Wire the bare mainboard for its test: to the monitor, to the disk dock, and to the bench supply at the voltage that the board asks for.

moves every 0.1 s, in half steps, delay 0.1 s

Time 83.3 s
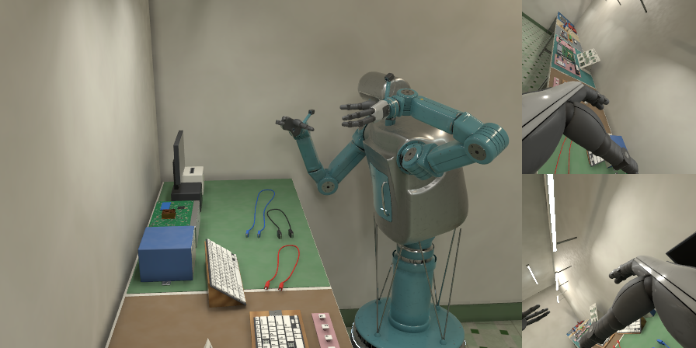C518 R534612745531489406409466474096t515488623i521606624m504606625e571691812 L562582647401509509508487599096t515512623i521394624m504394625e658598619

hold
R500496500 L500496500
R502488501e501484517 L502488501e502490501
R504478501e505470526 L504478501e506478502
R504468501e509458528 L506468502e510464503
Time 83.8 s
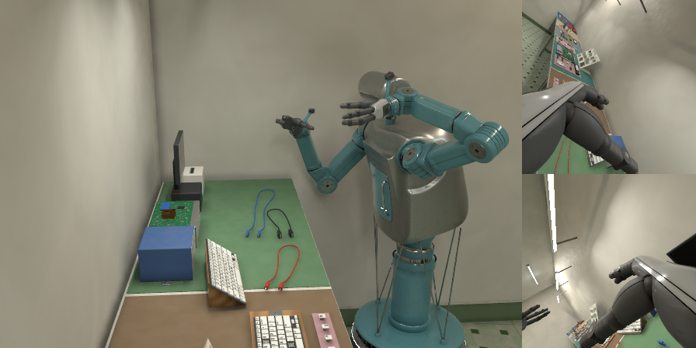C518 R534609745531489406410466474096t515488623i521606624m504606625e571688814 L562579647401509509508487599096t515512623i521394624m504394625e658596619

R502462499500500500500e510450524 L504460499499500502500e512454503
R500452500e508442523 L502452499e513446506
R502444501499500502500e502436521 L502446501e512440508
R502446501e503438518 L500448500e508440507
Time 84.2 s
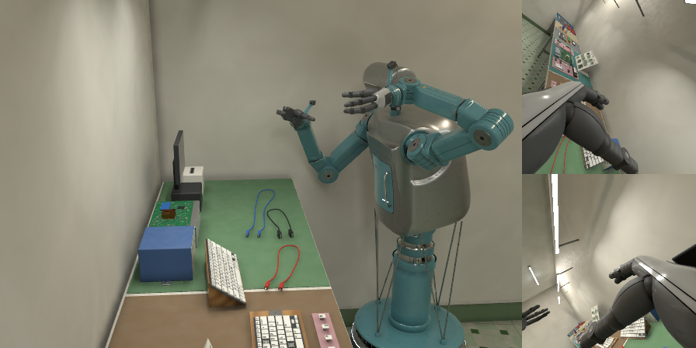C518 R535599745531489406410466474096t515488623i521606624m504606625e572676819 L563569647401508509508487599096t515512623i521394624m504394625e661585621

R500450500e507442512 L500450500e507444504
R498456499e509446511 L500454500e502448501
R500456500e510448509 L500456500e499452498
R500460500e512450508 L500460500e495456494
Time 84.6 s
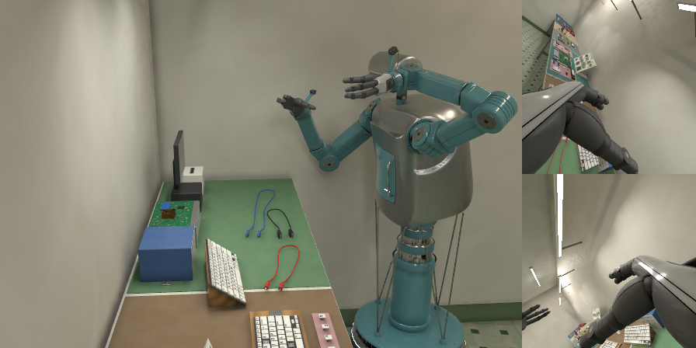C518 R535589745531489406410465474096t515488623i521606624m504606625e574664821 L563559647401508509508487599096t515512623i521394624m504394625e662574621

R500458500e510448507 L500458500e495456494
R500456500e508446509 L500456500e495456496
R500456500e508448509 L500456500e495456496
R500456500e508448507 L498458499e495456496
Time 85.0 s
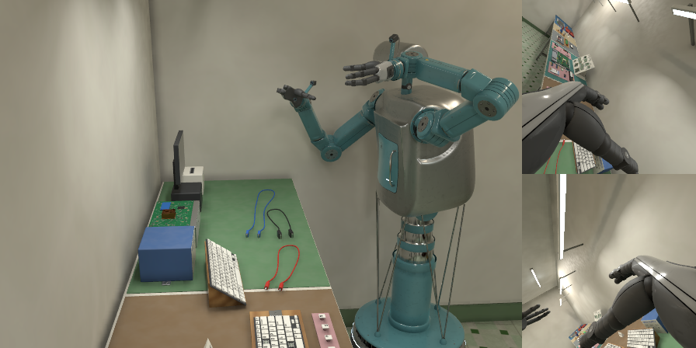C518 R535580745531489406410465474096t515488623i521606624m504606625e576653823 L563550647401508509508487599096t515512623i521394624m504394625e661565620

R498456499e507448506 L498456499e497456497
R498458499e507450506 L500458500e497458497
R498460499e507450506 L500458500e497458497
R500458500e509450505 L498458499e498456499
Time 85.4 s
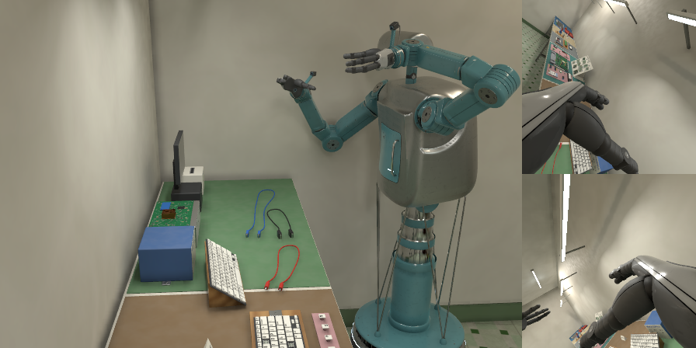C518 R534571745531489406410465474096t515488623i521606624m504606625e577643824 L563541647401509509508487599096t515512623i521394624m504394625e660556620

R500458500e509450505 L498458499e498456499
R499458502501500498500e507450506 L500458500e498456499
R498460501e507452506 L500458500e498458499
R498460501e507452506 L500458500e498458499
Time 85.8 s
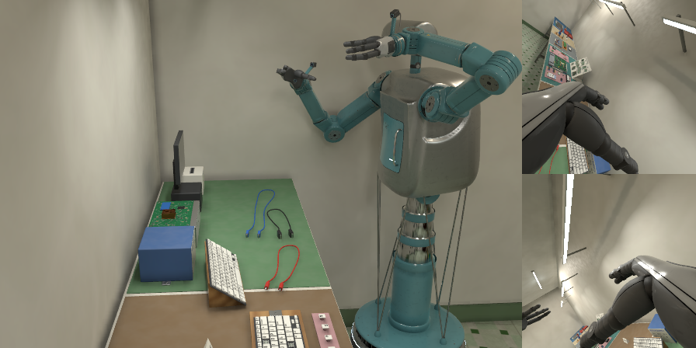C518 R534564744532489406410466474096t515488623i521606624m504606625e578635825 L562533646401508509508487599096t515512623i521394624m504394625e660549620

R499460504e507450506 L499458504e498458499
R501458504e506450508 L499458504e496456499
R503500505500500500500 L502498507
hold
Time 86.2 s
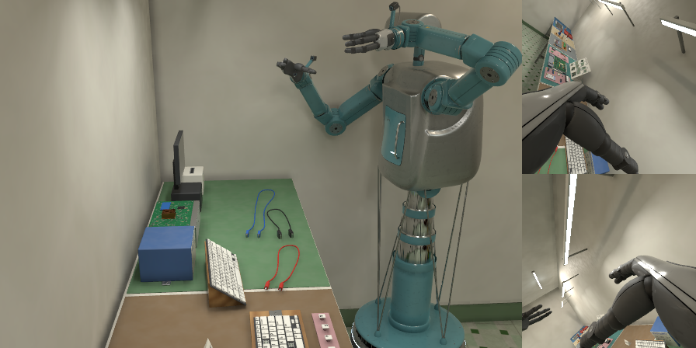C518 R534559743532489406410466474096t515488623i521606624m504606625e579628825 L562529645401509510508487599096t515512623i521394624m504394625e659543619

R500496508
hold
hold
hold
Re500504492
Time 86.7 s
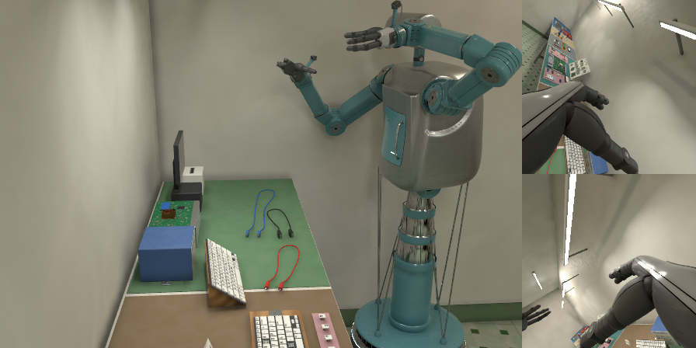C518 R535558744532489406410466473096t515488623i521606624m504606625e579628825 L563528646401508510508487599096t515512623i521394624m504394625e659543619

R496502505
Re502510478
L501500496
hold
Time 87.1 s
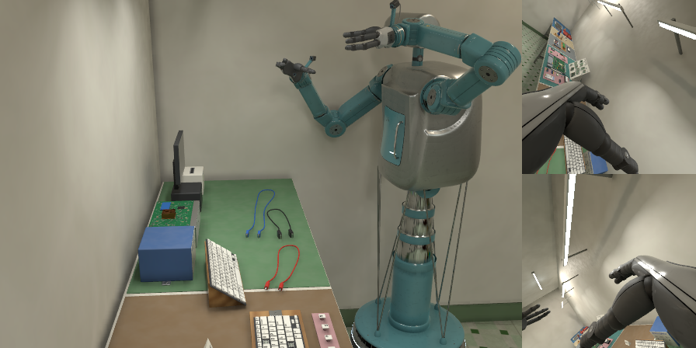C518 R534559744532489406410466474096t515488623i521606624m504606625e579629822 L562528647401508510508487599096t515512623i521394624m504394625e659543619

hold
hold
R500500500
Rm500498500
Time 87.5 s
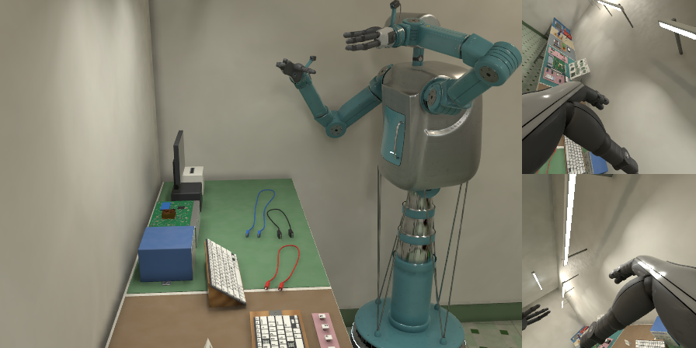C518 R534559744532489406410466474096t515488623i521606624m504606625e579629822 L562528647401508510508487599096t515512623i521394624m504394625e659543619

Ri498500500m500481499
Ri496500500m500456485
Ri495500500m501445462
Rm502460457
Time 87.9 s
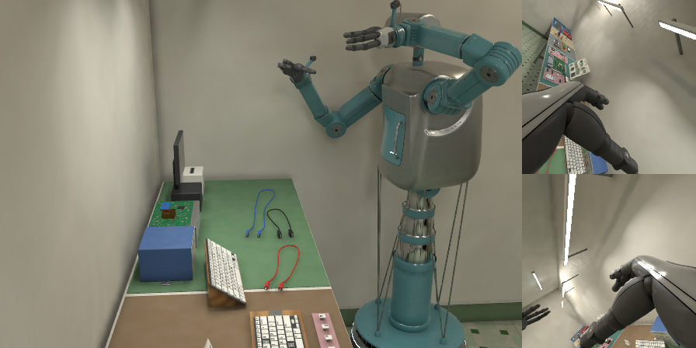C518 R534559744532489406410466474080t515488623i517606624m504560608e579629822 L562528647401508510508487599096t515512623i521394624m504394625e659543619

Ri498500500m502483470
hold
Rm500499494
Rm500500495
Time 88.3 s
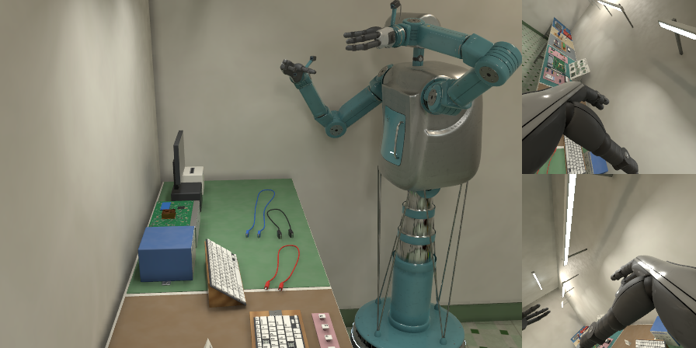C518 R534559744532489406410466474072t515488623i516605624m506543578e579629822 L562528647401508510508487599096t515512623i521394624m504394625e659543619

hold
R502498501495498494500
R504494499489494488500
R507488498481490480500e507510496
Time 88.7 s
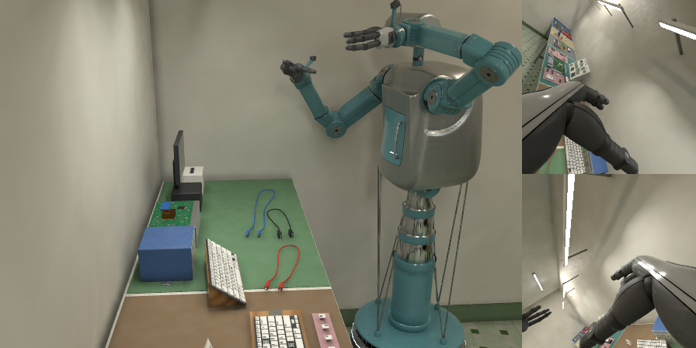C518 R535558744533484407409469473072t515488623i516606624m506544574e580630821 L562528647401508510508487599096t515512623i521394624m504394625e659543619

R508484500473486471500e511512497
R510484503467482461500e516516494
R508482507460476453500e520522489
R505482512452472444500e522524488
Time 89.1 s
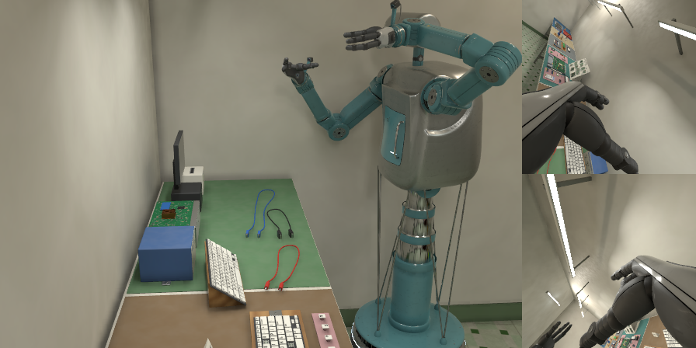C518 R536554745536460416407483468072t515488623i516606624m506544574e582632821 L562528647401508510508487599096t515512623i521394624m504394625e659543619

R499484518446468436500e527528487
R493490525439462430500e530530484
R484500533432458424500e534530483
R475514536428454419500
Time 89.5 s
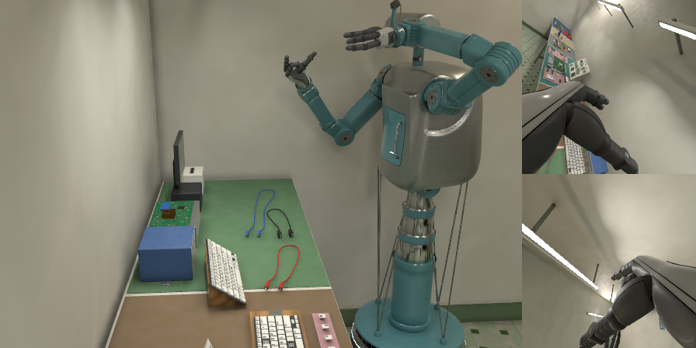C518 R534550752519412456418511443072t515488623i516606624m506544574e589639817 L562528647401508510508487599096t515512623i521394624m504394625e659543619

R466528540421450415500
R459550540415446411500
R456572537410446409500e550532477
R456596529404448408500e552530478
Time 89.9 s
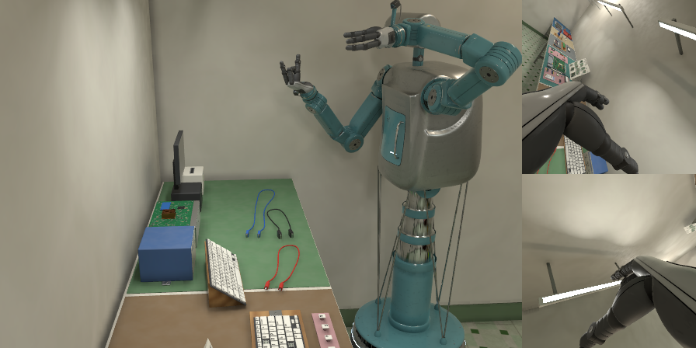C518 R526557761473404505449510415072t515488623i516606624m506544574e595644814 L562528647401508510508487599096t515512623i521394624m504394625e659543619

R462616522398450408500e554526478
R471632514395454409500e555524483
R483640508393458411500e554520486
R498646499392466412500e551518490
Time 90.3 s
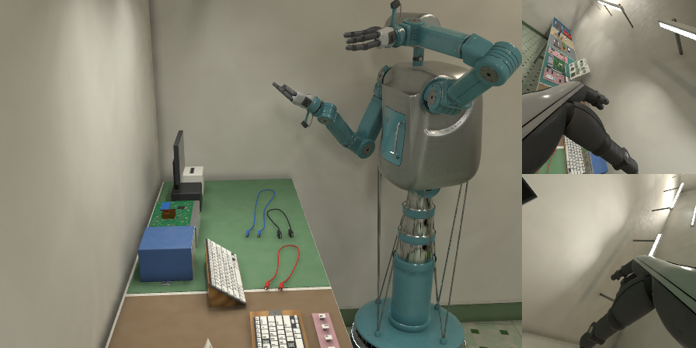C518 R516588767412471539475459412072t515488623i516606624m506543574e609650809 L562528647401508510508487599096t515512623i521394624m504394625e659543619

R514648489393474415500e551516490
R528644481397482416500e548512491
R543636475401490419500e546510491
R557624469406498421500e546508491
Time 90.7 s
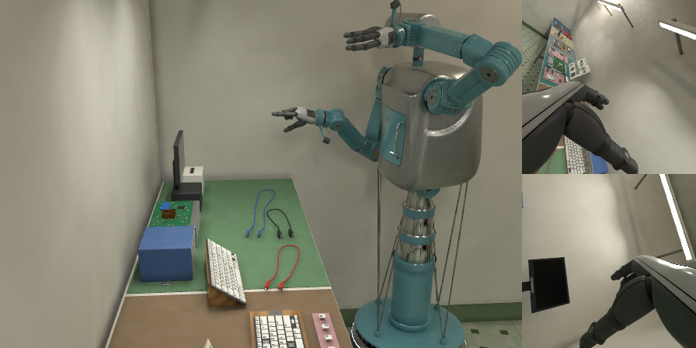C518 R521621763414549516449428453072t515488623i516606624m506543574e620653807 L562528647401508510508487599096t515512623i521394624m504394625e659543619

R568614466414504423500e545506490
R573598465423510428500e540504491
R576586468433514431500e538502492
R573570471441516437500e533502493
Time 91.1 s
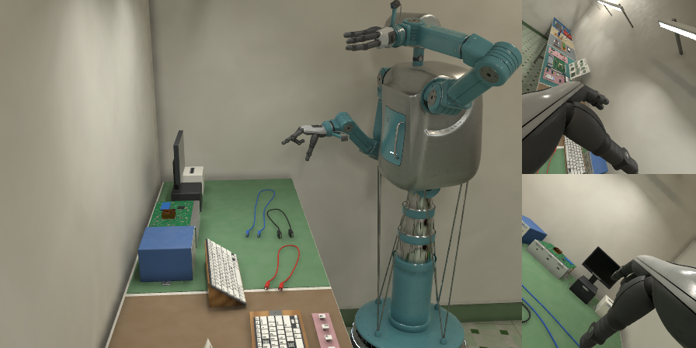C518 R535641755446583484418444490072t515488623i516606624m506543574e627654806 L562528647401508510508487599096t515512623i521394624m504394625e659543619

R570558474450516444500e531500494
R562546479458516450500e524500497
R553534484467514457500e520500497
R541526489475512466500e515500498
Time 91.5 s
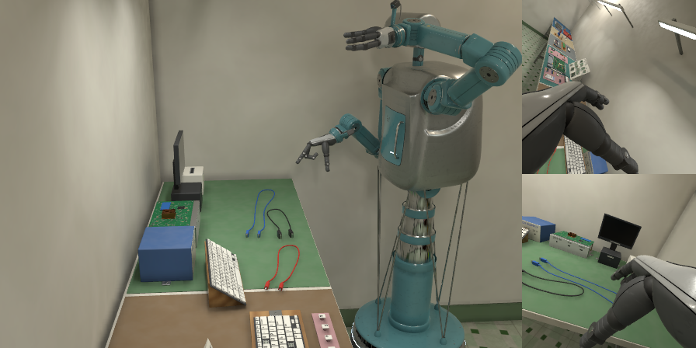C518 R552654748479587456403484516072t515488623i516606624m506543574e635654805 L562528647401508510508487599096t515512623i521394624m504394625e659543619

R531518494483510474500e511500499
R522512496489508482500e506500500
R511506497495504490500
hold
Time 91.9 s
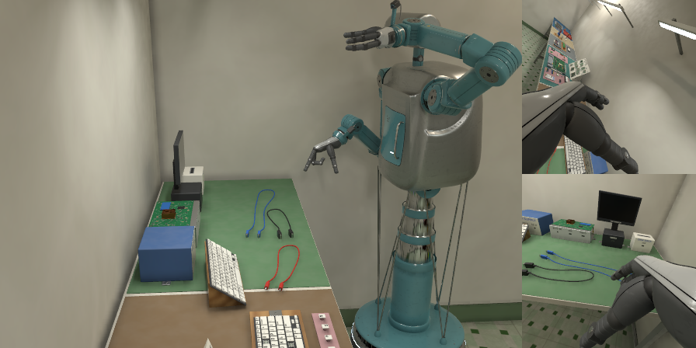C518 R557657747488585448403500523072t515488623i516606624m506543574e637654805 L562528647401508510508487599096t515512623i521394624m504394625e659543619

hold
hold
B503502499
B510508498
B520515496
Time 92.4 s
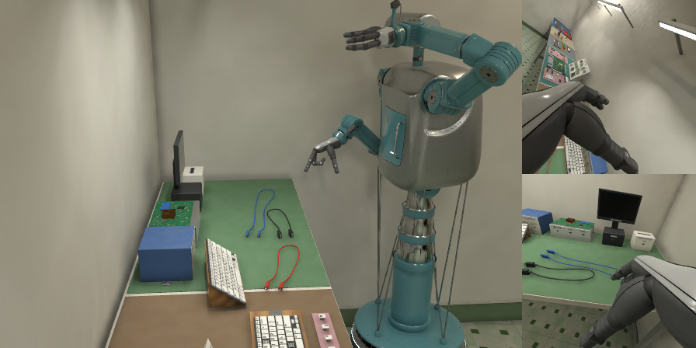C518 R557657747488585448403500523072t515488623i516606624m506543574e635654803 L562528647401508510509487599096t515512623i521394624m504394625e657543618

R497502497 B529522493
B537528491
B543533490
B548537489
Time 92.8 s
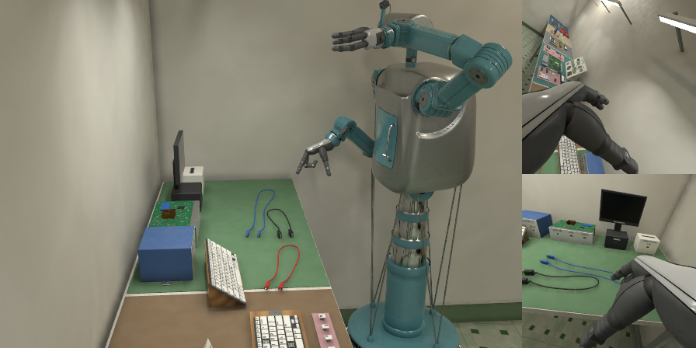C518 R545657737487585449403500525072t515488623i516606624m506543574e623654790 L548528637401508512511487599096t515512623i521394624m504394625e641543604

B551539488
B552540488
B551539489
B548537489
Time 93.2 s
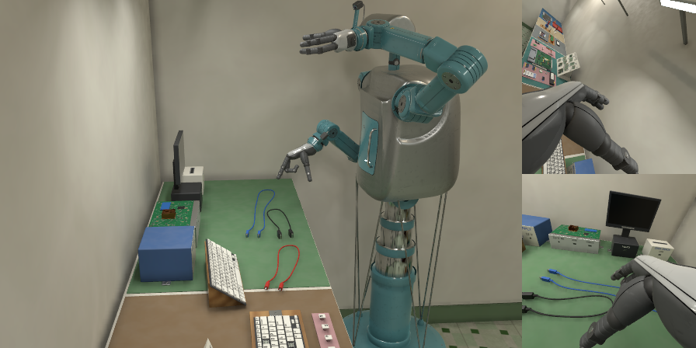C518 R524657721485585449404500528072t515488623i516606624m506543574e605654771 L523528620402508515514487598096t515512623i521394624m504394625e616543585

B544533490
B538529491
B531524492
B523518494
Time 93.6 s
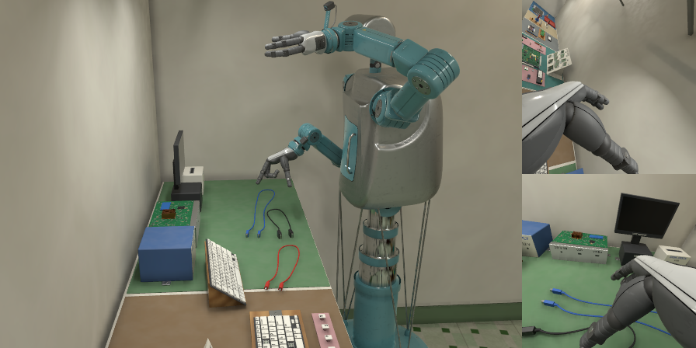C518 R509657709484585450405500531072t515488623i516606624m506543574e593654760 L505528609402509518517487598096t515512623i521394624m504394625e600543573

B514511497
hold
hold
R502500498 B500500500
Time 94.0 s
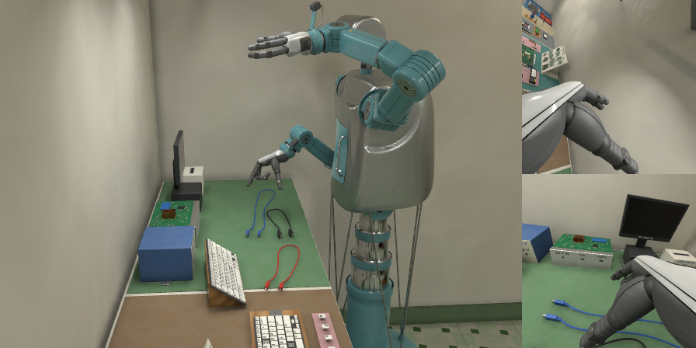C518 R502657704483585450405500532072t515488623i516606624m506543574e587654754 L497528604402508519518487598096t515512623i521394624m504394625e592543568

R499504471500496500500t500506501i500495501e478500508
R497512442500492500500t500511501i500489501e456500516
R499538420500488500500t500512501i500488501e442498528
R500564411500486500500t500509499i500494500e435494533
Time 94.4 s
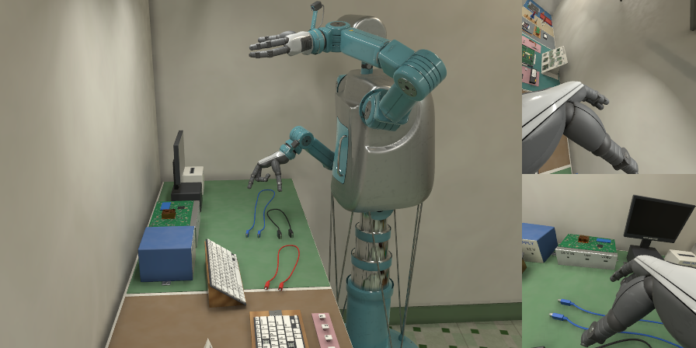C518 R502659697485585449404500528059t515496624i516597625m506543574e580654757 L497528604402508519518487598096t515512623i521394624m504394625e591543567

R499584418500488500500t500505500i500494499e440492529
R498590435498490500500t500503499i500497500e466496510
R499574453498492500500t500508501i500491500m500500499e489500496
R500548469t499501499i499499499m500500499
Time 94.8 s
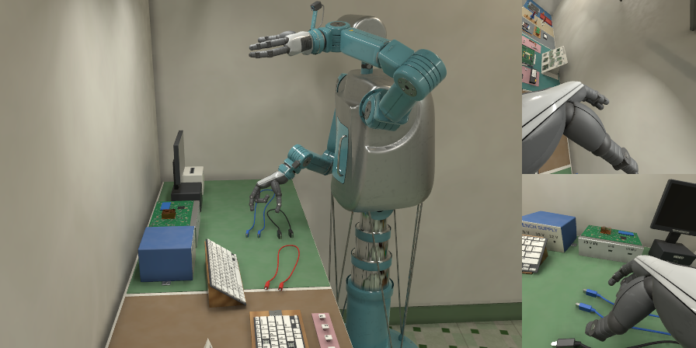C518 R502676681489585449402500520048t515504624i516590625m506544574e571653759 L497528604402509519518487598096t515512623i521394624m504394625e591543567

R501524484m500500501
Rm500500501
Rt499499500
Rt501500500
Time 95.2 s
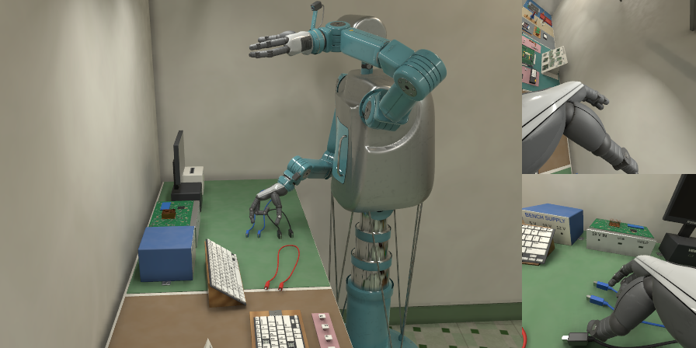C518 R502680678490585448402500519047t514504623i515589624m506543575e572654758 L498528604402508519518487598096t515512623i521394624m504394625e591543567

R500500502500498500500t501500500
hold
hold
R498506491499496496500
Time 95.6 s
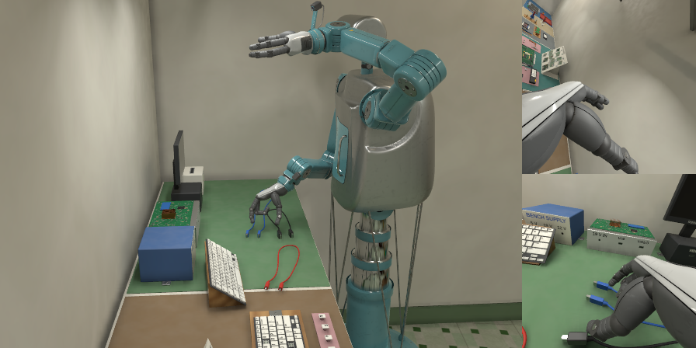C518 R502680678490585448402500518047t515505623i515589624m506543575e572653759 L498528604402508519518487598096t515512623i521394624m504394625e591543567

R495512483498492491500
R495522481498490489500
R495528483498492489500
R490528488
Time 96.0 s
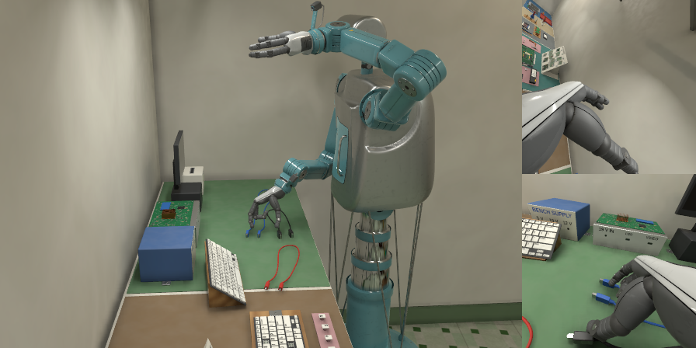C518 R501684675499584446401507513047t515505623i515589624m506543575e568653757 L498528604402508519518487598096t515512623i521394624m504394625e591543567

R485522493500498498500
R486510499t496500500
R486486499t499500500
R494474499
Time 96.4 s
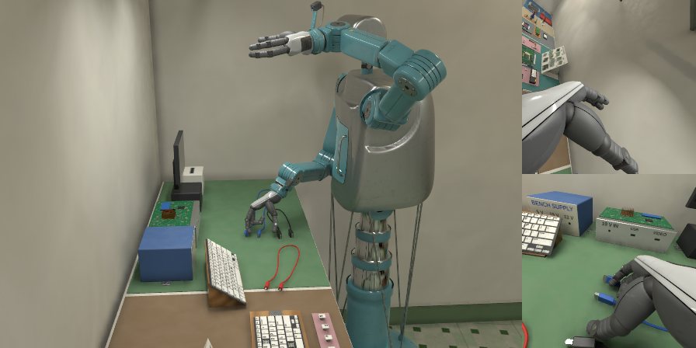C518 R498686674500585447401508512047t514504623i515589624m506543575e566652756 L498528604402508519518487598096t515512623i521394624m504394625e591543567

R500474500
R502482500
hold
hold
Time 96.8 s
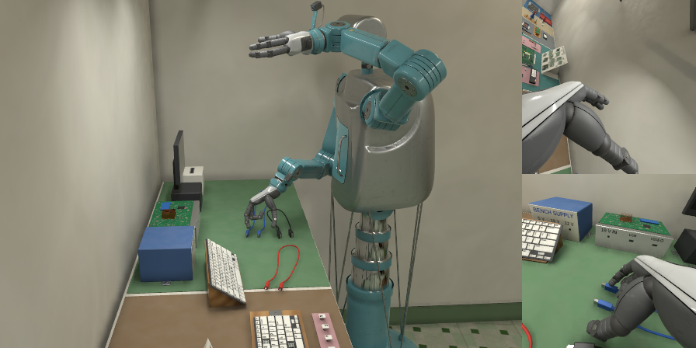C518 R498682674500585447401508512047t515504623i515589624m506543575e565652756 L498528604402508519518487598096t515512623i521394624m504394625e591543567

hold
R499506496501500506500t500503496i500495492
R498512491502500513500t501508489i501489484
R502512490500500510500t501511485i501490486
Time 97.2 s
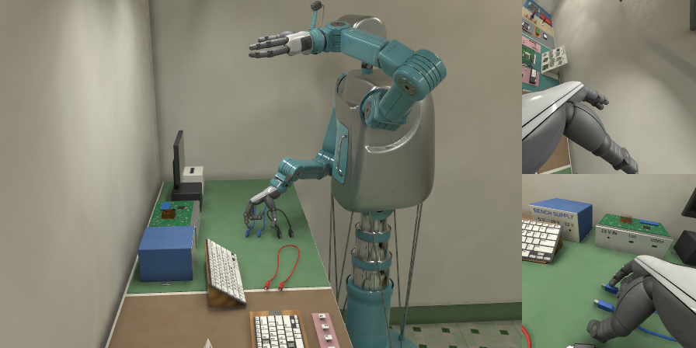C518 R498683673497585447401503512039t515508619i515581616m506543575e566653755 L498528604402508519518487598096t515512623i521394624m504394625e591543567

R503508494501500506500t501511488i501491492
R492506499501500514500t501511493i501490498
R477504502503500527500t501509497i501489499e505502505
R471502505504500535500t501511499i501489500e505502507
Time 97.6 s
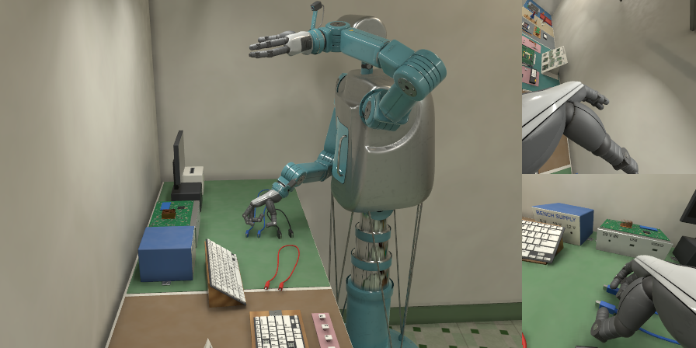C518 R496684673490585448401495512021t516521607i517570608m506543575e567653755 L498528604402508519518487598096t515512623i521394624m504394625e591543567

R469500504504500535500i501495500
R468500506502500533500i501496500
R470504507503500527500i500499500
R481514505501500516500t500500498i501492497m500500498
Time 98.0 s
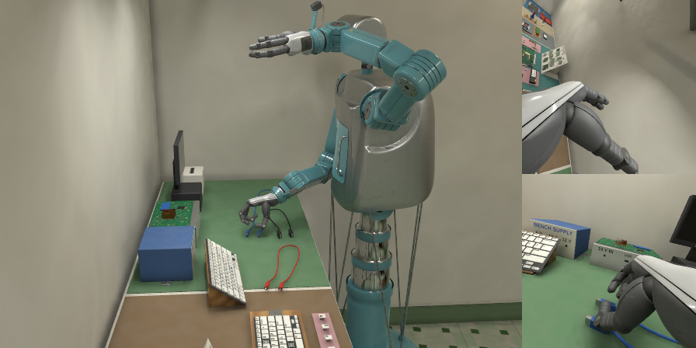C518 R488684674468581450405469511008t517530606i518562608m506543575e569653756 L498528604402508519518487598096t515512623i521394624m504394625e591543567

R494520501t500498500i500499500m500500499
R508516500t500501500i500499500
R518510499500502498500t501509497i501495497m500500499
R522510500501502492500t501514494i502488493m500500497
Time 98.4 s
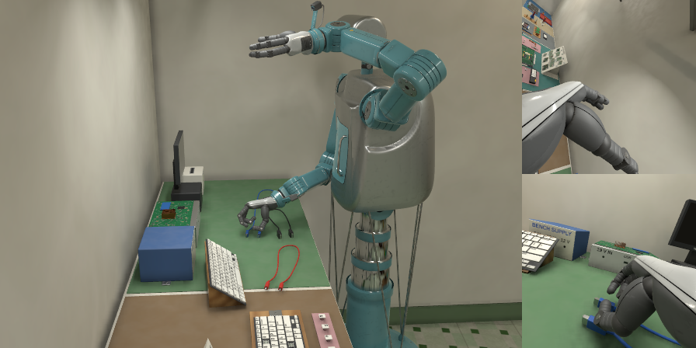C518 R488687674466580450406467511005t518531606i518560607m506543573e570653755 L498528604402508519518487598096t515512623i521394624m504394625e591543567

R522510500499500486500t499499501i499503501m500500501
R520508500496500477500t498493504
R522508500498500469500t499492504e484496511
R522508502496500465500e475494512
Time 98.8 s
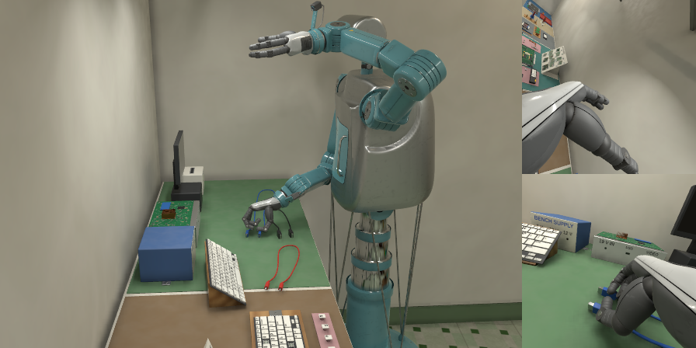C518 R493689674476583449403479512002t518535605i518560607m506543574e572654755 L498528604402508519518487598096t515512623i521394624m504394625e591543567

R522512504496500458500t500496503e476494510
R517512507495500452500t499497502
R515508505495498450500t499500500
R516506501498498469500t500501499
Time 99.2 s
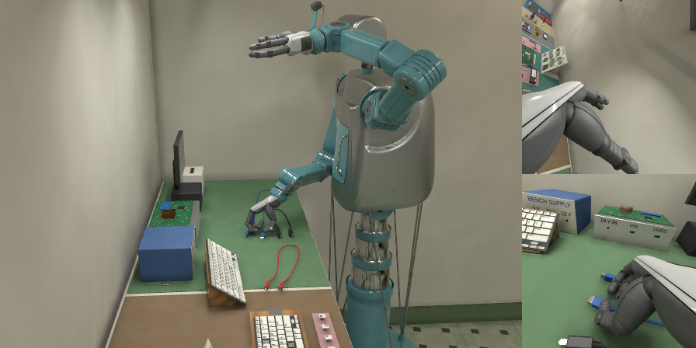C518 R498691675502584446401510512006t518531607i518561607m506543574e566653757 L498528604402508519518487598096t515512623i521394624m504394625e591543567

R514506499
R513506498502500513500
R508506500503500525500
R504508501503500527500
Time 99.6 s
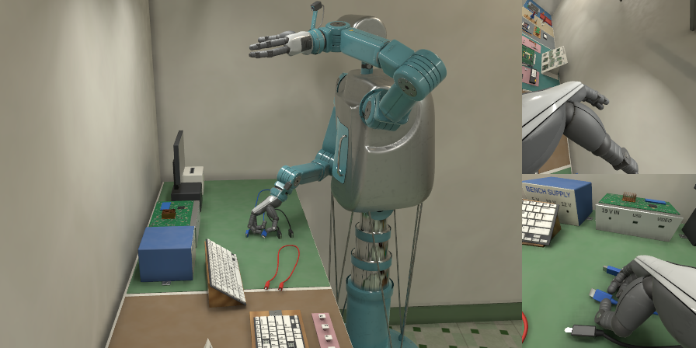C518 R501692675503584446401511512006t518532606i518561607m506543574e568653757 L498528604402508519518487598096t515512623i521394624m504394625e591543567

R502508500502500523500
Rt499501500
R500502498501500506500
hold
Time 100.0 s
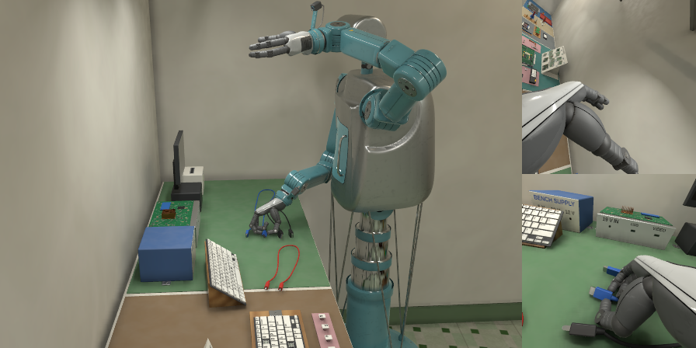C518 R501693675494585447401500512005t518532606i518561607m506543574e571653758 L498528604402508519518487598096t515512623i521394624m504394625e591543567

hold
R500498500t500497500i500503500
Rt499490500i499509500
R500498500t498485501i498514500
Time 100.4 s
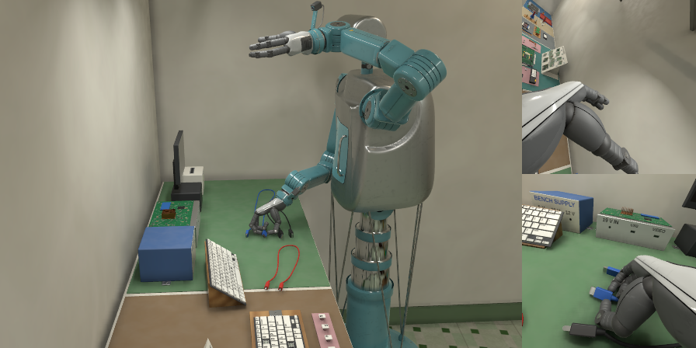C518 R501693675493585448401500512008t517530606i518563607m506543574e571653757 L498528604402508519518487598096t515512623i521394624m504394625e591543567

R500496500t498488502i498512500
R500484500t499492500i499507500
R502472502t500498499
R510460510e497500518
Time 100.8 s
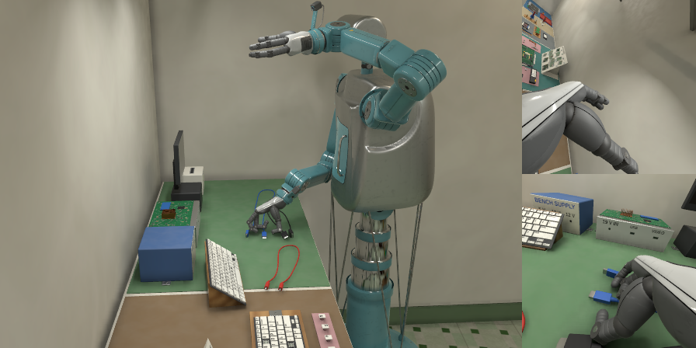C518 R501690675493585447401500512029t516516607i516577608m506543574e571653758 L498528604402508519518487598096t515512623i521394624m504394625e591543567

R519454518
R519460518
R516474513498498498500
R509488508
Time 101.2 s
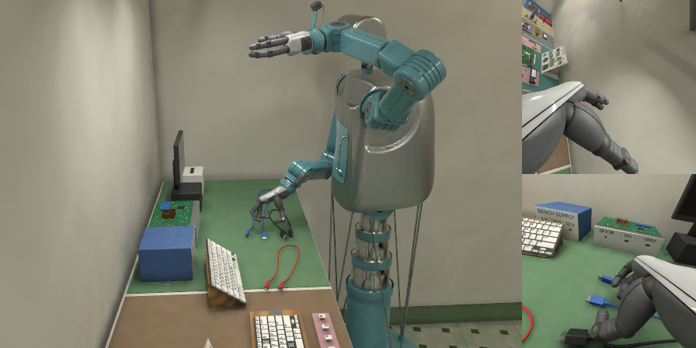C518 R505682678494585447401500511028t516517607i516577608m506543574e572653762 L498528604402508519518487598096t515512623i521394624m504394625e591543567

hold
hold
hold
hold
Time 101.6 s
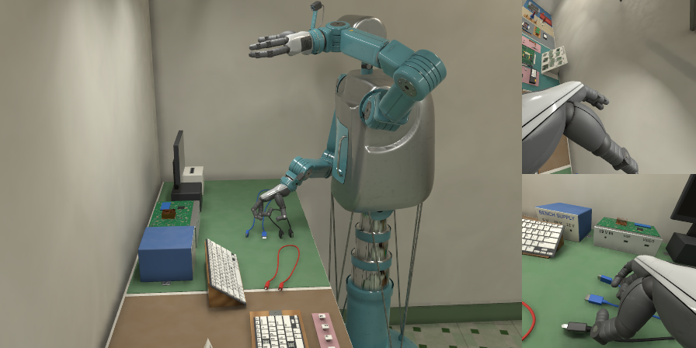C518 R506681678495585447401501511028t516517607i516577608m506543574e572653762 L498528604402508519518487598096t515512623i521394624m504394625e591543567

hold
R498496498t499496503i499504503
R500492498t499491511i499509512
R500494500t500488516i500508515
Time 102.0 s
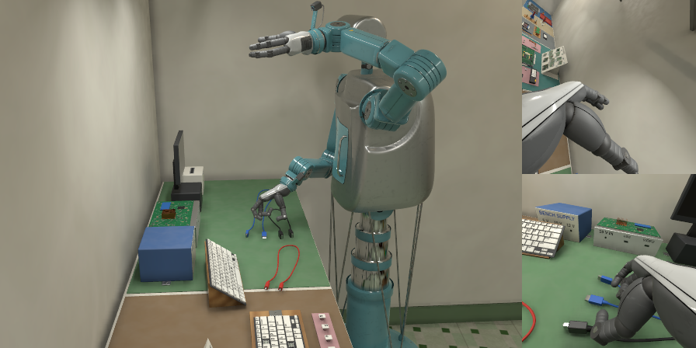C518 R505681678495585447401500511032t515515609i515579610m506543574e572653762 L498528604402508519518487598096t515512623i521394624m504394625e591543567

Rt500492512
Ri500503504
hold
hold
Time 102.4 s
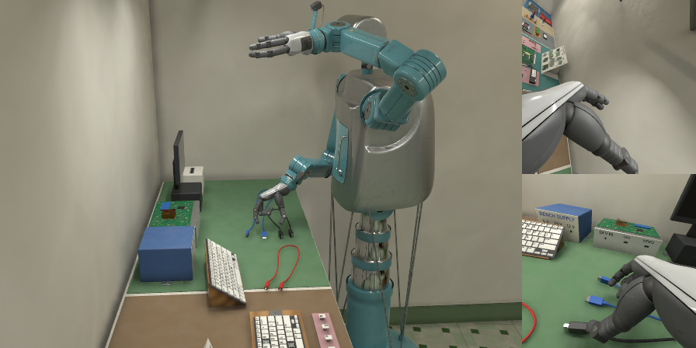C518 R505680678495585447401501511046t515505623i515588623m506543574e572653762 L498528604402508519518487598096t515512623i521394624m504394625e591543567

R492504499500492498500t500499500
R484510497501484496500
R480518498501478492500
R480522498500476492500
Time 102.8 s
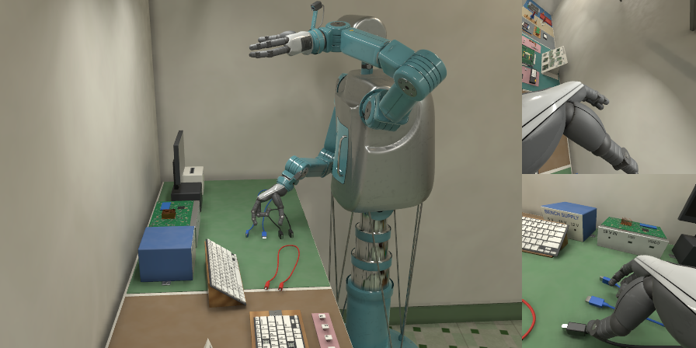C518 R503682678502585447400503501047t515504623i515589623m506543574e566652764 L498528604402508519518487598096t515512623i521394624m504394625e591543567

R484526499499482494500
R488528500499490496500
R482520497
R477508492
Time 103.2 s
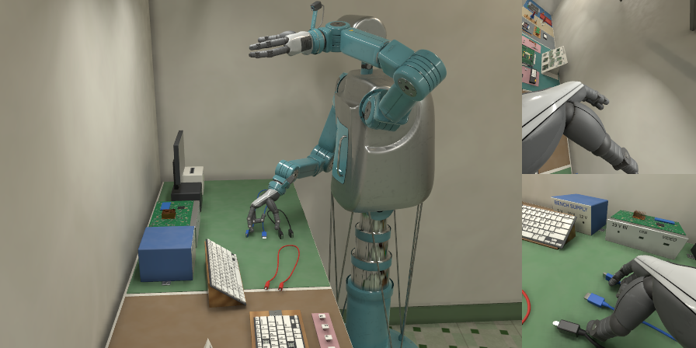C518 R500687677510584447401507492047t515504623i515589623m506543574e561650766 L498528604402508519518487598096t515512623i521394624m504394625e591543567

R485496483
R500490480
R505492485
R503496494
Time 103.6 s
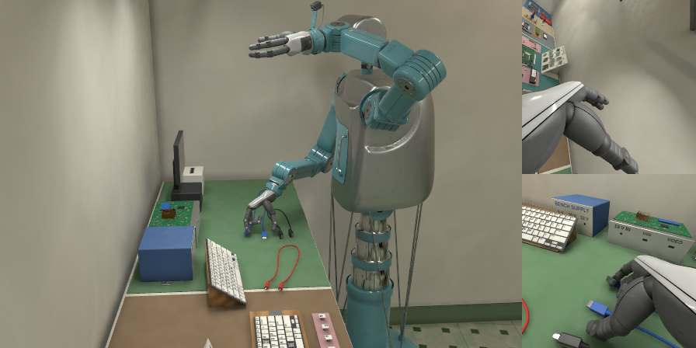C518 R499686674510584447401507492047t515504623i515589623m506543574e559650762 L498528604402508519518487598096t515512623i521394624m504394625e591543567

hold
hold
R502504500t500503496i500495493
R504506501502502502500t500505493
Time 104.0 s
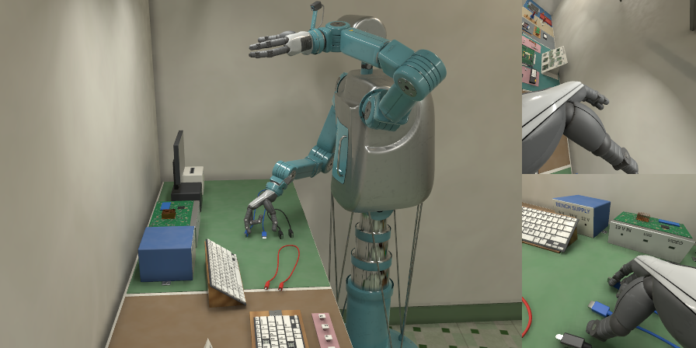C518 R499686674510584447400507493045t515505622i515587622m506543574e560650762 L498528604402508519518487598096t515512623i521394624m504394625e591543567

R504510501501502504500t500504493i500496492
R504512501499502506500t500505491i500497492
R504514501499502506500t500505492i500496493
R506514501501502506500t500505492i501496494
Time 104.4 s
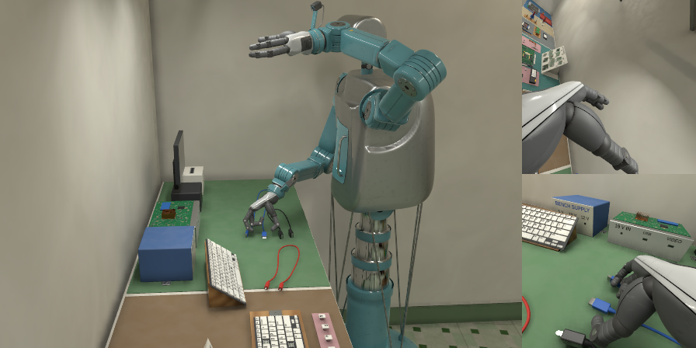C518 R499689674506585447400503494035t516512612i515580611m506543574e562651762 L498528604402508519518487598096t515512623i521394624m504394625e591543567

R506514499t500505495i501495497
R504514501499502504500t501504497
R502514500t501505499i501495500
R502514500t501505499i501495500e502500502
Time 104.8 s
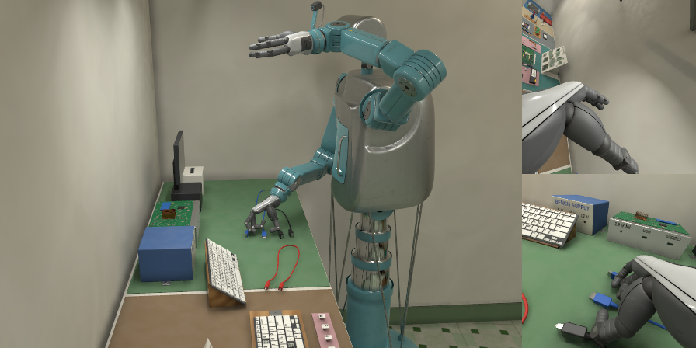C518 R500691674503585447400500495027t516517607i516575608m506543574e564652762 L498528604402508519518487598096t515512623i521394624m504394625e591543567

R500510500i501495500e498498502
R500508500t500503500i500495500
R500506500t500503500i500495500
Ri500495500
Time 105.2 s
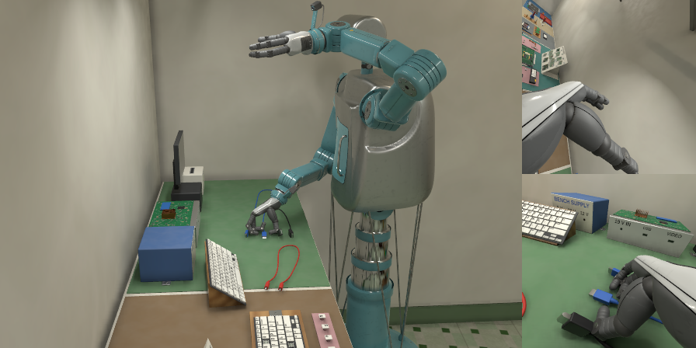C518 R500693674503585447400500495019t516522606i517568608m506543574e565652762 L498528604402508519518487598096t515512623i521394624m504394625e591543567

R500504500t501504500i501495500
Rt501504500i501495500
Rt501505500i501495500
Rt500504500i500495500
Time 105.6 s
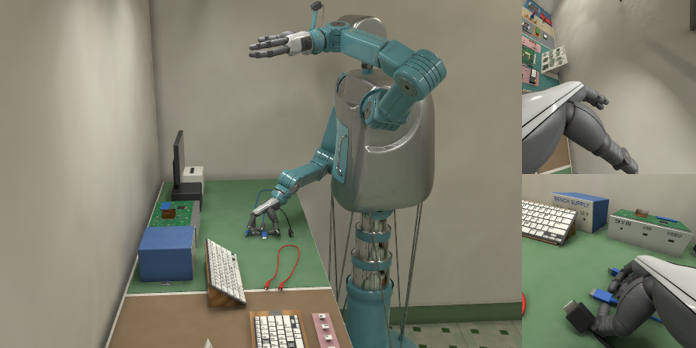C518 R500693674503585447400500495012t518526606i518562608m506543574e565652762 L498528604402508519518487598096t515512623i521394624m504394625e591543567

Rt500504500i500495500
Rt500504500i500495500
Rt500504500i501495500
Rt499500500i500499500
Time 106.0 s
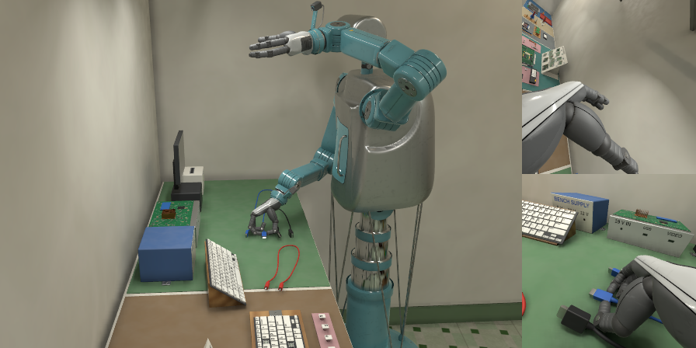C518 R500693674503585447400500495006t518529607i518558608m506543574e565652762 L498528604402508519518487598096t515512623i521394624m504394625e591543567

Rt500505497i501495496m500500499
Rt501511494i502490493m500500497
Rt501515493i503486491
Rm500500497
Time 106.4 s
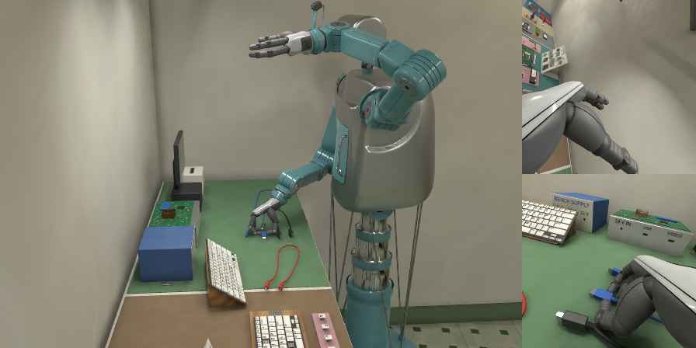C518 R500693674503585447400500495004t518532606i518558608m506544572e565652762 L498528604402508519518487598096t515512623i521394624m504394625e591543567

Rm500500497
R500492500m500500497
R500474500m500500497
R493458517500508500500t500511494i503486492m500500497
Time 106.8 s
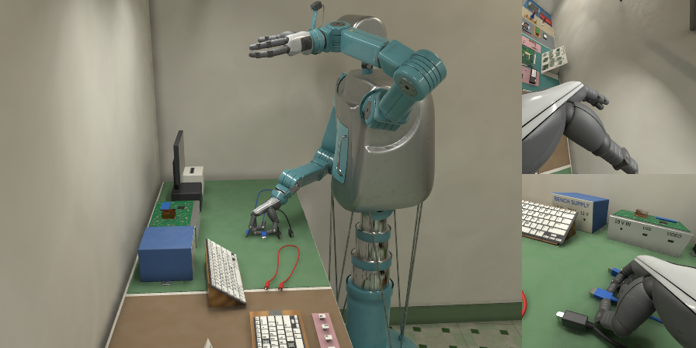C518 R501691674503585447400500495004t518532607i518558608m506544568e565652762 L498528604402508519518487598096t515512623i521394624m504394625e591543567

R485452546502518502500t500506496i502490494m500500497
R478454575502528502500t499503497i501492496m500500497e518500534
R474460593502536500500t500504497i502492495m500500497e521498539
R471466602502540500500t500506496i502490494m500501498
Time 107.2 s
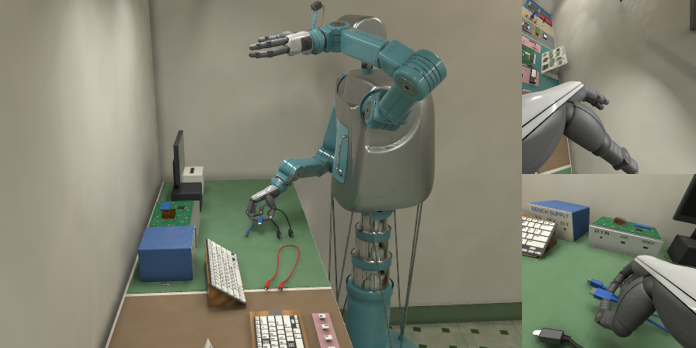C518 R496682688492585448401499514004t518532607i518558608m507544564e568652768 L498528604402508519518487598096t515512623i521394624m504394625e591543567

R470470606504540501500t500507495i503489493
R468474608504542501500t500509494i503487492m500501499
R468478608504542503500t500510494i502486491
R468484606504542503500t500512493i501485490e514496523
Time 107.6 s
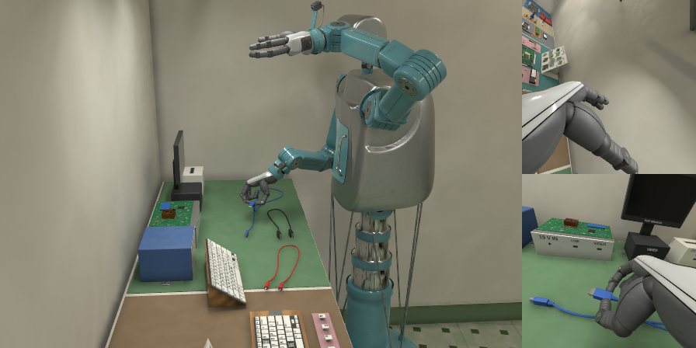C518 R489676711477586454409498542004t518532606i519558608m506545563e573651773 L498528604402508519518487598096t515512623i521394624m504394625e591543567

R468488608504542501500e508496522
R468492608504542501500t500510494i503486492e507496518
R468496608504542501500t500508495i502488493e506498511
R468500608504542503500t500507495i502489493e502498509
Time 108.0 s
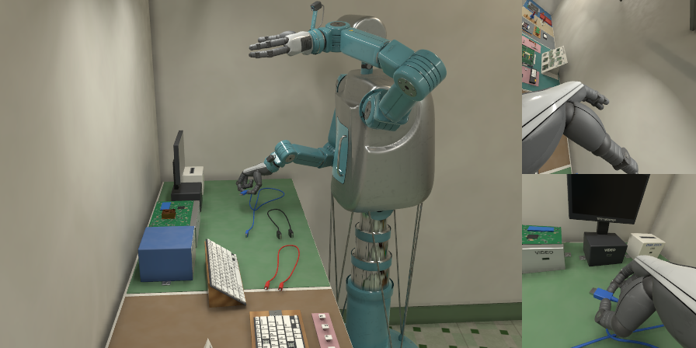C518 R482674734464587465426496567004t518533607i518558608m506545563e575650777 L498528604402508519518487598096t515512623i521394624m504394625e591543567

R466504608504542503500t499503497i501492495e497498506
R466506608504544501500t499504497i502491495e491498502
R466508608502544500500t499503498i501492496e486498499
R466512606502542500500t500505497i502491495e482498499
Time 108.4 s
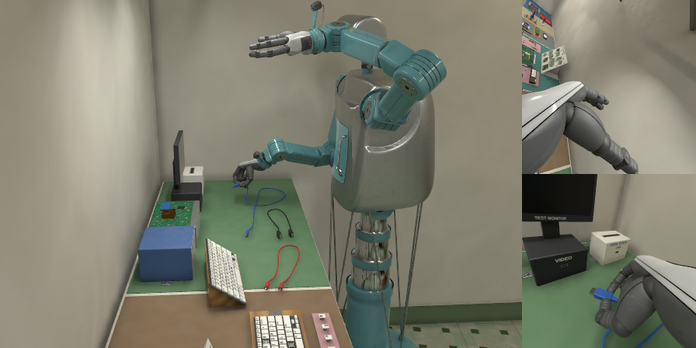C518 R475675757455587479450495586004t518532606i518559608m506545563e574650778 L498528604402508519518487598096t515512623i521394624m504394625e591543567

R466514606504542503500t500506496i502489494e476498498
R466516606504542503500t500508495i503488493e470496496
R466516606504542501500t500510494i503486491e464494495
R462518595504538501500t500511493i502485490e454492493
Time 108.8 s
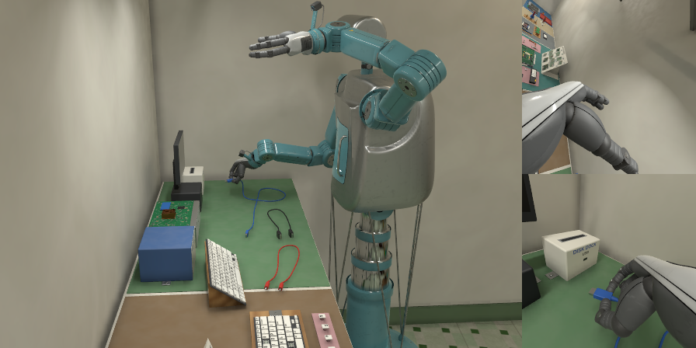C518 R468678780450586495477493597004t518533606i521558608m506545563e568649778 L498528604402508519518487598096t515512623i521394624m504394625e591543567

R455518577504532501500t501512493e447488490
R450516550502522500500i502484490
R447514525
R450512507502504500500
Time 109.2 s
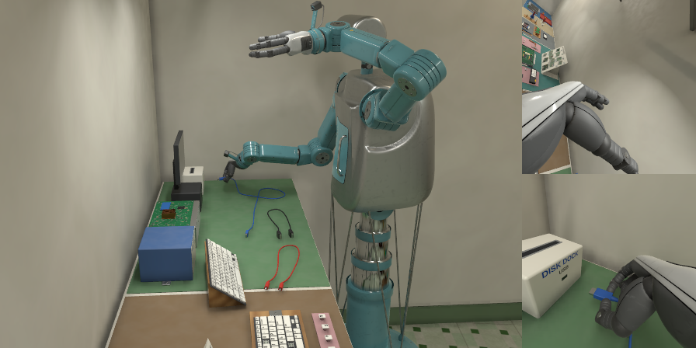C518 R458682792450586504494492599004t518533607i518558608m506545563e556646775 L498528604402508519518487598096t515512623i521394624m504394625e591543567

R457510500
R472506497t500510494i503486491
R486502497t500506496i502490494
Rt500503497i502492495
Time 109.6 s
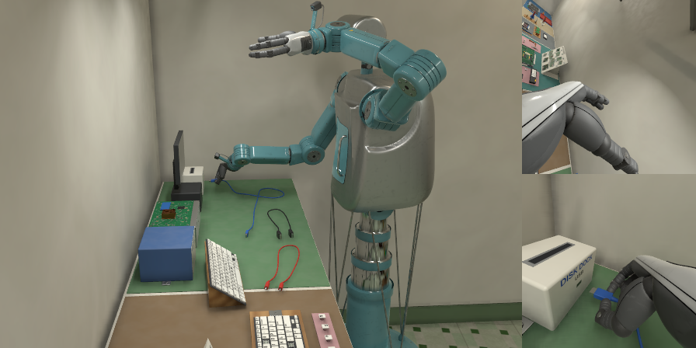C518 R452683792450586505495491599004t518533607i518558608m506545563e550644773 L498528604402508519518487598096t515512623i521394624m504394625e591543567

R500500500
hold
R500500502500500502500
R491500502497496507500
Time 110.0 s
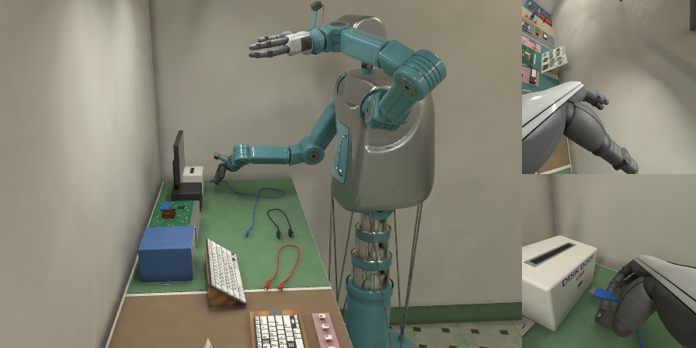C518 R451683792449586505494491599004t518533606i519559608m506545563e550644773 L498528604402508519518487598096t515512623i521394624m504394625e591543567

R483500503496494511500
R481500503498494512500
R484500501498494512500
R490500500
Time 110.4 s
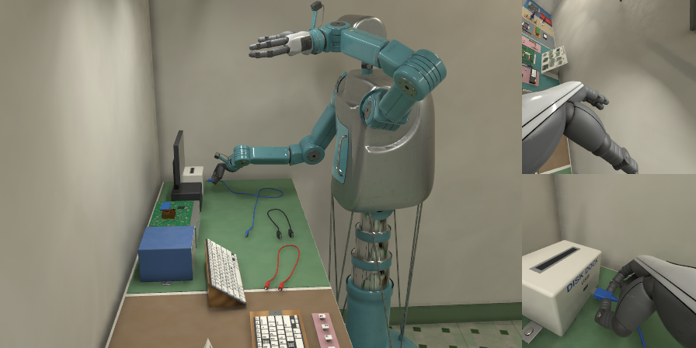C518 R448683792443582502491492599004t518533606i519559608m506545563e550644774 L498528604402508519518487598096t515512623i521394624m504394625e591543567

hold
hold
hold
R498500502501504496500
R496502501503506493500
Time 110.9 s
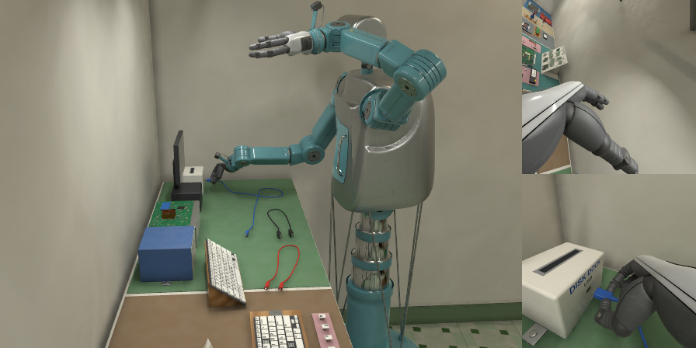C518 R447683792442581501491493599004t518533606i519559608m506545563e550644774 L498528604402508519518487598096t515512623i521394624m504394625e591543567

R492500500503506493500
R490500498
R490498498498504498500
R490498498496504499500
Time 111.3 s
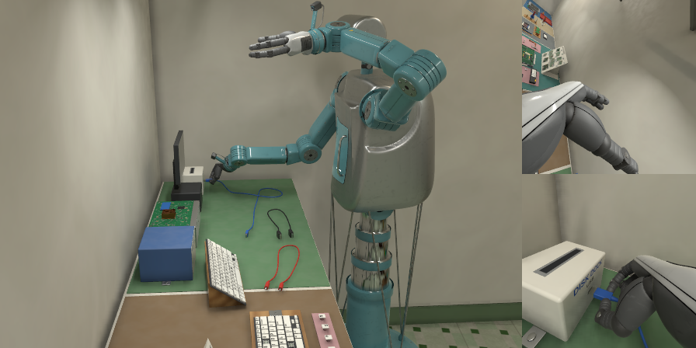C518 R446683792445584504494491599004t518533606i519559608m506545563e547643772 L498528604402508519518487598096t515512623i521394624m504394625e591543567

Rt500504497i501490495
Rt500506497i501489494
Rt501508496i502487493
Rt501509495i503486492
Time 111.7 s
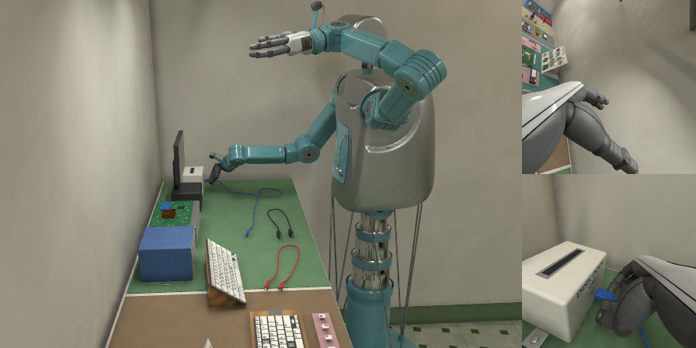C518 R445683792446584503496493600004t517533606i518559608m506545563e545642771 L498528604402508519518487598096t515512623i521394624m504394625e591543567

R496498499t501511494i503485491
Ri503484490
R494498499500502500500t503519488i505478484
R490496498500504500500t503522486i505476481
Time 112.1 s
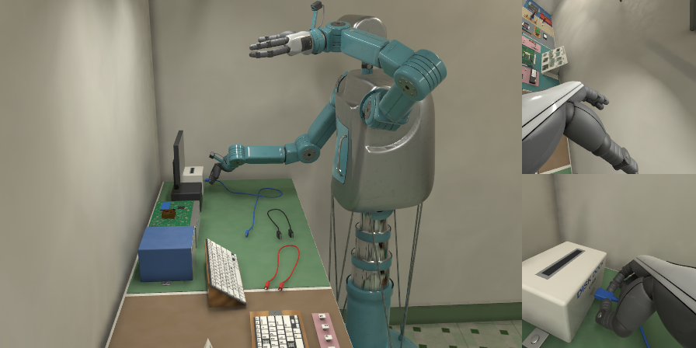C518 R445683792446584504496493600004t517533606i520559608m506545563e545642771 L498528604402508519518487598096t515512623i521394624m504394625e591543567

R488496498496504501500t503525484i505473480
R488496498489504502500t504525484
R490496500486502501500t504525483
R490496498484500499500
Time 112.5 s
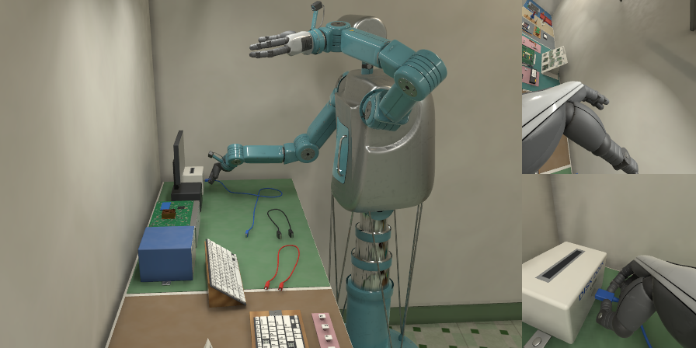C518 R445683792446584502499497600004t516533607i518558609m506545563e544642771 L498528604402508519518487598096t515512623i521394624m504394625e591543567

R488496498490500500500
R486494497502502502500
R485494495508502501500
R483494495
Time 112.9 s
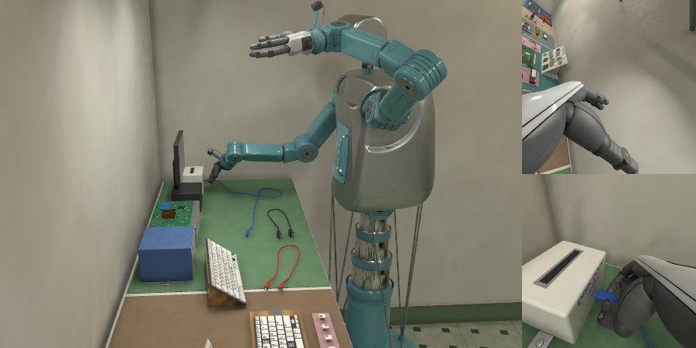C518 R445683792446584500500501600004t515533607i518558609m506545563e543641770 L498528604402508519518487598096t515512623i521394624m504394625e591543567

R485496495
Rt507524483i507473478
hold
hold
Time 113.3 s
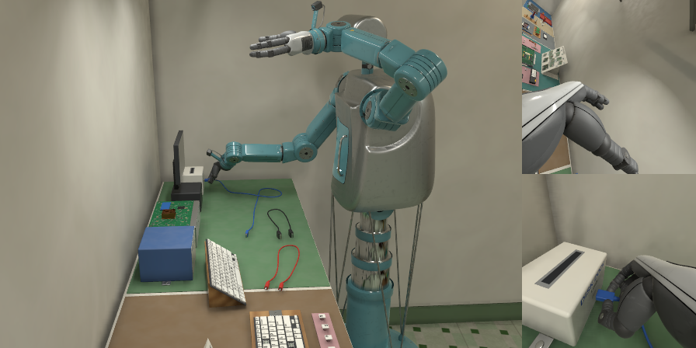C518 R444683792446584501501499600003t514534607i518558609m506545563e543641770 L498528604402508519518487598096t515512623i521394624m504394625e591543567

R485496493502498502500
hold
R483496491
R481496492
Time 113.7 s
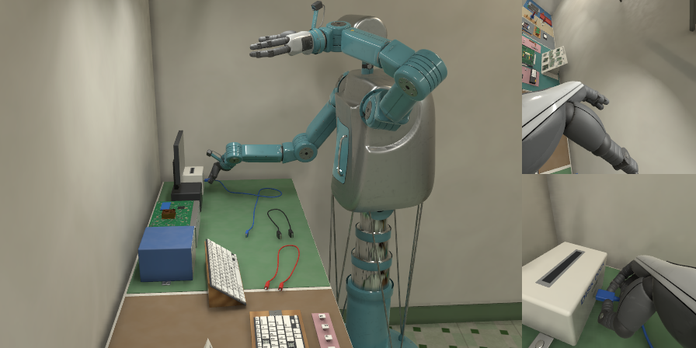C518 R444683792446584502501498600003t515534607i518559609m506545563e543641770 L498528604402508519518487598096t515512623i521394624m504394625e591543567

hold
R481494492
R481494492
R479494492
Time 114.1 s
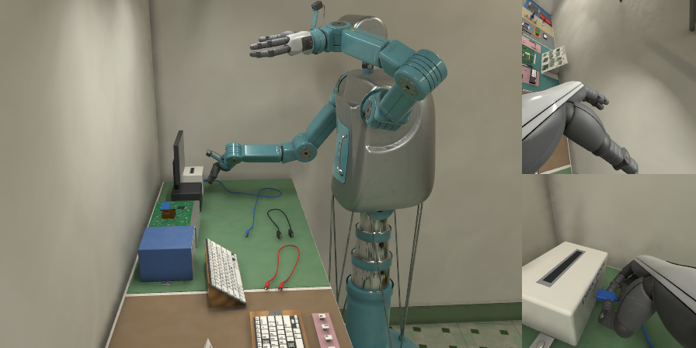C518 R444683792446584502501498600003t515534606i518559609m506545563e542641769 L498528605402508519518487598096t515512623i521394624m504394625e591543567

R477494492
hold
hold
hold
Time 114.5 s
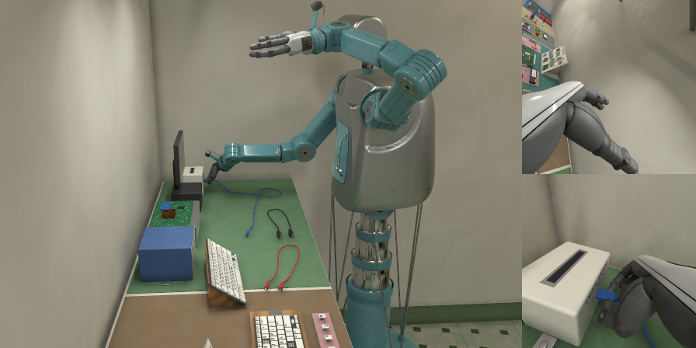C518 R443683792446584502501499600003t515534606i518559609m506545563e541640769 L498528604402508519518487598096t515512623i521394624m504394625e591543567

R489494496
R493496497
R498498500500500500500
R502500500
hold
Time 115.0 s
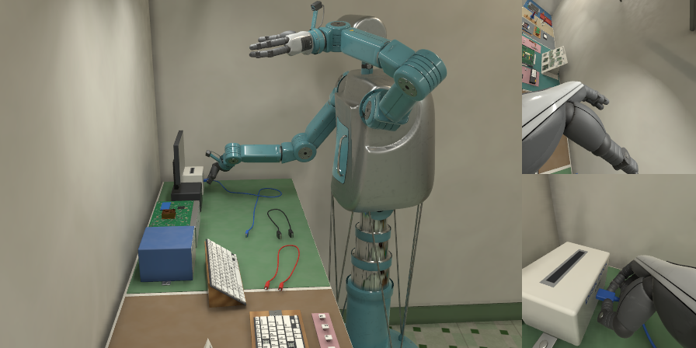C518 R443683792446584502501499600003t516534606i518559609m506545563e542641769 L498528604402508519518487598096t515512623i521394624m504394625e591543567

Rt505524483i507474479
hold
R496500501
Rt504522485i506476482
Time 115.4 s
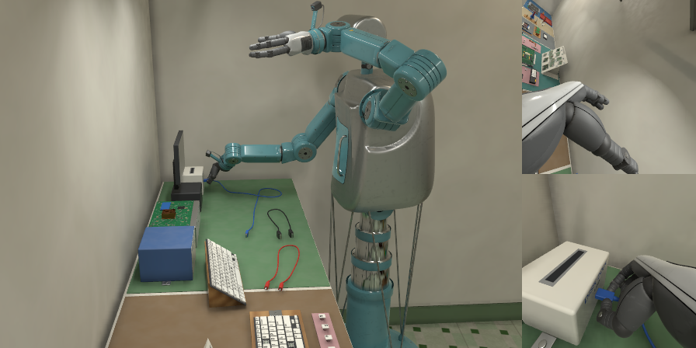C518 R443683792446584502501499600003t517534607i518558609m506545563e542641769 L498528604402508519518487598096t515512623i521394624m504394625e591543567

Rt503518488i505479485m500501499
Ri505480486
Rt503520487i505477484
Rt504522484i506475481m500499501
Rt502512493i503486492m500499500
R496500501t499500500i500499500m500501500
Rt500499500i500501500m500501500
R498500500t501498500i500502500
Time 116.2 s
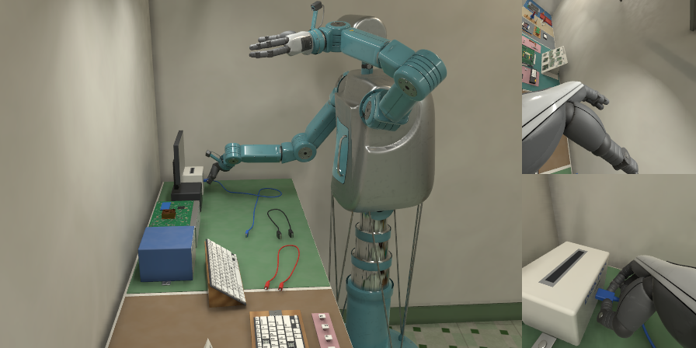C518 R443683792446584502501498600004t515533607i518559609m506546562e542640769 L498528604402508519518487598096t515512623i521394624m504394625e591543567

Rt501498500i500502500
R500500500t501497500i500503500
R510488500t500491500i499509499m500498504
R524470500t500487500i498512498m500499506e523510519
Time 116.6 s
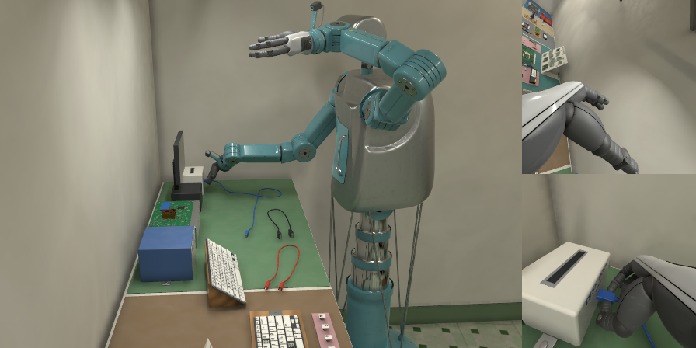C518 R443683792446584502501499600010t516530607i518563609m506546562e542641769 L498528604402508519518487598096t515512623i521394624m504394625e591543567

R549458499t499488501i498513498m500498508
R578452496500498500500t500493500i499508499m500499507
R590452476500488500500t500498500m500500505
R577450439500476498500t500500499m500500503
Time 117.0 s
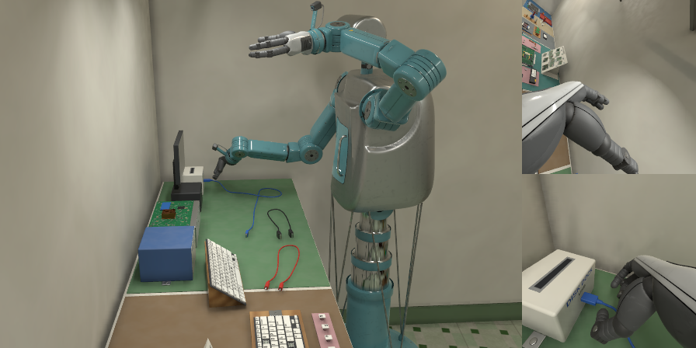C518 R452675791446584501500499600028t516517607i516576607m506543571e551645773 L497528604402508519518487598096t515512623i521394624m504394625e591543567

R556452407500468498500e550516507
R541454390500462498500m500500501e533510500
R534460384498460500500e521508494
R532466382498458500500e514508488
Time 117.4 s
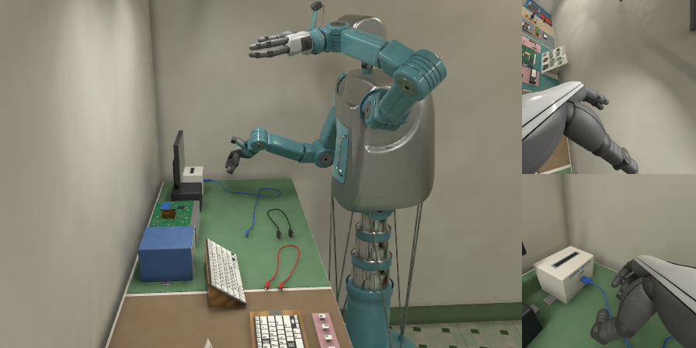C518 R465665774447584491480498598028t516517607i516577607m506544574e563649775 L498528604402508519518487598096t515512623i521394624m504394625e591543567

R533474380498458498500e511508486
R533482378500458498500e509506483
R533492378500458500500e508506481
R533502378498458500500e508508479
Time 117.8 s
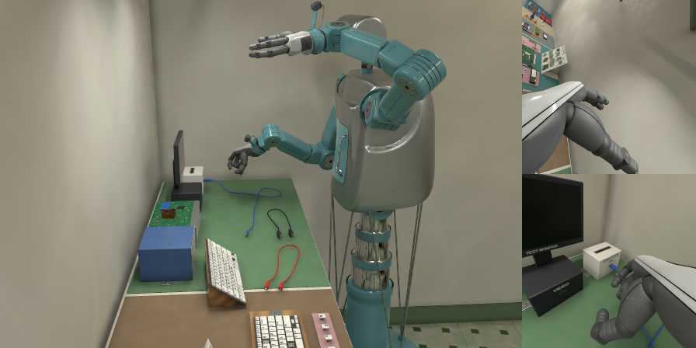C518 R473659746454585474449498586028t516517607i516577607m506544574e565650771 L498528604402508519518487598096t515512623i521394624m504394625e591543567

R533512380498456500500e508508479
R530520382498458500500e506506479
R532530382498458500500e506504479
R530538384498460500500e502502480
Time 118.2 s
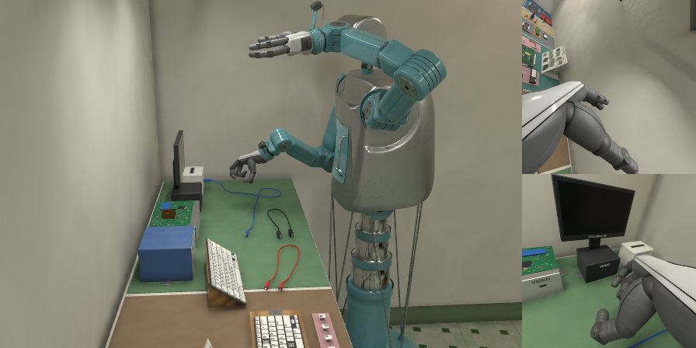C518 R479662723463585463428499569028t516517607i516577607m506544574e566652768 L498528604402508519518487598096t515512623i521394624m504394625e591543567

R530546385500460500500e485498495
R529552389500462500500e479496494
R527556397498462498500e485498483
R527554401498464498500e491500472
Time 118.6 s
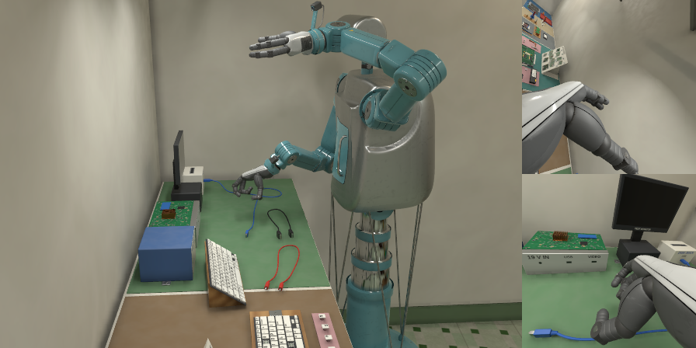C518 R487672696476585453410499543028t516517607i516577607m506544574e564651763 L498528604402508519518487598096t515512623i521394624m504394625e591543567

R521544419498472500500e491500474
R515532442498480500500
R506520467498488500500
R503508486
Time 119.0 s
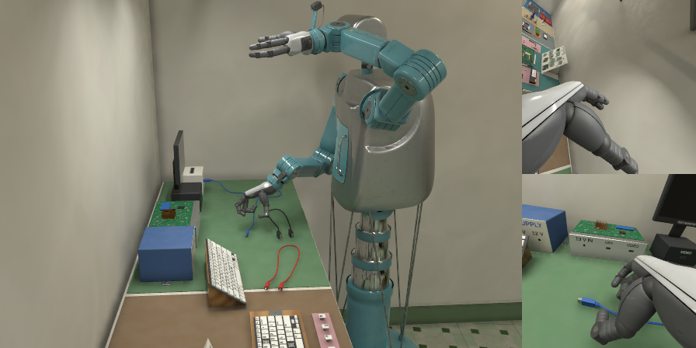C518 R491681681486585449403500526028t516517607i516577607m506544574e562651759 L498528604402508519518487598096t515512623i521394624m504394625e591543567

hold
R500498500500500500500
hold
R500500500t500502500i500497500
R503508494499494496500t501508500i501492500
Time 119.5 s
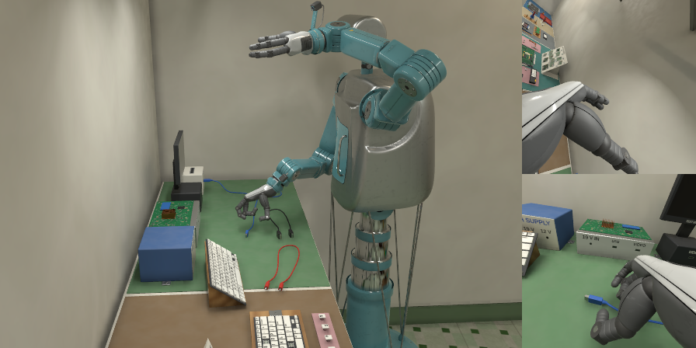C518 R491681680487585448403500525028t516517607i516576607m506544574e562651759 L498528604402508519518487598096t515512623i521394624m504394625e591543567

R509516485498488489500t502512500i501488500
R515520476497484483500t502510500i502488500
R520522471497482481500t501506500i501495500
R512524478499484486500t500503500i500496500
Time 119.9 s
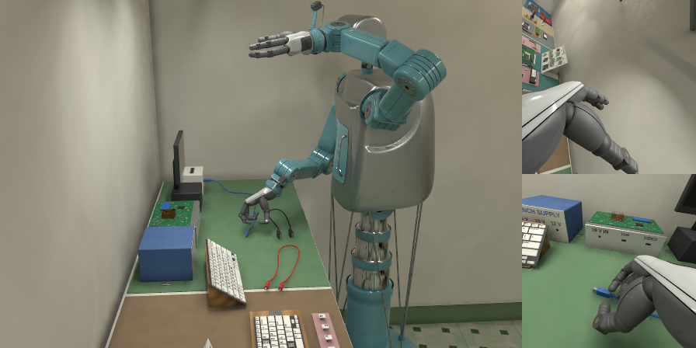C518 R494685675501584446402510515010t517529607i518563608m506544574e559651758 L498528604402508519518487598096t515512623i521394624m504394625e591543567

R500526488500490492500t500499500i500499500
R488518498t500501498i501492497m500500499
R481508503t500499499i500499500m500500501
R477504504t500502499i500499500
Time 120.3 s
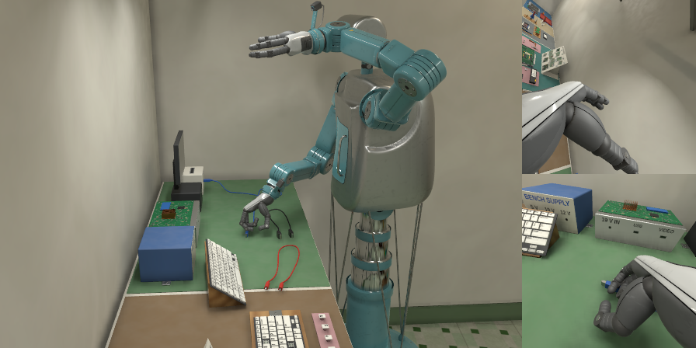C518 R493689674506584446401514510006t517530606i518559606m507544574e557650757 L498528604402508519518487598096t515512623i521394624m504394625e591543567

R477504506t501510497i501494497m500500498
R479506506500500502500t502515493i503488493
R479504504500500508500t500499501i499504502m500500501
R481506505503500519500
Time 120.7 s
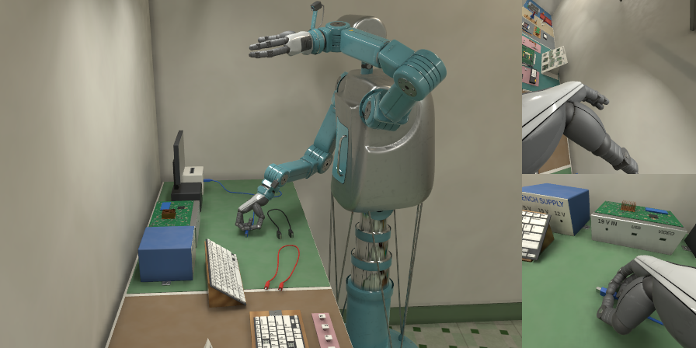C518 R488690675504584446401512510000t518539602i521553603m507544573e555649757 L498528604402508519518487598096t515512623i521394624m504394625e591543567

R482508507503500529500t499493504i498509504
R486512510503500537500i499504502e525510509
R486514510505502538500i499503502
R487508506502500523500
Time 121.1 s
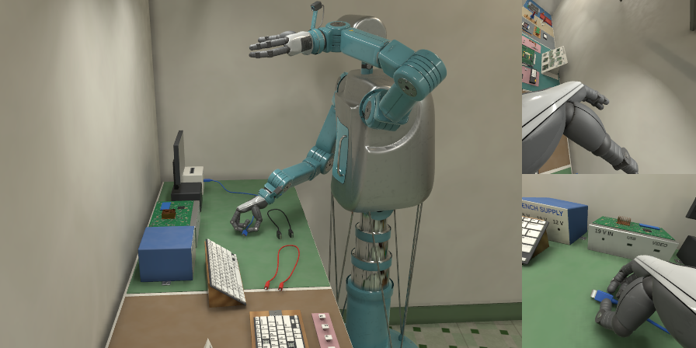C518 R484691676487585448401491510005t518533606i519562608m507544575e558650758 L498528604402508519518487598096t515512623i521394624m504394625e591543567

R487504504499500506500i499500500
R489502502500500492500
R494504501499500482500
R496504501498500479500
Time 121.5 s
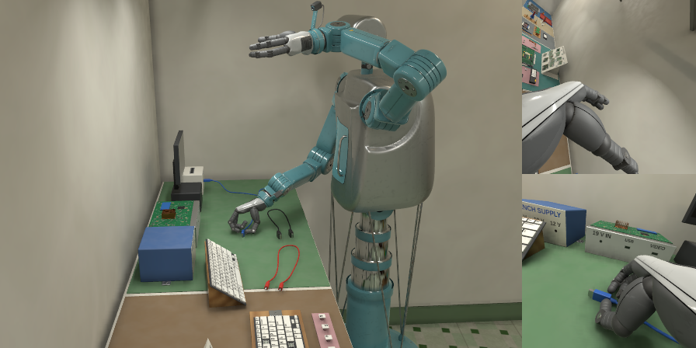C518 R482692677487585448401491510006t517532606i518562608m507544575e557650758 L498528604402508519518487598096t515512623i521394624m504394625e591543567

R498506502497500481500
R500502500498500487500
R500500500
hold
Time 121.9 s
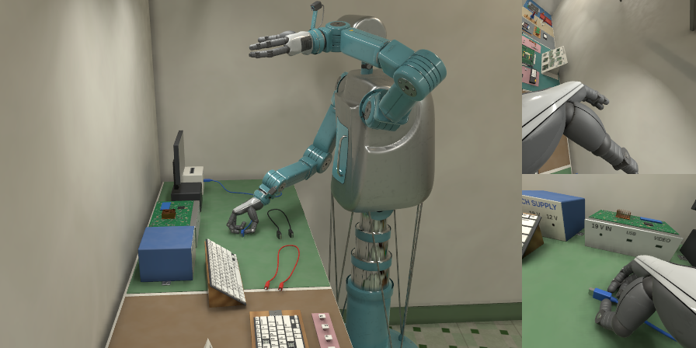C518 R482693677495585447401500510006t517532606i518562608m507544575e554649758 L498528604402508519518487598096t515512623i521394624m504394625e591543567

hold
hold
R500498500t500495500i500504499
Rt499490500i499509499
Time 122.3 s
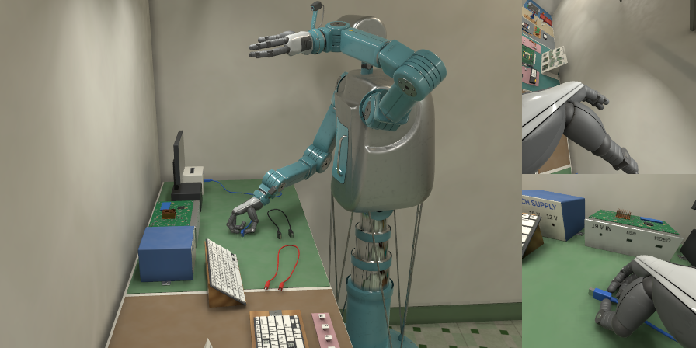C518 R482693677495585447401500510008t517531606i518563608m507544575e554649758 L498528604402508519518487598096t515512623i521394624m504394625e591543567

R500498500t499487501i498514499
R500496500t498489502i499511500
R500484500t498494500i499506500
R502470502t499498499
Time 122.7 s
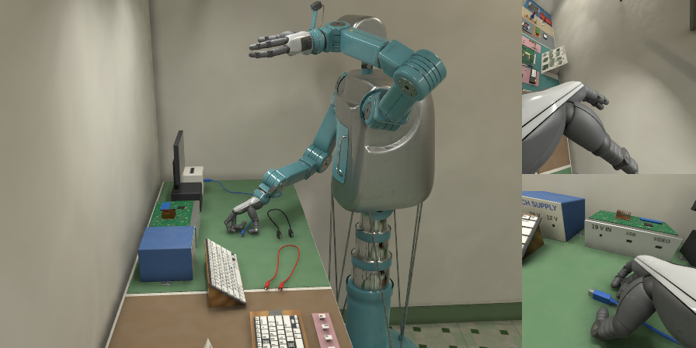C518 R482691677495585447401500510028t516517608i516577607m507544575e554649758 L498528604402508519518487598096t515512623i521394624m504394625e591543567

R510460510500498500500t501499499
R521456516e500498531
R521464516500498500500
R516474513500498500500
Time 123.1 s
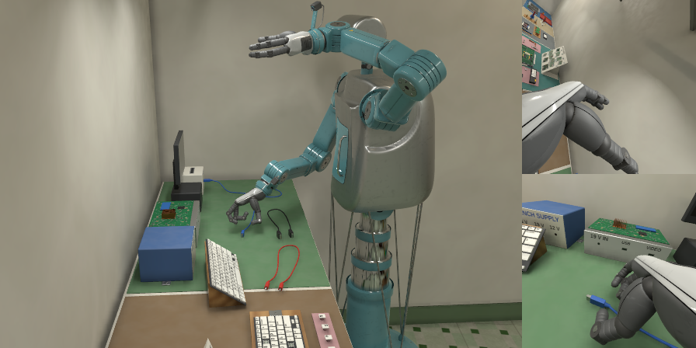C518 R485683680495585447400500509029t516517607i516577607m507544575e554648763 L498528604402508519518487598096t515512623i521394624m504394625e591543567

R509488508
hold
hold
hold
R506508489501500494500t500505500i500495501
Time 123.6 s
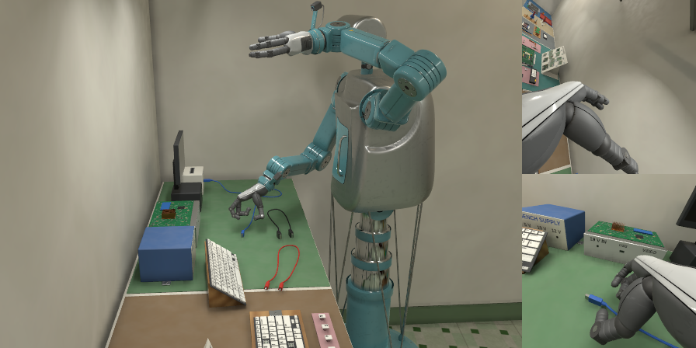C518 R486681681495585447400500509029t516517607i516577607m507544575e555648764 L498528604402508519518487598096t515512623i521394624m504394625e591543567

R514514478500500488500t501511500i501489501
R524520470499500484500t501511500i501488500
R526524470499502482500t501508500
R516526479499502486500t501505500i501494500
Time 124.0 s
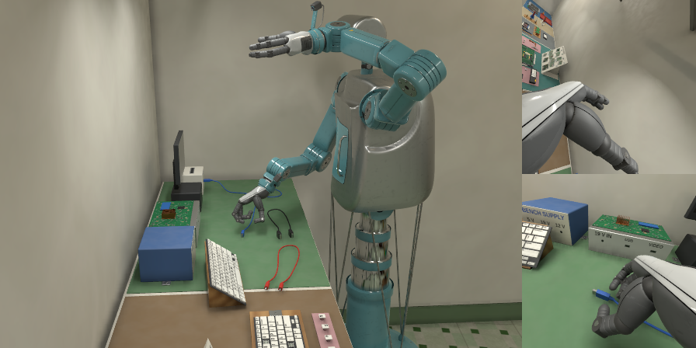C518 R490685676503585447401509509013t517527607i517566608m507544575e555649759 L498528604402508519518487598096t515512623i521394624m504394625e591543567

R502526490
R488518498500500498500t500497499i501497499m500500499
R481508503t500506496i502489495m500500497
R477504504t500502500i499500500m499500500
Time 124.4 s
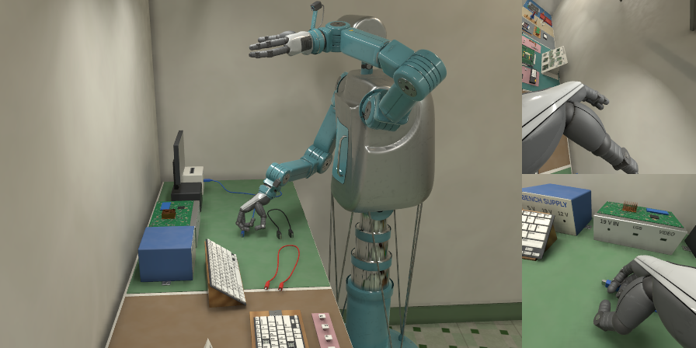C518 R490689674506584447401514510008t518529606i519560607m507544574e554649757 L498528604402508519518487598096t515512623i521394624m504394625e591543567

R475504503t500501500i499502501m500500501
R477506504500500502500t500499502i499506503
R479506504500500508500i499505502
R480510508503500519500i499506503
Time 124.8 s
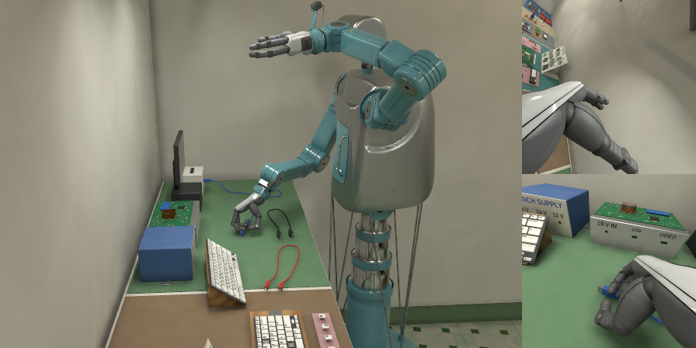C518 R485689675505584446401512509004t518532607i519558606m507544574e552648757 L498528604402508519518487598096t515512623i521394624m504394625e591543567

R482514511503500529500i499506503
R484510509501500537500i500501501
R486510508503500537500t500500499i500499499e528510501
R487508506502500523500i500498499e512504500
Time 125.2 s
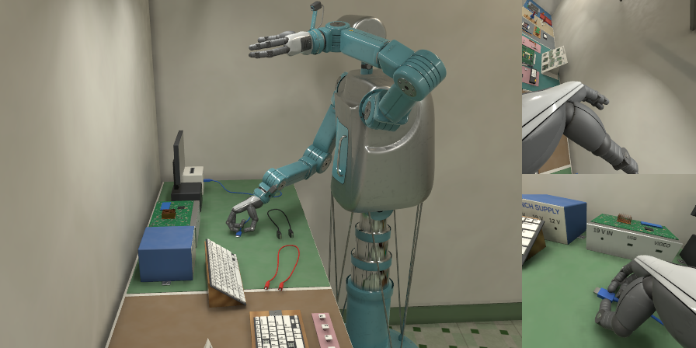C518 R481691677487585448401491509007t518532607i518563608m507544574e557650757 L498528604402508519518487598096t515512623i521394624m504394625e591543567

R487506504501500504500e494498499
R487506502500500490500e482494499
R492506500499500482500e476490500
R496502499498500479500e475488501
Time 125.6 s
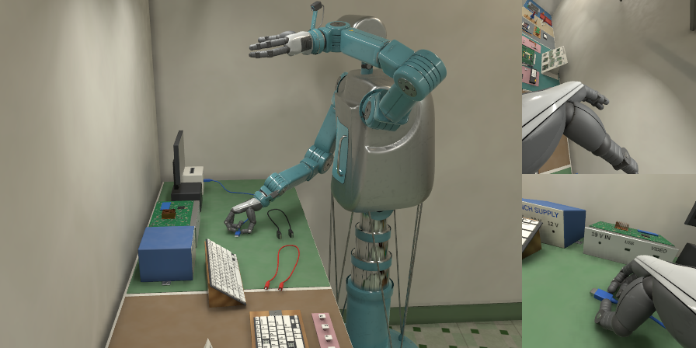C518 R478693677486585449401489509006t518532606i518562607m507544574e554649757 L498528604402508519518487598096t515512623i521394624m504394625e591543567

R498504500497500481500
R500504500
R500500500499500496500t500500501
hold
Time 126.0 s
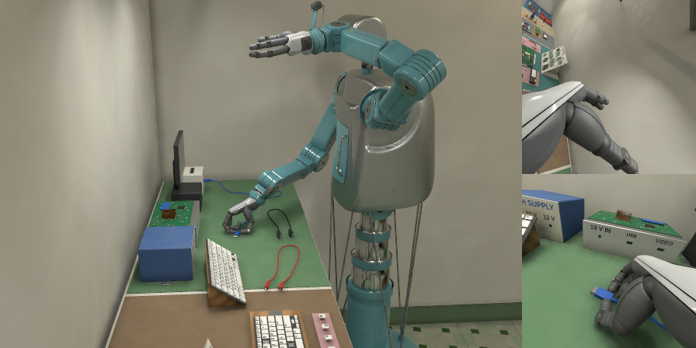C518 R478693677495585448400500509006t518532606i518562607m507544574e551647757 L498528604402508519518487598096t515512623i521394624m504394625e591543567

hold
Rt500501500
Rt500505499i501495500
R500502500
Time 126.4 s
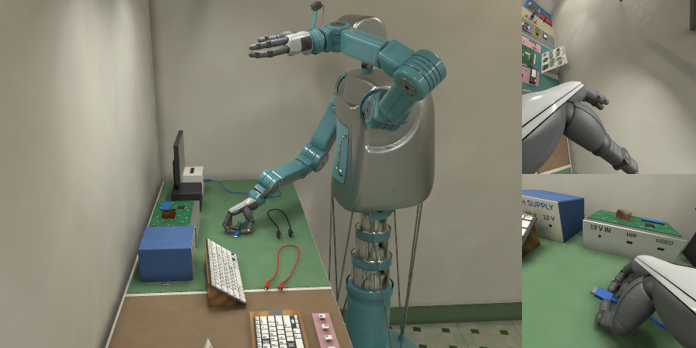C518 R478693677495585447400500509006t518532607i518562608m507544574e551647758 L498528604402508519518487598096t515512623i521394624m504394625e591543567

Rt500503498i500498499
Rt501509495i501492495m500500497
Rt502515492i503487492
Rt502516492i503485492m500500497
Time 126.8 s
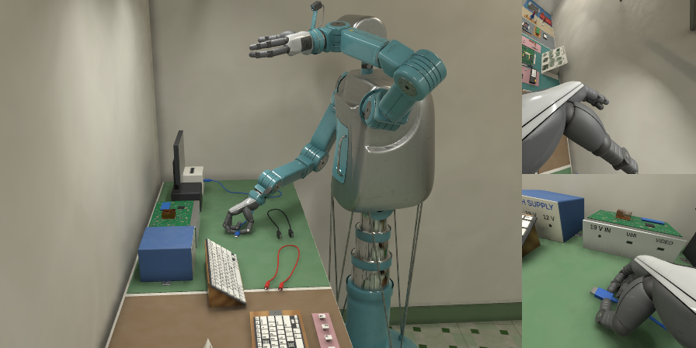C518 R478693677495585447400500509004t518534606i518560608m507544573e551647757 L498528604402508519518487598096t515512623i521394624m504394625e591543567

Rm500500497
Rm500500497
Rm500500497
Rm500500497
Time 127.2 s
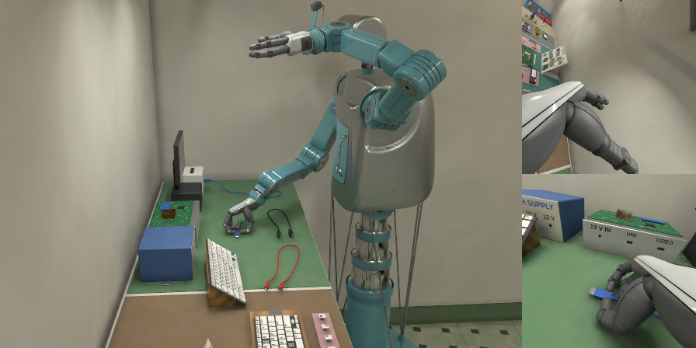C518 R478693677495585447400500509003t518534606i522560608m507544569e551647757 L498528604402508519518487598096t515512623i521394624m504394625e591543567

hold
Rm500500497
hold
R500498500t502515491m500500497
R500486500
R500468500
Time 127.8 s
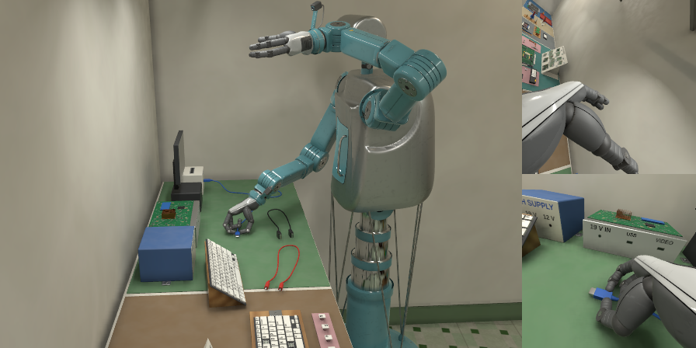C518 R478693677495585447400500509003t517535606i522560609m507544564e551647758 L498528604402508519518487598096t515512623i521394624m504394625e591543567

R498450500
R500438500
R500432500e482490509
R500434500e480490507
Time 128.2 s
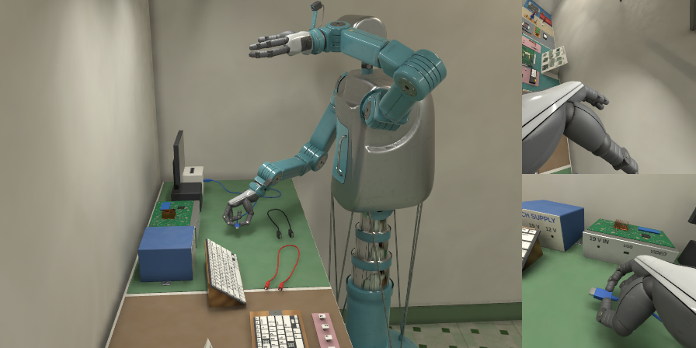C518 R478684677495585447400500509003t517535606i522560609m507544563e550647759 L498528604402508519518487598096t515512623i521394624m504394625e591543567

R500446500i500485490m500501499e483492503
R500464500e490494500
R500482500e494496499
Re496498499
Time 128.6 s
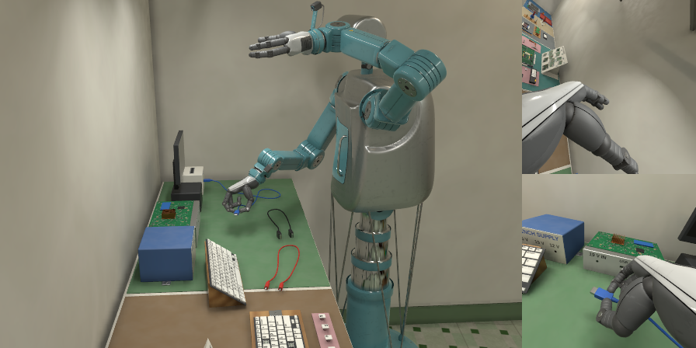C518 R478672677495585447400500509004t518534606i518560608m507545562e547645760 L498528604402508519518487598096t515512623i521394624m504394625e591543567

R500500500
hold
hold
hold
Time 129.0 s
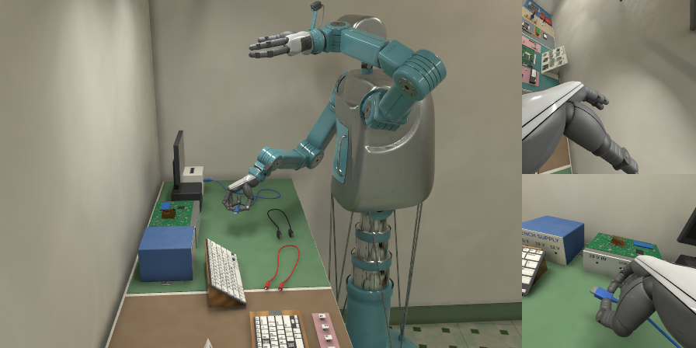C518 R478672677495585447400500509004t518534606i518560608m507545562e547645760 L498528604402508519518487598096t515512623i521394624m504394625e591543567

B500505500
B501515500
B502528500
B502540500
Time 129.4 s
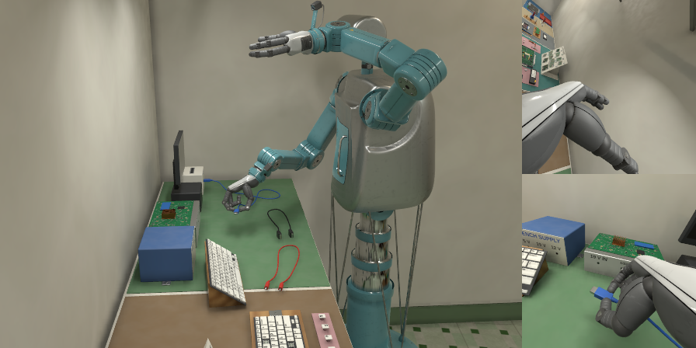C518 R478672674495585447400500509004t518534606i518560608m507545562e546645754 L498528601402508519518488598096t515512623i521394624m504394625e591543561

Rt500516491 B502550500
R501500496502500500500 B503557500
B504562500
B504564500
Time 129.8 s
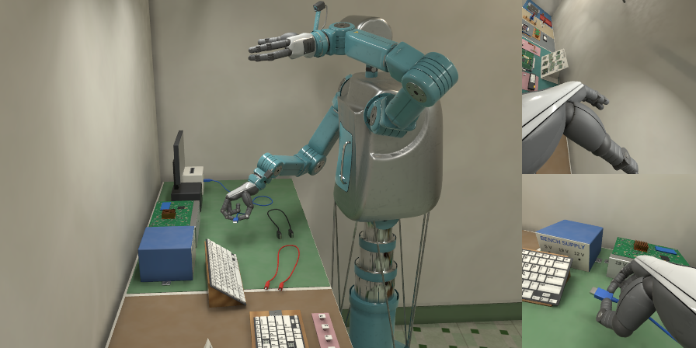C518 R478672651495585448400500509004t516534606i518560608m507545562e546645730 L497528578402508519518487598096t515512623i521394624m504394625e591543537

B503563500
B503559500
B503554500
B502546500
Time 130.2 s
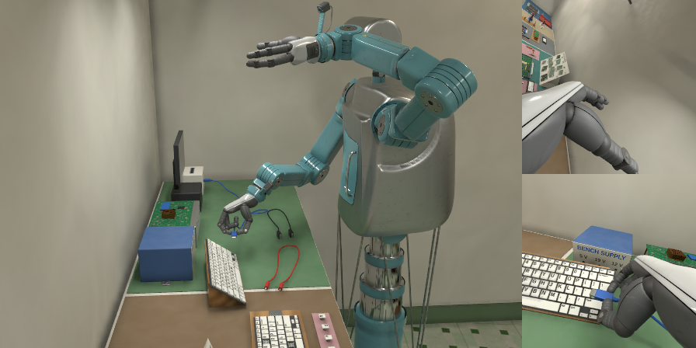C518 R478672623495585448400500509004t515534606i518560608m507545562e546645703 L497528550402508519518487598096t515512623i521394624m504394625e591543511

R500500502 B502535500
B501524500
B500511500
hold
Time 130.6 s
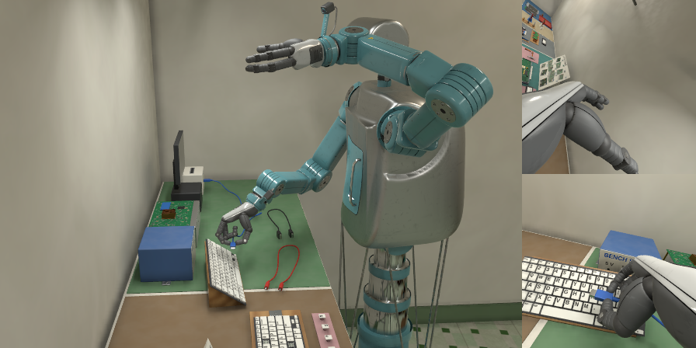C518 R478672609495585448400500509004t515534606i518560608m507545562e546645692 L497528536402508519518487598096t515512623i521394624m504394625e591543499

hold
hold
hold
hold
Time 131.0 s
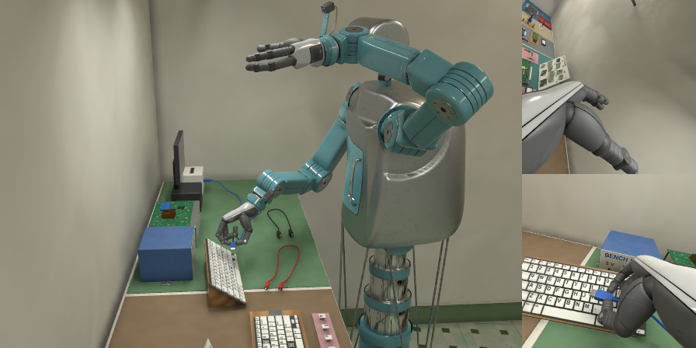C518 R478672610495585448400500509004t515534606i518560608m507545562e546645693 L497528537402508519518487598096t515512623i521394624m504394625e591543500

hold
hold
hold
hold
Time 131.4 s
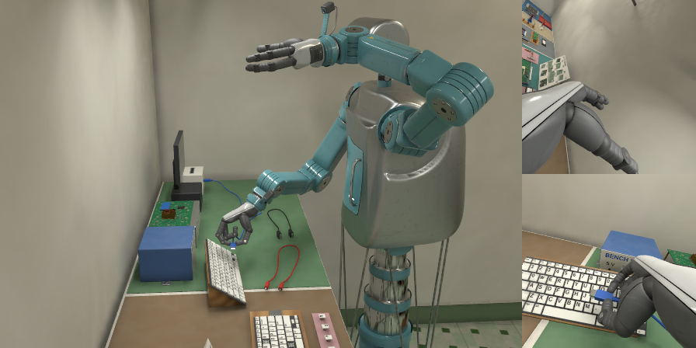C518 R478672610495585448400500509004t515534606i518560608m507545562e546645693 L497528537402508519518487598096t515512623i521394624m504394625e591543500

hold
hold
hold
R498496524500514500500
R495492550502528500500
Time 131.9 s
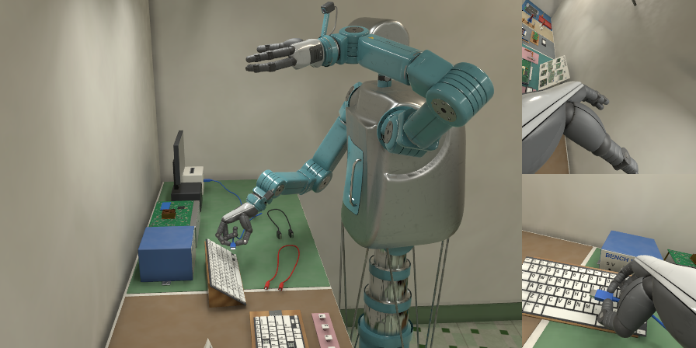C518 R477672611493585448401500512004t515534606i518560608m507545562e547645693 L497528537402508519518487598096t515512623i521394624m504394625e591543500

R493498578504544501500
R493504594504554503500
R491506604504560503500e536514515
R488506606504562503500e519504520
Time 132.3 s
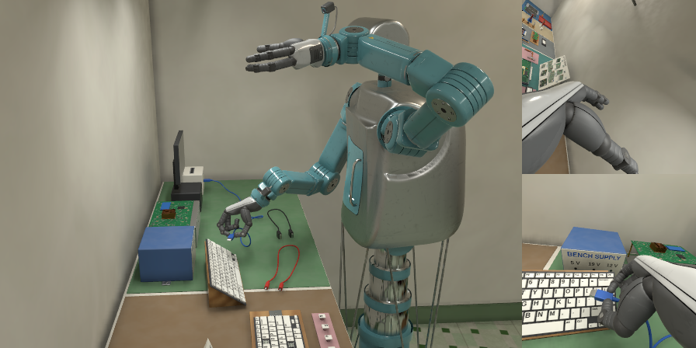C518 R475672630475586455411498546004t515534606i518560608m507545562e554649696 L497528537402508519518487598096t515512623i521394624m504394625e591543500

R488506606506562501500e507500518
R486504605506562501500e509502508
R486508605506562503500e511504498
R487516603506562503500e509504494
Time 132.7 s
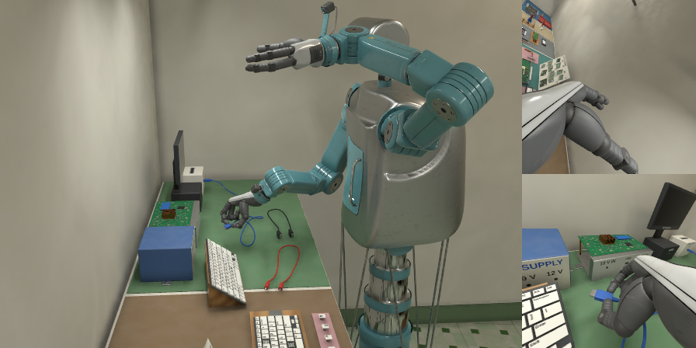C518 R472673652458587473439495579004t515534606i518560608m507545562e557649698 L497528537402508519518487598096t515512623i521394624m504394625e591543500

R487524603506562501500e504504489
R485528601504560501500e497502485
R478530594504556501500e487498483
R468528582504550503500e473492481
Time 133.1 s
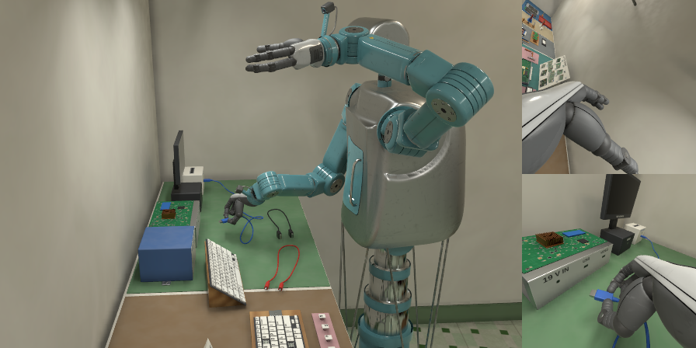C518 R469678674450587495478493597004t515534606i518560608m507545562e556649696 L497528537402508519518487598096t515512623i521394624m504394625e591543500

R456524551504534503500
R447518523502516500500
R448514505
R459510500
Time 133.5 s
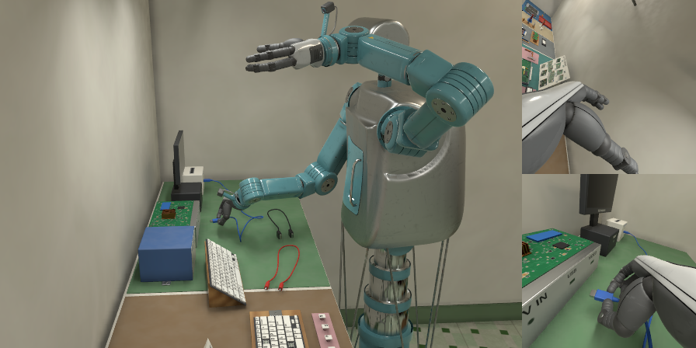C518 R459683682449586504493491599004t515534606i518560608m507545562e548646691 L497528537402508519518487598096t515512623i521394624m504394625e591543500

R478506498500500500500
R492500499
hold
hold
hold
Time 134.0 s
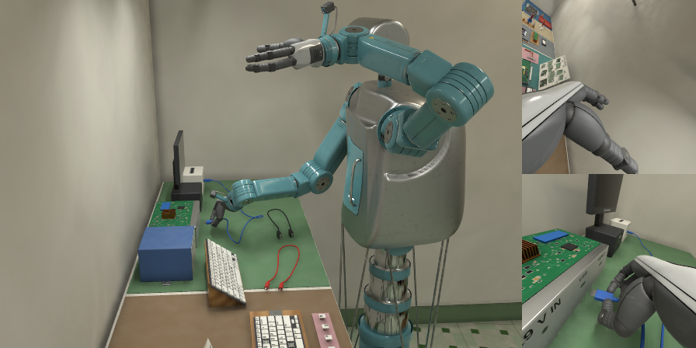C518 R456683682449586504493491599004t515534606i518560608m507545562e546645689 L497528537402508519518487598096t515512623i521394624m504394625e591543500

hold
R496500499498504502500
R492498500495508503500
R487496502493510505500
R487496502493512505500
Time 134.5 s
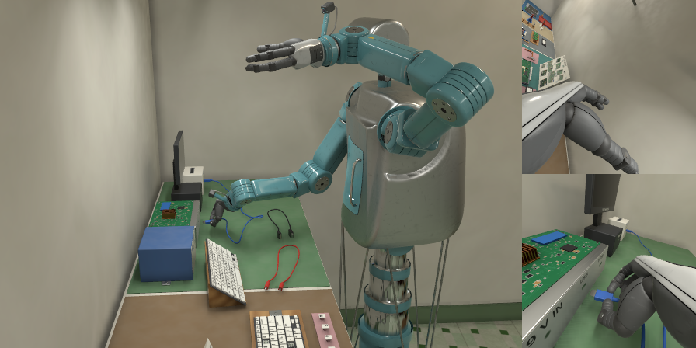C518 R454683682448585504498494600004t515534606i518560608m507545562e545644688 L497528537402508519518487598096t515512623i521394624m504394625e591543500

R488496500493510505500
R492498500495506503500
hold
R500500502500502502500
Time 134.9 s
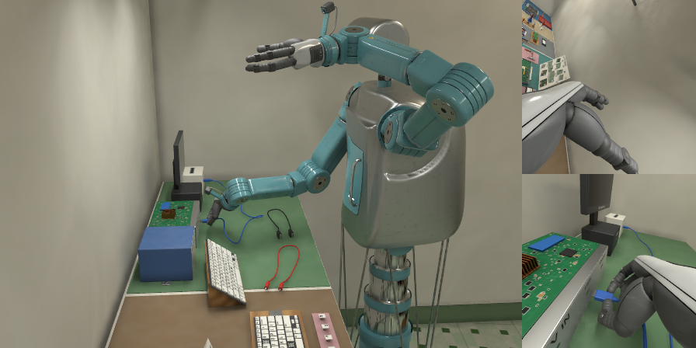C518 R453682682446584504503498600004t515534606i518560608m507545562e543644687 L497528537402508519518487598096t515512623i521394624m504394625e591543500

R500500500t502516491
hold
hold
hold
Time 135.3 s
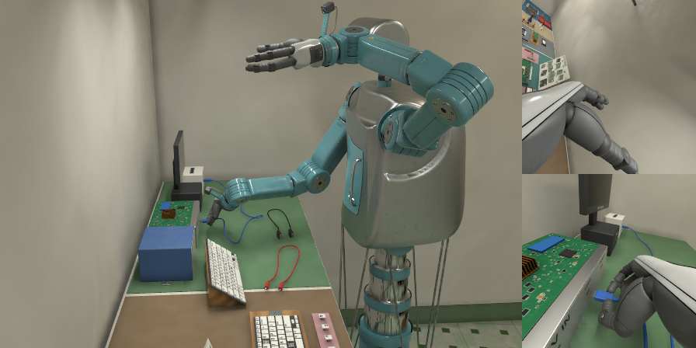C518 R453682682446584504504498600004t514534606i518560608m507545562e543644686 L497528537402508519518487598096t515512623i521394624m504394625e591543500

hold
R496498499498504502500
R494498499498506502500
R492498499498506502500
R492500500
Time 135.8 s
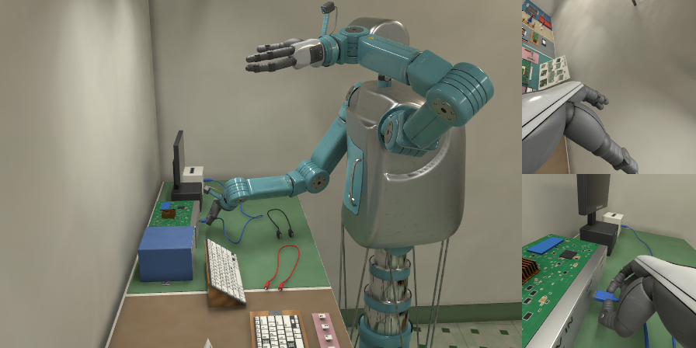C518 R451682682445583505507499600004t514534606i518560608m507545562e542643685 L497528537402508519518487598096t515512623i521394624m504394625e591543500

R490500500498502502500
R490498498498504502500
hold
hold
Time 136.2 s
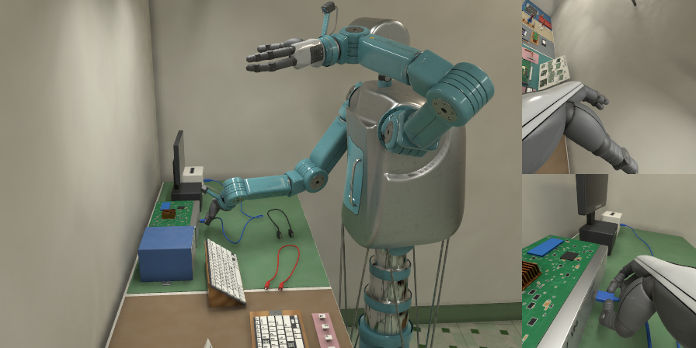C518 R450682682445583505509500600003t513535606i518561608m507545562e541642684 L497528537402508519518487598096t515512623i521394624m504394625e591543500

hold
hold
R492500499498502500500t505522486i504478485m500500501
R488498498498504500500t506525483i505475481
R487498495494504501500
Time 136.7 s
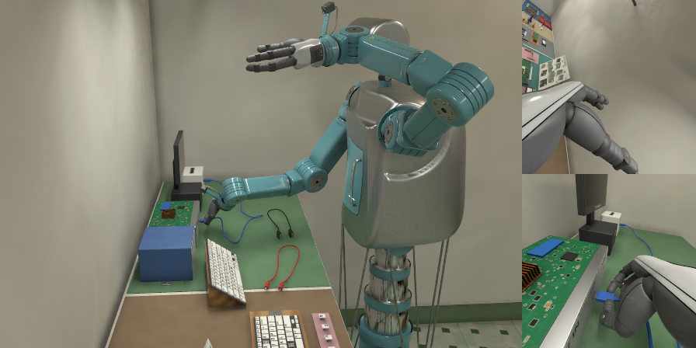C518 R450682682445583505511501599003t513535606i519561608m507545563e540641683 L497528537402508519518487598096t515512623i521394624m504394625e591543500

R490498498488502500500t508525483
R490498498482500501500m500500499
R490500498484500499500
R489500496496500501500
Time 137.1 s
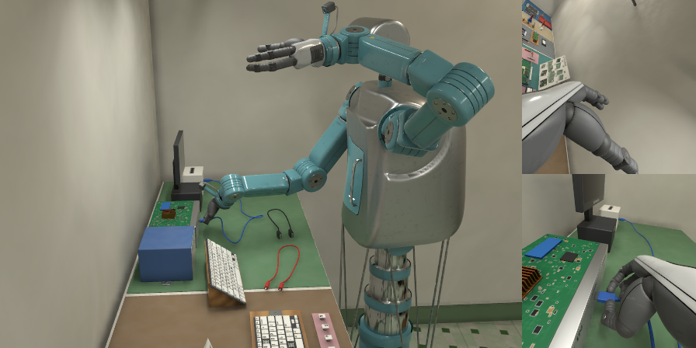C518 R450682681445584499513510599003t511535606i519561609m507545563e540641684 L497528537402508519518487598096t515512623i521394624m504394625e591543500

R487498495508502501500
R485498495
R482498497
Rt510525483i505474481
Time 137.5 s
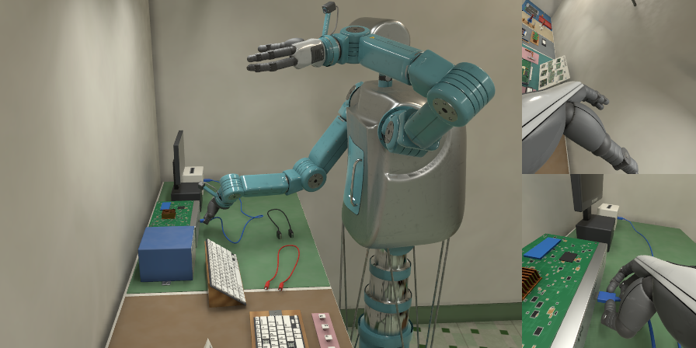C518 R449682681445584502514507599003t511536605i519561609m507545562e539640683 L497528537402508519518487598096t515512623i521394624m504394625e591543500

hold
hold
hold
R492504499504496501500
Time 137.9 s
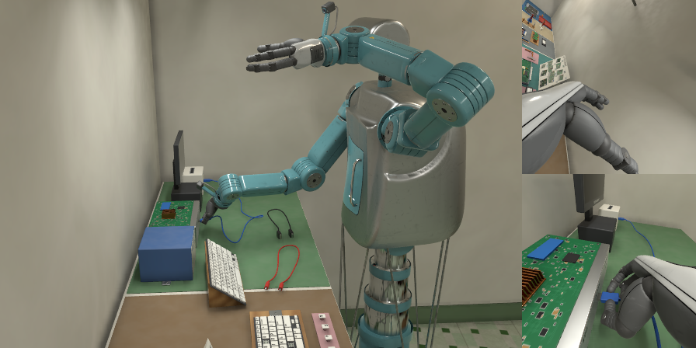C518 R448681681445584502514507599003t512536606i519561609m507545562e538640682 L497528537402508519518487598096t515512623i521394624m504394625e591543500

R492506499510494502500
R490506498516494501500
R490504498516498501500
R490500498502500500500
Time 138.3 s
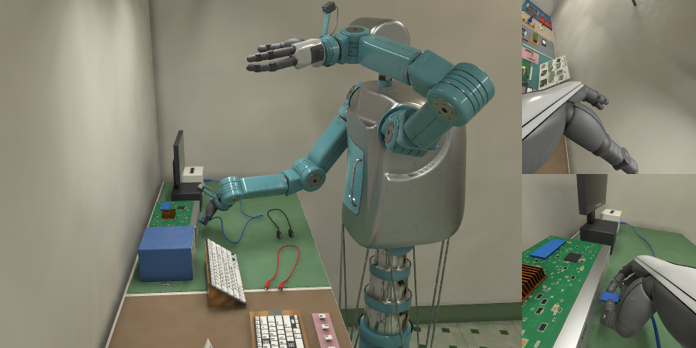C518 R448682681445583507511499599003t513535606i518561609m507545562e538640682 L497528537402508519518487598096t515512623i521394624m504394625e591543500

R492500499486500499500
R492498499476500500500e499500516
R490498498476500500500
R488498498492502500500
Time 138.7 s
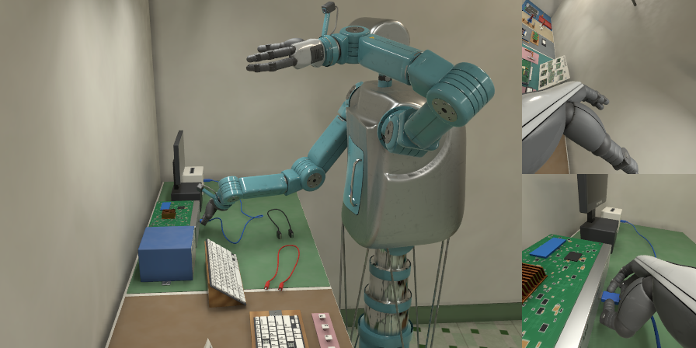C518 R448682681445583500512508599003t513535606i518561609m507545562e538640684 L497528537402508519518487598096t515512623i521394624m504394625e591543500

R489498496510502500500
R487498495514502501500
R484498497
hold
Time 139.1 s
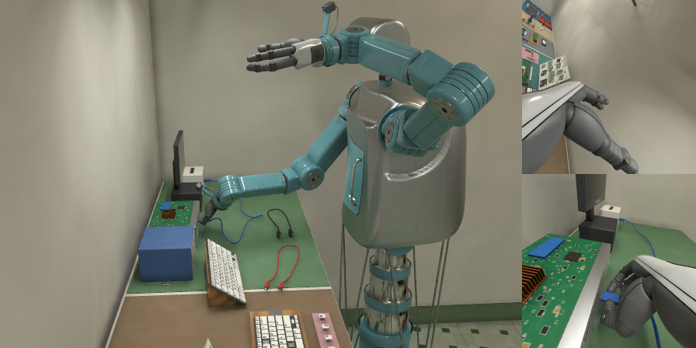C518 R448682681445584504514505599003t513535606i518561609m507545562e537639682 L497528537402508519518487598096t515512623i521394624m504394625e591543500

hold
hold
R492498499
R498498500500500500500
R500500500500500498500
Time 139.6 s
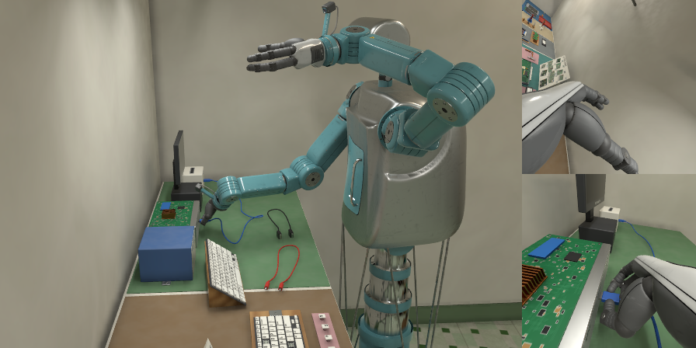C518 R448682681445583504514504599003t513535606i518561609m507545562e537639682 L497528537402508519518487598096t515512623i521394624m504394625e591543500

hold
Rt507526482i506474480
hold
hold
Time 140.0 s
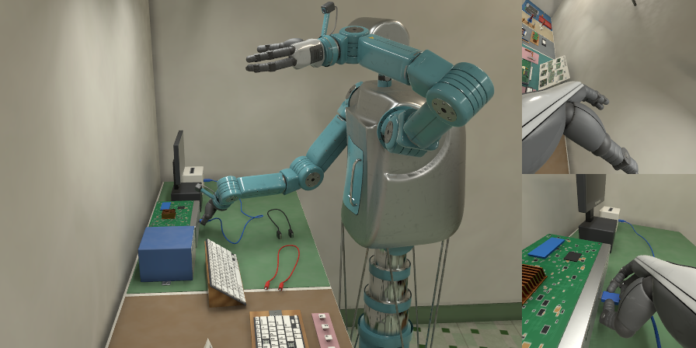C518 R448682681446584504514504599003t513535606i518561609m507545562e537639682 L497528537402508519518487598096t515512623i521394624m504394625e591543500

R500500500t504514492i503485491
Rt501500500i500499500
Rt499499500i499501500
Rt500498500i498502500
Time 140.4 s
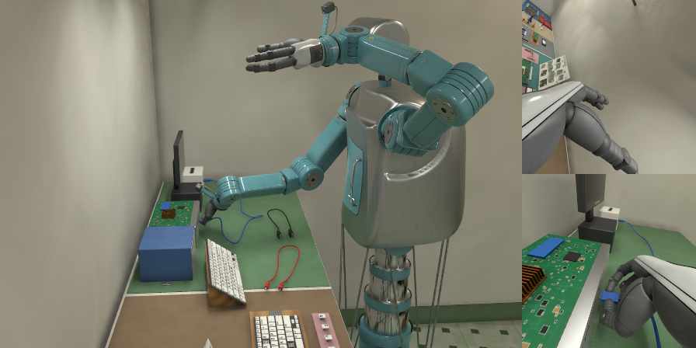C518 R448682681446584504514504599003t513535606i520561609m507545562e537639682 L497528537402508519518487598096t515512623i521394624m504394625e591543500

R506500501501498494500t500497500i499503500
R514500503504494489500t500497500i499503500
R519500506505492485500t500497500i500503500
R523502506505492483500i500502500
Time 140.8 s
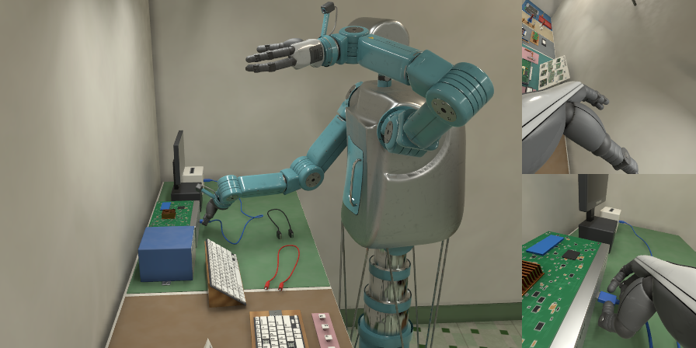C518 R450682682451587504511501599009t513531606i518565609m507545562e538640683 L497528537402508519518487598096t515512623i521394624m504394625e591543500

R519502506505494485500t502499500i500501499m500499505
R514500503504494489500
R508500501m500499504
Rm500500502
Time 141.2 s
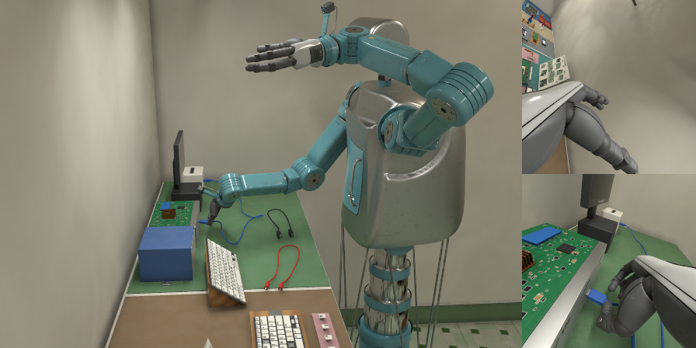C518 R454683683458591505507498600010t515530606i518566608m507544567e539640684 L497528537402508519518487598096t515512623i521394624m504394625e591543500

Rt501500500i500499500m500500502
Rm500500502
hold
R498504498
R499510496
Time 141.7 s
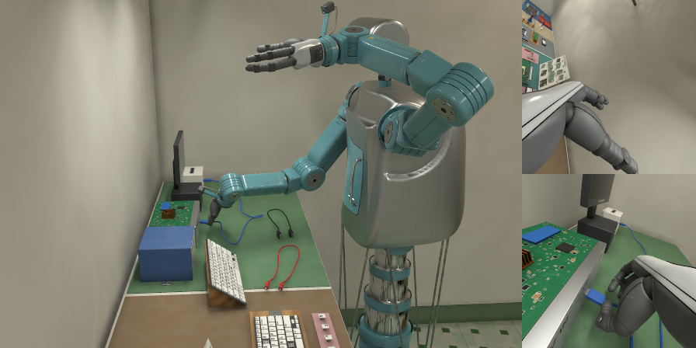C518 R454683683459591505507498600010t515530606i518565608m507544569e539640684 L497528537402508519518487598096t515512623i521394624m504394625e591543500

R501512496
Rt501500501m500500502
Rt502500500m500500504
hold
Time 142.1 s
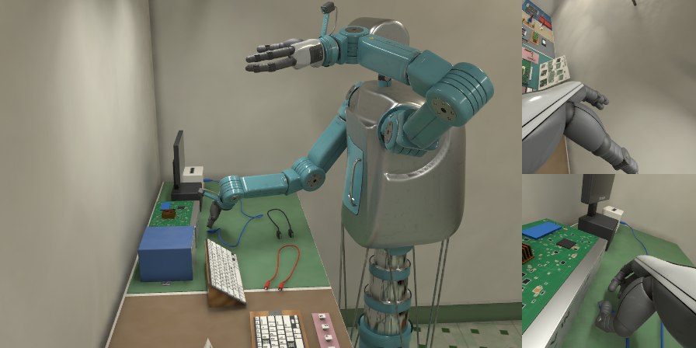C518 R454684682458591505507498600010t516530606i518565608m507544570e539640684 L497528537402508519518487598096t515512623i521394624m504394625e591543500

hold
Rt500505500i500494499m500500502
hold
Rt500504500i500495500
Ri501495500
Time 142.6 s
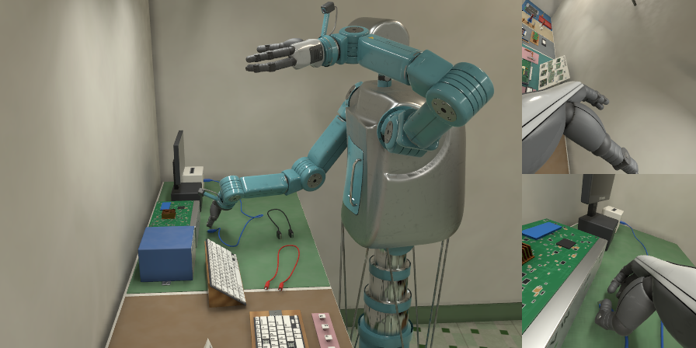C518 R454684682458591505507498600004t517533606i518561608m507543574e539640684 L497528537402508519518487598096t515512623i521394624m504394625e591543500

Ri500495500
Rt500501500i500495500
Rt500503500i500495500
Rt500503500
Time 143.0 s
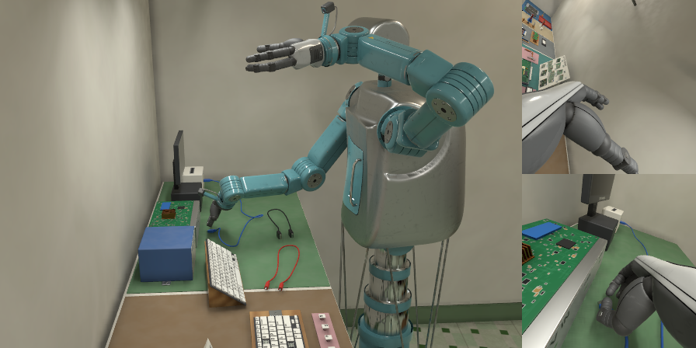C518 R454684682458591505507498600000t517535606i519554608m507543574e539640684 L497528537402508519518487598096t515512623i521394624m504394625e591543500

Rt500503500i500497500
Rt500504500
Rt500504500
Rt500504500
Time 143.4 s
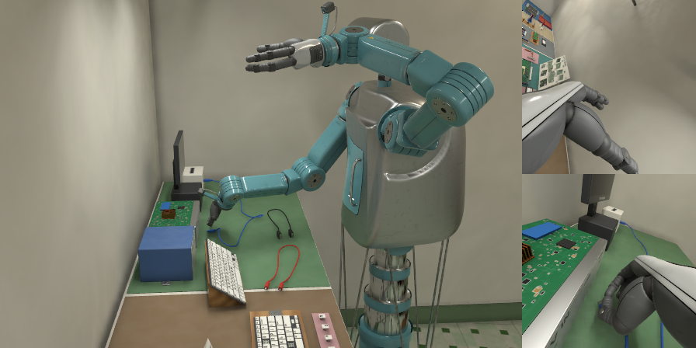C518 R454684682458591505507498600000t517539607i519552608m507543574e539640684 L497528537402508519518487598096t515512623i521394624m504394625e591543500

Rt501501499i501497498m500500499
Rt501502498m500500497
hold
Rm500500497
Rm500500497
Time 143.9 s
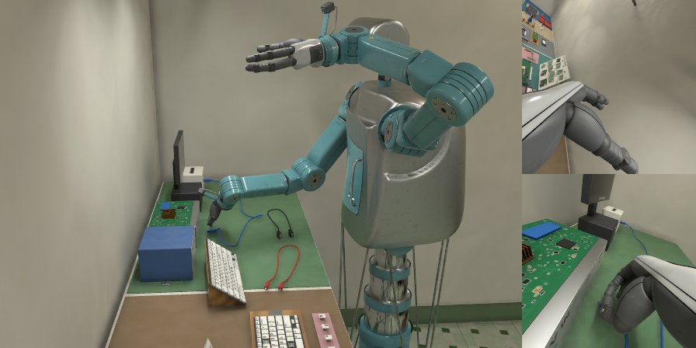C518 R454684682458591505507498600000t518540606i520551608m507544571e539640684 L497528537402508519518487598096t515512623i521394624m504394625e591543500

hold
Rm500500498
Rt500501499i500498499
R500498500t499495501i499505500m500500501
Rt499485502i498517501m500500504
R500498500t498480501i497524500m500500502
R500496500t498483500i498519499m499500502
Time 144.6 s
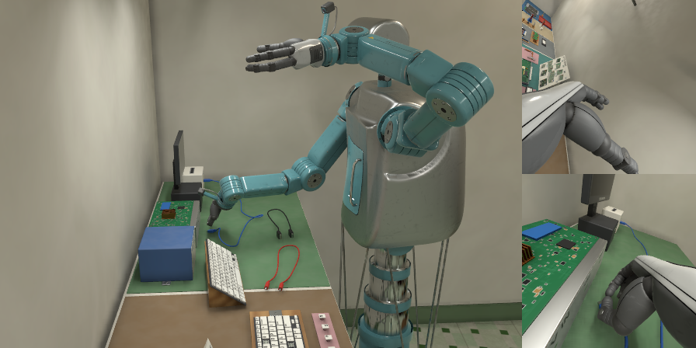C518 R454684682458591505507498600007t517531608i518562609m507543571e539640684 L497528537402508519518487598096t515512623i521394624m504394625e591543500

R500484498500502500500t499490500m499500503
R503474494502506500500t499496499
R510480488501516504500m500500502
R515492483500526508500t501499499
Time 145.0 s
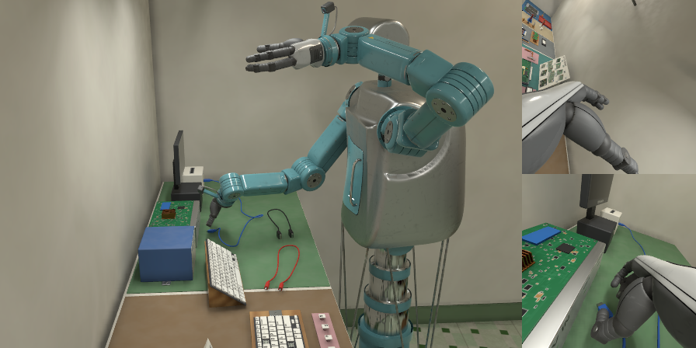C518 R454680681458591507510497599028t515517607i517576607m506543574e538640682 L497528537402508519518487598096t515512623i521394624m504394625e591543500

R518502479500532510500e491490472
R518506479502534511500e484486477
R518508481502532511500e483484481
R517506483500528508500e485484483
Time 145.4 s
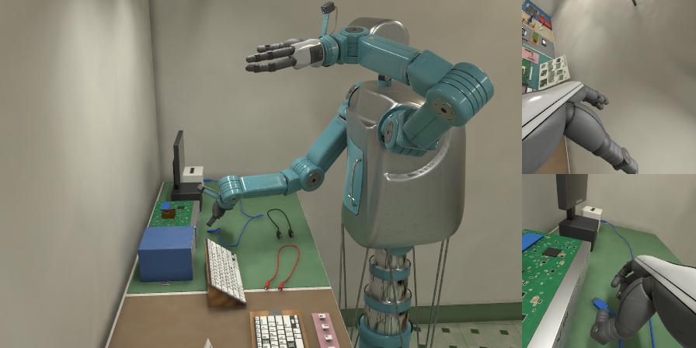C518 R458681678454587517532498595028t516517607i517576607m506543574e536638677 L497528537402508519518487598096t515512623i521394624m504394625e591543500

R513502486501522506500e486486487
R508504491499514504500e490490490
R503502496e495496495
R500500498500502500500
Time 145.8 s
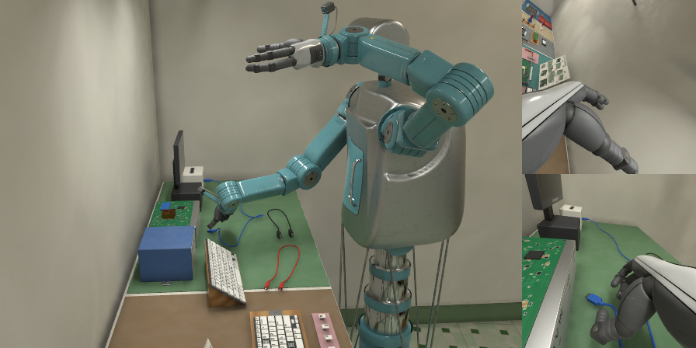C518 R460682675453585524545500589028t516517607i517576607m506543574e534635675 L497528537402508519518487598096t515512623i521394624m504394625e591543500

hold
R500500500
hold
R497508506500508500500t500505500i500495500
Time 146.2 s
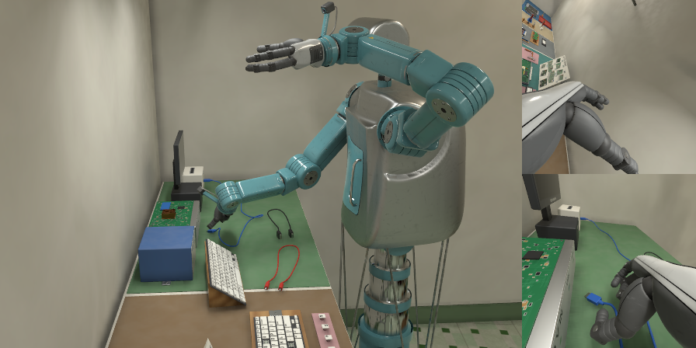C518 R460681675453585524545499589028t516517607i517576607m506543574e534635674 L497528537402508519518487598096t515512623i521394624m504394625e591543500

R489522514498524502500e464462485
R484532519498532502500i500495500e444436471
R486530522500530500500t501503500i501495501e443418457
R493522515500522500500e453416446
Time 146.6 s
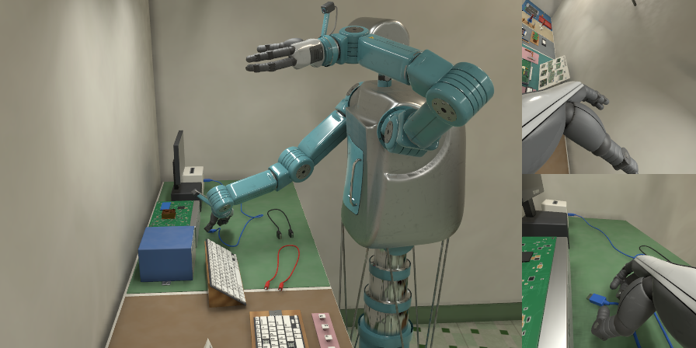C518 R458687679458585532561500579020t516522607i517570608m506543574e524624669 L497528537402508519518487598096t515512623i521394624m504394625e591543500

R501510506i501495500e472442462
R504506501t500503500i500495500
Rt500503500i500495500
Rt500504500i500495500
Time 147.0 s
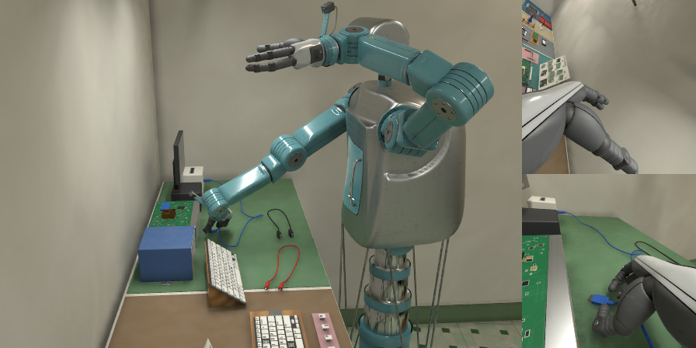C518 R458688680459585534565501576015t517525607i518565608m506543574e521616664 L497528537402508519518487598096t515512623i521394624m504394625e591543500

Rt501504500i501495500
Rt501504500i501494500
Rt501504500i501495500
Rt500504500i500494500
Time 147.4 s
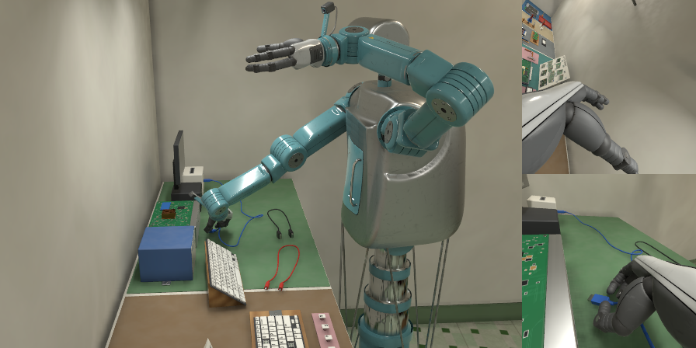C518 R458688680459585534565501576006t518530607i519558608m506543574e521617664 L497528537402508519518487598096t515512623i521394624m504394625e591543500

Rt500504500i501494500
Rt500504499i501494499
Rt500504499
Rt500504500
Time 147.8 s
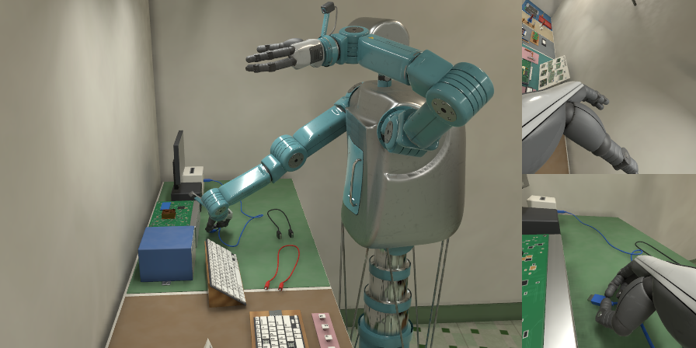C518 R458689680459585534565501576000t518535606i520552608m506543574e521617664 L497528537402508519518487598096t515512623i521394624m504394625e591543500

Rt500503500
Rt500504500
Rt500499500i499506500e501506506
R498496500494498499500t500493500i498512500
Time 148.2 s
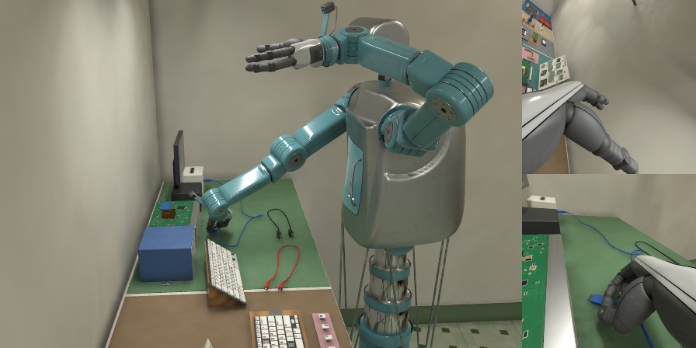C518 R458688680459585534565501576000t518538607i519552608m506543574e521617664 L497528537402508519518487598096t515512623i521394624m504394625e591543500

R506490503491494496500t500488501i498516500
R511486508487490493500t499485500i498517500
R511486508487488493500t498486501i498515500
R511478508477484492500t498489501
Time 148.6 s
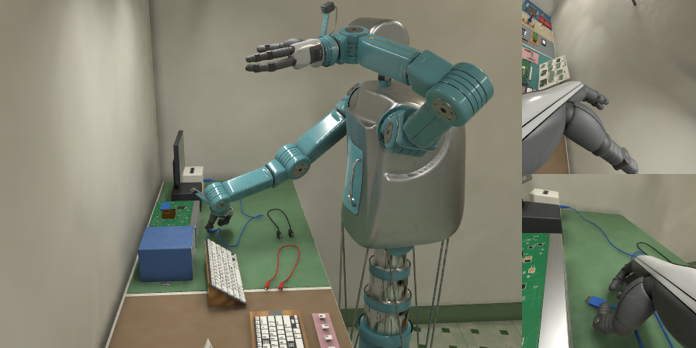C518 R459686681461589524560505580021t517522607i517573608m506543574e526629677 L497528537402508519518487598096t515512623i521394624m504394625e591543500

R516468511468478488500t498495500
R521458518460470486500t499498499e527530593
R523454519454466485500t500500499e523516596
R523450519450462485500e515496605
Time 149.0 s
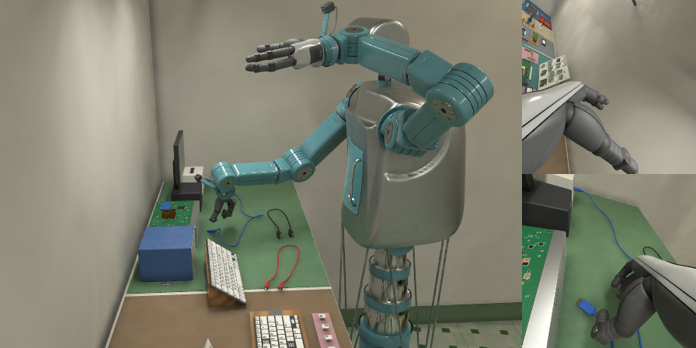C518 R464679682468594492545523586028t515517607i516577608m506543574e532635695 L497528537402508519518487598096t515512623i521394624m504394625e591543500

R525452519452458487500e518490601
R527454519455454492500
R529456518458450498500e535494584
R529458518460448507500e539480597
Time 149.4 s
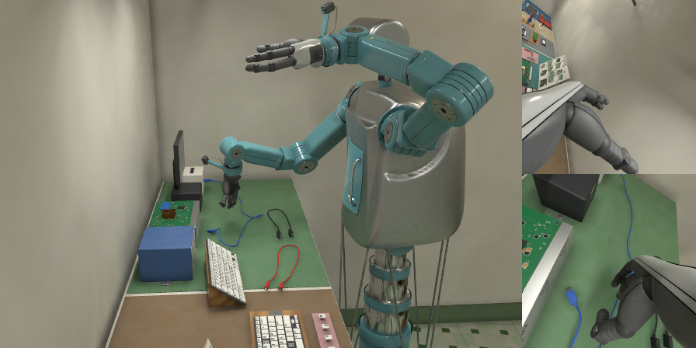C518 R470669685482587454518549585028t516517607i516577608m506543574e538633714 L497528537402508519518487598096t515512623i521394624m504394625e591543500

R530464516464446516500e548472603
R532470516471446523500e558478590
R530474514476448528500
R528476513484448532500
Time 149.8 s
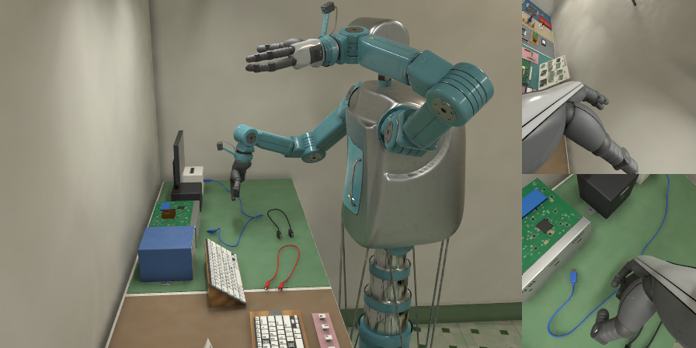C518 R476662687491575434483564575028t516517607i516577608m506543574e546630729 L497528537402508519518487598096t515512623i521394624m504394625e591543500

R528480511489448535500e568490549
R528484511497446538500e567490543
R529488509503448539500
R527490509509450540500
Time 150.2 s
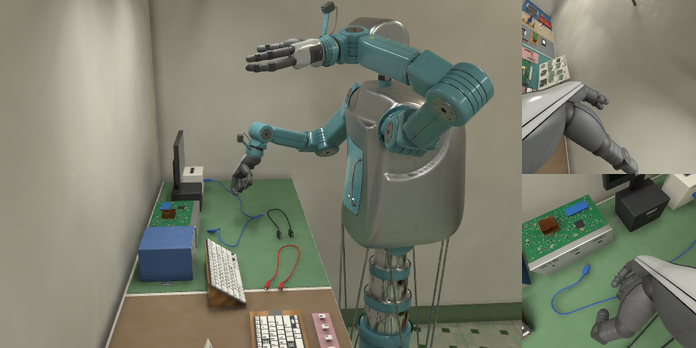C518 R483658689500571429437555555028t516517607i516577608m506543574e563627742 L497528537402508519518487598096t515512623i521394624m504394625e591543500

R525492509513452541500
R525494507515452541500
R525496507517452542500
R526498505517456540500
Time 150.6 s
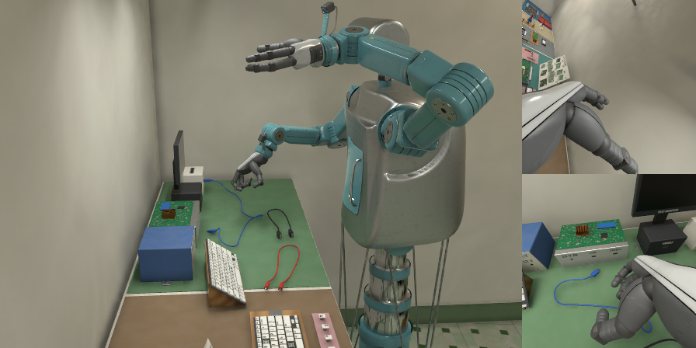C518 R488657690502577437412531535028t516517607i516577608m506543574e571622748 L497528537402508519518487598096t515512623i521394624m504394625e591543500

R523498506517460538500
R519498506514466533500
R514498503510474524500
R508500501506484513500
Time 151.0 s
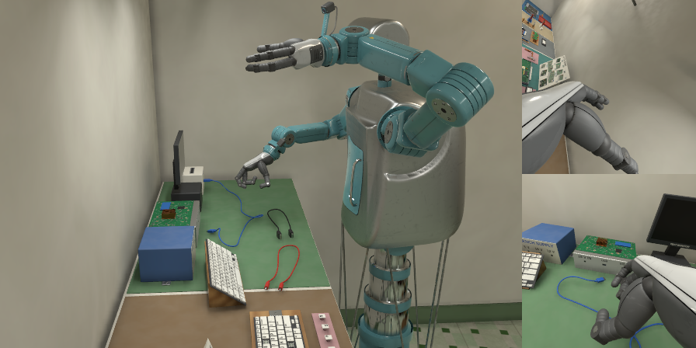C518 R493656692497584447400502510028t516517607i516577608m506543574e581614754 L497528537402508519518487598096t515512623i521394624m504394625e591543500

R504500501
hold
R500500500500500500500
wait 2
B500506505
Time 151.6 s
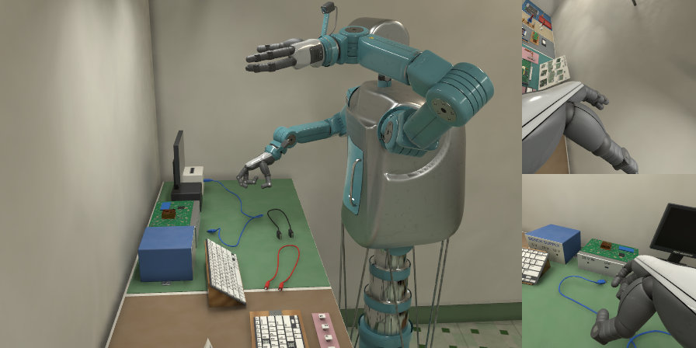C518 R493656692496585448400500506028t516517607i516577608m506543574e581613754 L497528537402508519518487598096t515512623i521394624m504394625e591543500

B501517516
B502531528
B502543538
B502552547
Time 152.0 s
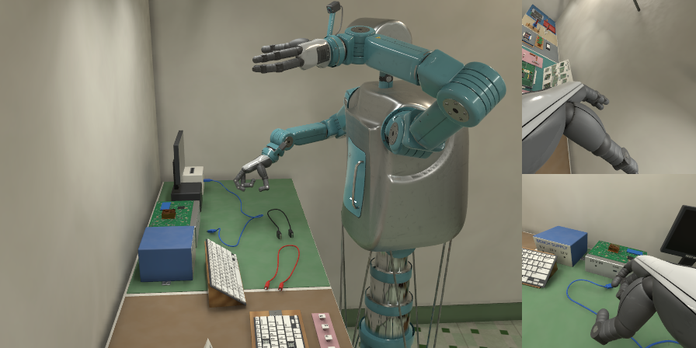C518 R489657677499585447400500501028t516517607i516577608m506543574e572613741 L502528523401508513512488598096t515512623i521394624m504394625e600543488

B502558553
B502562555
B502562555
B502559553
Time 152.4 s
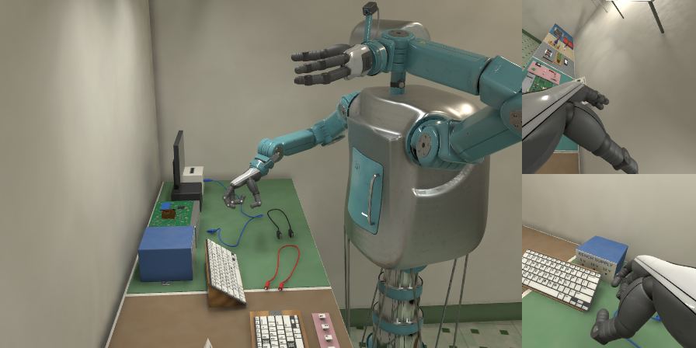C518 R484657633508585448401500485028t516517607i516577608m506543574e555613709 L521528482400508497496487599096t515512623i521394624m504394625e624543464

B502553548
B501544540
B501532530
B501520518
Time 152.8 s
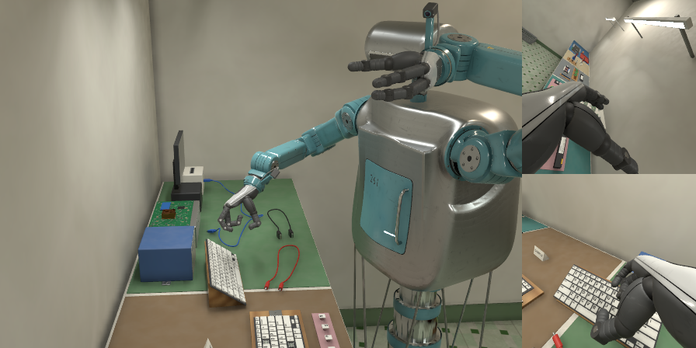C518 R485656598514585450404500472028t516517607i516577608m506543574e547613687 L541528453401508485484487598096t515512623i521394624m504394625e641543451

B501507507
hold
hold
hold
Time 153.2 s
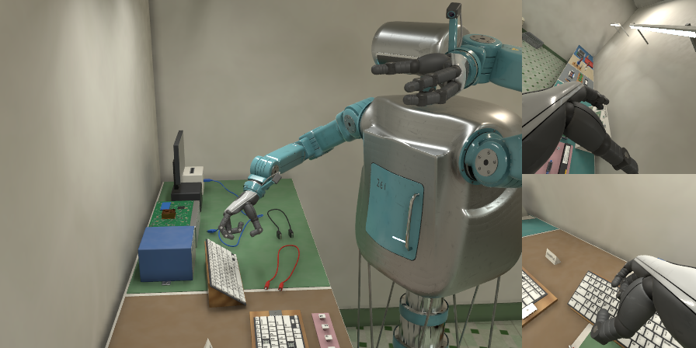C518 R485657590516585450405500469028t516517607i516577608m506543574e544613681 L546528447402508482481487597096t515512623i521394624m504394625e647543447

hold
hold
hold
hold
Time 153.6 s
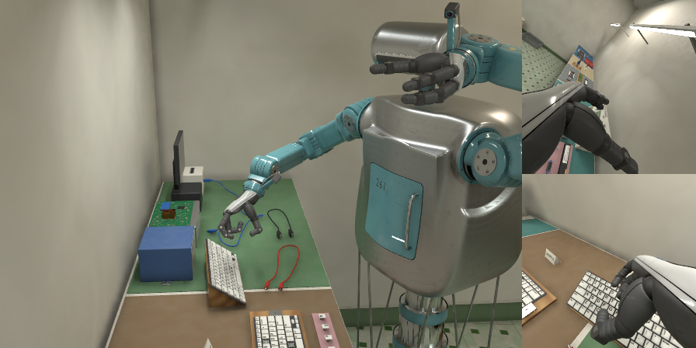C518 R485656590516585450405500469028t516517607i516577608m506543574e544613681 L546528447402508482481487597096t515512623i521394624m504394625e647543447

hold
hold
E490500
E466499
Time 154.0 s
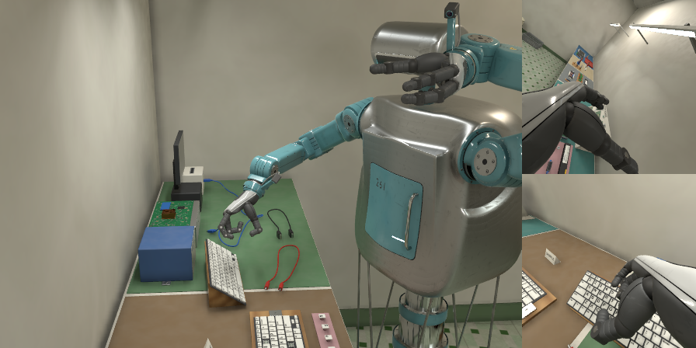C518 R485656590516585450405500469028t516517607i516577608m506543574e544613681 L546528447402508482481487597096t515512623i521394624m504394625e647543447

E433498
E402497
E380496
E373496
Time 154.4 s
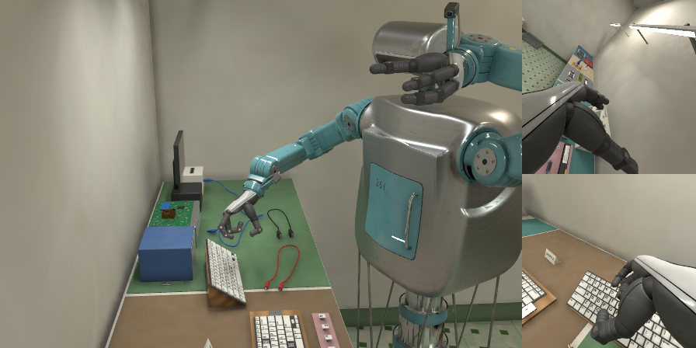C518 R485656590516585450405500469028t516517607i516577608m506543574e544613681 L546528447402508482481487597096t515512623i521394624m504394625e647543447

E383496
E408497
E444498
hold
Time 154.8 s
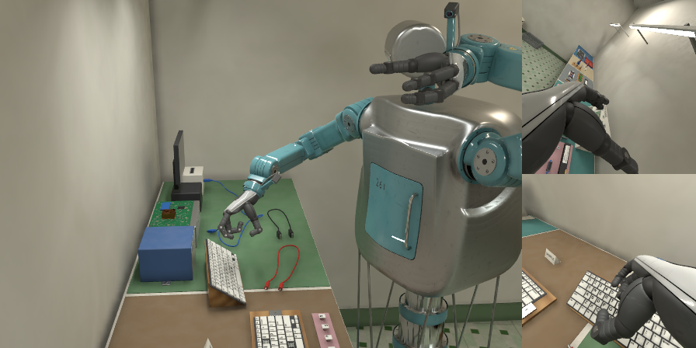C518 R485656590516585450405500469028t516517607i516577608m506543574e544613681 L546528447402508482481487597096t515512623i521394624m504394625e647543447

hold
hold
hold
hold
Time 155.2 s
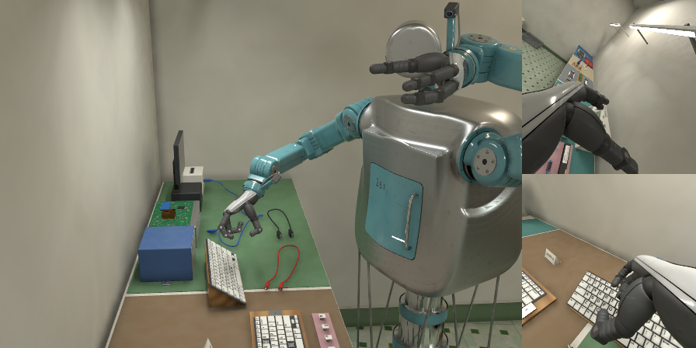C518 R485656590516585450405500469028t516517607i516577608m506543574e544613681 L546528447402508482481487597096t515512623i521394624m504394625e647543447

hold
R496494516501514502500
R491488536501530502500
R488482555501548504500
R484480569502560506500
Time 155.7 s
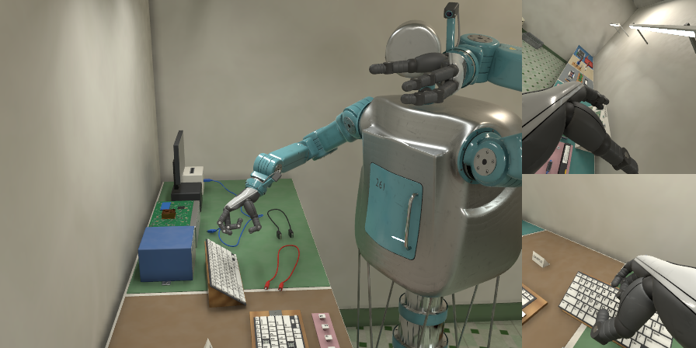C518 R483654596505585448401498488028t516517607i516577608m506543574e551615682 L546528447402508482481487597096t515512623i521394624m504394625e647543447

R480478576502568506500
R480478576502570506500
R479484574501570504500
R481490572499568504500
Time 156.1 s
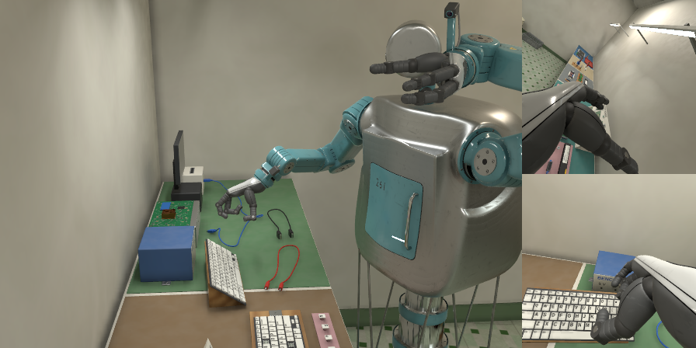C518 R478650612477585453407495536028t516517607i516577608m506543574e564627676 L546528447402508482481487597096t515512623i521394624m504394625e647543447

R481496572499568502500
R480502570496568501500e504546453
R479510568494568502500e493542452
R479516566494568502500e486542448
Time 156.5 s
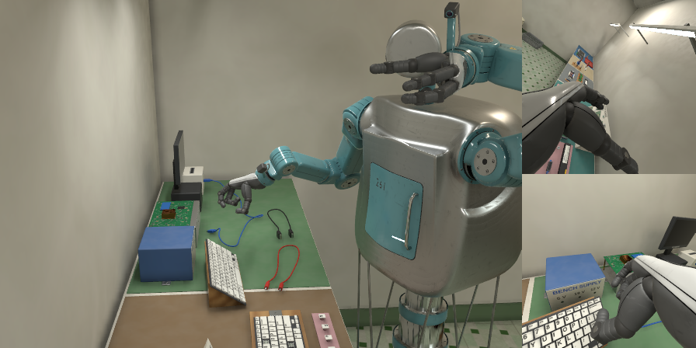C518 R474650626459584464430495571028t516517607i516577608m506543574e567634669 L546528447402508482481487597096t515512623i521394624m504394625e647543447

R477522567494568500500e479540446
R477528567494568500500e470534444
R477534567496568499500e464530446
R477540567496568499500e458524445
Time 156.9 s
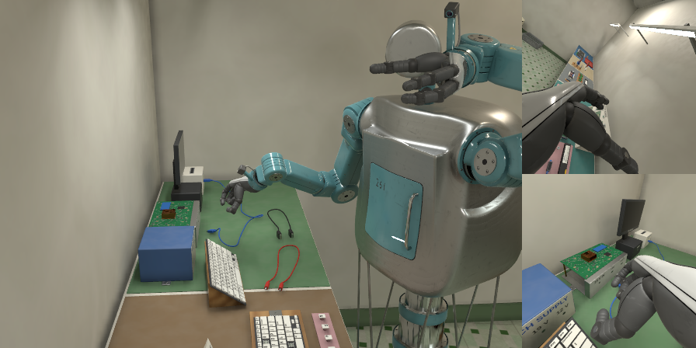C518 R469656643445582487477500597028t516517607i516577608m506543574e561644656 L546528447402508482481487597096t515512623i521394624m504394625e647543447

R473548568498568499500e452518447
R472556570499568496500e446512447
R472562572499568496500e437506447
R470568573501568496500e430498451
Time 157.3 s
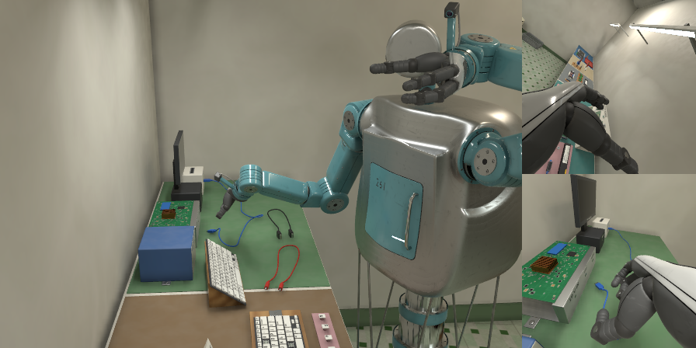C518 R463667659446583513526502597028t516517607i516577608m506543574e551646645 L546528447402508482481487597096t515512623i521394624m504394625e647543447

R472568570501564496500
R473562566501558496500
R480548549501544498500
R488532532501530498500
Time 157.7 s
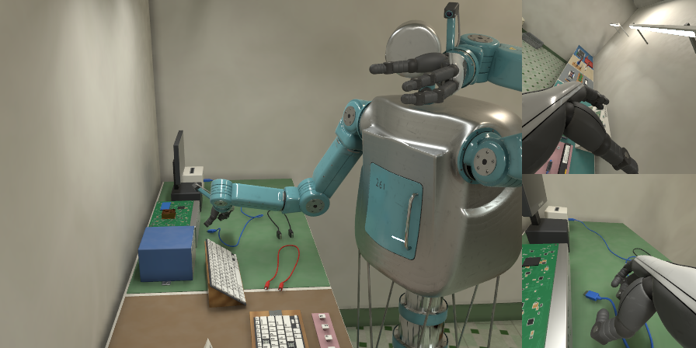C518 R459680672458585533562500578028t516517607i516577608m506543574e535643637 L546528447402508482481487597096t515512623i521394624m504394625e647543447

R494516516500514500500
hold
R498500501500500500500
hold
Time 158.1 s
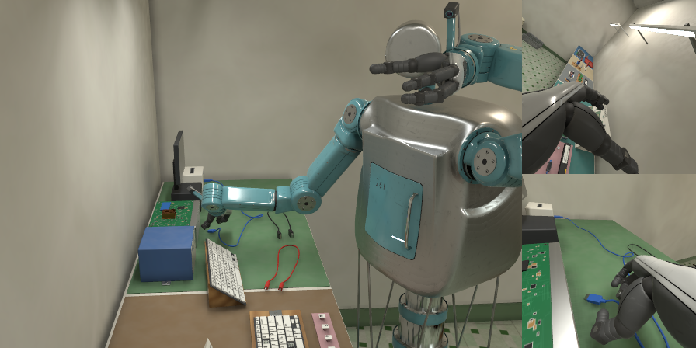C518 R458682675461585536567500574028t516517607i516577608m506543574e532642636 L546528447402508482481487597096t515512623i521394624m504394625e647543447

hold
R499514513t501505500i500495500
R497528526
R496538530500502500500i501495500
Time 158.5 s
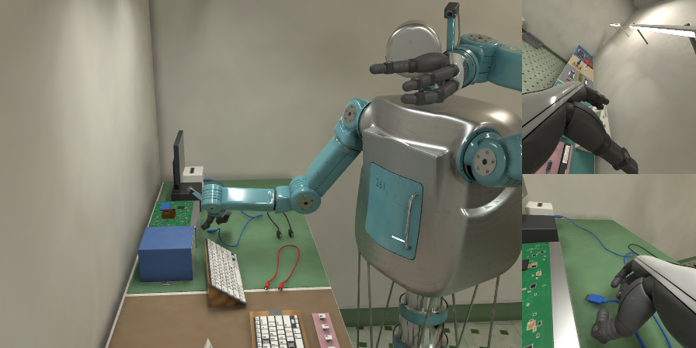C518 R458683676461585536567500574025t516520607i516575608m506543574e532641636 L546528447402508482481487597096t515512623i521394624m504394625e647543447

R497538526t501502500i501495500
R498532515i501495500
R500522506t500501500i500495500
Rt499496500i500495500
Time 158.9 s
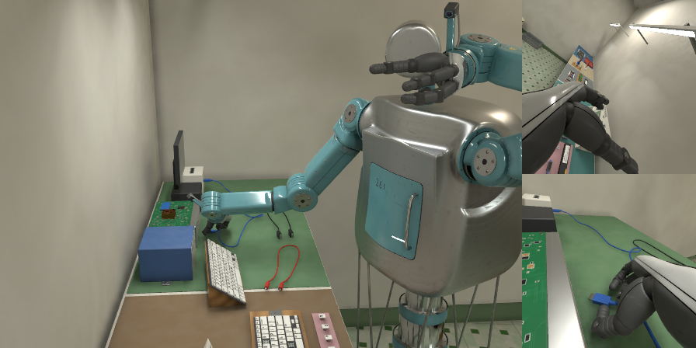C518 R457691681461585536568500573018t517523607i517568608m506543574e530640637 L546528447402508482481487597096t515512623i521394624m504394625e647543447

Ri500495500
Ri501495500
Ri501495500
Ri501495500
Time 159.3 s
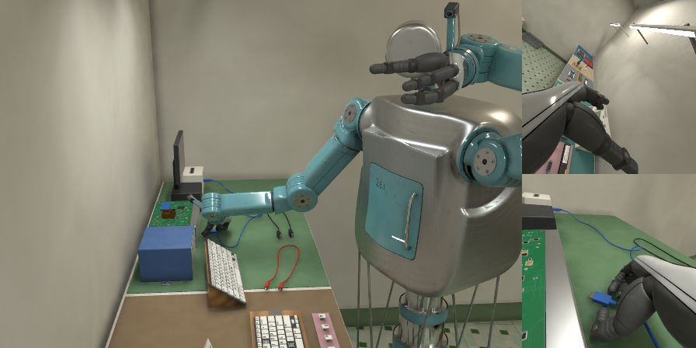C518 R457691681461585536568500573019t516519607i518562608m506543574e530640637 L546528447402508482481487597096t515512623i521394624m504394625e647543447

Ri500495500
Ri500495500
Ri500495500
Ri501495500
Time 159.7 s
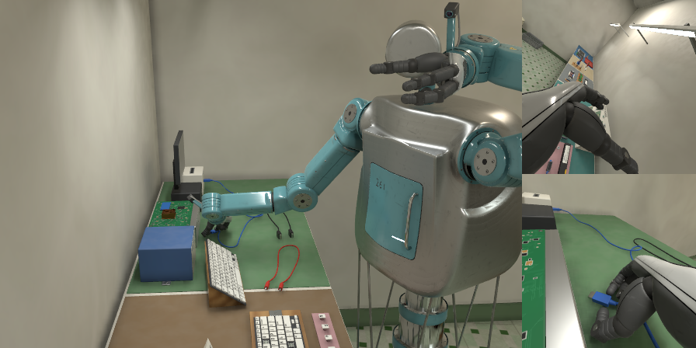C518 R457691681461585536568500573016t516519607i519556608m506543574e530640637 L546528447402508482481487597096t515512623i521394624m504394625e647543447

R500502500i501495500
R500506500i501495499
R500508500t501501499i500499499
R500508500t501505499i500498498m500500499
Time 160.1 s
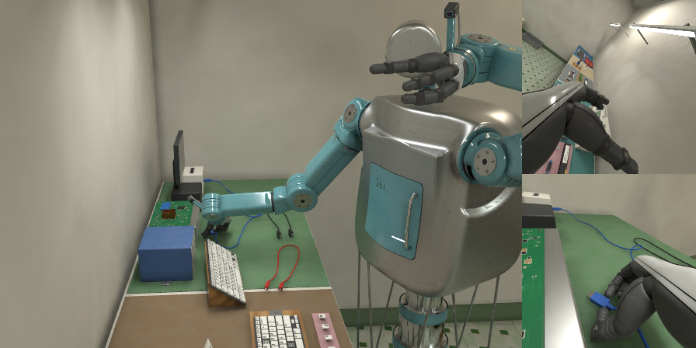C518 R457692681461585536568500573013t516519607i520551608m506543574e530640637 L546528447402508482481487597096t515512623i521394624m504394625e647543447

R500508500t501505500i499500500m500501500
R500506500
R500504500t499500500i500498499
Rt499501499i501495497m500500497
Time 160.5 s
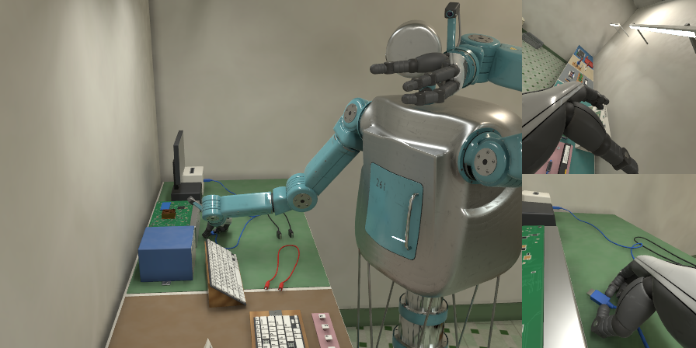C518 R457693680461585536568500573010t517523606i519552608m506544574e529640636 L546528447402508482481487597096t515512623i521394624m504394625e647543447

Rt499503499i501494496
Rm500500497
Rt499505499i501494496m500500497
R501502502m500500497
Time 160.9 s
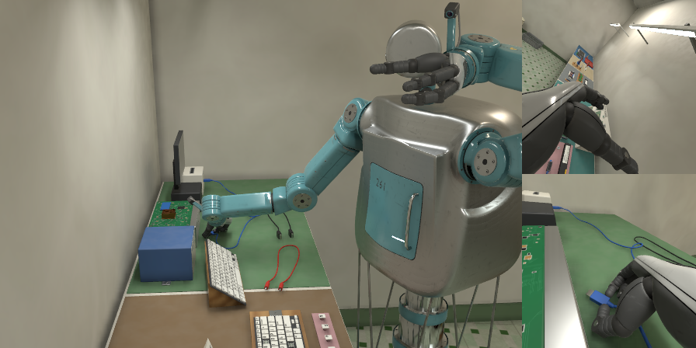C518 R457693680461585536568500573009t517524606i519552608m506544570e529640636 L546528447402508482481487597096t515512623i521394624m504394625e647543447

R501500502m500500497
Rt500503498m500500497
R502500501
Rm500500497
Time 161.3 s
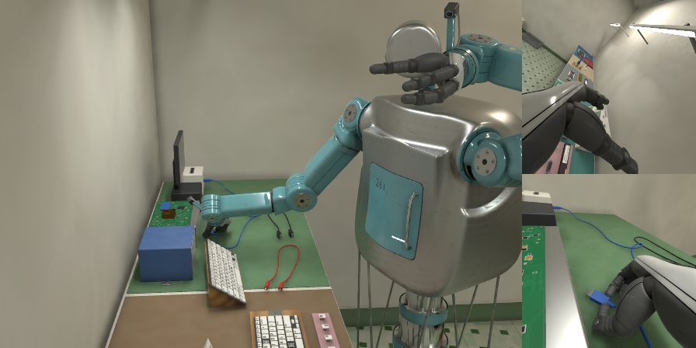C518 R457693681461585536568500573009t517525607i519552608m506544567e529640636 L546528447402508482481487597096t515512623i521394624m504394625e647543447

hold
Rm500500497
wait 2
Rt500502499i501495497m500501500
Rt500501500i500499500m500500501
Rt500499500i500501500
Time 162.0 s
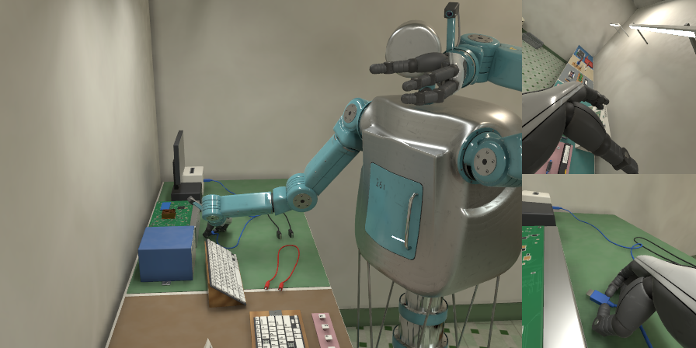C518 R457693681461585536568500573009t517525607i519552608m506545563e529640636 L546528447402508482481487597096t515512623i521394624m504394625e647543447

Rt500498500i500502500
Rt500497500i500502500
Rt500497500i500502500
Rt499494500i499507499m500500502
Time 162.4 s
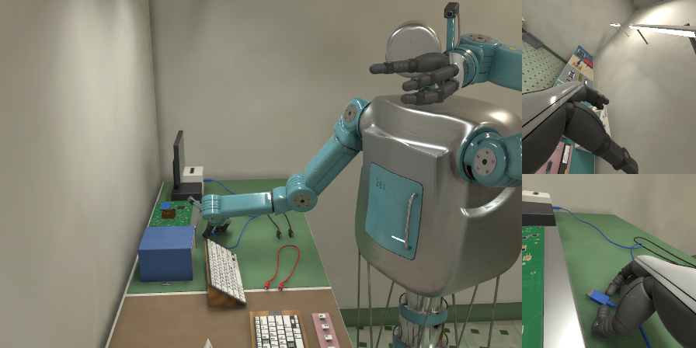C518 R457693681461585536568500573013t517522607i519555609m506544564e529640636 L546528447402508482481487597096t515512623i521394624m504394625e647543447

Ri498512499m500499506
Rt499497500m500499507
Rm500500506
Rm500500504
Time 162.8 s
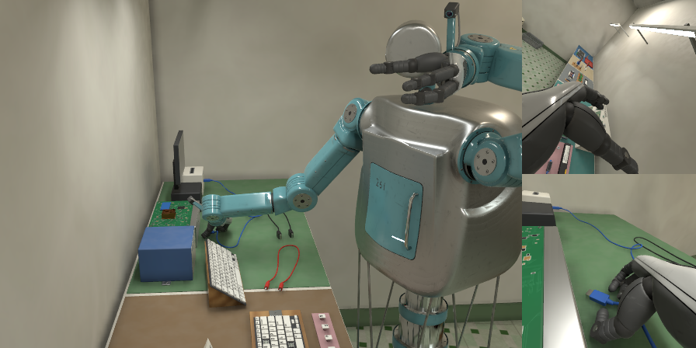C518 R457693681461585536568500573022t516518607i517566608m506543570e529640636 L546528447402508482481487597096t515512623i521394624m504394625e647543447

Rm500500503
Rt500501500
R500500500
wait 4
R498500501
hold
R496500499
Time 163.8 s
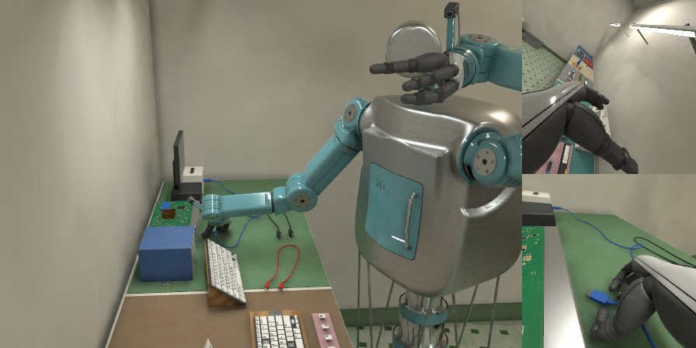C518 R457693681461585536568500573022t516519607i517567608m506543574e529640636 L546528447402508482481487597096t515512623i521394624m504394625e647543447

R496500499
R496500499
hold
R498500501
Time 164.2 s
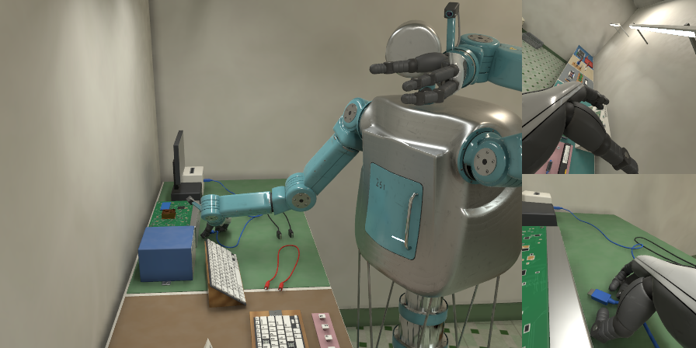C518 R457693681461585536568500573022t516519607i517567608m506543574e528639636 L546528447402508482481487597096t515512623i521394624m504394625e647543447

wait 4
Rt500501500
Rt500502500
Rt500503500
hold
hold
hold
R498500501500508500500t501505500i501495500
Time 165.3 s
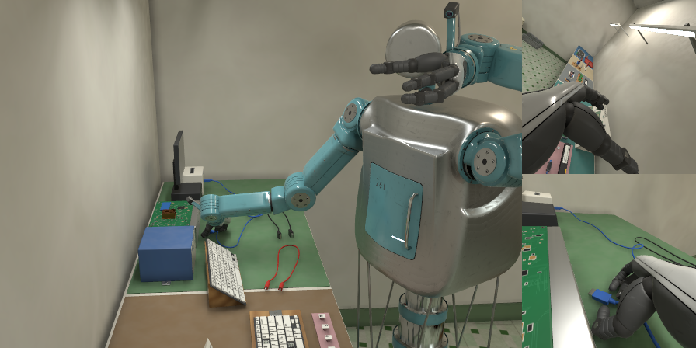C518 R456693681461585536568500573019t516522607i517567608m506543574e528639636 L546528447402508482481487597096t515512623i521394624m504394625e647543447

R498500501500514500500
R499500502500512500500t501505500i501495500
Rt501504500i501495500
R500500500i500495500
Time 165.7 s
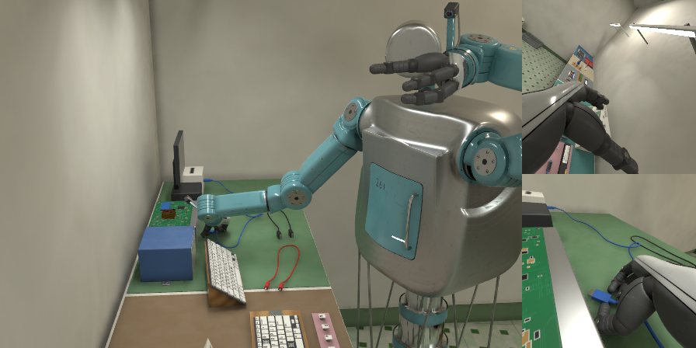C518 R456693681464585539573500568011t517527607i518562608m506543574e525637635 L546528447402508482481487597096t515512623i521394624m504394625e647543447

Rt500504500i500495500
Rt500501500i500495500
Rt500506497i501494497m500500499
Rt501513494i502489493m500500497
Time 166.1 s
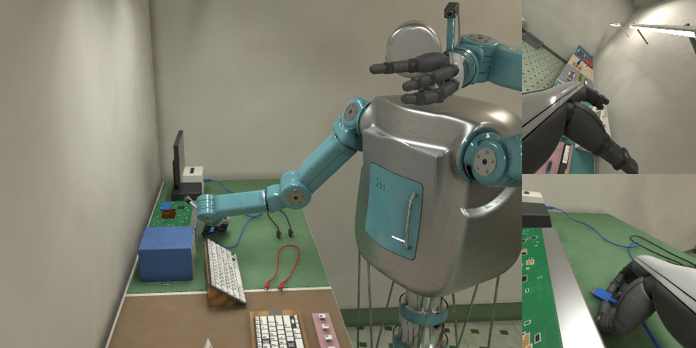C518 R456693681464585539573500568006t517529607i518557609m506543574e525637635 L546528447402508482481487597096t515512623i521394624m504394625e647543447

Rt502518491i504485490
Ri504484490m500500497
Rm500500497
Ri504483490m500500497
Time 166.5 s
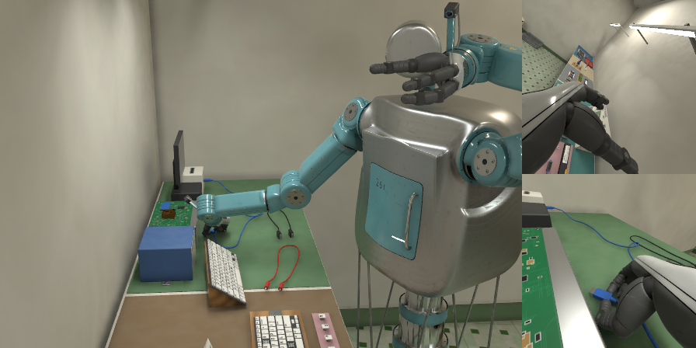C518 R456693681464585539573500568004t518532607i518558609m506544572e525637635 L546528447402508482481487597096t515512623i521394624m504394625e647543447

Rt502516491m500500497
hold
hold
Ri504482489m500500497
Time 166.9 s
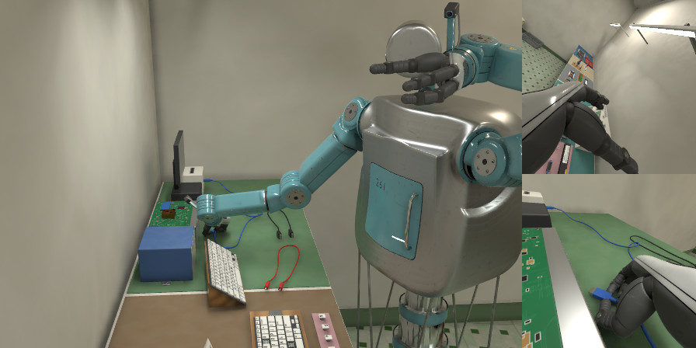C518 R456693681464585539573500568004t518532607i518558609m506545570e525637635 L546528447402508482481487597096t515512623i521394624m504394625e647543447

hold
hold
Rt501517491m500500497
hold
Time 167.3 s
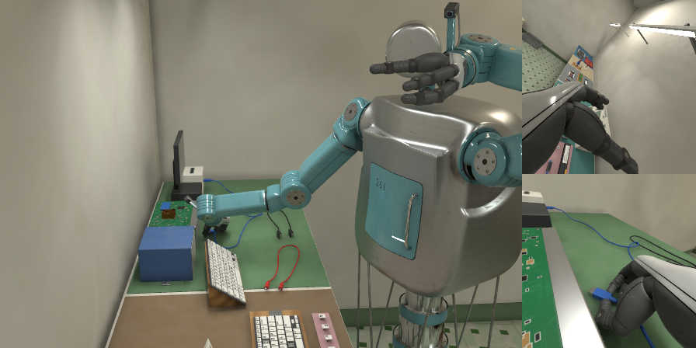C518 R456693681464585539573500568004t518532607i518557609m506545568e525637635 L546528447402508482481487597096t515512623i521394624m504394625e647543447

hold
Ri504482488m500500497
hold
hold
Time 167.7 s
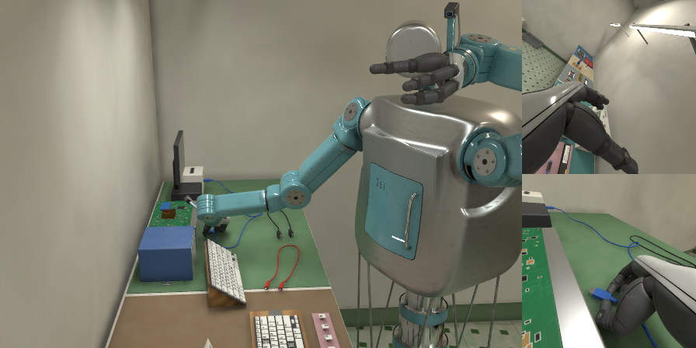C518 R456693681464585539573500568004t517532607i518557609m507545564e525637635 L546528447402508482481487597096t515512623i521394624m504394625e647543447

hold
hold
hold
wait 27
R500484500
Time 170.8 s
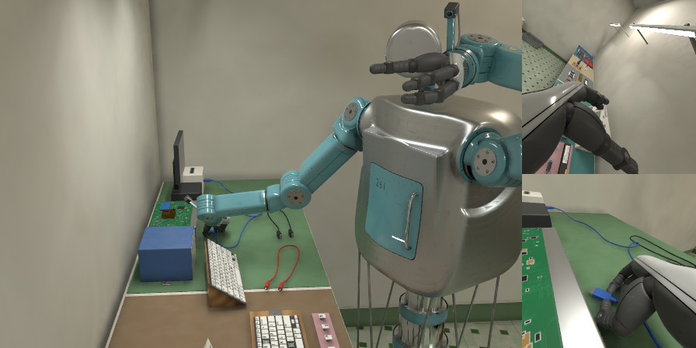C518 R456693681464585539573500568004t517532607i518558609m507545563e525637635 L546528447402508482481487597096t515512623i521394624m504394625e647543447

R501466502500496500500
R507454504502484499500
R518454505503468497500
R524464506503456497500e581530554
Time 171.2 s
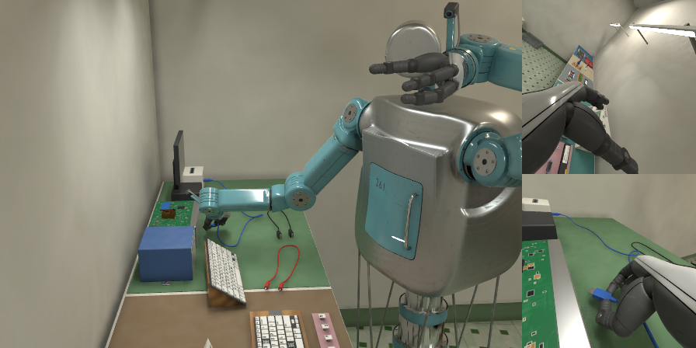C518 R458684681460585535565499576004t517532607i518558609m507545563e532641639 L546528447402508482481487597096t515512623i521394624m504394625e647543447

R527474507503450497500
R527484507503446497500
R526490505505446496500
R526494505505446496500
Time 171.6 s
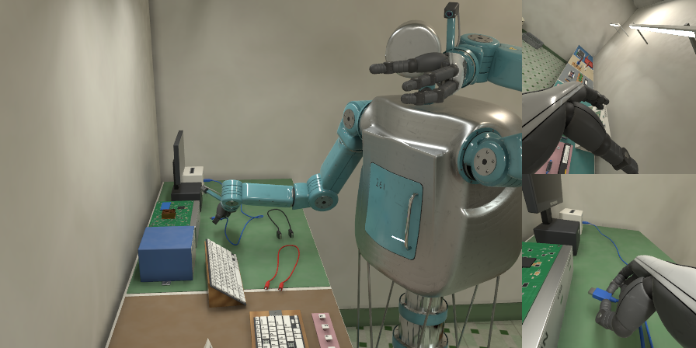C518 R463681682452585521532495595004t517532607i518558609m507545563e551644651 L546528447402508482481487597096t515512623i521394624m504394625e647543447

R522496506503448497500e575482562
R508502506503452497500
R491508505503460497500
R471512500501474498500
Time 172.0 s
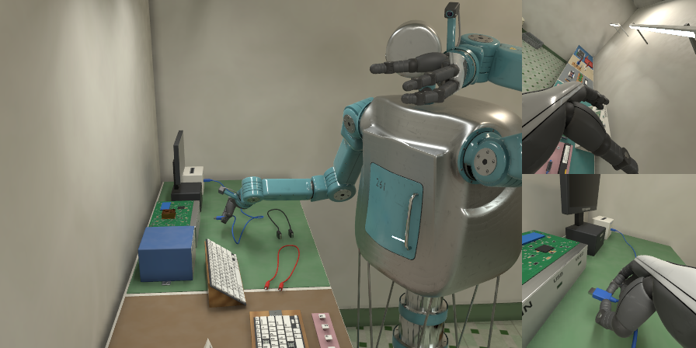C518 R465681682449586508501492600004t517532607i518558609m507545563e562641660 L546528447402508482481487597096t515512623i521394624m504394625e647543447

R458512499
R456510498500498500500
R466508497
R481504499
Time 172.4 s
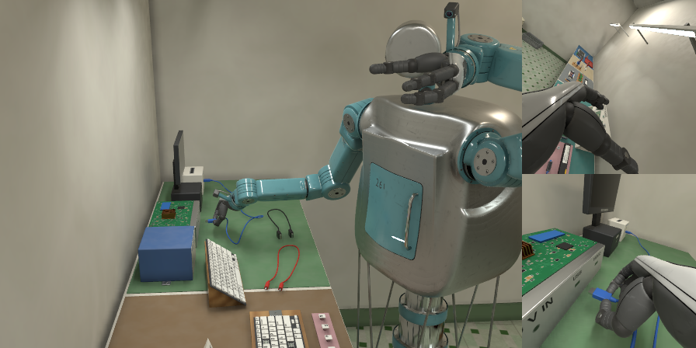C518 R457683682450586504493491599004t517532607i518558609m507545563e556640660 L546528447402508482481487597096t515512623i521394624m504394625e647543447

hold
hold
R500500500
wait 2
R494500500501498504500
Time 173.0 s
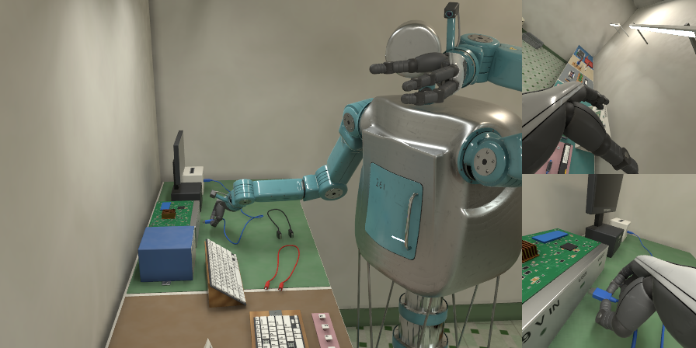C518 R456683682450586504493491599004t517532607i518558609m507545563e555640660 L546528447402508482481487597096t515512623i521394624m504394625e647543447

R487498499501496510500
R485498500501496510500
R488498501502498506500
R488498501501498504500
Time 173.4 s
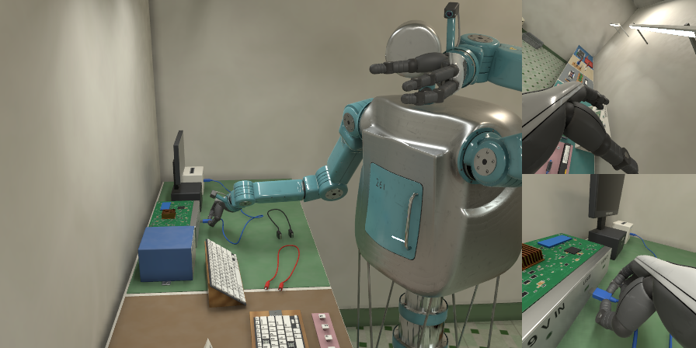C518 R453683682445583504492490599004t517532607i518558609m507545563e555640660 L546528447402508482481487597096t515512623i521394624m504394625e647543447

R490500501
R489500499498502501500
R489498499498504501500e485496500
R491498498498504501500
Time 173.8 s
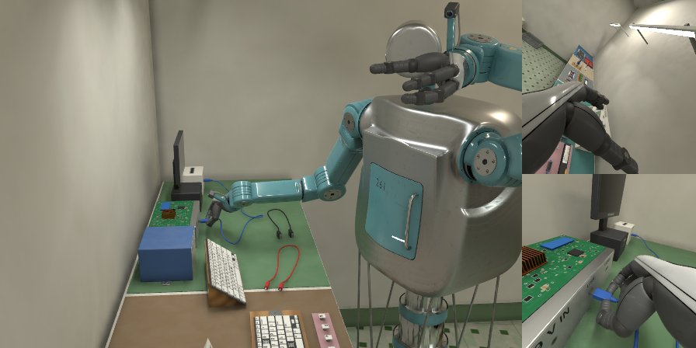C518 R451683682444583504493491599004t517532607i518558610m507545563e553640659 L546528447402508482481487597096t515512623i521394624m504394625e647543447

hold
hold
R491496496500502500500t504520488i505479485
R486496496498504501500t505526482i507474479
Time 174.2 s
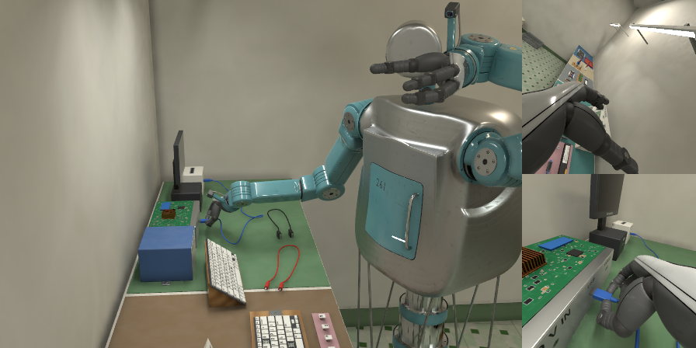C518 R451683682444583504494491599004t516532607i518558610m507545563e552640659 L546528447402508482481487597096t515512623i521394624m504394625e647543447

R487496497492504500500t505527481i507473478
R487496497488502501500i507473477
R489496499484500500500t505527481
R487496497484500500500
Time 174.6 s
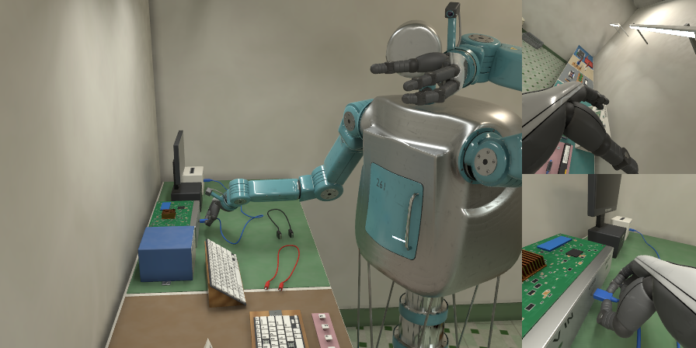C518 R451683682445583499497498600004t516533607i518558610m507545563e551640659 L546528447402508482481487597096t515512623i521394624m504394625e647543447

R487496497496500501500
R484494496507502502500
R484494494
R482494495502500501500
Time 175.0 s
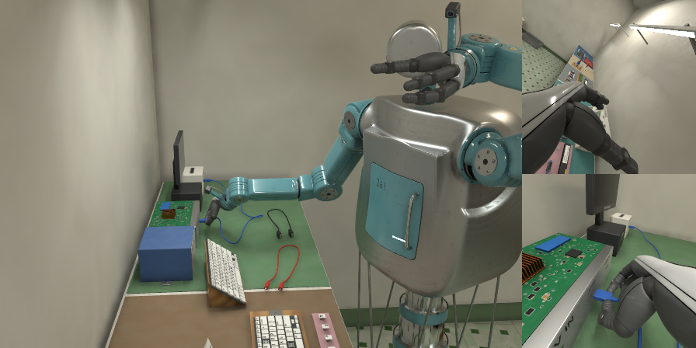C518 R450682682445583501498498600003t515534607i518559610m507545563e550640658 L546528447402508482481487597096t515512623i521394624m504394625e647543447

hold
R486496496
hold
hold
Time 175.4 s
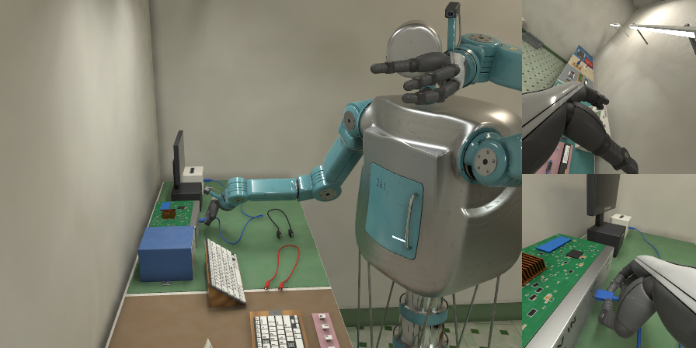C518 R450682682445583501499498600003t515534606i518559610m507545563e550640658 L546528447402508482481487597096t515512623i521394624m504394625e647543447

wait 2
R485498492
R483498490
hold
R481498491
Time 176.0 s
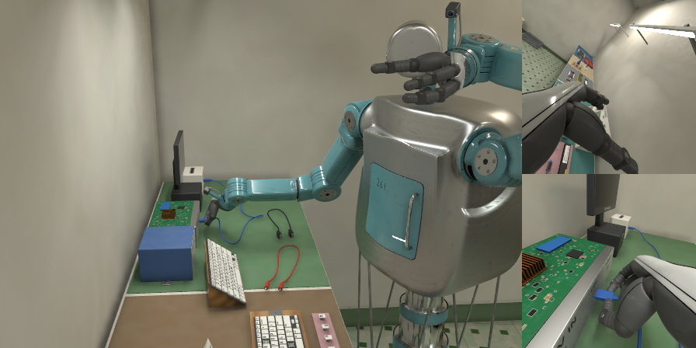C518 R450682682445583501499498600003t515535606i518559610m507545563e550640657 L547528447402508482481487597096t515512623i521394624m504394625e647543447

R479498491498498501500
R478496489
R483494492
R484492494
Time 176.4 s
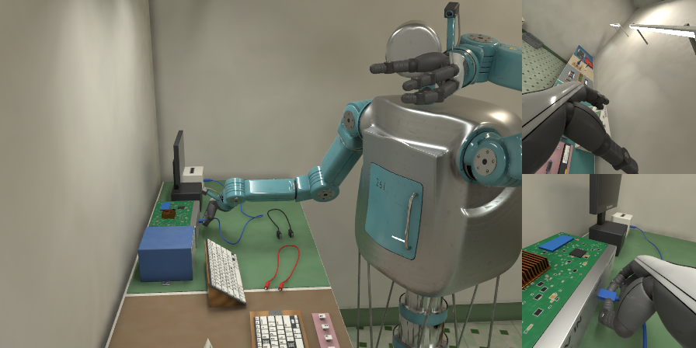C518 R448683681445584500499499600002t515535606i518559610m507545563e548640657 L546528447402508482481487597096t515512623i521394624m504394625e647543447

hold
hold
hold
R493496496
R499500498501500502500
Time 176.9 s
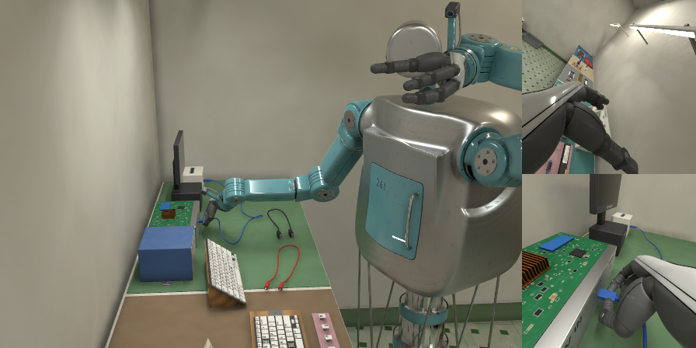C518 R448683681445583500499499600002t515535606i518559610m507545563e548640657 L546528447402508482481487597096t515512623i521394624m504394625e647543447

R500500500500500500500
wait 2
Rt505525483i507472479
R499500498t504519489i505478484m500499502
Rt502506496i502493494m500500506
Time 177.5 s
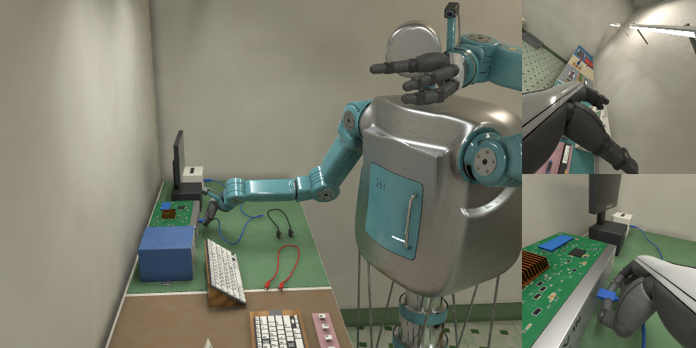C518 R449683681445583500499499600002t516535606i518559610m507545563e549640657 L546528447402508482481487597096t515512623i521394624m504394625e647543447

R498500499t502496500i500505498m500499510
R502498499505498495500t501494501i499506498m500499509
R507496502507494490500t501494501i499505498m499500508
R514498504510490483500t500497500i499503499m499501505
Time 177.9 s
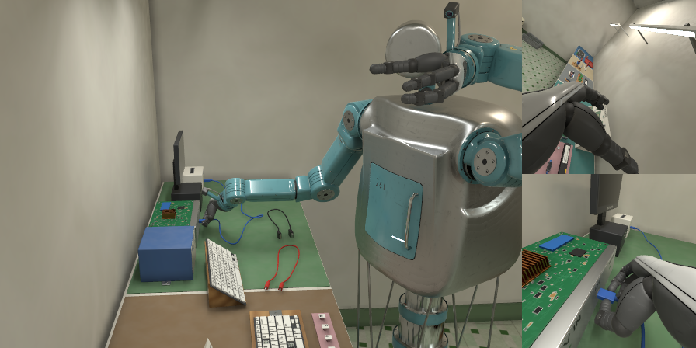C518 R449683681448585502497496600010t518529607i518564607m506543574e549640658 L546528447402508482481487597096t515512623i521394624m504394625e647543447

R516498506511490480500i500501501
R514498504508492485500t500501500i500499501
R509498504506494490500
hold
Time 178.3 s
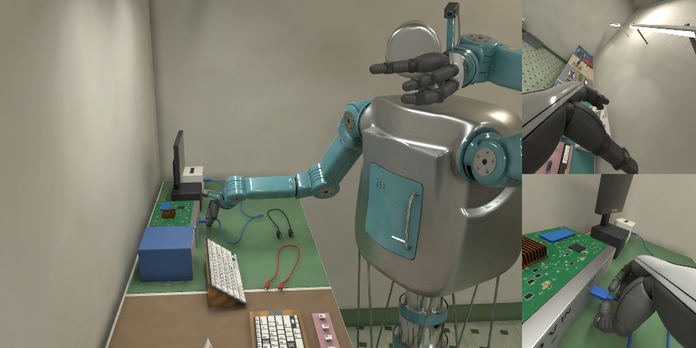C518 R452683682457590504490491599011t518529606i518565608m506544576e549638660 L546528447402508482481487597096t515512623i521394624m504394625e647543447

R502500499501500498500m500500499
Rm500500498
hold
hold
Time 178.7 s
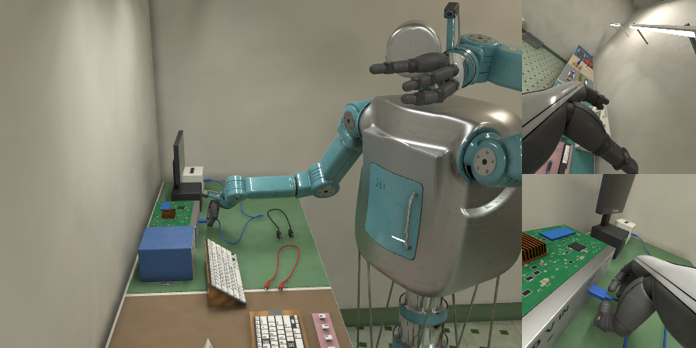C518 R453683682458591505490490599010t518529607i518565608m506544575e549638660 L546528447402508482481487597096t515512623i521394624m504394625e647543447

R501502504
R500502506
R499502504e500494506
hold
hold
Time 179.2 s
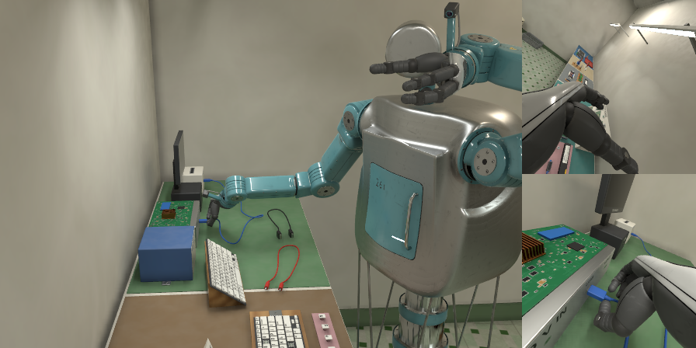C518 R453683683458591505490490599010t518529607i518565608m506544575e549637661 L546528447402508482481487597096t515512623i521394624m504394625e647543447

hold
Rt500502500i500497500
Rt500505500i500495500
Ri501495500
Ri501495500
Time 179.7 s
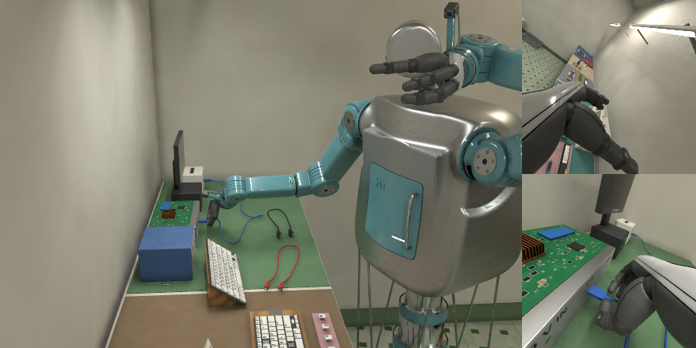C518 R453683683458591505490490599006t518532607i518562608m506544574e549637661 L546528447402508482481487597096t515512623i521394624m504394625e647543447

Rt500497500i501495500
Ri500495500
Rt500502498i500497498m500500499
Rt501508497i501495496m500500497
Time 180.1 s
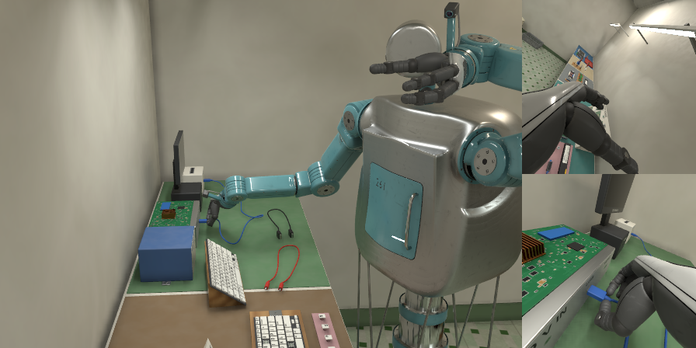C518 R453683683458591505490490599005t517530607i519556608m506544574e549637661 L546528447402508482481487597096t515512623i521394624m504394625e647543447

Ri501495496
Rt501508496i501493496m500500497
Rm500500497
Rm500500497
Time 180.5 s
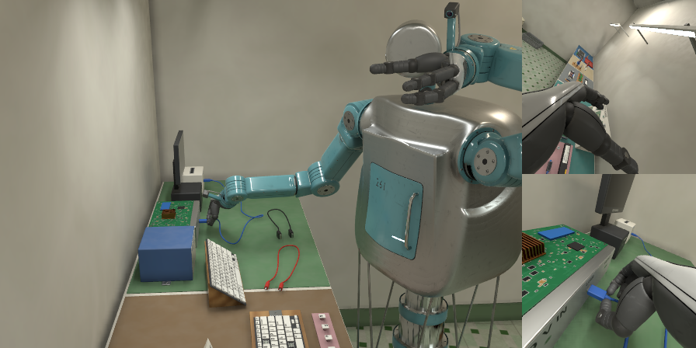C518 R453683683458591504490490599003t517533607i518558608m506544569e549637661 L546528447402508482481487597096t515512623i521394624m504394625e647543447

Rm500500497
hold
Rm500500497
hold
Rm500500497
hold
R497498497496502499500t501511494i502489494m500501498
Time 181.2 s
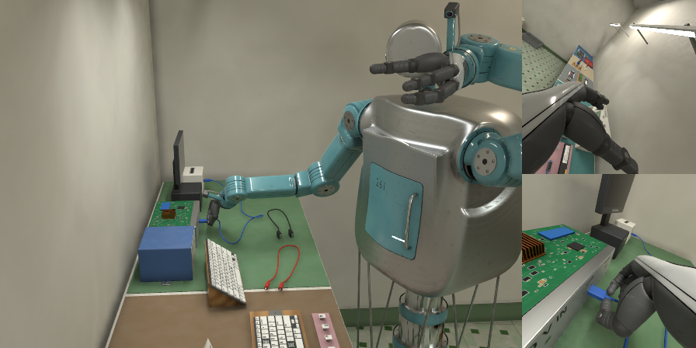C518 R453683683458591504490490599003t517533607i518558608m506544564e549637661 L546528447402508482481487597096t515512623i521394624m504394625e647543447

R493496490489504499500t502513493i503487493
R490494486487506499500t502514492i503486492
R487494489t503517490i504483489
R484496494496504501500t503520488i504481487
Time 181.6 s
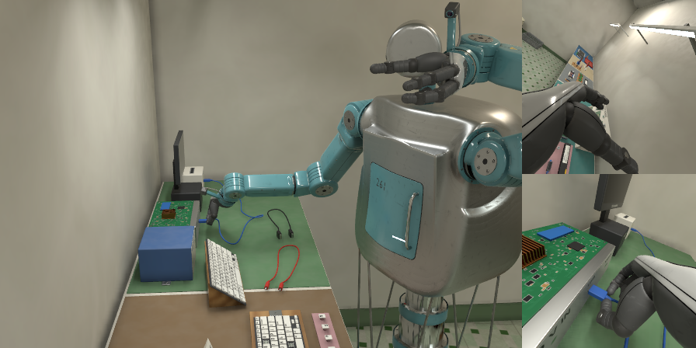C518 R452682682459591500493497600004t516533607i518558608m506545563e547637660 L546528447402508482481487597096t515512623i521394624m504394625e647543447

R482496495496506501500t504522486i505479485
R482496495496506501500t505524483i506477482
Rt506527481i506475479
Ri506475480
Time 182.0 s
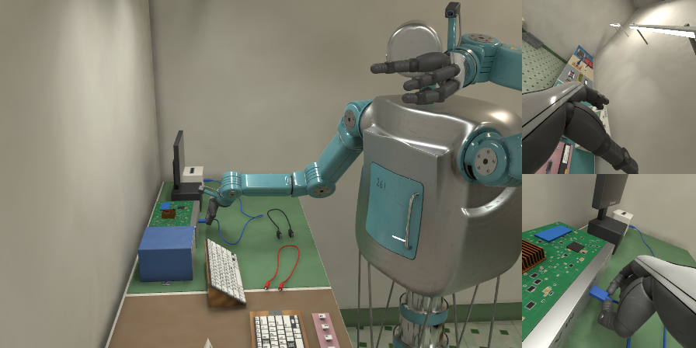C518 R452682681459591500498499600003t515534607i518558609m506545563e545638659 L546528447402508482481487597096t515512623i521394624m504394625e647543447

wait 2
R482496497
R481496499
R479496498
R480496495501500502500
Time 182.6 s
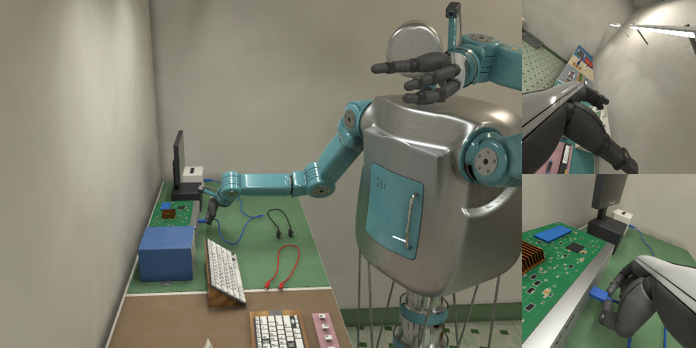C518 R451682682459591500498499600003t513534607i518559609m506545563e545637659 L547528447402508482481487597096t515512623i521394624m504394625e647543447

hold
hold
R486496496
R491498498
R498500499500500500500
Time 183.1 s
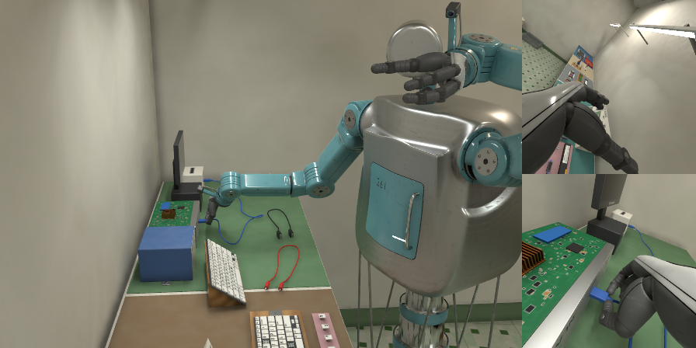C518 R451682682459591500498499600003t513534607i518558609m506545563e545637659 L546528447402508482481487597096t515512623i521394624m504394625e647543447

R501500498
hold
R499500498
R496500499
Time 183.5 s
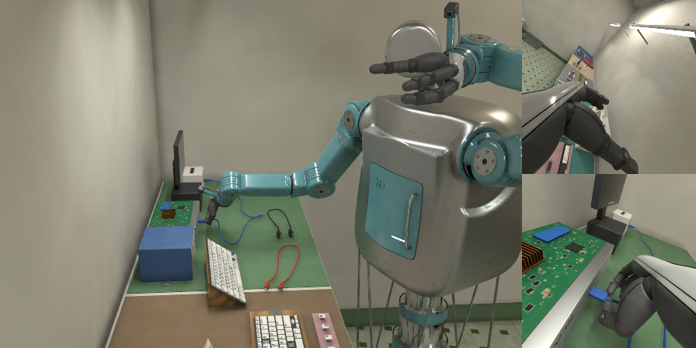C518 R452682682459591501498499600003t515534607i518558609m506545563e546638659 L546528447402508482481487597096t515512623i521394624m504394625e647543447

R493502498
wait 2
Rt503515491i503485491
R491502498t500500501i500499500
Rt500499500i500501500
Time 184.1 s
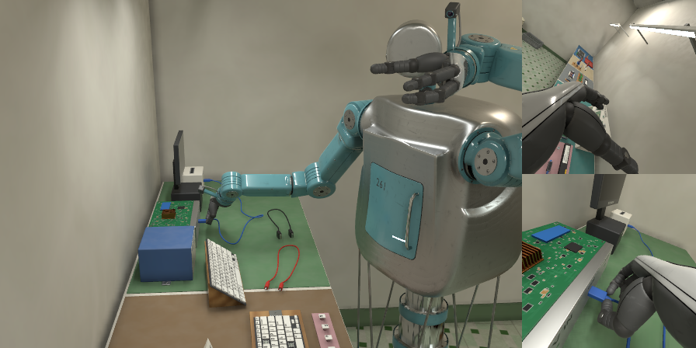C518 R452682682459591501498499600003t515533607i518558609m506545563e545638658 L546528447402508482481487597096t515512623i521394624m504394625e647543447

R494500500t500498500i499502500
R498500499t501497500i500503500
R502494499t501497500i500503500
R512478499t501492500i499509499m500499504
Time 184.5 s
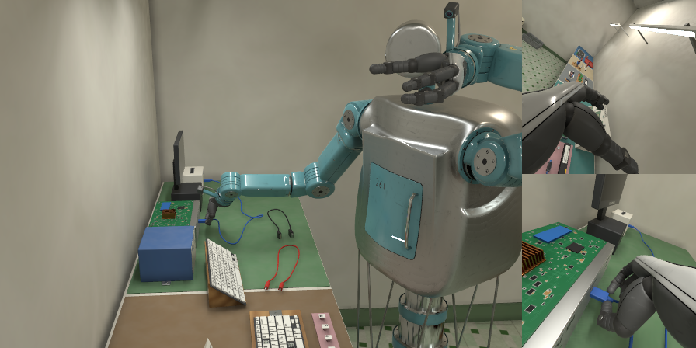C518 R451682682459591501498499600007t515531607i518561609m506545563e545638658 L546528447402508482481487597096t515512623i521394624m504394625e647543447

R529460500t500489500i498512499m500498507
R562450497500496500500t499486501i498515499m500498507e560496535
R587448490500490500500t499485508i498516507m500500506e588494542
R584450458498472501500t500486514i499516516m500501504e596492538
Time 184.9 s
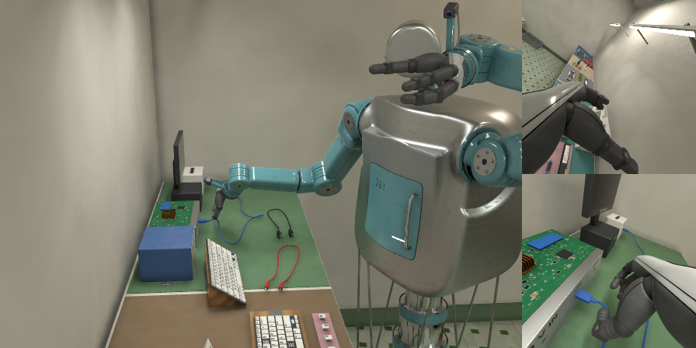C518 R460674681459591500496498600027t515517608i516576609m506543570e551637662 L546528447402508482481487597096t515512623i521394624m504394625e647543447

R563452422494452502500t501490513e588486532
R544456398495440504500i500504506e570480528
R533460389495434504500m500500501e554476529
R530466386494432502500t500499500e540474526
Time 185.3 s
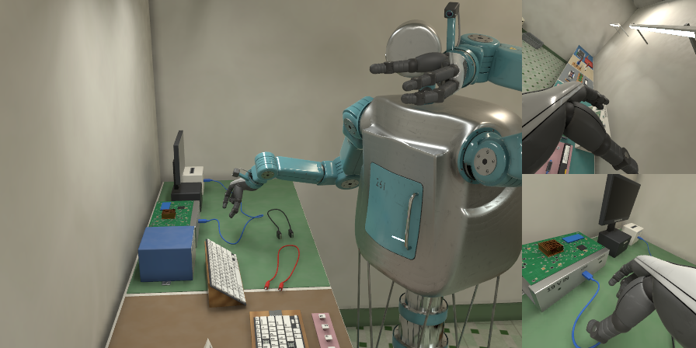C518 R473663661461590481458500591047t516505623i515589624m506544574e572633671 L546528447402508482481487597096t515512623i521394624m504394625e647543447

R529470386494432502500e530470527
R527476387493432504500e520468528
R527482387493432504500e507468527
R526488385492432502500e493470527
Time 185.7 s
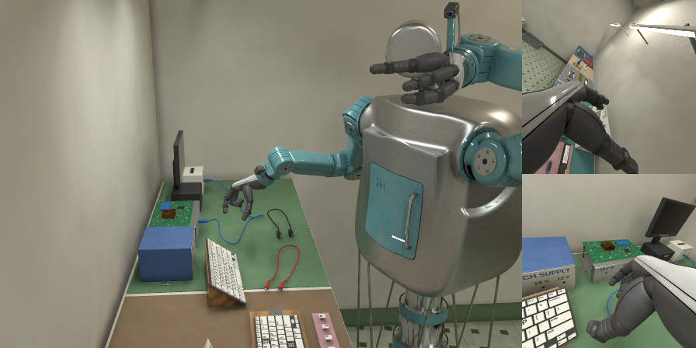C518 R479658640471589464425502566048t515504623i515589624m506544574e576629675 L546528447402508482481487597096t515512623i521394624m504394625e647543447

R526494385492432502500e478468527
R526500385493432504500e463468525
R524504385493432504500
R523508390492436502500
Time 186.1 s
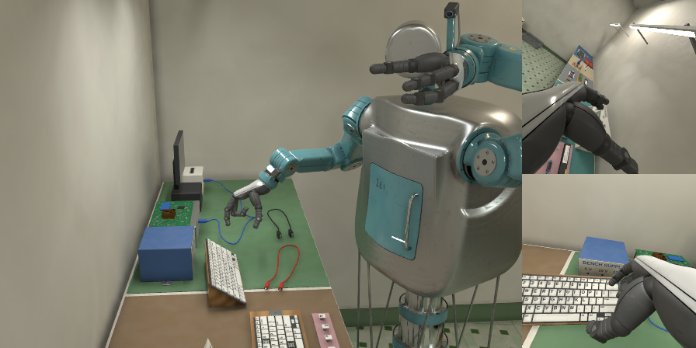C518 R486657613492586450402501517048t515504623i515589624m506544574e569621681 L546528447402508482481487597096t515512623i521394624m504394625e647543447

R520510399494442502500
R515508425496456501500
R509506452497472503500
R506504476496486501500
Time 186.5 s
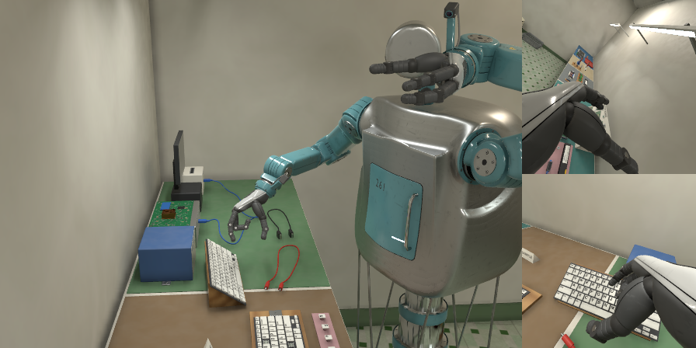C518 R489659597508585448401500486048t515504623i515589624m506544574e557617682 L546528447402508482481487597096t515512623i521394624m504394625e647543447

R502502491498494501500
R499500498
hold
hold
B499498496
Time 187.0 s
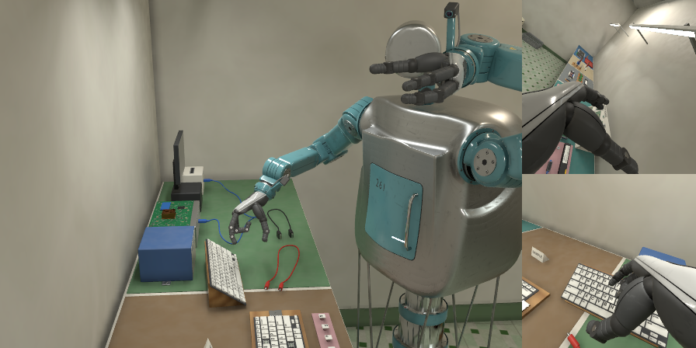C518 R490659596509585448401500483048t515504623i515589624m506544574e556617682 L546528447402508482481487597096t515512623i521394624m504394625e647543447

B497494484
B495488468
B492482452
B489478441
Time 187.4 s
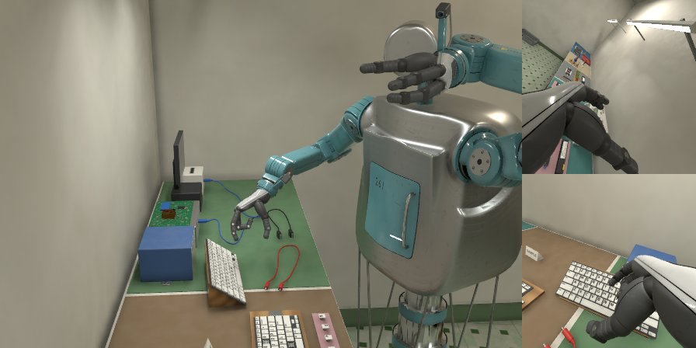C518 R492659607505585447401500490048t515504623i515589624m506544574e567617691 L538528455401508488487487598096t515512623i521394624m504394625e636543449

B488476435
B488475433
B489477437
B491480446
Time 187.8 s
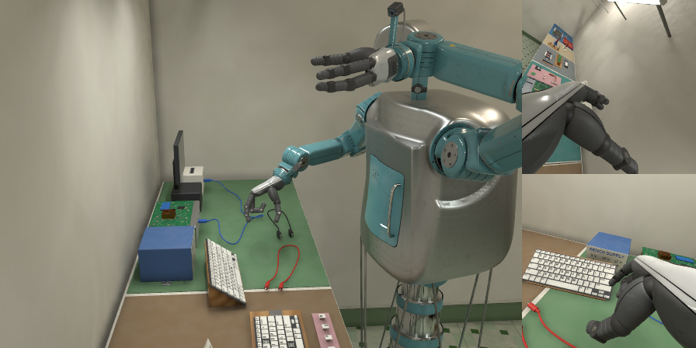C518 R503659641495585447400500509048t515504623i515589624m506544574e592617708 L518528483401508508507487599096t515512623i521394624m504394625e613543458

B493485459
B495491475
hold
hold
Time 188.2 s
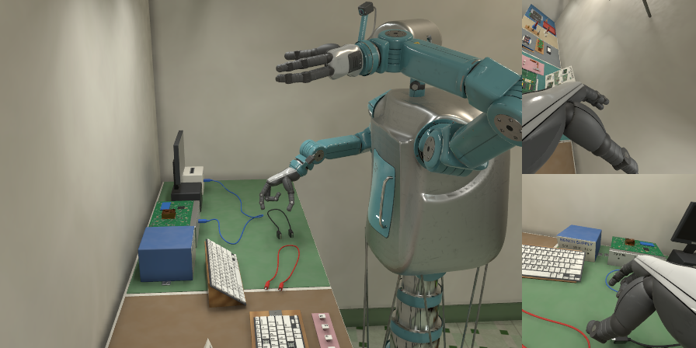C518 R511659658489584448402500520048t515504623i515589624m506544574e605617714 L510528499402508518517487598096t515512623i521394624m504394625e604543463

hold
hold
hold
hold
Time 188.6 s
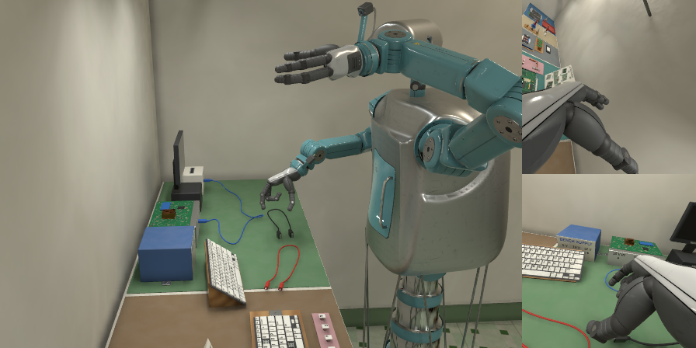C518 R511659657489585448402500520048t515504623i515589624m506544574e604617714 L510528498402508518517487598096t515512623i521394624m504394625e604543462

hold
hold
hold
R503492473
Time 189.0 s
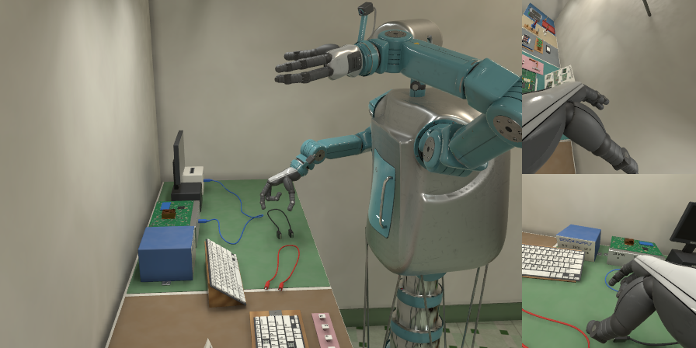C518 R511659657489585448402500520048t515504623i515589624m506544574e604617714 L510528498402508518517487598096t515512623i521394624m504394625e604543462

R504484442500502500500
R504478408
R507480385500504500500
R507494375
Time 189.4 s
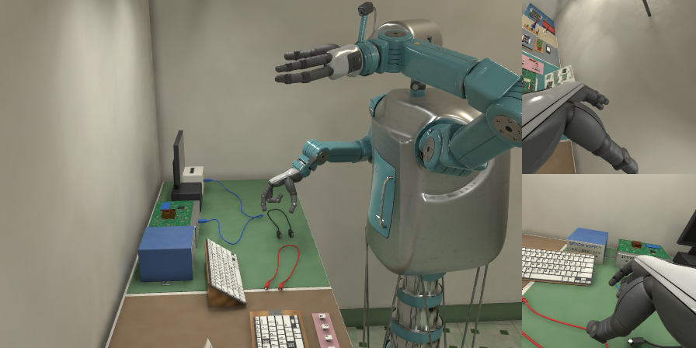C518 R512656640489585448402500521048t515504623i515589624m506544574e598630705 L510528498402508518517487598096t515512623i521394624m504394625e604543462

R507510372500504500500
R507532375
R508550380500502500500
R508570390500502500500
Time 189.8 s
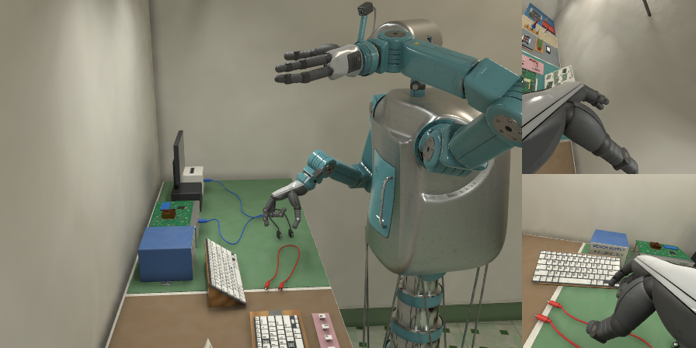C518 R513661615487585449403500524048t515504623i515589624m506544574e592647682 L510528498402508518517487598096t515512623i521394624m504394625e604543462

R508578397500504500500e514536408
R506582408
R505576419
R505560439
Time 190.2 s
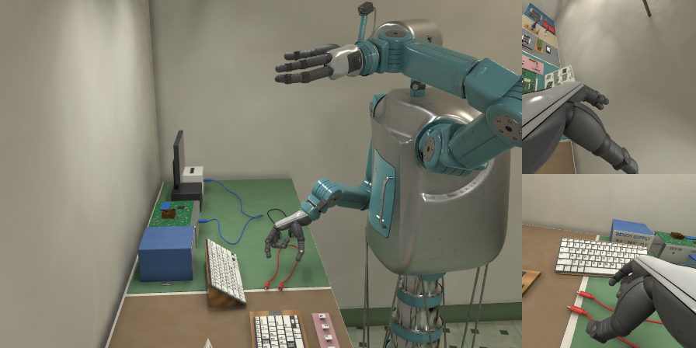C518 R514678595487585449403500525048t515504623i515589624m506544574e595653665 L510528498402508518517487598096t515512623i521394624m504394625e604543462

R503540460500502500500
R501520482
hold
hold
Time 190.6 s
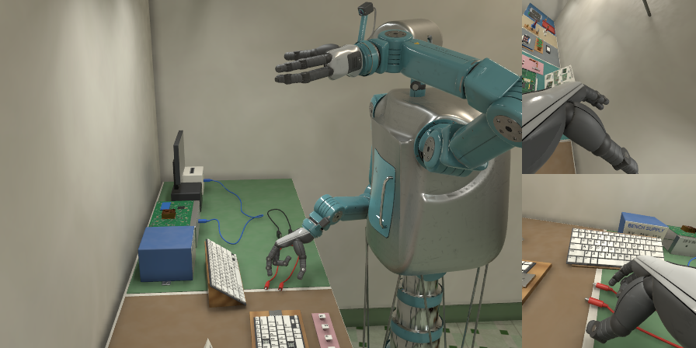C518 R514683589486585449403500526048t515504623i515589624m506544574e596654660 L510528498402508518517487598096t515512623i521394624m504394625e604543462

hold
hold
R504502495499494496500
R508504487497490492500
R508512487498488491500
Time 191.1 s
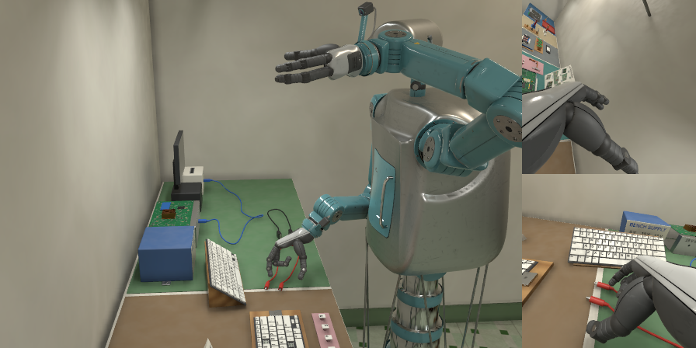C518 R515683589489585448403502524048t515504623i515589624m506544574e595654660 L510528498402508518517487598096t515512623i521394624m504394625e604543462

R506518488498490491500
R500522493498494494500
R492520499
R480514503
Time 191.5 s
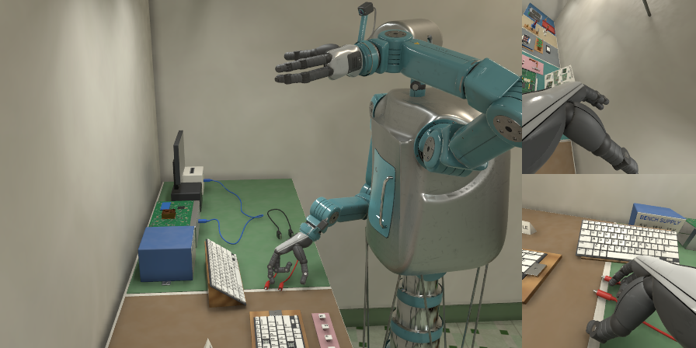C518 R516687587496585447402507518048t515504623i515589624m506544574e592654661 L510528498402508518517487598096t515512623i521394624m504394625e604543462

R471504504
R476492501
R489488498
R498490497
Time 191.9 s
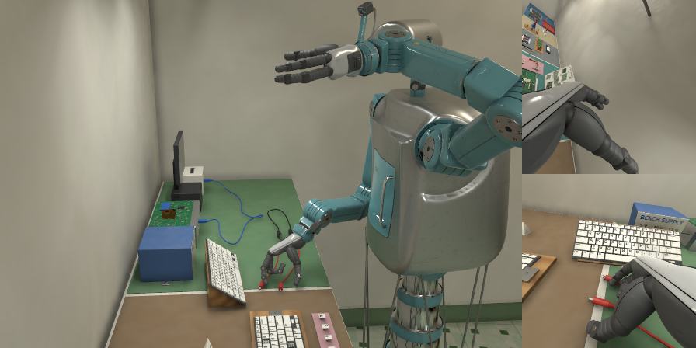C518 R511687587496584447402507518048t515504623i515589624m506544574e589654660 L510528498402508518517487598096t515512623i521394624m504394625e604543462

hold
hold
hold
R500502500501498502500t500501499i500498497e494498509
R500502500500496503500t500505494i500493489
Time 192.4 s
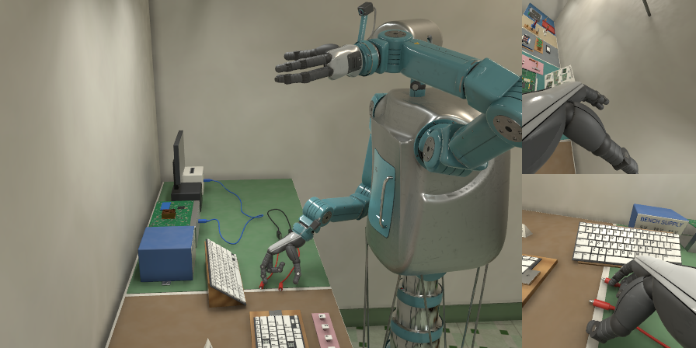C518 R511686587496585447402507518047t515504622i515588623m506544574e588654661 L510528498402508518517487598096t515512623i521394624m504394625e604543462

R500504500500494503500t500511486i501488485
R500506500501492504500t501512485i502490488
R500506500501492504500t501511490i502490494
R500506500501492504500t501510496i501491499
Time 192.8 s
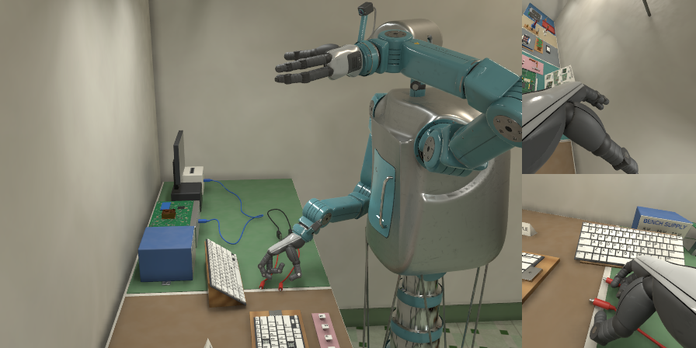C518 R511687587496585447401504513026t516518607i517574608m506544574e587653663 L510528498402508518517487598096t515512623i521394624m504394625e604543462

R500504500501492504500t501511499i501489500
R498506501501492504500t501509500i500495500
R498506501501494504500i501496500
R498506501500496503500i500498500
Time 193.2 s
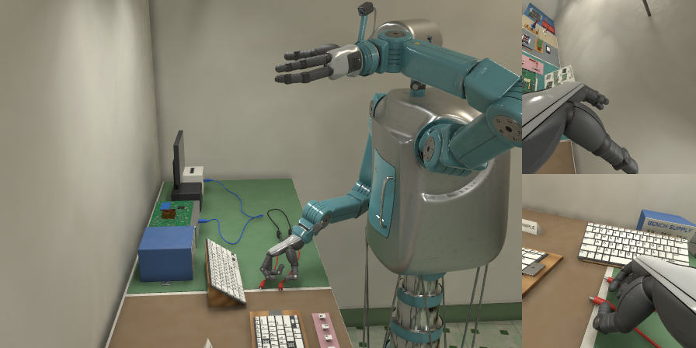C518 R511689587497585447400501508011t517529607i518565608m506544574e586653665 L510528498402508518517487598096t515512623i521394624m504394625e604543462

R500504500t500500498i501493497m500500499
R500504500500498500500t500497500i500499500m500500501
Rt500500499i500499500m500500501
R499502498t501509497i502493497m500500498
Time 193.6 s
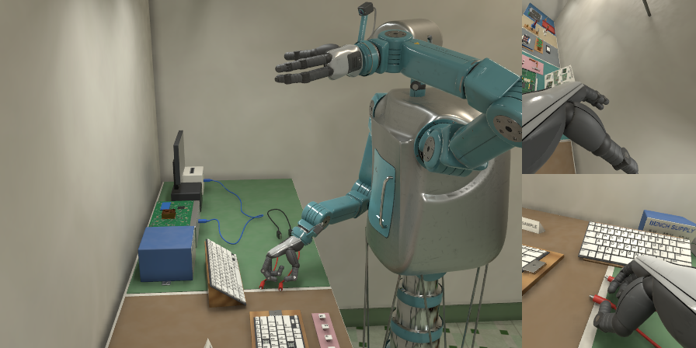C518 R511689587497585447400500506009t518528606i518562607m506544574e586652665 L510528498402508518517487598096t515512623i521394624m504394625e604543462

Rt500501500i500501500m500500499
R500504500t500500501i499503501m500500501
R500510500
R500516500t500499501m500500501
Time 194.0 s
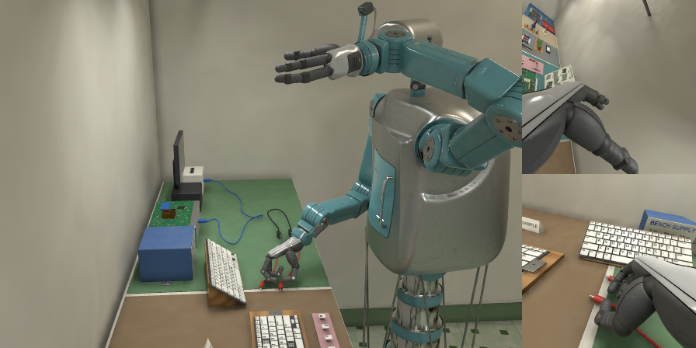C518 R511690587497585447400500506007t518531606i518563607m506543574e586652665 L510528498402508518517487598096t515512623i521394624m504394625e604543462

R500516500
R500514500
R500508500
hold
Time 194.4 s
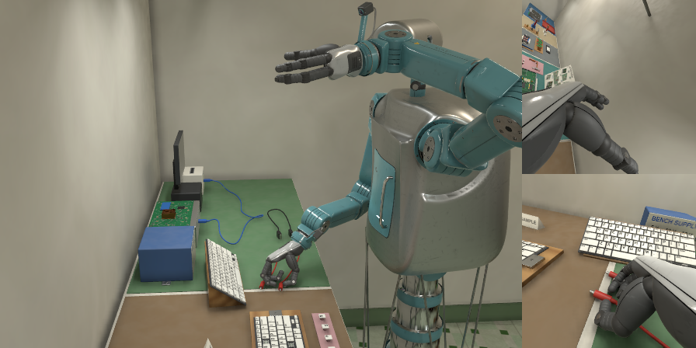C518 R511693587497585447400500506008t518531606i518563607m506544575e586653665 L510528498402508518517487598096t515512623i521394624m504394625e604543462

hold
R500502500t500505500i501495500
hold
hold
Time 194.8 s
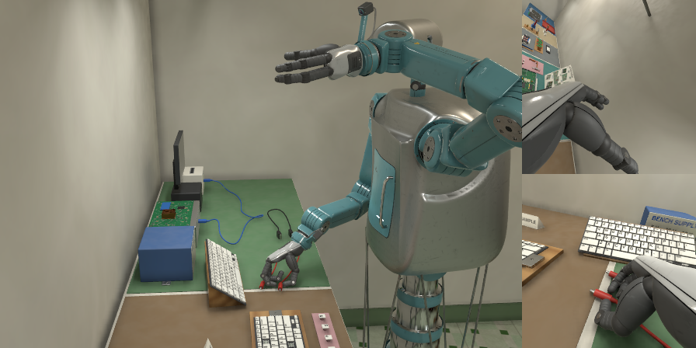C518 R511693587497585447400500506003t518534606i519560608m506543574e587653665 L510528498402508518517487598096t515512623i521394624m504394625e604543462

R500502500i500495500
Rt500498499i500499499
Rt500500498i500498498m500500498
Rt500503498i501496498m500500497
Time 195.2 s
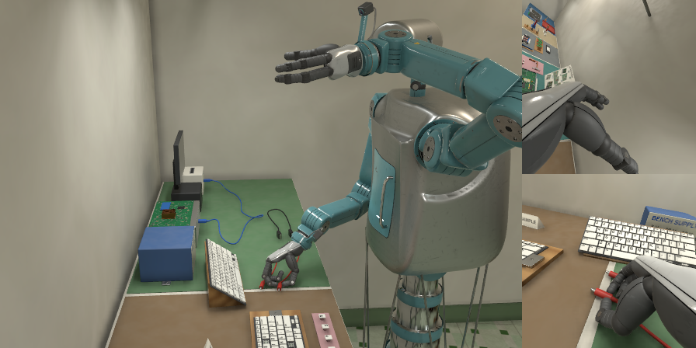C518 R511693587497585447400500506002t518533606i519558607m506543574e587653665 L510528498402508518517487598096t515512623i521394624m504394625e604543462

Rt500504498m500500497
Rt500503500i500498500m500500497
R500490500t500504499i500496499m500500497
R500472500t500506498i500495498m500500497
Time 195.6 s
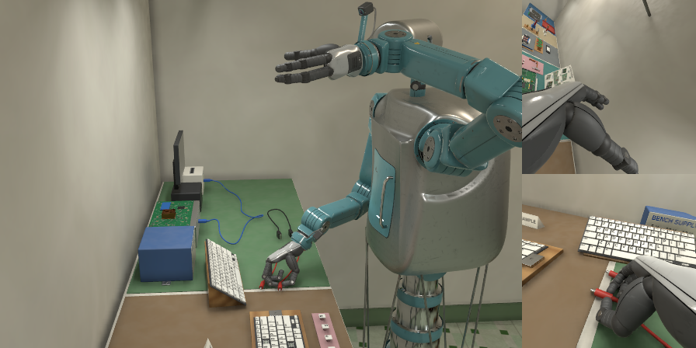C518 R511693587497585447400500506001t518535606i519557607m506544570e587653665 L510528498402508518517487598096t515512623i521394624m504394625e604543462

R492456516500508500500i501495497m500500497
R478446541500522500500t501507497i501494497m500500497
R465446566500538500500m500500497
R458452584502546499500t501507497i501493497m500500497e512502496
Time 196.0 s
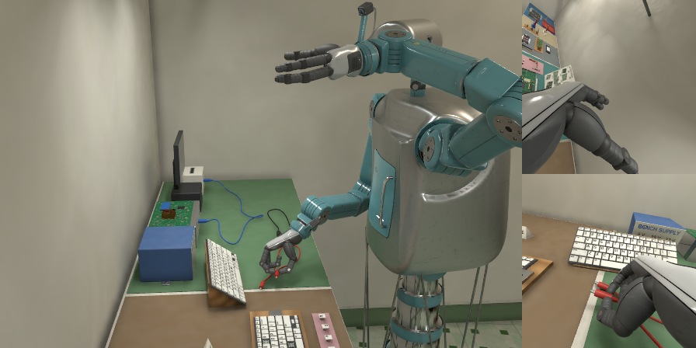C518 R508684592492585448401500516000t518535606i519557607m506544567e587653666 L510528498402508518517487598096t515512623i521394624m504394625e604543462

R452458593502552499500t501509496i502491496e507502492
R449464595502554499500t501510495i502490494m500501498e500504487
R448474598502556499500t501512494i502489493e494504479
R447484599503556500500t502514493i502487492e486504481
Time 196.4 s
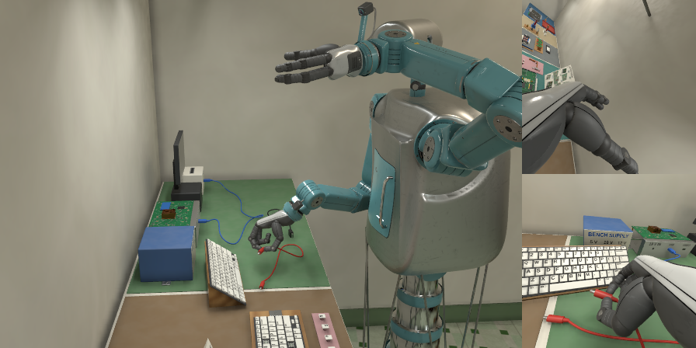C518 R496675615472585456417501555000t517535606i519556608m506544563e589653663 L510528498402508518517487598096t515512623i521394624m504394625e604543462

R447492599503558500500t502515492i503486491e469498495
R445500601502558499500e460496497
R444508599502558499500e453492500
R446514598502556499500e448490501
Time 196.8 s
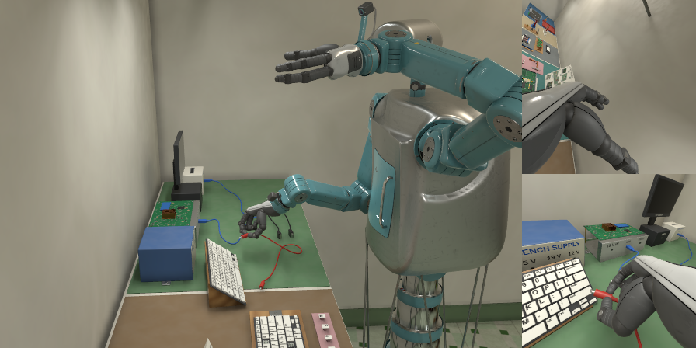C518 R484675636457586471446501584000t517536606i519557608m506545563e581653662 L510528498402508518517487598096t515512623i521394624m504394625e604543462

R446518598503556500500e447488492
R446524595502556499500e440484493
R443526585502550499500e432480496
R441524569502540499500e429476495
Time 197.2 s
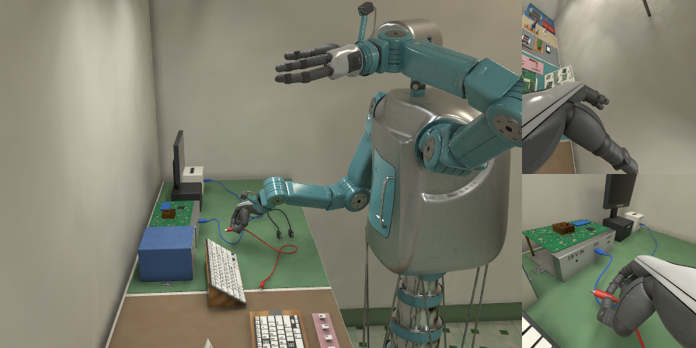C518 R474679654451586488478501598000t517536606i519557608m506545563e573650662 L510528498402508518517487598096t515512623i521394624m504394625e604543462

R441520544502526499500e432472496
R443516520503514500500e439470495
R449512505
R457510499500502500500
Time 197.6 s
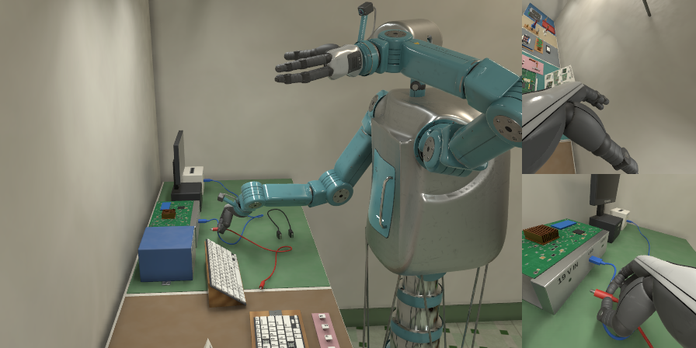C518 R461683663450586498495499600000t517536606i519557608m506545563e556644661 L510528498402508518517487598096t515512623i521394624m504394625e604543462

R470506497t502514493i503486492
R486502498t502510495i502490494m500501499
Rt501507497i501492496
R500500500
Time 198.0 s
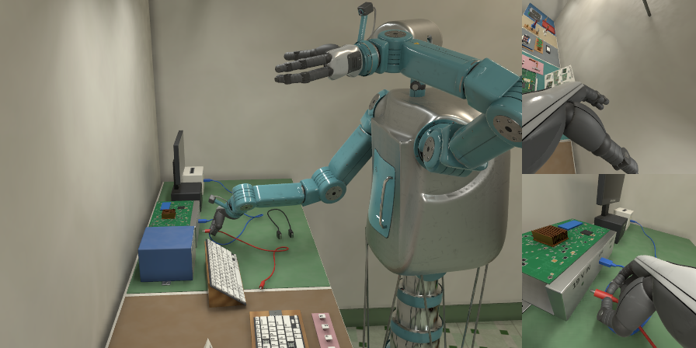C518 R457684663450586498495500600000t517536606i519556608m506545562e553642659 L510528498402508518517487598096t515512623i521394624m504394625e604543462

Ri501492496
hold
hold
R494498502500500503500
R490496503
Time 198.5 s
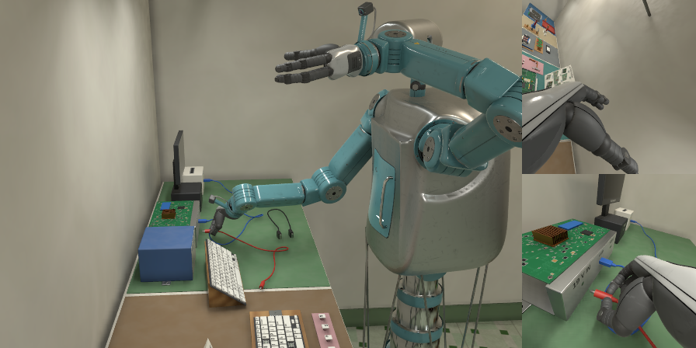C518 R457684663450586498495500600001t517535606i518556608m506546562e553642659 L510528498402508518517487598096t515512623i521394624m504394625e604543462

R485494504500498503500
R487494502500498503500
R494498502500500503500
R498500501
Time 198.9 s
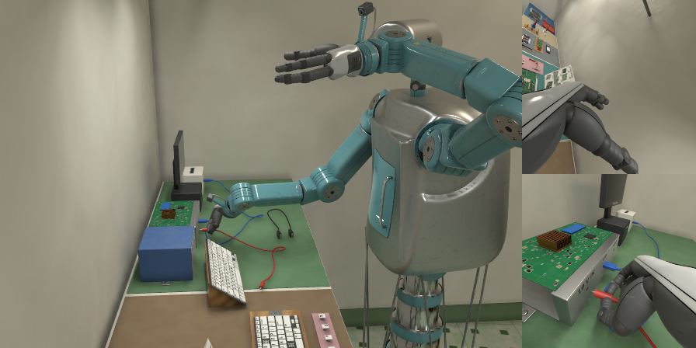C518 R454683663448585497495500600001t517535606i518556608m506546562e551641659 L510528498402508518517487598096t515512623i521394624m504394625e604543462

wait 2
R496498498501500502500
R490498497500500503500
R490498497
R492500499498502501500
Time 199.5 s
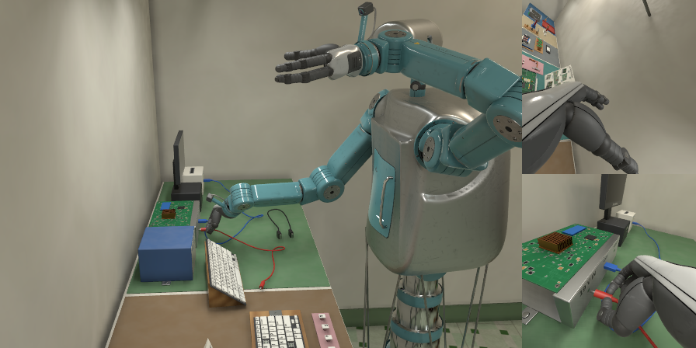C518 R453683663446584497495500600001t517535606i518556608m506546562e551640658 L510528498402508518517487598096t515512623i521394624m504394625e604543462

R492498499497504500500
R490498497497504500500t502508496i502492495
R493498498
Rt501510495i502490494
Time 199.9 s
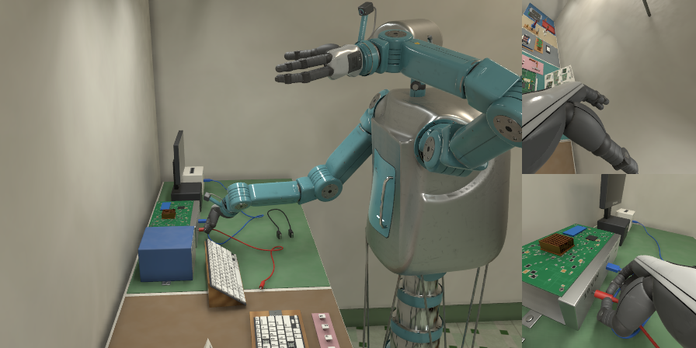C518 R452683663446584497497502600001t517535606i518556608m506546562e549639657 L510528498402508518517487598096t515512623i521394624m504394625e604543462

Rt502512494i502488493
Rt502513493i503487492
Rt502514492i503486491
R494500499500502500500t504522486i505479485m500499501
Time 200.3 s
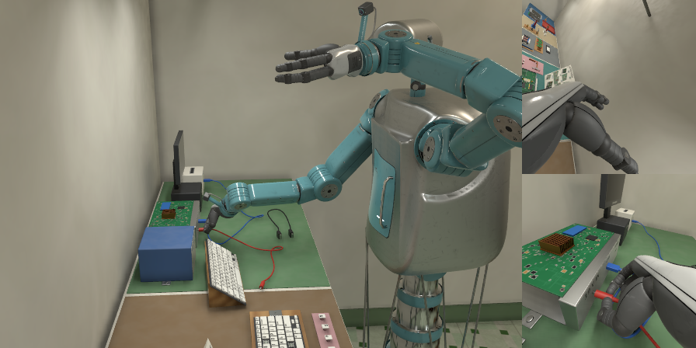C518 R452683663447584497497502600000t517536606i518557608m506546562e549639657 L510528498402508518517487598096t515512623i521394624m504394625e604543462

R492498499498502501500t504526482i506476481
R489498498498502501500i506475480
R489498498497504500500t505526481
R488496497497504500500
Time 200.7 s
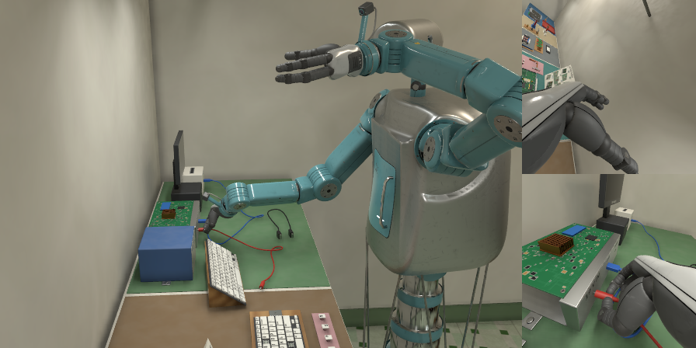C518 R451683663446584497499502600000t517536606i518557609m506545563e548639656 L510528498402508518517487598096t515512623i521394624m504394625e604543462

R488496497496504501500t505526481i506474479
R488496497
R488496497498504501500
R488496497
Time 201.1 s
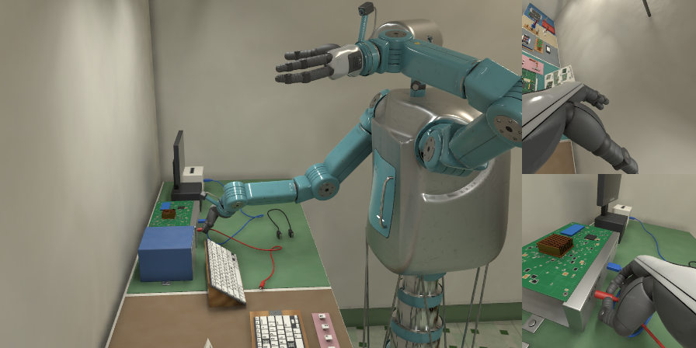C518 R450682663447585497502505600000t516537606i518557609m506545563e546637655 L510528498402508518517487598096t515512623i521394624m504394625e604543462

R488496497
R486496498498500501500
hold
R483494498
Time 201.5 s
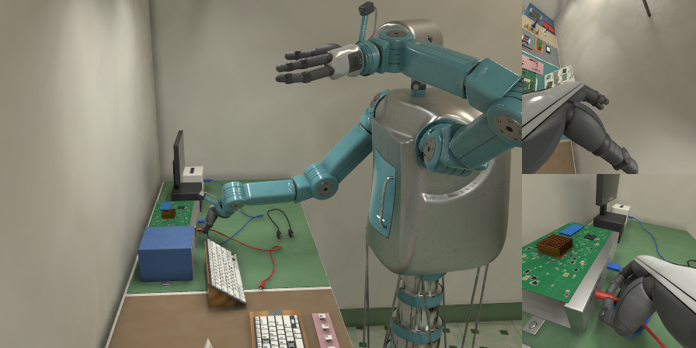C518 R450683663447585498504505600000t515537606i518557609m506545563e545637654 L510528498402508518517487598096t515512623i521394624m504394625e604543462

R483494498
R483494498
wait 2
R487496500
R492496499
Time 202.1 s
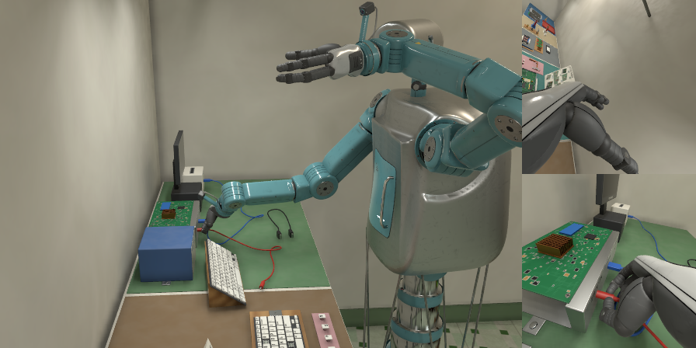C518 R450683663447585498504506600000t515537606i518557609m506545563e545637654 L511528498402508518517487598096t515512623i521394624m504394625e604543462

R497498500500500500500
R500500500
hold
hold
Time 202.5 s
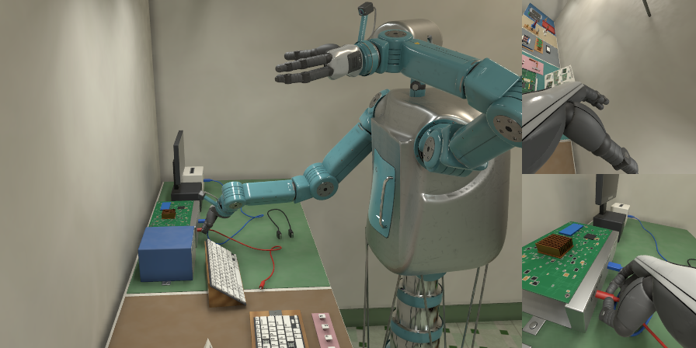C518 R450683663447585498504506600000t516537606i518557609m506545563e546637654 L510528498402508518517487598096t515512623i521394624m504394625e604543462

hold
Rt506526480i506473477
R497500500
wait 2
R496500498t505523484i505476481
Rt503509495i502492492m500499504
Rt500489501i498513498m500500506
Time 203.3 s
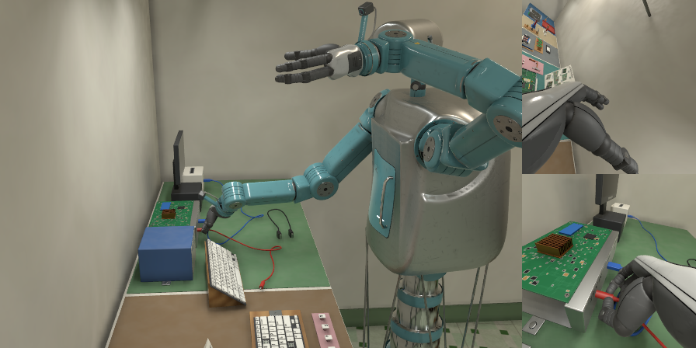C518 R450683663447585498505506600000t516537606i519557609m506544564e546637654 L510528498402508518517487598096t515512623i521394624m504394625e604543462

R497500500t498480501i497520498m500498508
R500498500t499477501i496522500m500499507
R504496502t499487501i498511500m500500505
R514480502t501496500i500503500
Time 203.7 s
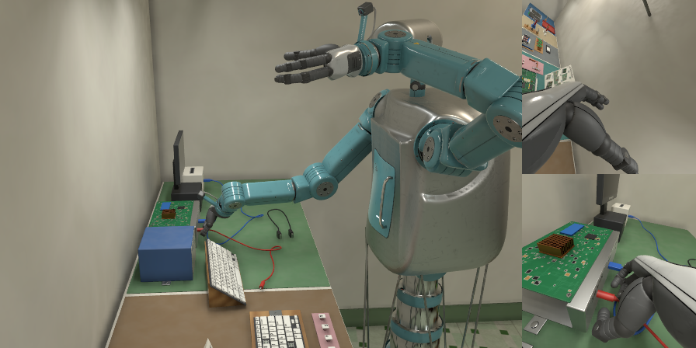C518 R450683662447585498504506600028t515517607i516578607m506543573e545637654 L510528498402508518517487598096t515512623i521394624m504394625e604543462

R530464503i500499500e523514531
R561456505500498500500e546528545
R586456508500494500500e569538553
R598460514500476500500e594538572
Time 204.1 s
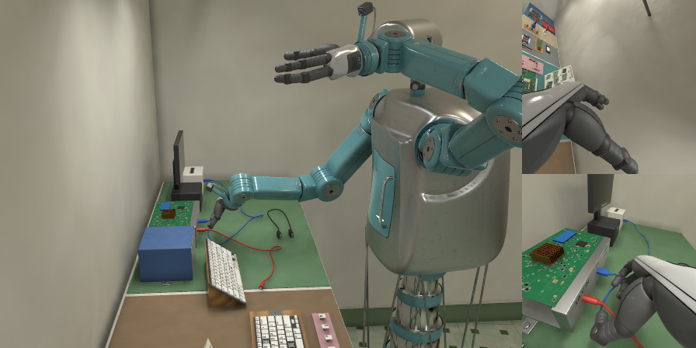C518 R459675663447584497503506600030t516516607i516578607m506544574e551640659 L510528498402508518517487598096t515512623i521394624m504394625e604543462

R596462521500456500500e604526597
R586468526503442500500e605506611
R575474524503438500500e600484615
R570482523501436502500
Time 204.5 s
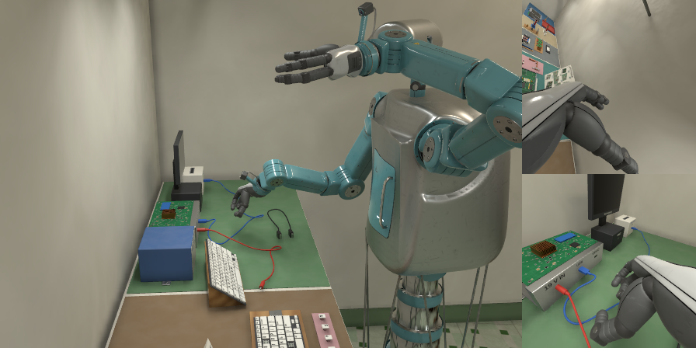C518 R477668667449584482472504596030t516516607i516578607m506544574e571646677 L510528498402508518517487598096t515512623i521394624m504394625e604543462

R567490523501436502500
R564500522501436502500
R564508522501436502500
R564518522501436502500e563390595
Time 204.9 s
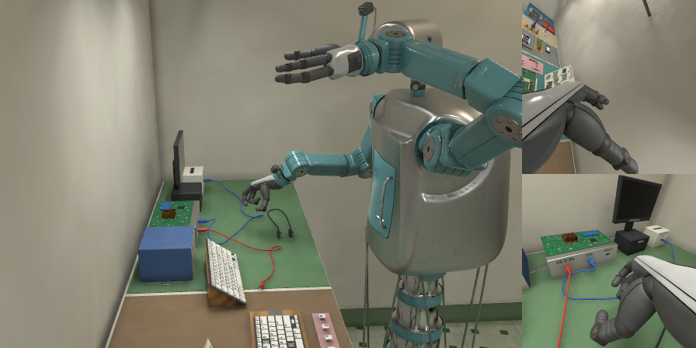C518 R494667671464584460428502569030t516516607i516578607m506544574e595630705 L510528498402508518517487598096t515512623i521394624m504394625e604543462

R563526521501438502500e539376586
R562536519500438500500e511372572
R560542517498440501500e480374557
R549538516500450503500e461398539
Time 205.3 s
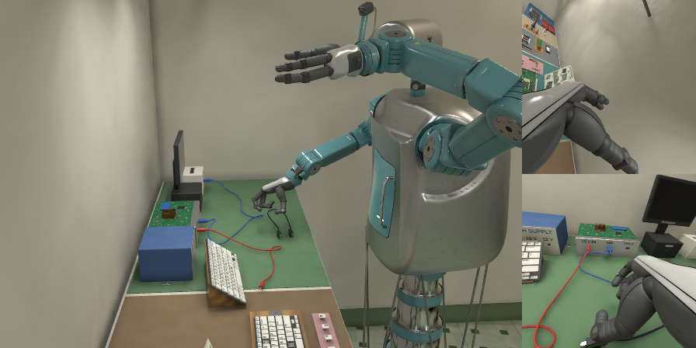C518 R507674674484585449405501532030t516516607i516578607m506544574e598605720 L510528498402508518517487598096t515512623i521394624m504394625e604543462

R537530510500462503500
R529526506500468500500
R525522507500472500500
R518516511500480500500
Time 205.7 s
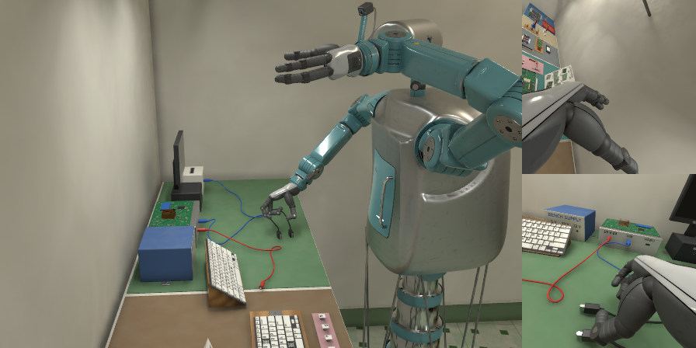C518 R515680676496585447400500507030t516516607i516578607m506544574e589592723 L510528498402508518517487598096t515512623i521394624m504394625e604543462

R516512508500486500500
R514510502
hold
hold
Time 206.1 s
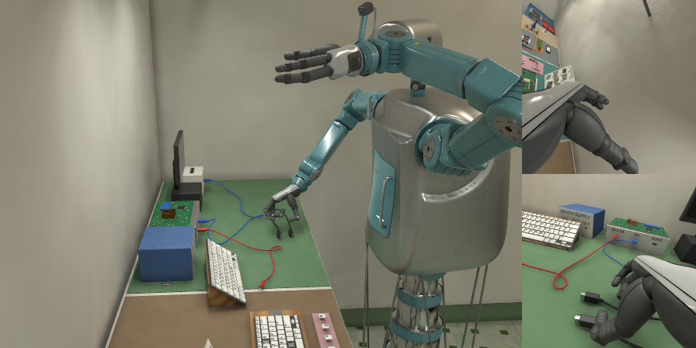C518 R517681677499585447400499501030t516516607i516578607m506544574e586590723 L510528498402508518517487598096t515512623i521394624m504394625e604543462

R502500499500498500500
hold
hold
R518494504500488500500t500498501i500501502
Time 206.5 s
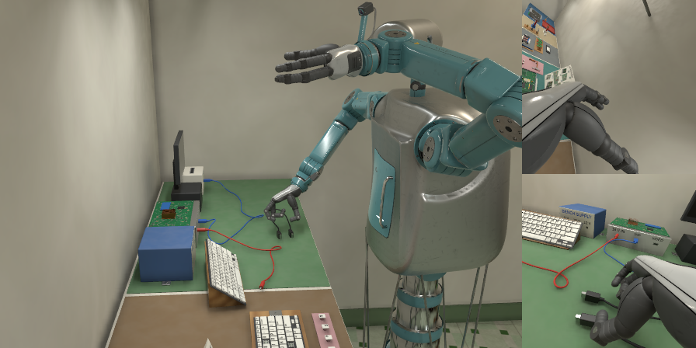C518 R517682677499585447400499500030t516516607i516578607m506544574e586590723 L510528498402508518517487598096t515512623i521394624m504394625e604543462

R536488508502478499500t499493509i499507510
R543496511500476497500t499490514i499508515
R539508509500480497500t500492513
R523510508499488498500i500504506
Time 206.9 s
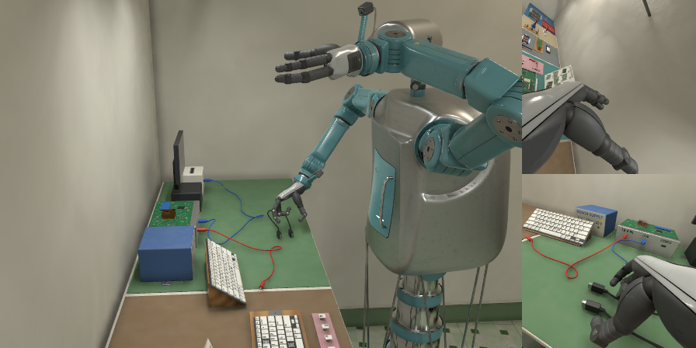C518 R525681679508585448401500485044t515506620i515587622m506544574e586586724 L510528498402508518517487598096t515512623i521394624m504394625e604543462

R510506503
R502502499500498500500t500499501
hold
hold
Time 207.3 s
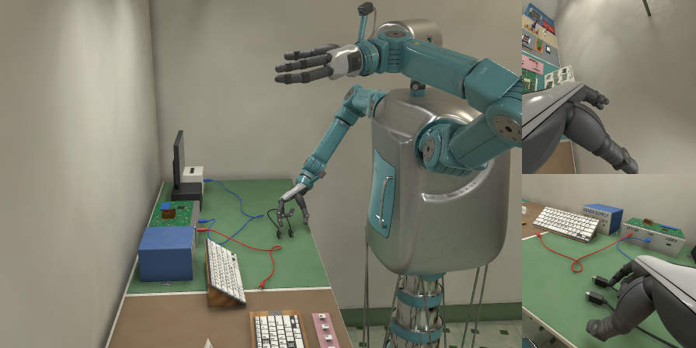C518 R526682679510585448402501483047t516505624i515589624m506544574e586586724 L510528498402508518517487598096t515512623i521394624m504394625e604543462

hold
hold
R503500488501500494500
R508502477502500489500
R506516478502500489500
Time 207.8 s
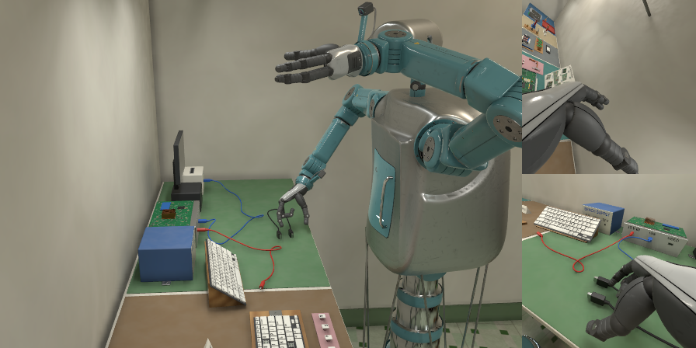C518 R527682677512585448402503483047t515504623i515589624m506544574e586586724 L510528498402508518517487598096t515512623i521394624m504394625e604543462

R502528486502500493500
R495528486
R486518485
R485502486
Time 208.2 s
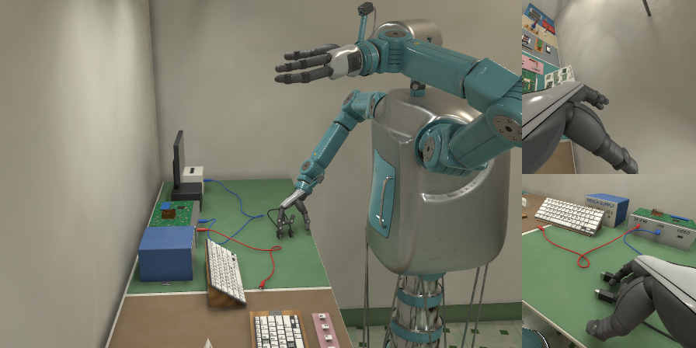C518 R526687673516585449402508482047t515504623i515589624m506544574e585592723 L510528498402508518517487598096t515512623i521394624m504394625e604543462

R489486488
R495474494
R500474497
R503482500
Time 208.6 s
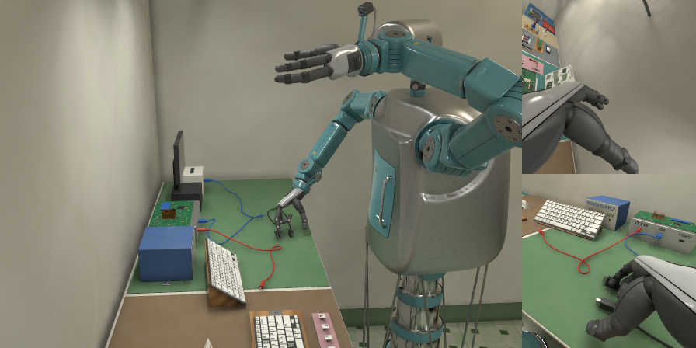C518 R525683672516585449402508483047t515504623i515589624m506544574e585589723 L510528498402508518517487598096t515512623i521394624m504394625e604543462

hold
hold
hold
R499504496498500507500t500503495i501494491
R495508494496500515500t500509488i501489483
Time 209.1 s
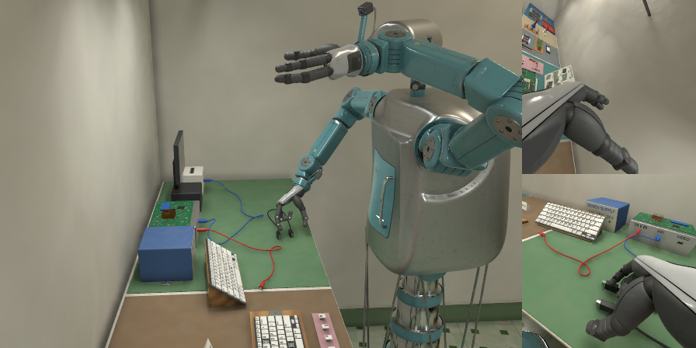C518 R525682672516585449402508483047t515504623i515589624m506544574e585588724 L510528498402508518517487598096t515512623i521394624m504394625e604543462

R489508496497500522500t500511484i501490485
R480502497495500526500t501511488i501490493
R474500499494500532500t501511494i501490499e516534495
R470500500493500535500t501510498i501489500
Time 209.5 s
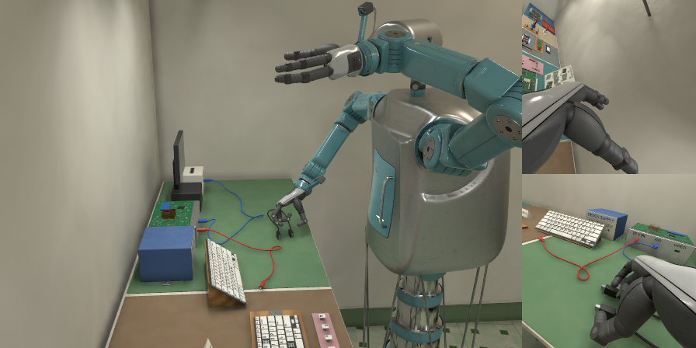C518 R522683670502584446402491482026t516518608i516574608m506544574e588594723 L510528498402508518517487598096t515512623i521394624m504394625e604543462

R467500499495502534500t501510499i501495500
R467504499495502531500t500505500i500499500
R474512499497500520500t500502498i501493497m500500499
R486520498499500508500t500496500i500497500m500500501
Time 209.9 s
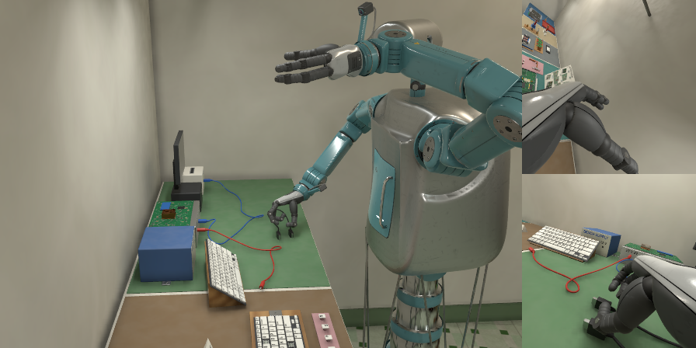C518 R514683670482580443407468484012t517528607i517567608m506544574e591604720 L510528498402508518517487598096t515512623i521394624m504394625e604543462

R501520502t500501500m500500501
R516514505t500504499i500496499m500500499
R528516507501500494500t500513496i502488494m500500497
R529516506503500488500t499498501i500502500m500500499
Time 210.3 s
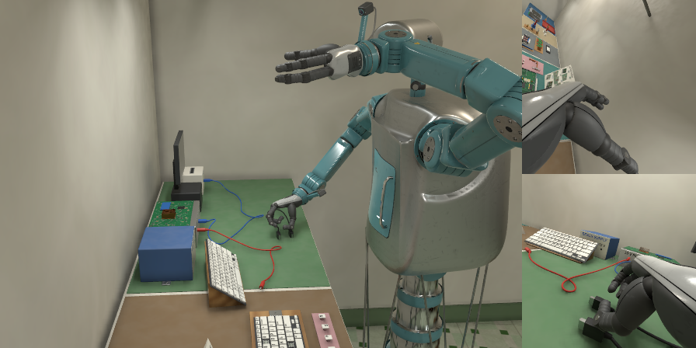C518 R515685671481580443407467484005t519533604i518561607m506543574e591605720 L510528498402508518517487598096t515512623i521394624m504394625e604543462

R528518507504500479500t498494503m500500501
R526518505506500471500t497490505m500500502
R526516505507498465500t497492504
R530516510507498460500t497492504
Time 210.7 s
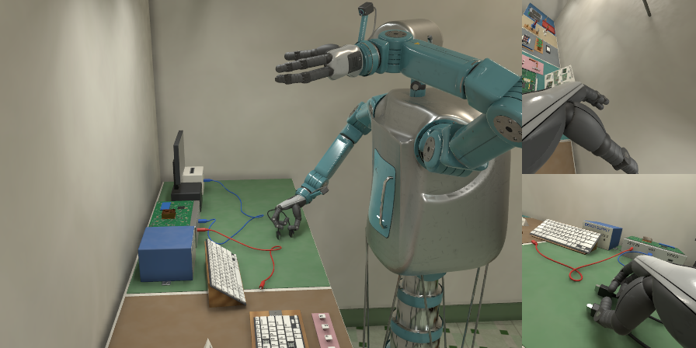C518 R520688672495584445403483483005t519534604i518564607m506543574e588598722 L510528498402508518517487598096t515512623i521394624m504394625e604543462

R527518513507500460500t497491504
R514514509507502465500t497494503
R509506508506500468500t499500500
R509506508505500474500t500502500
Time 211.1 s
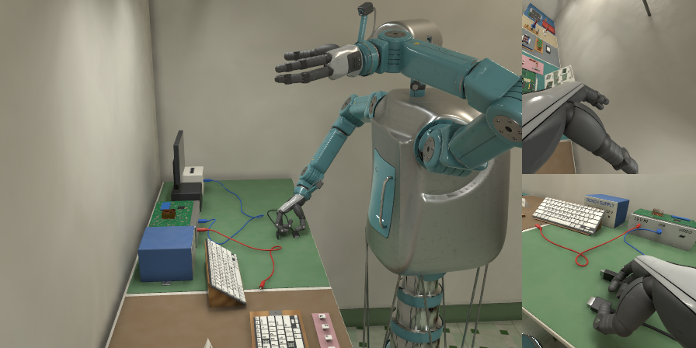C518 R525690674515585449402507482013t517526607i518564607m506543574e583594722 L510528498402508518517487598096t515512623i521394624m504394625e604543462

R512506509504502485500
R514506505502502499500t501502499
R514506502497500512500
R510506500494498522500
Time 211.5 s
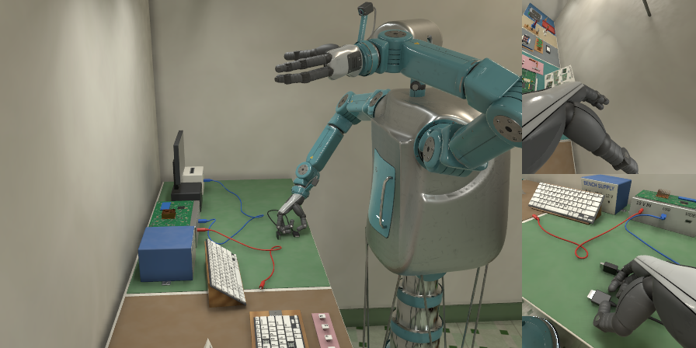C518 R528691675523584450403517483009t518530606i518564607m506543574e582592722 L510528498402508518517487598096t515512623i521394624m504394625e604543462

R507510502496500525500t499500501
R504514502498500521500e529526499
R501516502498502514500t498499502e520524497
Rt497497503
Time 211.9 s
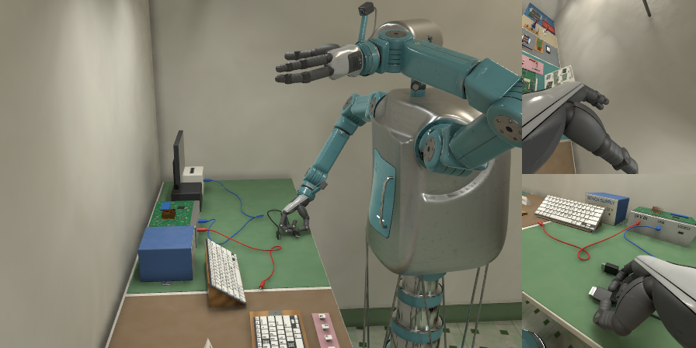C518 R528691675512585448402503482007t520532604i518564607m506543574e586595723 L510528498402508518517487598096t515512623i521394624m504394625e604543462

R498514501501500502500t496495504i500499500
R501514502t495495505
Rt494494506
R503510500502500496500
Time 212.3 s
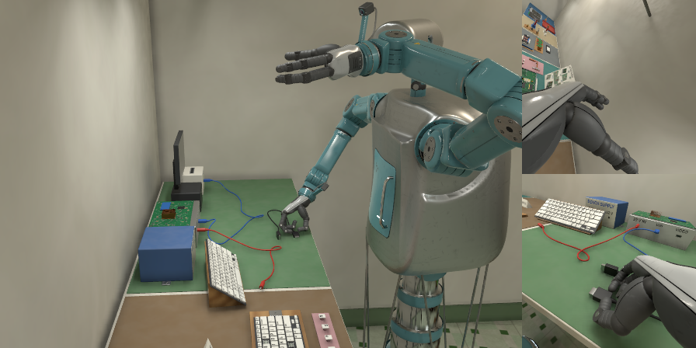C518 R528692675509585448402500482006t520533603i518564607m506543574e586595722 L510528498402508518517487598096t515512623i521394624m504394625e604543462

R504504499502500486500t493493506
R506498501503500478500t493493505
R504500502506502481500t494493504
R502500503503502490500t499499500
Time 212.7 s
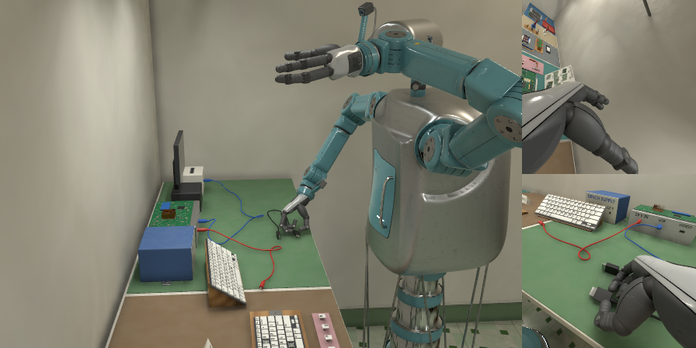C518 R529691675519584450402511482012t514527608i518564607m506543574e583592723 L510528498402508518517487598096t515512623i521394624m504394625e604543462

R504502499500500503500t503503498
R502506499496500515500t504504498
R499510498494500519500
R497512502496500518500
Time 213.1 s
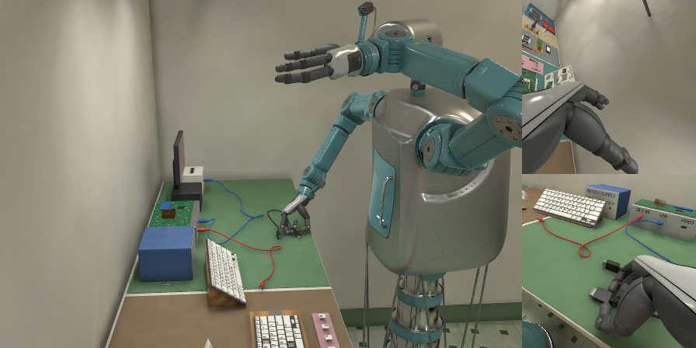C518 R530692675515585449402507483010t516529607i518564607m506543574e585594723 L510528498402508518517487598096t515512623i521394624m504394625e604543462

R497508502498500511500t501501499i500499500
Rt501503498i501496498m500500498
R499502498501500502500t500506497i501494497m500500497
Rt500503499i500497499m500500497
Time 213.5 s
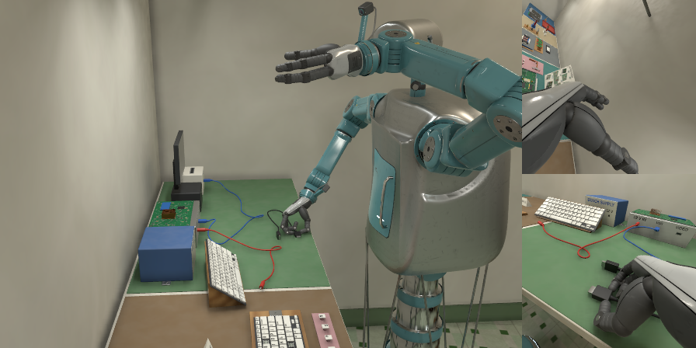C518 R529693675509585448401500483008t518530606i518563607m506543573e587596722 L510528498402508518517487598096t515512623i521394624m504394625e604543462

R500500500t499500500i499500500m500500497
Rm500500497
Rt500502499i500498499m500500497
Rt501504498i501495498m500500497
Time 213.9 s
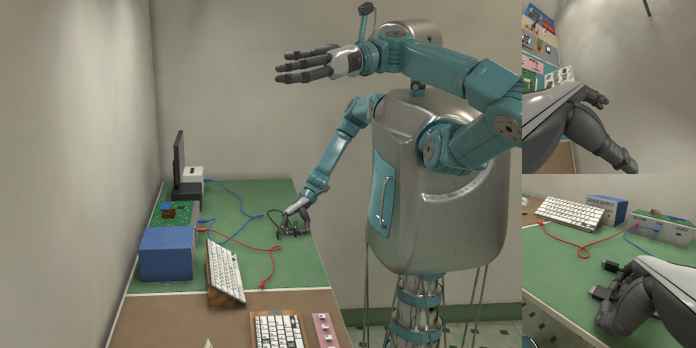C518 R529693675509585448401500483008t517530606i518563607m507543569e587596722 L510528498402508518517487598096t515512623i521394624m504394625e604543462

Rt501505498i501494498m500500497
Rt500506499i501493498m500500497
Rm500500497
Rt500506498m500501498
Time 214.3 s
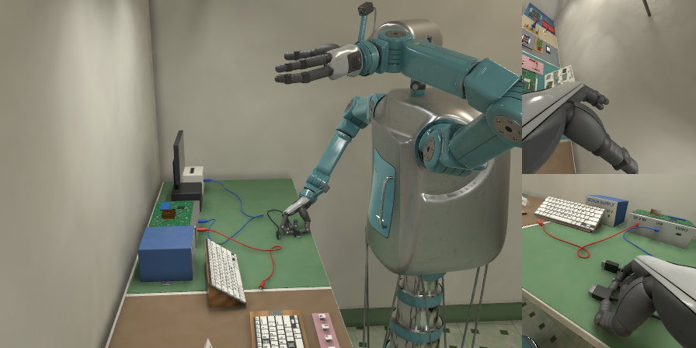C518 R529693675509585448401500483007t518531606i518563607m507544565e587596722 L510528498402508518517487598096t515512623i521394624m504394625e604543462

Ri501493497m500501498
hold
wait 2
Re509510498
hold
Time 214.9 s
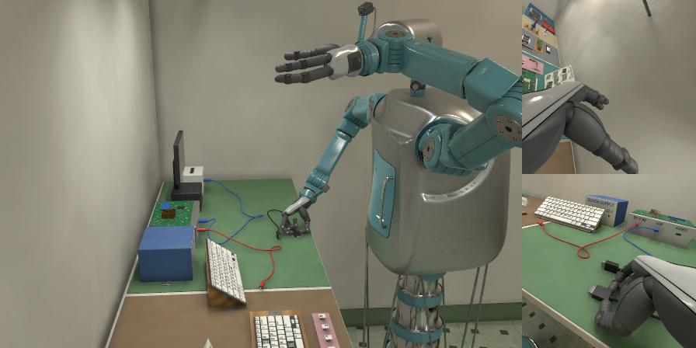C518 R529693675509585448401500483008t518531606i518563608m507544563e587596722 L510528498402508518517487598096t515512623i521394624m504394625e604543462

Rt500507497i501492497m500501500
R500496500t501509496i502490496e510504500
R498478501t501511495i502489495
R495460504500504500500t501509496i502491495
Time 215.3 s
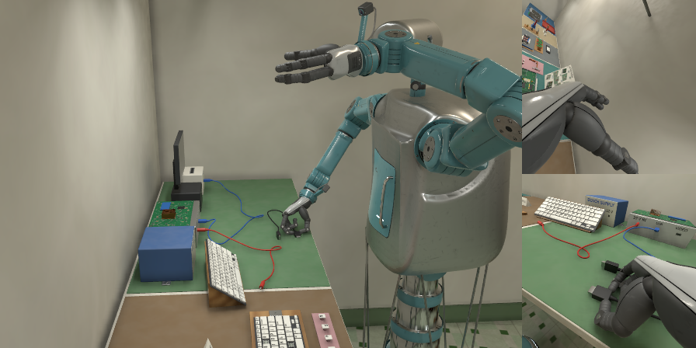C518 R529693675509585448401500483008t518531606i518563608m507545563e589597722 L510528498402508518517487598096t515512623i521394624m504394625e604543462

R483458508501512502500t500507497i501493496
R477468510501520502500
R474472512500522500500
R471474511500524500500
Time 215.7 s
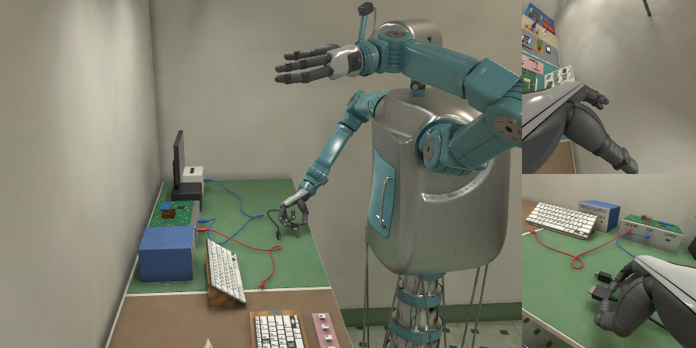C518 R525685677503585448400499493008t518531606i518563608m507545563e589590724 L510528498402508518517487598096t515512623i521394624m504394625e604543462

R459472515501532502500
R451470521504542502500e579560489
R440466527504550502500e594598472
R434468529502556503500
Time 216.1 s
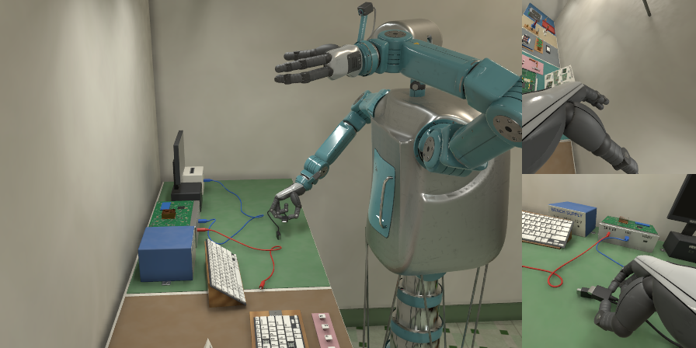C518 R516679681490586450402499518008t518531606i518562608m507545563e602600721 L510528498402508518517487598096t515512623i521394624m504394625e604543462

R427474529502560503500
R424484529504562502500t500508497i502492496
R421492528504562502500t500510496i502490495
R424500529505562504500t500511495i502489494
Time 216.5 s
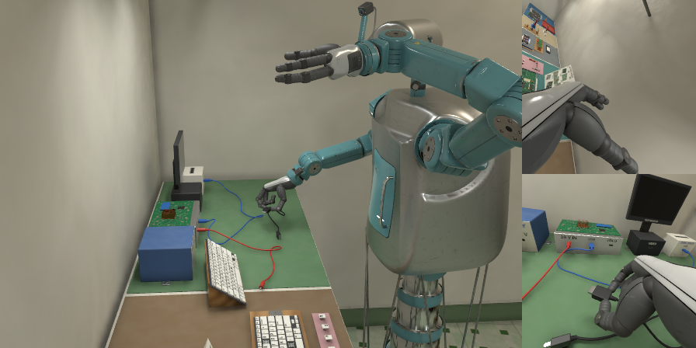C518 R503674687472587458415497552008t518531606i518562608m507545563e607621711 L510528498402508518517487598096t515512623i521394624m504394625e604543462

R424506529505562504500t501513494i502487493e432592416
R423512527505562504500t502514493i503486492e417574415
R420516527504562502500t501515493i503485492
R420520527504562502500
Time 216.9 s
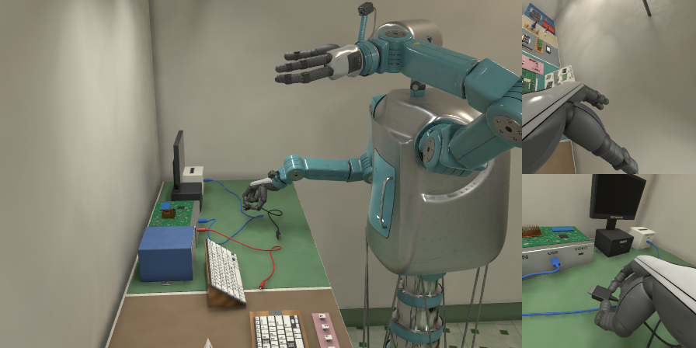C518 R484676694454586479450494586008t518531606i519562608m507545563e589643689 L510528498402508518517487598096t515512623i521394624m504394625e604543462

R421522524506558501500
R418524521507552502500
R421522514507540502500
R428518506504522502500
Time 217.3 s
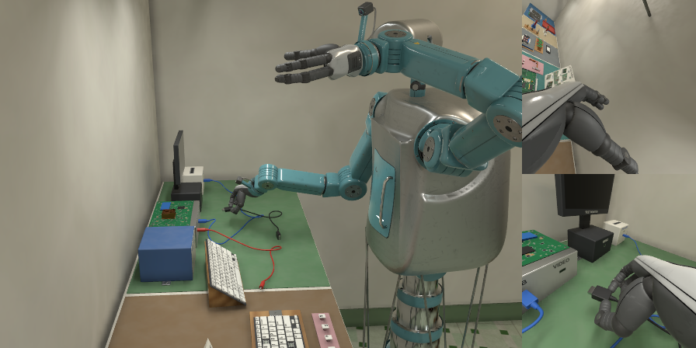C518 R468680700449586500487493599008t518531607i518562608m507545563e566645672 L510528498402508518517487598096t515512623i521394624m504394625e604543462

R440514503503510500500
R452510503
R467508499
R483504500t501514493i503486492
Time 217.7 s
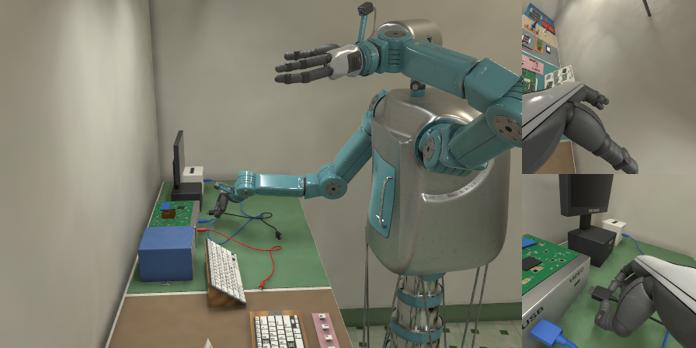C518 R456683700450586505494491599008t518531607i518562608m507545563e554641668 L510528498402508518517487598096t515512623i521394624m504394625e604543462

Rt501510496i502490495m500500499
Rt500506497i501493496
hold
hold
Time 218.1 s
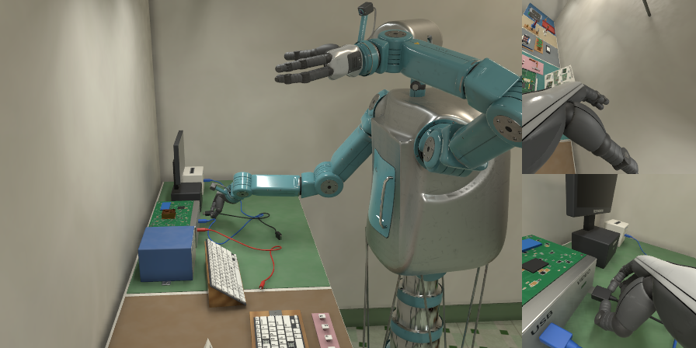C518 R455683700449586505494491599008t518531607i518562608m507545562e554640668 L510528498402508518517487598096t515512623i521394624m504394625e604543462

R497498502495500504500
R492498503492502506500
R492498503490502507500
R493500500492502506500
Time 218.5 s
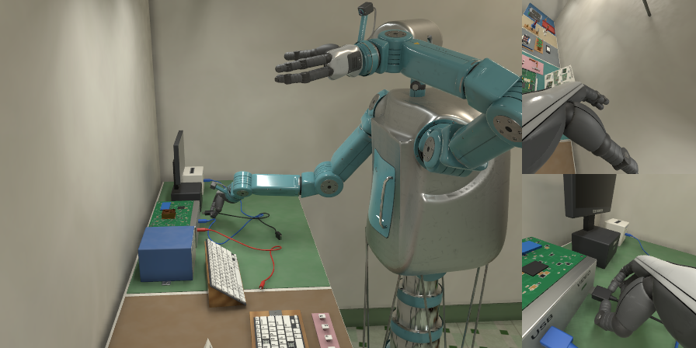C518 R454683701447585502495495600008t518531606i518563608m507545562e553640668 L510528498402508518517487598096t515512623i521394624m504394625e604543462

R496500501495500504500
hold
hold
hold
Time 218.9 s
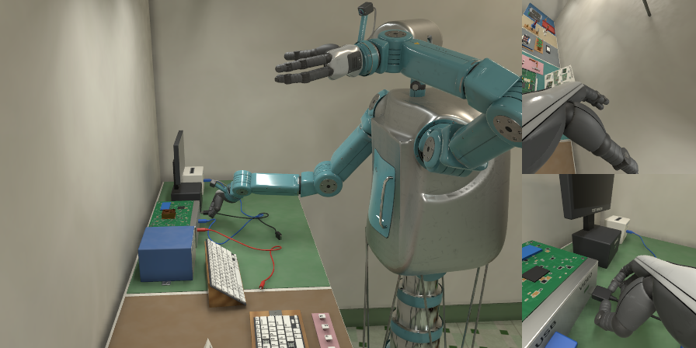C518 R453683701445584499495498600008t518531606i518563608m507545562e553640669 L510528498402508518517487598096t515512623i521394624m504394625e604543462

R496500501
R492500499499502498500
R489500498
R490500497
R492500499500502500500
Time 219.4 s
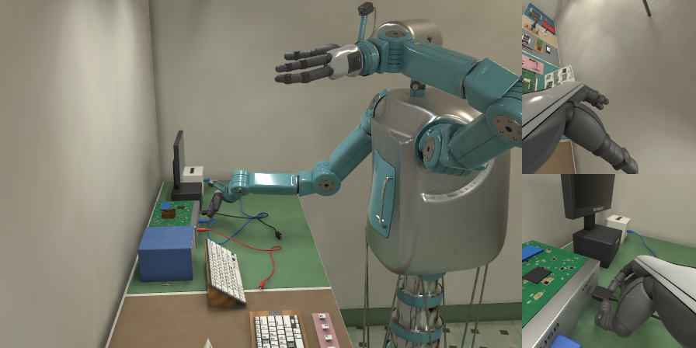C518 R451683701446584499496498600008t517531606i518563608m507545562e551639668 L510528498402508518517487598096t515512623i521394624m504394625e604543462

R490498497498502501500t501508497i501491496m500500501
R493496498498502501500t502509496i502490495
Rt502511495i502488493
Rt503512495i503487493
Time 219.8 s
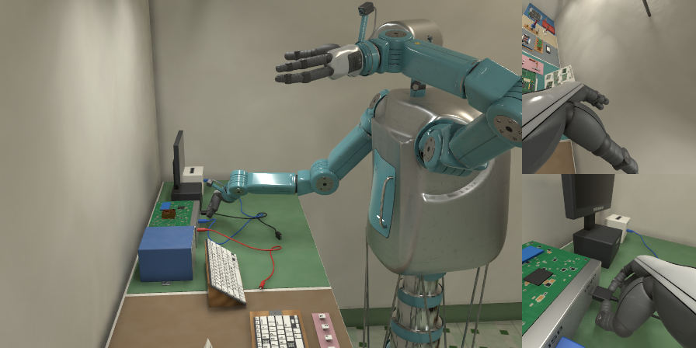C518 R451683701446584500497499600008t517531606i518563608m507545563e550638667 L510528498402508518517487598096t515512623i521394624m504394625e604543462

Rt503514494i503485492
Rt503515493i503485491
Rt503516492i503484490
R492498499500502500500t504524486i505477485
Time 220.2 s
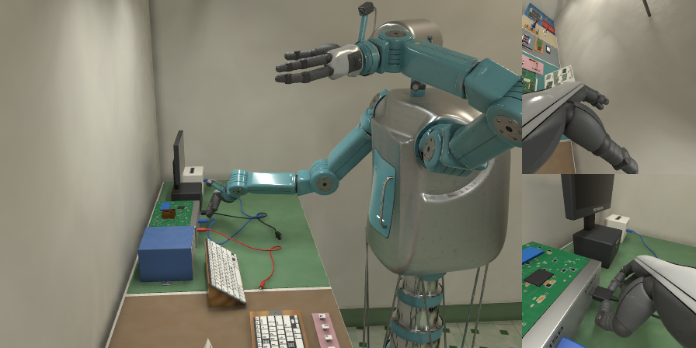C518 R451683701446584500497499600008t517531606i518563608m507545563e550638667 L510528498402508518517487598096t515512623i521394624m504394625e604543462

R489498498500504500500t504526484i506476483
R486496498494504499500t504527484i506475483
R486496498487502500500
R487496500483500500500
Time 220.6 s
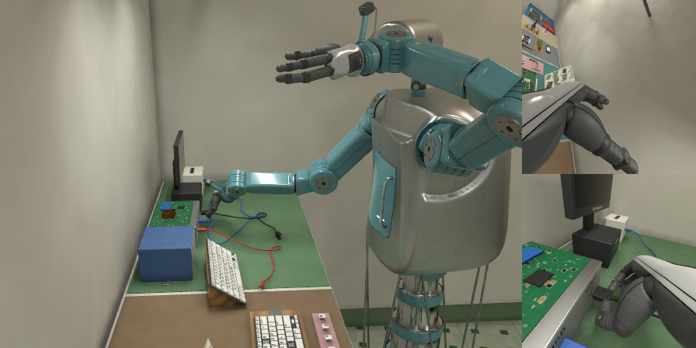C518 R450683700447585499500501600008t517531607i518563608m507545563e548637667 L510528498402508518517487598096t515512623i521394624m504394625e604543462

R487496500484500502500
R489496498494502502500
R488494497506502501500
R485496496510500500500
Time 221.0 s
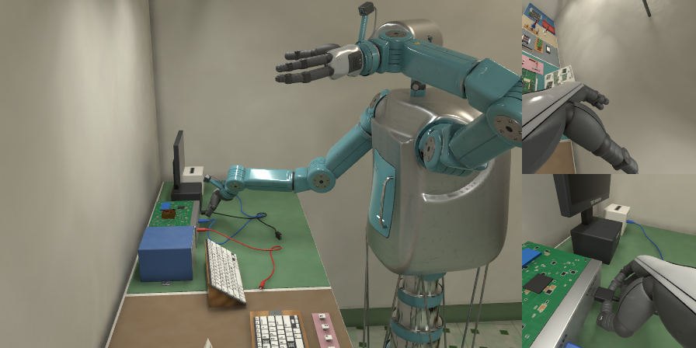C518 R450683700446584494501508600008t515531607i518562608m507545563e547636667 L510528498402508518517487598096t515512623i521394624m504394625e604543462

R485496496
R485494496
hold
hold
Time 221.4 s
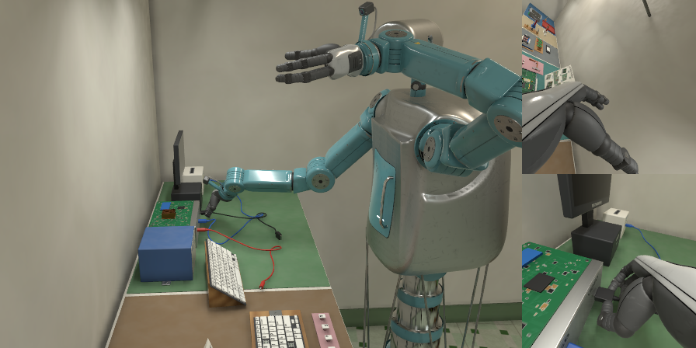C518 R449683701447585497502505600007t514532606i518563608m507545563e547636667 L510528498402508518517487598096t515512623i521394624m504394625e604543462

R489498496502496503500
R492500496507492502500
R494498495514494502500
R491498494516498501500
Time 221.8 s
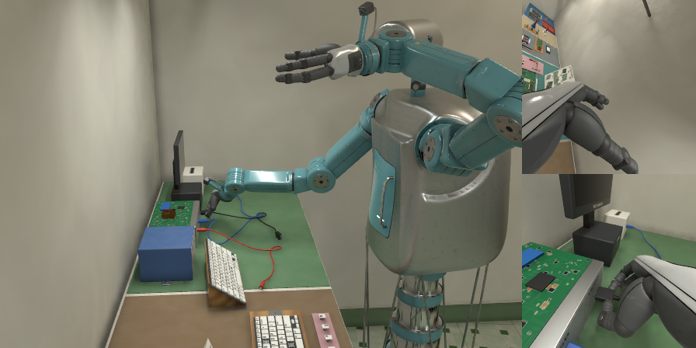C518 R449683701446584498499502600007t515532606i518563608m507545563e548636667 L510528498402508518517487598096t515512623i521394624m504394625e604543462

R491498494503500500500t507526484i506474480
R489496496486500501500e493492510
R490496497476500501500e492488513
R488496497477500500500e489488508
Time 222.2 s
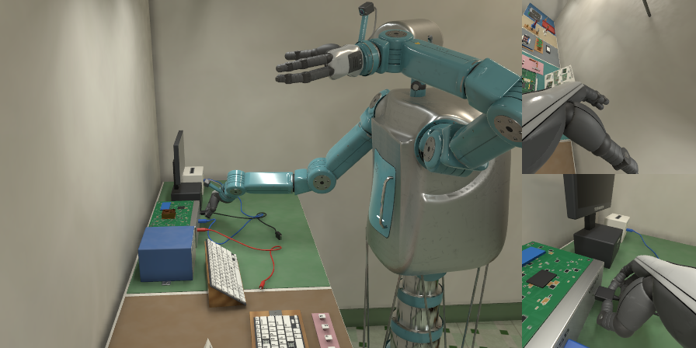C518 R449683700446584497500504600007t515532606i518563609m507545563e548636668 L510528498402508518517487598096t515512623i521394624m504394625e604543462

R486496495494500499500e489490498
R485494494513500500500e490494490
R485494494514500502500
R482494493505502504500
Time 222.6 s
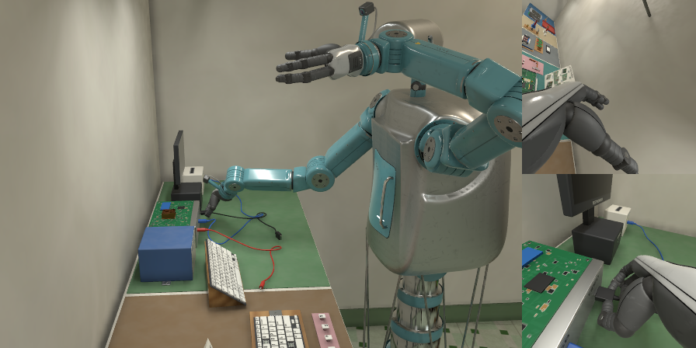C518 R449683700447585497501505600007t514533606i518563608m507545563e547635667 L510528498402508518517487598096t515512623i521394624m504394625e604543462

hold
hold
Rt507525484i506474482
hold
hold
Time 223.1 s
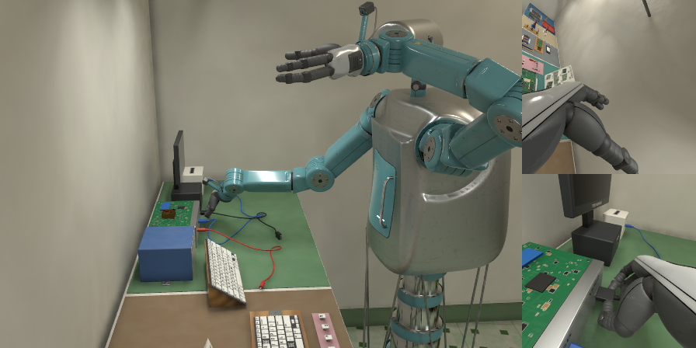C518 R449683700446584498502504600007t514533606i518563608m507545563e546635667 L510528498402508518517487598096t515512623i521394624m504394625e604543462

R482492493
R480492490498498501500
R478492491
hold
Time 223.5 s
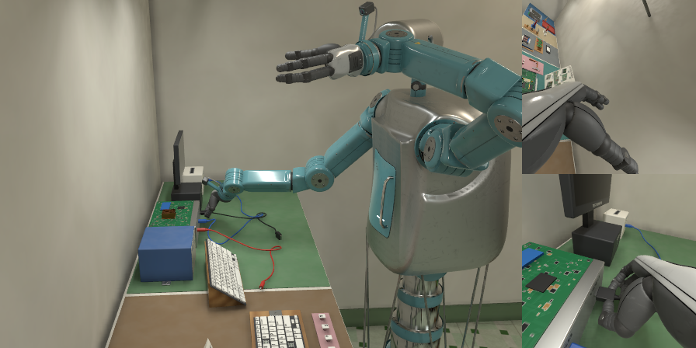C518 R448683700447585497502505600006t514533605i518563609m507545563e545634667 L510528498402508518517487598096t515512623i521394624m504394625e604543462

R481490492
R480490493
R481492492
R482490493
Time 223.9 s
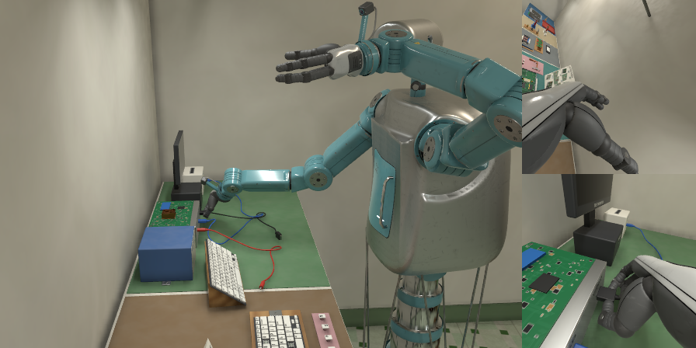C518 R448683700447585497502505600006t514533606i518563609m507545563e545634666 L510528498402508518517487598096t515512623i521394624m504394625e604543462

hold
hold
R488494494
R493496498500500500500
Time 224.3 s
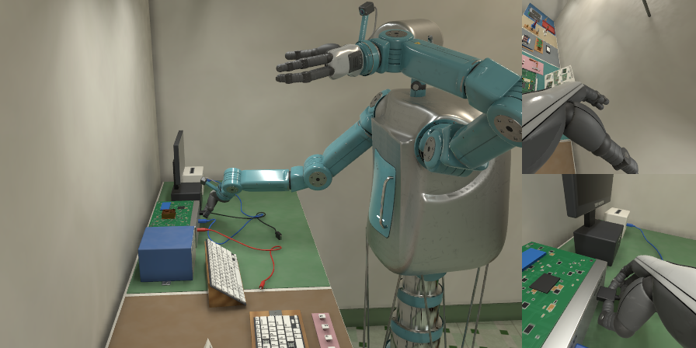C518 R447683700447585497502505600006t514533606i518563609m507545563e544634666 L510528498402508518517487598096t515512623i521394624m504394625e604543462

R497498500
R502500499
R503500500500500500500
R500500500
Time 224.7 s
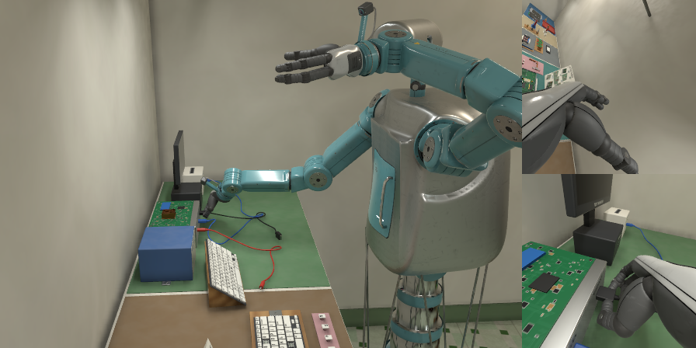C518 R448684700447585497503505600006t516533606i518562608m507545563e545634666 L510528498402508518517487598096t515512623i521394624m504394625e604543462

R497498500t504524484i505477483
R496498501t504522487i505479486m500500499
Rt504522486
Rt504525484i505477484
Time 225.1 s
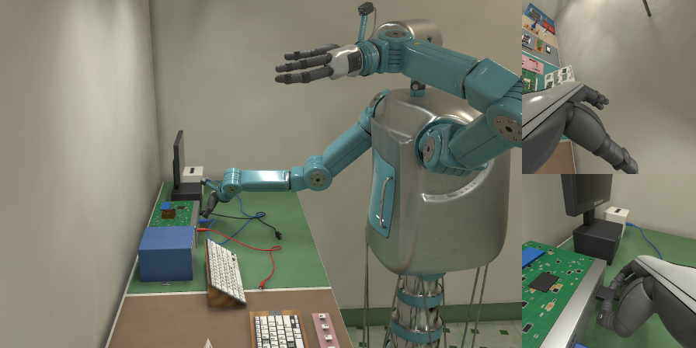C518 R448684700447585497503505600006t516533606i518562608m507545562e545634666 L510528498402508518517487598096t515512623i521394624m504394625e604543462

Rt505526483i506476483
Rm500500501
hold
Rt502514493i503486493
R496498501t499500500i500499500m500500499
Rt500499500i500501500
Rt500498500i499501500
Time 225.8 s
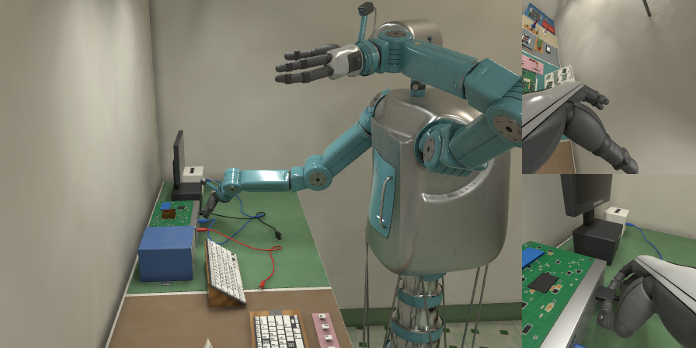C518 R448683700447585497503505600008t514532606i518564609m507545562e545634666 L510528498402508518517487598096t515512623i521394624m504394625e604543462

Rt501497500i500501499
R500498500t501497500i500502500
R510488500t501491501i499508499m500499505
R521472502t500488500i498514498m500499506
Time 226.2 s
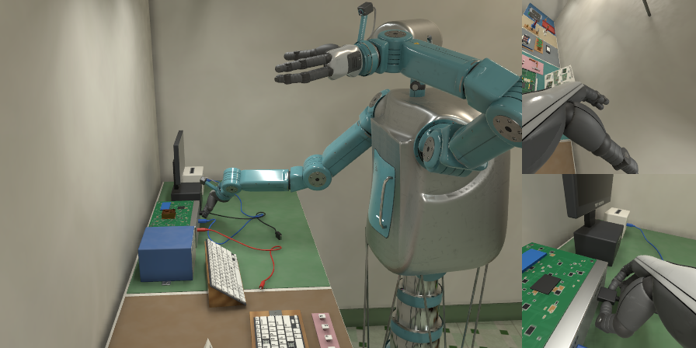C518 R448682700447585497503505600014t516527607i517567608m507545563e545634667 L510528498402508518517487598096t515512623i521394624m504394625e604543462

R545460504t499489501i499511499m500500507
R578456504500496500500t500494500m500500506
R596456498500482500500i500501500m500500505
R596458491500460500500m500499504e616538558
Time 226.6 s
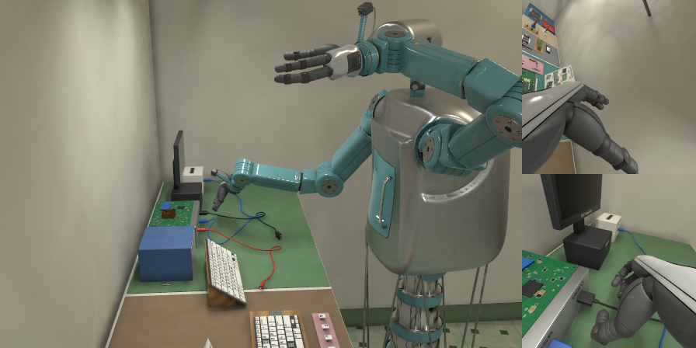C518 R462674700447584495498505600030t515516607i516578607m507544571e560643671 L510528498402508518517487598096t515512623i521394624m504394625e604543462

R585462484500444500500e614518572
R570470477500436500500e604498577
R561476475501434502500e593482575
R558482474501434502500
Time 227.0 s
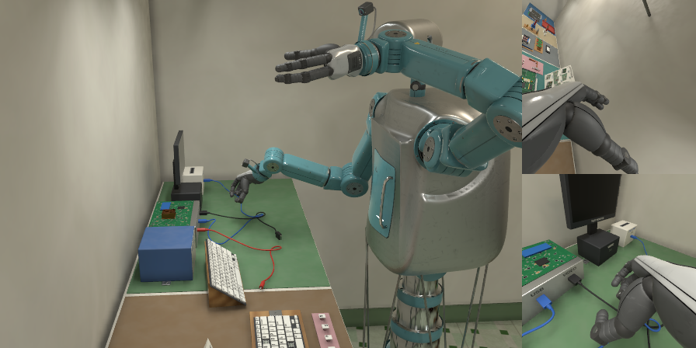C518 R477667695453584474457504590030t516516607i516578607m507543574e582644686 L510528498402508518517487598096t515512623i521394624m504394625e604543462

R557490475501434502500m500500501
R555496474498434501500
R554504475498434501500
R555510477500436503500
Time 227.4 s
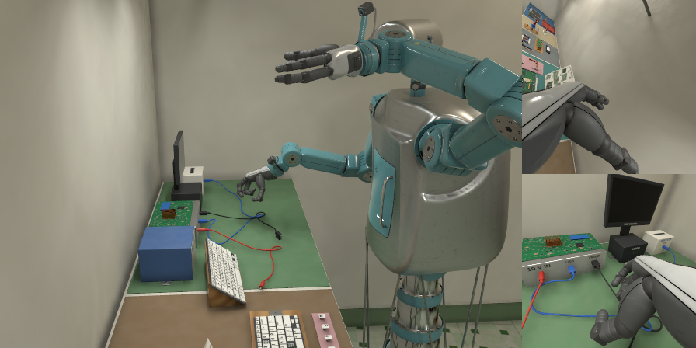C518 R489666689469584457421503561030t516516607i516578607m507543574e597635700 L510528498402508518517487598096t515512623i521394624m504394625e604543462

R555520477500436503500
R554526475500434500500
R553534473500436500500
R553540473500436503500e497474520
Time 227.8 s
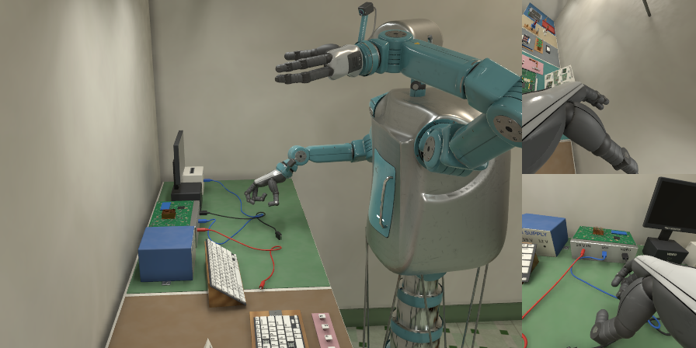C518 R500670683488585448403502525030t516516607i516578607m507543574e601625709 L510528498402508518517487598096t515512623i521394624m504394625e604543462

R551544475500438503500e491500502
R549542476500442500500
R539536479500452500500
R528526484500466503500
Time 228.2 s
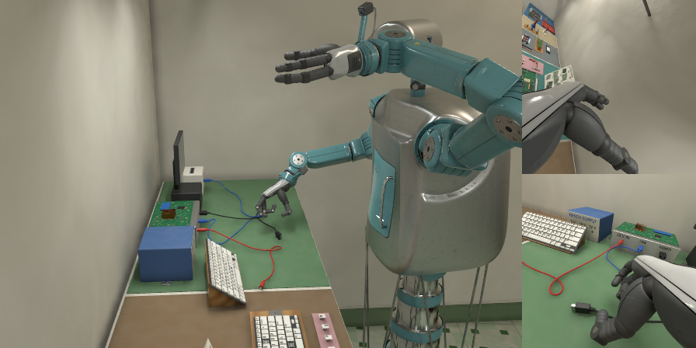C518 R512680678511585448402501480030t516516607i516578607m507543574e600623710 L510528498402508518517487598096t515512623i521394624m504394625e604543462

R516516491500478503500
R508506497500490500500
hold
hold
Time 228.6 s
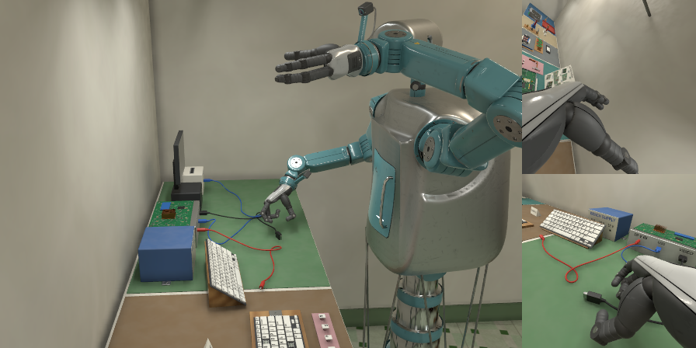C518 R515682676516585449404500470030t516516607i516578607m507543574e599624709 L510528498402508518517487598096t515512623i521394624m504394625e604543462

R508504494504496495500t500501499i500497500
R518510487504492489500t501507499i501492500
R530514483505490484500t501512499i501488500
R534518482507490482500t501511500i501489501
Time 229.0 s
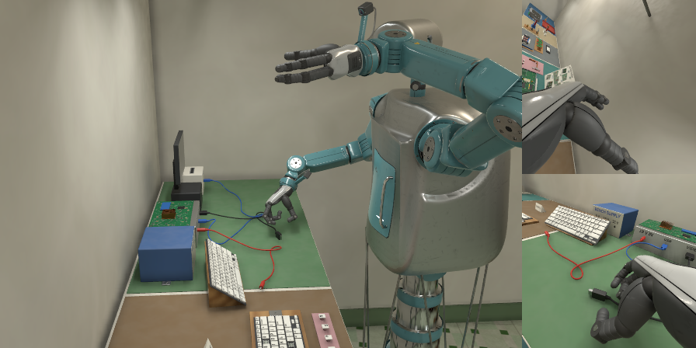C518 R517683675522585452406505467023t516520606i517573607m507543574e598623710 L510528498402508518517487598096t515512623i521394624m504394625e604543462

R524522485505492486500t501507500i500495500
R506522488504494492500t500499500i500498499
R490516490t501504497i502489495m500500497
R478510491t500498500i500499500m499500500
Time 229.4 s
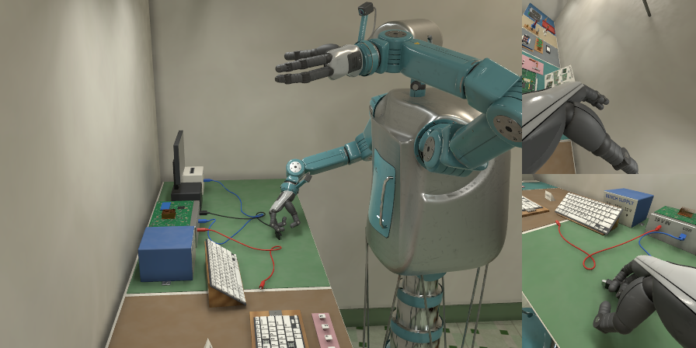C518 R521687672531584456408514462010t517528606i518562606m507543574e595624710 L510528498402508518517487598096t515512623i521394624m504394625e604543462

R477508492t500501500i500500501
R477508492t500500501i499506503m500500501
R480510493498500501500i499506503
R480512493498500507500i498507504
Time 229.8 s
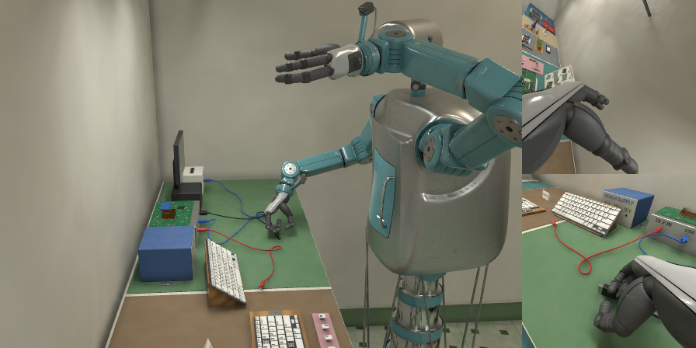C518 R516688670530584456408513462007t517530606i519560605m506543574e591626708 L510528498402508518517487598096t515512623i521394624m504394625e604543462

R479516496493500518500i498508504
R479516498489500526500i498505503
R477510500485502534500i500499500
R480510500486502535500
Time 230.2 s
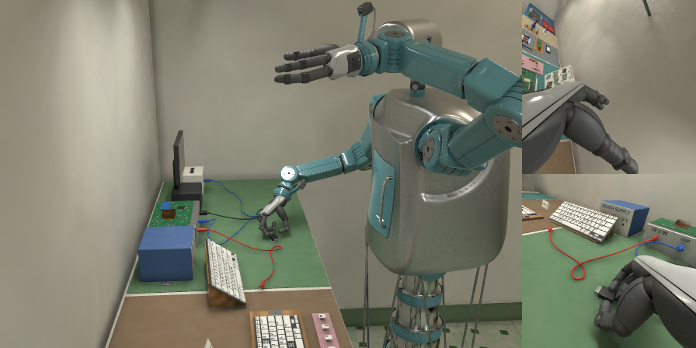C518 R511690669519585451408498462010t517530606i517567609m506543574e591630705 L510528498402508518517487598096t515512623i521394624m504394625e604543462

R484510499491500522500i500498499
R486506498498500504500
R489506496504500489500
R492504496508500484500
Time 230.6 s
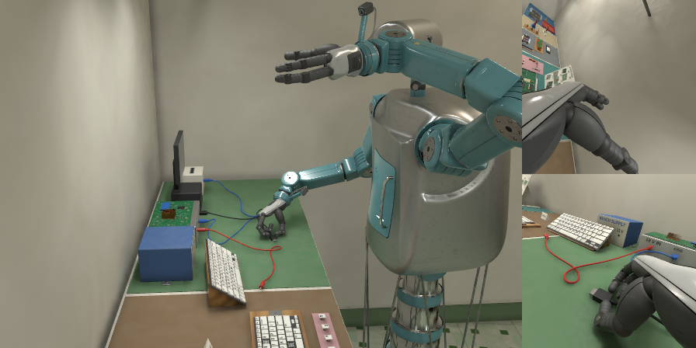C518 R508692669509584447408486463009t517529606i518564608m506543574e592635700 L510528498402508518517487598096t515512623i521394624m504394625e604543462

R496504498508500481500
R500506500507500482500
R500506500504500489500
hold
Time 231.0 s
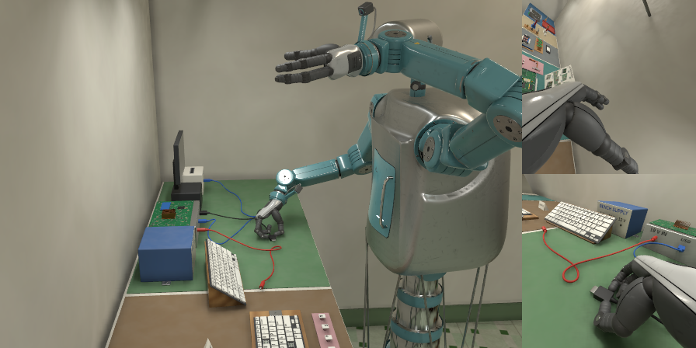C518 R507693668520585451407500462010t517529606i518564608m506543574e587633702 L510528498402508518517487598096t515512623i521394624m504394625e604543462

Rt500501501m500500501
hold
hold
Rt500503499i500498499
Rt501509496i502492497m500500498
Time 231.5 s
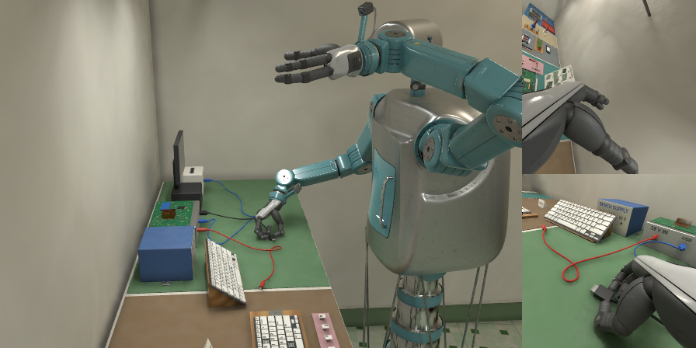C518 R507693668520585451407500462009t517530607i518564608m506543574e587633702 L510528498402508518517487598096t515512623i521394624m504394625e604543462

Rt501514493i502487494m500500497
Rt502515492i503486493m500500497
Rm500500497
Rm500500497
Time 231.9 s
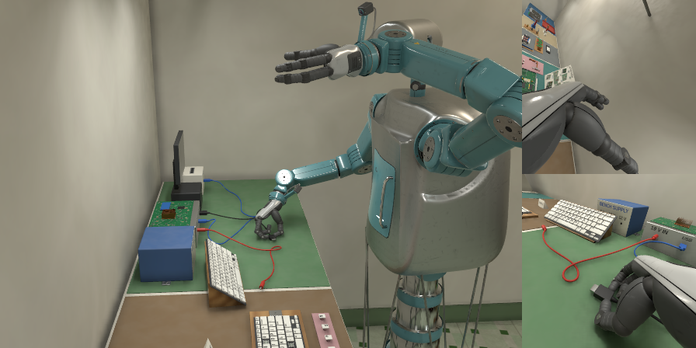C518 R507693668520585451407500462007t518532606i519563607m506543571e587633702 L510528498402508518517487598096t515512623i521394624m504394625e604543462

Ri501485492m500500497
Rt502515493m500500497
hold
Rm500500497
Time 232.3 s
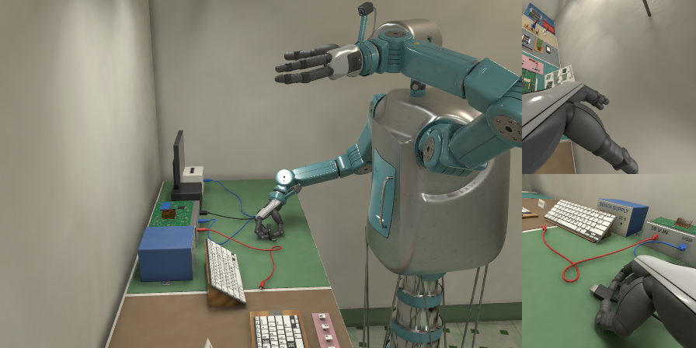C518 R507693668520585451407500462007t518532606i518563608m506543567e587633702 L510528498402508518517487598096t515512623i521394624m504394625e604543462

hold
R500500500m500500497
R500486500
R500470500
R500450500m500501499
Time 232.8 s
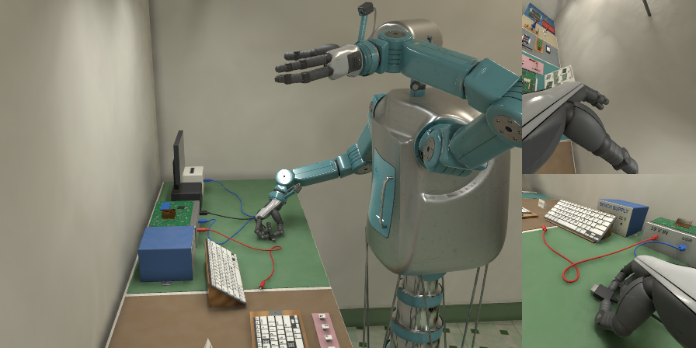C518 R507691668520585452407500462007t518532606i518563608m506543564e588631703 L510528498402508518517487598096t515512623i521394624m504394625e604543462

R500438500
R500432500
R500434500
R500446500
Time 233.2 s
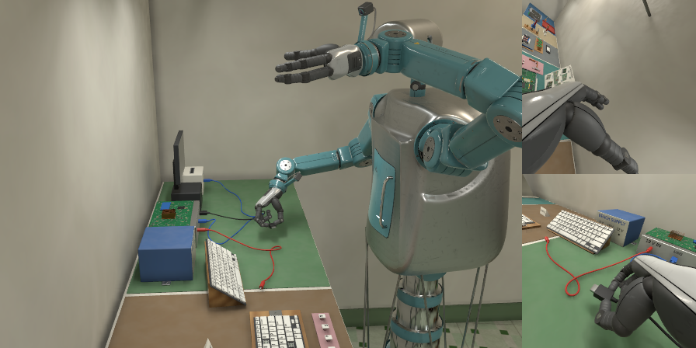C518 R507678668520585452407500462007t518532606i518563608m506544563e590625709 L510528498402508518517487598096t515512623i521394624m504394625e604543462

R500464500
R500482500
hold
hold
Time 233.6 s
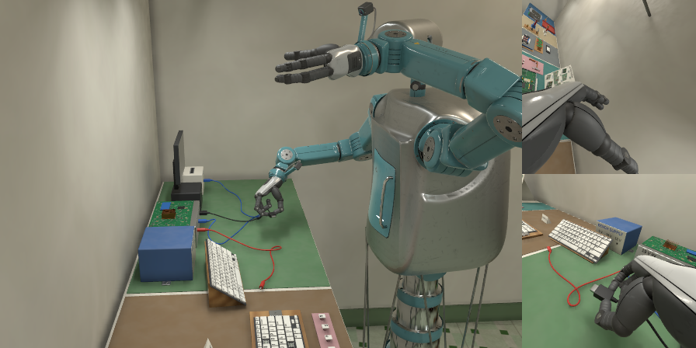C518 R507672668520585451407500462007t518532606i518563608m506544563e590623710 L510528498402508518517487598096t515512623i521394624m504394625e604543462

hold
B501496500
B505485500
B510470500
B514457499
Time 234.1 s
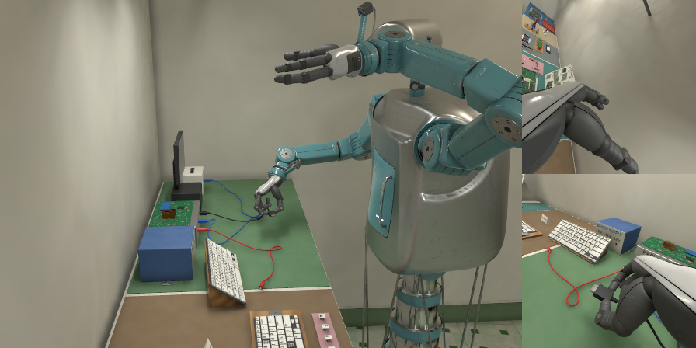C518 R506671672520585452407500462007t518532606i518563608m506544563e587623716 L509528501402508518517487598096t515512623i521394624m504394625e602543468

B516451499
B516451499
B513457500
B509469500
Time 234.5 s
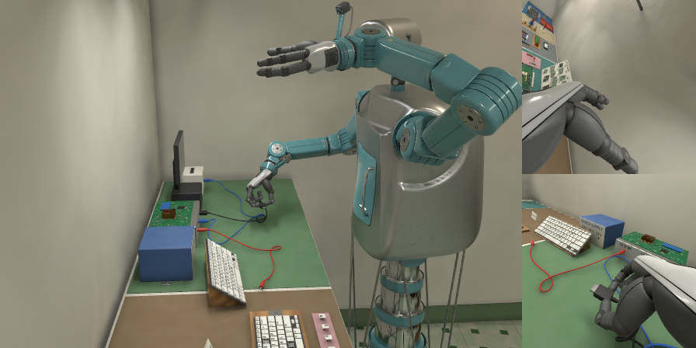C518 R499672691520585451407500462007t518532606i518563608m506544563e582623732 L501528521402508519517487598096t515512623i521394624m504394625e595543484

B505485500
hold
hold
hold
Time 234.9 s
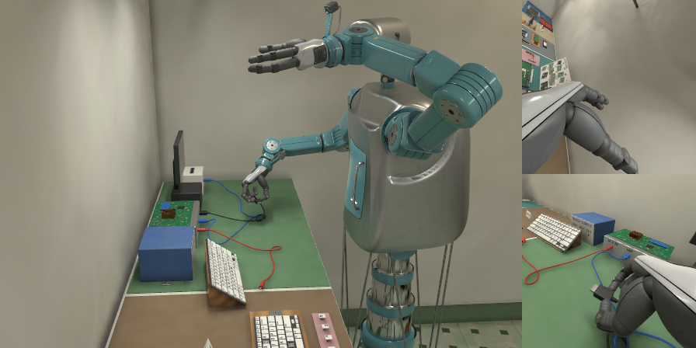C518 R496672700520585451407500462007t518532606i518563608m506544563e579623741 L498528530402508518517487598096t515512623i521394624m504394625e592543493

hold
hold
hold
hold
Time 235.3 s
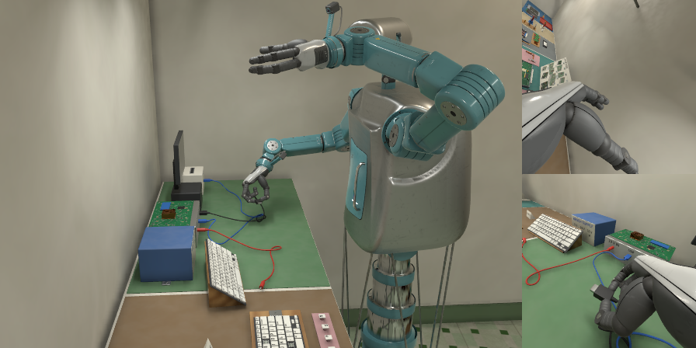C518 R496672699520585451407500462007t518532606i518563608m506544563e579623740 L498528529402508518517487598096t515512623i521394624m504394625e593543492

hold
hold
hold
R494500509500512500500
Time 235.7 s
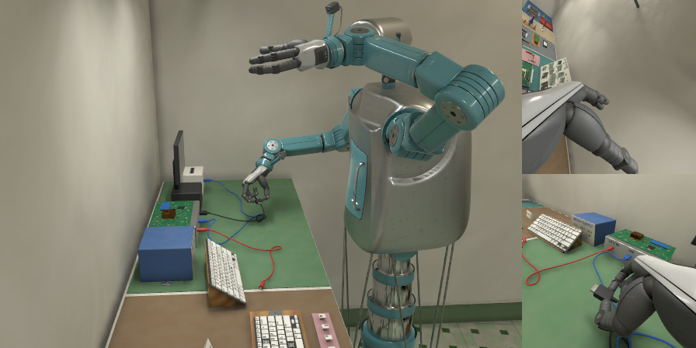C518 R496672699520585451407500462007t518532606i518563608m506544563e579623740 L498528529402508518517487598096t515512623i521394624m504394625e592543492

R487502522501524502500
R482504536501538502500
R475506544502550503500
R473508548504556502500
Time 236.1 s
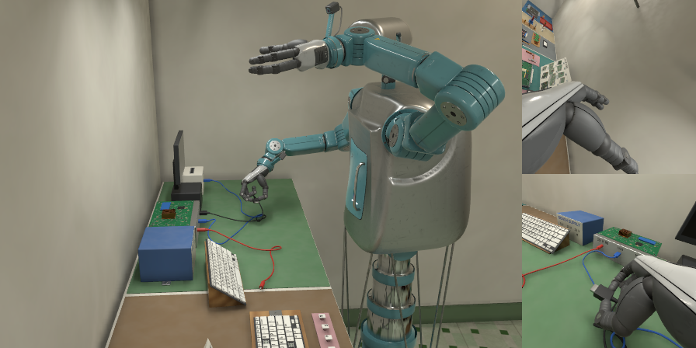C518 R493672704509586449402500482007t518532606i518563608m506544563e583623741 L498528529402508518517487598096t515512623i521394624m504394625e592543492

R473506548504556502500
R472504549501556502500t501515492m500501500
R472504546501556502500
R472502546502558503500
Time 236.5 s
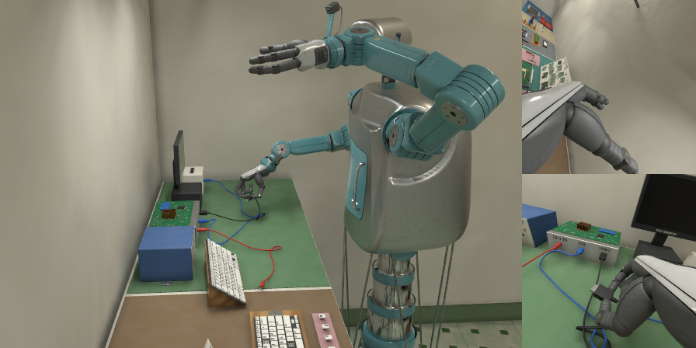C518 R486674714488586451402498522008t517532606i518563608m506545563e588625739 L498528529402508518517487598096t515512623i521394624m504394625e592543492

R470500547504558502500
R470502547504558502500
R469504546504556502500
R471506544504556502500
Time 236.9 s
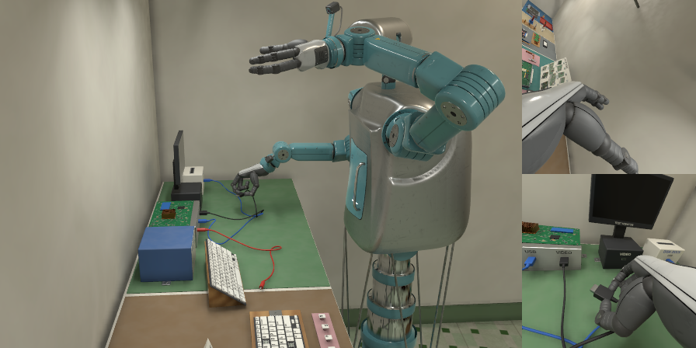C518 R480674724468587462419496558008t517532606i518563608m506545563e588636728 L498528529402508518517487598096t515512623i521394624m504394625e592543492

R471508544504558502500
R469512546504558502500
R468516544504558502500
R465518544503556500500
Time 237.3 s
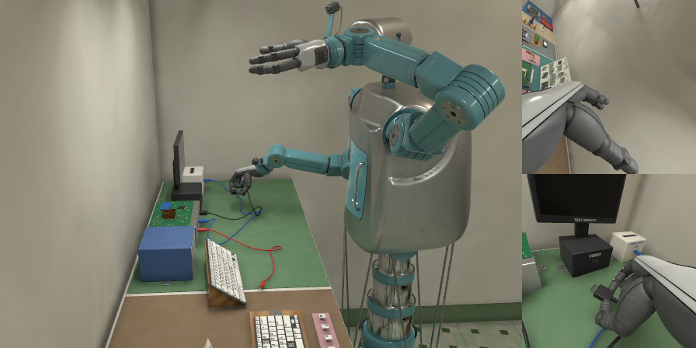C518 R473676735454587479449494586008t517532606i518563608m506545563e579646713 L498528529402508518517487598096t515512623i521394624m504394625e592543492

R463520540503556500500
R456522538503552500500
R450522530503544500500
R445518516503528500500
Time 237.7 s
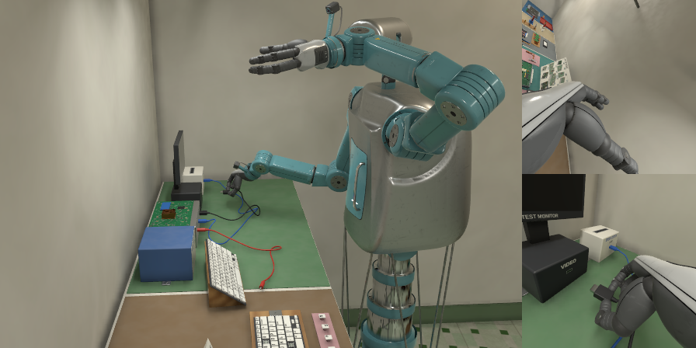C518 R465680744449586499484492598008t517532606i518563608m506545563e562648702 L498528529402508518517487598096t515512623i521394624m504394625e592543492

R446516505503512500500
R453512500
R463508498
R479504498
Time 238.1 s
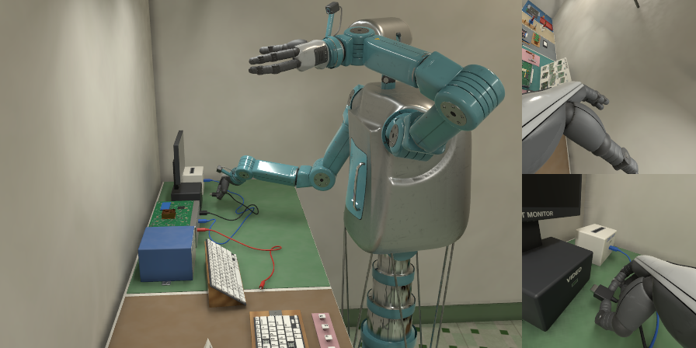C518 R454683746449586504493491599008t517532606i518563608m506545563e551645699 L498528529402508518517487598096t515512623i521394624m504394625e592543492

hold
hold
R500500500
hold
R496500501497498500500
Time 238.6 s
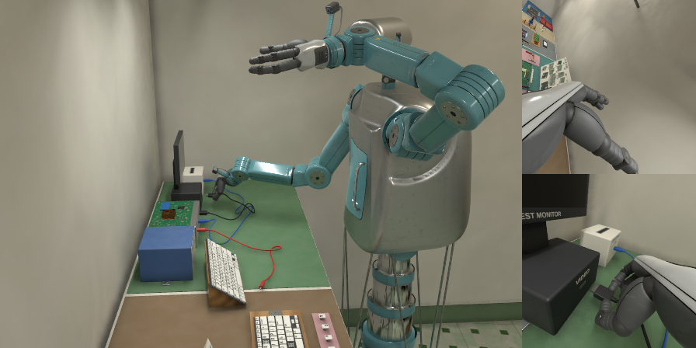C518 R453683745449586504493491599008t517532606i518563608m506545563e550644699 L498528529402508518517487598096t515512623i521394624m504394625e592543492

R490500500495494496500
R486498501492490496500
R486498501491488494500
R491498502
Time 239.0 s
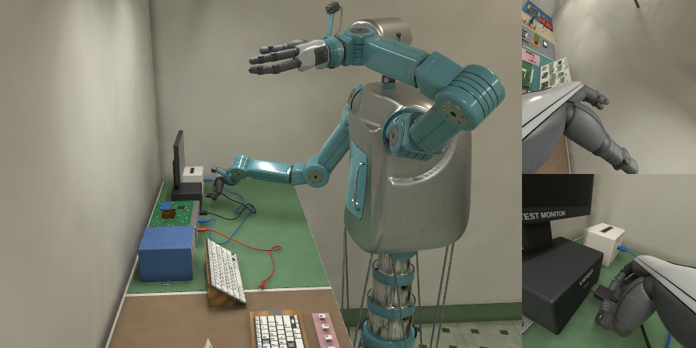C518 R451683745451587500489494599008t517532606i518563608m506545563e548643700 L498528529402508518517487598096t515512623i521394624m504394625e592543492

hold
R500500500500498500500
R500500500
hold
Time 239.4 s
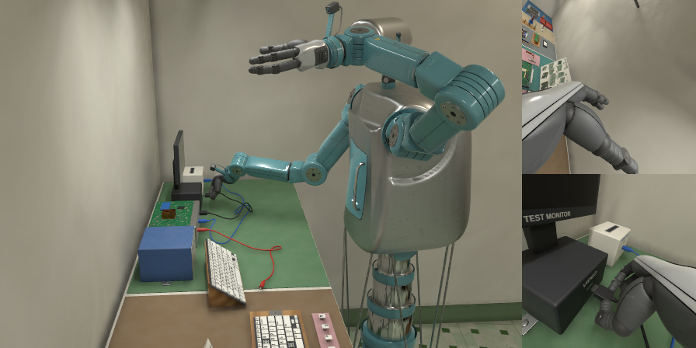C518 R450683745452588496485497599008t517532606i518563608m506545563e547642702 L498528529402508518517487598096t515512623i521394624m504394625e592543492

hold
R496500498496500498500
R492500499495498496500
R490500500496498498500
R493500500
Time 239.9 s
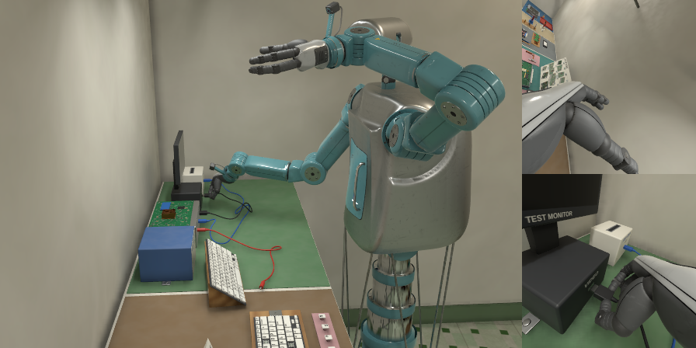C518 R449683745453588493484499599008t517532606i518563608m506545563e546641702 L498528529402508518517487598096t515512623i521394624m504394625e592543492

R492498499498502501500
R489496498497504500500
hold
hold
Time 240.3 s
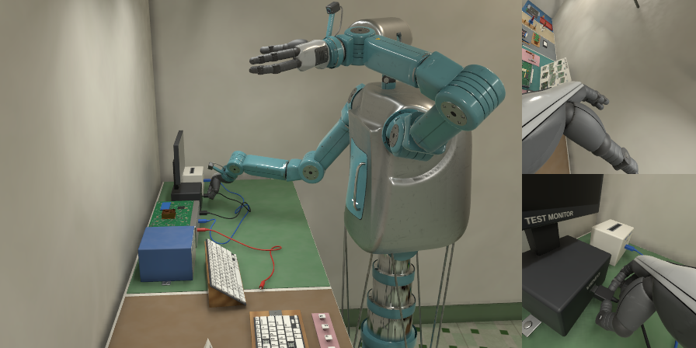C518 R448683745454588493486501599008t516532606i518564608m506545563e544640702 L499528529402508519517487598096t515512623i521394624m504394625e592543492

hold
R491496494501502502500t503518490i504482490
R487496492501504502500t504525484i505476484
R485496494493502500500t505526483
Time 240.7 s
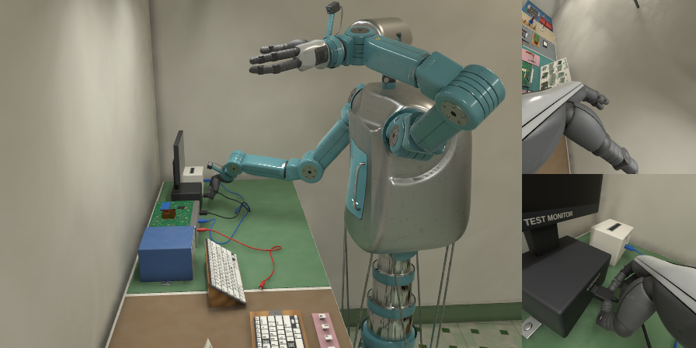C518 R448683745454588493487501599008t516532606i518564608m506545563e544640702 L499528529402508518517487598096t515512623i521394624m504394625e592543492

R485494494487500500500i506474483
R487494492483500500500
R487496492486500501500
R486496491497500502500
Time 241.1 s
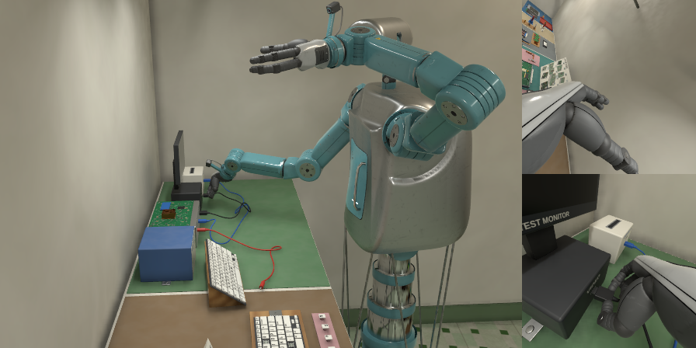C518 R448683746454588488489508599007t515532606i518564608m506545563e542638702 L499528529402508519517487598096t515512623i521394624m504394625e592543492

R483496490507500502500
R483496490508500501500
R487498492
hold
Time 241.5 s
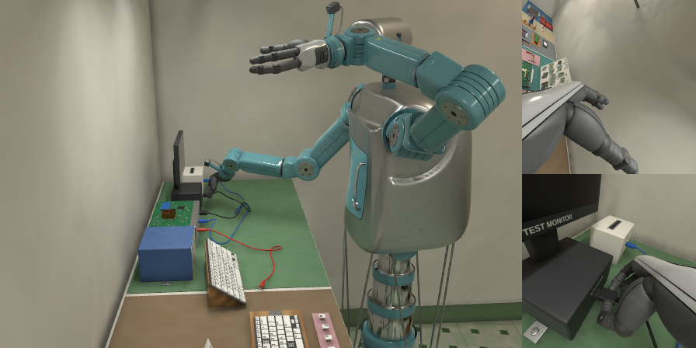C518 R446682745454588489490507599007t515533606i517564609m506545563e541638702 L499528529402508518517487598096t515512623i521394624m504394625e593543492

hold
hold
hold
hold
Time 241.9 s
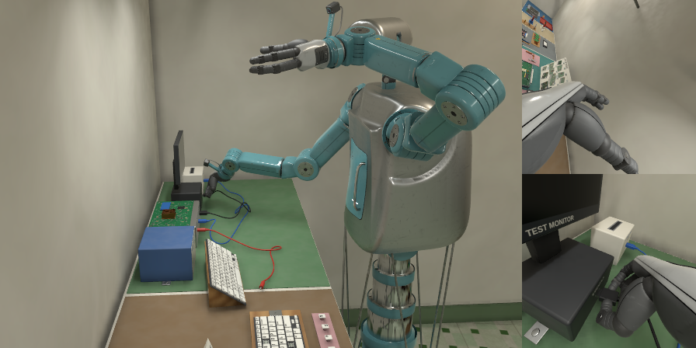C518 R446682745454588490490506599007t516533606i517564609m506545563e540638702 L499528529402508518517487598096t515512623i521394624m504394625e592543492

R490504493506496501500
R488506491514494502500
R488506491518496501500
R491502492517498502500i506473481
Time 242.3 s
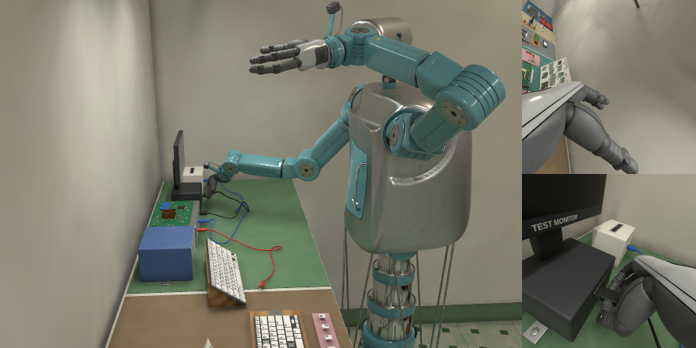C518 R445683745454589496488498599007t516533606i517564609m506545563e541638701 L499528529402508518517487598096t515512623i521394624m504394625e592543492

R491500492503498500500
R491498494487500500500
R491498494474500499500
R490498493474500499500
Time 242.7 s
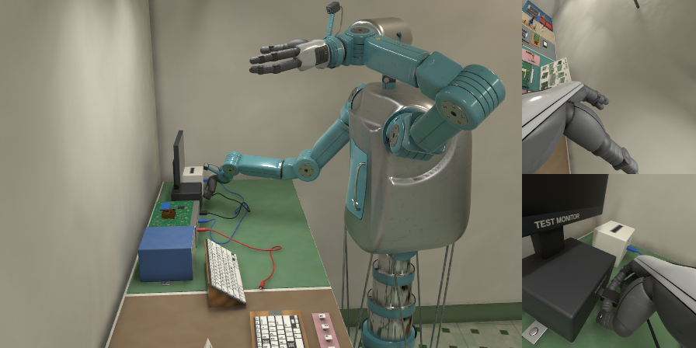C518 R445683745454588491489504599007t516533606i518564609m506545563e540637701 L499528529402508518517487598096t515512623i521394624m504394625e592543492

R488498491493500500500
R487498490514500502500
R486498491514500502500
R483496490507500502500
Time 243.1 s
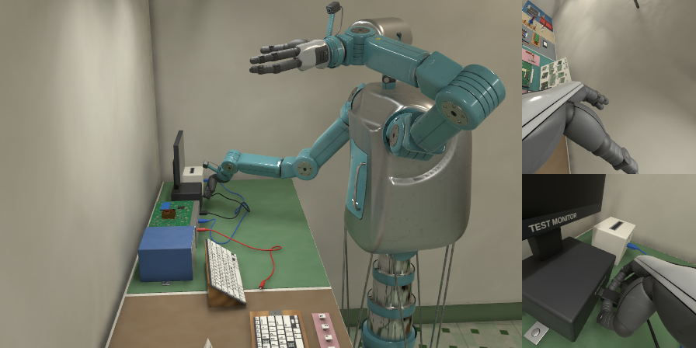C518 R445683745454589493490503599007t516533606i518564609m506545563e540637701 L499528529402508518517487598096t515512623i521394624m504394625e592543492

R484496492501500502500
hold
R491498492
hold
hold
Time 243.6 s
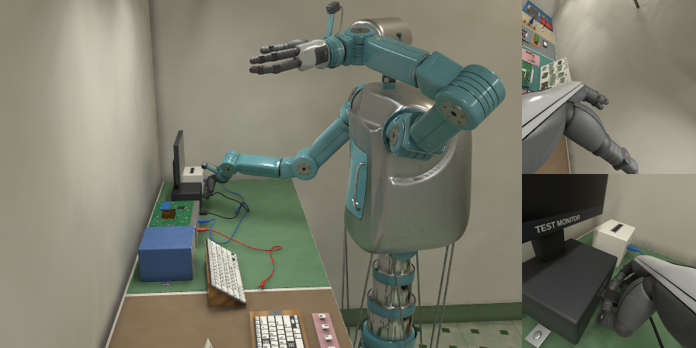C518 R444683745454588494490502600007t516533606i518564609m506545563e539637701 L499528529402508518517487598096t515512623i521394624m504394625e592543492

R495500496
R497500500499500498500
hold
R497500500500500500500
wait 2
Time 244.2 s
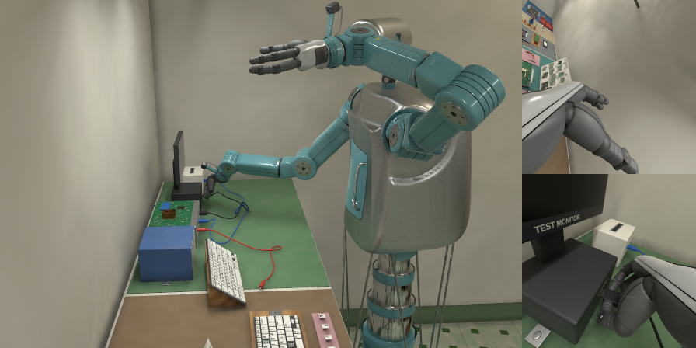C518 R444683745454589494491502600007t516533606i518564609m506545563e539637701 L499528529402508518517487598096t515512623i521394624m504394625e593543492

Rt503514493i502485492
Rt500501500i500499500
R499502498t500499500i501500500
R499502498t501500500i501500500
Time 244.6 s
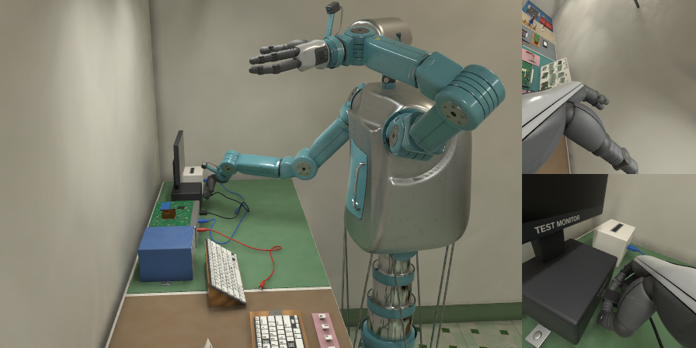C518 R444683745454588494491502600007t515532606i517564609m506545563e539637701 L499528529402508518517487598096t515512623i521394624m504394625e592543492

Rt500501500
Rt500501500
hold
Rt503504498i500494497m500498511
Rt504514493i502484491m500498509
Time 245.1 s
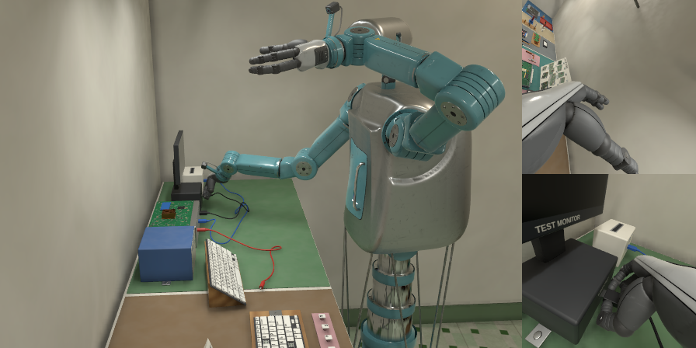C518 R444683745454588494491502600008t515532606i518565609m506545563e539637701 L498528529402508518517487598096t515512623i521394624m504394625e592543492

Rt505523486i505477485m500500503
Rt505526483i506475482m500500497
Rt504526483
Ri506475483m500500497
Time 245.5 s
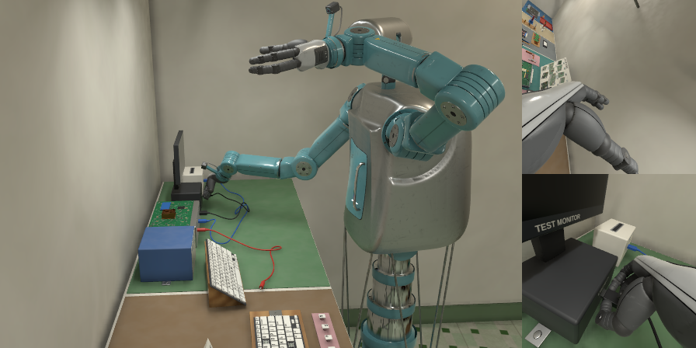C518 R444683745454588494490502600007t517532606i518564608m507543568e539637701 L499528529402508518517487598096t515512623i521394624m504394625e592543492

Rm500500497
Rm500500497
hold
Rm500501498
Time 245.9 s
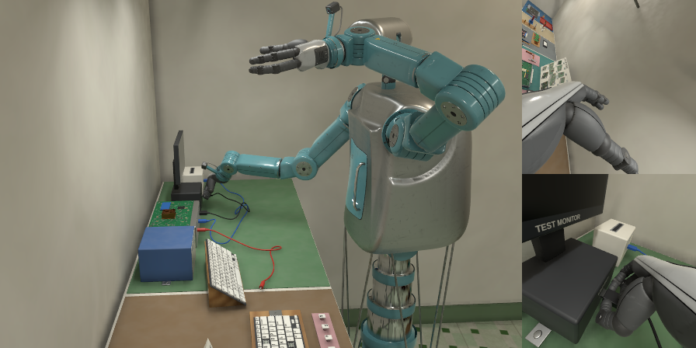C518 R444683745454588494490502600006t517533607i517564608m507543565e539637701 L499528529402508518517487598096t515512623i521394624m504394625e592543492

R497500500497502500500
R494498499
R494498499494502499500
R492498499
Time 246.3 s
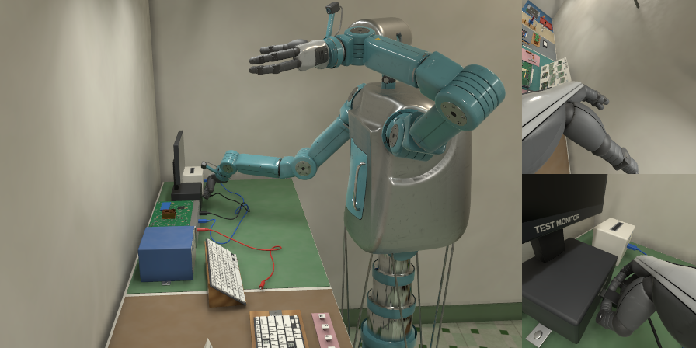C518 R444683745454589492492504600007t517533607i517564608m507544563e538636701 L499528529402508518517487598096t515512623i521394624m504394625e592543492

R490498497497502500500
R490496497
R489496498498502501500
R488496497498502501500
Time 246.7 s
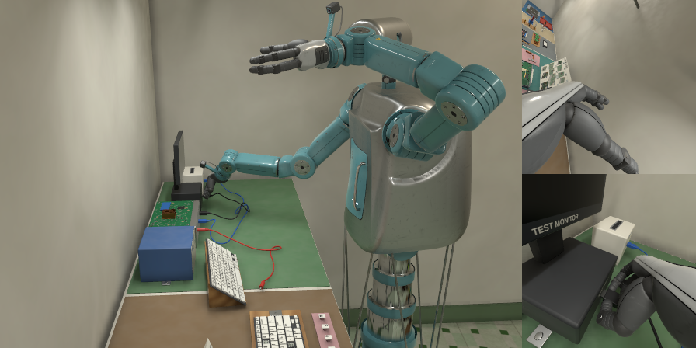C518 R444683745455589492493505600007t516533607i517564608m507544563e537636700 L499528529402508519517487598096t515512623i521394624m504394625e592543492

hold
hold
R489496496504500502500
R486496495
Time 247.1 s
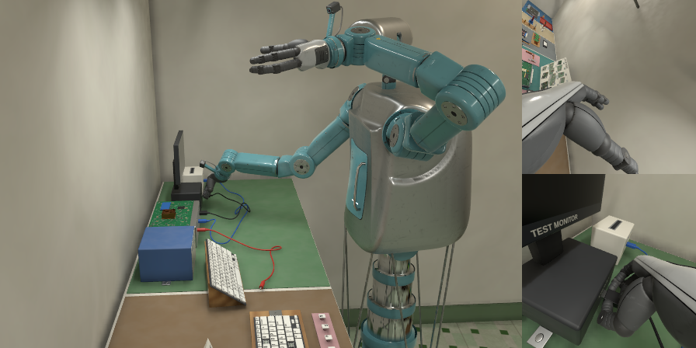C518 R444683745454589493495505600006t515533606i517564609m507544563e537635700 L499528529402508518517487598096t515512623i521394624m504394625e592543492

R486496495498500501500
R486494495493500500500
hold
R487494492500500500500
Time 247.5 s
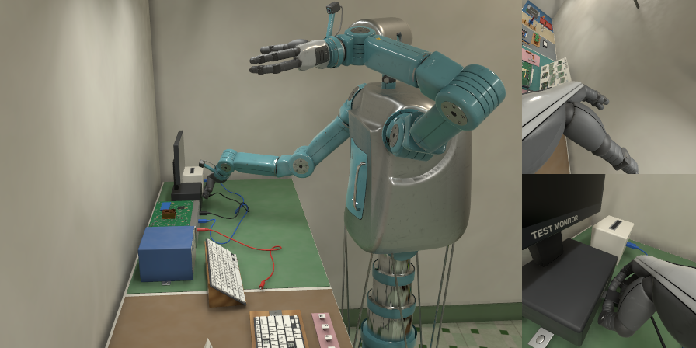C518 R443683745454589492495507600006t514533606i517565609m507544563e536635700 L499528529402508518517487598096t515512623i521394624m504394625e592543492

R487496492
R486494495501502502500i506473480m500501499
R486492495
hold
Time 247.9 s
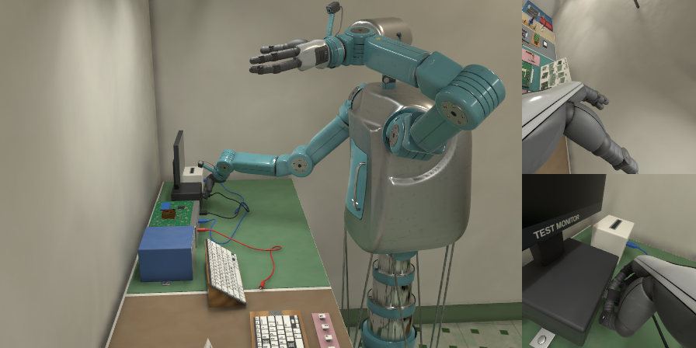C518 R443683745455589493497506600006t513534605i518565609m506545563e535634700 L499528529402508518517487598096t515512623i521394624m504394625e592543492

hold
R496492495
R508492497
R520494497500500503500e530522507
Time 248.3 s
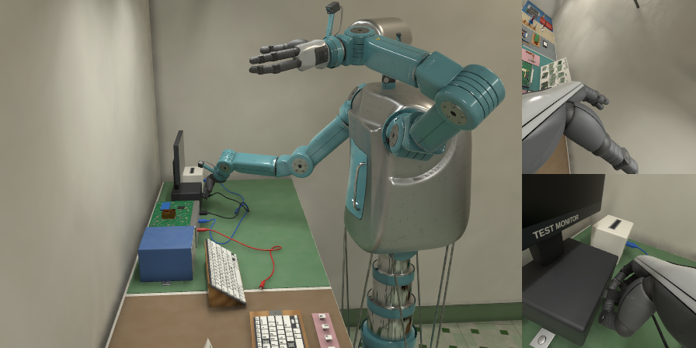C518 R443683745454589493496506600006t515534606i518565609m506546562e536635700 L498528529402508518517487598096t515512623i521394624m504394625e593543492

R536498498502500506500e546532508
R552510503506498511500e568544504
R560528507510496513500
R545534507507498510500
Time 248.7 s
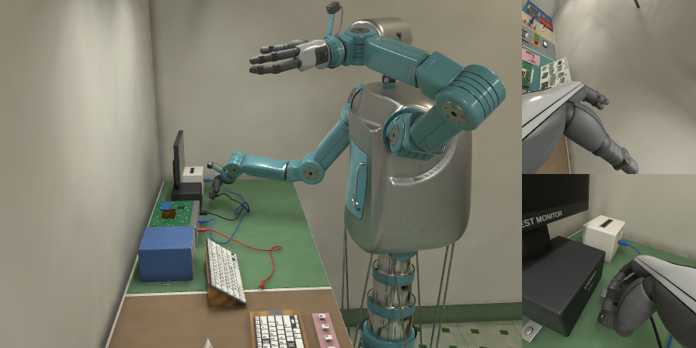C518 R451684745450586495496503600006t515534606i518564609m506546562e545641701 L499528528402508518517487598096t515512623i521394624m504394625e593543492

R521532502505500506500
R504528499
R502526499500500500500
R500516500
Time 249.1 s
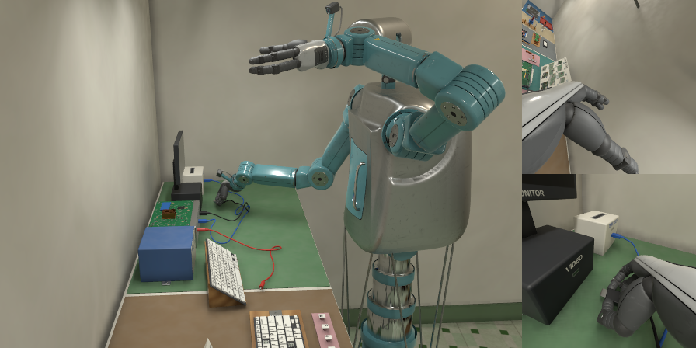C518 R455690745446584497495500600006t515534606i518564609m506546562e553645700 L498528529402508518517487598096t515512623i521394624m504394625e592543492

hold
hold
hold
R500498500t502513493i502485491
Rt500499500i500499500
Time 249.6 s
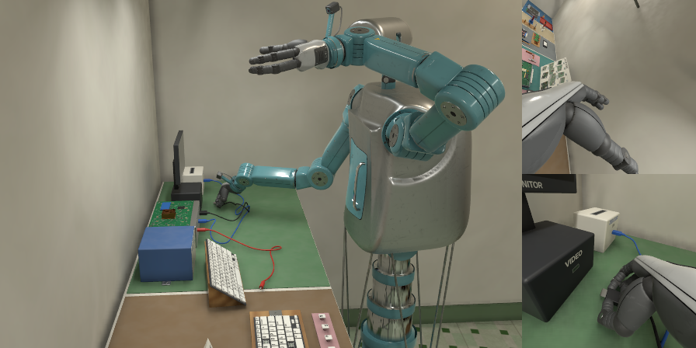C518 R455692745447584497495500600006t515534606i518564609m506546562e552645700 L498528529402508518517487598096t515512623i521394624m504394625e592543492

Ri500501500
Rt501499500i501502500
Rt500498501i500502500
R501496502t500497501i500502500
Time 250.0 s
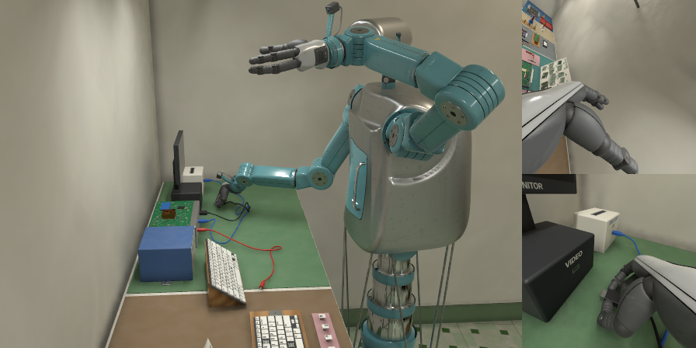C518 R455691745447584497495500600009t515532606i518566609m506546562e552645700 L498528529402508518517487598096t515512623i521394624m504394625e592543492

R501486502t500491500i499507499m500499504
R506474501t500487501i498511498m500499506
R522466496t500488501m500500506
R540466493t500493500m500500506
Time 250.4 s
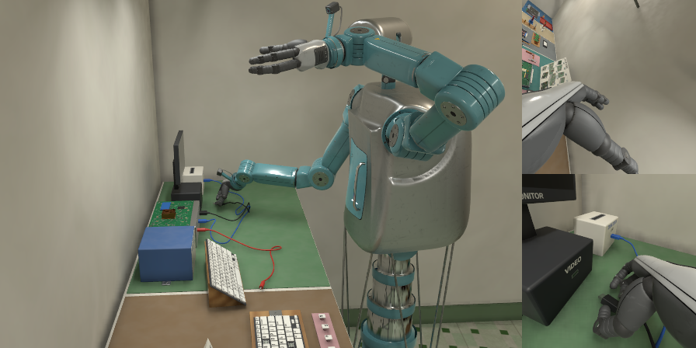C518 R456688745447584497495500600024t515521607i516575608m506544567e553645700 L498528529402508518517487598096t515512623i521394624m504394625e592543492

R541472492m500499505
R530480493t501499499m500499504
R515490496m500499503
hold
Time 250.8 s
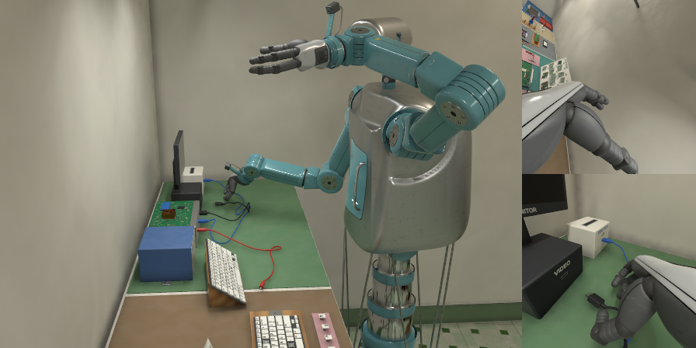C518 R463682744446584497495500600030t516516607i516578608m506544573e561648699 L499528529402508518517487598096t515512623i521394624m504394625e592543492

hold
hold
R494508502496506501500t501505500i501495500
R491514504491514502500
R490518503488518501500i500495500
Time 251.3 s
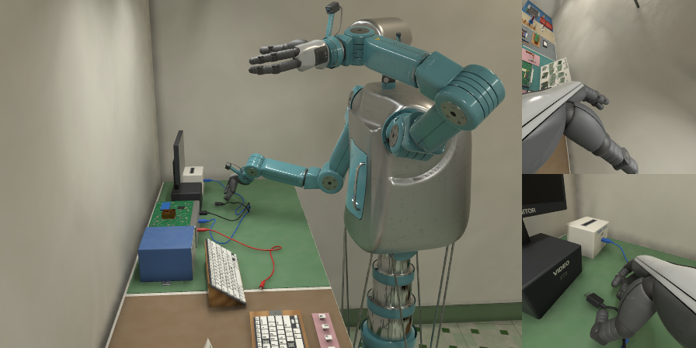C518 R463683744446584497498502600026t516518607i516575608m506543574e559648698 L499528529402508518517487598096t515512623i521394624m504394625e592543492

R490518503487520500500t500503500i500495500
R488528507487524500500i501495500
R486536508487526500500i501495500
R490534503490518500500t500501499i500495500
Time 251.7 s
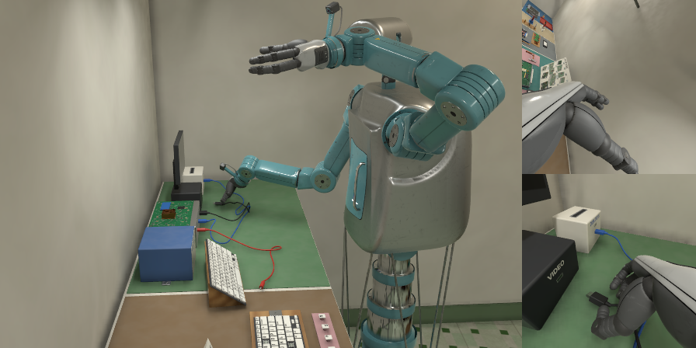C518 R461688745445584498513512598019t517522607i517569608m506543574e552646696 L499528529402508518517487598096t515512623i521394624m504394625e592543492

R496522501t500503499i500495500
R500512500t501504500i501495500
Rt501504500i501495500
Rt501504500i501495500
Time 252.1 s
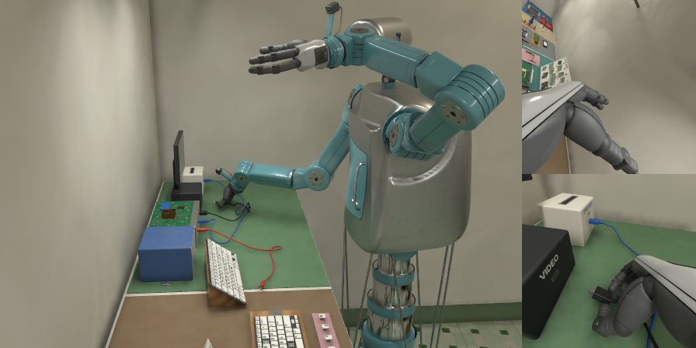C518 R460692746445584498519515597013t517525606i518564607m506543574e550645695 L499528529402508518517487598096t515512623i521394624m504394625e592543492

Rt500499500i500498500
Rt500502499i500498499m500500499
Rt500505498i500496498m500500497
Rt501507498i501494498
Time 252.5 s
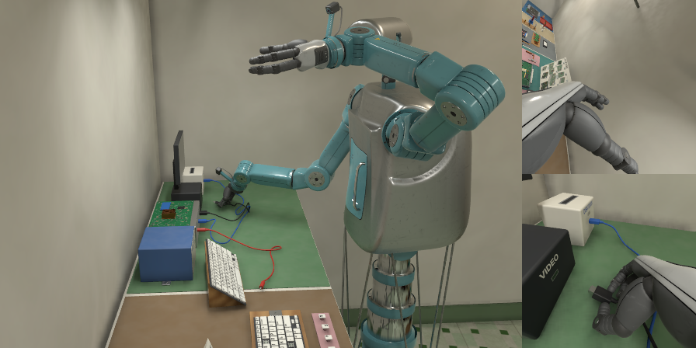C518 R460692746445584498519514597011t517526606i518561607m507543574e550645695 L498528529402508518517487598096t515512623i521394624m504394625e592543492

Rm500500497
R500504500506500498500t500505498m500500497
R500504500515500496500i501493498m500500497
R500506500519500496500m500500497e503502500
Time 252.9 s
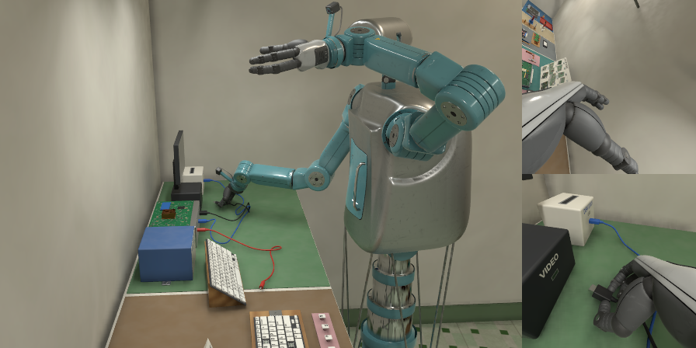C518 R460693746446584501519511598008t518530607i519561607m507543570e550645695 L499528529402508518517487598096t515512623i521394624m504394625e592543492

R500506500520500497500
Rm500500497e503500508
R500506500504500499500
Rm500500497
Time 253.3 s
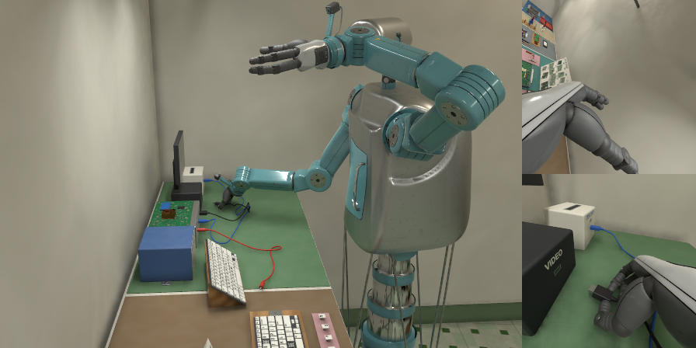C518 R460693746447584510519500598007t518530607i518561608m507543566e550645696 L499528529402508518517487598096t515512623i521394624m504394625e593543492

hold
hold
R501486502t500508496i501490495m500501499
R502468503502498499500t501514493i503485492
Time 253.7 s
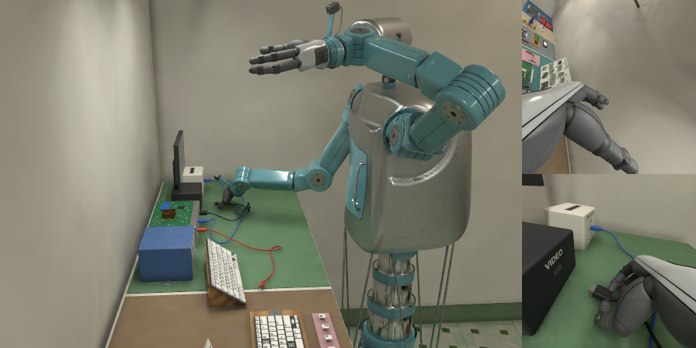C518 R460692746448585510519500598007t518530607i518561608m507544564e551645696 L498528529402508518517487598096t515512623i521394624m504394625e592543492

R508446504506486498500t501513493i503486492
R517440502509474496500t500508496i500490495m500501499
R511456502511466494500t501505497i497492496
R497480502512466496500
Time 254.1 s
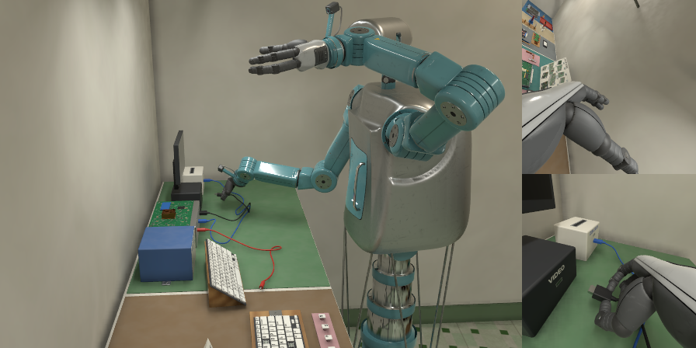C518 R462682746449586507503494600008t518530607i518561608m507545563e557647699 L499528529402508518517487598096t515512623i521394624m504394625e592543492

R474500499508478497500
R458508497
R455510496500498500500
R463508498
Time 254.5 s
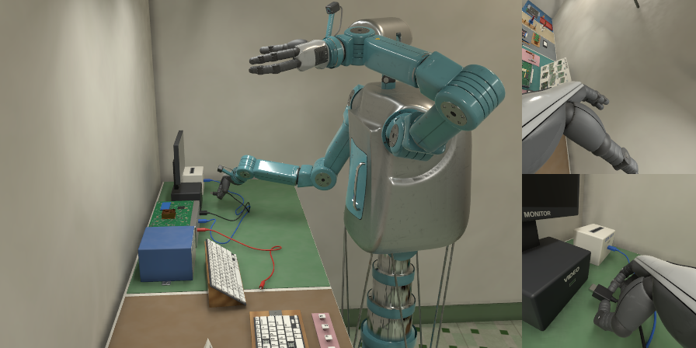C518 R455683746450586504493491599008t518530607i518561608m507545562e553645701 L498528529402508518517487598096t515512623i521394624m504394625e592543492

R480504500
R493502500
hold
hold
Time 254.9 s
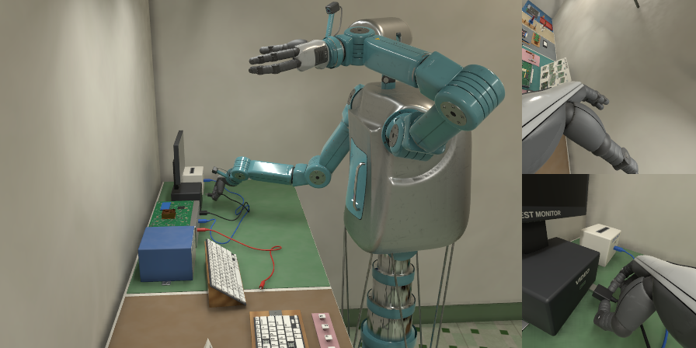C518 R453683746449586504493491599008t518530607i518561608m507545562e550644700 L498528529402508518517487598096t515512623i521394624m504394625e592543492

R494500499506500495500
R488502501512500489500
R486502501512500489500
R488502501510500490500
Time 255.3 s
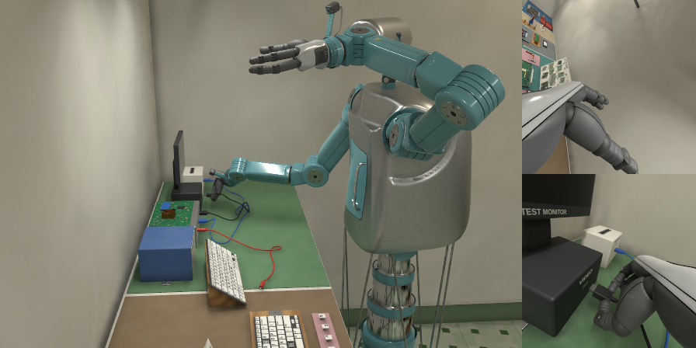C518 R451684746454588509493486599008t518530607i518561608m507545562e546642700 L498528529402508518517487598096t515512623i521394624m504394625e592543492

hold
hold
hold
R496500501503500498500
R493498500505500496500
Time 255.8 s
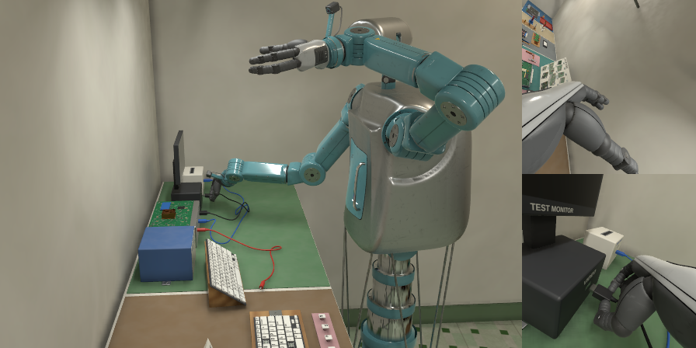C518 R450684746456589512492483598008t518530607i518561608m507545562e545641700 L498528529402508518517487598096t515512623i521394624m504394625e592543492

R490498500
R492498499
R492496499
R492496499497502500500t500506496i502491496
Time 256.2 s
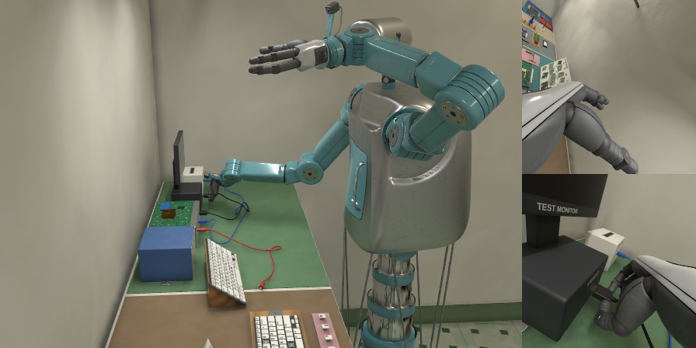C518 R449684746458590514492481598008t518530607i518561608m507545562e543640699 L498528529402508518517487598096t515512623i521394624m504394625e592543492

R492496499t500508495i502489495
R493498498498502501500t501509495i503488494
Rt501511494i502486493
Rt502512493i502485492
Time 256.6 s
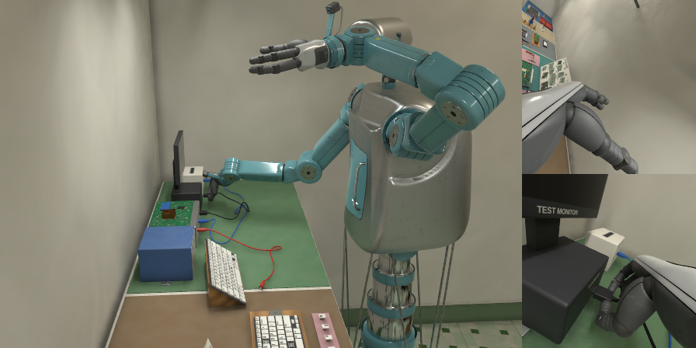C518 R448683747458590513494483598008t517531607i519561608m507545562e541639699 L499528529402508518517487598096t515512623i521394624m504394625e592543492

Rt502514492i503484491
hold
R493496498
R489496496498502501500t502513493
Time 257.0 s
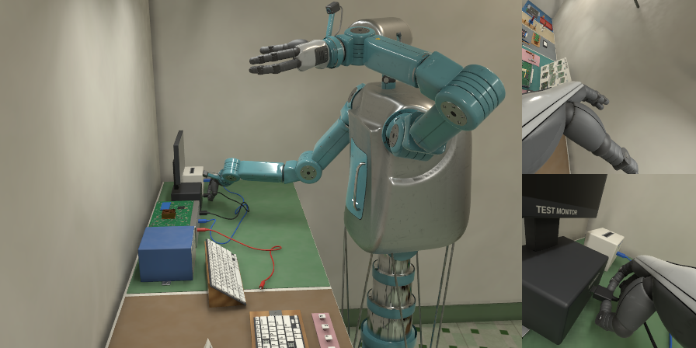C518 R448683747458590513494483598007t517531606i521561608m507545562e541639699 L499528529402508518517487598096t515512623i521394624m504394625e592543492

hold
Rt503514493i499483491
hold
hold
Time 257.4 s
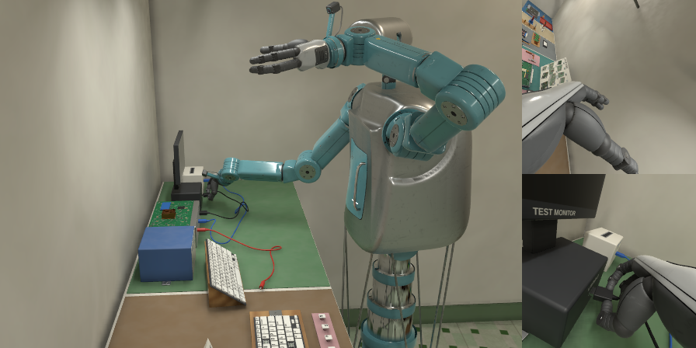C518 R448683747459590514495483598006t515532606i522561608m507545562e541639699 L499528529402508518517487598096t515512623i521394624m504394625e592543492

R492500489t504517491i500480489
R492500489500496500500t505524485i501474482m500500501
Rt506525484i503473481
R496500495503496500500
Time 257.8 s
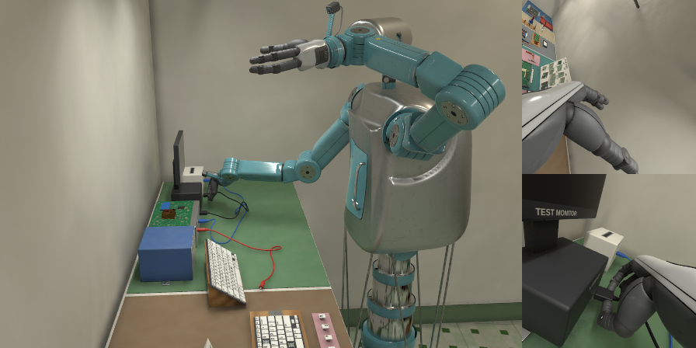C518 R448683746458590513495483598006t515532606i518562608m507545563e541639699 L499528529402508518517487598096t515512623i521394624m504394625e592543492

Ri506472480
hold
hold
hold
R494498495503500500500
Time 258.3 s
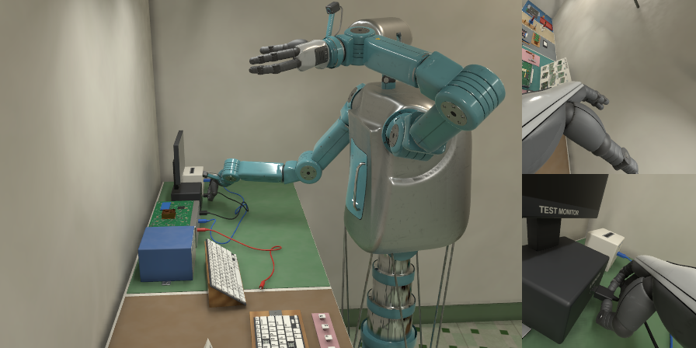C518 R448684746458590514493482598006t516533606i518562608m507545563e541639699 L499528529402508518517487598096t515512623i521394624m504394625e592543492

R494496492506500501500
R493496490510500503500
R491496492510500503500
R490496493501500502500
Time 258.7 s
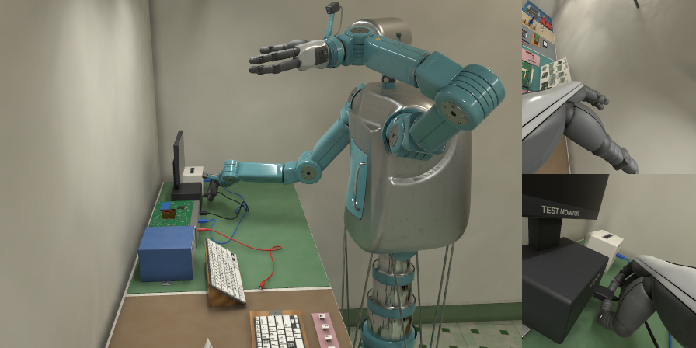C518 R448683746458589518495477597006t517533606i518562608m507545563e541639698 L499528529402508518517487598096t515512623i521394624m504394625e592543492

R490496493490500500500
R488496494487500500500
R488496494488498501500
hold
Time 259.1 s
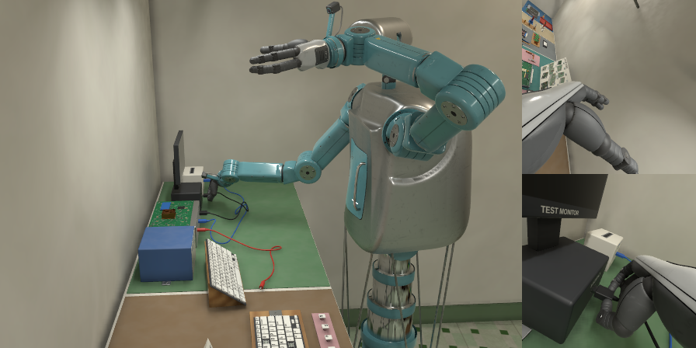C518 R448684746459590514496482598006t516533606i518562609m507545563e540639698 L499528529402508518517487598096t515512623i521394624m504394625e592543492

R490496493497498502500
hold
hold
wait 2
R490496493506498501500
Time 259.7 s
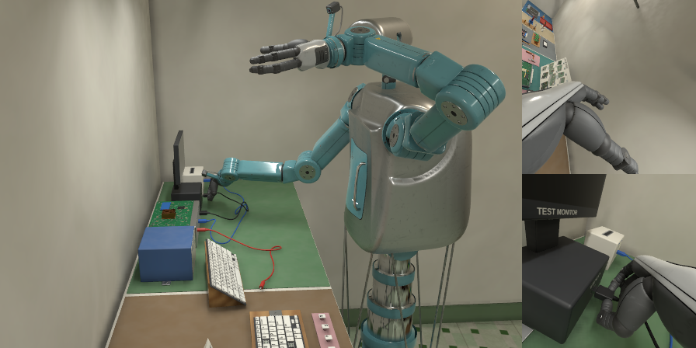C518 R448684746458590512496485599006t516533606i518562609m507545563e540639698 L499528529402508518517487598096t515512623i521394624m504394625e592543492

R490496493513498500500
R490496493516498501500
R488496491514500502500
R488496491514498502500
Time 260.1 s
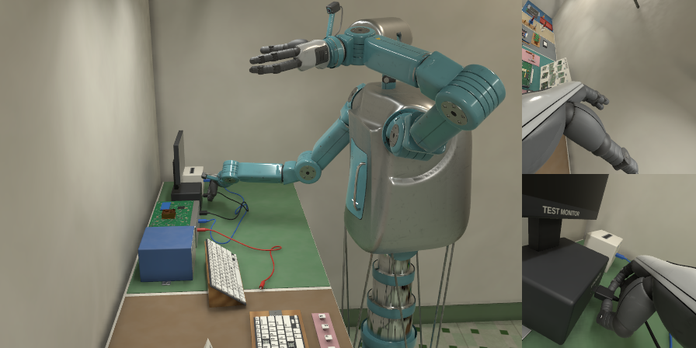C518 R448683746459589520496476597006t516533606i518562609m507545563e540639697 L499528529402508518517487598096t515512623i521394624m504394625e592543492

R488496491511498502500
R488496491504498502500
R487496492497498502500
R487496492496498501500
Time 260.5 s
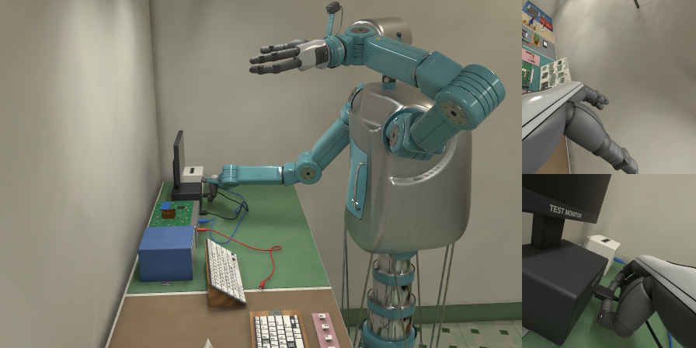C518 R448683746458588524496472596006t516533606i518562609m507545563e540639697 L499528529402508518517487598096t515512623i521394624m504394625e592543492

hold
hold
hold
hold
R488496491498498501500
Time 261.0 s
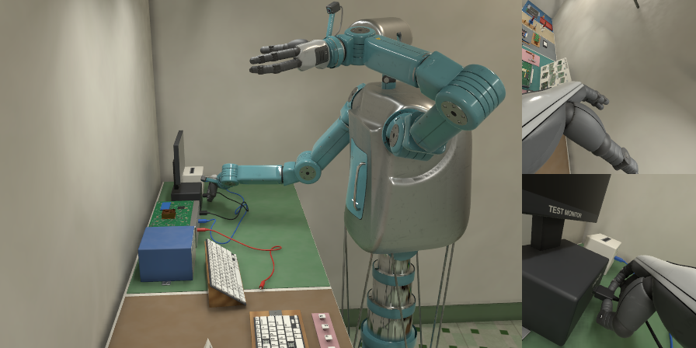C518 R448683746459588523496473596006t516533606i518562609m507545563e540639697 L499528529402508518517487598096t515512623i521394624m504394625e592543492

R486496491497498502500
R486496491497500502500
R484494489
R483494490
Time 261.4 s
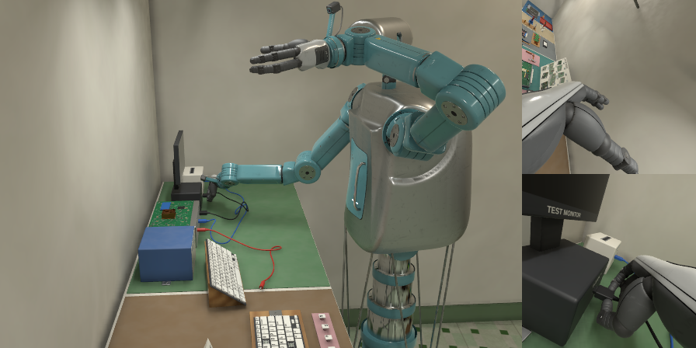C518 R447683746458588522498475597006t516533606i518562609m507545563e539638697 L499528529402508518517487598096t515512623i521394624m504394625e592543492

R482494489
R482494489498498501500
R482494489498500501500
R480494487
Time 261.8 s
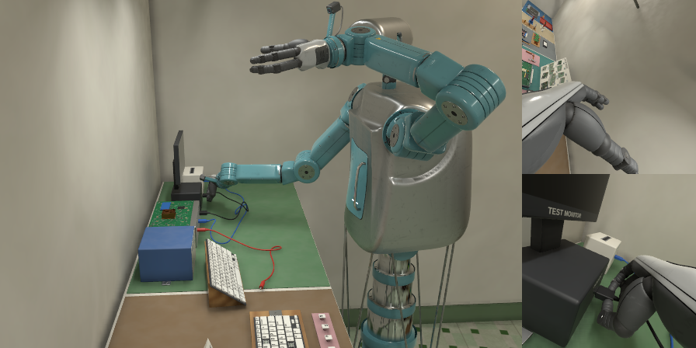C518 R447683746459589522498475597006t515533605i518562609m507545563e539638697 L499528529402508518517487598096t515512623i521394624m504394625e592543492

R479494488
hold
hold
hold
R479496488500498503500
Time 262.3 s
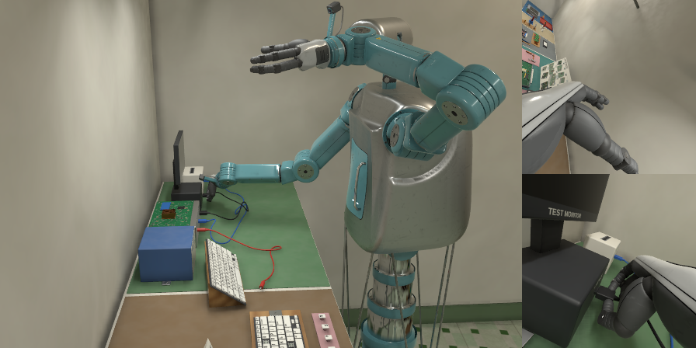C518 R447683746459589522499475597005t515533605i518562609m507545563e538637696 L499528529402508518517487598096t515512623i521394624m504394625e592543492

R478496487
R478496487498498501500
R476494485498498501500
R475494486
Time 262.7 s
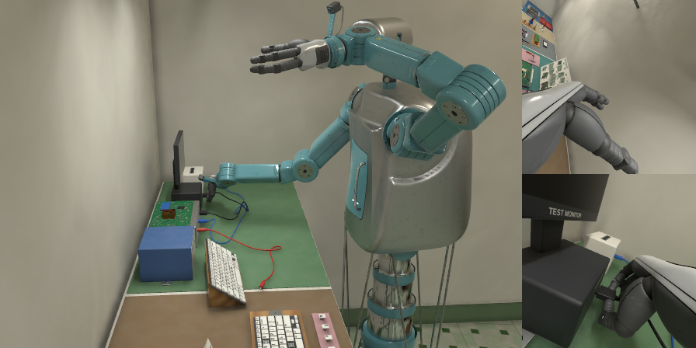C518 R447683746459589522500476597005t514534605i518563609m507545563e537637696 L499528529402508518517487598096t515512623i521394624m504394625e592543492

R475494486500498503500
R475494486
hold
R480492487
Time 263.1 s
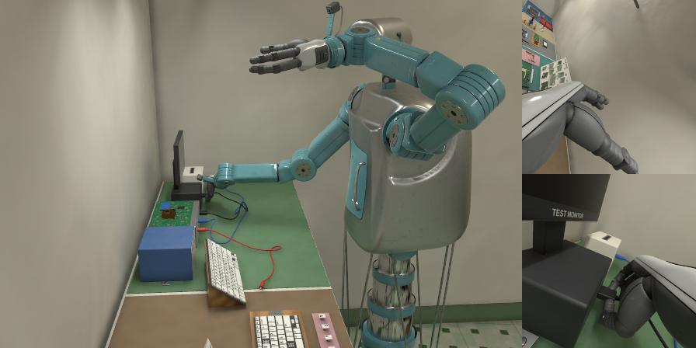C518 R445684746459588522501476597005t514534604i518563609m507545563e536636696 L499528529402508518517487598096t515512623i521394624m504394625e592543492

hold
hold
R478492487
hold
R476492485
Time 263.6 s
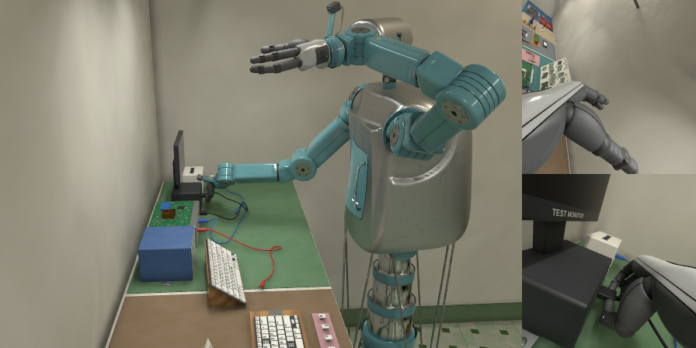C518 R445684746459588522501476597005t513534604i518563609m507545563e536636696 L499528529402508518517487598096t515512623i521394624m504394625e592543492

hold
R476492485500498503500
hold
R476490485
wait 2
R480492487
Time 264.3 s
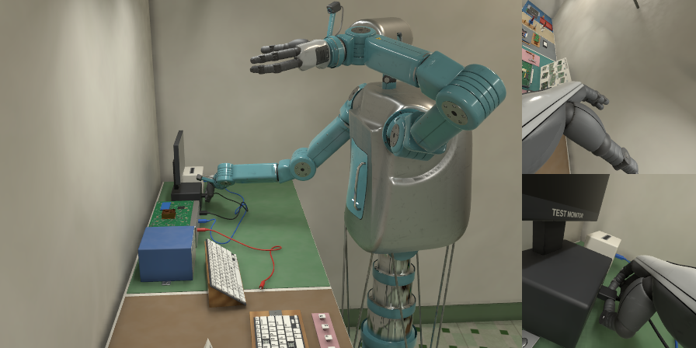C518 R445684745459588522502477597005t513534604i518563609m507545563e535636696 L499528529402508518517487598096t515512623i521394624m504394625e592543492

R486494491500498500500
R490496493
R494496495
R498498497500500500500
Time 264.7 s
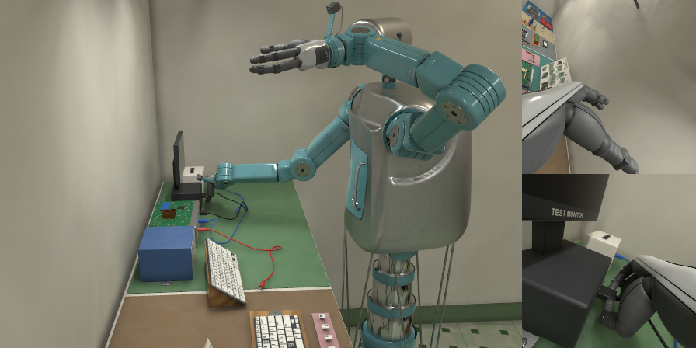C518 R446684746459588522502477597005t514534604i518563609m507545563e536636696 L499528529402508518517487598096t515512623i521394624m504394625e593543492

R502500499
hold
hold
R496498498
hold
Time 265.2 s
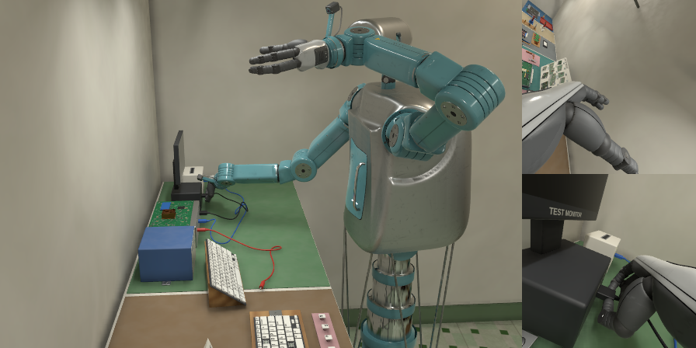C518 R446684746459588522502477597005t515534605i518562609m507545563e536636696 L498528529402508518517487598096t515512623i521394624m504394625e593543492

hold
R494500499t504518491i505477486m500500499
Rt501506497i501491496m500500499
Rt500499500i501500500m500500501
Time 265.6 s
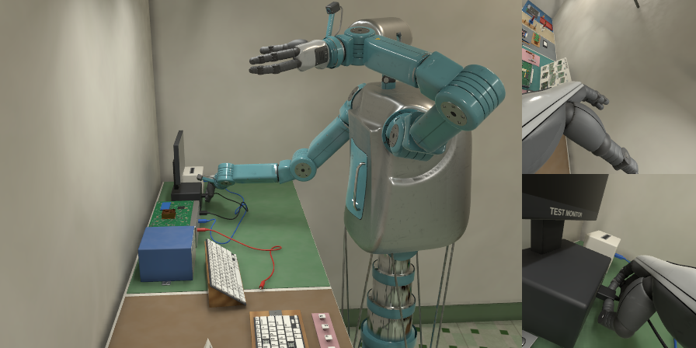C518 R446684746459588522502477597006t514534605i517563610m507545563e536636696 L499528529402508518517487598096t515512623i521394624m504394625e592543492

R497500500t501499500i501501500m500500501
Rt501498500i500501499
R502496499t501497500i500501499
R512478496t500494501i499505499m500500501
R528462491t501487501i499510498m500499505e538526507
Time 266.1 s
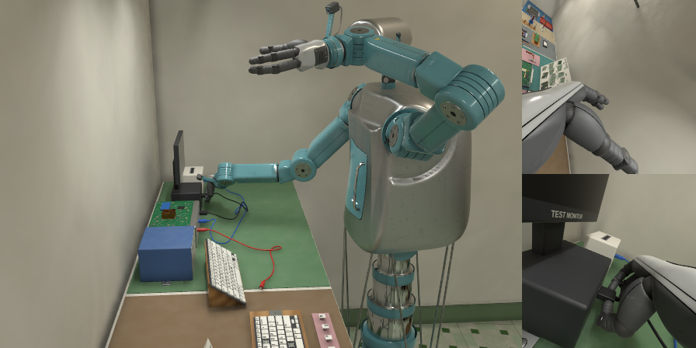C518 R446682745459588522502477597012t515529605i518567609m507545564e538637696 L498528529402508518517487598096t515512623i521394624m504394625e592543492

R560452490500498500500t500487503i498514498m500500506
R585450484499494498500t500484510i498515507m500500506
R575454449498480497500t500486515i499512515m500499505
R545460409498466494500t501490513i500506513m500499504
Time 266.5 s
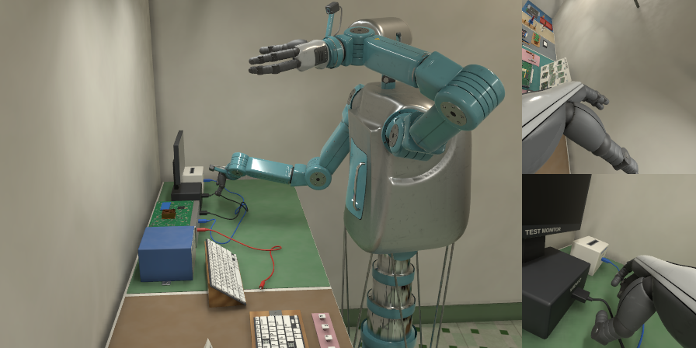C518 R460672740458589518495478597039t515511616i515586617m507544571e554646697 L499528529402508518517487598096t515512623i521394624m504394625e592543492

R519466386497458492500t500493507i500503507e547522490
R507470380495454494500e530512493
R502472379494452492500t500499501m500500501e521508492
R501474377494452492500e512506489
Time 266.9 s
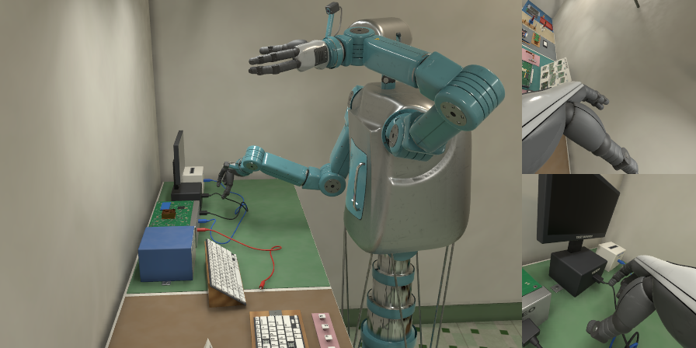C518 R462665715459591503464481592047t515504623i515589624m506544574e561650695 L498528529402508518517487598096t515512623i521394624m504394625e592543492

R501480374495454494500e506504488
R500482373494454495500e499500498
R499486376494452495500e490496510
R501488377495452494500e483494508
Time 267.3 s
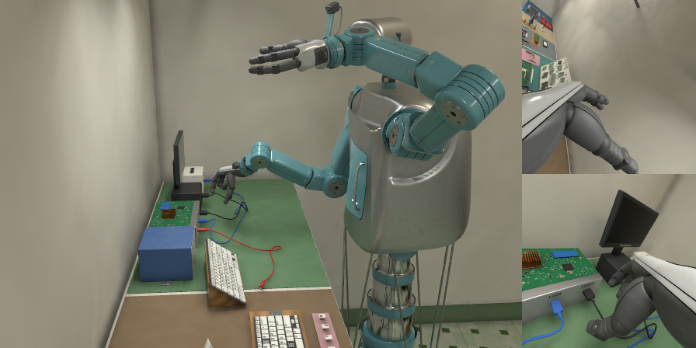C518 R463661688464593487436486575047t515505623i515589624m506544574e561650694 L498528529402508518517487598096t515512623i521394624m504394625e592543492

R499494376494452492500e480494493
R499496376492452493500e477494482
R498502374492452493500e470492487
R500506373494454495500e462486499
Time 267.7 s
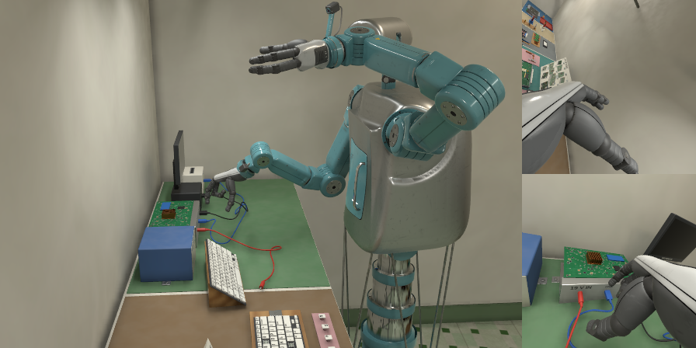C518 R463661662476593473413492549047t515505623i515589624m506544574e556649692 L498528529402508518517487598096t515512623i521394624m504394625e592543492

R499510376495454494500e460484493
R499512378495454494500e454478495
R499512381494456495500e451476492
R498512394494460495500e451474494
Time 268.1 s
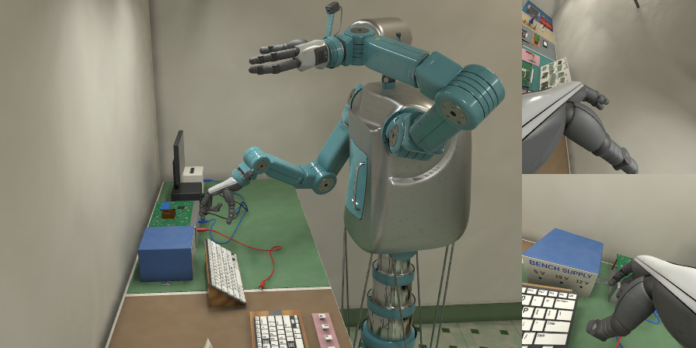C518 R463663639489593466403497523047t515505623i515589624m506544574e549646691 L498528529402508518517487598096t515512623i521394624m504394625e592543492

R499510421495470496500e461478492
R499506448498480497500
R500502473499490498500
R498500491497496500500
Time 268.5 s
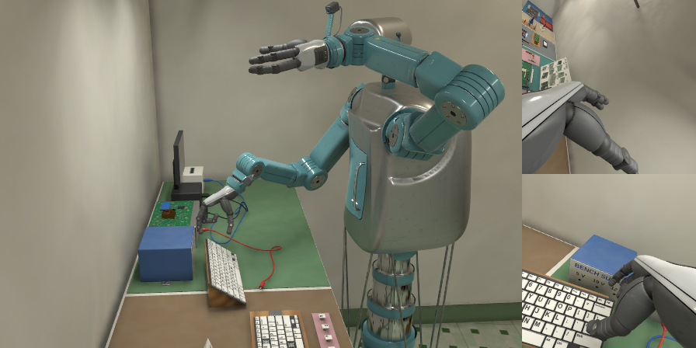C518 R464664623499593462400500503047t515505623i515589624m506544574e541641688 L498528529402508518517487598096t515512623i521394624m504394625e592543492

hold
hold
hold
R502518499500502500500e499500508
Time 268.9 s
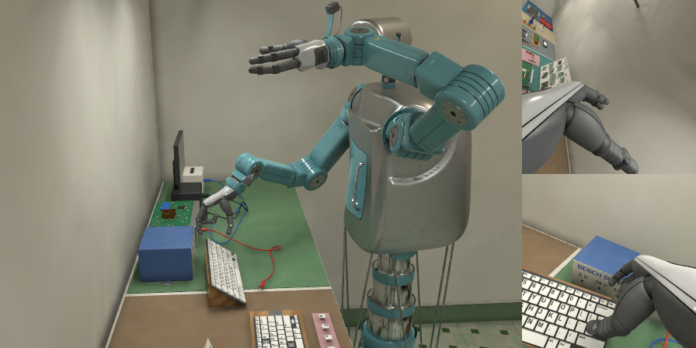C518 R463665623499592461400500503047t515505623i515589624m506544574e541641688 L498528529402508518517487598096t515512623i521394624m504394625e592543492

R500534497500504500500e500498513
R500544497e503502508
R502542499500502500500e510506500
R513534500500504500500e517512500
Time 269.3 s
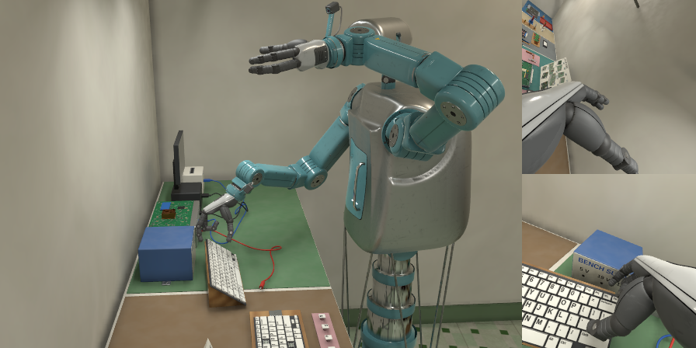C518 R464673623498592462400500504047t515505623i515589624m506544574e542642690 L498528529402508518517487598096t515512623i521394624m504394625e592543492

R524522502500508500500
R532510503500512500500
R539506506500516500500
R542502503500520500500
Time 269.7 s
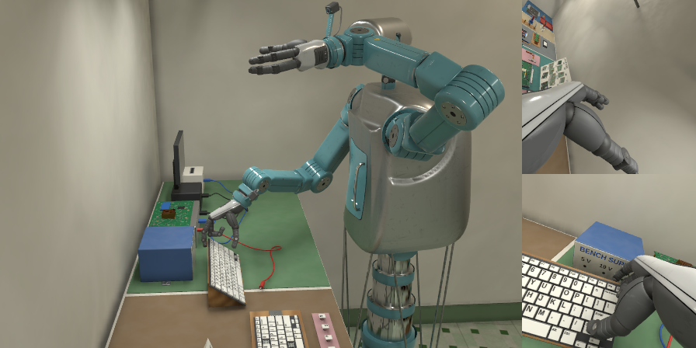C518 R469675623495592462401499512048t515505623i515592624m506544574e548645690 L498528529402508518517487598096t515512623i521394624m504394625e592543492

R543502500499522498500i500496500
R542500499500522497500i500495500e525512496
R542500499502520499500e514504505
R532492499500516500500i500494501e510502503
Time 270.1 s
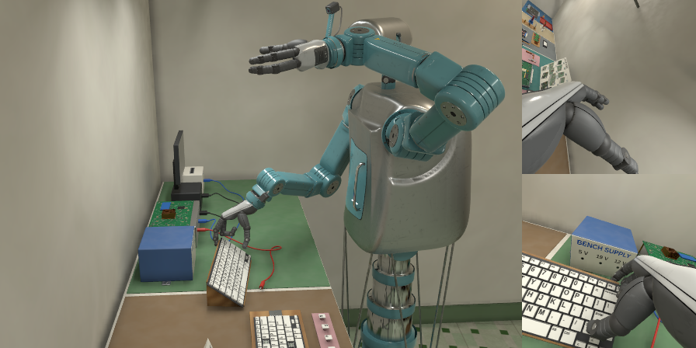C518 R478675623489592463404500528048t515505623i515591623m506544574e553648689 L498528529402508518517487598096t515512623i521394624m504394625e592543492

R522482499500512500500t499500500e506504495
R509460498500508500500e493500490
R502444499e473488500
R497446500e463480510
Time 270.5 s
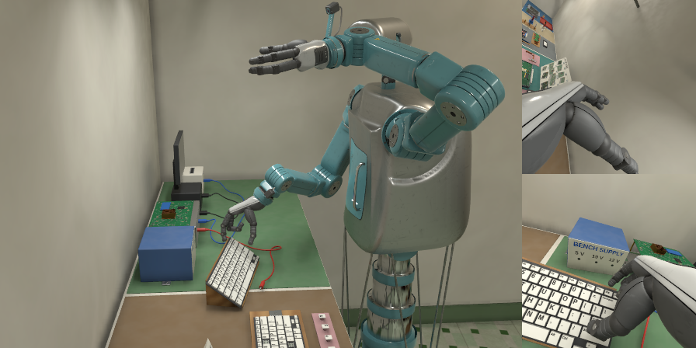C518 R480668623487592463406500534045t514505623i515586624m506544574e552647689 L498528529402508518517487598096t515512623i521394624m504394625e592543492

R498460501i500502500e469484508
R498478501
hold
Ri500501500
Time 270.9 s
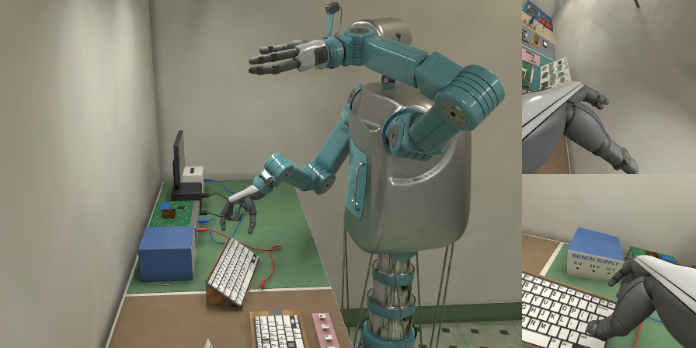C518 R480663623487592463406500533046t514505623i515588624m506544574e548645690 L498528529402508518517487598096t515512623i521394624m504394625e592543492

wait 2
E507503
E529510
E561522
E595533
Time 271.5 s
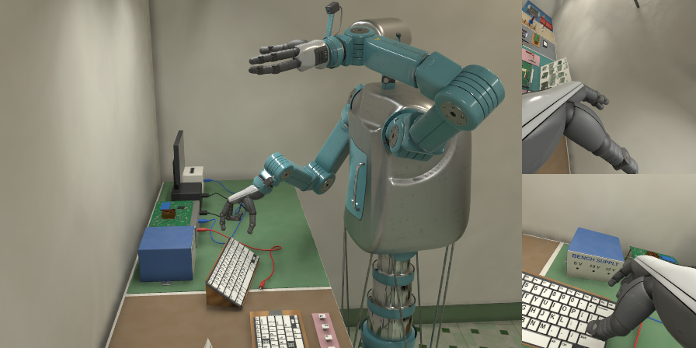C518 R480663623487592463406500533046t514505623i515588624m506544574e548645690 L498528529402508518517487598096t515512623i521394624m504394625e592543492

E621542
E634546
E633546
E617540
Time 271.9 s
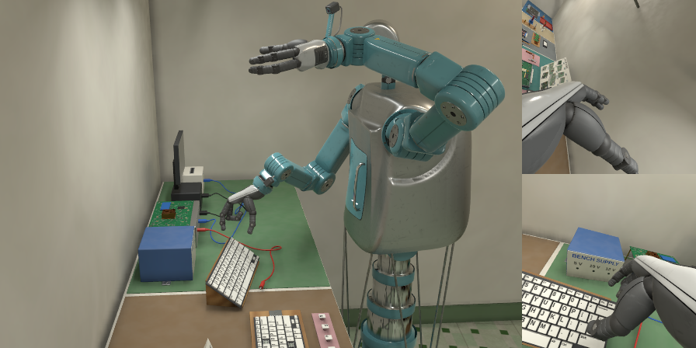C518 R480663623487592463406500533046t514505623i515588624m506544574e548645690 L498528529402508518517487598096t515512623i521394624m504394625e592543492

E588531
E552518
hold
hold
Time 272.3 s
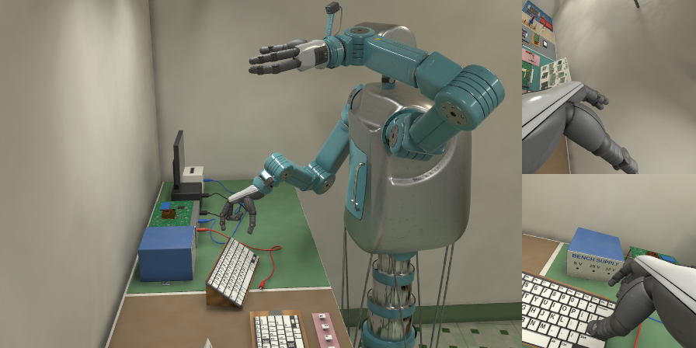C518 R480663623487592463406500533046t514505623i515588624m506544574e548645690 L498528529402508518517487598096t515512623i521394624m504394625e592543492

hold
hold
hold
hold
R514494482498498499500
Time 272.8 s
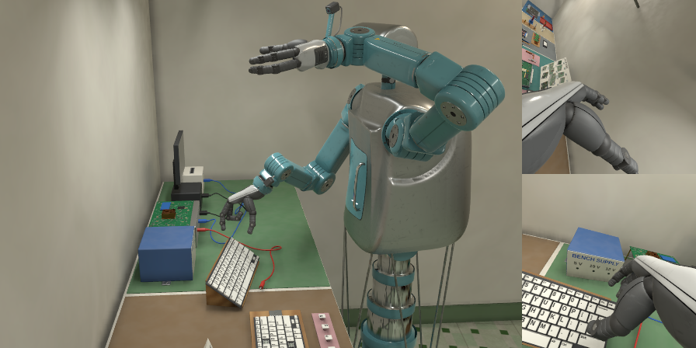C518 R480663623487592463406500533046t514505623i515588624m506544574e548645690 L498528529402508518517487598096t515512623i521394624m504394625e592543492

R530490459494496500500
R547496433491492503500
R558508418488490505500
R559532414486490504500
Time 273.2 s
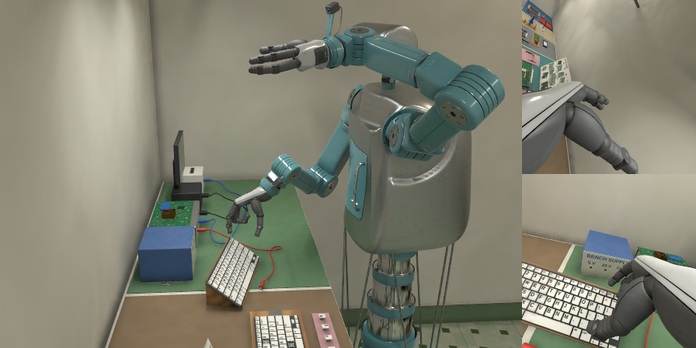C518 R487662613487590459404500530046t514505623i515588624m506544574e550647686 L498528529402508518517487598096t515512623i521394624m504394625e592543492

R554554423487492502500e540516475
R546566435489492503500e537512485
R538570447491494503500e533510488
R527570462495496503500
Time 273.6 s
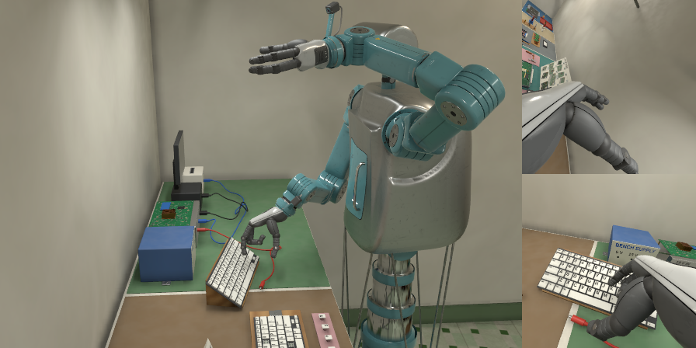C518 R498675596488586450403500524046t514505623i515588624m506544574e559651679 L498528529402508518517487598096t515512623i521394624m504394625e592543492

R519562475496498501500
R510538489
R503514497
hold
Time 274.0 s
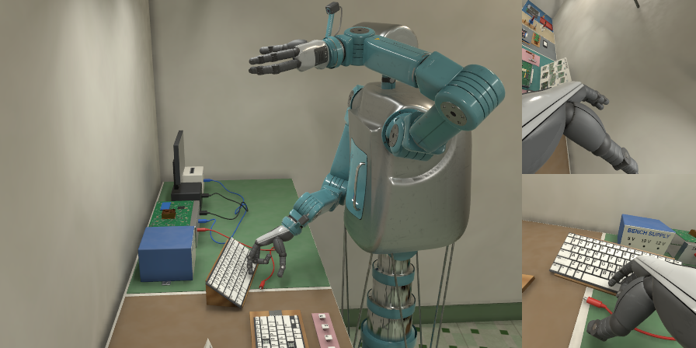C518 R501683593488585448403500523046t514505623i515588624m506544574e563652678 L498528529402508518517487598096t515512623i521394624m504394625e592543492

hold
R508498488500498494500
R519496475498496487500
R519506473496496486500
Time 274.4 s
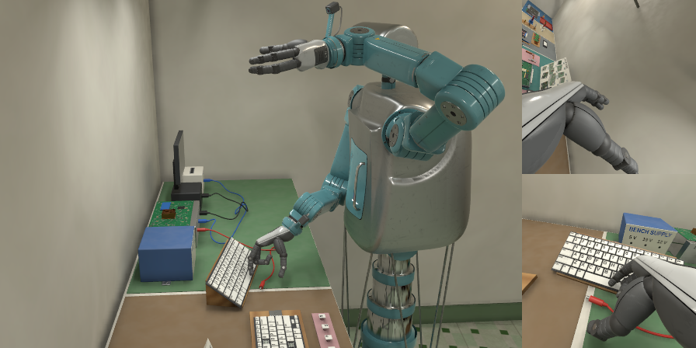C518 R503683590493585448402505521046t514505623i515588624m506544574e562652676 L498528529402508518517487598096t515512623i521394624m504394625e592543492

R514520482497498489500
R514526490
R517520493
R525512493
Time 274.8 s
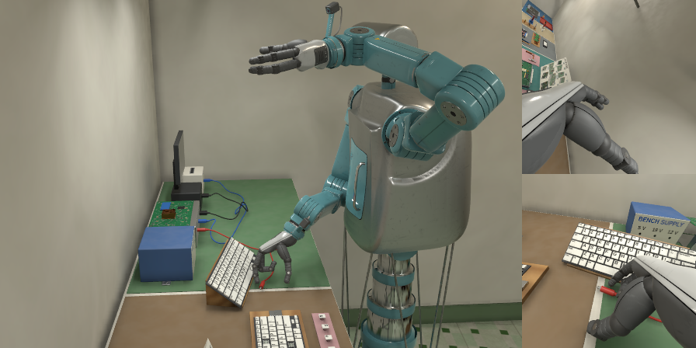C518 R506687587497584446403510520046t514505623i515589624m506544574e564652674 L498528529402508518517487598096t515512623i521394624m504394625e592543492

R531504495e511504504
R535500495
R531498495i499498500
R511488504501500504500
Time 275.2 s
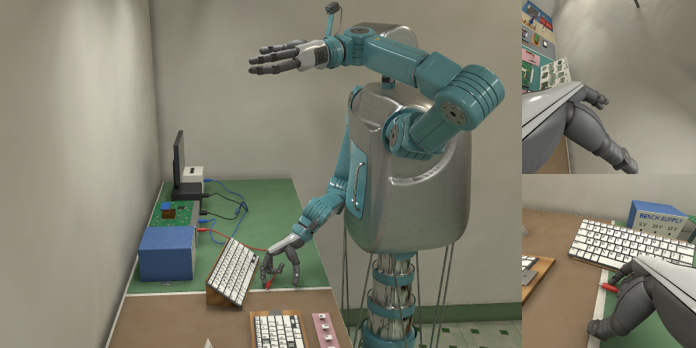C518 R512687586497584447403510520047t514505623i515590624m506544574e567653674 L498528529402508518517487598096t515512623i521394624m504394625e592543492

R491482516503500511500i499498499
R481486521504500514500
R484494518502498513500i500501500
R491500510
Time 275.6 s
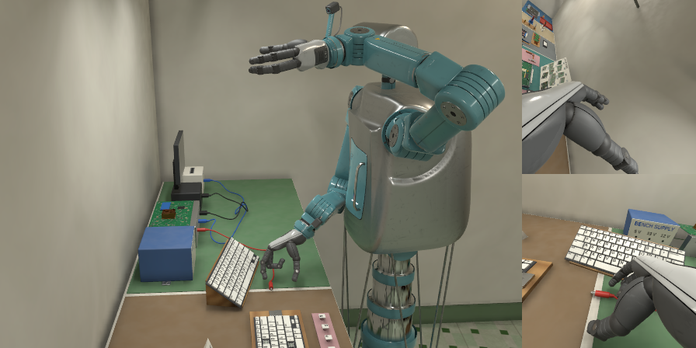C518 R510685589491585448402502520046t514505623i514588623m506544574e567653676 L498528529402508518517487598096t515512623i521394624m504394625e592543492

R497500503501500503500
hold
hold
hold
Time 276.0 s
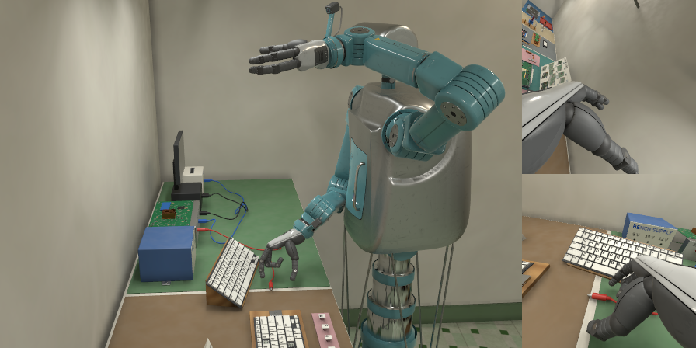C518 R509685590489585449402500520047t514505623i515589624m506544574e567653678 L498528529402508518517487598096t515512623i521394624m504394625e592543492

R498504499500496500500t501502496i501495492
R494508498500492500500t501504493
R490510499500488500500t500504493i500496492
R489512496498486499500t500505491i500496492
R487514496498482499500t500505492i500495493
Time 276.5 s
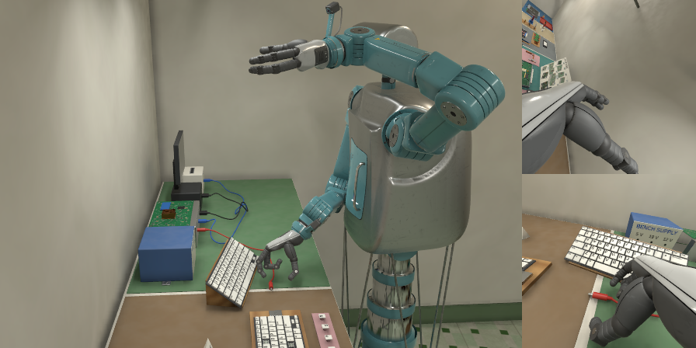C518 R509686590492585448401500515040t515509617i515584616m506544574e565653679 L498528529402508518517487598096t515512623i521394624m504394625e592543492

R487514496500482500500t501505492i501495494
R489514496500484500500t501505495i501496497
R490514497500486500500t501504497i501496499
R490514497500488500500t501505499i501495500
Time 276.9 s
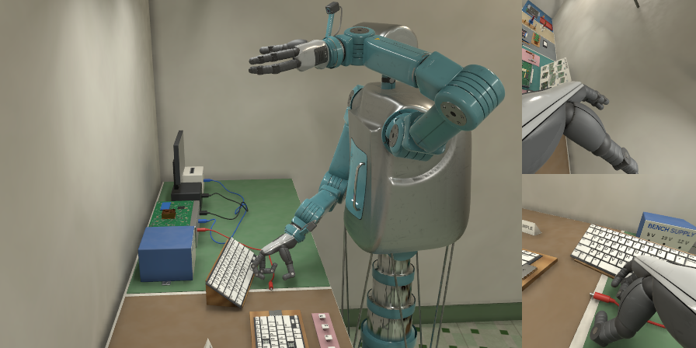C518 R506689589499585447400500502029t516516607i516577608m506544574e560651682 L498528529402508518517487598096t515512623i521394624m504394625e592543492

R492514498500490500500t500505499i500495500
R494514498498492499500t500505500i500495500
R498512499i500495500
R500510500i501495500
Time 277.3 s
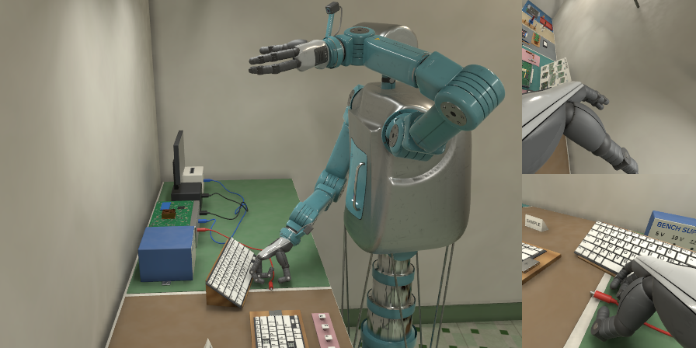C518 R505692588503585447400500495020t516522606i517570608m506544574e558650683 L498528529402508518517487598096t515512623i521394624m504394625e592543492

R500508500t501501500i501495500
Rt501503500i501495500
R500504500t500504500i500495500
R500504500t500505500i500495500
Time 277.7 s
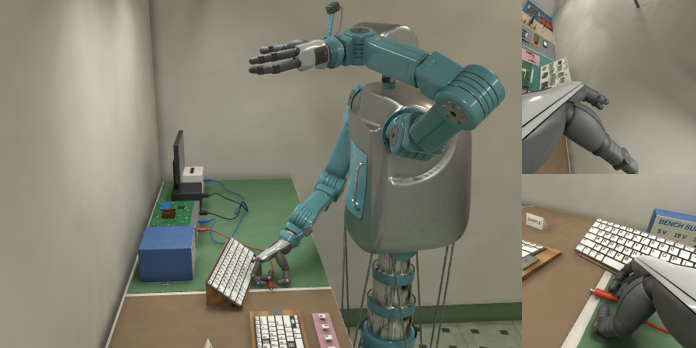C518 R505693588503584446400500495015t517524607i518564608m506544574e558650682 L499528529402508518517487598096t515512623i521394624m504394625e592543492

Rt500505500i500495500
Rt500505500i501495500
Rt500504500i501495500
Rt500504500i501495500
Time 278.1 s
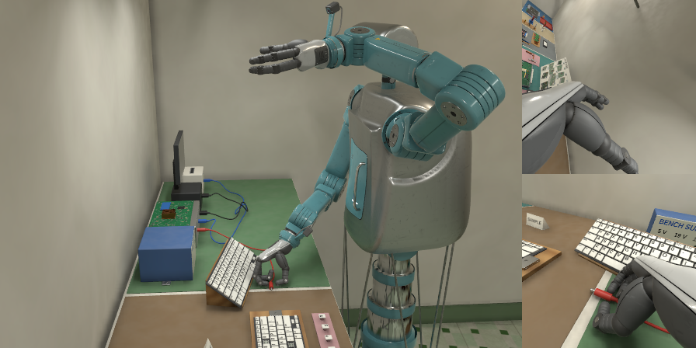C518 R505693588503584446400500495008t518528607i518559608m507544574e558650682 L499528529402508518517487598096t515512623i521394624m504394625e592543492

Rt499505500i500495500
Rt499505500i500495500
Rt499501499i500499499
R500504500502500501500t500503498i501497498m500500499
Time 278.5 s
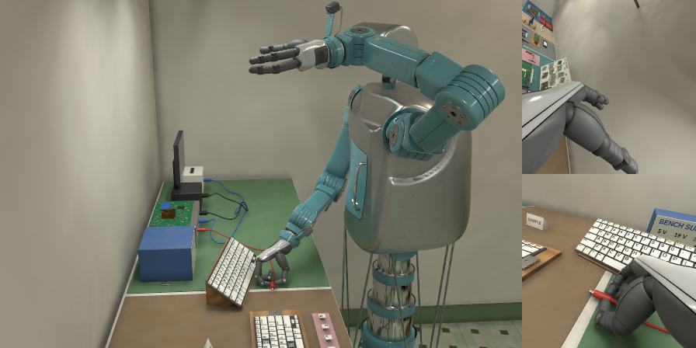C518 R505693588503584446400500495002t518532607i519554609m507544574e558650682 L499528529402508518517487598096t515512623i521394624m504394625e592543492

Rt500505497i501495496m500500497
hold
Rm500500497
Rm500500497
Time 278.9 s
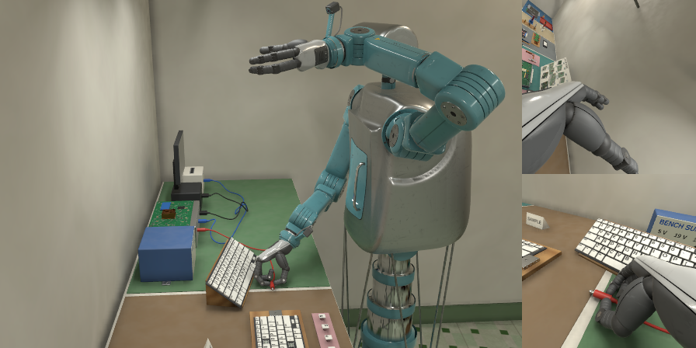C518 R505693588503585447400500495001t518534606i519555608m507544571e558650682 L498528529402508518517487598096t515512623i521394624m504394625e592543492

R499480502t500507496i502491494m500500497e489496507
R499438502t501512493i503486491m500500497e480492510
R496414520500510500500t501511494i503487492m500500497e489494515
R494424551500524500500t501506496i502491494m500500497e509502524
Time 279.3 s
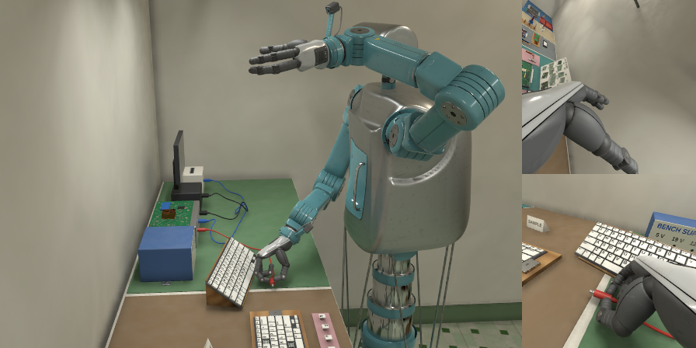C518 R504685589502585447400500496000t518534606i519555608m507544568e556649684 L498528529402508518517487598096t515512623i521394624m504394625e592543492

R490446581500538500500t500507496i502490494m500500497e529508533
R487460599500548500500t500509495i502488493m500500497e541510534
R486470609500554500500t501510494i503487491m500501498e544508533
R485478611500556500500t501512493i502486490e543506529
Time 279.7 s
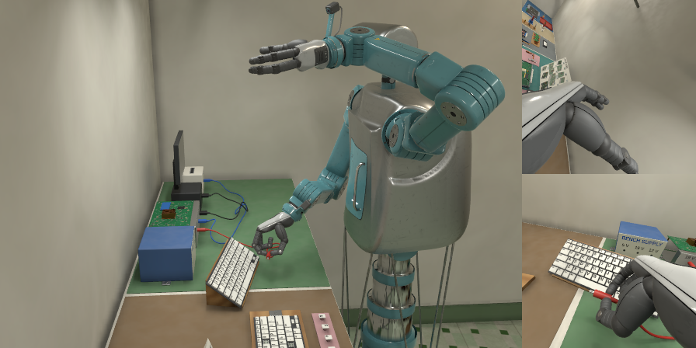C518 R502674606487585448403500524000t518534606i520555608m507544564e563651691 L498528529402508519517487598096t515512623i521394624m504394625e592543492

R484482613500556500500i503485490m500501499e540504526
R484482613500554500500e536504520
R484480606502554501500e527502515
R486480601503550499500e518502508
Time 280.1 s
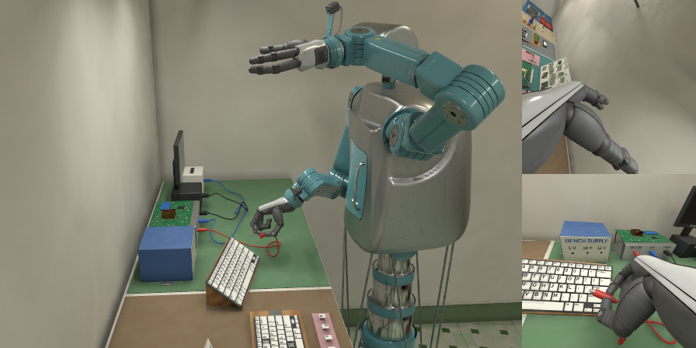C518 R498670629469584456419500559001t518534606i519555608m507545563e570652696 L498528529402508519517487598096t515512623i521394624m504394625e592543492

R488482582500542500500e513500504
R491488560500530500500e508502502
R493494535502518501500e503500499
R498498514t501508495i503488492e501500498
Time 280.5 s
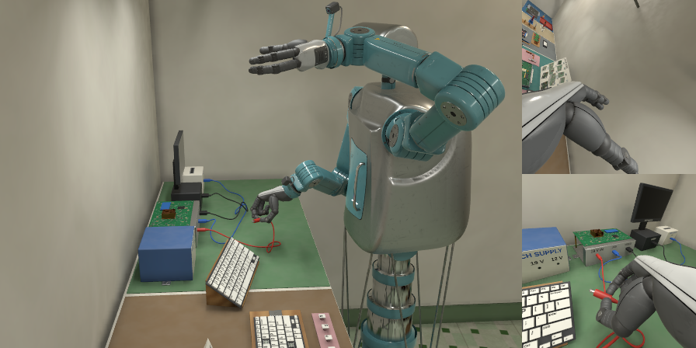C518 R496666644459584465436501577001t518534606i519555608m507545563e572652697 L498528529402508518517487598096t515512623i521394624m504394625e592543492

R499500502502504501500t501504497i502492495m500500499
R500500500
R500500500t500503498
hold
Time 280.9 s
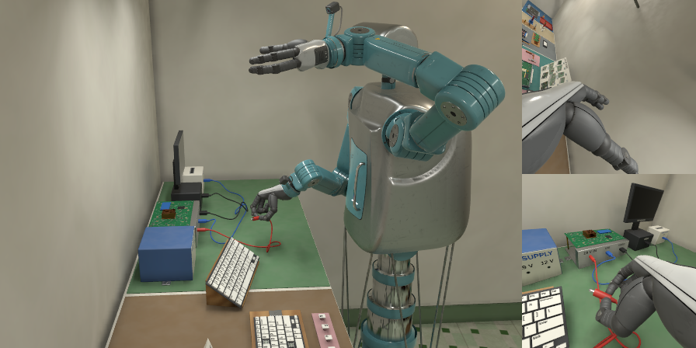C518 R496666646458585468439500579001t519534606i520555608m507545562e572652697 L498528529402508518517487598096t515512623i521394624m504394625e592543492

B500502500
B500511500
B500525501
B499539501
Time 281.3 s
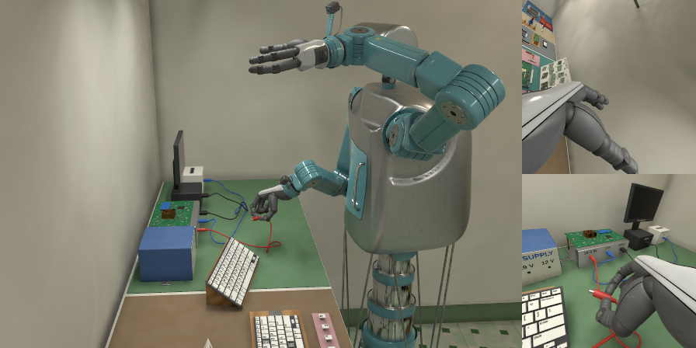C518 R496666645458585468439500579001t518534606i520555608m507545562e572652695 L498528528402508518517488598096t515512623i521394624m504394625e593543491

B499550501
B499557501
B499560502
B499558502
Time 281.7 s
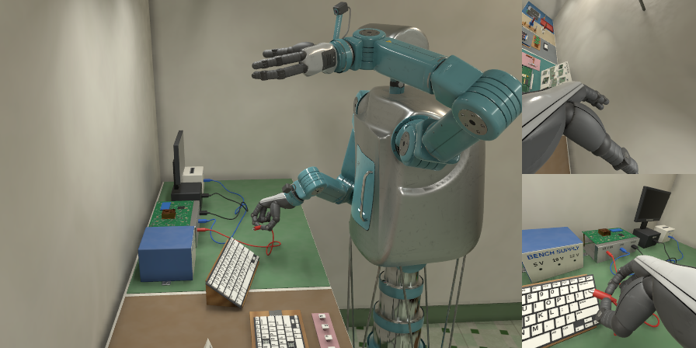C518 R497666621458585468439500579001t518534606i520555608m507545562e574652668 L500528503402508518517487598096t515512623i521394624m504394625e595543464

B500552501
B500543501
R499500504498500499500 B500531501
B499516501
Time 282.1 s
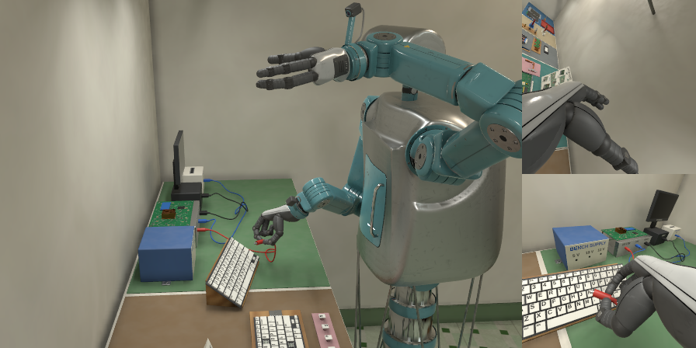C518 R498666598458585468438499579001t518534606i520555608m507545562e575652648 L502528480402508518517487598096t515512623i521394624m504394625e597543444

hold
hold
hold
hold
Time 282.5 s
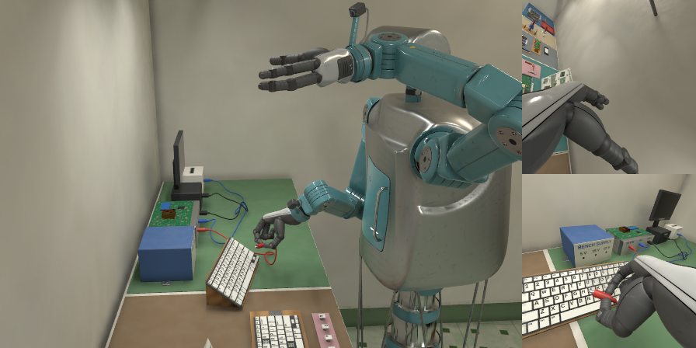C518 R499666597458585467438500579001t518534606i520555608m507545562e575652648 L503528480402508518517487598096t515512623i521394624m504394625e597543444

hold
hold
hold
hold
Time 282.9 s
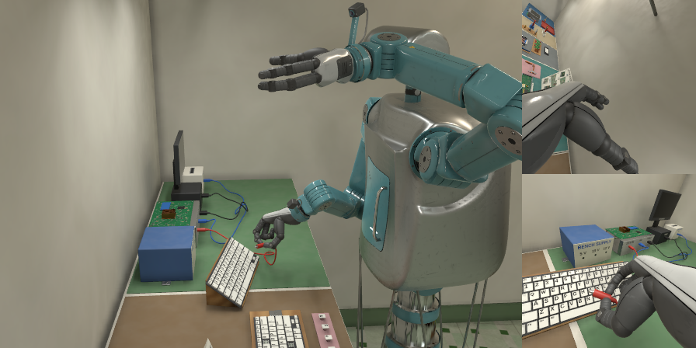C518 R499666596458585467438500579001t518534606i520555608m507545562e575652648 L503528479402508518516487598096t515512623i521394624m504394625e597543444

hold
R479496512500510500500
R453494526501522498500
R423498540501536498500
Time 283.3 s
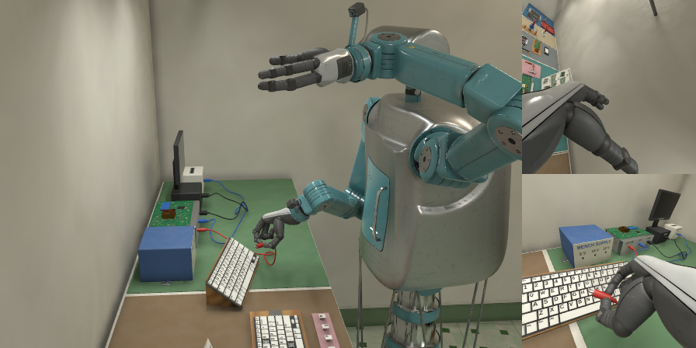C518 R496666598457585469442500581001t518534606i520555608m507545562e572652645 L503528479402508518516487598096t515512623i521394624m504394625e597543443

R406506548501546498500e437492456
R397516554501550498500t501504497m500500501
R397524556503550499500t501506496i501490493
R402528552503546499500t501508496i501489492
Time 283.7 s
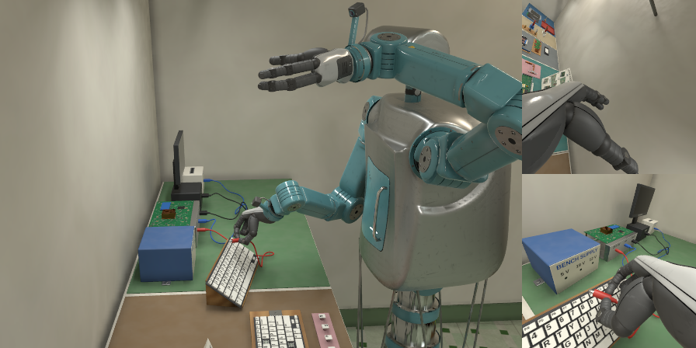C518 R479667607451585482466501594001t518534606i520555608m507545562e562651638 L503528479402508517516487598096t515512623i521394624m504394625e597543443

R411532544501540498500t502509495i502487491
R435546529501526498500t502511494i503486490
R461558514502512501500t502512493i503485489e475486487
R482556504
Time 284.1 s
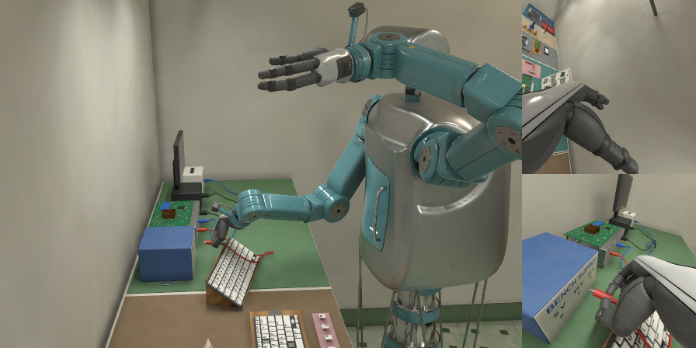C518 R461675617450587496494501600001t519534606i519554608m507545563e549646629 L502528479402508517516487598096t515512623i521394624m504394625e597543443

R489544501t501511495i503487491
R494526498t500506497i502490494m500500499
Rt500503498i502493495
hold
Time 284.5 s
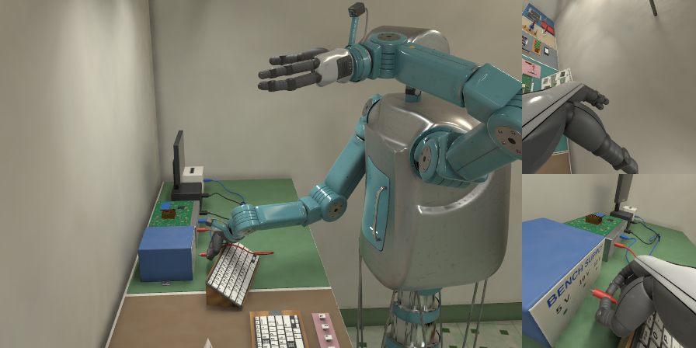C518 R458684618450586498495500600001t519534606i519555608m507545562e548645628 L503528479402508517516487598096t515512623i521394624m504394625e597543443

hold
Rt499507497i500491496m500500501
hold
hold
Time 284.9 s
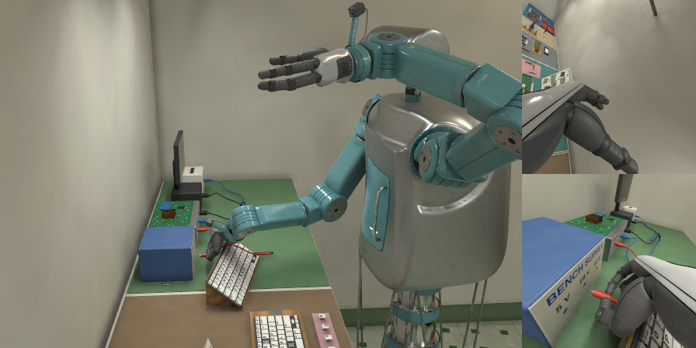C518 R458684618449586498495500600001t518534607i519555608m507545562e548645628 L503528479402508518516487598096t515512623i521394624m504394625e597543443

hold
R497498503499504497500
R492498506499508496500
R492498506499508496500
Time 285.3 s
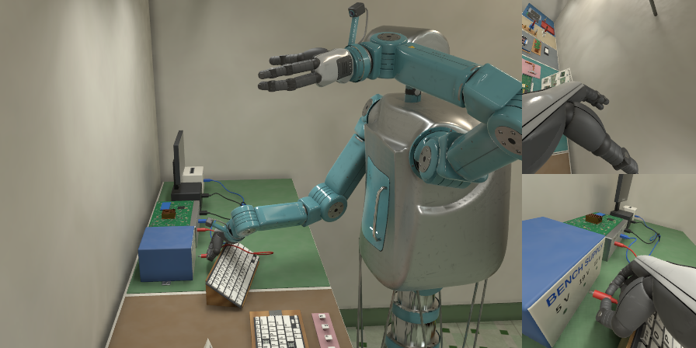C518 R458684618450587498497500600001t518534607i519555609m507545563e547644627 L503528479402508518516487598096t515512623i521394624m504394625e597543443

R492498504501506498500
R496498501501504498500
hold
hold
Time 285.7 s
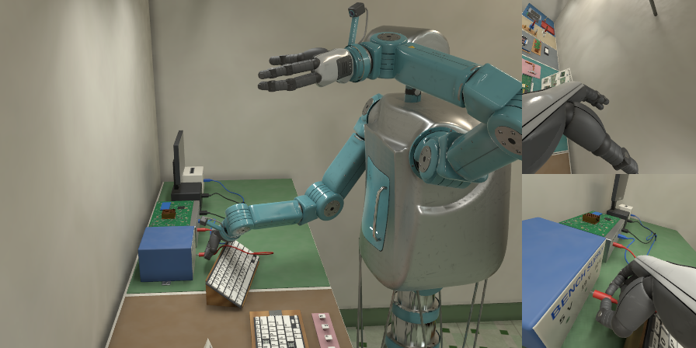C518 R457683619452588500501500600001t518534607i519555609m507545563e545643626 L503528479402508518516487598096t515512623i521394624m504394625e597543443

hold
R496500501499502502500
R491498501499504502500
R489496501
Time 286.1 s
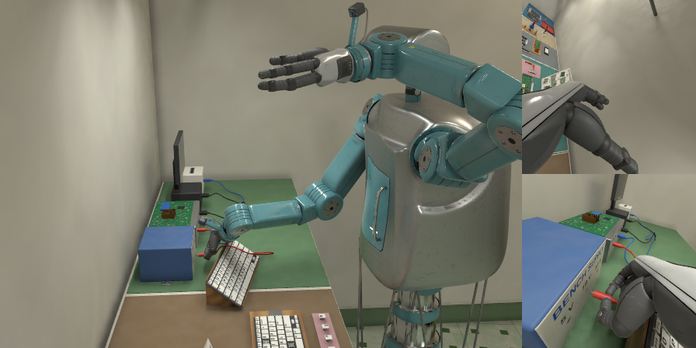C518 R456684619452588501502500600001t518534607i519555609m507545563e545642625 L503528479402508518516487598096t515512623i521394624m504394625e597543443

R492496499500504500500
R492498499498504499500
R492496499497506501500
Rt501509495i502490494
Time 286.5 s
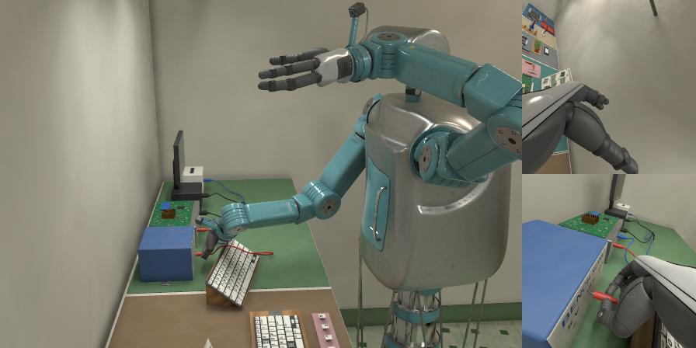C518 R455683619452587501505501600001t517534607i519555609m507545563e542641624 L503528479402508518516487598096t515512623i521394624m504394625e597543443

Rt502510494i502488493
Rt503512493i503487491
Rt503513492i503485490
Rt502515491i502484489
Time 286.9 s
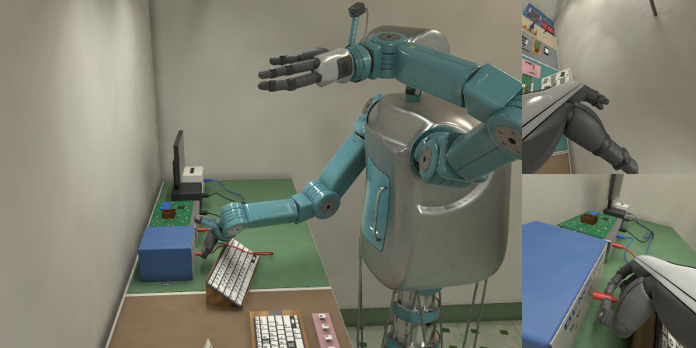C518 R454683619451587502506502600001t517534607i519555609m507545563e542641623 L503528479402508518516487598096t515512623i521394624m504394625e597543443

hold
hold
hold
hold
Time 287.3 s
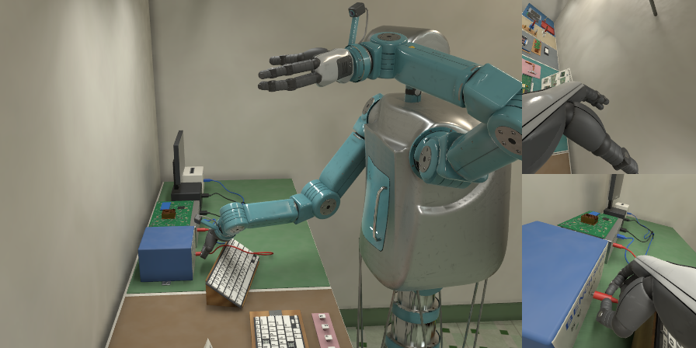C518 R454682619451587502506501600001t517534607i519555609m507545563e542641623 L503528479402508518516487598096t515512623i521394624m504394625e597543443

hold
R494500500498502499500t503518488i504481486
R489500501t504525482i506476479
R487498500498504499500t504526481i506475478
R487498500497504501500t505527481i507474477
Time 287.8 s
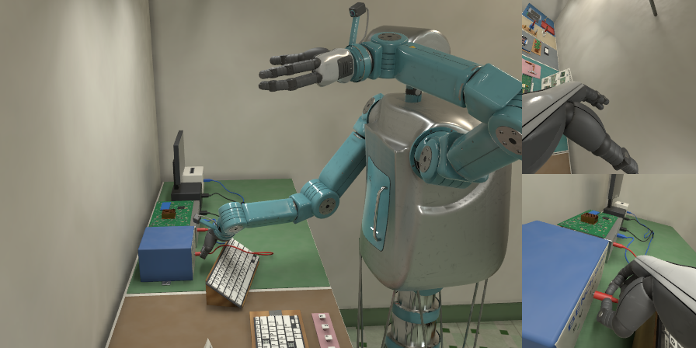C518 R454683618452588501507502600001t517534606i519555609m507545563e541640623 L503528479402508518516487598096t515512623i521394624m504394625e597543443

R487498500497504501500
R489498501497504501500e484490503
R489498501497504501500e483488507
R489496503497504501500e484488505
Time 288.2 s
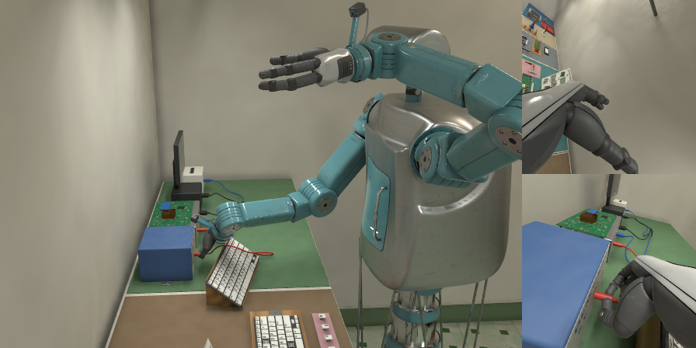C518 R453683618452587501510504599000t516535607i518555609m507545563e539638623 L503528479402508518516487598096t515512623i521394624m504394625e597543443

R487496502498504499500e485488499
R485496501
R483496501499502502500
hold
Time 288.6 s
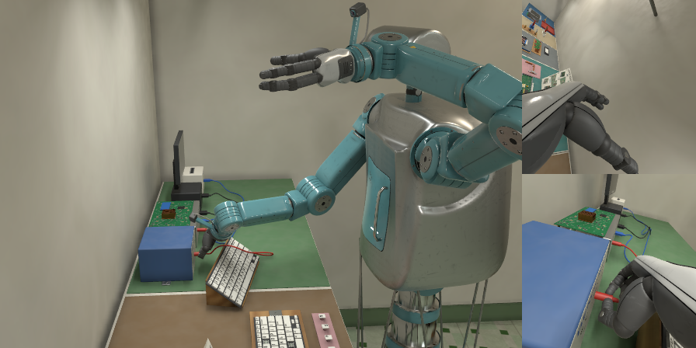C518 R452683618452588501512505599000t515535606i518555610m507545563e538637623 L503528479402508518516487598096t515512623i521394624m504394625e597543443

R483496501
R482496502
hold
hold
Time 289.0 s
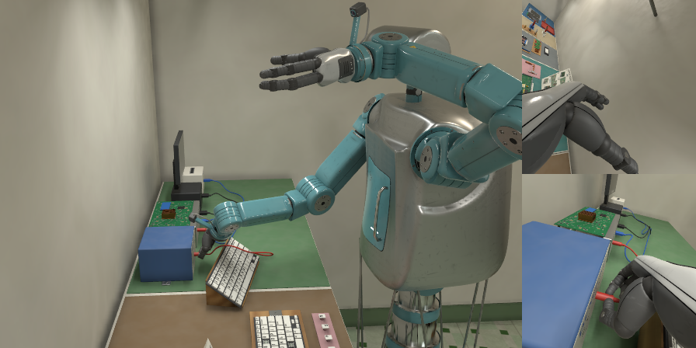C518 R452683618452588501512505599000t514536606i518556610m507545563e538637623 L503528479402508518516487598096t515512623i521394624m504394625e597543443

hold
R487496502
R493498502
R497498501
R499500502
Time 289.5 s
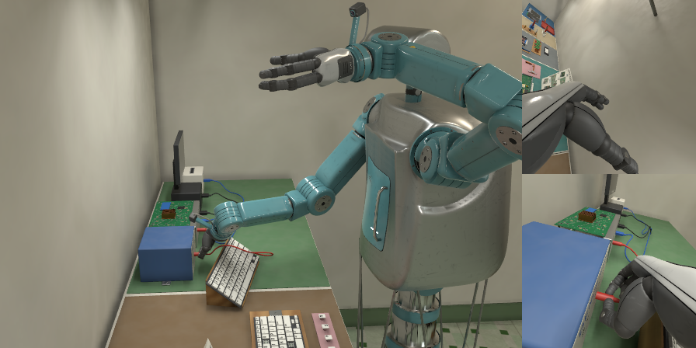C518 R452683618451587501512505599000t514536606i518555610m507545563e538638623 L503528479402508518516487598096t515512623i521394624m504394625e597543443

R499500502
R499500502
hold
R497500503
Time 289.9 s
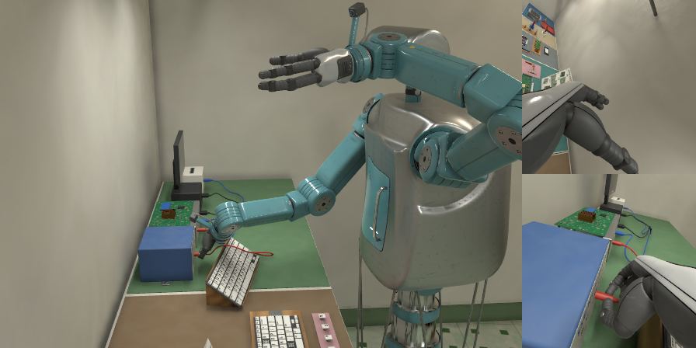C518 R452683618451587501512505599000t515535606i518555610m507545563e538638623 L503528479402508517516487598096t515512623i521394624m504394625e597543443

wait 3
R497500503
Rt504518489i505481486
R495500503t501505498i501495498
Rt500499500i500501500
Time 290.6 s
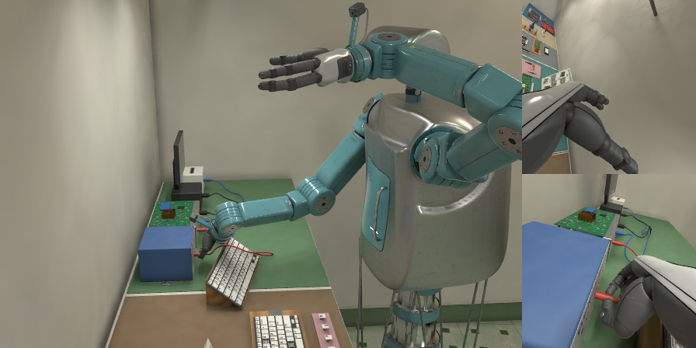C518 R452683618451587501512505599000t515535607i518555610m507545563e538638623 L503528479402508518516487598096t515512623i521394624m504394625e597543443

Rt501498500
R497500501t501498500i500502500
Rt501497500i500502500
R504494501t501493500i499509499m500499503
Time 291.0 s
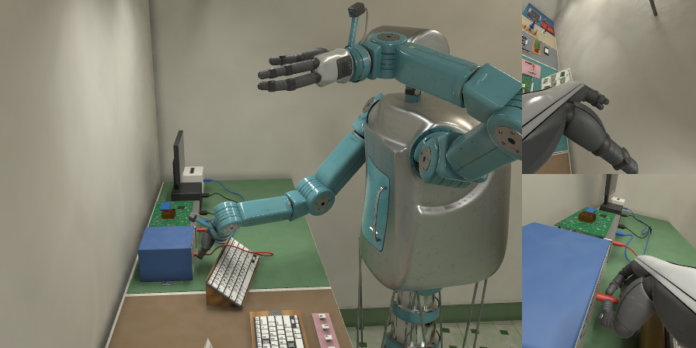C518 R452683618451587501512505599004t515532607i518557610m507545563e538638623 L502528479402508518516487598096t515512623i521394624m504394625e597543443

R506476500t500490500i498512498m500499507
R511454499t500487501i498515498m500498507
R525432502t499490501i499511499m499500506
R543422504t500496499m499500505
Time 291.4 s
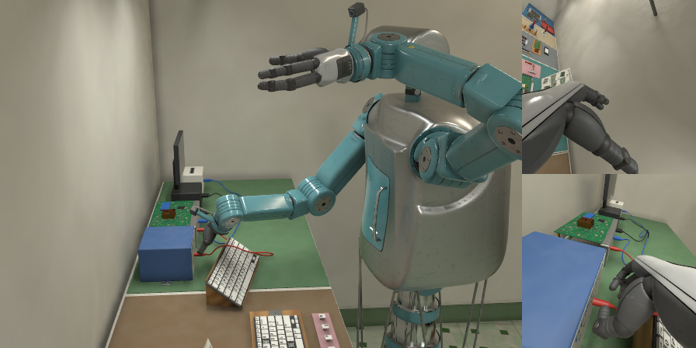C518 R455674619451587501512505599025t515519607i516573608m506543570e540639625 L502528479402508518516487598096t515512623i521394624m504394625e597543443

R564426505t501500499e524520529
R575434504m500500502e533522522
R577446503e551530486
R571458503e562532453
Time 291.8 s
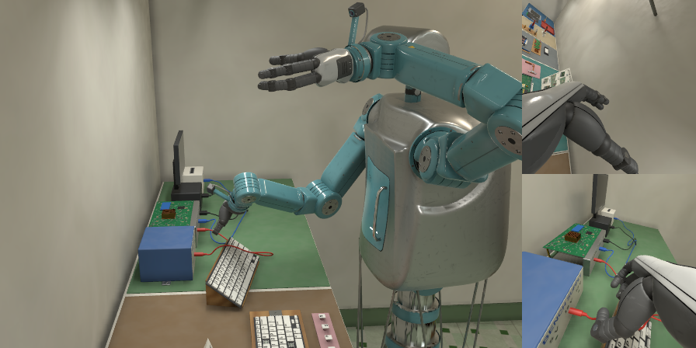C518 R467661619451587501512505599026t516519606i516576608m506543574e544642629 L503528479402508518516487598096t515512623i521394624m504394625e597543443

R554472503e552524452
R535482503e532514467
R516492503e515506482
hold
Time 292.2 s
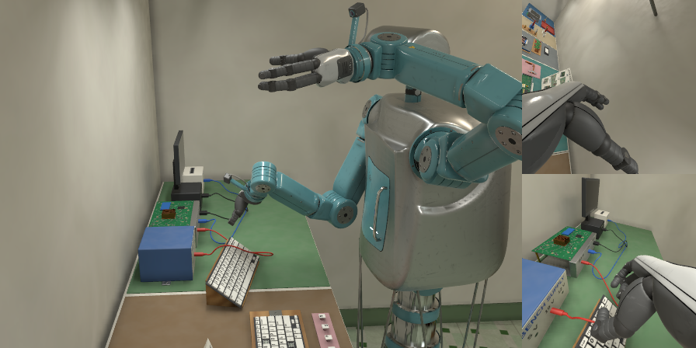C518 R477655620451587501512505599026t516519606i516576608m506544574e555648620 L503528479402508518516487598096t515512623i521394624m504394625e597543443

hold
hold
hold
hold
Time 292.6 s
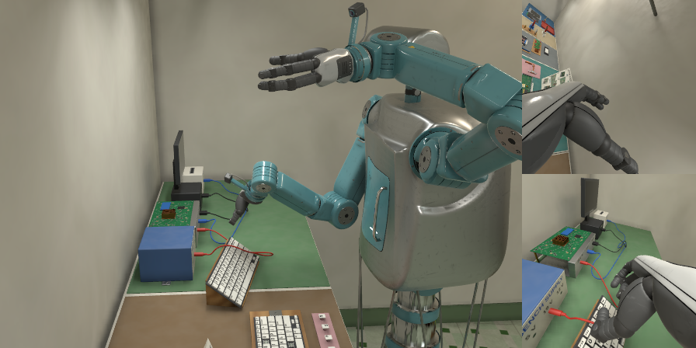C518 R477655620451587502512505599026t516519606i516576608m506544574e555648620 L503528479402508518516487598096t515512623i521394624m504394625e597543443

hold
hold
hold
hold
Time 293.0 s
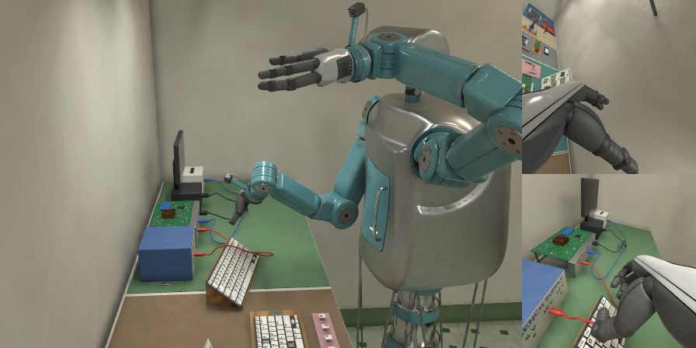C518 R477655620451587502512505599026t516519606i516576608m506544574e555648620 L503528479402508518516487598096t515512623i521394624m504394625e597543443

done
